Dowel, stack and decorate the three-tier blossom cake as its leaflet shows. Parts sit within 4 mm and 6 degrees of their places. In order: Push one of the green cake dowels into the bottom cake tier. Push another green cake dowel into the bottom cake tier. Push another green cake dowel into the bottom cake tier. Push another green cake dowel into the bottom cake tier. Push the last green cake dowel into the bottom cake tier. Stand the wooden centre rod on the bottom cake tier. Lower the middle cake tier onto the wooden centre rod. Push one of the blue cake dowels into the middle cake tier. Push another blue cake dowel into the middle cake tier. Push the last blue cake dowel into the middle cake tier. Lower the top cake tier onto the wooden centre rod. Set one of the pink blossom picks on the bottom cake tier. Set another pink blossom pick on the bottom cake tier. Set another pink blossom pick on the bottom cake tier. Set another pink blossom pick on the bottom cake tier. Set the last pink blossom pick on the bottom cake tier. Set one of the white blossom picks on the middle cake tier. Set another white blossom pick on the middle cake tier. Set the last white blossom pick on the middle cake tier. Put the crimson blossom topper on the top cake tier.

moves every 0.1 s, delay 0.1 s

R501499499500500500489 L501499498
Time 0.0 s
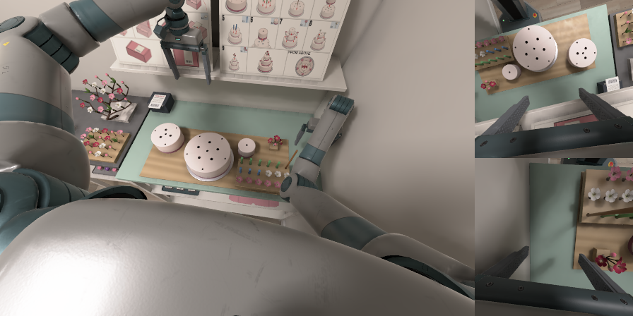C562 R592674354500600500403500525128e552635285 L455610397500600500403500525128e389552343

R501496501501500500500
R500491505503500500461
R500481513507500499500e503498503
R499469521512500498461e507498504
R500459528515500498500e506495507
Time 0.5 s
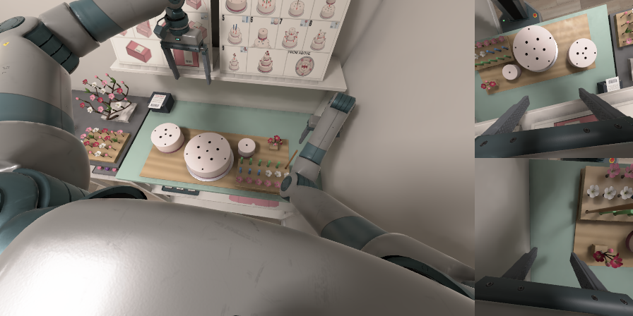C562 R592670357501600505403500525070e552634285 L455610396500600500403500525128e389552343

R499453533517500498469e501492510
R499451534518500498500
R498452533518500498500
R499460528515500498500
R499469520511500499500
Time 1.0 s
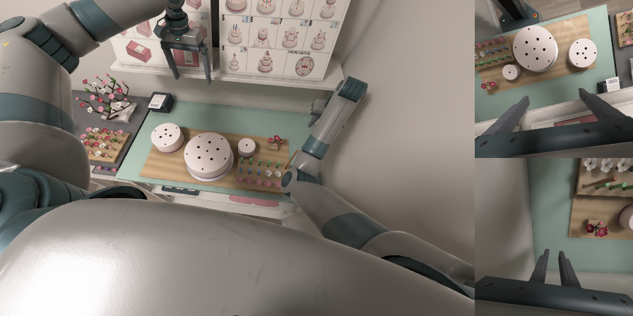C562 R592650371504596529403497524024e552632289 L455610396500600500403500525128e389552343

R500482512507500499500
hold
R501496501
hold
hold
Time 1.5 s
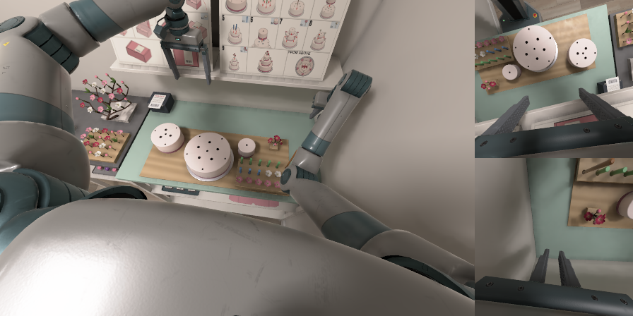C562 R591644376506593537403496524024e551630291 L455610396500600500403500525128e389552343

hold
hold
hold
R501499497
R502499497
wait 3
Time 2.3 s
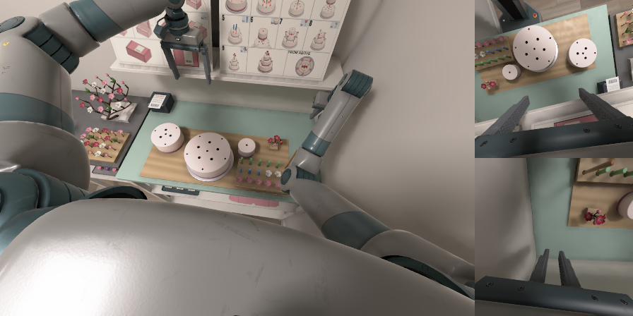C562 R592644376506593537403496524024e551630291 L455610396500600500403500525128e389552343

hold
Re510502499
Re519505496
Re524506494
hold
hold
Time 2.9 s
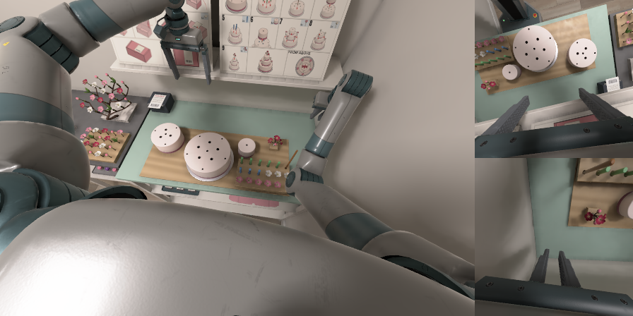C562 R592644376506593537403497524024e556631289 L455610396500600500403500525128e389552343

hold
L500499499
hold
hold
hold
B500501500
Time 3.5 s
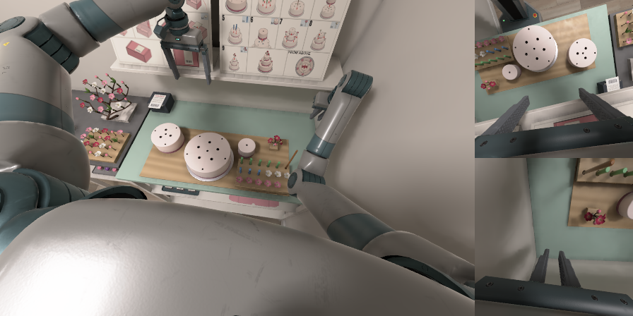C562 R592644376506593537403496524024e558632289 L455610397500600500403500525128e389552343

B498506501
B495514502
B492523503
B490532505
B488540507
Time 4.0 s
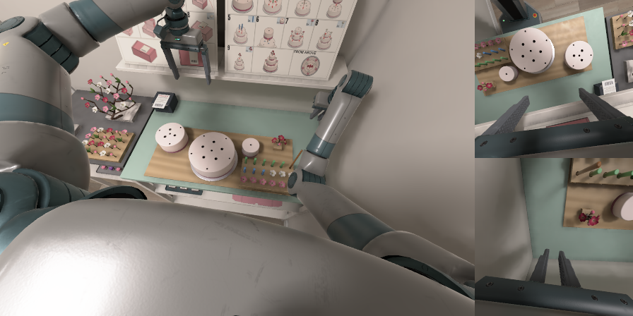C562 R591644375505593537403496524024e558632289 L454609396500600500403500525128e389552343

B485546507
B483551508
B481556509
B480560510
B479563510
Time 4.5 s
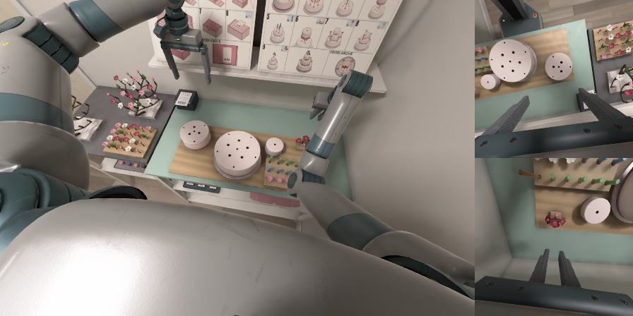C562 R591644375505593537403496524024e561632289 L455610396500600500403500525128e392552344

B479564510
B479565510
B480563510
B480561509
B481557509
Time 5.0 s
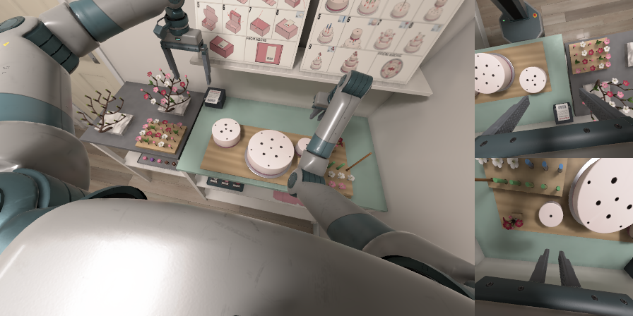C562 R592644376506593537403497524024e562632289 L455610397500600500403500525128e394552344

B483552508
B485546508
B487540507
B489533505
B492525504
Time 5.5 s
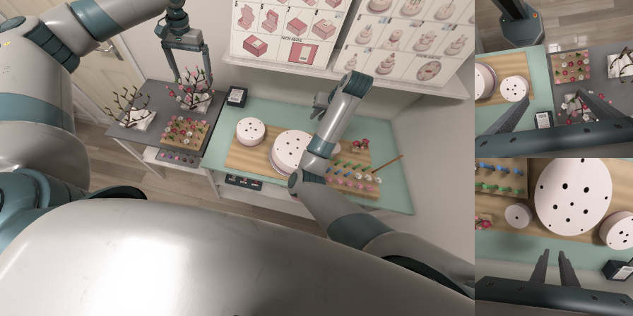C562 R592644376506593537403497524024e561632289 L456610397500600500403500525128e393552344

B495516503
B498507501
hold
hold
hold
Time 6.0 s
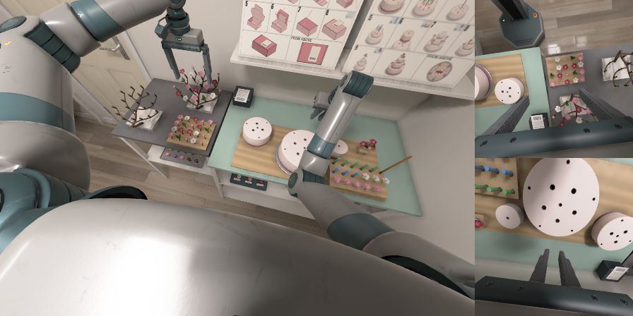C562 R592644376506593537403496524024e559632289 L456610397500600500403500525128e390552344

hold
hold
hold
hold
hold
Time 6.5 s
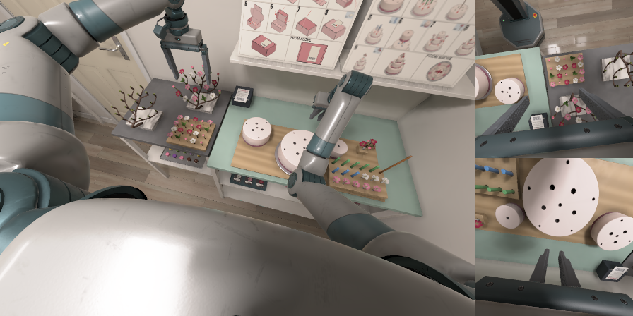C562 R592644376506593537403496524024e558632289 L455610397500600500403500525128e389552343

hold
hold
hold
hold
R501501499 L501500498
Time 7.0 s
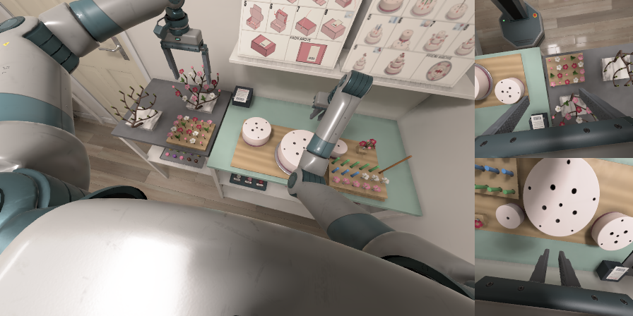C562 R592644376506593537403496524024e558632289 L455610397500600500403500525128e389552343

R501506499e501506501 L501506498e503508502
R501515498e501515501 L502515498e503517502
R501524498e500523500 L501524499e503525502
R501530499e500526499 L501529499e503529502
R501529499e500526499 L500529499e503528501
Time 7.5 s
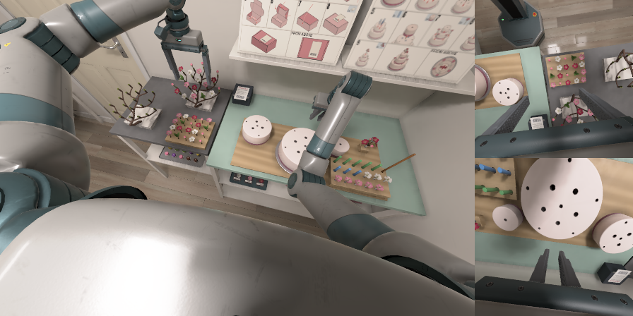C562 R592645376506593537403496524024e558631289 L455610397500600500403500525128e389551344

R500526499e501525501 L501526498e503527501
R501521499e501523503 L501520498e503524502
R501513499e501517505 L501512498e503518502
hold
hold
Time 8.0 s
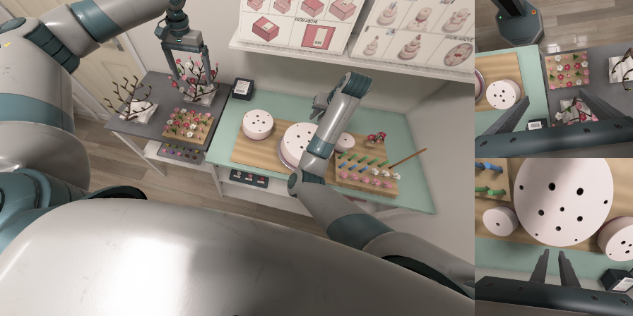C562 R592644376506593537403496524024e558631289 L455610397500600500403500525128e389551343

hold
R503499499501499496500 L506498496
R507499500501497490500 L513499493500502500493
R512497501502494482500 L519501491500512500500
R516494502502491475500 L523505489500523500486
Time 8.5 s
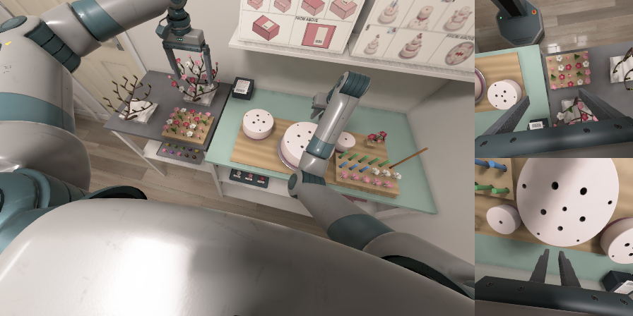C562 R593644376511592538403503522024e558632288 L458610396500600500403500526121e390552344

R519489504503488468500 L529510487500532500500
R521483505503485462500 L536514484500538500491
R521477506503482459500 L541517481500541500500
R519474506502481458500 L545518480501542500491
R516472506502479458500 L546519479500542500500e529509512
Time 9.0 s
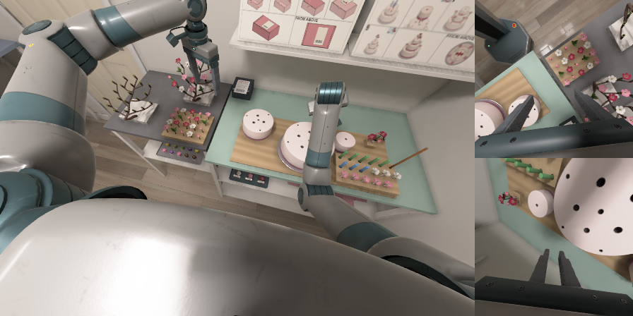C562 R601638378547575546414551504024e567638280 L471615390500600500429500570095e397555347

R512471507501477459500 L546519479500542500492e531509512
R507472507500476460500 L544519480500541500500e531509511
R503474508500474461500 L542518481500541500493e531510510
R499478508499473462500 L536515483500538499500e527509508
R496481509499470464500 L529513486500533499500e522507506
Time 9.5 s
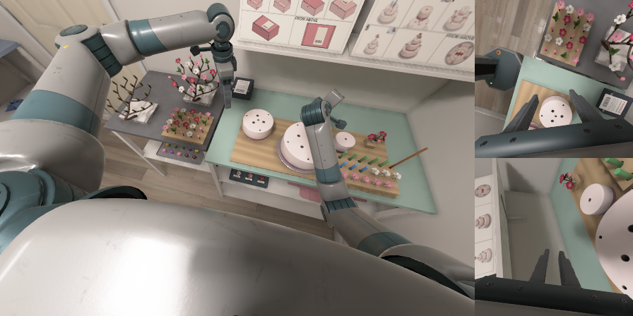C562 R605626382563540567462591481024e586641269 L490624382499600500483500599080e409559352

R493486508499468466500 L522511489500522499500
R491491507498465470500 L517510491
R490495506497463476500 L511507494501504500500
R491496504496461482500
R492497500494462491500
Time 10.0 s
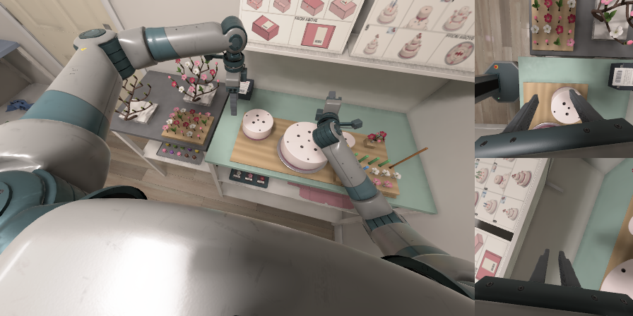C562 R601622386536519591518595474024e614634254 L498628378500600500508500600080e416561354

R493496496491464499500 L500499499
R495495493487470506500
R497495491484475510500
R499497488480481513500
R501500485477486514500
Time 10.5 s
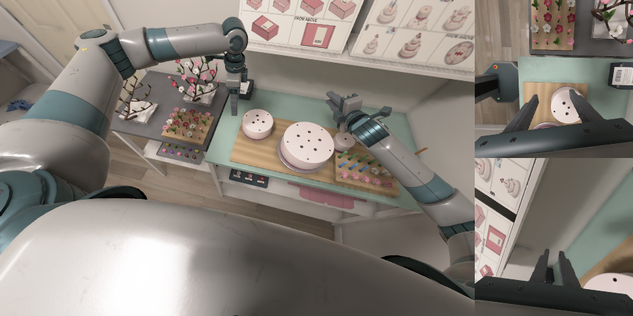C562 R598622384492533594530591471024e643608247 L498628378500600500508500600080e416561354

R503505480473491513500
R505511474469495512500
R508520466464499509500
R512529457460501506500
R518538449458503501500
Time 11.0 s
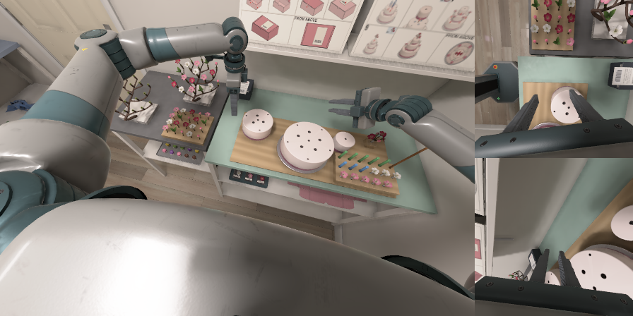C562 R601627374475566571519575436024e655582250 L498628378500600500508500600080e416561354

R523545444458505497500
R529549443461506493500
R534550444464507490500
R539544447468508487500
R540534452472508486500
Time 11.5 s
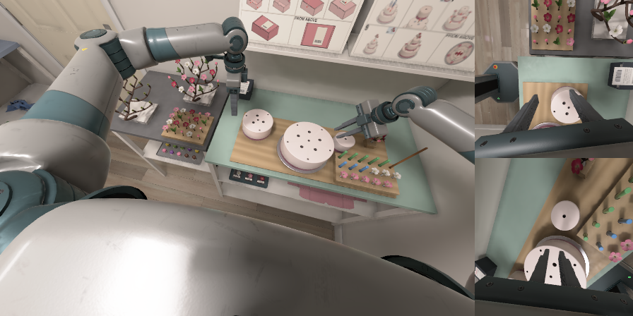C562 R613647351484596525515527405024e656576255 L498628378500600500508500600080e416561354

R535520462479506487500
R527510473485505490500
R516503484
hold
R501499497499500498500
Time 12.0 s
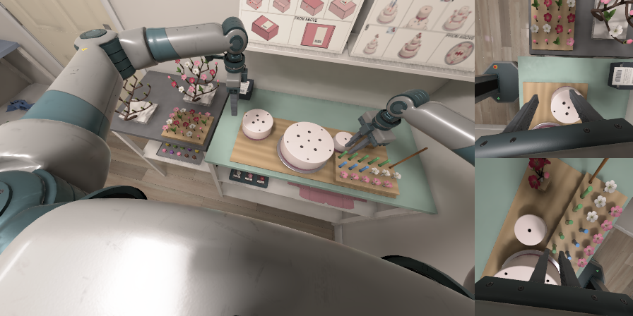C562 R626655338499600500509501400024e655576258 L498628378500600500508500600080e416561354

hold
hold
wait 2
R499498500
R498498500 L498498498
hold
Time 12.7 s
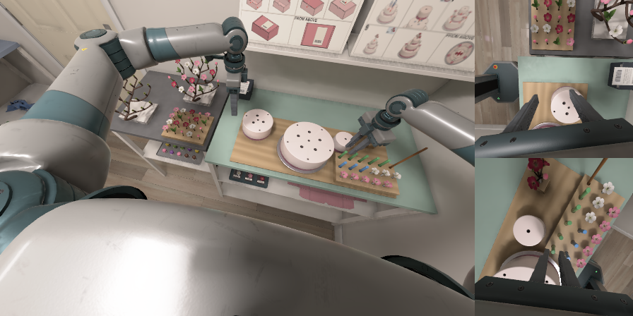C562 R626655338500600500509500400024e655576258 L498628378500600500508500600080e416561354

hold
R498499500
hold
hold
hold
R498505499
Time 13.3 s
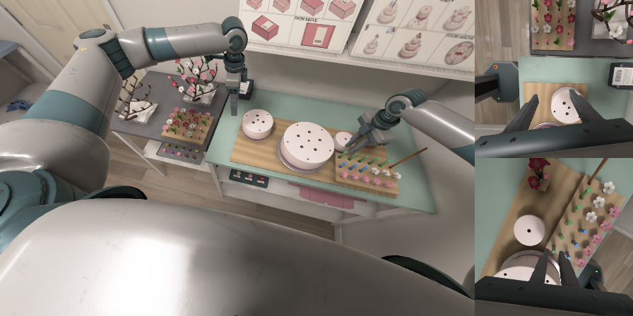C562 R625655338500600500509500400024e654576258 L498628377500600500508500600080e416561354

R498511500e497504505
R498517500e496506506
R499517500e496506506
R499512500
hold
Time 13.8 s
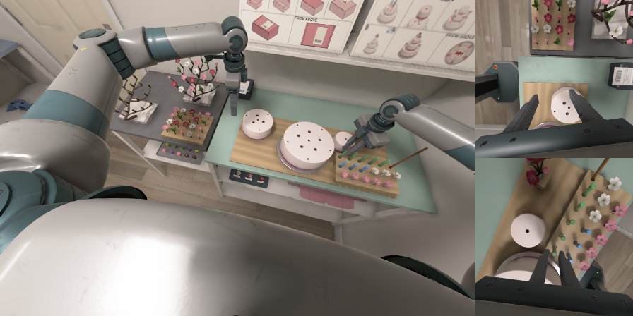C562 R625660338500600500509500400024e654577259 L498628378500600500508500600080e416561354

hold
R499499499500500500484
hold
hold
hold
R499497499
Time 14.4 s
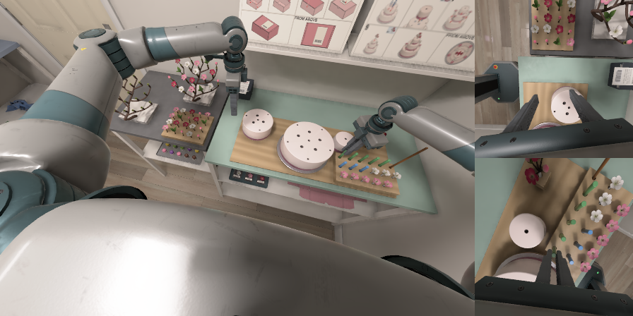C562 R625661338500600500509500400011e653578259 L498628378500600500508500600080e416561354

R499485499
R498471499
R493458501
R487452504
R476449508
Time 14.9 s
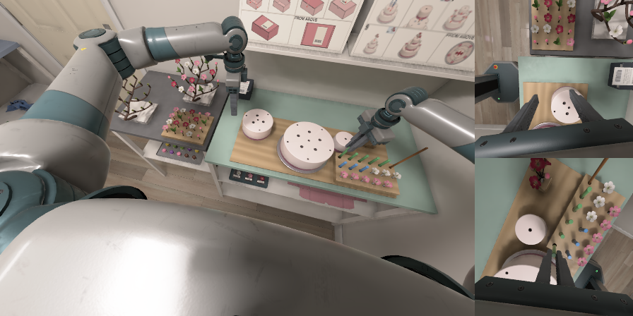C562 R624652339500600500509500400011e654575259 L498628377500600500508500600080e415561354

R465450512
R454458516
R446468518
R440481521e475498545
R437490522
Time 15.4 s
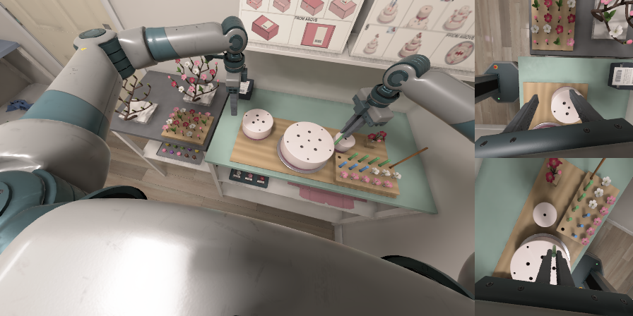C562 R607634345500600500509500400011e651570270 L498628378500600500508500600080e416561354

R436495522
R436497522
R438499521
R443503519
R459507513
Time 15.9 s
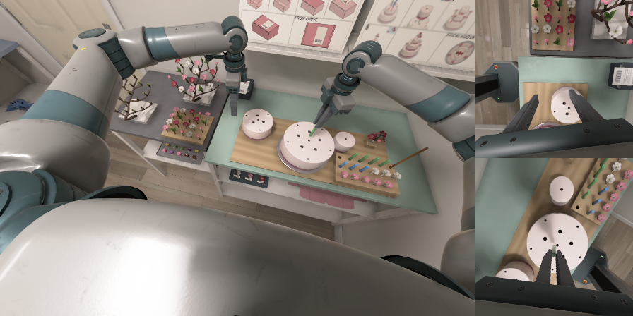C562 R581632355500600499509499400011e637571289 L498628377500600500508500600080e416561354

R476511507
R490509502501500501500
hold
hold
hold
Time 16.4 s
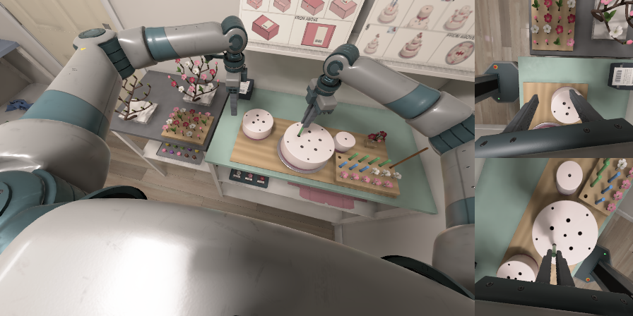C562 R572636358500600500509500400011e630574296 L498628377500600500508500600080e416561354

hold
hold
hold
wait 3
R500502498501500500500
R501505498502500499500
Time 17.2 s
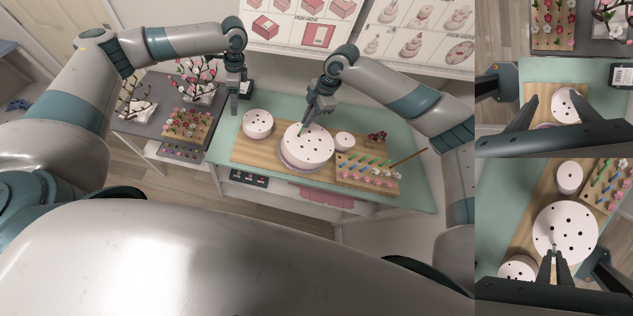C562 R572636358500600500509500400011e630574296 L498628377500600500508500600080e416561354

R501508498
R501510498
R500517498
R500525498
R499534499
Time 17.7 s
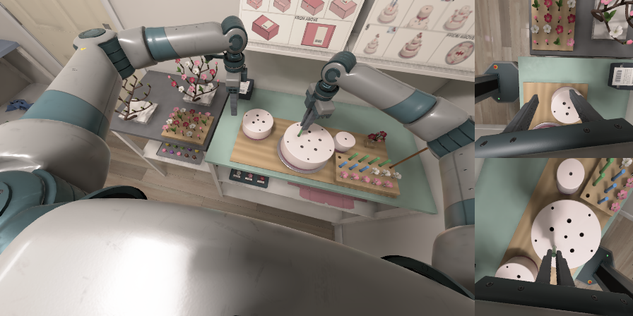C562 R573641358500600502509502400011e631576295 L498628377500600500508500600080e416561354

R500537499e495516498
R500532499
R500522499
R499512499
hold
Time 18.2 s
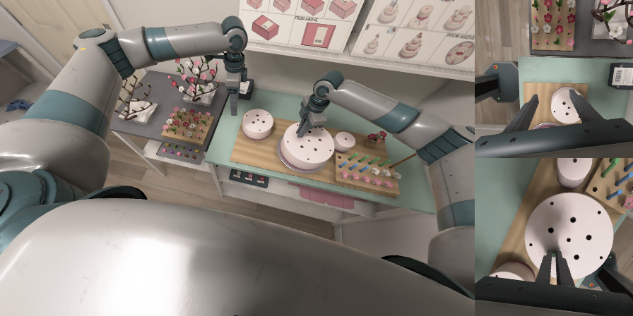C562 R573654358500600502509501400011e629583293 L498628377500600500508500600080e416561354

hold
hold
R500499499500500500513
hold
hold
hold
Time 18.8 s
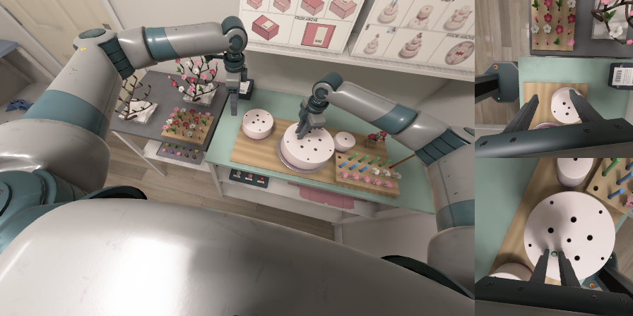C562 R573655358500600502509502400024e629583293 L498628377500600500508500600080e416561354

R499497499
R500492499
R502486498
R513486494
R528489489
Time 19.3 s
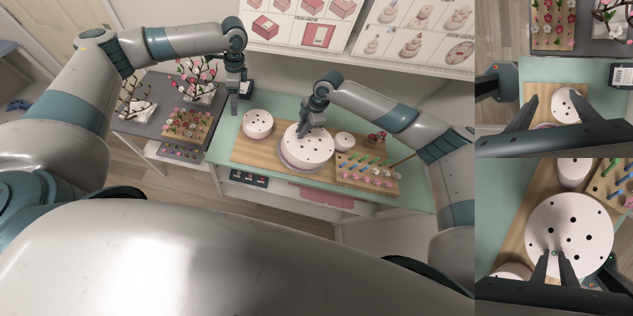C562 R573653358500600502509502400024e629582293 L498628377500600500508500600080e416561354

R545495483
R557499479
R563503476
R565503476499500500500
R565503476
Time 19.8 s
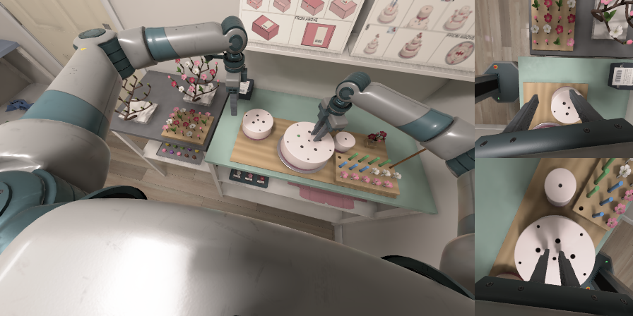C562 R591651351500600502509502400024e641580281 L498628377500600500508500600080e416561354

R566503476499500500500e527488461
R566504476
R565504476499500500500
R562504477
R557505479
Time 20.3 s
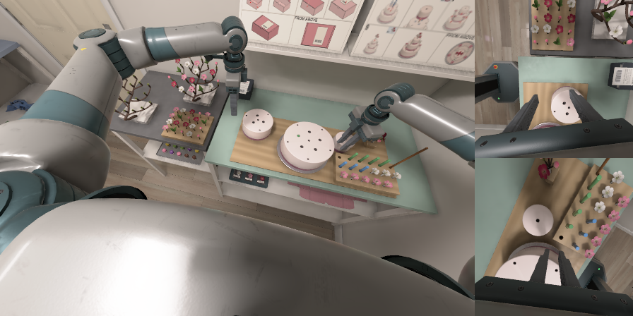C562 R620653341500600500509500400024e653575263 L498628377500600500508500600080e416561354

R542507485
R525508490
R511506495
hold
hold
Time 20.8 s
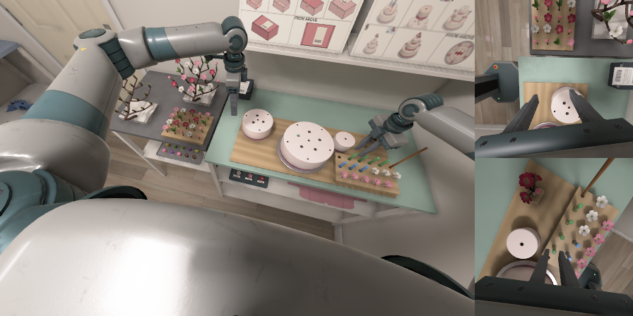C562 R636657335500600500509500400024e657574254 L498628378500600500508500600080e415561354

hold
R499504499
R499508499
R499512499
R499512500
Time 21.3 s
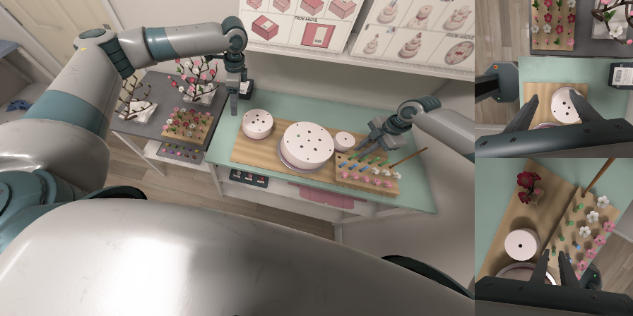C562 R637659335500600500509500400024e657575254 L498628378500600500508500600080e415561354

R499509499
hold
hold
R499498499500500500485
hold
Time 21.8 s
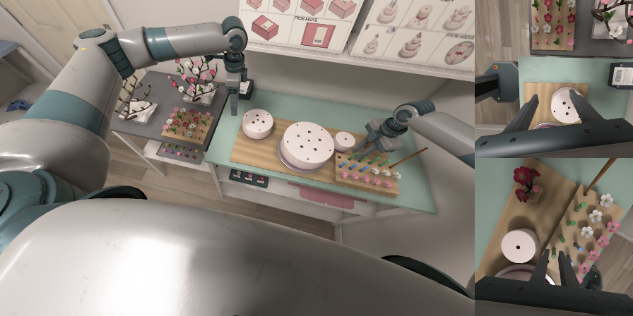C562 R637662335500600500509500400024e656576254 L498628378500600500508500600080e415561354

hold
hold
R499497499
R499485499500500500497
R498472499
R494465500
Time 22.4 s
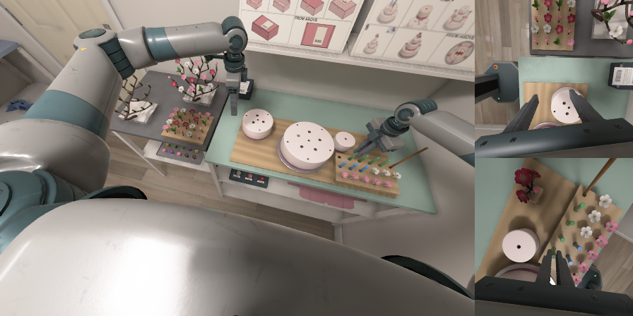C562 R637660335500600500509500400011e656576254 L498628377500600500508500600080e415561354

R487464501
R473464503
R460465504e496490517
R450465505
R446467505
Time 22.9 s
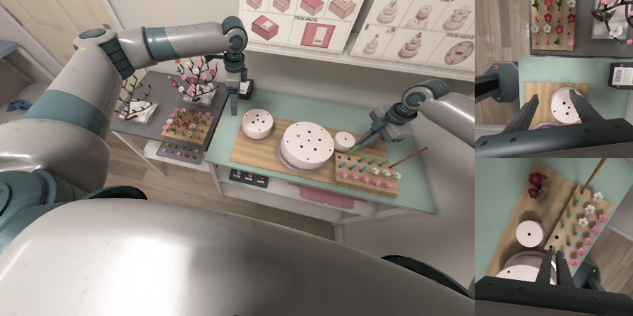C562 R627645337500600500509500400011e657571256 L498628378500600500508500600080e415561354

R443472505
R440477506
R437485506
R436490506
R436494506e475504541
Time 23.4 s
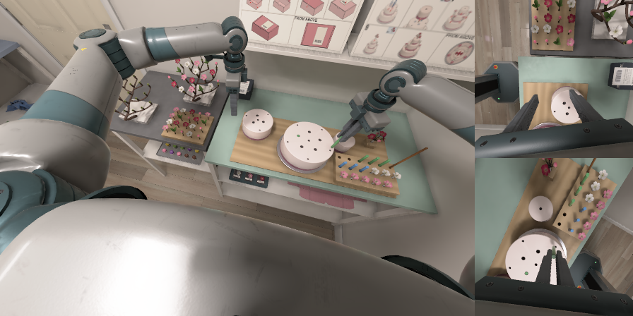C562 R603635340500600500509500400011e652570268 L498628378500600500508500600080e416561354

R436496506
R440499505
R446501504
R462505503
R478509501
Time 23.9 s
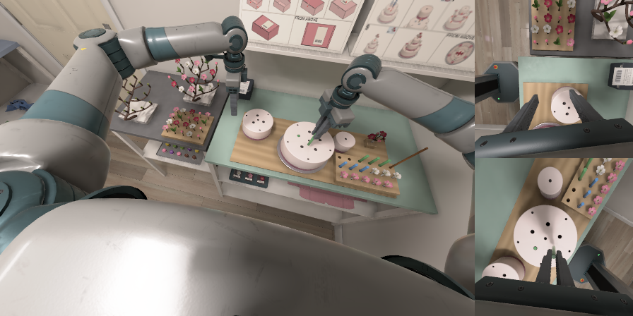C562 R578634342500600500509500400011e641572284 L498628377500600500508500600080e416561354

R491508500
hold
hold
hold
hold
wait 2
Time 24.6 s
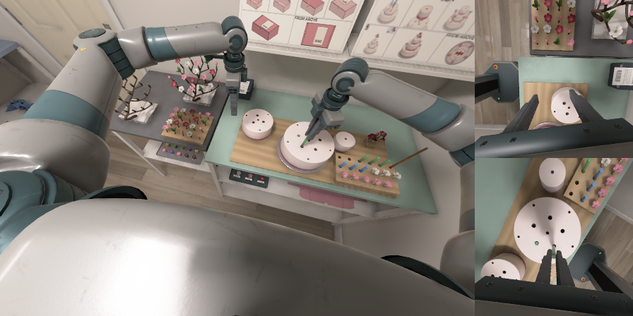C562 R574637343500600500509500400011e638574287 L498628377500600500508500600080e416561354

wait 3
R500503498501501499500
R501507498501501498500
R501514498
R500520499
R500531499
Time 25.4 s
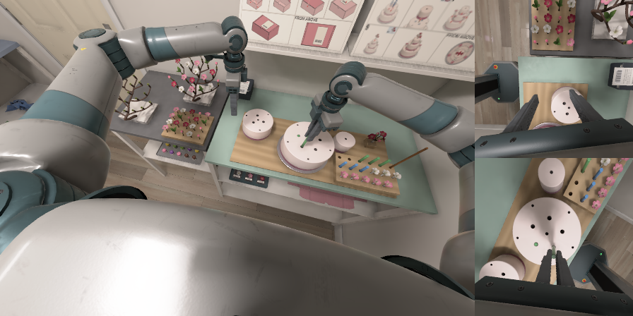C562 R574639343501600500508500400011e638576287 L498628377500600500508500600080e416561354

R500539499
R500537499
R500527499
R499514499
hold
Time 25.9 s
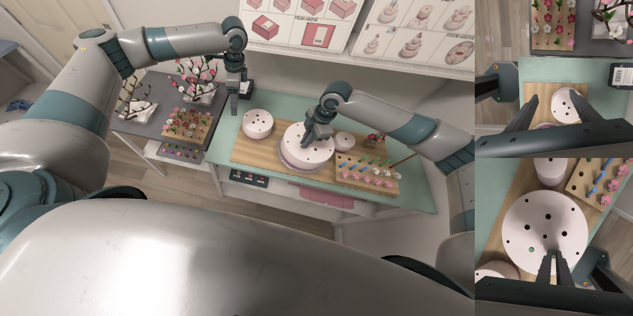C562 R574653343502600500508500400011e636583286 L498628377500600500508500600080e416561354

R499501499
hold
hold
R500499499500500500513
hold
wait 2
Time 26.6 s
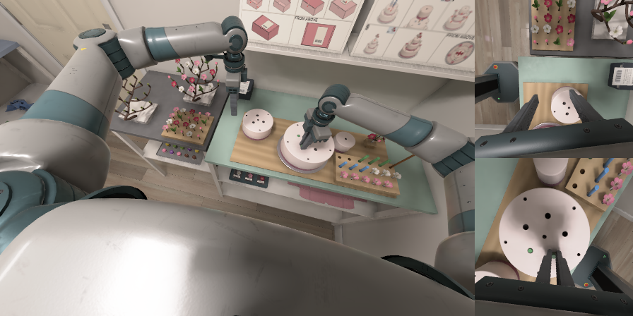C562 R574655343502600500508500400011e636584285 L498628377500600500508500600080e416561354

hold
hold
R499496499
R499490499
R506486498
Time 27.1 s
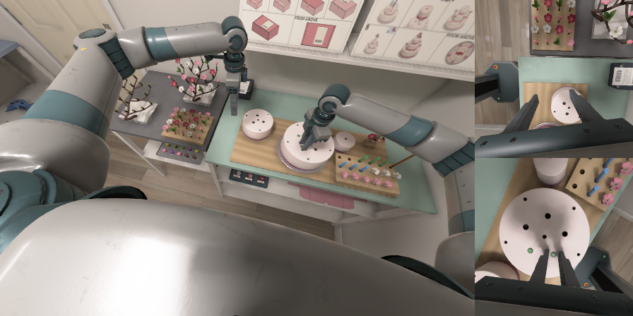C562 R574654343502600500508500400024e636584285 L498628377500600500508500600080e416561354

R517486497
R533491494
R549496492
R560500491
R564502490
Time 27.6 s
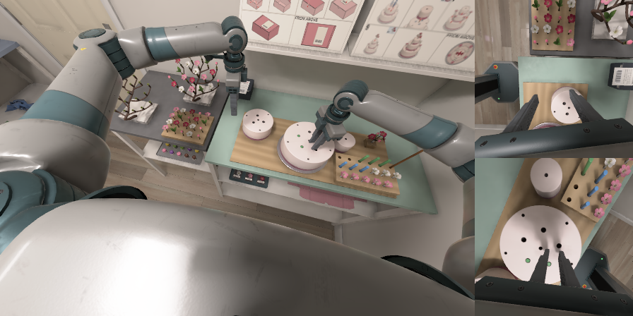C562 R586651341502600500509500400024e642580280 L498628377500600500508500600080e416561354

R565503490e525488464
R565503490500500500500e523486465
R565503491e520487467
R565503491
R565503490500500500500
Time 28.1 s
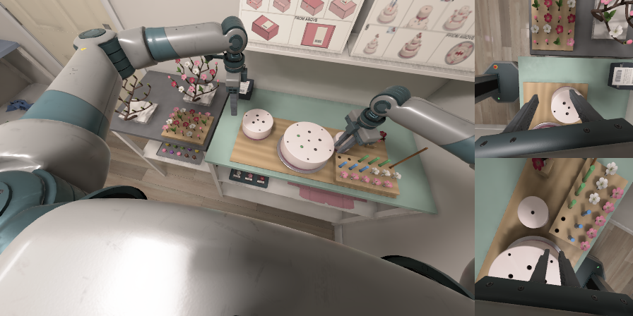C562 R614652337501600500509500400024e653575264 L498628377500600500508500600080e416561354

R565503490
R563503490
R559503491500500500500
R548505493
R532507495
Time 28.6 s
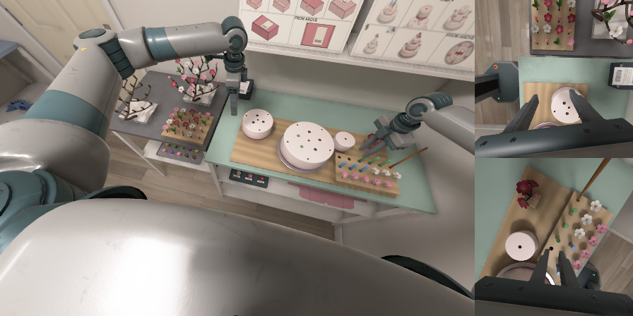C562 R642654333500600500509500400024e658572252 L498628378500600500508500600080e415561354

R516507497
R506504498
hold
hold
hold
R499504499
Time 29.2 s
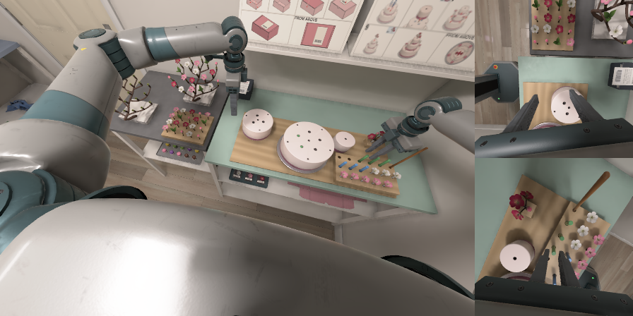C562 R648657332500600500509500400024e658572249 L498628378500600500508500600080e415561354

R499509500
R499512500
R499512500
R499508499
hold
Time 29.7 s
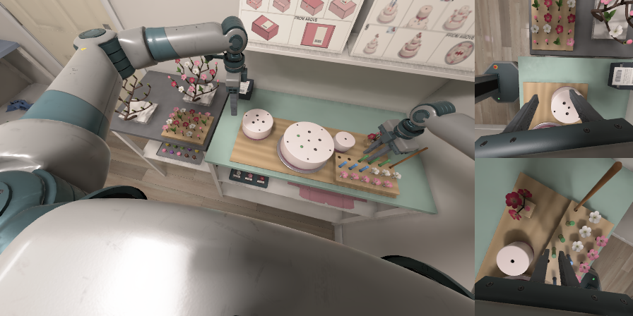C562 R648661332500600500509500400024e658574250 L498628378500600500508500600080e415561354

hold
R498499499501500500485
hold
hold
R499498500500500500500
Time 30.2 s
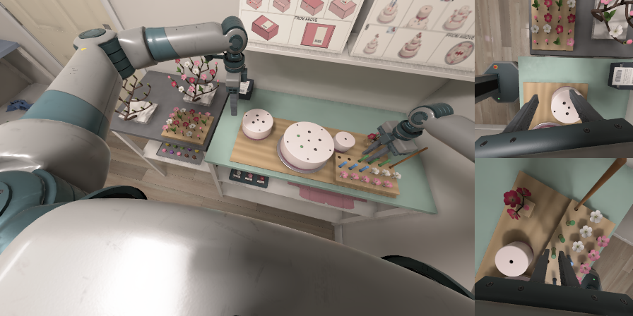C562 R648662332500600500509500400024e658574249 L498628378500600500508500600080e415561354

hold
hold
R499496499
R499485499500500500497
R498473499
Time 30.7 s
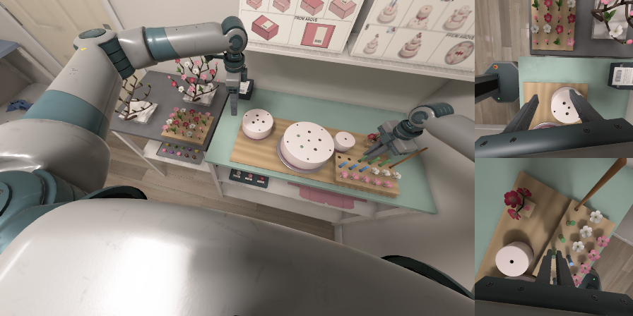C562 R648662332500600500509500400011e658574250 L498628378500600500508500600080e415561354

R494467501
R488468504
R474470512e496491519
R461472519
R450472525
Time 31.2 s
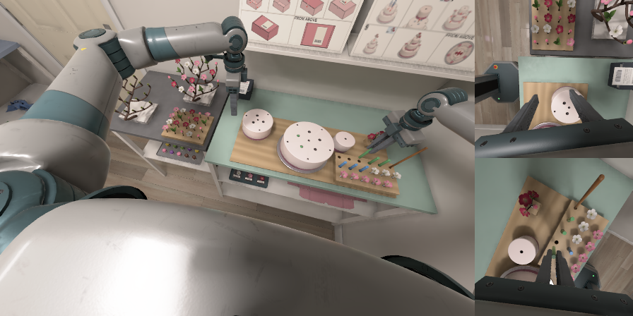C562 R643649335500600500508500400011e658570251 L498628378500600500508500600080e415561354

R444473527
R442474527
R442475527
R441480528
R440484529e473499548
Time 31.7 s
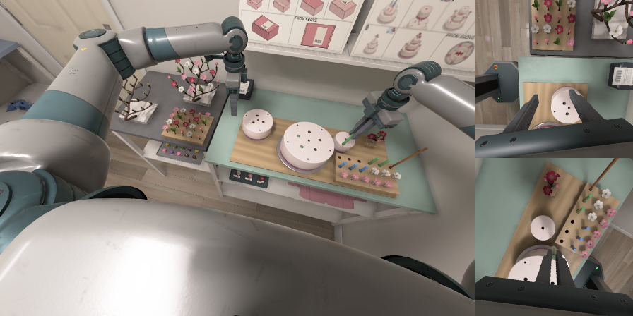C562 R620639347500600500509500400011e653569266 L498628377500600500508500600080e416561354

R439489529
R440492529
R442495527500499501500
R449498524
R463502517
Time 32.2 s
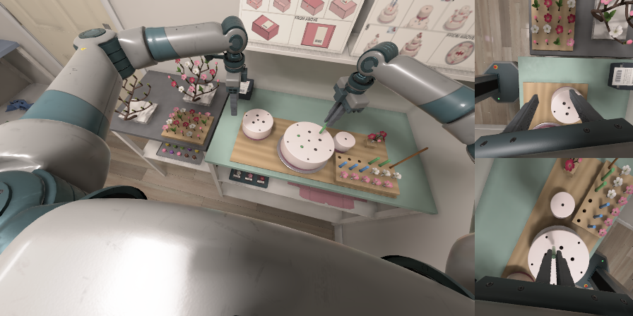C562 R595635360500600500509500400011e641570285 L498628377500600500508500600080e416561354

R478506510501500500500
R491506503
hold
hold
hold
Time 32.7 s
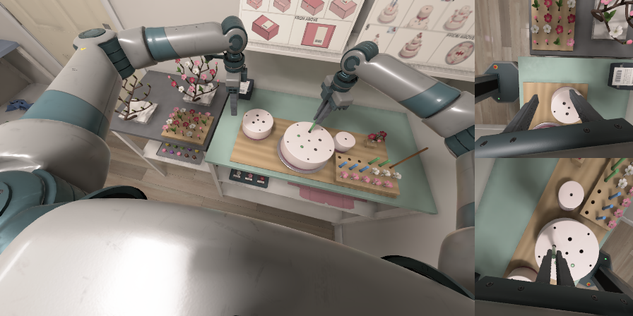C562 R587637364500600500509500400011e634571292 L498628377500600500508500600080e416561354

R499499499
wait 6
R500503499
R501507499500500499500
R501514499
R500521499
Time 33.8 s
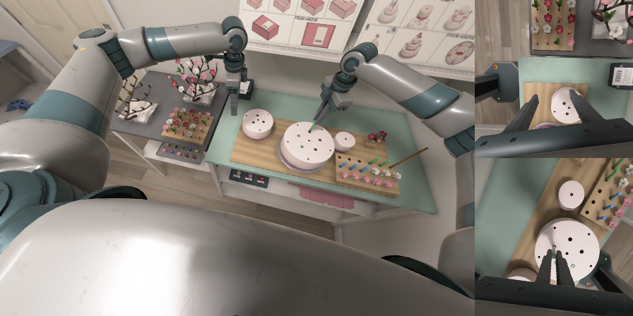C562 R588638364500600500509500400011e634572292 L498628377500600500508500600080e416561354

R500531499
R499539499
R500536498
R500527499
R500514499
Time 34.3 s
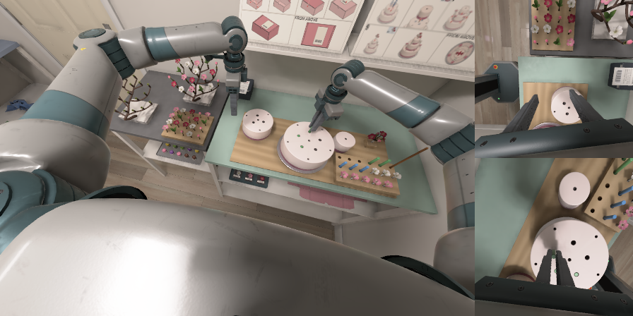C562 R588651364500600500509500400011e633579291 L498628377500600500508500600080e416561354

hold
hold
hold
R500499498500500500513
hold
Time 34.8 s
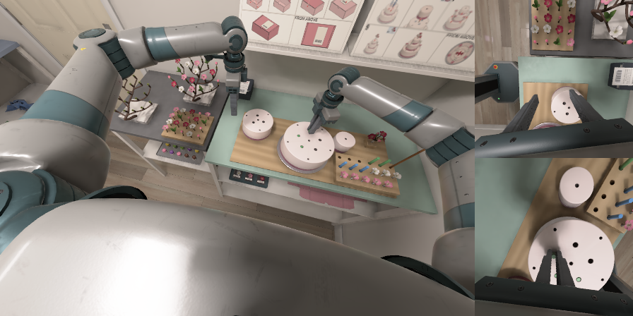C562 R588655364501600500509500400011e632581291 L498628377500600500508500600080e416561354

hold
R499499499
R499498499
R499493499
R502487498e501491503
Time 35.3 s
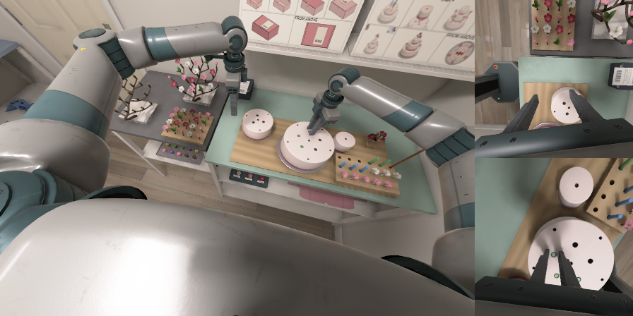C562 R588655364500600500509500400024e632581291 L498628377500600500508500600080e416561354

R513485493
R526488487
R541494479
R553499474
R560502471
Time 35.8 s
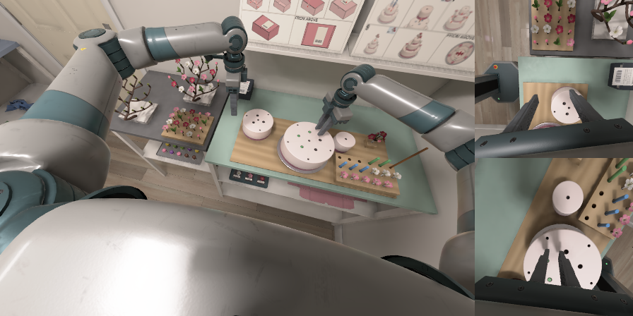C562 R597651359501600500509500400024e638577286 L498628377500600500508500600080e416561354

R562503470
R562502470
R562502469
R562503469e522490462
R562503469
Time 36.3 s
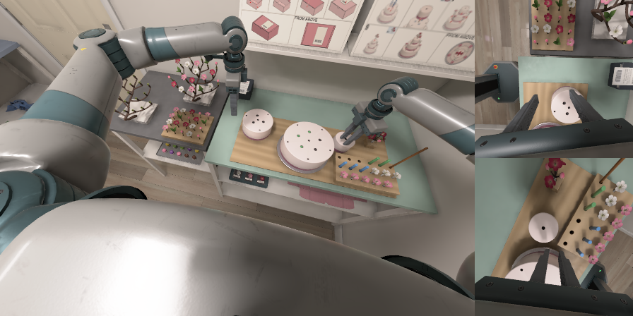C562 R624652346500600500509500400024e651575268 L498628377500600500508500600080e415561354

R562502470
R561502470500500500500
R559503471
R554505473
R539507480
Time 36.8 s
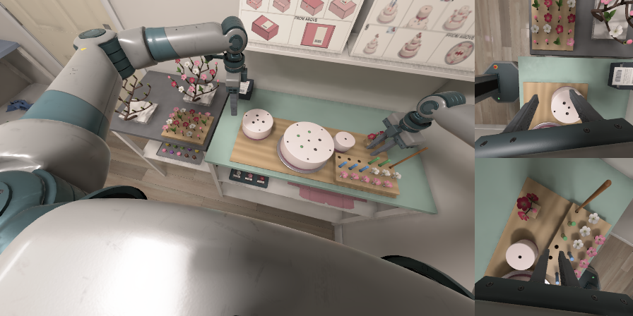C562 R650654334500600500509500400024e658571251 L498628378500600500508500600080e415561354

R523508488
R509506494
hold
R500499499
hold
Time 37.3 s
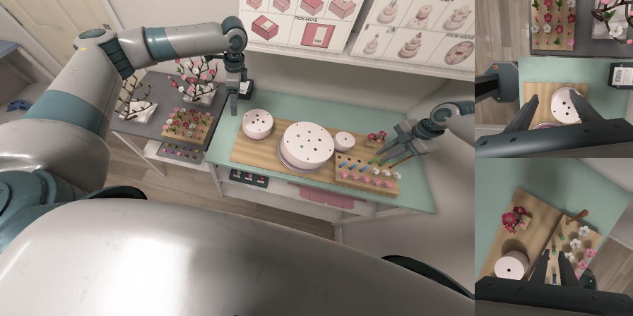C562 R659657329500600500509500400024e660571246 L498628378500600500508500600080e415561354

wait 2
R498503500
R498507500
R498510499
R498510499
R498507499
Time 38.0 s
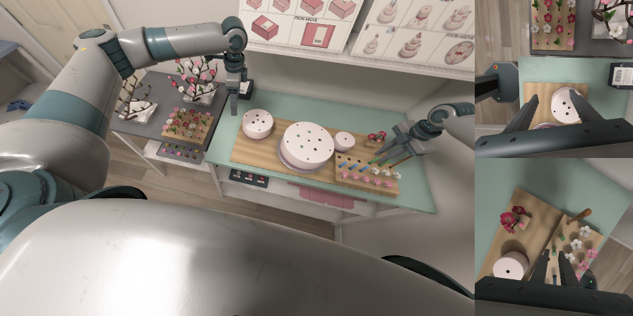C562 R659659330500600500509500400024e659572246 L498628378500600500508500600080e415561354

hold
hold
R499499499500500500485
hold
hold
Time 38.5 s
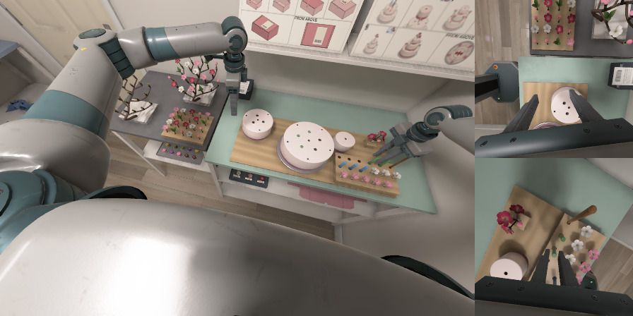C562 R658661330500600500509500400011e659573246 L498628378500600500508500600080e415561354

hold
R499496499500500500497
R499485499
R498472500
R493467500
R486469501e502487502
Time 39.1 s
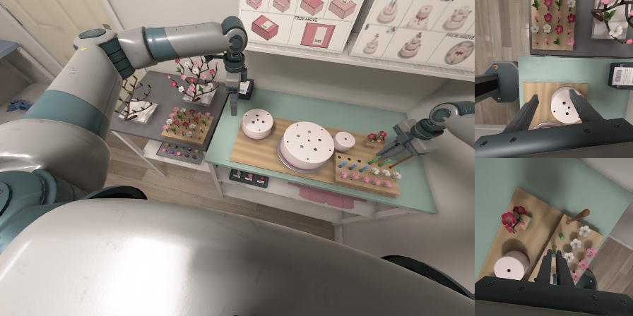C562 R658656330500600500509500400011e659571246 L498628378500600500508500600080e415561354

R470473503
R453476505
R440477507
R435478508
R433478507
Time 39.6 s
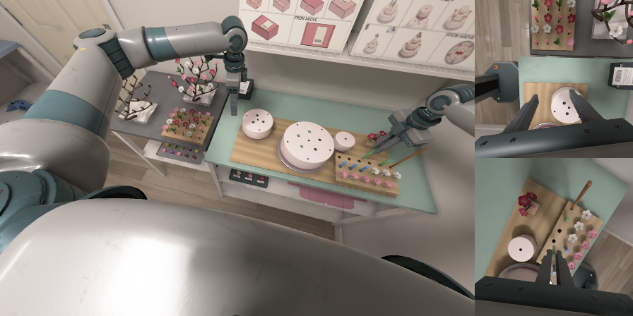C562 R642645332500600500509500400011e660567248 L498628378500600500508500600080e415561354

R432479507
R433479507
R433480508e484501539
R432483508e482501541
R431487507
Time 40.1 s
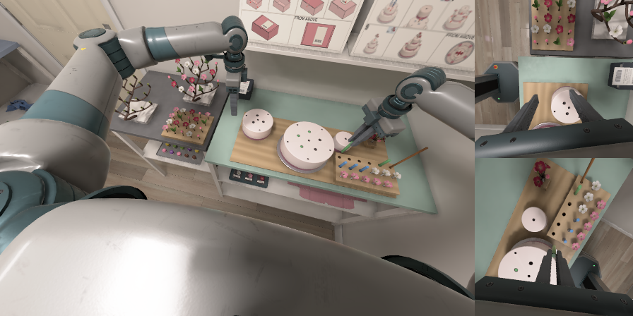C562 R614637336500600500509500400011e656568260 L498628378500600500508500600080e416561354

R434491507
R441495506
R458501504
R475506502
R489506500
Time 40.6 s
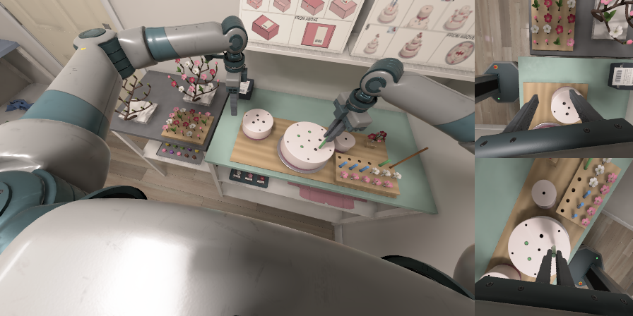C562 R590634339500600500509500400011e648570275 L498628377500600500508500600080e416561354

R496503499500500501500
hold
hold
hold
R499499499
hold
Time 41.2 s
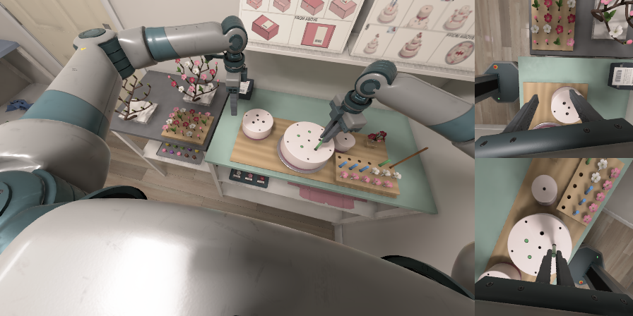C562 R588636339499600500509500400011e646572277 L498628377500600500508500600080e416561354

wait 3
R500502499501500499500
R500505498502500499500
R500508498
R499511498
R499517499
R499525499
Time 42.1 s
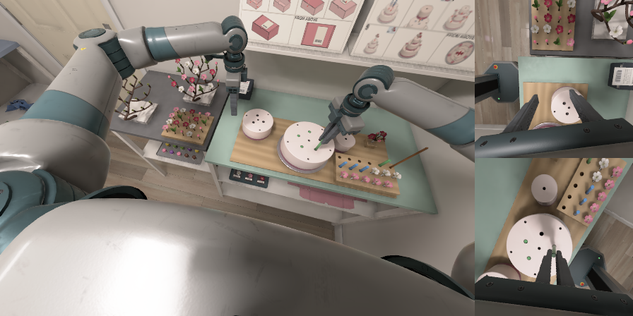C562 R588639339500600501509501400011e647573276 L498628377500600500508500600080e416561354

R499533499
R500536499
R500531499
R500522499
R499511499
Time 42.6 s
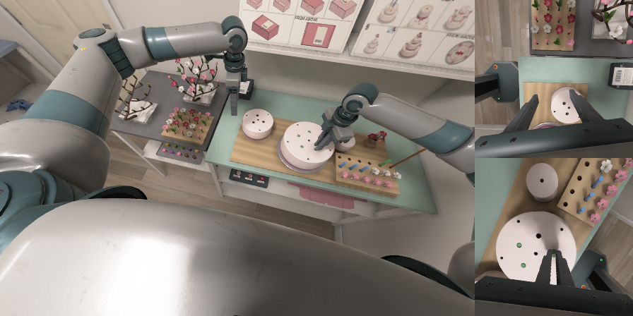C562 R588652339500600501509501400011e645579275 L498628377500600500508500600080e416561354

hold
hold
hold
R500499499500500500513
hold
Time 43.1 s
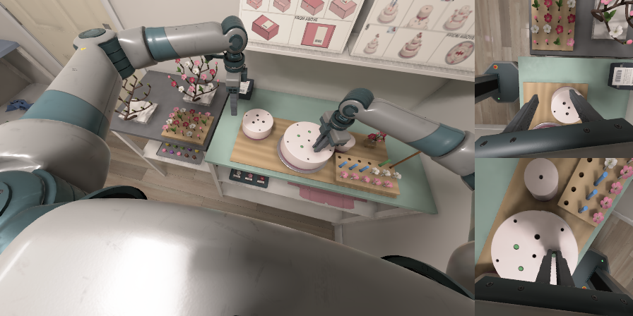C562 R588655339500600501509501400011e645581275 L498628377500600500508500600080e416561354

hold
R499499499
R499496499
R499489499
R508485498
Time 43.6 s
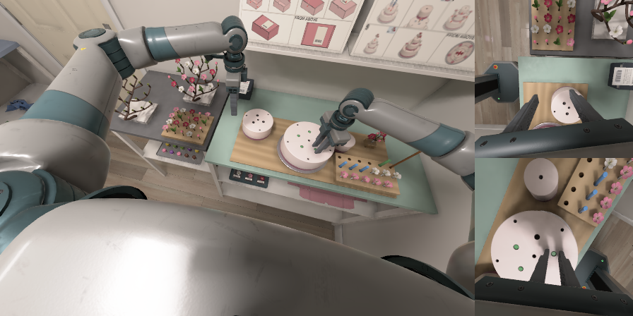C562 R588655339500600501509501400024e645581275 L498628377500600500508500600080e416561354

R522486496e510487490
R540492493
R555497491
R565501489
R569502489
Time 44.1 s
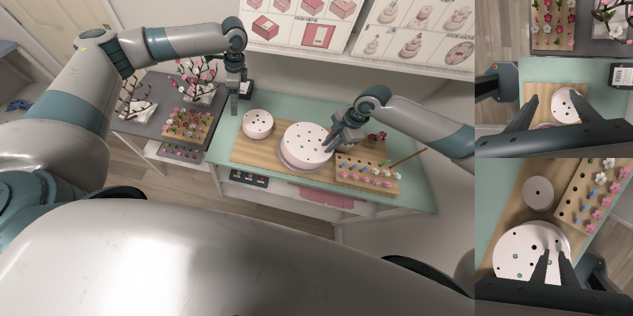C562 R600651337500600501509501400024e650576268 L498628377500600500508500600080e416561354

R570503489499500500500
R570503489
R570502489
R570502489
R570502489e508491481
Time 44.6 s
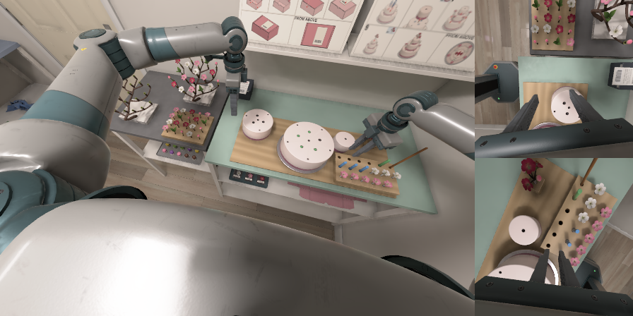C562 R630653333499600500509500400024e657572252 L498628378500600500508500600080e415561354

R570502489500500499500e506492485
R568502489e505492488
R565503489
R554505491500500499500
R536507494
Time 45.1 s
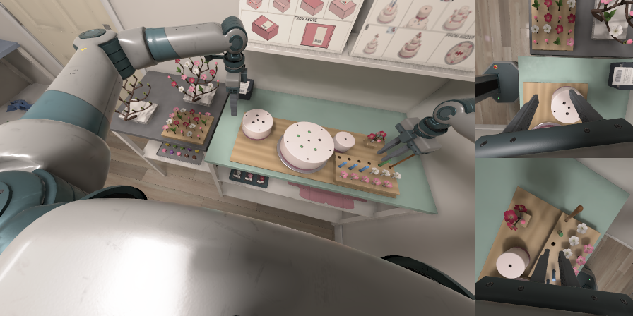C562 R660654328500600500509500400024e660568244 L498628378500600500508500600080e415561354

R519507496
R507504498
R502501499
hold
hold
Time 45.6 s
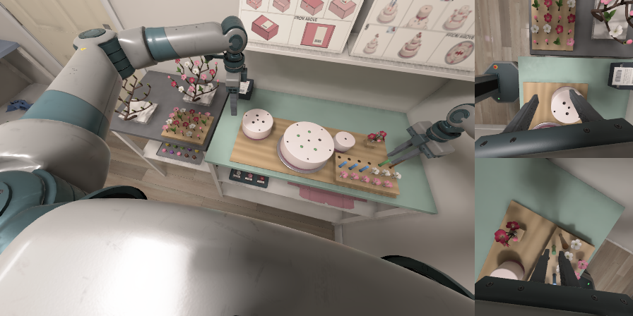C562 R670657327500600500509500400024e660569244 L498628378500600500508500600080e415561354

hold
R498503500
R498507500
R498511500
R499511499
R499507499
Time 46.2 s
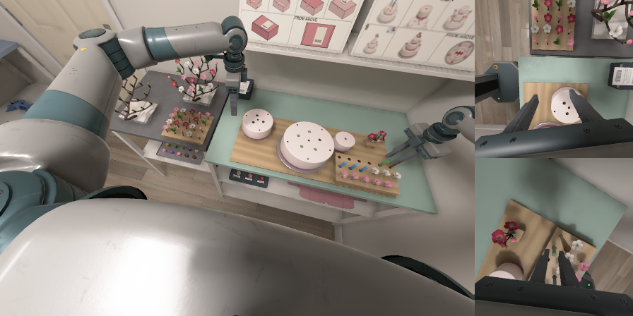C562 R670660327500600500509500400024e660570244 L498628378500600500508500600080e415561354

hold
hold
R498499500500500500485
hold
hold
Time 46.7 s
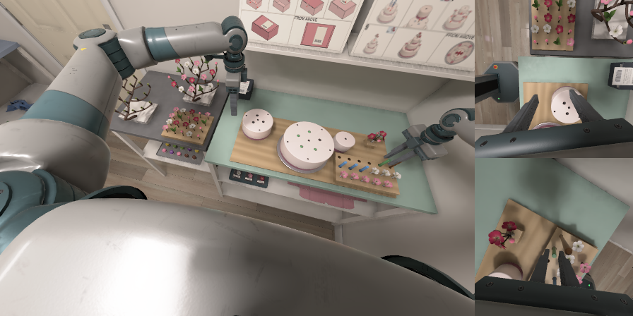C562 R670661327500600500509500400012e660571245 L498628378500600500508500600080e415561354

R499498499
R499496499
R499485499500500500497
R498473499
R495467501
R488470502
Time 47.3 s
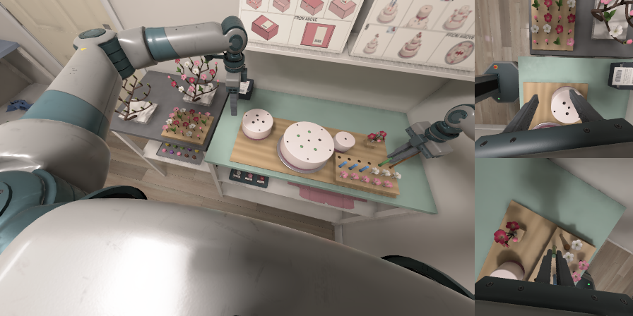C562 R670656327500600500509500400011e660570244 L498628378500600500508500600080e415561354

R473475507
R458479513
R446481517
R441482519e493499526
R438483520
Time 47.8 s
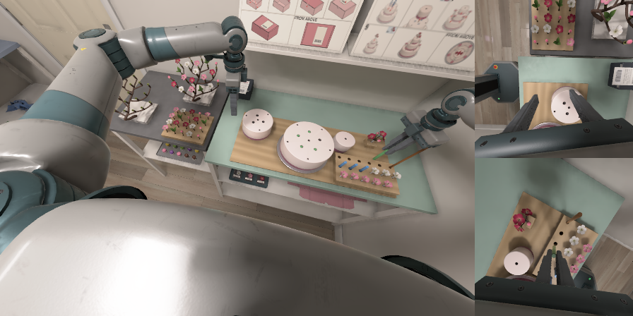C562 R655647332500600500509500400011e660567246 L498628378500600500508500600080e415561354

R438483519
R438483519
R438483519
R438483519
R438483520e482502539
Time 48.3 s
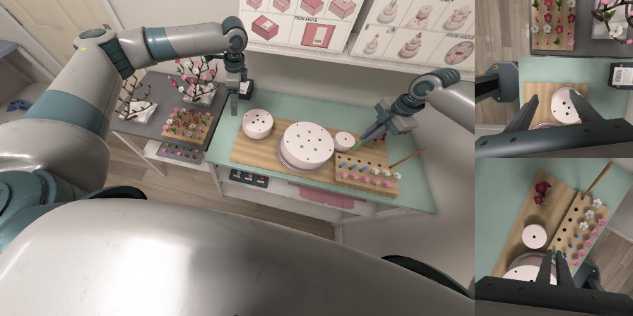C562 R629640341500600500509500400011e656568258 L498628378500600500508500600080e415561354

R438485520e480501540
R438487519e477501542 L499499499
R441490518e476502540
R448494515
R463501511
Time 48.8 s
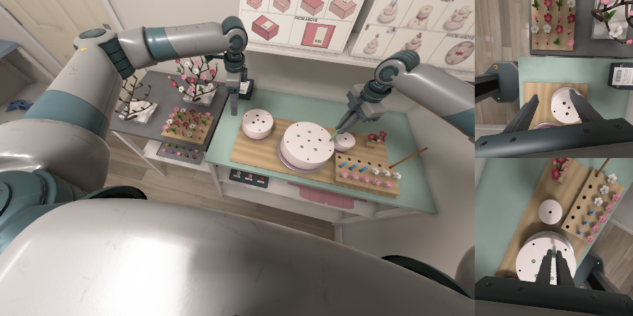C562 R604635350500600500509500400011e648568275 L498628377500600500508500600080e416561354

R479505506
R491505502
R497503499
hold
hold
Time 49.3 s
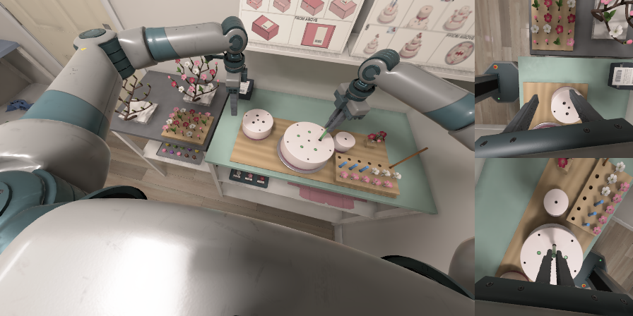C562 R596636352500600499509499400011e644570281 L498628377500600500508500600080e416561354

hold
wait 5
R500501499502500500500
R501504498
R501507498502500500500
R501510498
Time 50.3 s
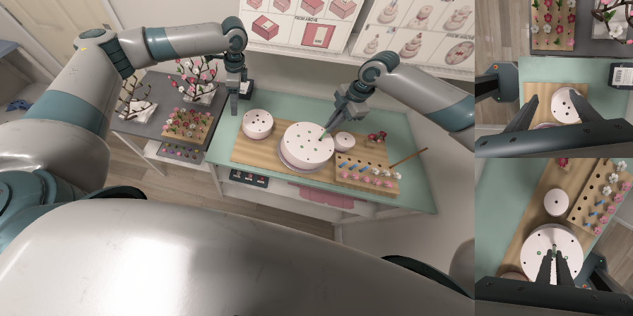C562 R596637352500600501509501400011e644570280 L498628377500600500508500600080e416561354

R500517499
R500525499
R499533500
R499536499
R499531499
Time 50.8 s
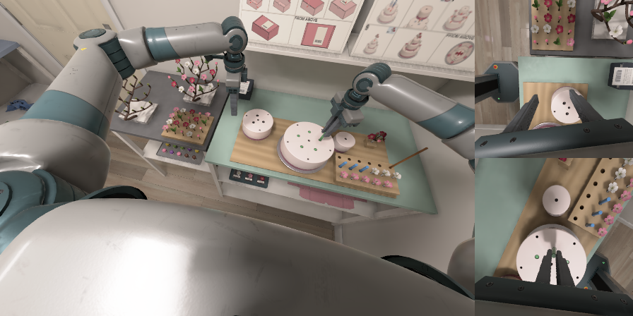C562 R597646352500600501509501400011e644575280 L498628377500600500508500600080e416561354

R500522499
R499511499
R499504499
hold
hold
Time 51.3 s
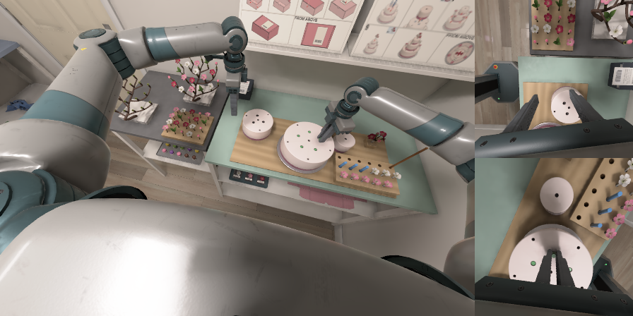C562 R597655352500600502509501400011e642579279 L498628377500600500508500600080e416561354

R499499499501500500513
hold
hold
hold
R500498499
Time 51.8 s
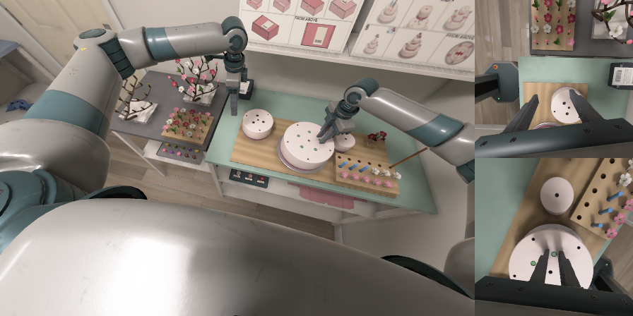C562 R597655352500600502509502400024e643579279 L498628377500600500508500600080e416561354

R500492499
R502485498
R514480495499500500500
R529479490
R545480486e519483478
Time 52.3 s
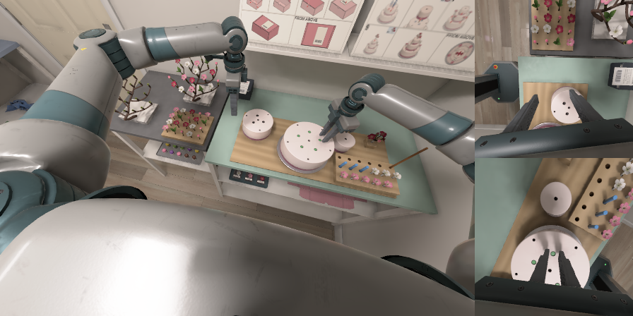C562 R600651351500600502509502400024e644578278 L498628377500600500508500600080e416561354

R556481482499500501500e522483471
R563481481e522482469
R565482480498500501500e520484468
R564482480e517485471
R564481480498500500500e515485472
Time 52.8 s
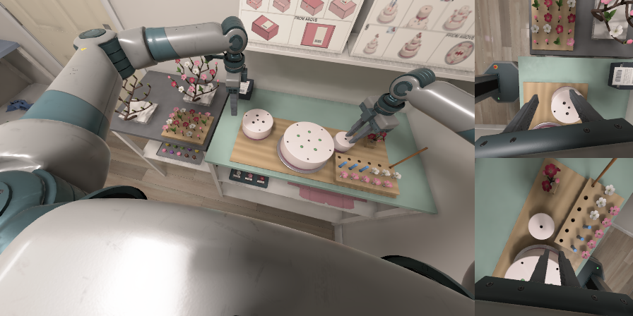C562 R624643344499600500509500400024e653570265 L498628377500600500508500600080e415561354

R564481480
R564481480498500500500
R565482480
R564481481499500501500
R564481481499500501500
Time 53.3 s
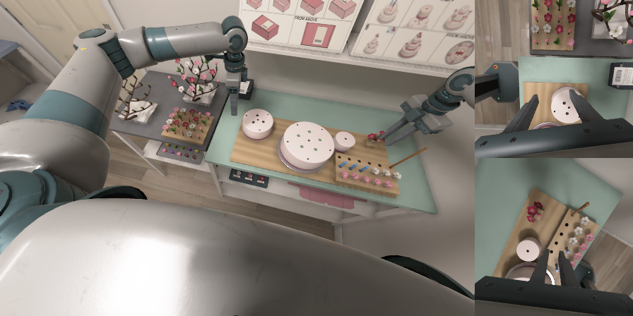C562 R652635335498600498509498400024e659564253 L498628378500600500508500600080e415561354

R563481480
R560483481498501500500
R555486482e501491500
R539494487
R524500492
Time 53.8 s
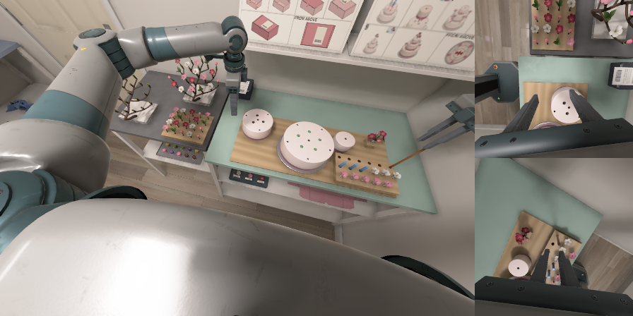C562 R678629328496600496509496400024e661560247 L498628378500600500508500600080e415561354

R510502496
R503501498
hold
hold
hold
R499505499
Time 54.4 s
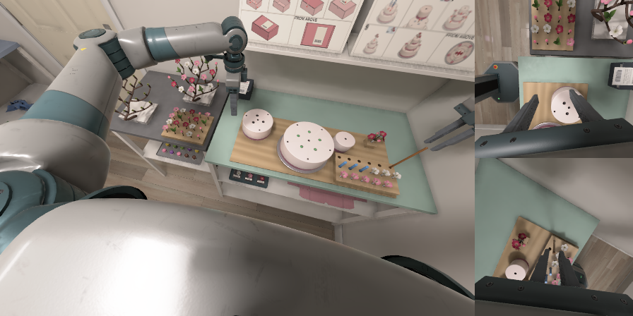C562 R683630326497600495509496400024e661560247 L498628378500600500508500600080e415561354

R499513499
R498524498
R498530497
R498529498
R498523498
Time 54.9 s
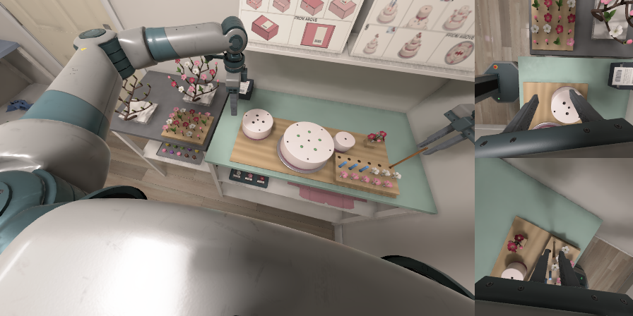C562 R683638326497600495509496400024e661562247 L498628378500600500508500600080e415561354

R498513499
R498505499
R498500499
R498499499500500500483
hold
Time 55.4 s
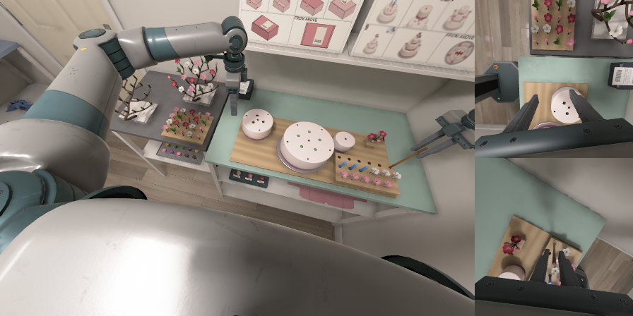C562 R683643326497600495509496400019e660565247 L498628378500600500508500600080e415561354

hold
hold
R499496500500500500497
R499485500
R499473501
R495467501
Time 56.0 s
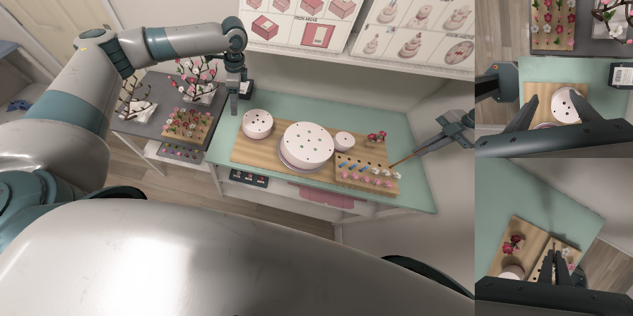C562 R682642326496600494509495401007e660565248 L498628378500600500508500600080e415561354

R488470502
R472476506501499500500
R456480510501500499500e500493503
R443483513501500499500
R438484514
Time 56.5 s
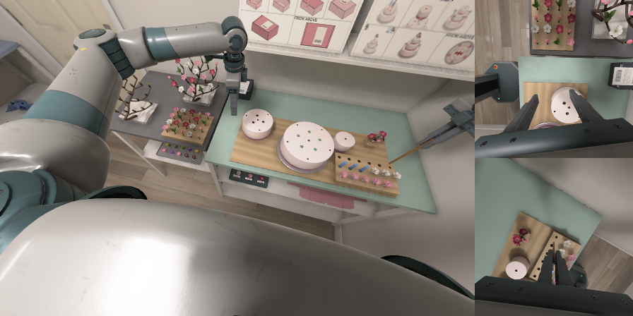C562 R675631328497600495509496401007e661561247 L498628378500600500508500600080e415561354

R436485514501500500500
R435485514
R435485514501500500500
R435485514
R435485515501499500500e489498531
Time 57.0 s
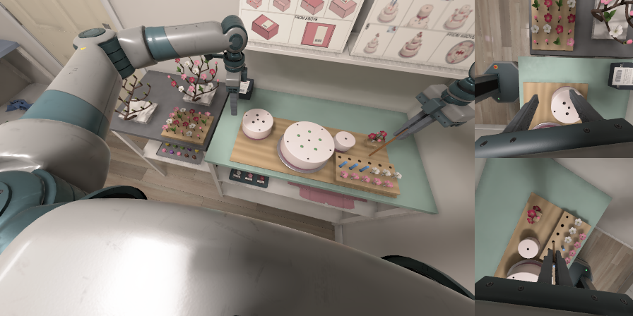C562 R649624335498600497509497400007e660560252 L498627378500600500508500600080e415561354

R435485515
R435486515501500499500
R435487514
R435488514
R435489514501500500500
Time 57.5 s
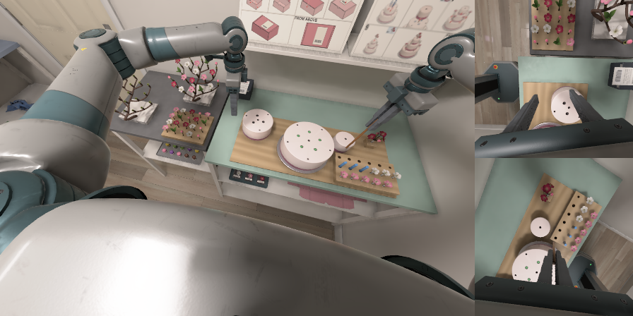C562 R621619342500600498509498400007e655560265 L498628378500600500508500600080e416561354

R434491515
R435493515e472500544
R438495514501499500500
R445498512
R461503508
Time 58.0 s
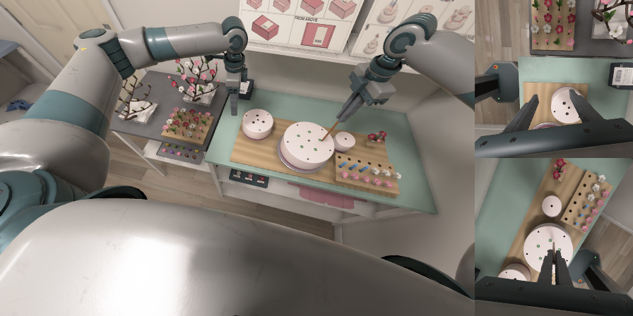C562 R594616349500600499509499400007e645560282 L498628377500600500508500600080e416561354

R478507503
R491506500500500500500
R497503499
hold
hold
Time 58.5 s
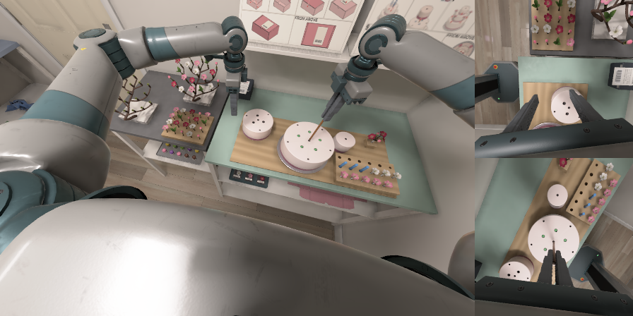C562 R584618351501600499510499400007e640562289 L498628377500600500508500600080e416561354

hold
hold
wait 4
R501502499501500500500
R501505499
R501509498
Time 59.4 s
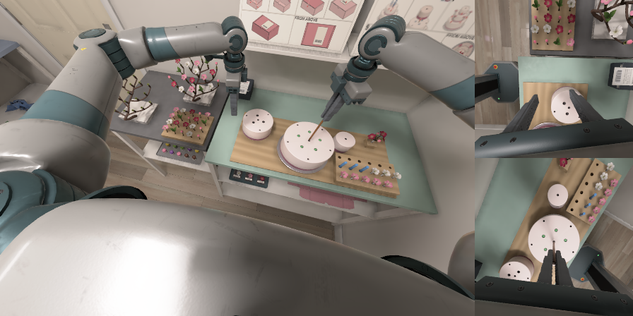C562 R584618351501600500510500400007e640562289 L498628377500600500508500600080e416561354

R501512498
R500521498
R500530499
R500538499
R500541499
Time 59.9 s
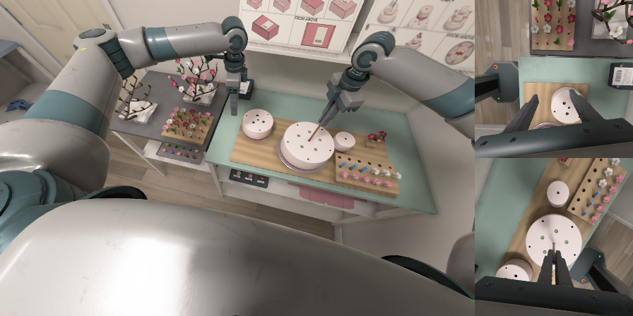C562 R584627351501600500510500400007e640566287 L498628377500600500508500600080e416561354

R499535499
R499525499
R499513499
hold
hold
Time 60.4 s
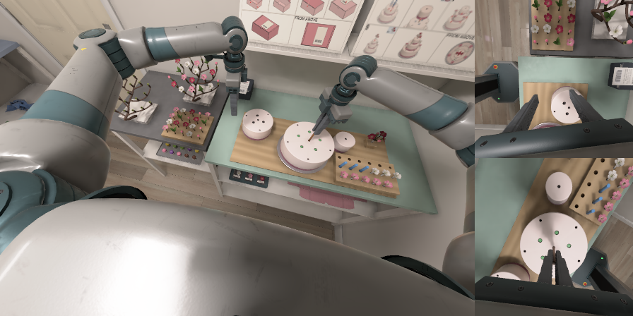C562 R584639351501600500510500400007e639573286 L498628377500600500508500600080e416561354

hold
R500499499500500499513
hold
hold
hold
R499497499
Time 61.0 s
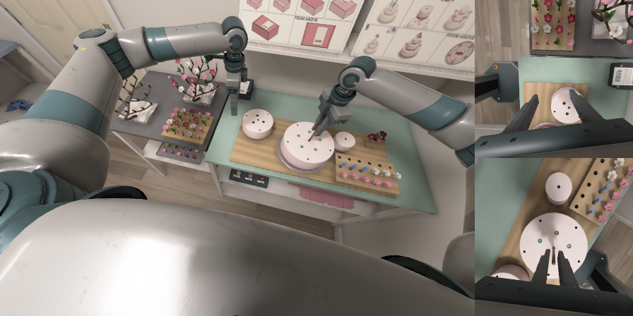C562 R584640351501600500510500400020e639573286 L498628377500600500508500600080e416561354

R499490499 L500501500
R499479499e501488503 L501506503500500499500
R499463500e501480505 L504518507500498493500
R496453502500500501512e499476508 L507530510499496486500
R488460512500501504500 L509543513499494481500
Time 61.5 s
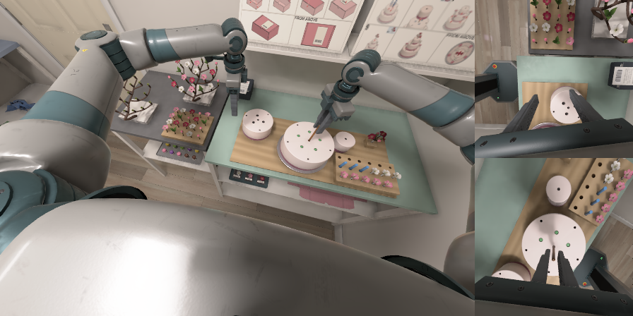C562 R584634351501600500510500400020e639570287 L498630379502600500508500600080e415563354

R477478522500502507517 L509549516500494479500
R467504533499502510500 L510551516500494478500
R462524540499502513511 L510547516501494479500
R460537542499502514500 L508537512501496485500
R461542541500503513511 L504526508
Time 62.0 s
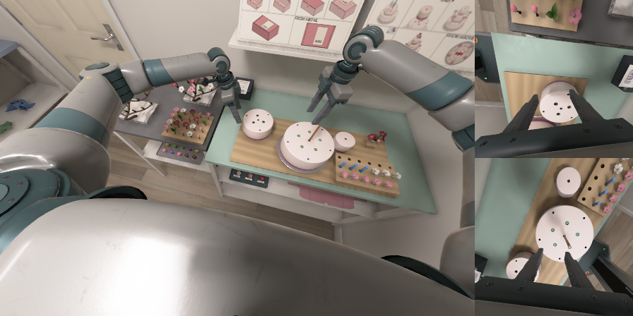C562 R575627362491600499508500400055e633568295 L503650385531595500500501600080e407579347

R461544540500503513500 L502513503
R462545540500503513513 L501506500
R462545540500503514500
R464544538500503513500
R472537529501502510500
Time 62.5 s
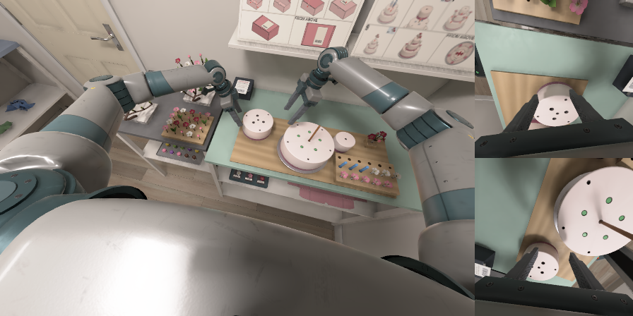C562 R558646380471596498504499400079e616581304 L504657387537593501498500600080e405585345

R482528519
R492517509
hold
R500502500
hold
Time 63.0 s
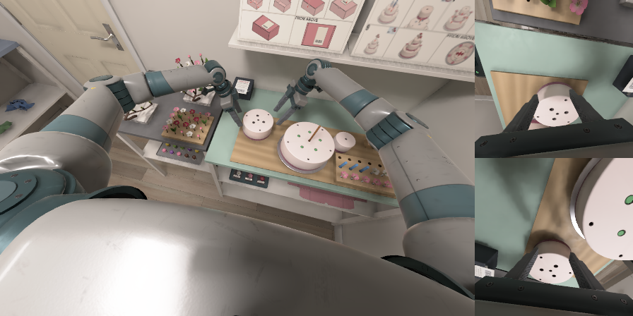C562 R551657388462593499502500400079e606588309 L504658387537593501498500600080e405585344

hold
hold
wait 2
R502499497 L501498498
L502498498
hold
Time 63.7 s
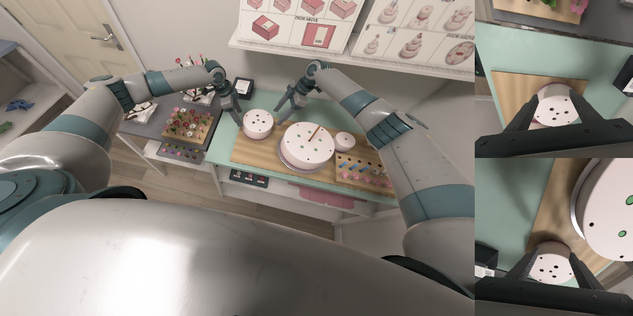C562 R551658388462593499502500400079e606588308 L505657387537593501498500600080e405585345

L501499499
hold
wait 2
R499504499 L500505499
R499511499e492502504 L500512500
R498522499 L501522500
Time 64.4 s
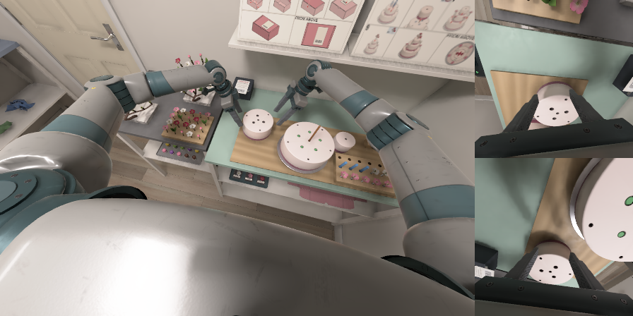C562 R551658388462593499502500400079e606588308 L505658387537593501498500600080e406585345

R498528499 L502529500e509513498
R496526499 L503528500e510512499
R494519499 L505521499
R492510499 L507511499500500500500
R491504498 L509504499
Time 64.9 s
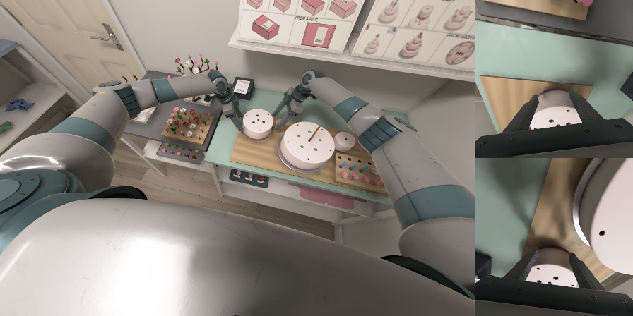C562 R550668388462593499502500400079e602592308 L506668387537593501498500600080e408589344

R492500498 L510500500
R492499498 L509499499
L508498499
hold
R493495498500501501500 L507494499
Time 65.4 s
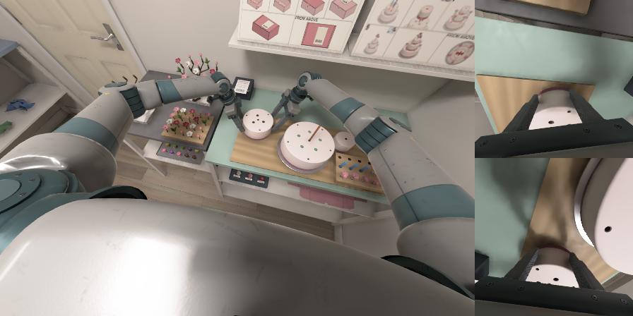C562 R548669388463593499503500400079e601592309 L508670388536593500498500600080e411590345

R494489498 L508488498
R497477495 L511477496
R502467492500502502500 L516466493500500498500
R510458486500504502500 L524457489500501497500
R516454481500505502500e535482488 L530452486500503497500
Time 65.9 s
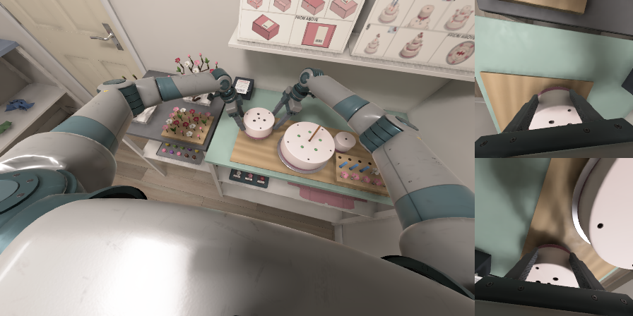C562 R549664387464593499502500400080e604590308 L509665386535594500499500600080e411588345

R520451479500505503500 L534451484500503498500
R521451478500505503500 L536450483500504498500
R522452477500505503500 L536451482500504498500e522480512
R523453476500505503500 L537452482500504497500e524479512
R524454475500506503500 L539453480500504497500
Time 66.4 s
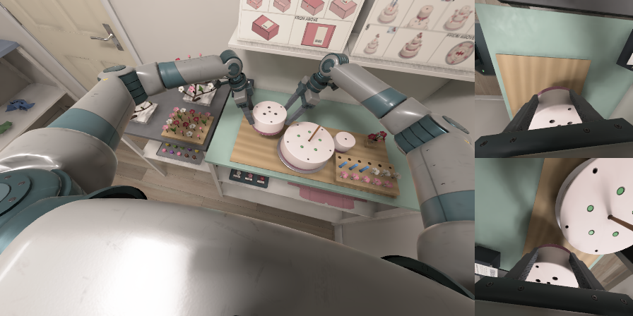C562 R559645379465594502496500400080e620582301 L520646381535594498505500600080e417580350

R525456474500506502500 L540454480500504497500
R526456474500506502500 L541455479500505497500
R527457474500506503500 L541456479500505497500
R527458473500506503500 L542457478500505497500
R527459473500506503500 L542458478500505498500
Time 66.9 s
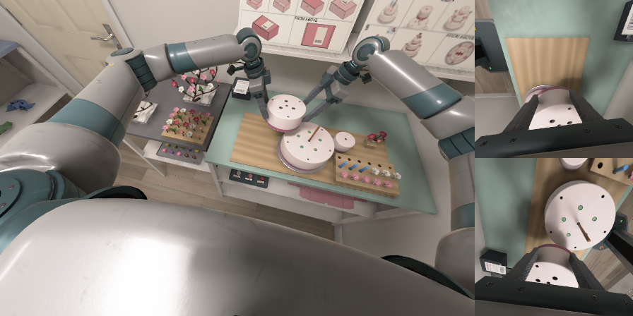C562 R573628369465594505488501401080e635575290 L534628374535593495513500599080e428571354

R529463471500506502500 L545462476500505498500
R532469469500507502500 L547468475500505497500
R535478467500507503500 L551477473499506497500
R536485467500508503500e526492459 L552484472499506497500e546493500
R533493469500507503500e523495460 L549491474499506497500
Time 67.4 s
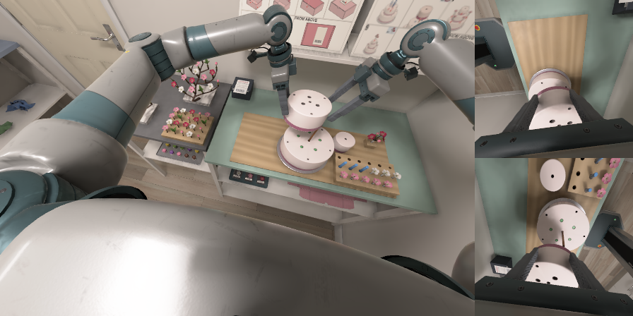C562 R589614356466594508479501402080e648568275 L550615365534594492521500598080e444564356

R526497474500506502500e518496466 L542497477500505497500
R515502482500504502500 L530502483
R504505490 L519504489
R497504496 L511503493
hold
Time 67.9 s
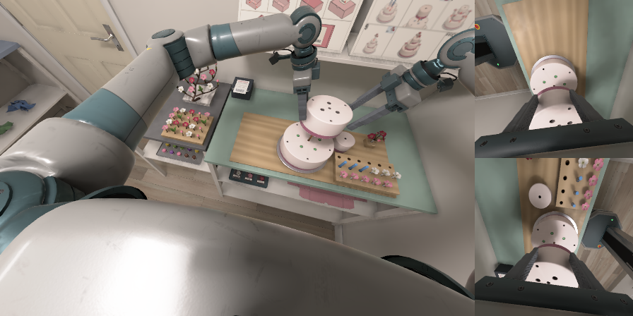C562 R602614346466593510472500404080e655566261 L564614358533594489528501596080e457563356

R492499500
hold
hold
L505497496
hold
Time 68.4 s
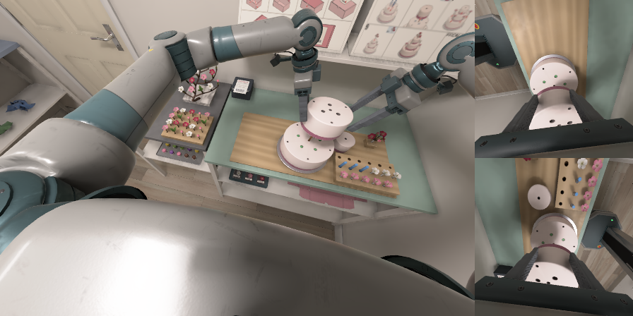C562 R603615346466594510472500404080e655566260 L564615357533594489529501596080e458563356

hold
hold
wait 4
R491498501506500501500 L504499496505499495500
R490500500510500500500 L504500496509499494500
R490503500510500500500 L504503495509499494500
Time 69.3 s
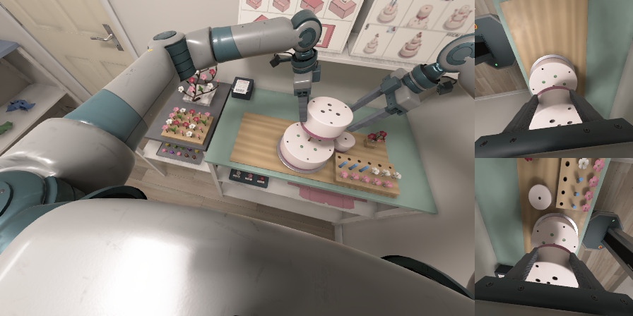C562 R603615346467594513472503404080e655566260 L564616357534594492529498596080e457563355

R490506499507500501500 L504505494506499495500
R491511500 L505510495503499496500
R492516501502500502500 L505515497
R491523502 L505522497
R491529501 L505528497
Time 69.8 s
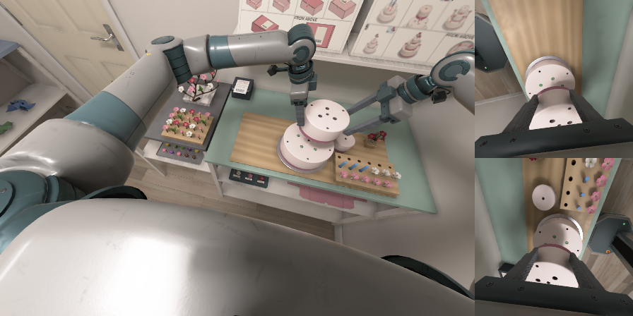C562 R603620346469593520473511404080e657569255 L564621357537593499528490595080e454566356

R491533501 L504532496
R491534500 L504534496
R491535500 L505534496
R491534500 L505533496
R492529501 L505528496e503517495
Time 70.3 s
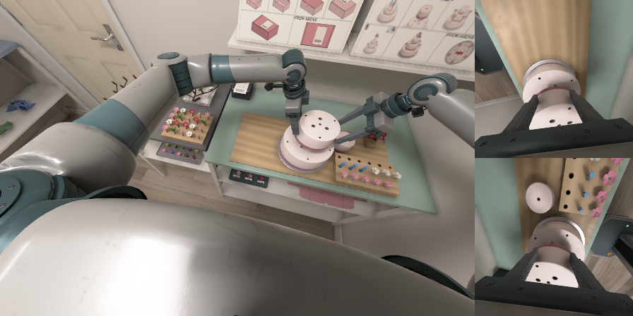C562 R602635346469593520473511404080e656574254 L564636357537593499528490595080e454575354

R492521501 L505520496
R492513501 L505513496
R492508501 L505507496
R491504501
L505499496
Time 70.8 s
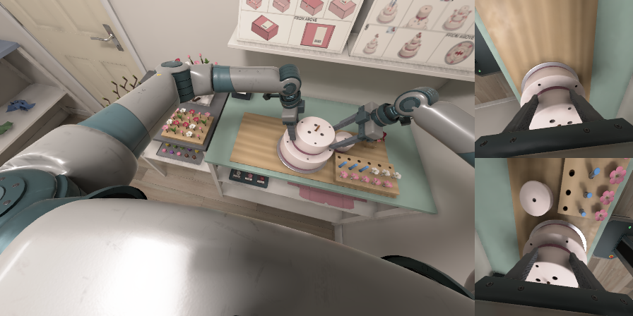C562 R602644346469593520473511404080e655579253 L564645357537593499528490595080e454580353

hold
hold
hold
hold
hold
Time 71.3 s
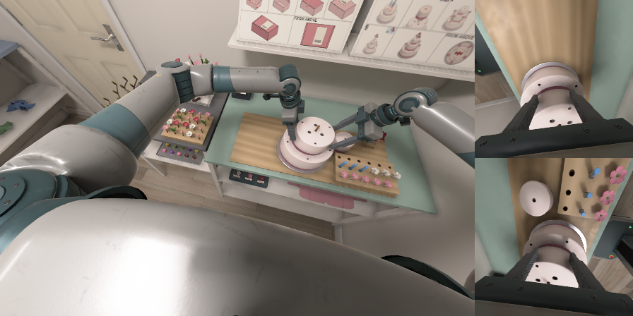C562 R603644346469593520473511404080e655579254 L564645357537593499528490595080e454580353

hold
hold
hold
R498499499 L499499498
R504498497 L493498500
R509493496 L488494501
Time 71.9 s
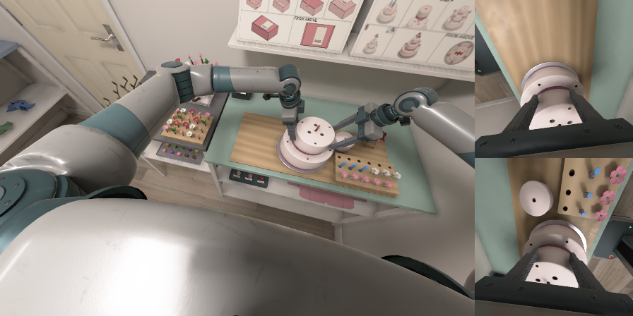C562 R602644346468593520473511404080e655579253 L564645357537593499528489595080e454580353

R513488494500500500491 L483489503
R514491489499497497500 L478484505500499501500
R515501483497493493475 L471483508500498503500
R522517472495487485500e502494499 L458483512499496507500
R530529463492481479479 L446485516499495510500
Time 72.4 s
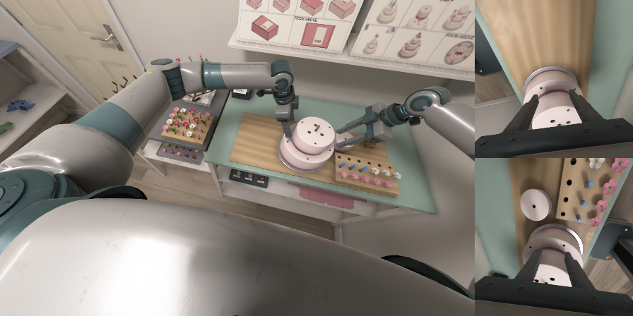C562 R608642343470594518476511403045e657577250 L557640359538593500527489596080e446578354

R534534460491478475500 L439486518498494512500
R532534463491478476500 L436487519499494512500
R523528472493484483500 L435487518499494512500e468478502
R514522482496492491500 L435487518499494512500
R506513491 L435486518498494512500
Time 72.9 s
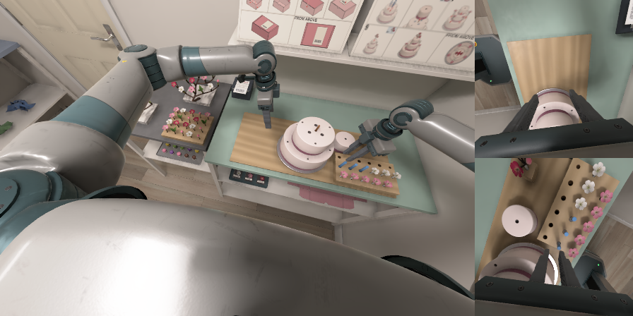C562 R621656328497600502507502400024e657576250 L533635367523597501520494598080e433570356

L436486518498493512500
L437487518498493513500
L440488517499493513500
L452492513499495510500
L466495509e487491498
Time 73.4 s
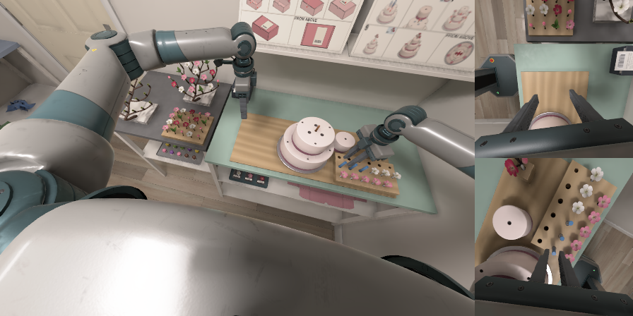C562 R623659326500600500509500400024e657577249 L506629375505600500510499599080e420562355

L481498504
L491499502
hold
hold
hold
hold
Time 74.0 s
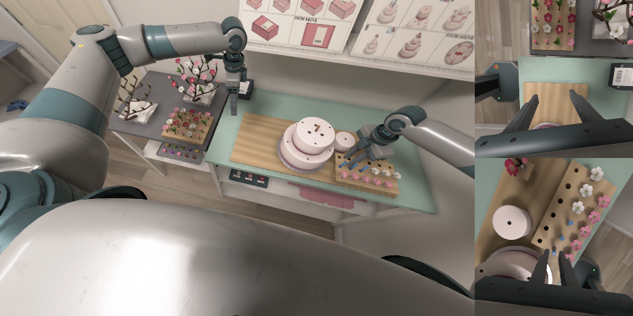C562 R622659326500600500509500400024e657577249 L498629378500600500508500600080e415559354

R498499500
R497499500 L498499499
hold
hold
hold
R498503499
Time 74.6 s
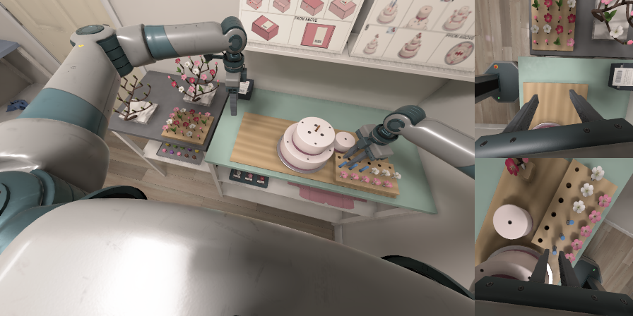C562 R622660326500600500509500400024e657577249 L497628378500600500508500600080e415559354

R498507498
R498510498
R498511499
hold
hold
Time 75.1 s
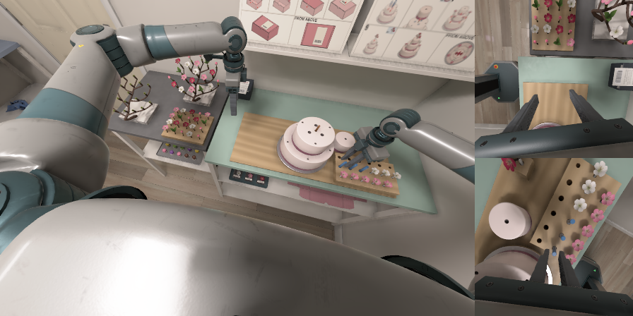C562 R621663326500600500509500400024e657579249 L497628378500600500508500600080e415559354

R500500499
R499499499500500500484
hold
R499499499
hold
R499497499
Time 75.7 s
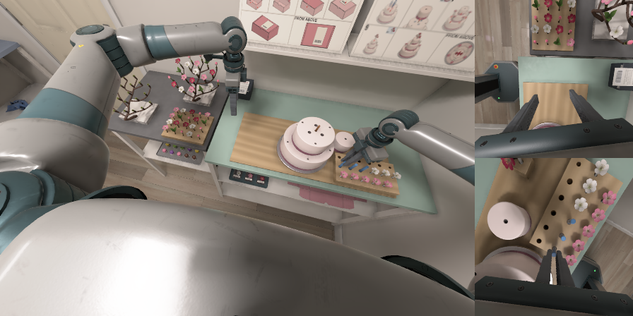C562 R622664326499600500509500400011e656579250 L497628378500600500508500600080e415559354

R499485499
R498472500
R495459502
R490453504
R482449508
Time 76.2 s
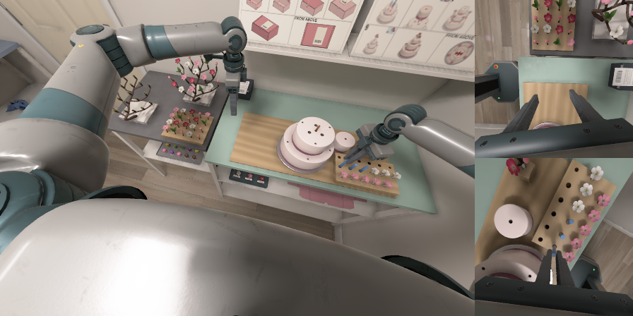C562 R621657326500600500509500400011e657577249 L497629378500600500508500600080e415559354

R474447511
R469446514e493484531
R467446515
R467447515
R465449516 L499499499
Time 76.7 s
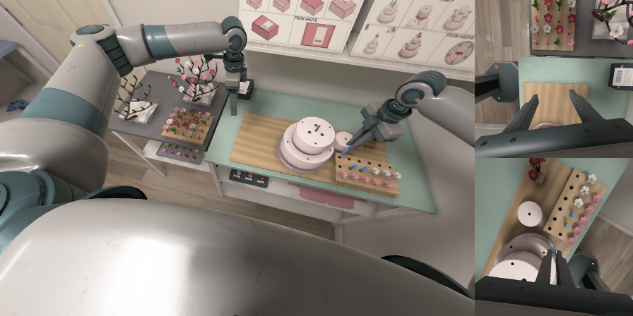C562 R611634331500600500509500400011e656570258 L497628378500600500508500600080e415559354

R460456518
R454466522
R448478525
R446488526500500499500
R446497525e466498547
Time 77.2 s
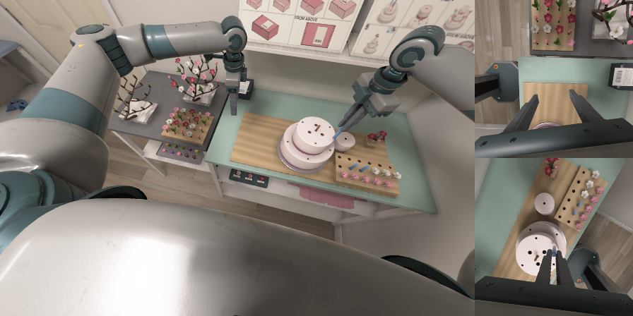C562 R594617340500600500509500400011e648565276 L497628378500600500508500600080e415559354

R452502522e469490541
R466507516e479491527
R481510508
R492509502
hold
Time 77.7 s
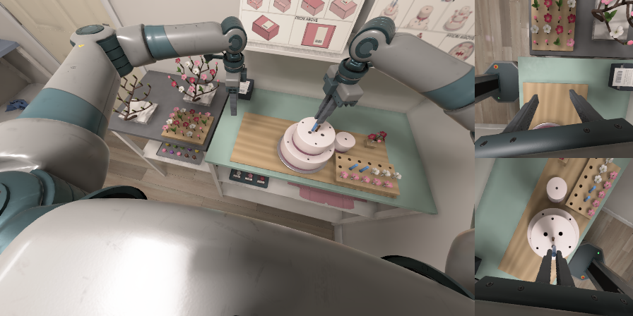C562 R577618349501600500509500400011e638563291 L498629378500600500508500600080e416559354

hold
hold
hold
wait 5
R500502498501499500500
R500506498502499501500
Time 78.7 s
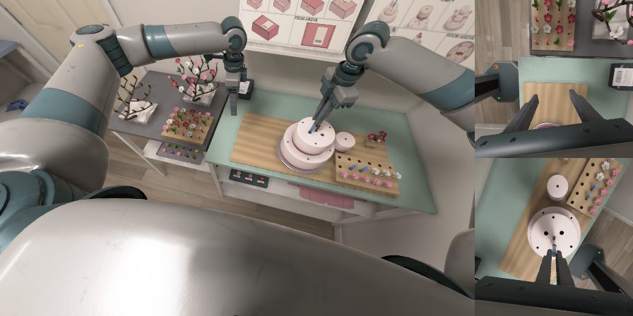C562 R576620349500600500509500400011e637563291 L497628378500600500508500600080e415559354

R501511498502500501500
R501516498
R500526499
R500535499
R499534499
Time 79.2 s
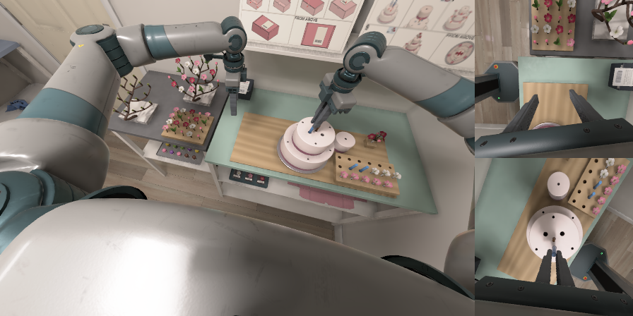C562 R576626349499600502509502400011e638567290 L497628378500600500508500600080e415559354

R500526499
R500514499
hold
R499501499
hold
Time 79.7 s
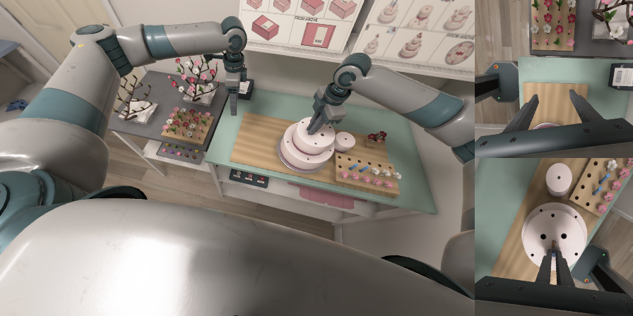C562 R576636349499600502509502400011e638572288 L497628378500600500508500600080e415559354

hold
R500499499500500500513
hold
hold
hold
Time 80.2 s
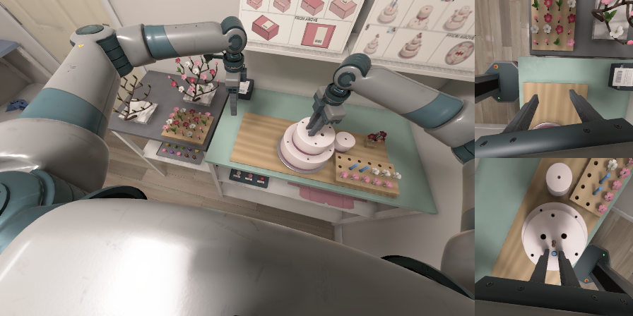C562 R576636349499600502509502400024e638572288 L497628378500600500508500600080e415559354

R499495499
R499488499
R502478498
R507469495
R514469492
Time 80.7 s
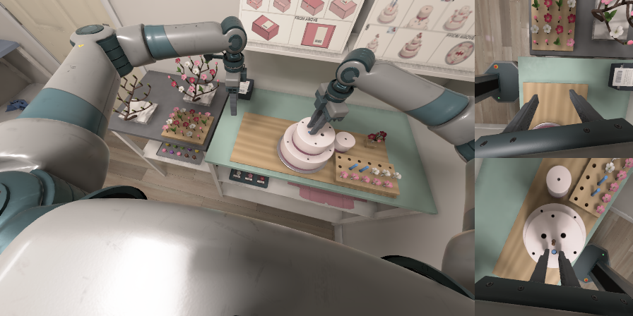C562 R577632349499600502509502400024e638571289 L497628378500600500508500600080e415559354

R520477490500501500500
R526490487
R534499484500502500500
R541507480499502500500
R548515477499503500500e525501461
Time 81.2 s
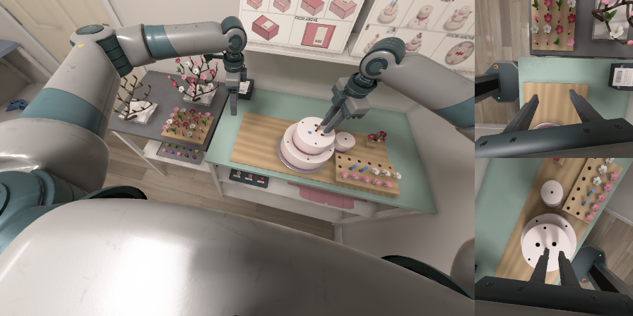C562 R587625344499600502507502400024e644567282 L497628378500600500508500600080e415559354

R551523475e524503458
R552528475499503499500e522504458
R550531476
R549534477500503499500
R547535477500502500500
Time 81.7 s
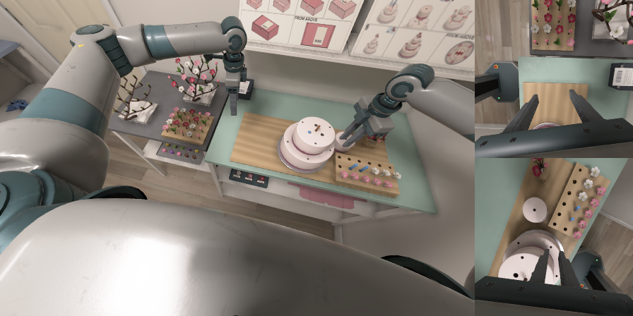C562 R609636334500600501504501400024e654568264 L497628378500600500508500600080e415559354

R547537477500502500500
R546537478499502500500
R544537479499503499500
R535533483
R523527489
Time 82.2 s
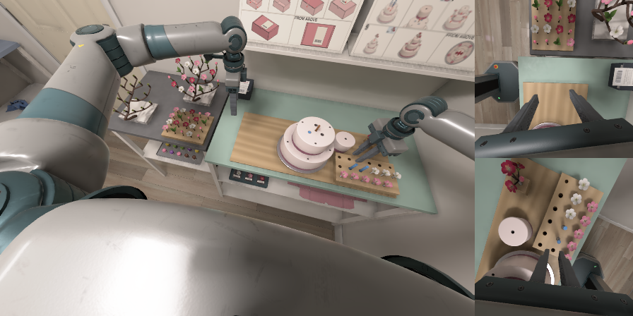C562 R629653325499600500500500400024e659571248 L497628378500600500508500600080e415559354

R512518494
R504509497
hold
hold
hold
R499504499
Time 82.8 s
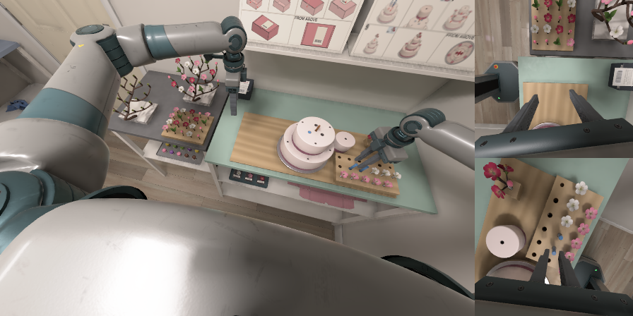C562 R633659323500600500499500400024e660572244 L497628378500600500508500600080e415559354

R499509499
R499513499
R499514499500500500485
R499510499
hold
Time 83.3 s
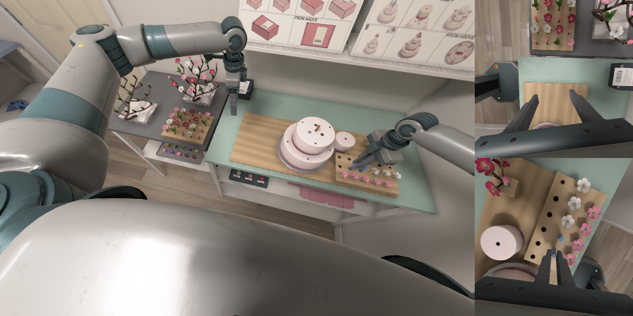C562 R634664323500600500499500400011e659574244 L497628378500600500508500600080e415559354

hold
R499501499
R499490499500500500497
R499476499e503488500
R495463502
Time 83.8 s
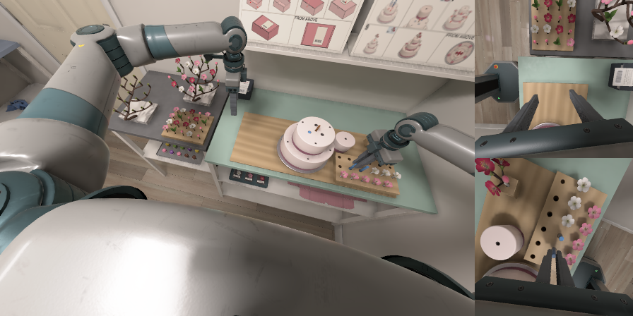C562 R633663323500600500500500400011e659574244 L497628378500600500508500600080e415559354

R489457506500499500500
R478455513500492500500
R469453521500484500500
R463452526500480500500
R461451528500479500500
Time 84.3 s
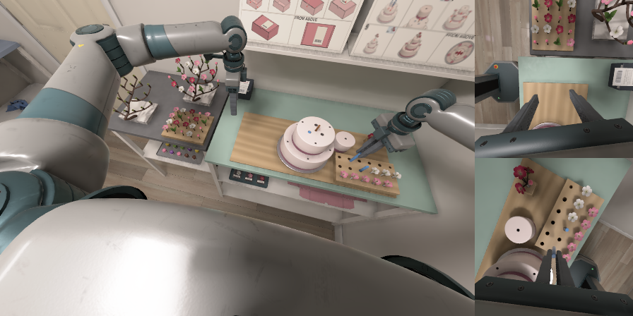C562 R626644328500600500511500401011e660568248 L497628378500600500508500600080e415559354

R460451527500480500500
R460452527499480500500
R458455528500479500500
R455460531500478500500e476485551
R451470534500477500500
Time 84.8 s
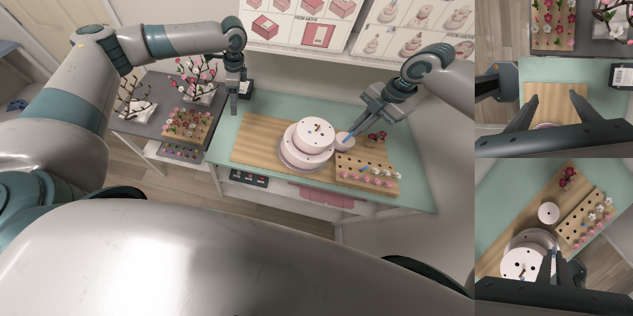C562 R609624341500600500540500409011e654564266 L497628378500600500508500600080e415559354

R449480536500476500500
R449490535500475500500
R453497532500475500500
R466504523500483500500
R480508513
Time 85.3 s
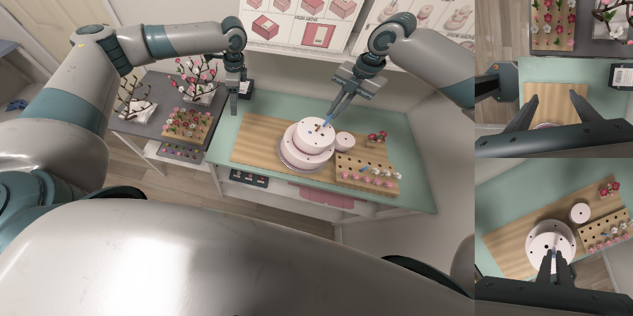C562 R589618356500600499570499429011e641560287 L497628378500600500508500600080e416559354

R491508505501497500500
hold
hold
hold
hold
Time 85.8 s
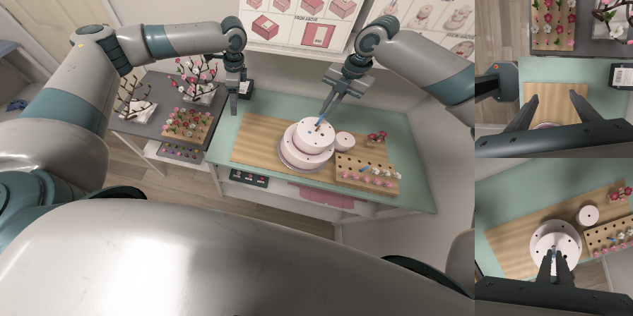C562 R586621358500600500574500432011e637562291 L497628378500600500508500600080e415559354

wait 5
R500502499500500501500
R500506499501500501500
R500512499
R500518498
R500527498
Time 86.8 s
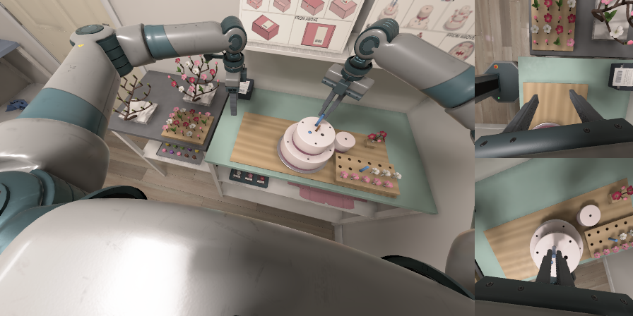C562 R586623358499600500574501432011e638563291 L497628378500600500508500600080e415559354

R500533499
R500530499
R499522499
R500511499
hold
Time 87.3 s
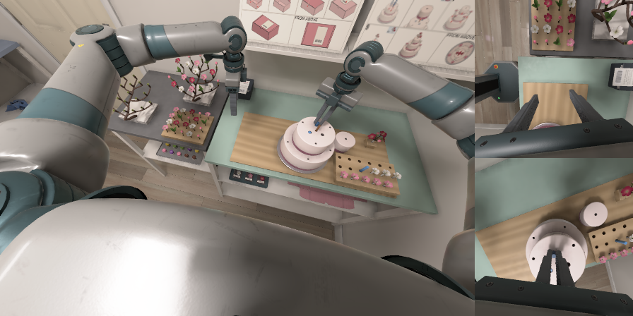C562 R586635358499600500574501432011e637569289 L497628378500600500508500600080e415559354

hold
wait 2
R499499499
R499499499500500500513
hold
hold
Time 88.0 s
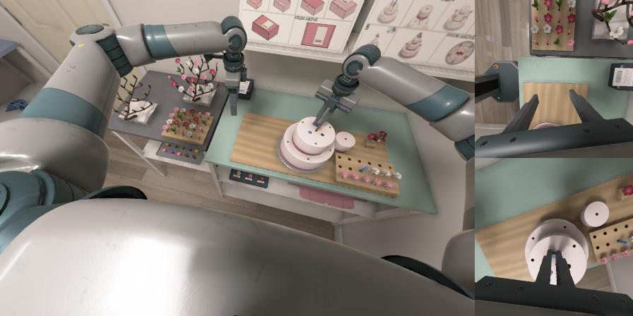C562 R586636358499600501574501432018e637570289 L497628378500600500508500600080e415559354

hold
R500496499
R500490499e499493503
R505486495500502500500
R514487489500505500500
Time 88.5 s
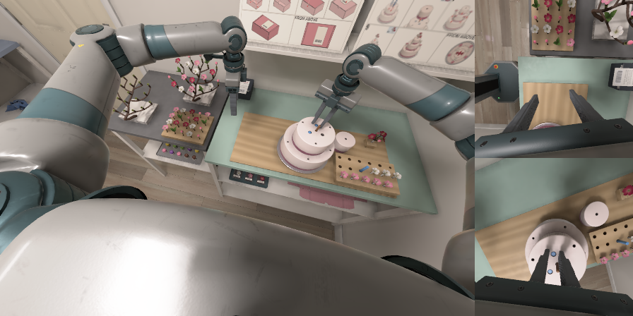C562 R586635358499600500574501432024e637570289 L497628378500600500508500600080e415559354

R528493480500510500500
R541499472500515500500
R551505466500518500500
R554509463500519500500
R554514463500519500500
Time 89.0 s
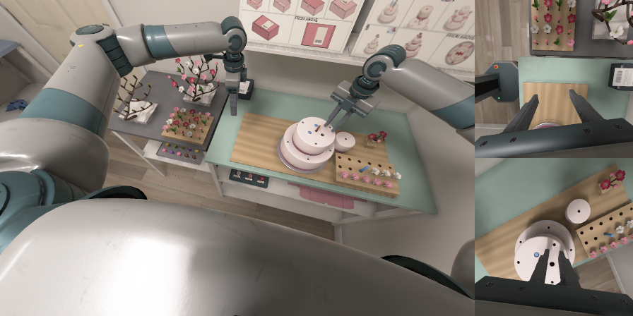C562 R598633350499600501562501422024e646568278 L497628378500600500508500600080e415559354

R552519464499519500500
R550525465499519500500e520502456
R549528467499519500500
R549529467500518499500
R549530466500518499500
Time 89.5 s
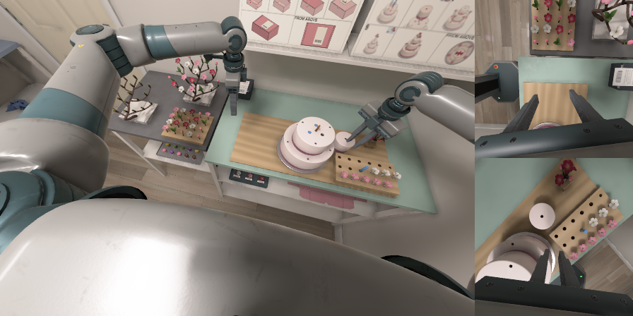C562 R621642335499600500537501407024e657569257 L497628378500600500508500600080e415559354

R548529467500518499500
R546529469500518500500
R537526475500514500500
R524522483500509500500
R511515491
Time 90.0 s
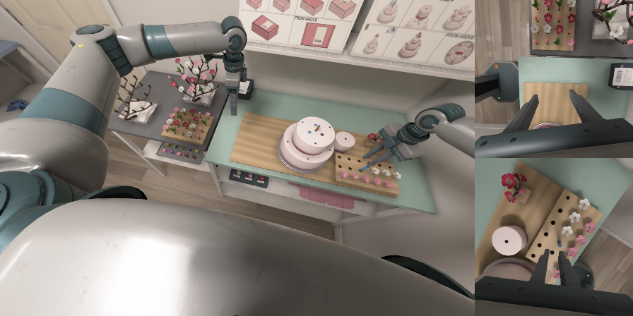C562 R641655322499600500512500401024e661570240 L497628378500600500508500600080e415559354

R504507496500501499500
hold
hold
hold
R499504499
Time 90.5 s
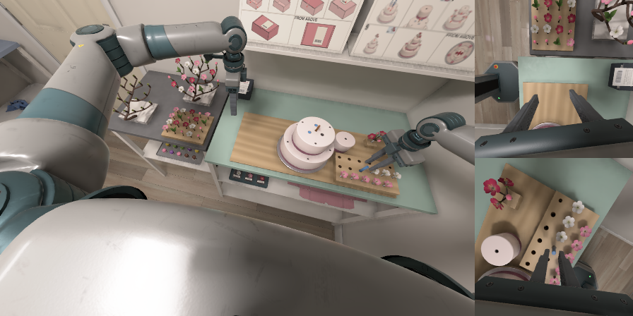C562 R644659320500600500509500400024e661570238 L497628378500600500508500600080e415559354

R500509499
R500513499
R499512499
R499508500
hold
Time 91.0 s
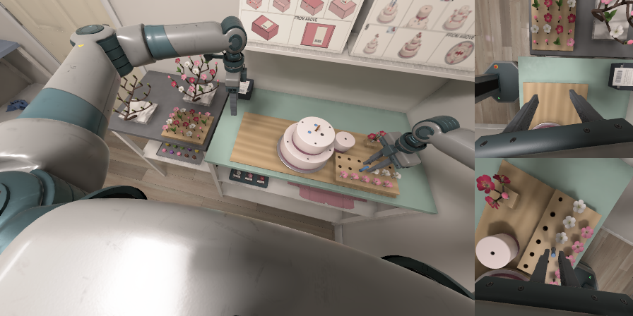C562 R645663320500600500509500400024e661572239 L497628378500600500508500600080e415559354

hold
R499499499500500500485
hold
hold
hold
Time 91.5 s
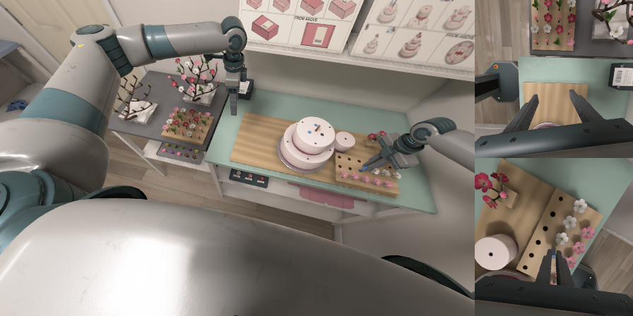C562 R645664320500600500509500400011e661572239 L497628378500600500508500600080e415559354

R498497499
R498485499500500500497
R498472500
R494463502e502487503
R487461505500501500500e501488507
R474460510500504500500e499490515
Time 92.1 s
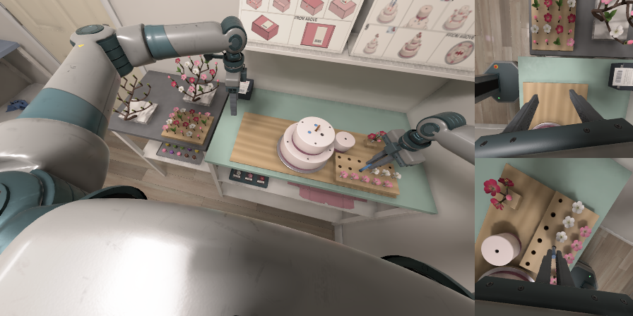C562 R644657320500600500509500400011e661570238 L497628378500600500508500600080e415559354

R463459516500507500500
R455458520499509500500
R451459521499510500500
R449459521499510500500
R449459522500509500500
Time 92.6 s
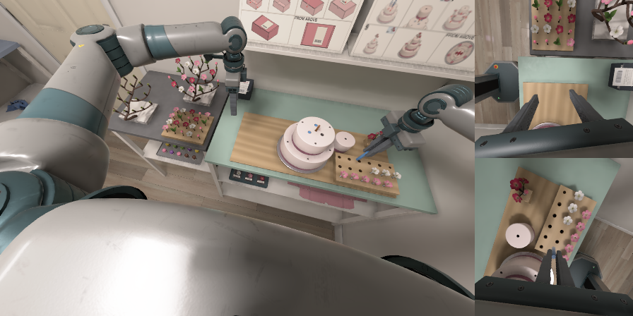C562 R630640327500600500499500400011e660567247 L497628378500600500508500600080e415559354

R450458522500509500500
R449459522500509500500
R448463522499510500500e478490551
R446469523499510500500
R446479523499510500500
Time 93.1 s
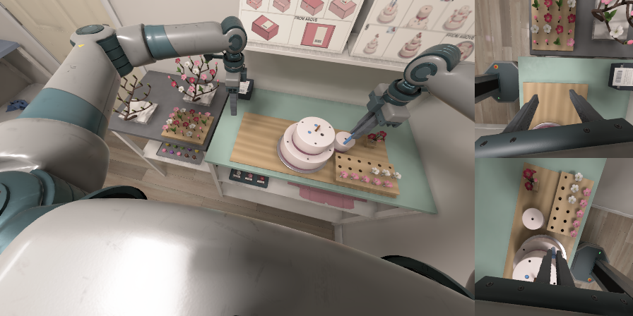C562 R608623337500600500485500401011e654564266 L497628378500600500508500600080e415559354

R449489522500510500500
R462500515
R477506508
R490507502
R497504500
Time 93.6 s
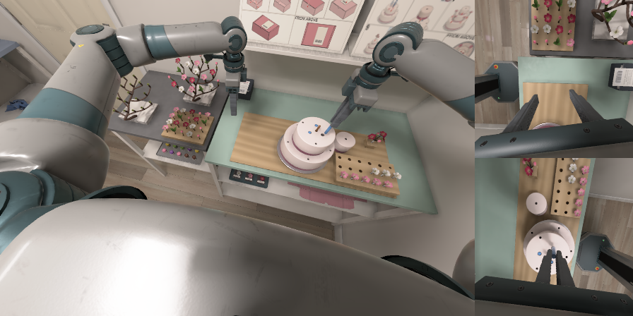C562 R590619345500600499473499404011e645564282 L497629378500600500508500600080e416559354

hold
hold
hold
hold
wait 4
R500502499
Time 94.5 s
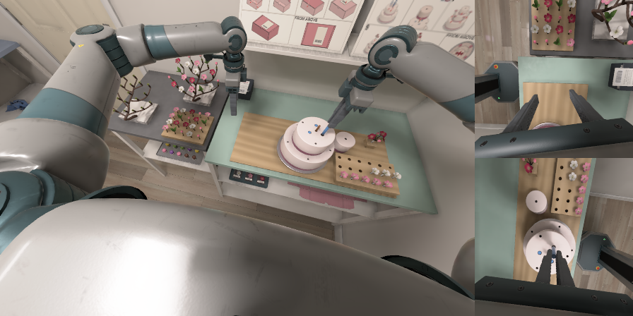C562 R589621346500600499473499404011e644564282 L497628378500600500508500600080e415559354

R500506498
R500511498
R500516498
R500525499
R500533499501501500500
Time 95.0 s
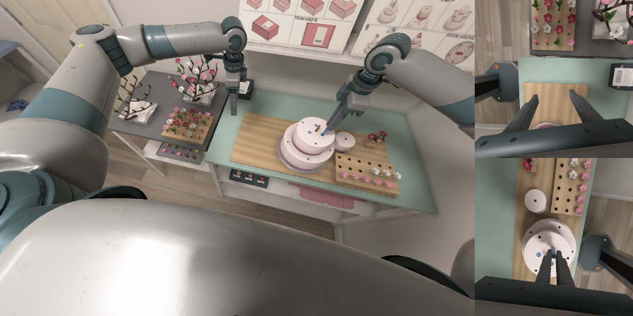C562 R589625345500600499473499404011e644566282 L497628378500600500508500600080e415559354

R499532499
R499525499
R499513499
hold
hold
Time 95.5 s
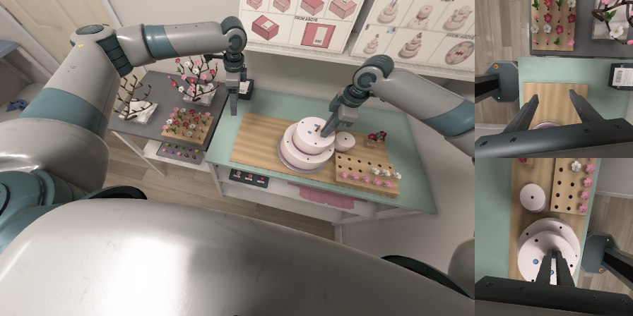C562 R589636345500600500472500404011e644572280 L497628378500600500508500600080e415559354

hold
R500499499500499500513
hold
R499499499500500500500
R499499499
R499498499
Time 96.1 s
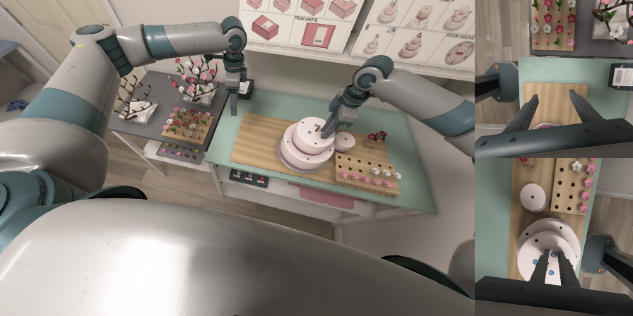C562 R590636345500600500473500404024e644572280 L497628378500600500508500600080e415559354

R499493499
R502487499500499500517
R513487503500497500500
R527492507500494500527
R543502512500491500500e508493491
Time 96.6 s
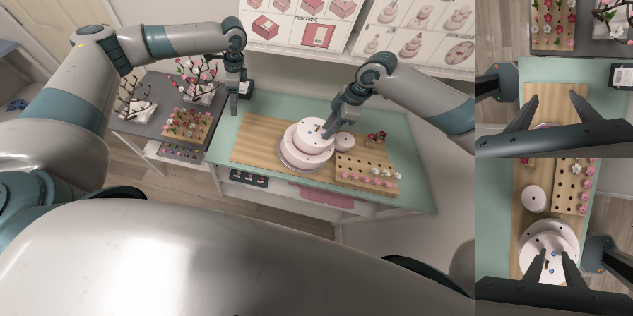C562 R591633346500600500474500403041e645571280 L497628378500600500508500600080e415559354

R554511516500488500517e509495488
R558523517501487499500
R556532517501487499515
R553539516501487499500
R552542515501488499516
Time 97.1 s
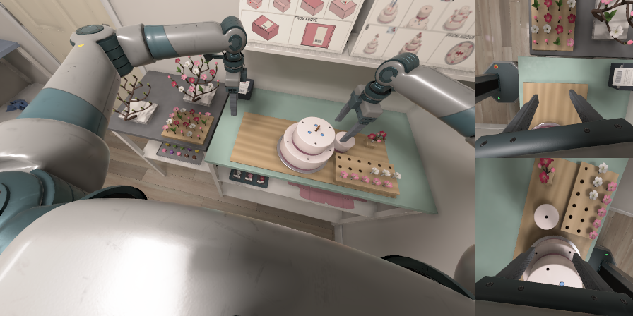C562 R612640352500600500490500400100e648570275 L497628378500600500508500600080e415559354

R549544514501488499500
R545543513501488499500
R533536509
R521527506
R509515503
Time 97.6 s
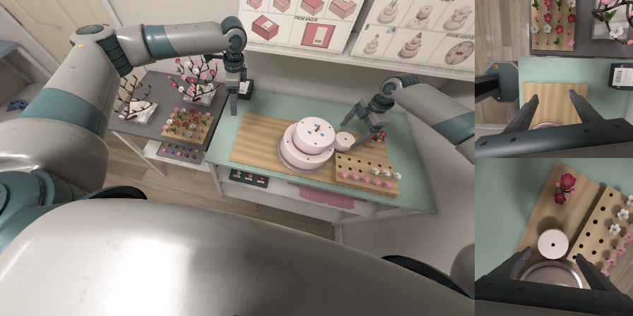C562 R632658358500600500507500400116e646576275 L497628378500600500508500600080e415559354

hold
hold
R499499499
hold
hold
R498504499
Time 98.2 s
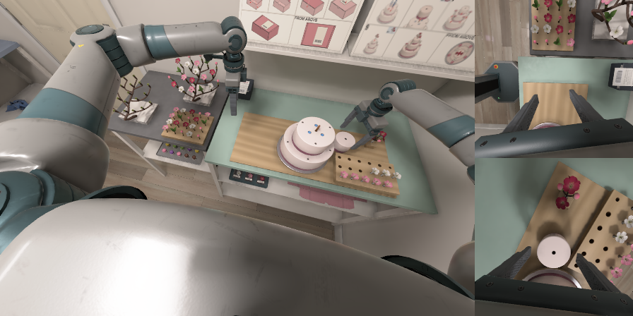C562 R635662359500600500508500400116e645578275 L497628378500600500508500600080e415559354

R498510500
R498520500
R499527500500499500497
R499527499
R499522499500500500497
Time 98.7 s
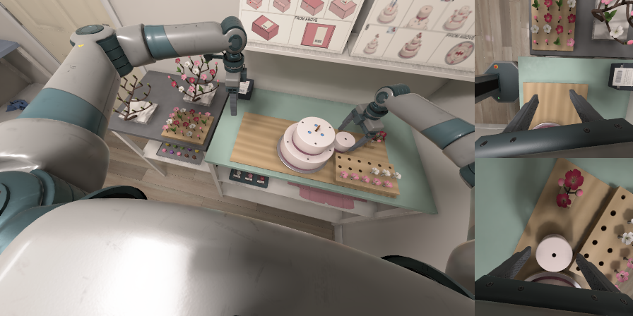C562 R635668359500600500508500400113e644581276 L497628378500600500508500600080e415559354

R499512499
R499505499
R499500499501500500500
R499499499501500500497
hold
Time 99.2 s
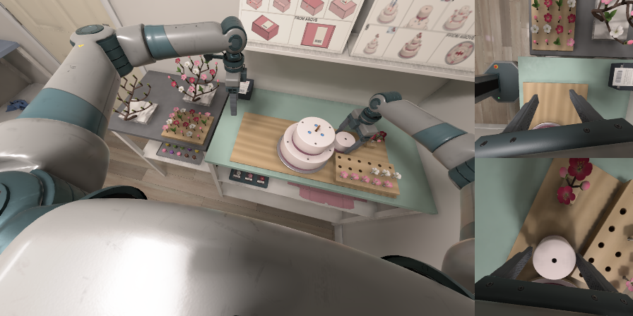C562 R635674359500600500508500400110e642584277 L497628378500600500508500600080e415559354

R499498499500500500497
hold
R499498499500500500497
hold
R499499499500500500497
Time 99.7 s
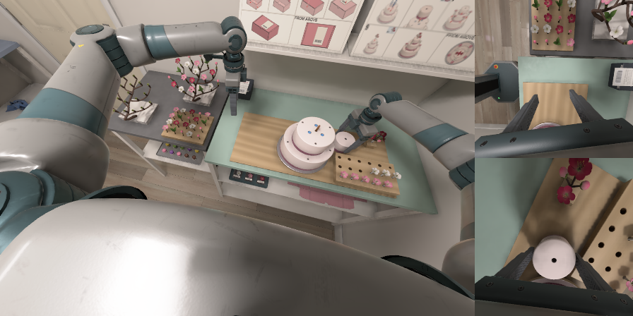C562 R635674359500600500508500400101e642584276 L497628378500600500508500600080e415559354

hold
R499499499500500500497
hold
R499499499500500500497
hold
R499499499500500500497
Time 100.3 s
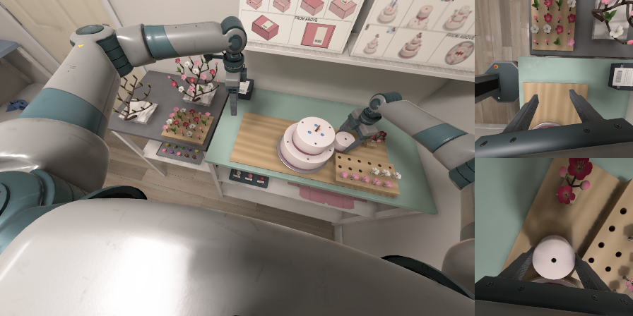C562 R635674359500600500508500400093e642584276 L497628378500600500508500600080e415559354

hold
R499497499500500500497
R499491499500500500497e500494504
R498482499500500500497
R493467498500500500497
R486455496500500500497
R480446496500500500497
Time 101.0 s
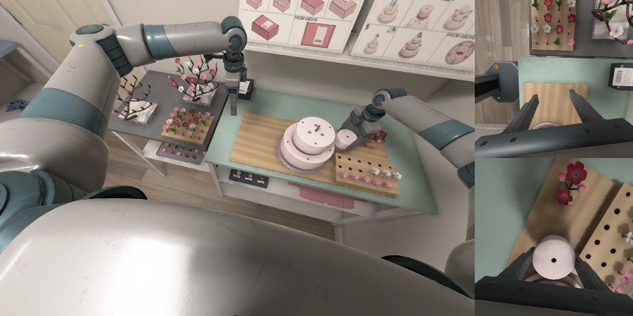C562 R633667359500600500508500400093e644581276 L497628378500600500508500600080e415559354

R477444495500500500497
R476444495500500500497
R475445495500500500497
R474445495500500500497e501477508
R474445495499500500497e500476508
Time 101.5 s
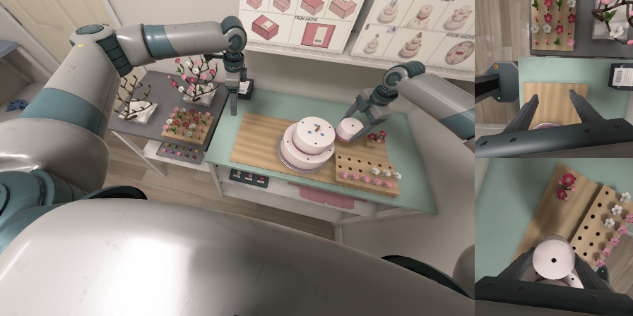C562 R624644358500600501508501400093e647572275 L497628378500600500508500600080e415559354

R470448494499500500497e498478510
R464452493499500500497
R457460491500500500497
R451467491
R447474490
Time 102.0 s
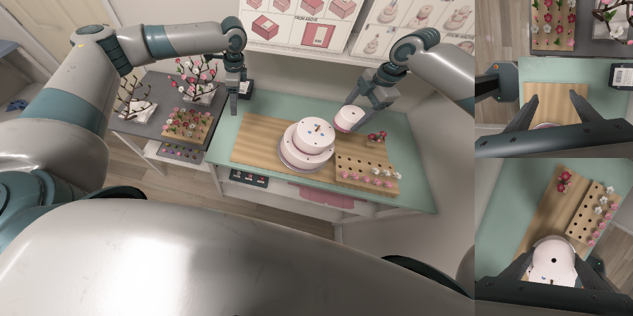C562 R609624355500600501508501400093e647563278 L497628378500600500508500600080e415559354

R445478490
R445485489
R449492490
R463501492499500501497
R478508495500500501497e492504509
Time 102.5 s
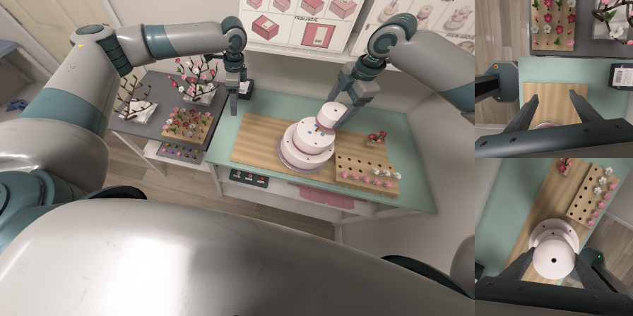C562 R587617352501600501508501400093e642562286 L497628378500600500508500600080e415559354

R491509497500500501497
R497505498500499500497
R499500498500499500497
R499498499500500500497
R499498499500500500497
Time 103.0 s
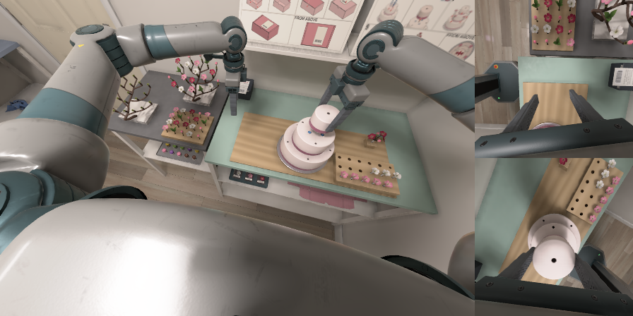C562 R583620351500600500509500400093e640563288 L497628378500600500508500600080e415559354

R500499499500500500497
R500499499500500500497
R500499499500500500497
R499498499500500500497
R499498499500500500497
R499498499500500500497
R499499499500500500497
R500499499500500500497
R500499499500500500497
R500498499500500500497
R499498498500500500497
R499498498501500500497
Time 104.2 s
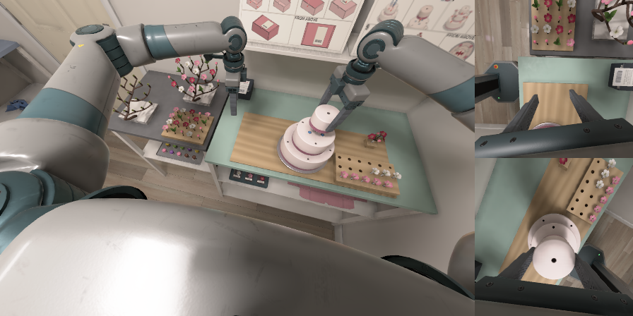C562 R584620351500600500509500400093e640563288 L497628378500600500508500600080e415559354

R499499499501500500497
R500499499500500500497
R499500499500500500497
R499503498500500500497
R499507498500500500497
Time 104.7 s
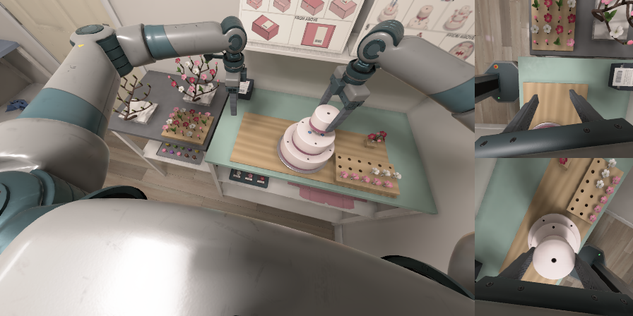C562 R584620351500600500509500400093e640563288 L497628378500600500508500600080e415559354

R499511498500500500497
R499515499500500500497
R499520499500500500497
R500522499500500500497
R500518499500500500497
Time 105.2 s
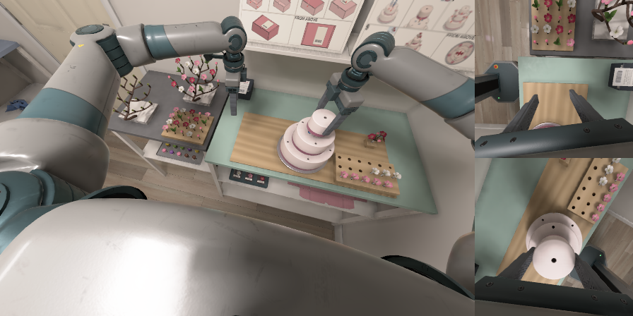C562 R583627351500600500509500400093e640566287 L497628378500600500508500600080e415559354

R500511499500500500497
R500504499501500500497
R499500498501500499497
hold
R499499498500500500500
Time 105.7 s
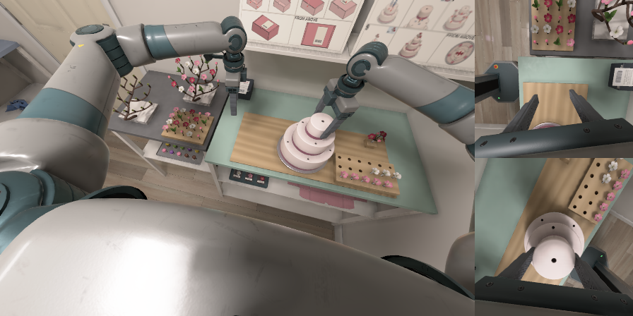C562 R583631351500600501509501400093e640569287 L497628378500600500508500600080e415559354

hold
R500500499500500500497
R500499499500500500497
R500499499500500500497
R500499499500500500497
R500499499500500500497
R499499499500500499497
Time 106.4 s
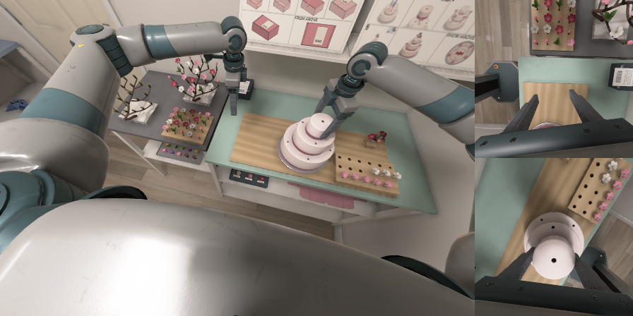C562 R584631351500600500509500400093e640569287 L497628378500600500508500600080e415559354

R499499499500500500497
hold
R500500499500500500520
hold
hold
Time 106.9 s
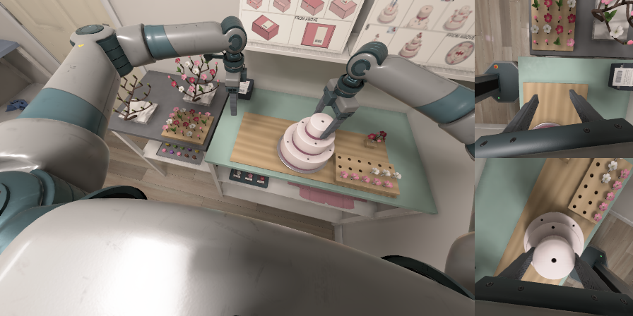C562 R584631351500600500509500400107e640569287 L497628378500600500508500600080e415559354

R499499499
R499495499
R499487499
R500476498
R502463496
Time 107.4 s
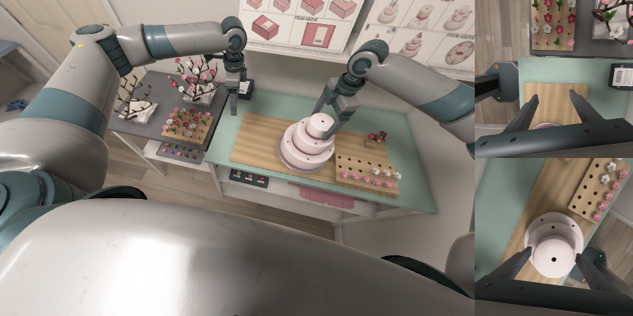C562 R583629351500600500509500400113e640568287 L497628378500600500508500600080e415559354

R508459490500500500497
R521467476
R533483463500500500497
R542500454e534495450
R543516453500500500497
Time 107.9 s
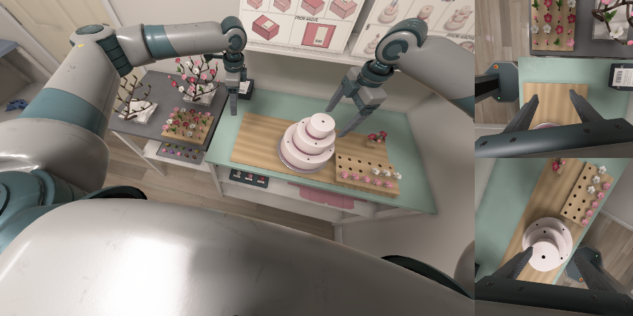C562 R591617342500600501509501400107e646562281 L497628378500600500508500600080e416559354

R539532457
R533545463499500500497
R529554468
R527557470500499500497
R527557471
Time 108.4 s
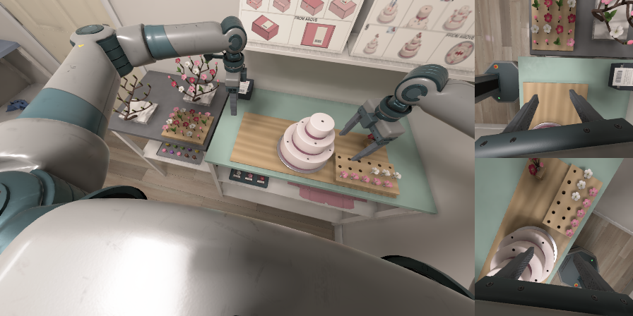C562 R607633326500600500509500400098e657566259 L497628378500600500508500600080e415559354

R526557471500500500497
R525557472
R521552475500500499497
R515542482
R507529490501500500497
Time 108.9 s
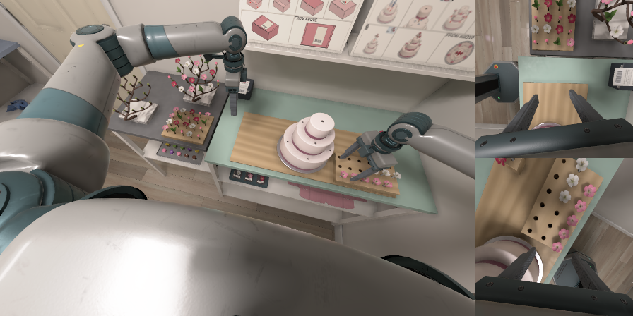C562 R617658315500600500509500400092e660572244 L497628378500600500508500600080e415559354

R502515496
R500505498500500500497
hold
R499499499500500499497
hold
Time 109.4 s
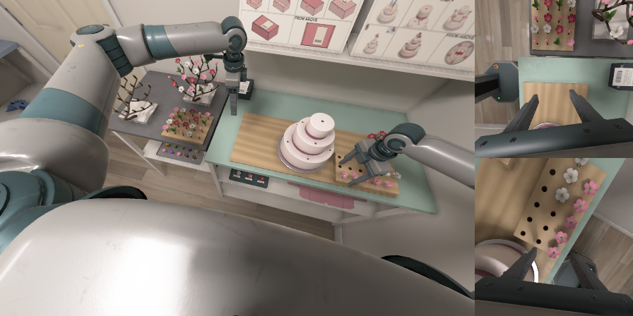C562 R619664313500600500510500400083e660575241 L497628378500600500508500600080e415559354

R499499499500500500497
hold
R499498500500500500497
hold
R499499500500500500497
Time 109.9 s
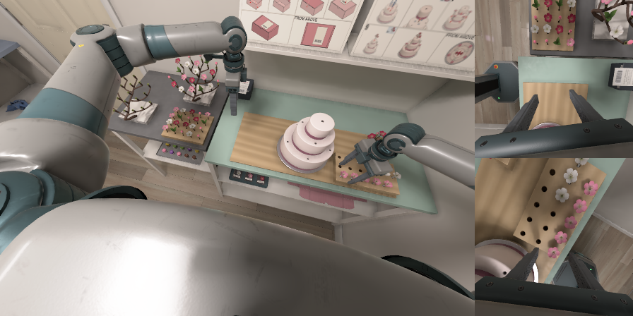C562 R619664313500600500509500400077e660575241 L497628378500600500508500600080e415559354

R499499499
R499499499500500500497
hold
R499499499500500500497
hold
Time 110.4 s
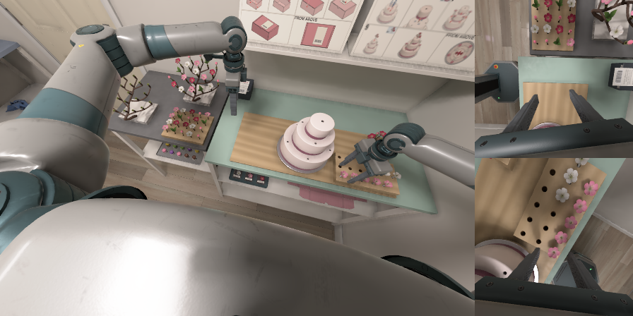C562 R619664313500600500509500400068e660575241 L497628378500600500508500600080e415559354

R499499499500500500497
hold
R499498499500500500497
hold
R499499499500500499497
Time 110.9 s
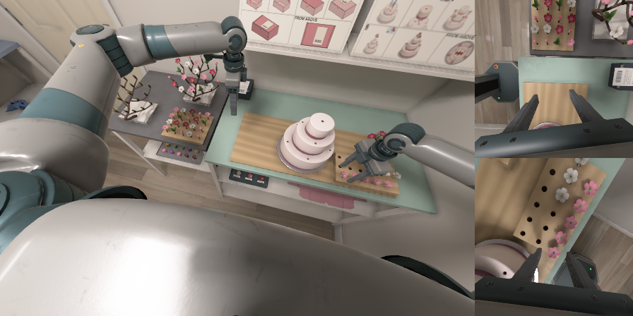C562 R619664313499600500510500400062e660575241 L497628378500600500508500600080e415559354

hold
R499499500500500500497
hold
R499499500501500500497
hold
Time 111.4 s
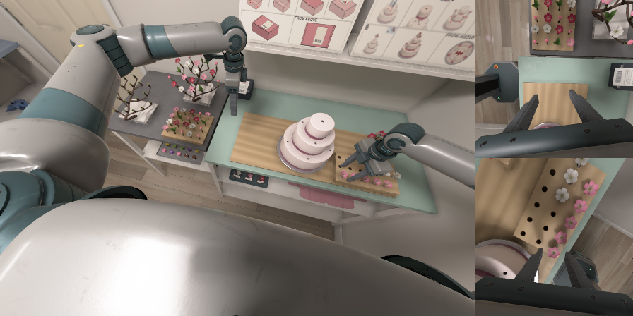C562 R619664313500600500510500400053e660575241 L497628378500600500508500600080e415559354

R499499499500500500497
hold
R499498499500500500497
hold
R499499499500500500497
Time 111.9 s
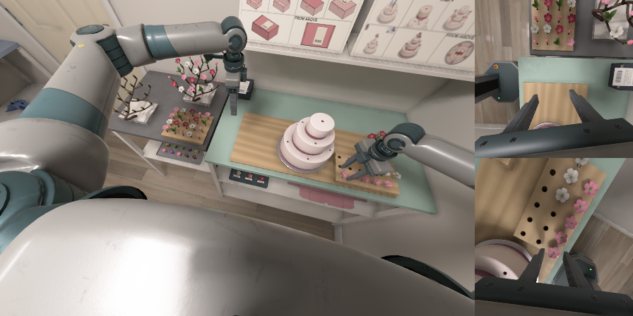C562 R619664313500600500510500400047e660575241 L497628378500600500508500600080e415559354

R499504499
R498510500499500500497
R498514500
R498515499500500500497e497505507
R499511499
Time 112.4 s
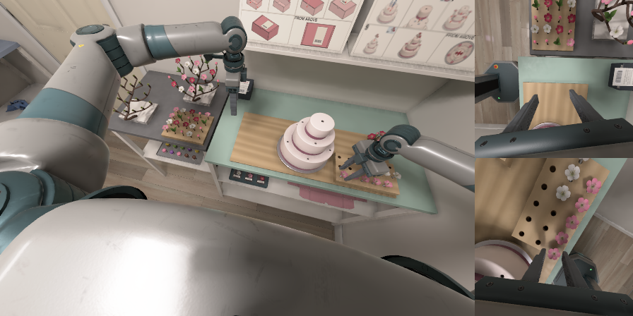C562 R619667313499600499510500400038e659576242 L497628378500600500508500600080e415559354

R499505499
hold
R499499499500500500497
hold
R499499499500500500497
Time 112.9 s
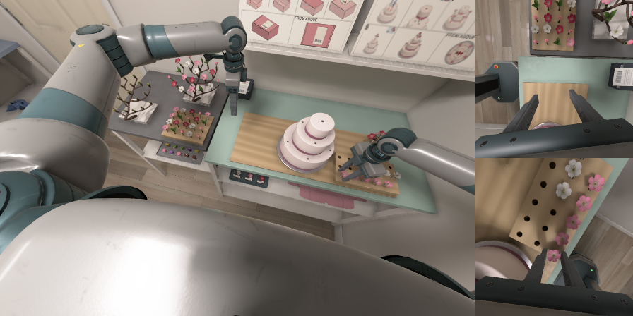C562 R619669313499600500509500400035e659576242 L497628378500600500508500600080e415559354

hold
R499499499500500500497
hold
R499497500
R499487500
R498473500
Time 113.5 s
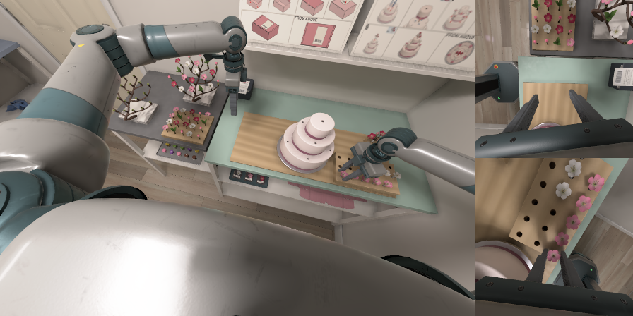C562 R619669313499600500509500400032e659576242 L497628378500600500508500600080e415559354

R496465501
R491462504
R482460509
R472455515
R465452519
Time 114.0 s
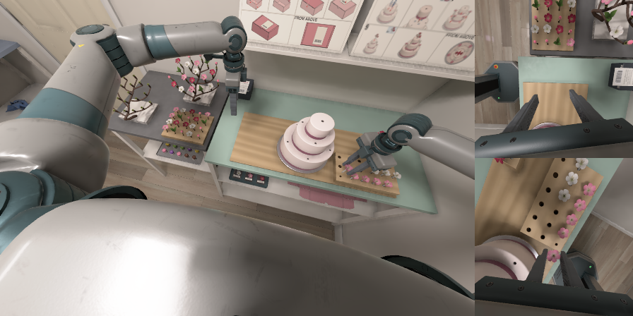C562 R615654315499600500509500400032e660572243 L497628378500600500508500600080e415559354

R462450521
R461451522
R460450522e485487546
R460450521
R460450522500500499500
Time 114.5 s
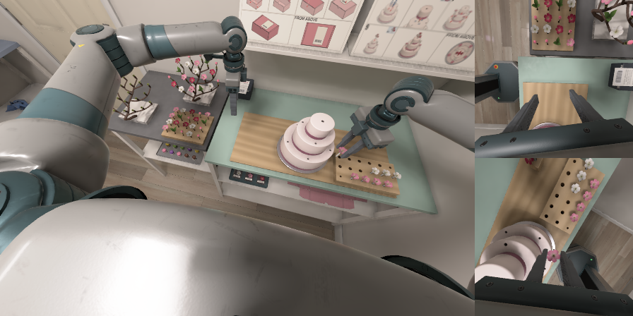C562 R599633325499600500509500400032e656569259 L497628378500600500508500600080e415559354

R459452522
R458454523
R460460522
R463467520
R469478517
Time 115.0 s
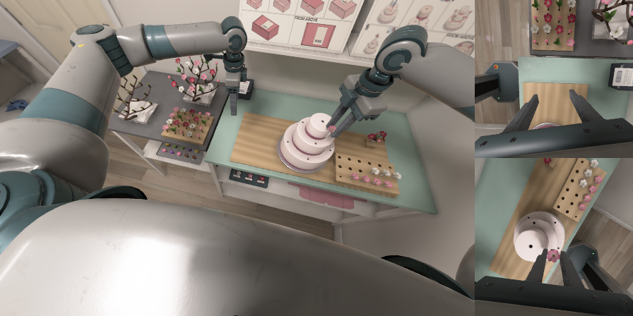C562 R583614335500600500509500400032e647562279 L497628378500600500508500600080e416559354

R474488514
R477502511
R477514511
R473528514
R468538518
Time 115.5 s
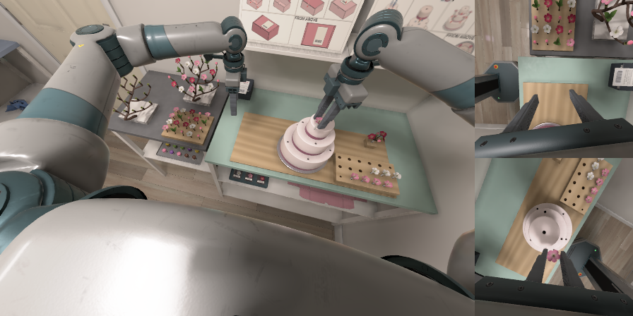C562 R571613342500600499509499400032e639560290 L497628378500600500508500600080e415559354

R465545520
R467547518e471526521
R475540513e479520514
R486530506
R494517502
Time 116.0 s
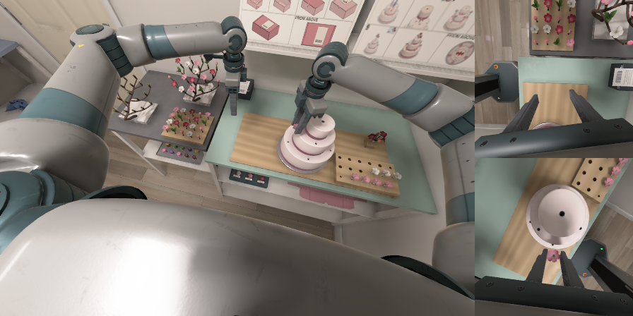C562 R559632349500600499509499400032e628570299 L498628378500600500508500600080e416559354

hold
hold
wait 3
R501499499
hold
hold
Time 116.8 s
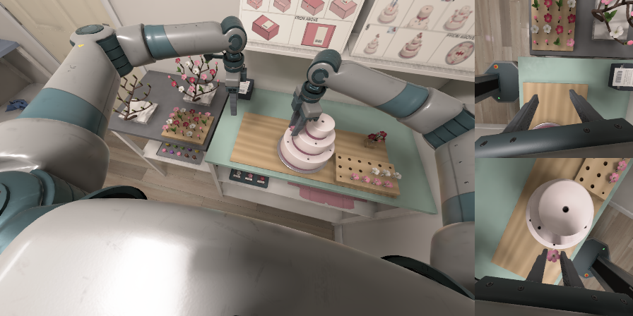C562 R558635350500600500509500400032e627572300 L497628378500600500508500600080e416559354

hold
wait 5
R501506498501500500500
R501513498502499501500
R502521498503499501500
R502524498
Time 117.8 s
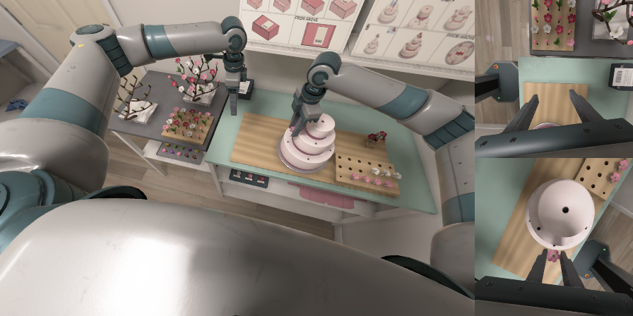C562 R558637350500600501510501400032e627574299 L497628378500600500508500600080e416559354

R501523498502500501500
R501519499
R500517499
R500516499
R500515499
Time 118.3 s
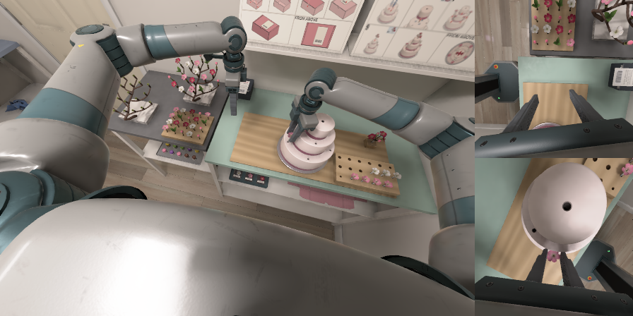C562 R559646349499600503510503401032e628579296 L497628378500600500508500600080e415559354

R500513499
R500508499
hold
hold
hold
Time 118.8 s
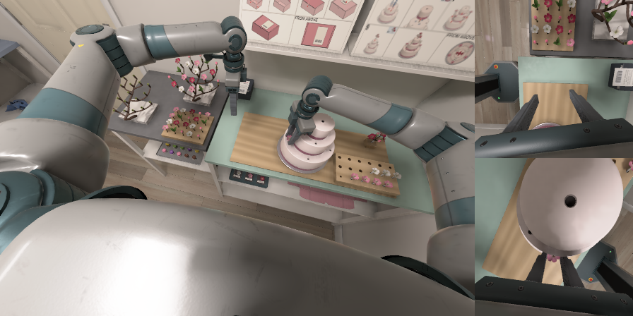C562 R559651349499600503510503401032e627582295 L497628378500600500508500600080e415559354

R500499499500500500510
hold
hold
hold
R500498499
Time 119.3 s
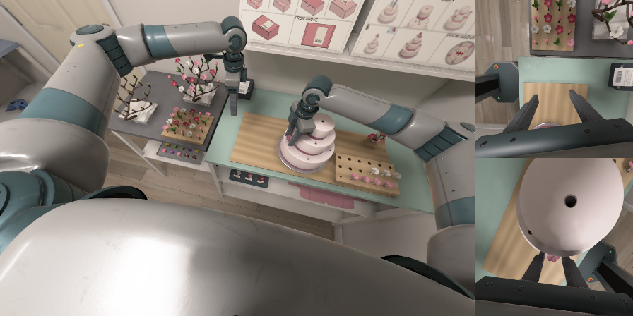C562 R559651349499600503510503401042e627582295 L497628378500600500508500600080e416559354

R500491499
R500481499
R500464499
R501450498
R507440494
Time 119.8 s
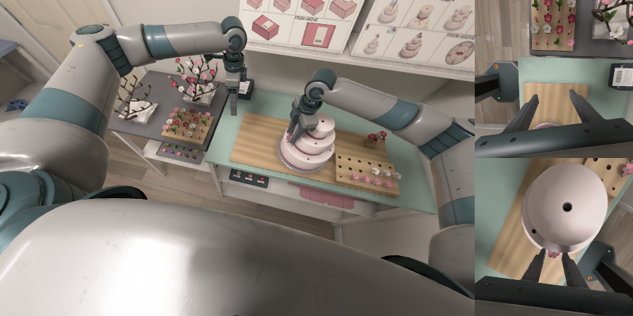C562 R559644349499600503510503401042e628579296 L497628378500600500508500600080e415559354

R515439490
R522444486
R527454484
R527470484499500499500
R527483484
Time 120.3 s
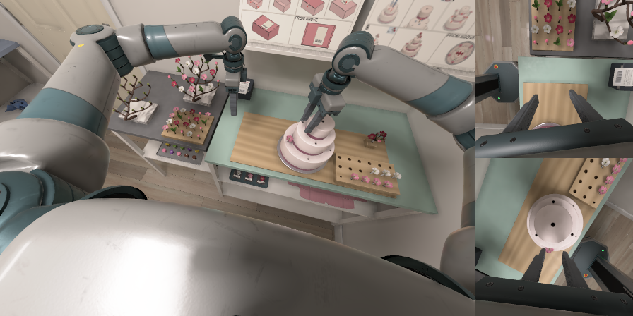C562 R567621345499600504510504401042e635567294 L497628378500600500508500600080e416559354

R535493481e524491474
R544497476499500500500
R550499472
R550500471499500500500
R541502476
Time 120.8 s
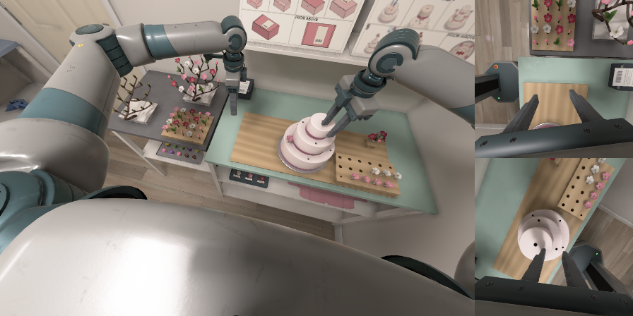C562 R584618336499600503510503401042e646562280 L497628378500600500508500600080e415559354

R531507482
R528518484
R532530482499500499500
R537539479
R541543477
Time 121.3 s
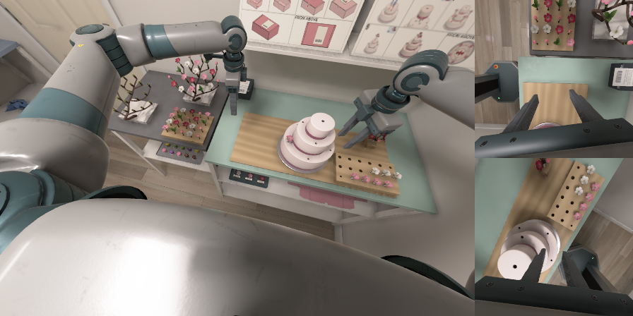C562 R599625328499600502510502401042e655564264 L497628378500600500508500600080e416559354

R542546476
R543546476
R542546476500501499500
R542546477
R540546477e506502469
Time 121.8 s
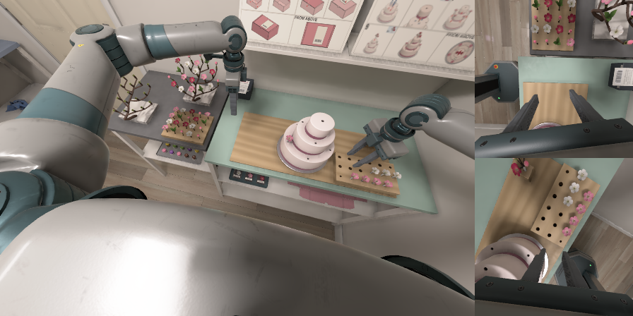C562 R617645318500600501510501400042e660568246 L497628378500600500508500600080e415559354

R538544478499500500500
R528536484
R516528490
R507516495
hold
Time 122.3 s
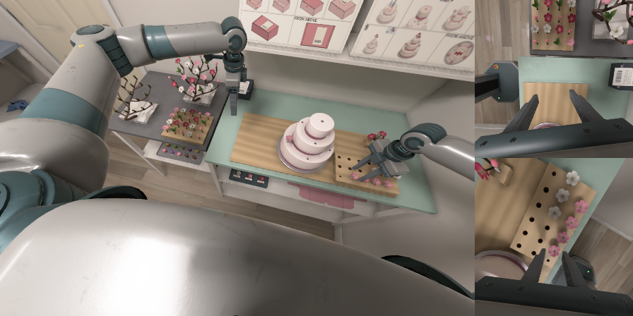C562 R630663311499600500510500400042e662570236 L497629378500600500508500600080e415559354

hold
hold
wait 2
R498499500
R497498500
hold
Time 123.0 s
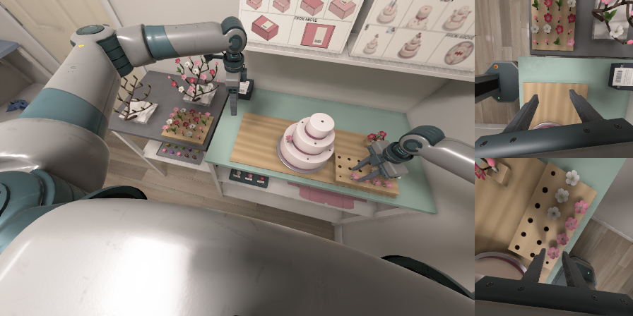C562 R630664311500600500509500400042e662571235 L497629378500600500508500600080e415559354

hold
hold
R498505499498500500500
R497510500495500501497
R497515500
R498515500497500501497
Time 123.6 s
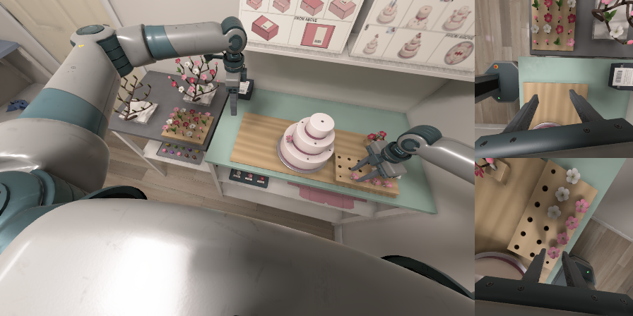C562 R630665311499600498509498400039e661572237 L497628378500600500508500600080e415559354

R498511498
R499505498500500500497
hold
R499499499500500500497
hold
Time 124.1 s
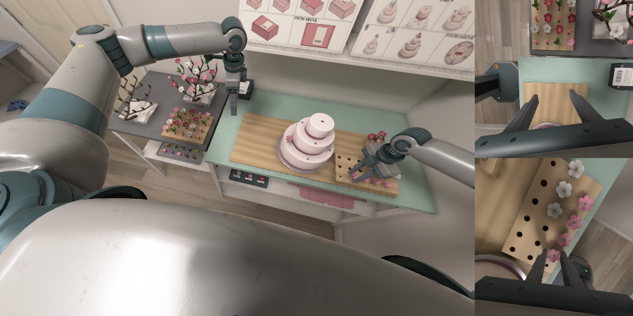C562 R630670311498600495509495401033e660574239 L497629378500600500508500600080e415559354

R499496500
R499485501
R499473501
R496466504
R492466507501502499500
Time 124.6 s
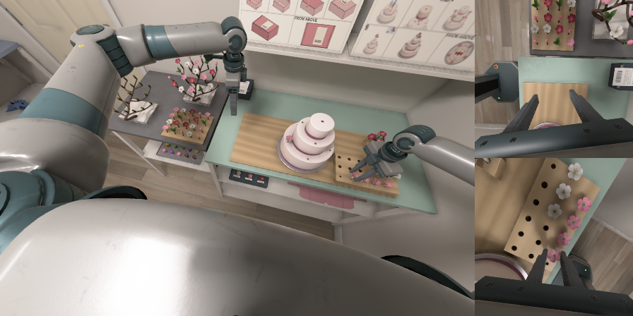C562 R629666311498600495509495401032e661573238 L497629378500600500508500600080e415559354

R483467516501511499500
R474466525501521499500
R466465533501528499500
R462463537501530498500
R461462538502531498500e486498547
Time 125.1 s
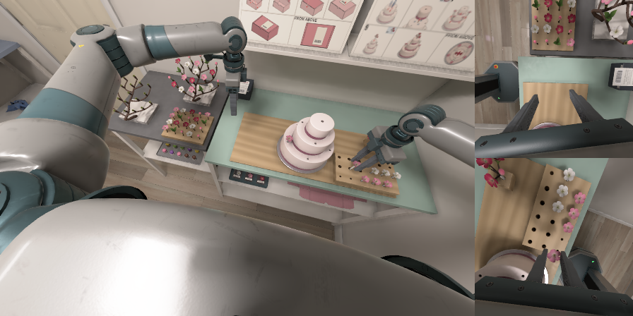C562 R622651319498600497490497401032e660571245 L497629378500600500508500600080e415559354

R461463537502530498500
R465468534502528499500
R470475529501524499500
R480487519501516499500
R488498510
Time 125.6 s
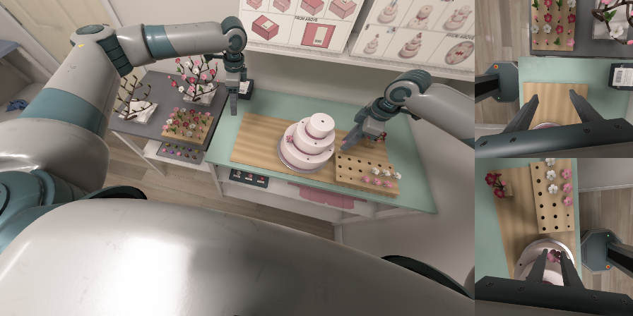C562 R607637335500600499449500414032e654570264 L497628378500600500508500600080e415559354

hold
R498502500
hold
hold
hold
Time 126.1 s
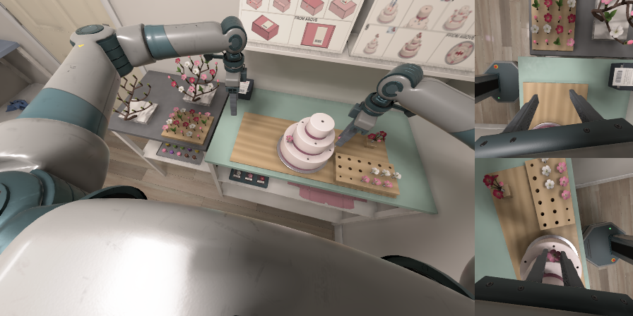C562 R605637338501600500443500418032e652571267 L497628378500600500508500600080e415559354

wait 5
R499505499500501500500
R499512500
R499518500
R499520500500501500500
R500518499
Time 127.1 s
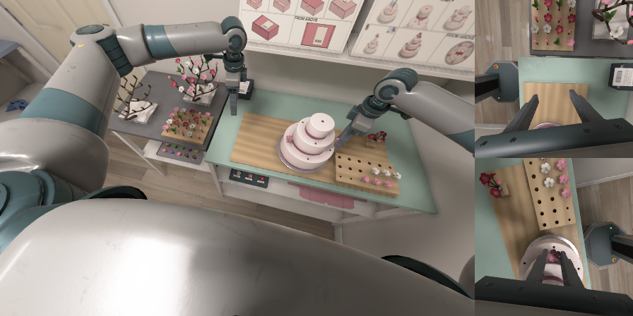C562 R605641338501600500443500418032e652572267 L497628378500600500508500600080e415559354

R500515499
R499514499
R499514499
R499514499
R499512499
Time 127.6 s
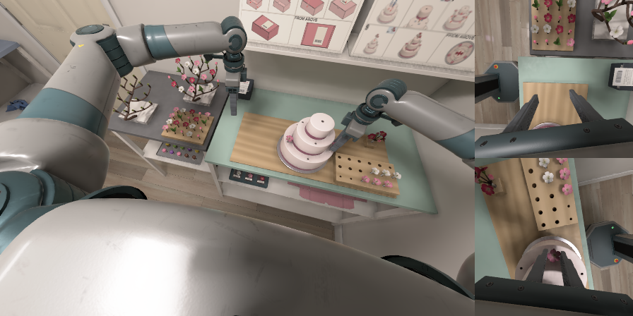C562 R605648338500600500442500418032e651576267 L497628378500600500508500600080e415559354

R499508499
hold
hold
hold
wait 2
R500499499
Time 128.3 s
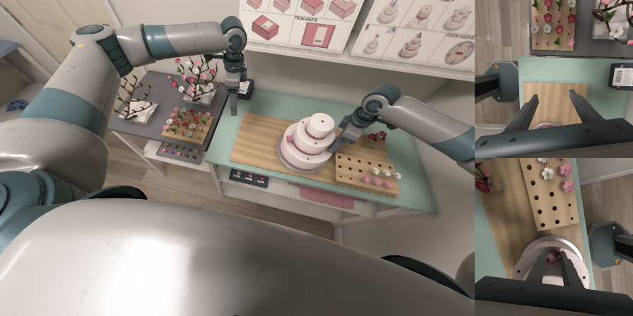C562 R605652338501600500442500418032e650577267 L497628378500600500508500600080e415559354

hold
hold
R500499499500500500510
hold
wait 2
R499495499
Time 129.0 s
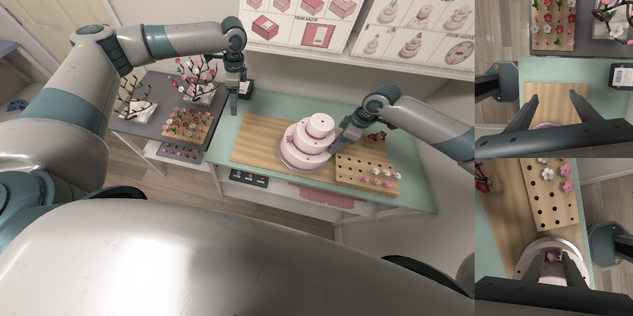C562 R605652338500600500442500418042e651577266 L497628378500600500508500600080e415559354

R499489499
R500479498
R503471496
R510474490500496500500
R520486482500488500500e513486480
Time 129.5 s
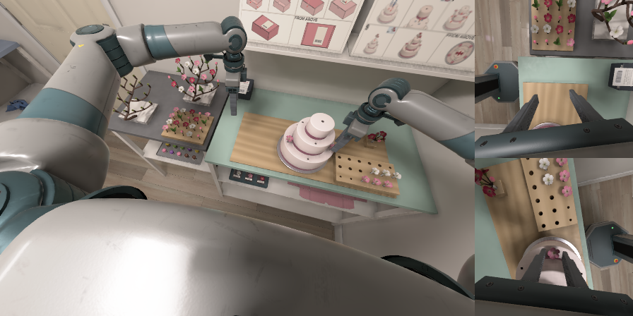C562 R606645337501600500442500418042e651575266 L497628378500600500508500600080e415559354

R530502474500481500500
R538514468500477500500
R542522464500476500500
R543525463500476501500
R543525463500476501500
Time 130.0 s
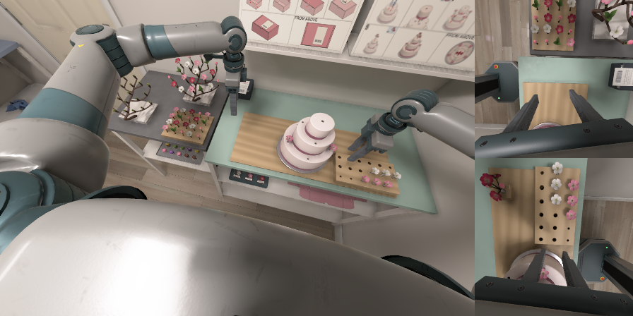C562 R620648325500600500468500405042e658571252 L497628378500600500508500600080e415559354

R543525463500476500500
R541524464500476500500
R537523468500477500500
R529521475500482500500
R518518483
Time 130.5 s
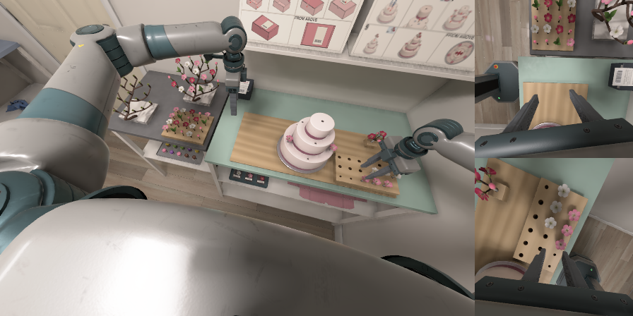C562 R638659311499600500503500400042e662568234 L497628378500600500508500600080e415559354

R509512491
R503506496
hold
hold
hold
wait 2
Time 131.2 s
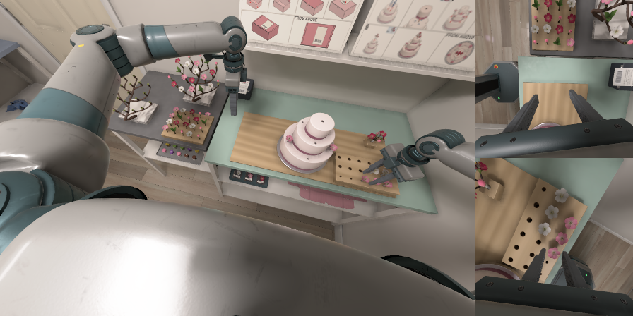C562 R641664307499600500509500400042e663568229 L497628378500600500508500600080e415559354

R498498500
hold
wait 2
R498504500500499499500
R497510500500499499497
R497515500500500499500
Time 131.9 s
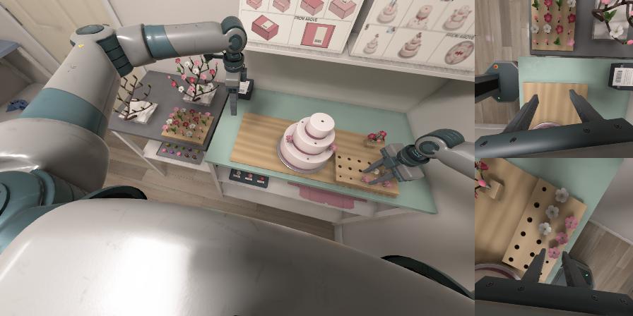C562 R641664308500600500509500400042e663569230 L497628378500600500508500600080e415559354

R497515499500500499497
R498511499
R499505499500500500497
hold
R499499499500500500497
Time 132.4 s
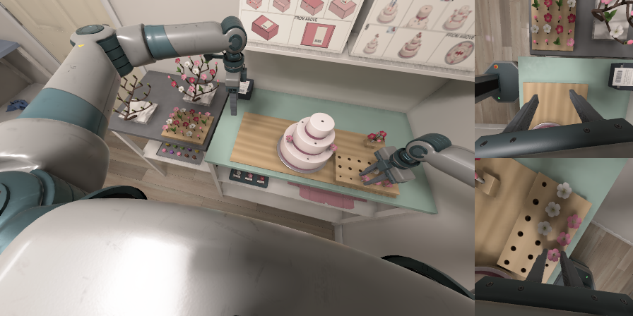C562 R640669308501600499509499400033e662571231 L497628378500600500508500600080e415559354

hold
R499496499
R499485499
R499472500
R496465503e502488502
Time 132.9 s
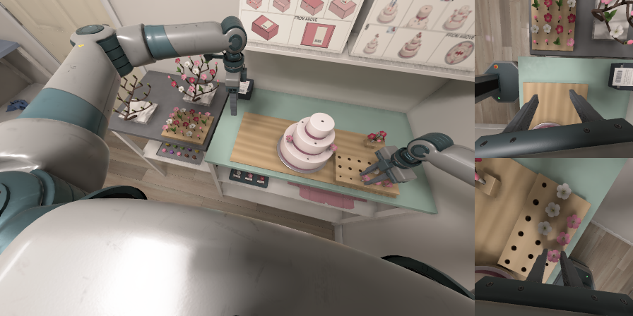C562 R641667308500600499509499400032e662571231 L497628378500600500508500600080e415559354

R490464508500502500500e501490507
R481463517500509500500e499493518
R472461525500517500500
R465458532500522500500
R462457536500524500500
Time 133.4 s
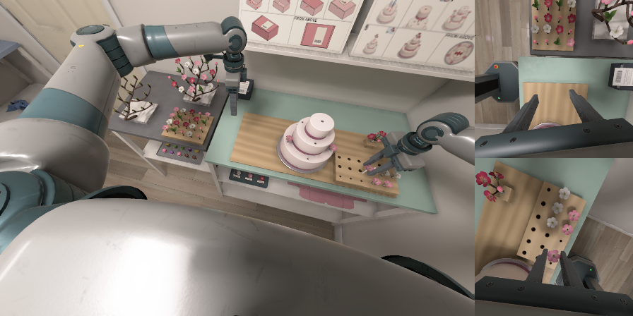C562 R634652314500600500497500400032e662567235 L497629378500600500508500600080e415559354

R461456537500523500500
R460456537500523500500
R461456537500523500500
R460456537500523500500
R460457537500523500500
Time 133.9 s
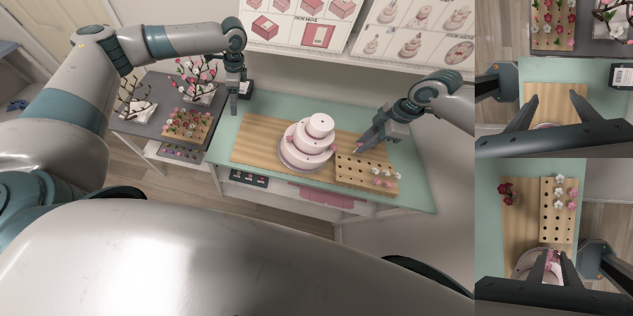C562 R618633331500600500463500407032e658566253 L497629378500600500508500600080e415559354

R460457537500523500500
R461457536500524500500e476486551
R463459535500524500500e475484548
R467465530501520500500
R472473526501515500500
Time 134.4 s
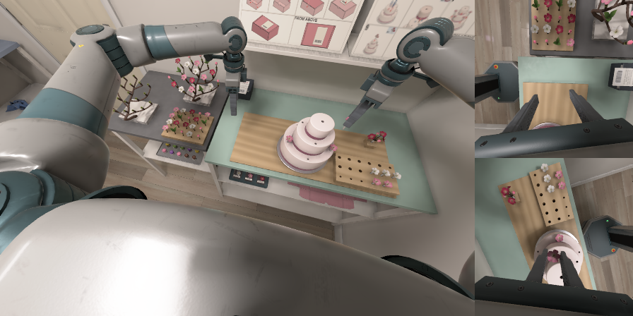C562 R602615347500600499433500426032e650562275 L497629378500600500508500600080e415559354

R473484524500514500500
R472492527500516500500
R467498531500519500500
R465500533501520499500
R469503528501516499500
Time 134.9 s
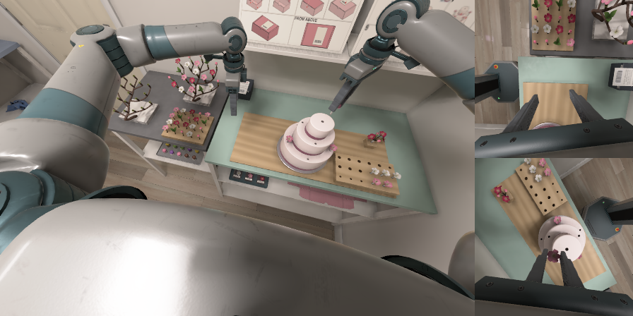C562 R590610359500600499417500445032e639559290 L497629378500600500508500600080e415559354

R476509522501512500500
R479522519501512500500
R478537520501514500500
R477548521500515500500
R477551521500514500500e473526516
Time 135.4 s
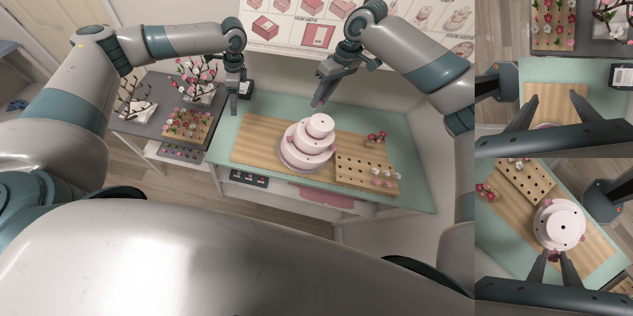C562 R579619370500600500407500464032e629563300 L497629378500600500508500600080e415559354

R483544515501510500500e479521512
R490532508
R496518502
R499507500
hold
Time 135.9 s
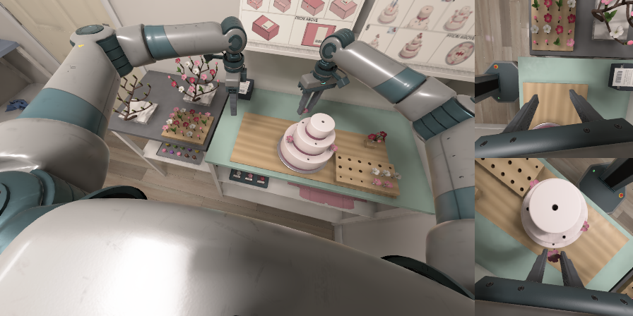C562 R574635375500600500403500475032e621571304 L497629378500600500508500600080e416559354

R500500499500500500500
hold
hold
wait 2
R501499498
R502499498
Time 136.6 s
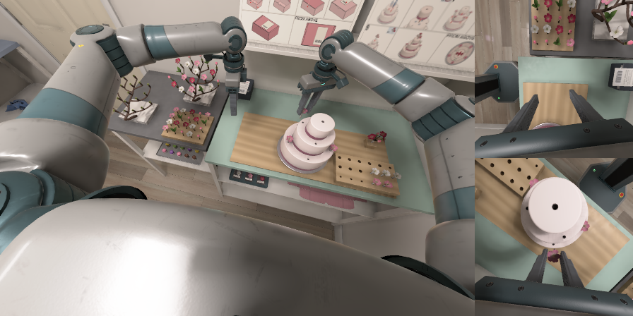C562 R574635375500600500403500475032e621572304 L497629378500600500508500600080e415559354

R501499498
hold
hold
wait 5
R501506498
R501513498
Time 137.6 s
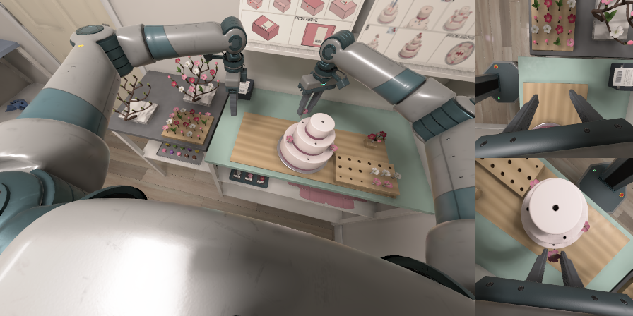C562 R574635375500600500403500475032e621572304 L497629378500600500508500600080e415559354

R502522497500499500500
R502525498
R501523498
R501519498
R500516498
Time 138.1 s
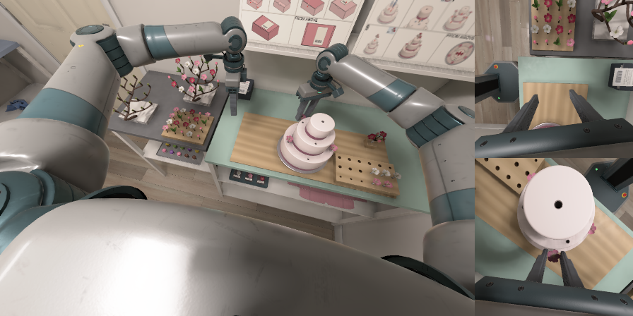C562 R575644374500600500404500474032e621576303 L497629378500600500508500600080e415559354

R500516498
R500515498
R500513499
hold
R500503499
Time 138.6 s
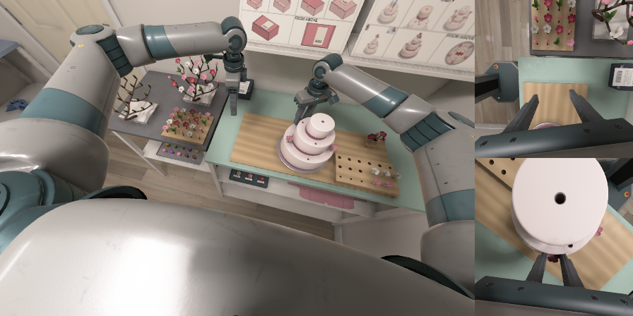C562 R575651374500600500404500474032e620580302 L497629378500600500508500600080e415559354

hold
hold
hold
R500499499500500500510
hold
hold
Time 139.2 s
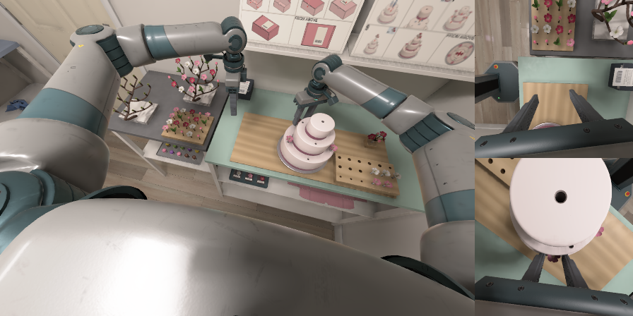C562 R575652374500600500404500474042e620580302 L497629378500600500508500600080e415559354

R499499499
R499494499
R500486499
R500471499e502484504
R500453499e504475505
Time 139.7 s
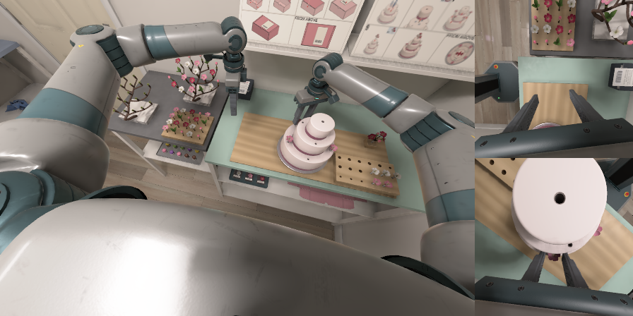C562 R575649374500600500404500474042e620580302 L497629378500600500508500600080e415559354

R504440495500497500500e508468504
R510435489500493500500
R516440483500489500500
R520449481500487500500
R522464479499486500500
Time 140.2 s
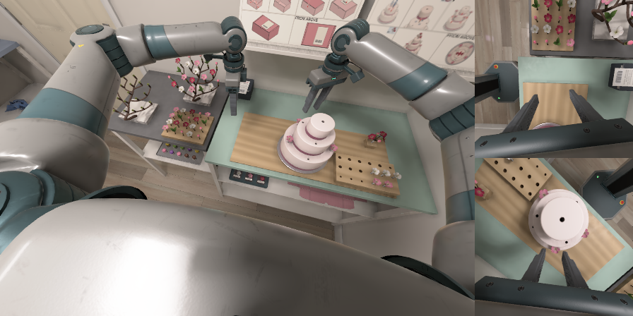C562 R579625371500600501406501465042e626567301 L497628378500600500508500600080e416559354

R524480478499486500500
R530492472499482500500
R539497464500475500500
R544499459500471500500
R543500460500473500500
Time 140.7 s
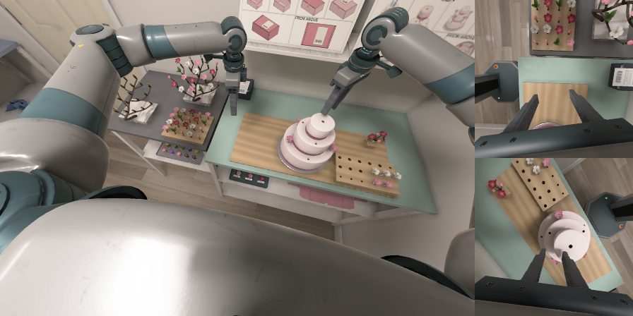C562 R592618359500600500420501441042e637563291 L497629378500600500508500600080e416559354

R538504464499476500500
R534511468499478500500e523499466
R534520469499477500500
R537528465500475500500
R541533462500473500500
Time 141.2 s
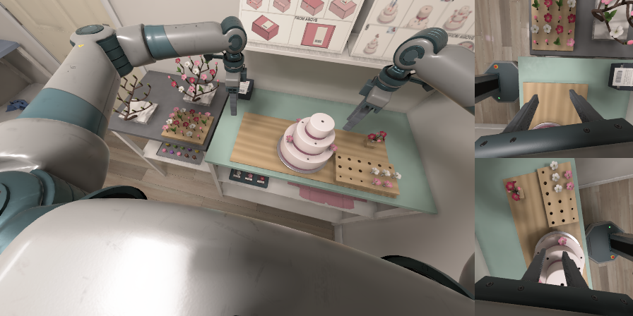C562 R608623345500600500446500416042e650563273 L497628378500600500508500600080e415559354

R543535459500472500500
R544536459500471500500
R544537459500471500500
R544536459500471500500
R544536459500471500500
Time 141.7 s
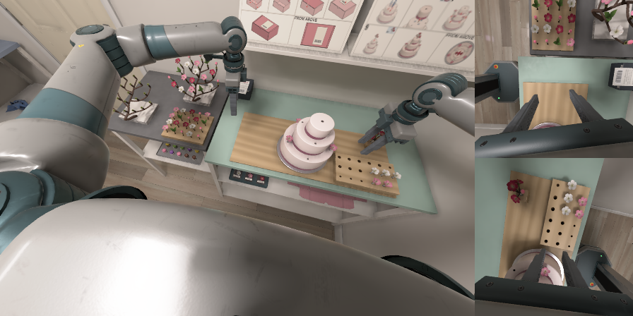C562 R626639328500600500486500401042e659566251 L497628378500600500508500600080e415559354

R544536459500471500500
R544536459500471499500
R542534461500472499500
R537531465500473499500
R529528473500479500500
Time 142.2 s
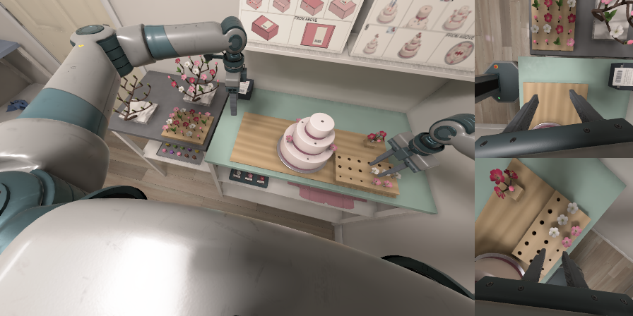C562 R645655311500600500528500404042e663566231 L497628378500600500508500600080e415559354

R519525481500487500500
R511518489
hold
hold
R499500499
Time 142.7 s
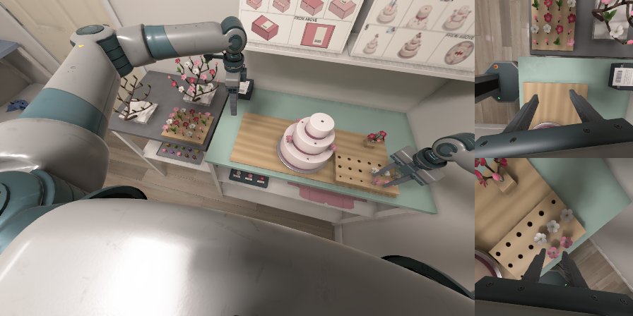C562 R652663304499600500543500410042e663566225 L497628378500600500508500600080e415559354

hold
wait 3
R498498500
R497498500
hold
hold
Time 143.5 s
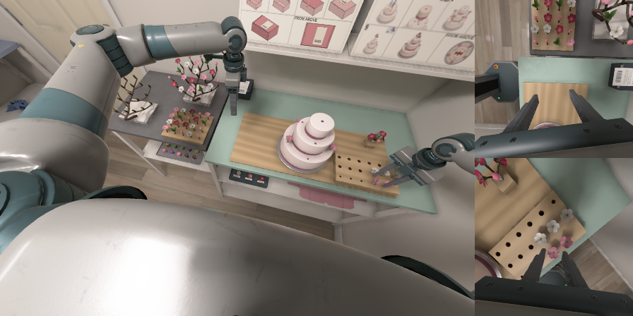C562 R652664305500600500542500409042e663566225 L497628378500600500508500600080e415559354

hold
R497504500
R496509500500500499497
R496514500e499504507
R498515500501500499497
R499511499
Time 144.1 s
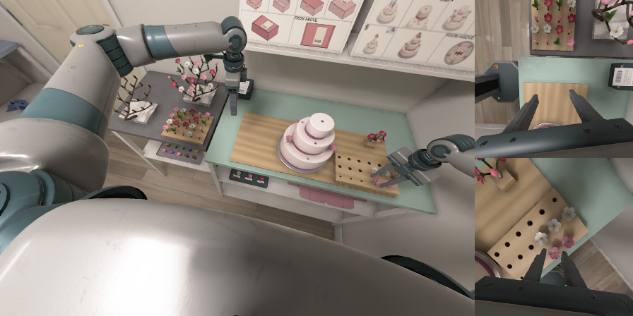C562 R651666305500600500542500409039e663567226 L497628378500600500508500600080e415559354

R499505499500500500497
R499500499500500500500
R499498499500500500497
hold
R499496500
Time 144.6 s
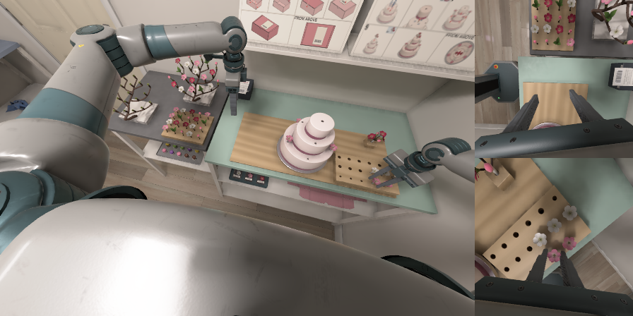C562 R651669305500600500542500409032e663568227 L497628378500600500508500600080e415559354

R499485500
R498473500
R494468501
R489470501500502500500
R482477504500510500500
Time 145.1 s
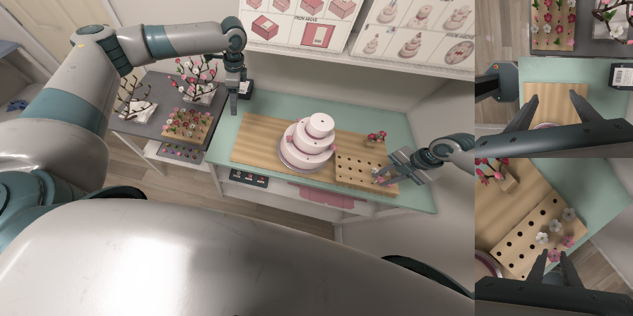C562 R651663305500600500542500409032e663565226 L497628378500600500508500600080e415559354

R475482506500520500500
R465484509500531500500
R456484512500537500500
R450482513500541500500
R447482514500543500500e495508531
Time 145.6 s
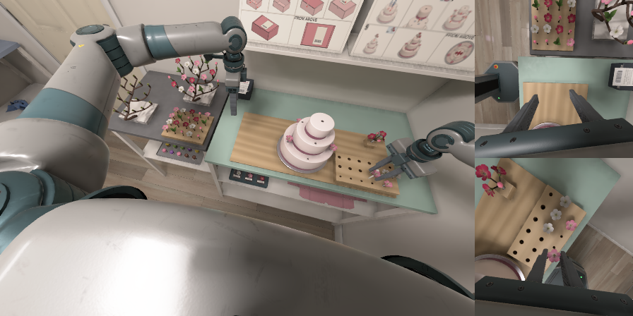C562 R640654308501600500512500401031e663565229 L497628378500600500508500600080e415559354

R446481514500544500500e493509535
R445481515500544500500e492508538
R445481515500543500500
R445481515500543500500
R445481514500544501500
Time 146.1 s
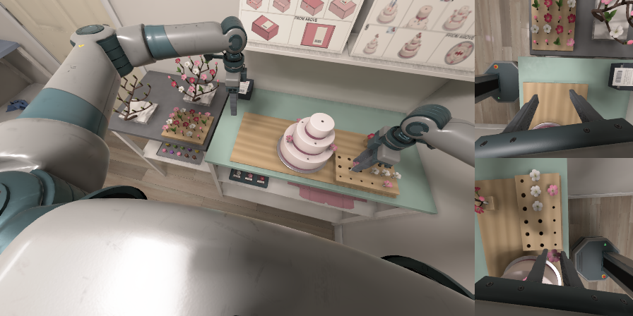C562 R617647315501600500450501413031e661569243 L497628378500600500508500600080e415559354

R444481514500544501500
R445481514500544501500
R445481514500543500500
R450483513500543500500
R455485512500541500500
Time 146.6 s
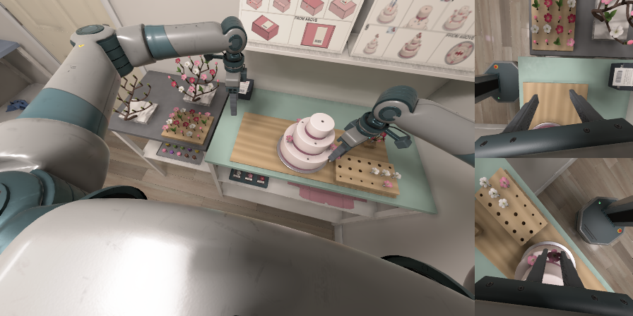C562 R594639322501600500408500461031e654574262 L497628378500600500508500600080e415559354

R462489510500535500500
R468493508500526500500
R477500505500516501500e486506519
R485505502e491505511
R493506500e495503505
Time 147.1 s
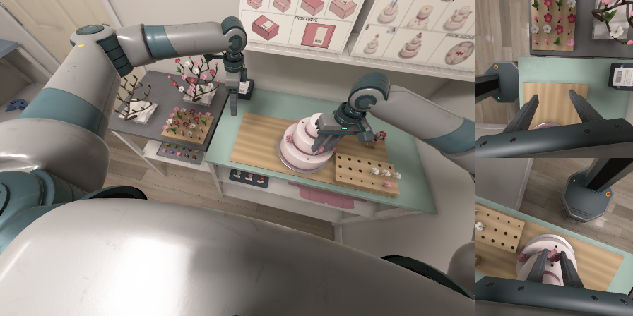C562 R578635326501600499400501507031e645578276 L497628378500600500508500600080e416559354

hold
R499501499
hold
hold
hold
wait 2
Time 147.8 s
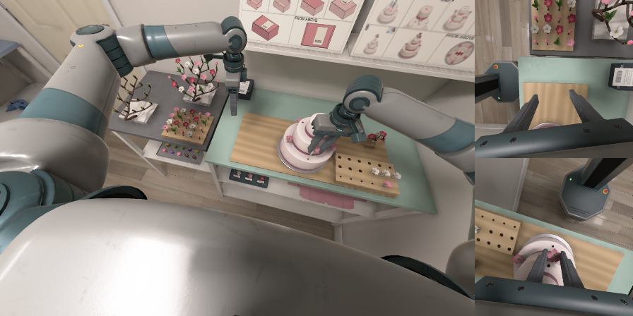C562 R576637327500600500400500509031e644579277 L497629378500600500508500600080e415559354

R500499499
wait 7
R501506499501500498500
R502512499501500497500
R502518498501500497500
R502520499501500497500
R501519499
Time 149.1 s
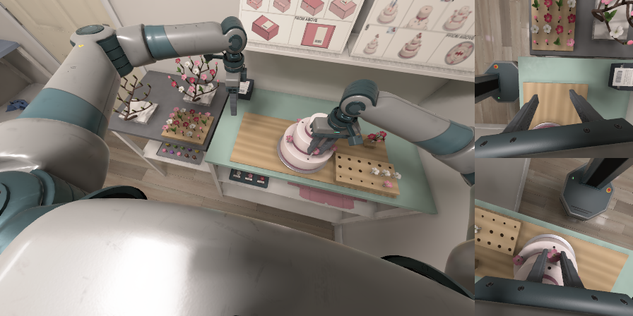C562 R577641327502600500400502509031e644580277 L497629378500600500508500600080e415559354

R500516499
R500515499
R500514499
R500514499
R499512499
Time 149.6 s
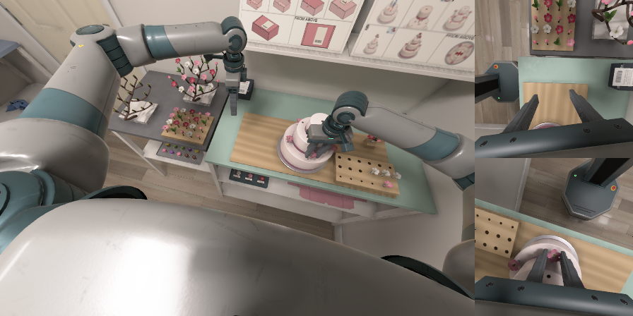C562 R578648327504600501400504509032e643584276 L497629378500600500508500600080e415559354

R499508499
hold
hold
hold
R500499499500500500510
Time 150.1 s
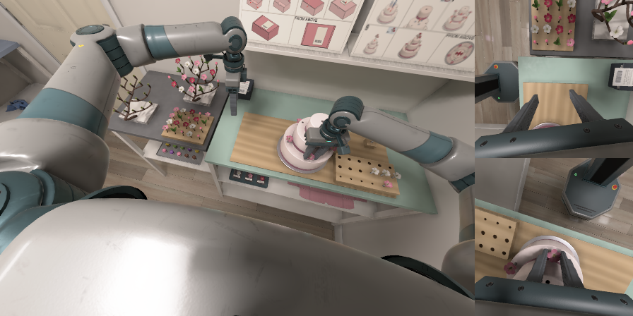C562 R578652327504600501400504509031e643586275 L497629378500600500508500600080e415559354

hold
hold
hold
R499495499
R499487499
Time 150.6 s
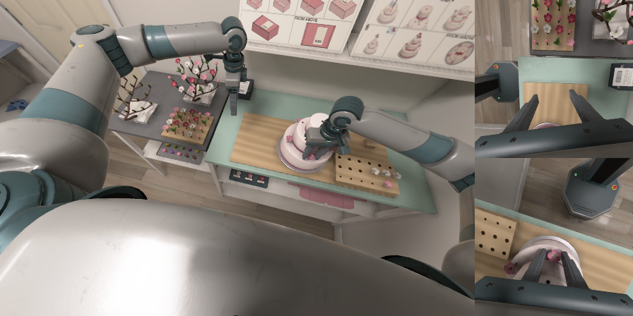C562 R578652327504600501400504509042e643586275 L497629378500600500508500600080e415559354

R499473500
R500458499
R506455497500497500500
R515464494500492500500
R527482491499483500500
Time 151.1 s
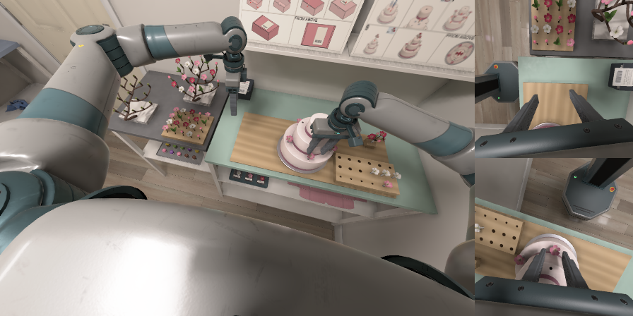C562 R579639326504600501400504507042e644580276 L497629378500600500508500600080e416559354

R539498487499472500500e524484467
R550510485499464500500
R558516482499459500500
R561519481499458500500
R563520481499457500500
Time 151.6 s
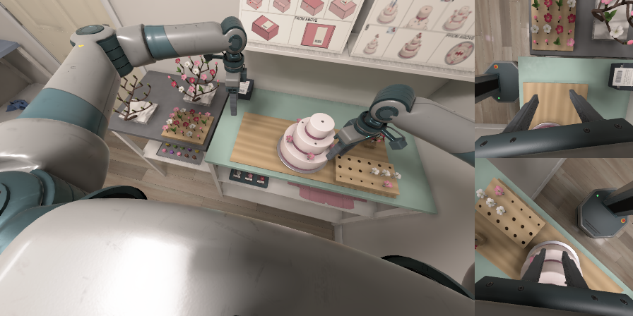C562 R598640321503600501407503462042e654573262 L497629378500600500508500600080e415559354

R563520481500457500500
R563519481500456500500
R562519481500456500500
R562519481500456500500
R563519481500457500500
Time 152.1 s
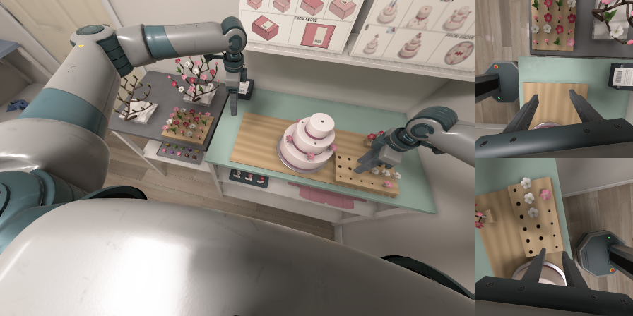C562 R625649313501600502449502414042e662568238 L497629378500600500508500600080e415559354

R563520480499457500500
R561519481499457500500
R558518482500458500500
R551516484500461499500
R543514486500466499500
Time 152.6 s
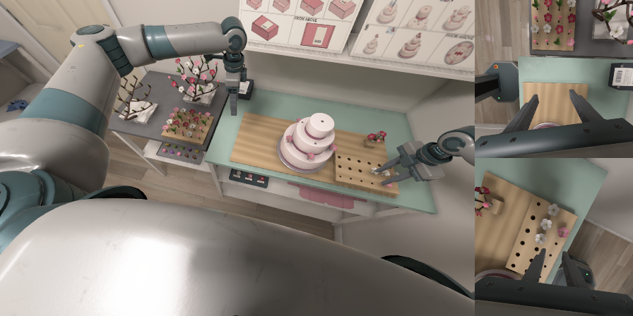C562 R651658305499600501509501400042e664565225 L497629378500600500508500600080e415559354

R532513489500475499500
R521512493
R512510496
R505506498
R501502499500499500500
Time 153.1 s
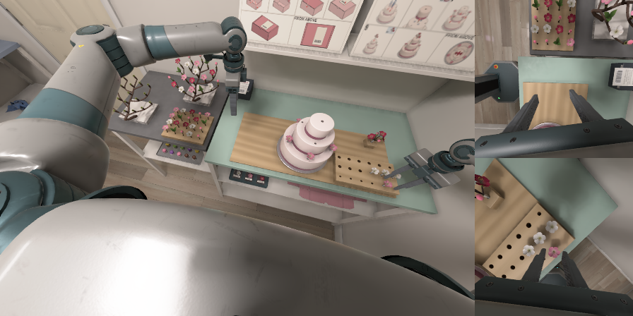C562 R663663301499600500536500407042e664564222 L497629378500600500508500600080e415559354

hold
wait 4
R498498500
hold
hold
hold
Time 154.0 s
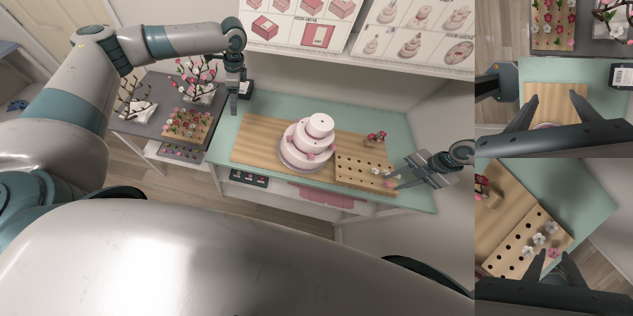C562 R663664302499600500537500407042e664565222 L497629378500600500508500600080e415559354

R497503499501500499500e500500505
R496509500501500498497
R496513500
R497514500500500499497
R499510499
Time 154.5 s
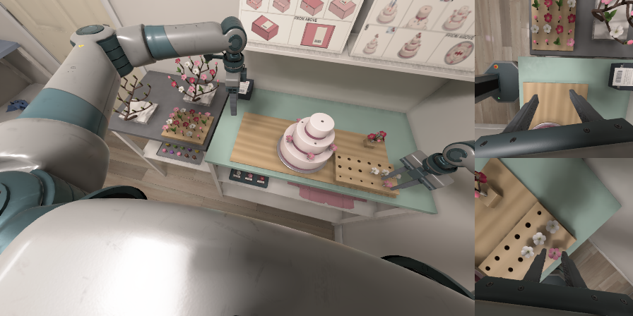C562 R662667302501600501537501407036e664565223 L497628378500600500508500600080e415559354

R499505499500500499497
hold
R499499499500500500497
hold
R499499499500500500497
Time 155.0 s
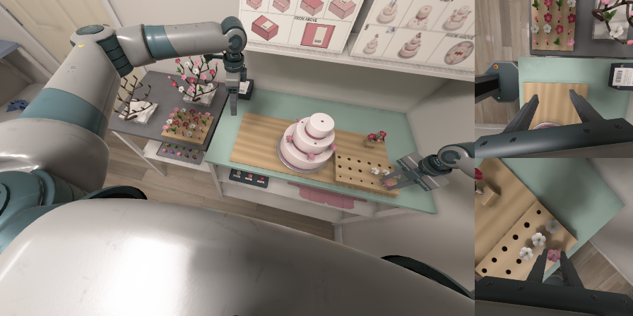C562 R662669302501600501537500407031e663566224 L497628378500600500508500600080e415559354

hold
R499496499
R499485499
R498472499
R496467502500503500500
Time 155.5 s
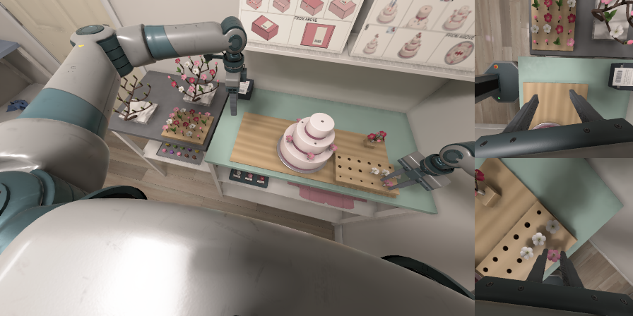C562 R662667302501600501537500407031e663566223 L497629378500600500508500600080e415559354

R491468507500507500508
R484474516500518500500
R477479523500530500500
R471482530500538500500
R469483532500541500500
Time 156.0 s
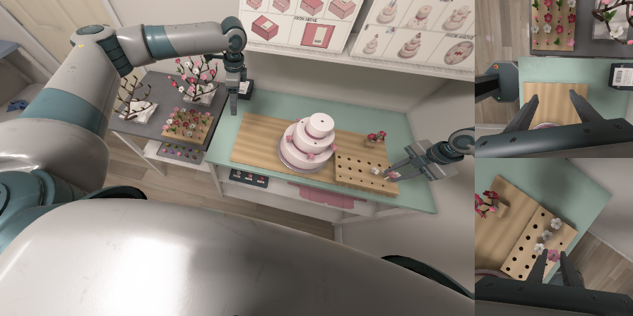C562 R657656308501600501513500401031e664564225 L497628378500600500508500600080e415559354

R466483534500542500500e495507537
R466483534500543500500
R467485533500542500500
R468485532500541500500
R469486532500541500500
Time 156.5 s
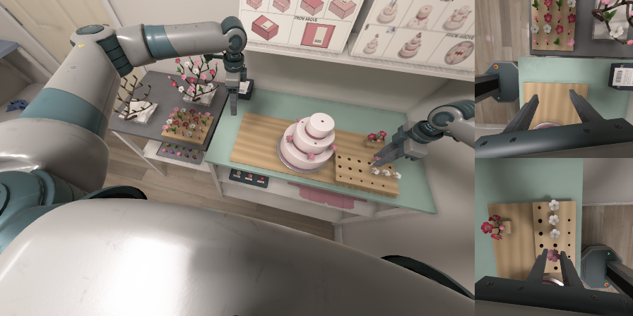C562 R644649322501600500453500412031e662567239 L497628378500600500508500600080e415559354

R468485532500542500500
R467485533500543500500
R467485534501543500500e485504542
R467485533501543500500
R468485532501543500500
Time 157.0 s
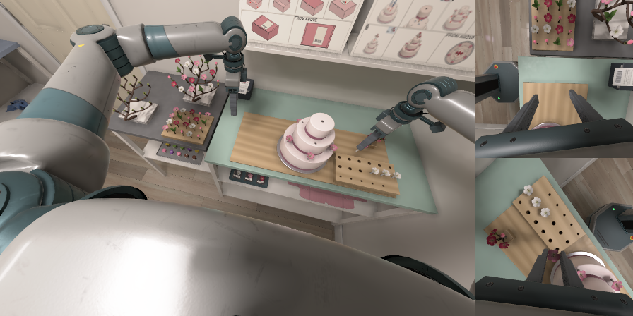C562 R630643337501600499410500457031e657570255 L497628378500600500508500600080e415559354

R468486532500542500500
R468485533500541500500
R467485534500542500500
R467485534501542500500
R467486533501542500500e475501539
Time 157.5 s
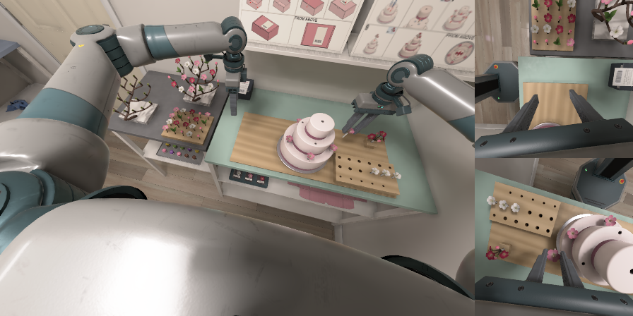C562 R617638352500600499402500518031e650571271 L497629378500600500508500600080e415559354

R468486532501541500500e474500538
R470488530501541500500e474499536
R472492527501538500500
R480498520501527500500
R487504512
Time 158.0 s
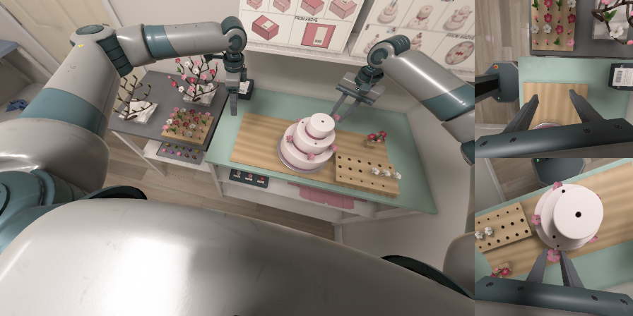C562 R605633365500600500429500570031e640571286 L497628378500600500508500600080e415559354

R495505504
R498503500500501500500
hold
hold
hold
hold
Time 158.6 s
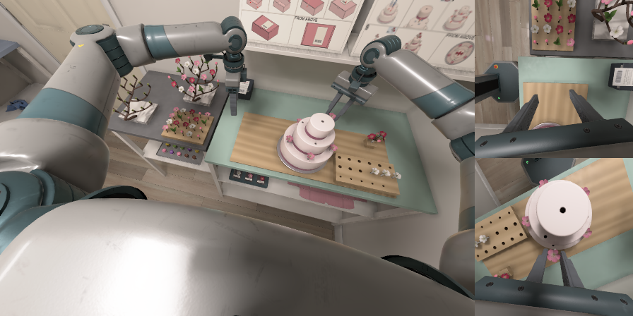C562 R603635367500600500434500575031e637573289 L497628378500600500508500600080e415559354

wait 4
R500506499499500499500
R501514499497499497500
R501522498496498496500
R501526498496498495500
R501524498
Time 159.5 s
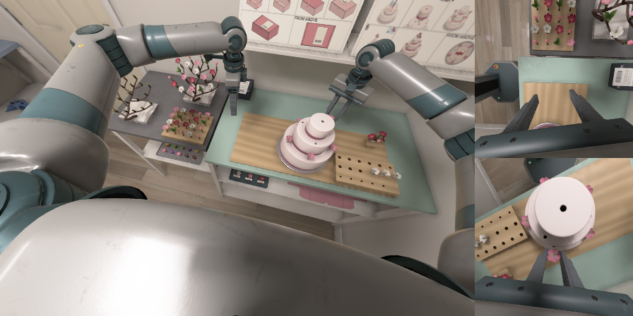C562 R603639367502600497434504575031e635574291 L497628378500600500508500600080e415559354

R500520498
R499516498
R499515498
R500514498
R500513499
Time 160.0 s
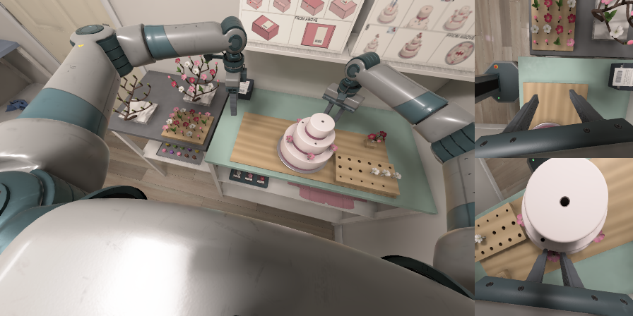C562 R603648367505600495433507574031e633578292 L497628378500600500508500600080e415559354

R500508499500500500500
hold
R499500499
hold
hold
hold
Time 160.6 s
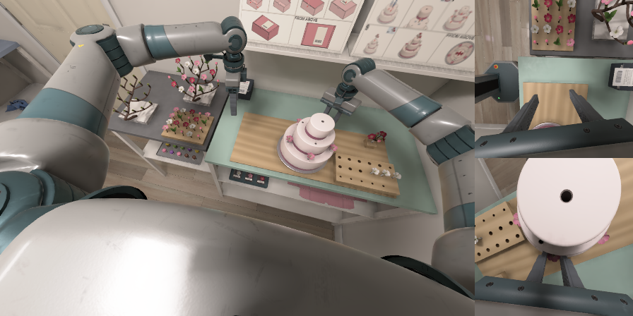C562 R603652367505600495433508574031e632580291 L497628378500600500508500600080e415559354

R499499499500500500511
hold
hold
R500499499
R500498499
R500490499
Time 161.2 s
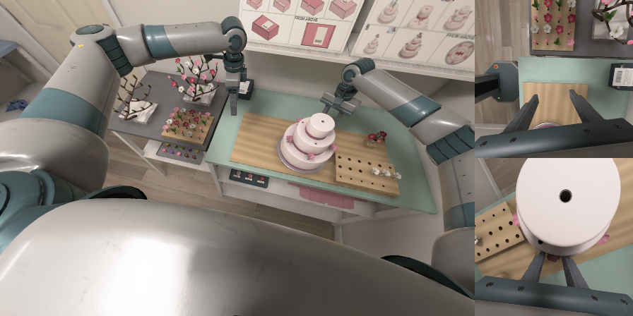C562 R603652367505600494433508574042e632580291 L497628378500600500508500600080e415559354

R500480499
R500463499e503480505
R501451497500498500500
R507454491500490500500
R515467484500479501500
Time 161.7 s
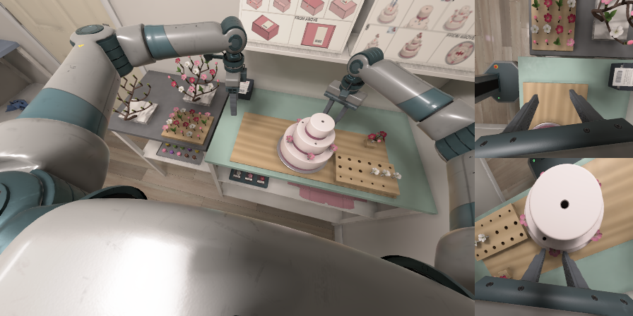C562 R603642367506600495433508573042e634575292 L497628378500600500508500600080e415559354

R525485476500469501500
R532499470500463501500
R531507470500461501500
R528511472500461501500
R527513473499459501500
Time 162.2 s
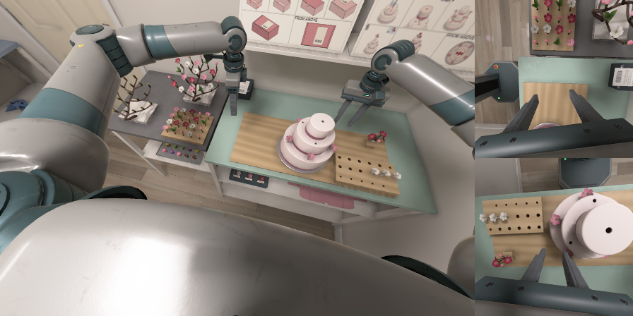C562 R613635358506600498408506538042e644570281 L497628378500600500508500600080e415559354

R529516472499457501500e520497468
R531519469498455501500e519499466
R532520467499454501500e519499463
R533520467499454501500e517500464
R533520467499454501500
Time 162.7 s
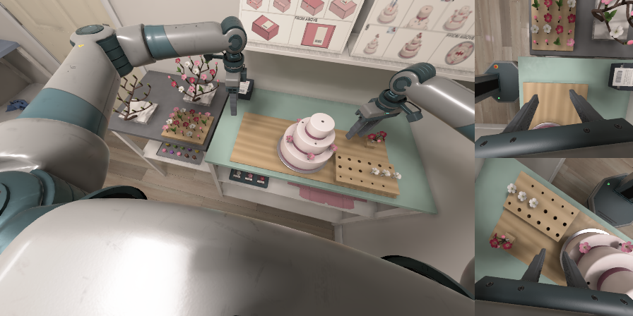C562 R626642345505600500403505475042e653570265 L497628378500600500508500600080e415559354

R533520467499454501500
R533520467499454501500
R533519467499454501500
R532520467499454501500
R531518469499454501500
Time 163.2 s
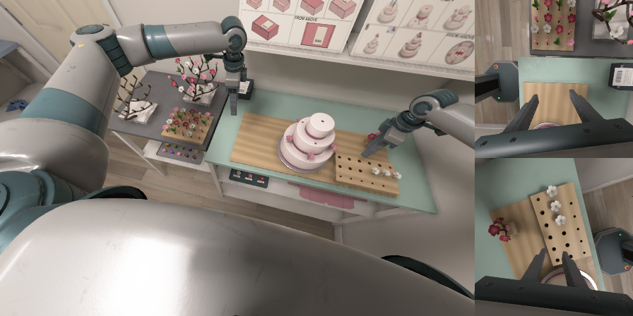C562 R641651331502600501441502420042e659569249 L497628378500600500508500600080e415559354

R529518470499455501500
R525515475499459501500
R520514479499466501500
R515514484500478500500
R510514488500489500500e501499495
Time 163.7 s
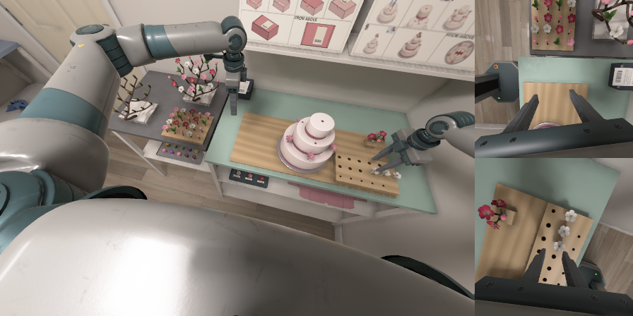C562 R653659320500600500500500400042e662568238 L497628378500600500508500600080e415559354

R505510493
hold
R500500499
hold
R499498499
hold
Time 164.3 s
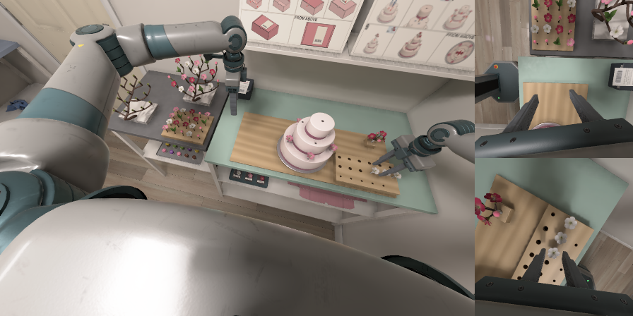C562 R656663317500600500509500400042e662568236 L497628378500600500508500600080e415559354

R498501499
R498507500
R497512500500500500497
R498515500
R499513499
hold
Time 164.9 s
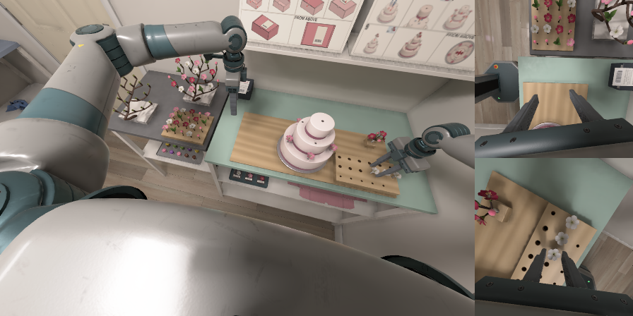C562 R655668317499600500509500400039e662569237 L497628378500600500508500600080e415559354

R498502499500500500500
hold
R498499499500500500497
hold
R499498500500500500497
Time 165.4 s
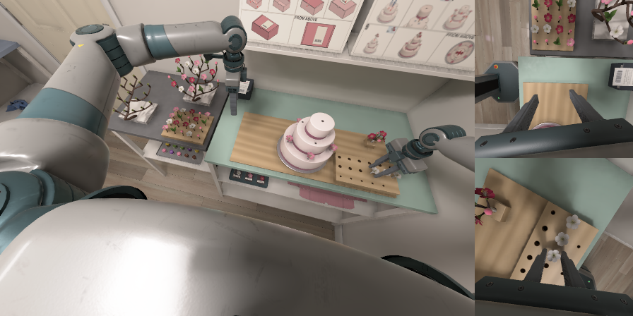C562 R655669317499600500509500400036e661570237 L497628378500600500508500600080e415559354

hold
R499498500500500500497
hold
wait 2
R499491499
R499478499
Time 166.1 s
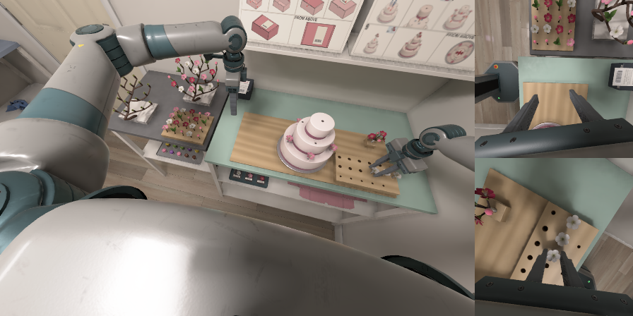C562 R655669317499600500509500400032e661570238 L497628378500600500508500600080e415559354

R497468501
R493466503
R485467508
R473466517
R462464525
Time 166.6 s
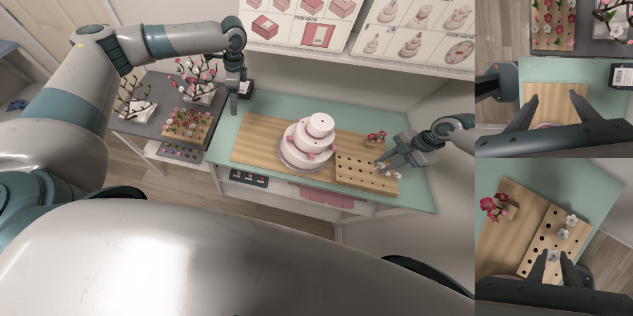C562 R653657319499600500509500400032e662567237 L497628378500600500508500600080e415559354

R456463530
R453463531
R453463531e489496542
R452463530e488493542
R452464530
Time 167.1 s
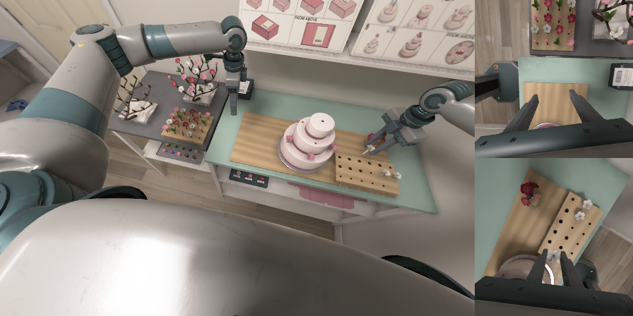C562 R634642332499600500509500400032e660566249 L497628378500600500508500600080e415559354

R452464530
R453463531500500499500
R453463531
R452463531
R454466529
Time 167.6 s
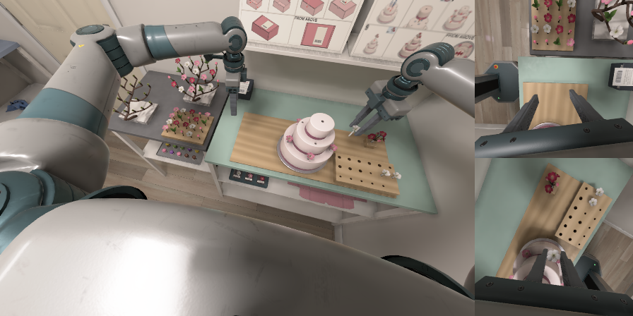C562 R614627346500600500509500400032e653563267 L497629378500600500508500600080e415559354

R459470526e475488542
R468480520e479491533
R480492512e486495521
R490501505
R496502501
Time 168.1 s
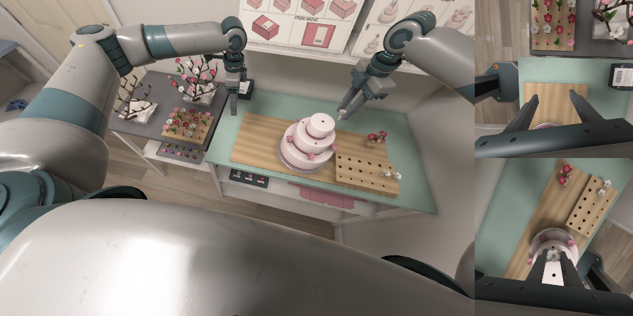C562 R601618355501600499509499400032e645558283 L497628378500600500508500600080e416559354

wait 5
R500499499
hold
hold
hold
hold
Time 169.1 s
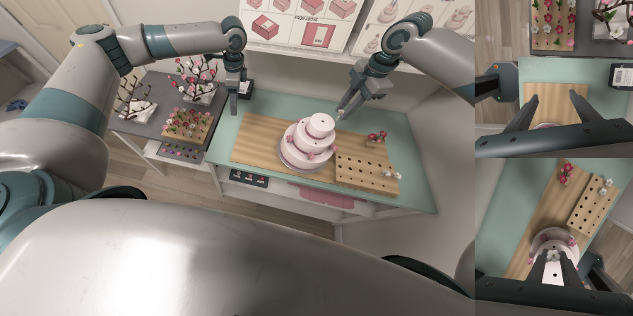C562 R600618356500600500509500400032e644558283 L497628378500600500508500600080e415559354

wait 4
R499505498
R499512498500499500500
R499518498
R499520499500498500500
R499519499
R499516499
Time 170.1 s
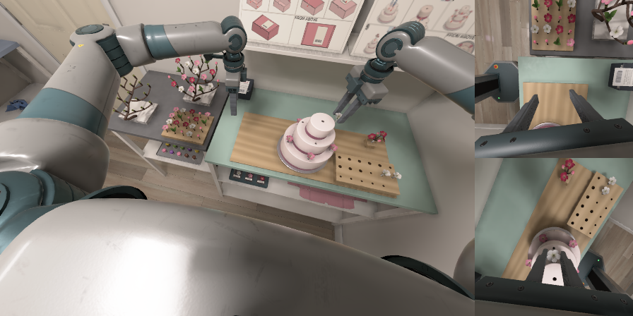C562 R600623356500600500510500401032e644561283 L497628378500600500508500600080e415559354

R498514499
R498515498
R499514498
R500512499
hold
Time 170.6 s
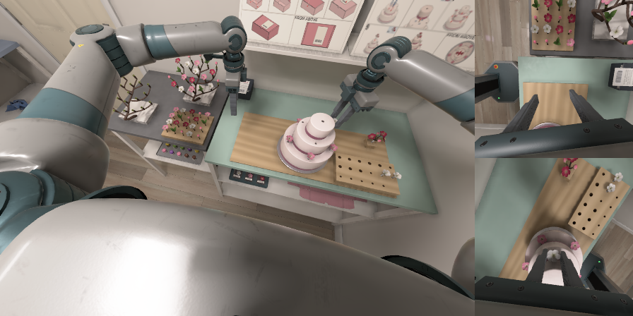C562 R600631355500600500511500401032e644565283 L497628378500600500508500600080e415559354

R499503499
hold
hold
R499499499500500500510
hold
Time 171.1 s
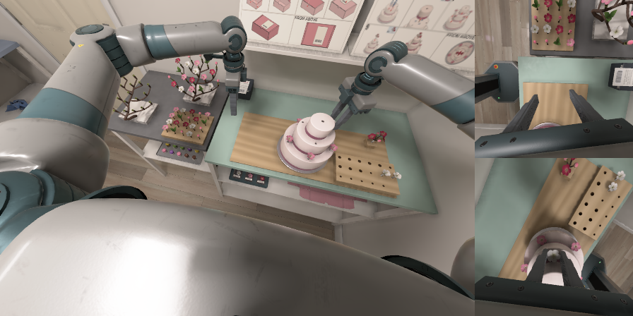C562 R600633355500600500511500401032e644566282 L497628378500600500508500600080e415559354

hold
hold
R499498499
R499491499
R500482499
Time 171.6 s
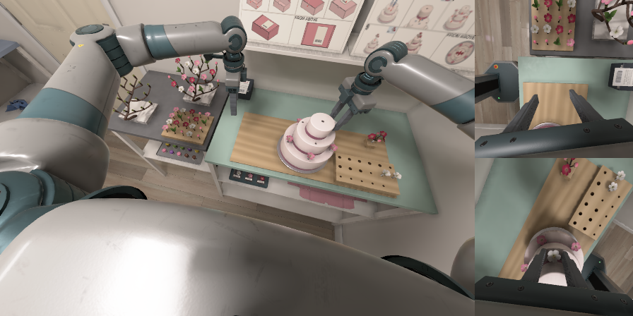C562 R600633355500600500511500401042e644566282 L497628378500600500508500600080e415559354

R501470498
R504464496
R514473490
R526489483
R538508476
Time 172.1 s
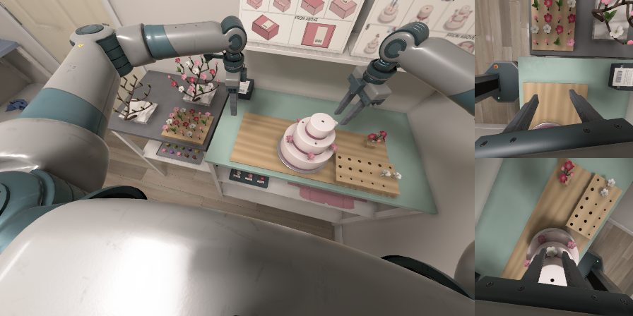C562 R603622354500600500511500401042e646561281 L497628378500600500508500600080e416559354

R545521472e522505462
R548529469500501500500e522507458
R549531469e520507458
R549531469
R549531469
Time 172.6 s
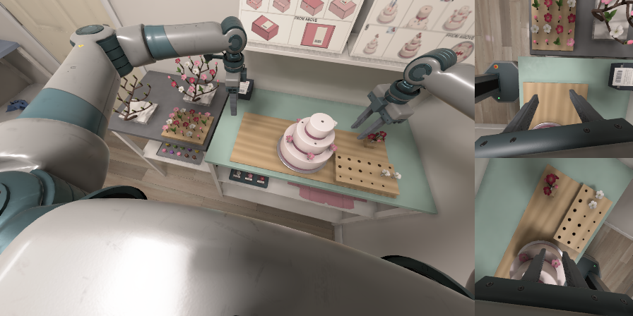C562 R622632342500600500510500401042e654563265 L497628378500600500508500600080e415559354

R549531469
R549531469
R549531469
R549531469
R549530469500501500500
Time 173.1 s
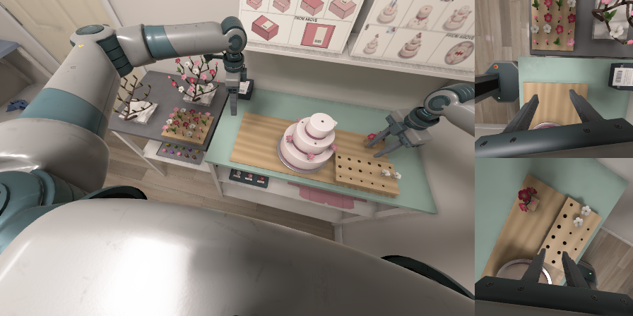C562 R643646329500600500510500401042e660566248 L497628378500600500508500600080e415559354

R548530469
R546530471
R542529473e503500484
R531524480e501502490
R519518488e500503496
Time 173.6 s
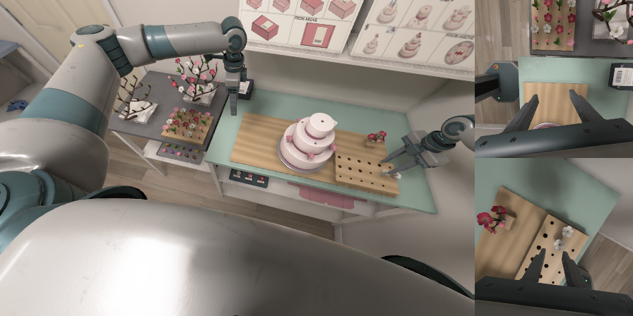C562 R663660317499600499509499400042e662567236 L497628378500600500508500600080e415559354

R507510494
hold
hold
R499499499
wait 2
R498504499498500500500
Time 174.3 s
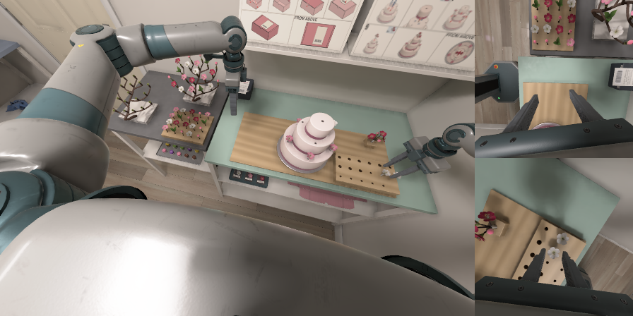C562 R667663315500600500509500400042e662567234 L497628378500600500508500600080e415559354

R498510500496500501497
R497514500496500501500
R498515500
R498510498
hold
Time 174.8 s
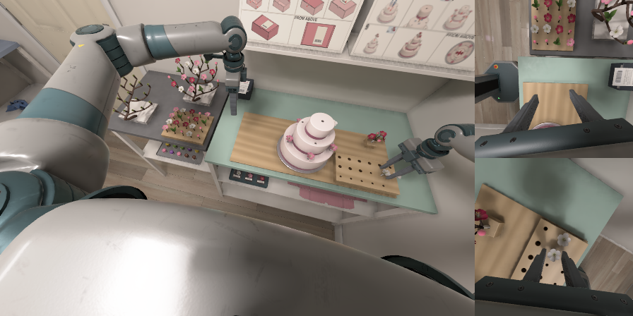C562 R667669314498600495509496401039e661570237 L497628378500600500508500600080e415559354

hold
R499499499500500500497
R499499500
R499499500500500500497
hold
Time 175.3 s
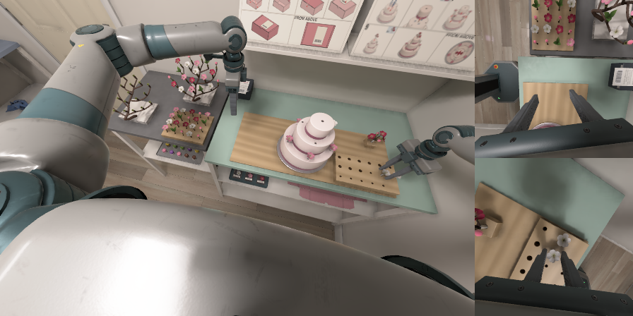C562 R667670314498600495509496401033e661570238 L497628378500600500508500600080e415559354

R499498499500500500497
hold
R499496499
R499485500
R498472501
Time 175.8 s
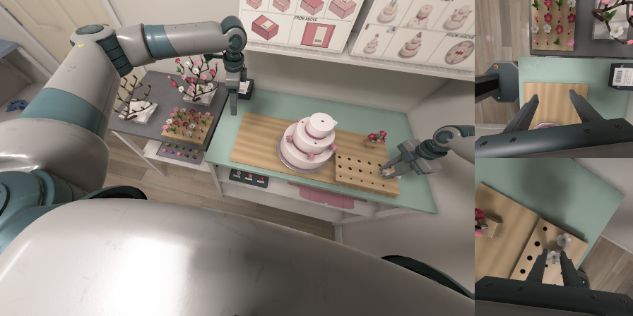C562 R667669314498600495509495401032e661570238 L497628378500600500508500600080e415559354

R493463504
R486461506500501500500
R472461513500505500500
R459460519500509499500
R449461524501512499500e497492522
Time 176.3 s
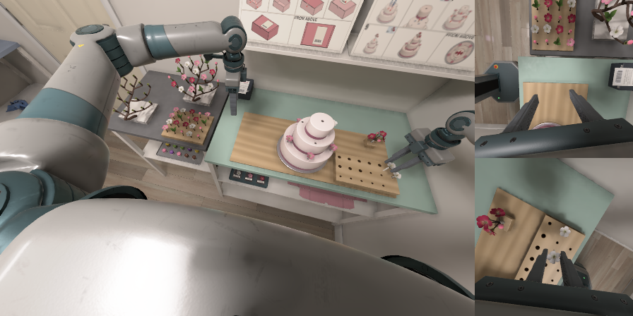C562 R661654318498600496506496400032e662566237 L497628378500600500508500600080e415559354

R446461526501512499500
R445461526501512500500
R445461525500511500500
R445461526500511500500
R445461526500511500500
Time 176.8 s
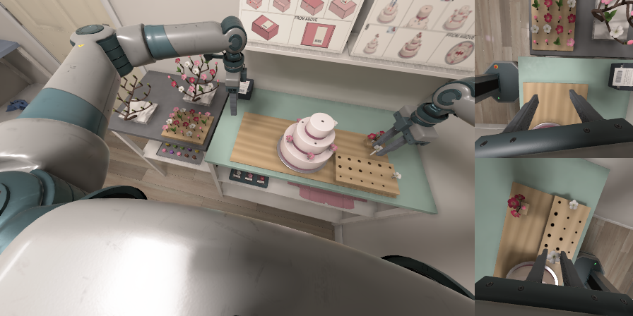C562 R638638329499600497488497401032e661563247 L497628378500600500508500600080e415559354

R445461526501511500500
R445461525501511500500
R445461525501511500500e481489546
R445462525500511500500
R445462525500512500500
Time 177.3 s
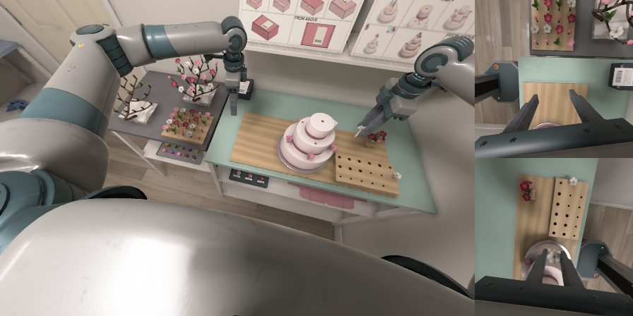C562 R615622341499600498472498404032e655561264 L497628378500600500508500600080e415559354

R448465524501512500500
R455471520501510500500
R463480517501507500500
R462489517500507500500
R456495520500508499500
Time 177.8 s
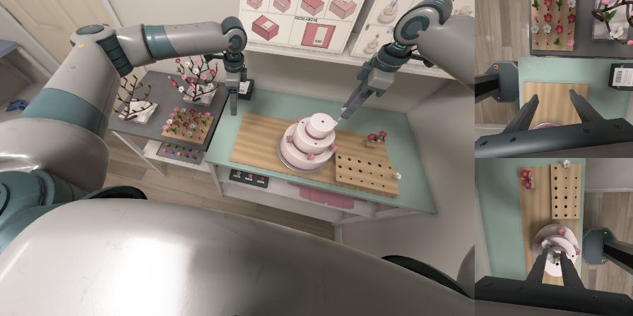C562 R596610351499600499458499409032e646556281 L497629378500600500508500600080e416559354

R448498524500510499500e465499541
R446500526501510499500e462499541
R453505522501509500500e466502534
R464511516501507500500e473507525
R478517509501505500500e483508515
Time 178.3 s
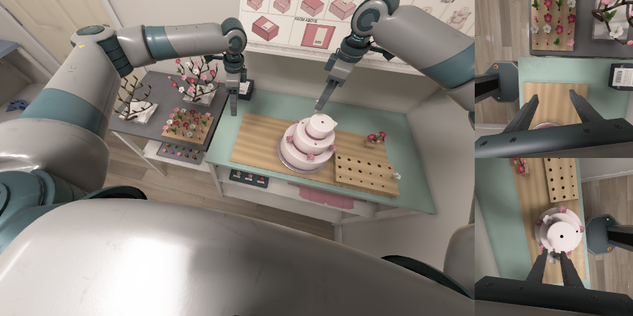C562 R576611361500600499446500416032e633556297 L498629378500600500508500600080e416560354

R488519504e490510508
R495514501e494510504
Re497506502
R499502499
hold
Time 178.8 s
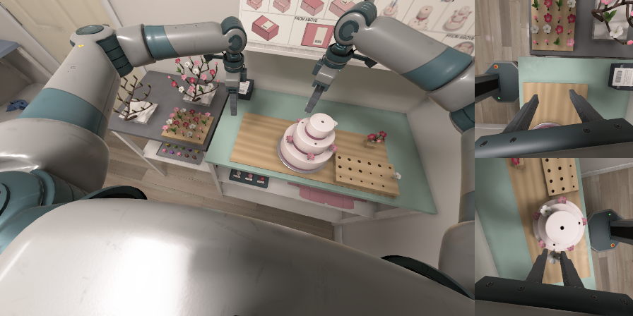C562 R571616363500600500443500418032e628559301 L497629378500600500508500600080e415559354

hold
hold
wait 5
R501506498501501501500
R502513498501501502500
R503521497502501503500
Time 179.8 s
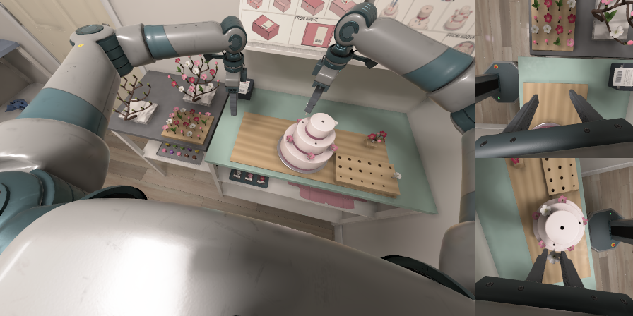C562 R571617363500600501443500418032e629559301 L497628378500600500508500600080e416559354

R504525497502501504500
R503523497
R501519498
R500516499
R500516499
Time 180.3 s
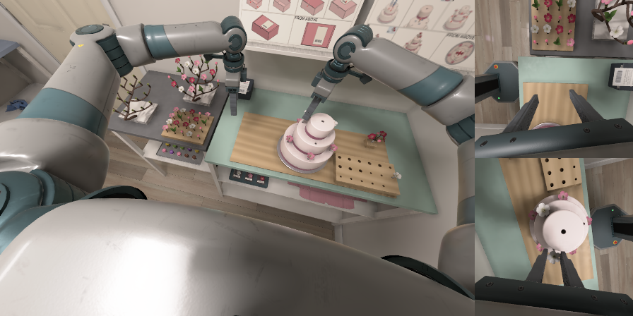C562 R572627362496600502442499418032e631565297 L497628378500600500508500600080e415559354

R500515499
R500513499
R500509499
hold
hold
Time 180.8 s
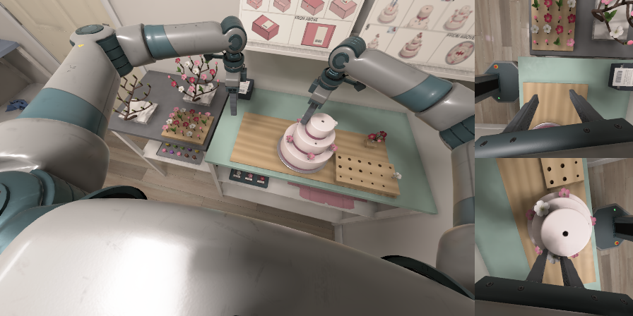C562 R573633362496600502442499418032e631569296 L497628378500600500508500600080e415559354

hold
R499498498501500500510
hold
hold
R500499499
R500498499
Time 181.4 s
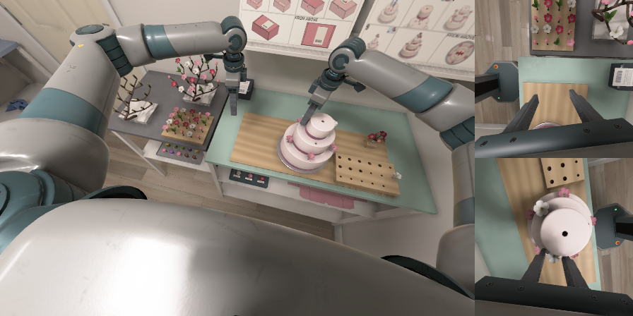C562 R572633362496600503442500418042e631569296 L497628378500600500508500600080e415559354

R500491499
R500481499
R500466499
R503456497
R515458491499498500500e510475495
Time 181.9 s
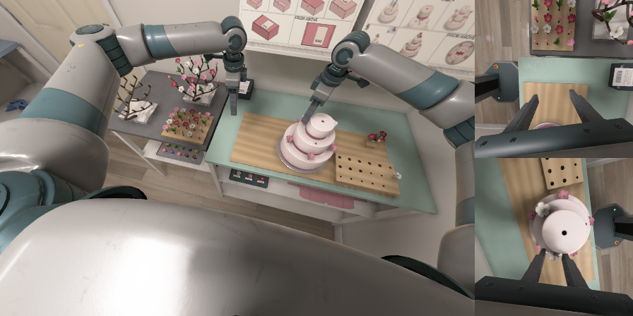C562 R573628362496600503442500419042e632567296 L497628378500600500508500600080e415559354

R530468484499497500500e520481483
R546484477499496499500e528488472
R555495472499495499500
R560503470500494499500
R561508470500494500500
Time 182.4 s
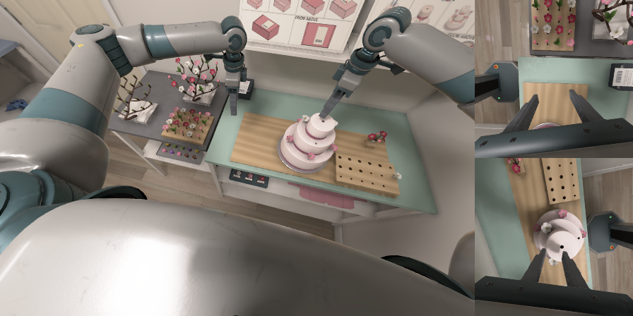C562 R586616356497600502446500416042e641559288 L497628378500600500508500600080e416559354

R559514471499494499500
R557520471499494499500
R555525472499494499500
R555528472500495499500
R554529473500495499500
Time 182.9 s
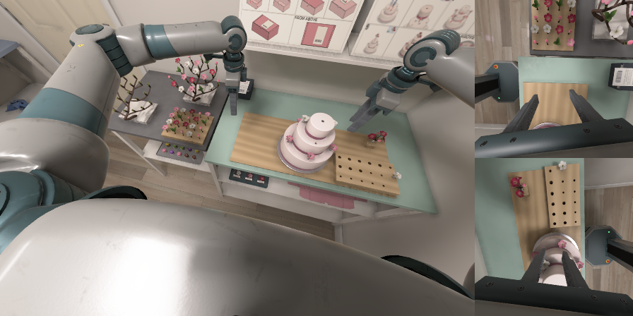C562 R611623344497600501454500411042e654561267 L497628378500600500508500600080e415559354

R554529472500495499500e515504460
R554529473500495499500e512502465
R555529473500495498500e511500465
R554529473500495498500
R554529473500495499500
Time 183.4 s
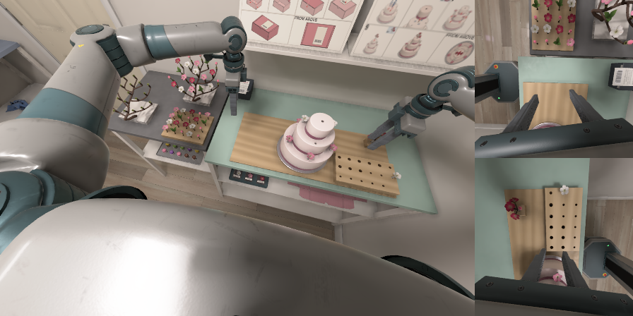C562 R635636332498600501461500408042e660563249 L497628378500600500508500600080e415559354

R554529473500495499500
R554529472500495499500
R554529473500495498500
R553529473500494498500
R552530474500494498500
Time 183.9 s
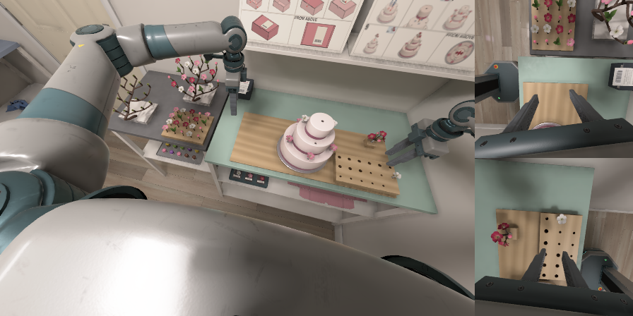C562 R659649321499600500468500405042e663564236 L497628378500600500508500600080e415559354

R548530476500495499500
R535526482500497499500
R521522489
R509513494
hold
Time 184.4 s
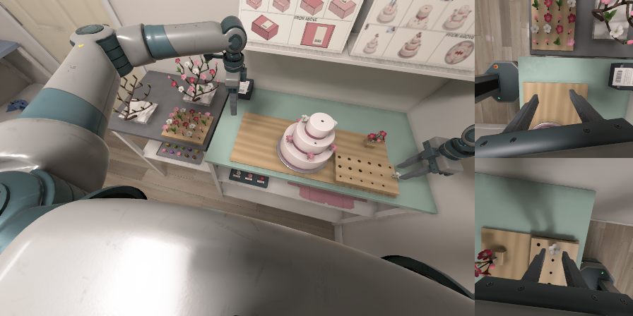C562 R677662312499600500474500403042e663567232 L497628378500600500508500600080e415559354

R499500499
hold
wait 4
R498498500
hold
hold
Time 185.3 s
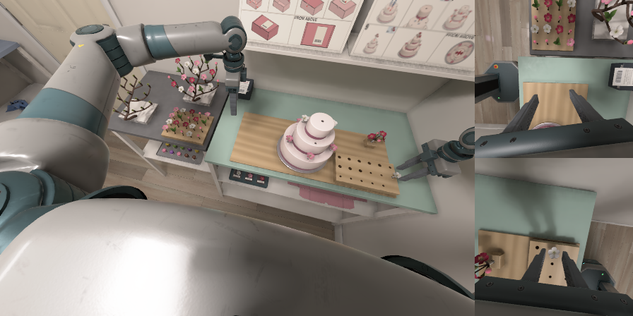C562 R678663311500600500474500403042e663567232 L497628378500600500508500600080e415559354

hold
R498504500
R497510500499500500497
R497514499
R498515499
R499510499
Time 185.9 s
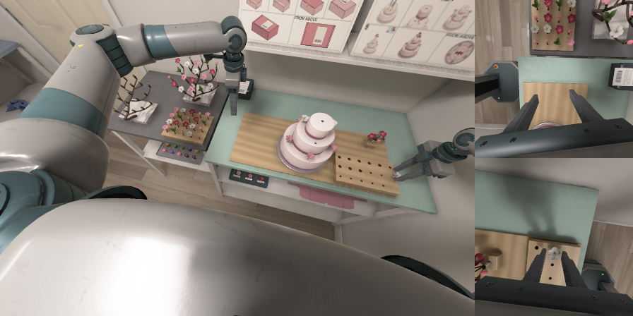C562 R677667312500600499474499403039e662569233 L497628378500600500508500600080e415559354

Re499500506
hold
R499498499500500499497
hold
hold
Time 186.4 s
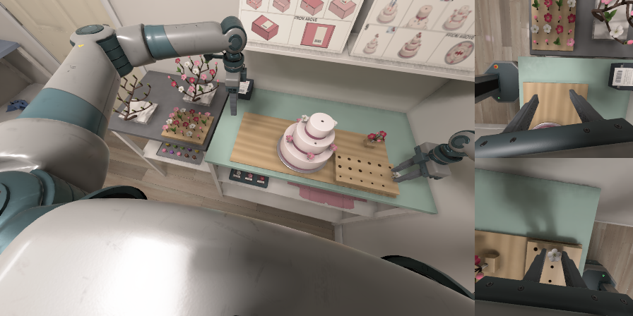C562 R677669312500600499474499403036e662569234 L497628378500600500508500600080e415559354

R499499499500500500497
hold
R499499499500500500497
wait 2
R498496500
R498485500
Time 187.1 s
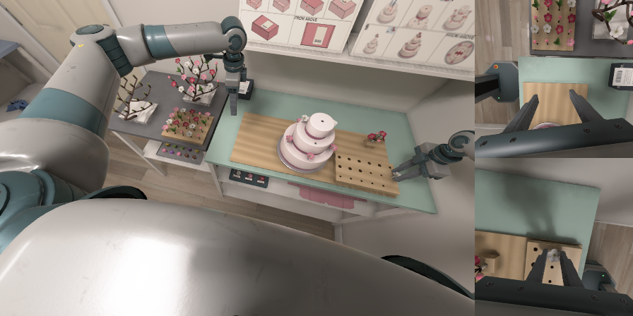C562 R677669311500600499474499403031e662569234 L497628378500600500508500600080e415559354

R498472500
R495467500
R489468501500501500500
R476472504500507500500
R464475508500515500500
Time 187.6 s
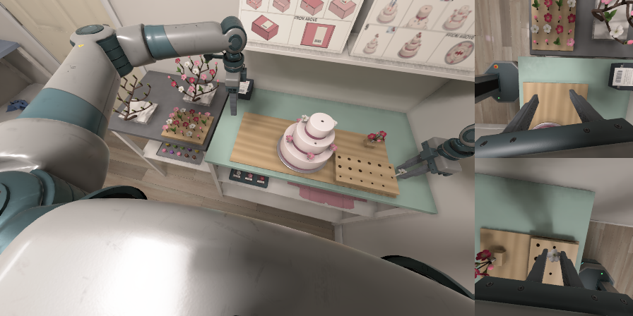C562 R676660312501600499474499404032e663566232 L497628378500600500508500600080e415559354

R453475510500521500500
R445474511500524500500
R441473512500524501500
R440473513500524501500
R440473513500524501500e497497522
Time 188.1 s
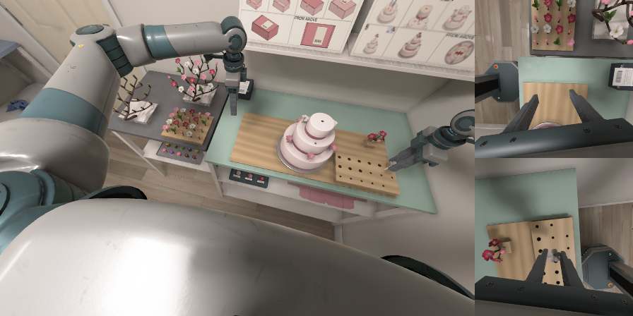C562 R657649316501600499448500415031e663564233 L497628378500600500508500600080e415559354

R440473513500524500500e496498525
R439473512500524500500
R439473512500525500500
R439473513500525501500
R440473513500525501500
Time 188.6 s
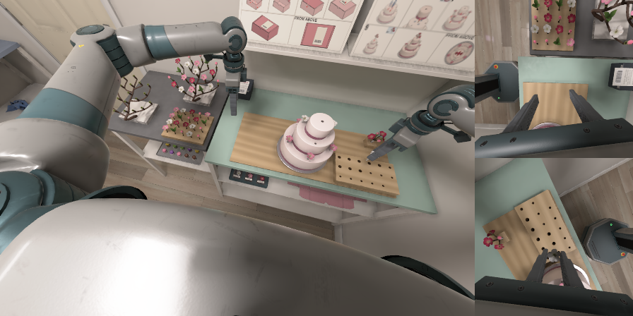C562 R631638323501600500421500439031e661564243 L497629378500600500508500600080e415559354

R440473512500524501500
R439473512500524500500e485499544
R439473512500524500500e482498547
R440473513500525500500e479498549
R440474512500525501500e477498548
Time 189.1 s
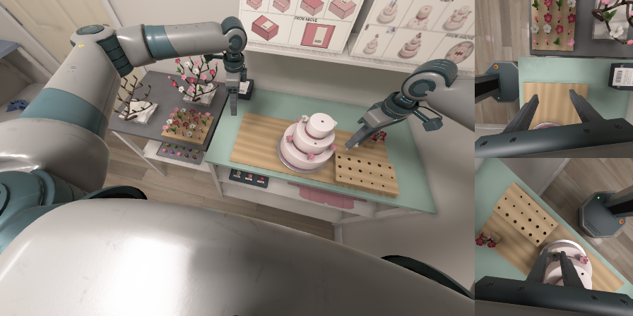C562 R606627329500600500404500471031e656564260 L497629378500600500508500600080e415559354

R442475512500524501500e475496548
R449479510500521500500
R457484508500518500500
R471493505500512500500
R483501503
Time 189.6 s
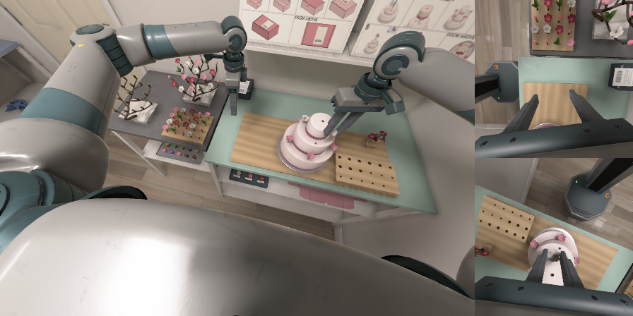C562 R583617334501600500400501504031e647562279 L497628378500600500508500600080e416559354

R493504500
hold
hold
hold
hold
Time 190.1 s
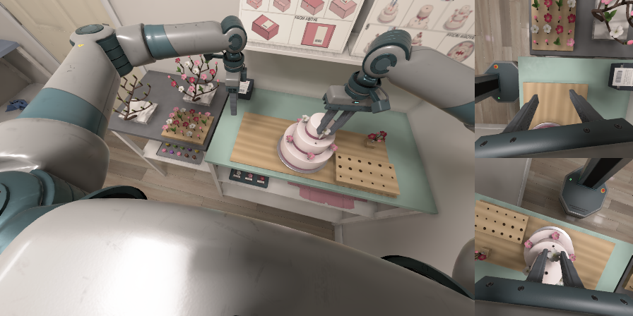C562 R579618335500600500400500509031e644563282 L497628378500600500508500600080e415559354

hold
hold
R500500499
hold
hold
R500499499
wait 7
R500505499
R500512499
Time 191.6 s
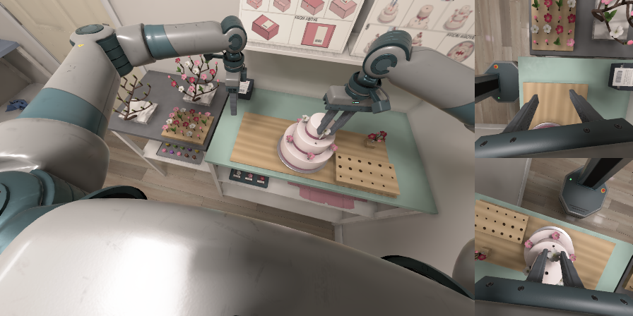C562 R579618335500600500400500509031e645563282 L497628378500600500508500600080e415559354

R501518499
R501520499500501500500
R501518499
R500515499
R499514499
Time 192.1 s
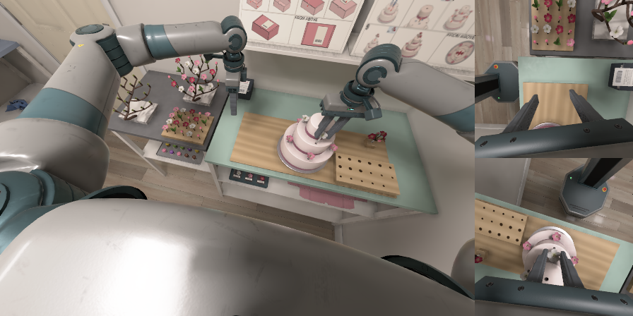C562 R580625335500600500400500510031e645567281 L497628378500600500508500600080e415559354

R499515499
R499514499
R499512499
hold
R499503499
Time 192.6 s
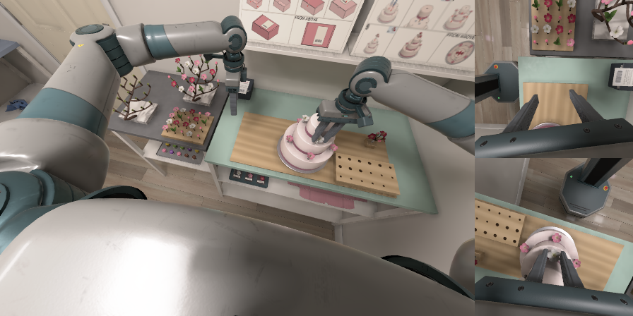C562 R580631335500600500401500510031e644570280 L497628378500600500508500600080e415559354

hold
hold
hold
R500499499500500500510
hold
hold
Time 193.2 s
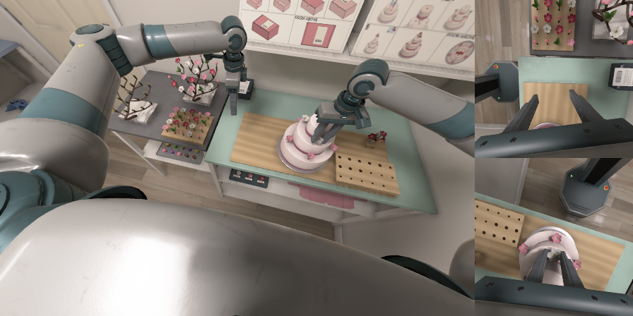C562 R580633335500600500400500510036e644571280 L497628378500600500508500600080e415559354

R499499499
R499495499
R499488499
R500475500
R502462500
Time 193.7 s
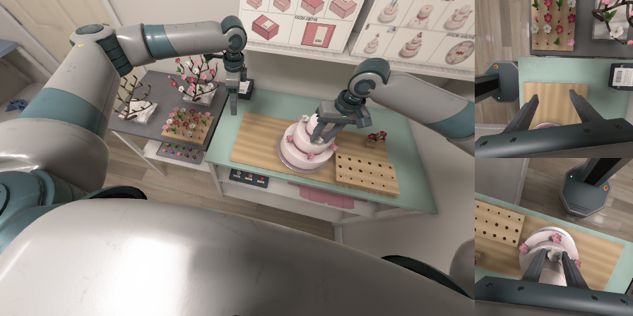C562 R580631335500600500401500510041e644570280 L497628378500600500508500600080e415559354

R511458502500498500500
R527466506500494500500
R544481510500490500500e514485482
R556494514500488500500e516491477
R561504516500488500500e514495478
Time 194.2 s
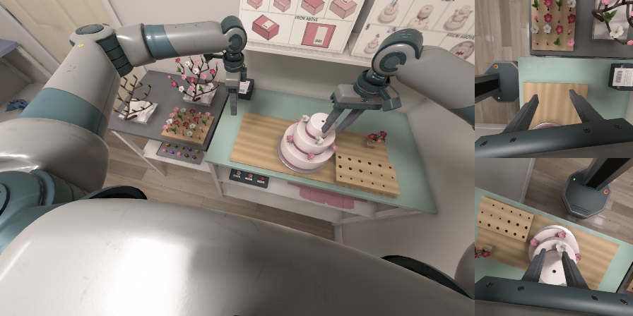C562 R588618337500600500400500504041e648563278 L498628378500600500508500600080e416559354

R563511516500487500500
R562517516500487500500
R560521515501487499500
R560524515501488499500
R559525515501488499500
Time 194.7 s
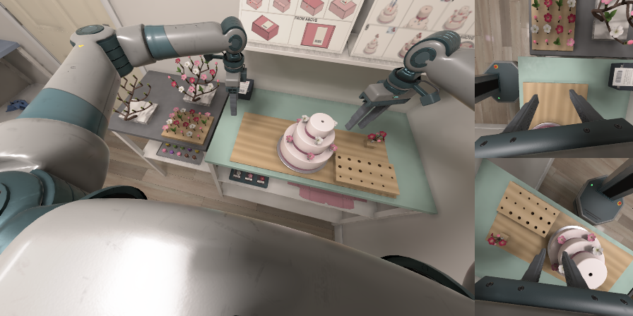C562 R614623344499600499401499485041e653563269 L497629378500600500508500600080e415559354

R560525515501488499500
R559526515501487499500
R559526515500487499500e496505505
R558525516500487499500e493504511
R558525516501488499500
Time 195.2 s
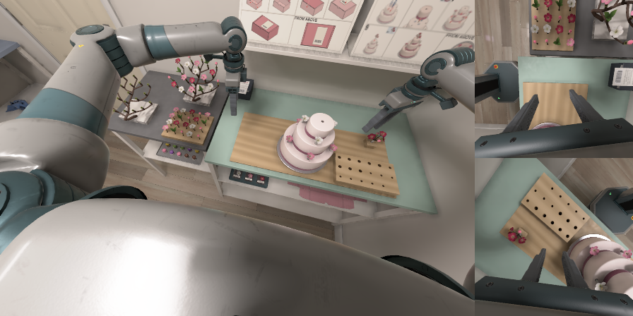C562 R640634351499600499406499467041e653565266 L497628378500600500508500600080e415559354

R559525516501488499500
R558526515501487498500
R555526515501487498500
R545524512501489498500
R530522508
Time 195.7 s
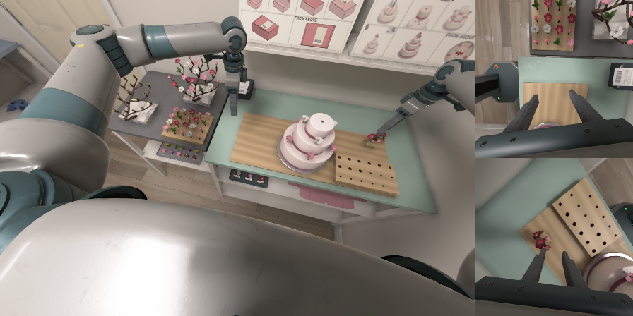C562 R666646357499600499413498450041e648568274 L497628378500600500508500600080e415559354

R515516504
hold
R500502500
hold
hold
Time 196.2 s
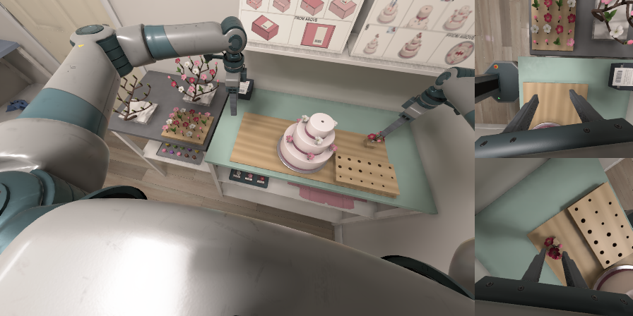C562 R674652360500600500416500445041e644571280 L497628378500600500508500600080e415559354

R498499499500500500500
hold
R498498499
R498499499
R498503500
R497509500500500500497
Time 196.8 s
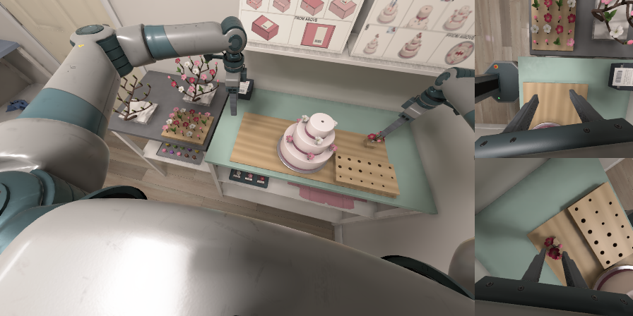C562 R674653360500600500416500445041e644571280 L497628378500600500508500600080e415559354

R497513500
R498515499
R498510499
hold
hold
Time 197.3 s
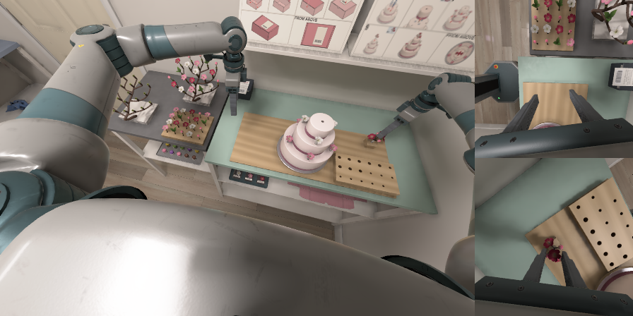C562 R674658360499600499416499445038e642574282 L497629378500600500508500600080e415559354

R499498498501500500497
hold
R499499498500500500497
R498499499
R498499499500500500497
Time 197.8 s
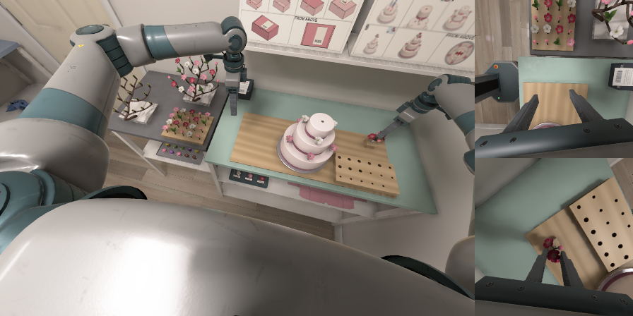C562 R674658360499600500416500445032e642574282 L497628378500600500508500600080e415559354

R498498499
R498496499
R498484498
R498472498
R494465498
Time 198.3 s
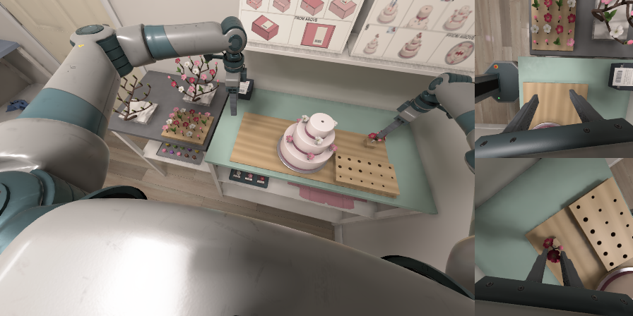C562 R674656360499600500416499445032e642574281 L497629378500600500508500600080e415559354

R487465498e508482494
R472465496
R458463495
R447462493
R442461492
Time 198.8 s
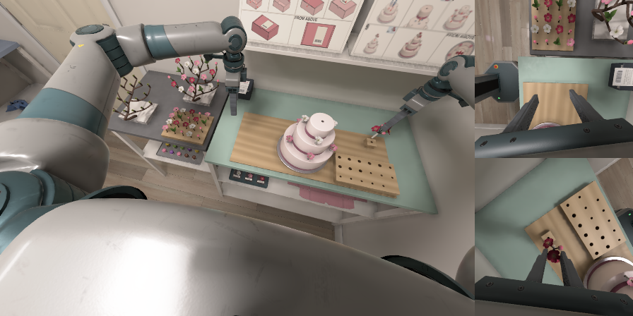C562 R664641359500600500416500445032e648566275 L497628378500600500508500600080e415559354

R440461492
R440461492
R440461493
R440462493e497487508
R440461493
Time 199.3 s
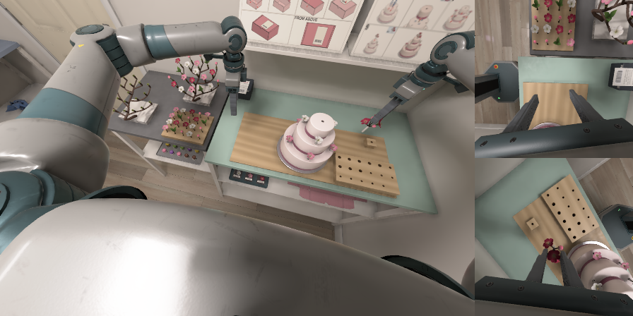C562 R639625357500600501416500445032e651562271 L497628378500600500508500600080e415559354

R440462493
R440461493
R440462493
R441461493
R441462493
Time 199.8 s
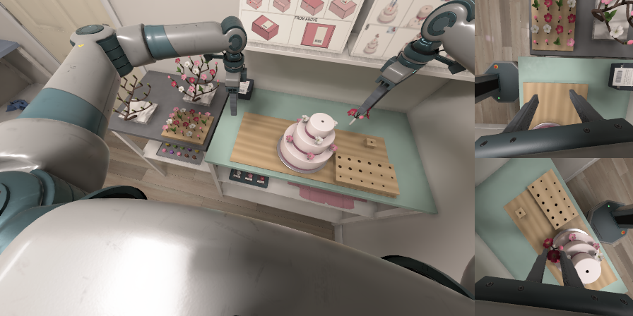C562 R614609354500600501416500445032e649556276 L497628378500600500508500600080e415559354

R441462493e483476526
R442463492e482468526 Le502500501
R446466493e482466523
R452472493e483468519
R466484495e486477515
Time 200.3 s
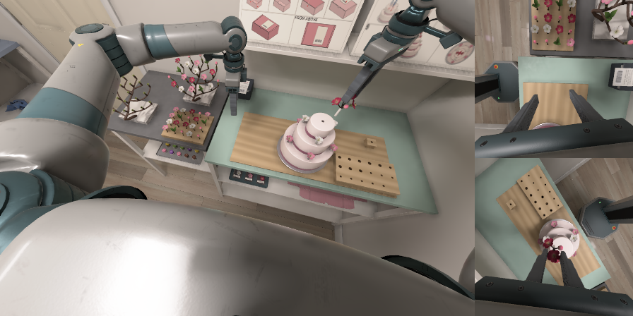C562 R590594352500600500416500445032e643545286 L497628378500600500508500600080e415559354

R480496496
R492502498
R498502498500500500500
hold
hold
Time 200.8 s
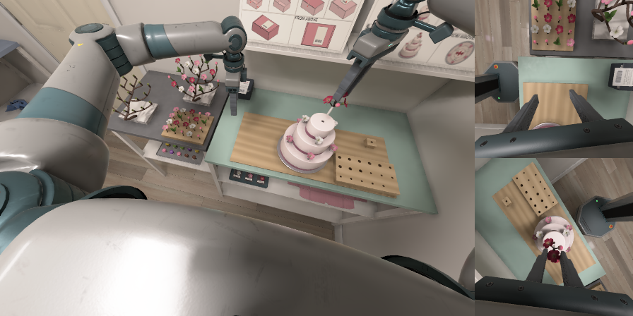C562 R583592351500600500416500445032e640540289 L497628378500600500508500600080e415559354

R499499499
hold
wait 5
R500506498
R500513498500499501500
R500519498
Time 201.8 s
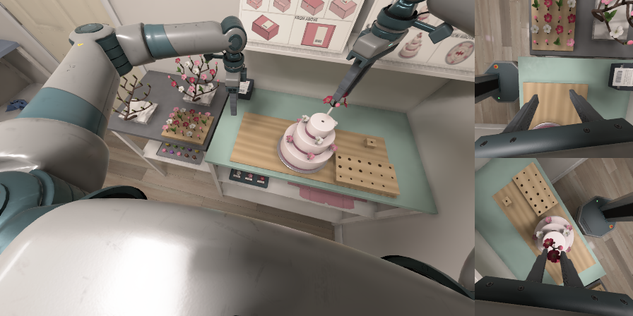C562 R583592351500600500416500445032e640540289 L497628378500600500508500600080e415559354

R500520498
R500518498
R500516498
R499516499
R499517499
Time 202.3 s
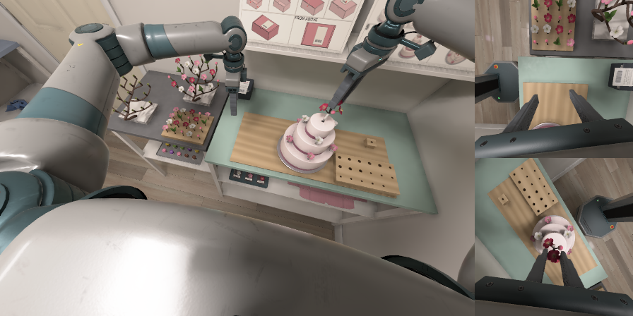C562 R584601351499600500417499444032e641545288 L497628378500600500508500600080e415559354

R499516499
R500513499
R499508499
R499504499
hold
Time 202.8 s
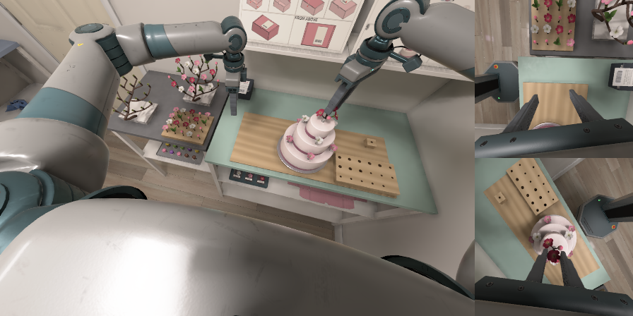C562 R584607351499600500417499444032e641548288 L497628378500600500508500600080e415559354

hold
hold
R500499499500500500510
hold
hold
hold
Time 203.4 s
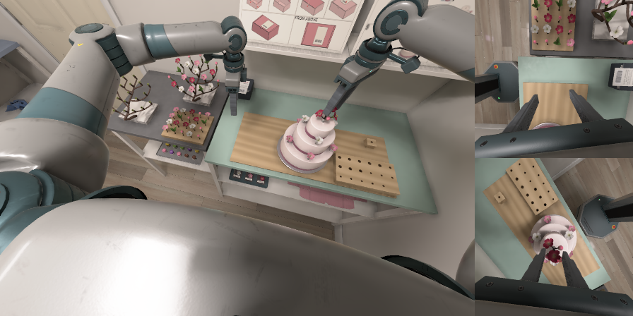C562 R584608351499600500417499444042e641549288 L497628378500600500508500600080e415559354

R499497498
R499490498
R499481498
R501475496
R505474492
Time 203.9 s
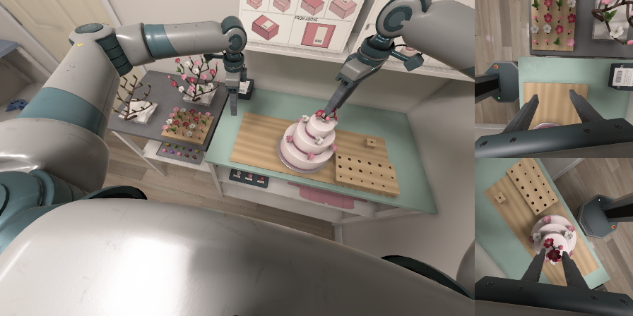C562 R584605351499600500417499444042e641548288 L497628378500600500508500600080e415559354

R517478479
R528483465e524492467
R538488453e532495453
R543490447e533497446
R544491445e532499441
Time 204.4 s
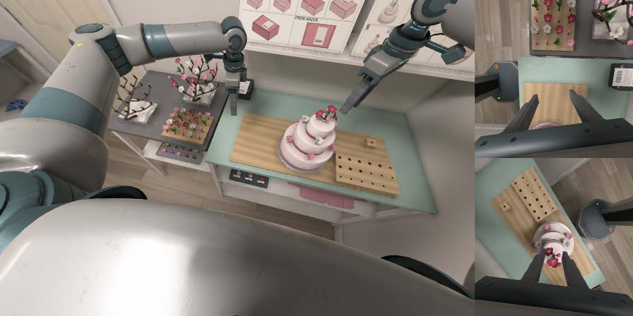C562 R592597341499600500417499444042e649544278 L497628378500600500508500600080e416559354

R544491445
R543491446
R541492448
R533495458
R523498469
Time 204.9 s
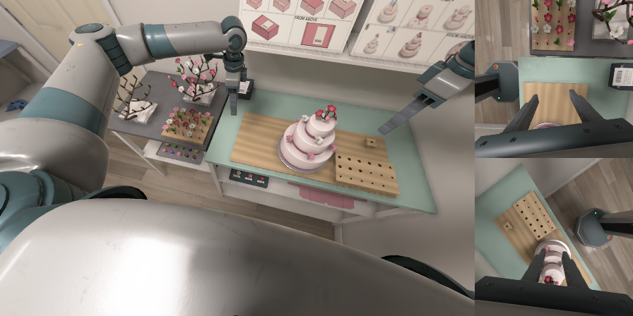C562 R611593318499600501417499444042e661543250 L497628378500600500508500600080e415559354

R512500483
hold
hold
hold
hold
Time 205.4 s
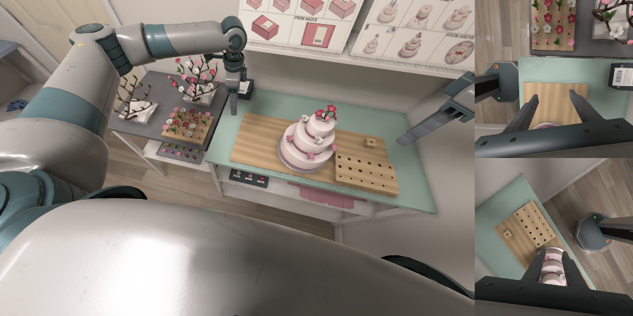C562 R617593310499600500417499444042e663544241 L497628378500600500508500600080e415559354

hold
hold
hold
hold
R498498499
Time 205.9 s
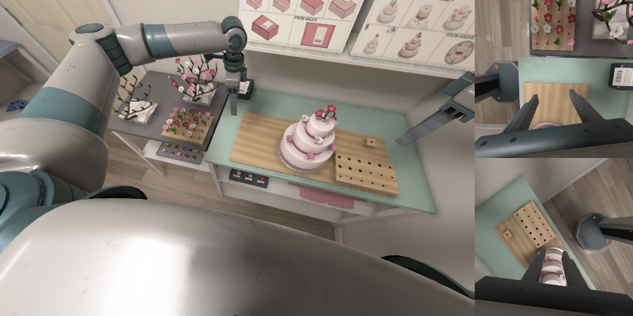C562 R617593310499600500417499444042e663544241 L497628378500600500508500600080e415559354

hold
hold
hold
hold
hold
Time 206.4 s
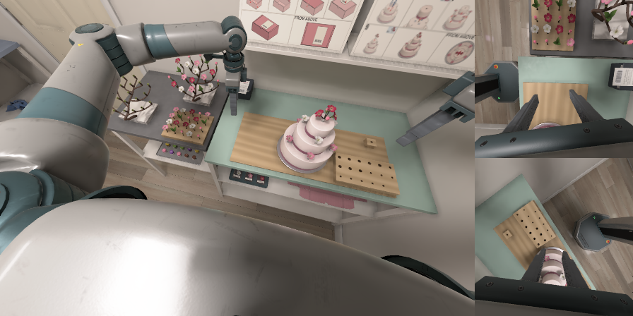C562 R617593310499600500417499444042e663544241 L497628378500600500508500600080e415559354

done
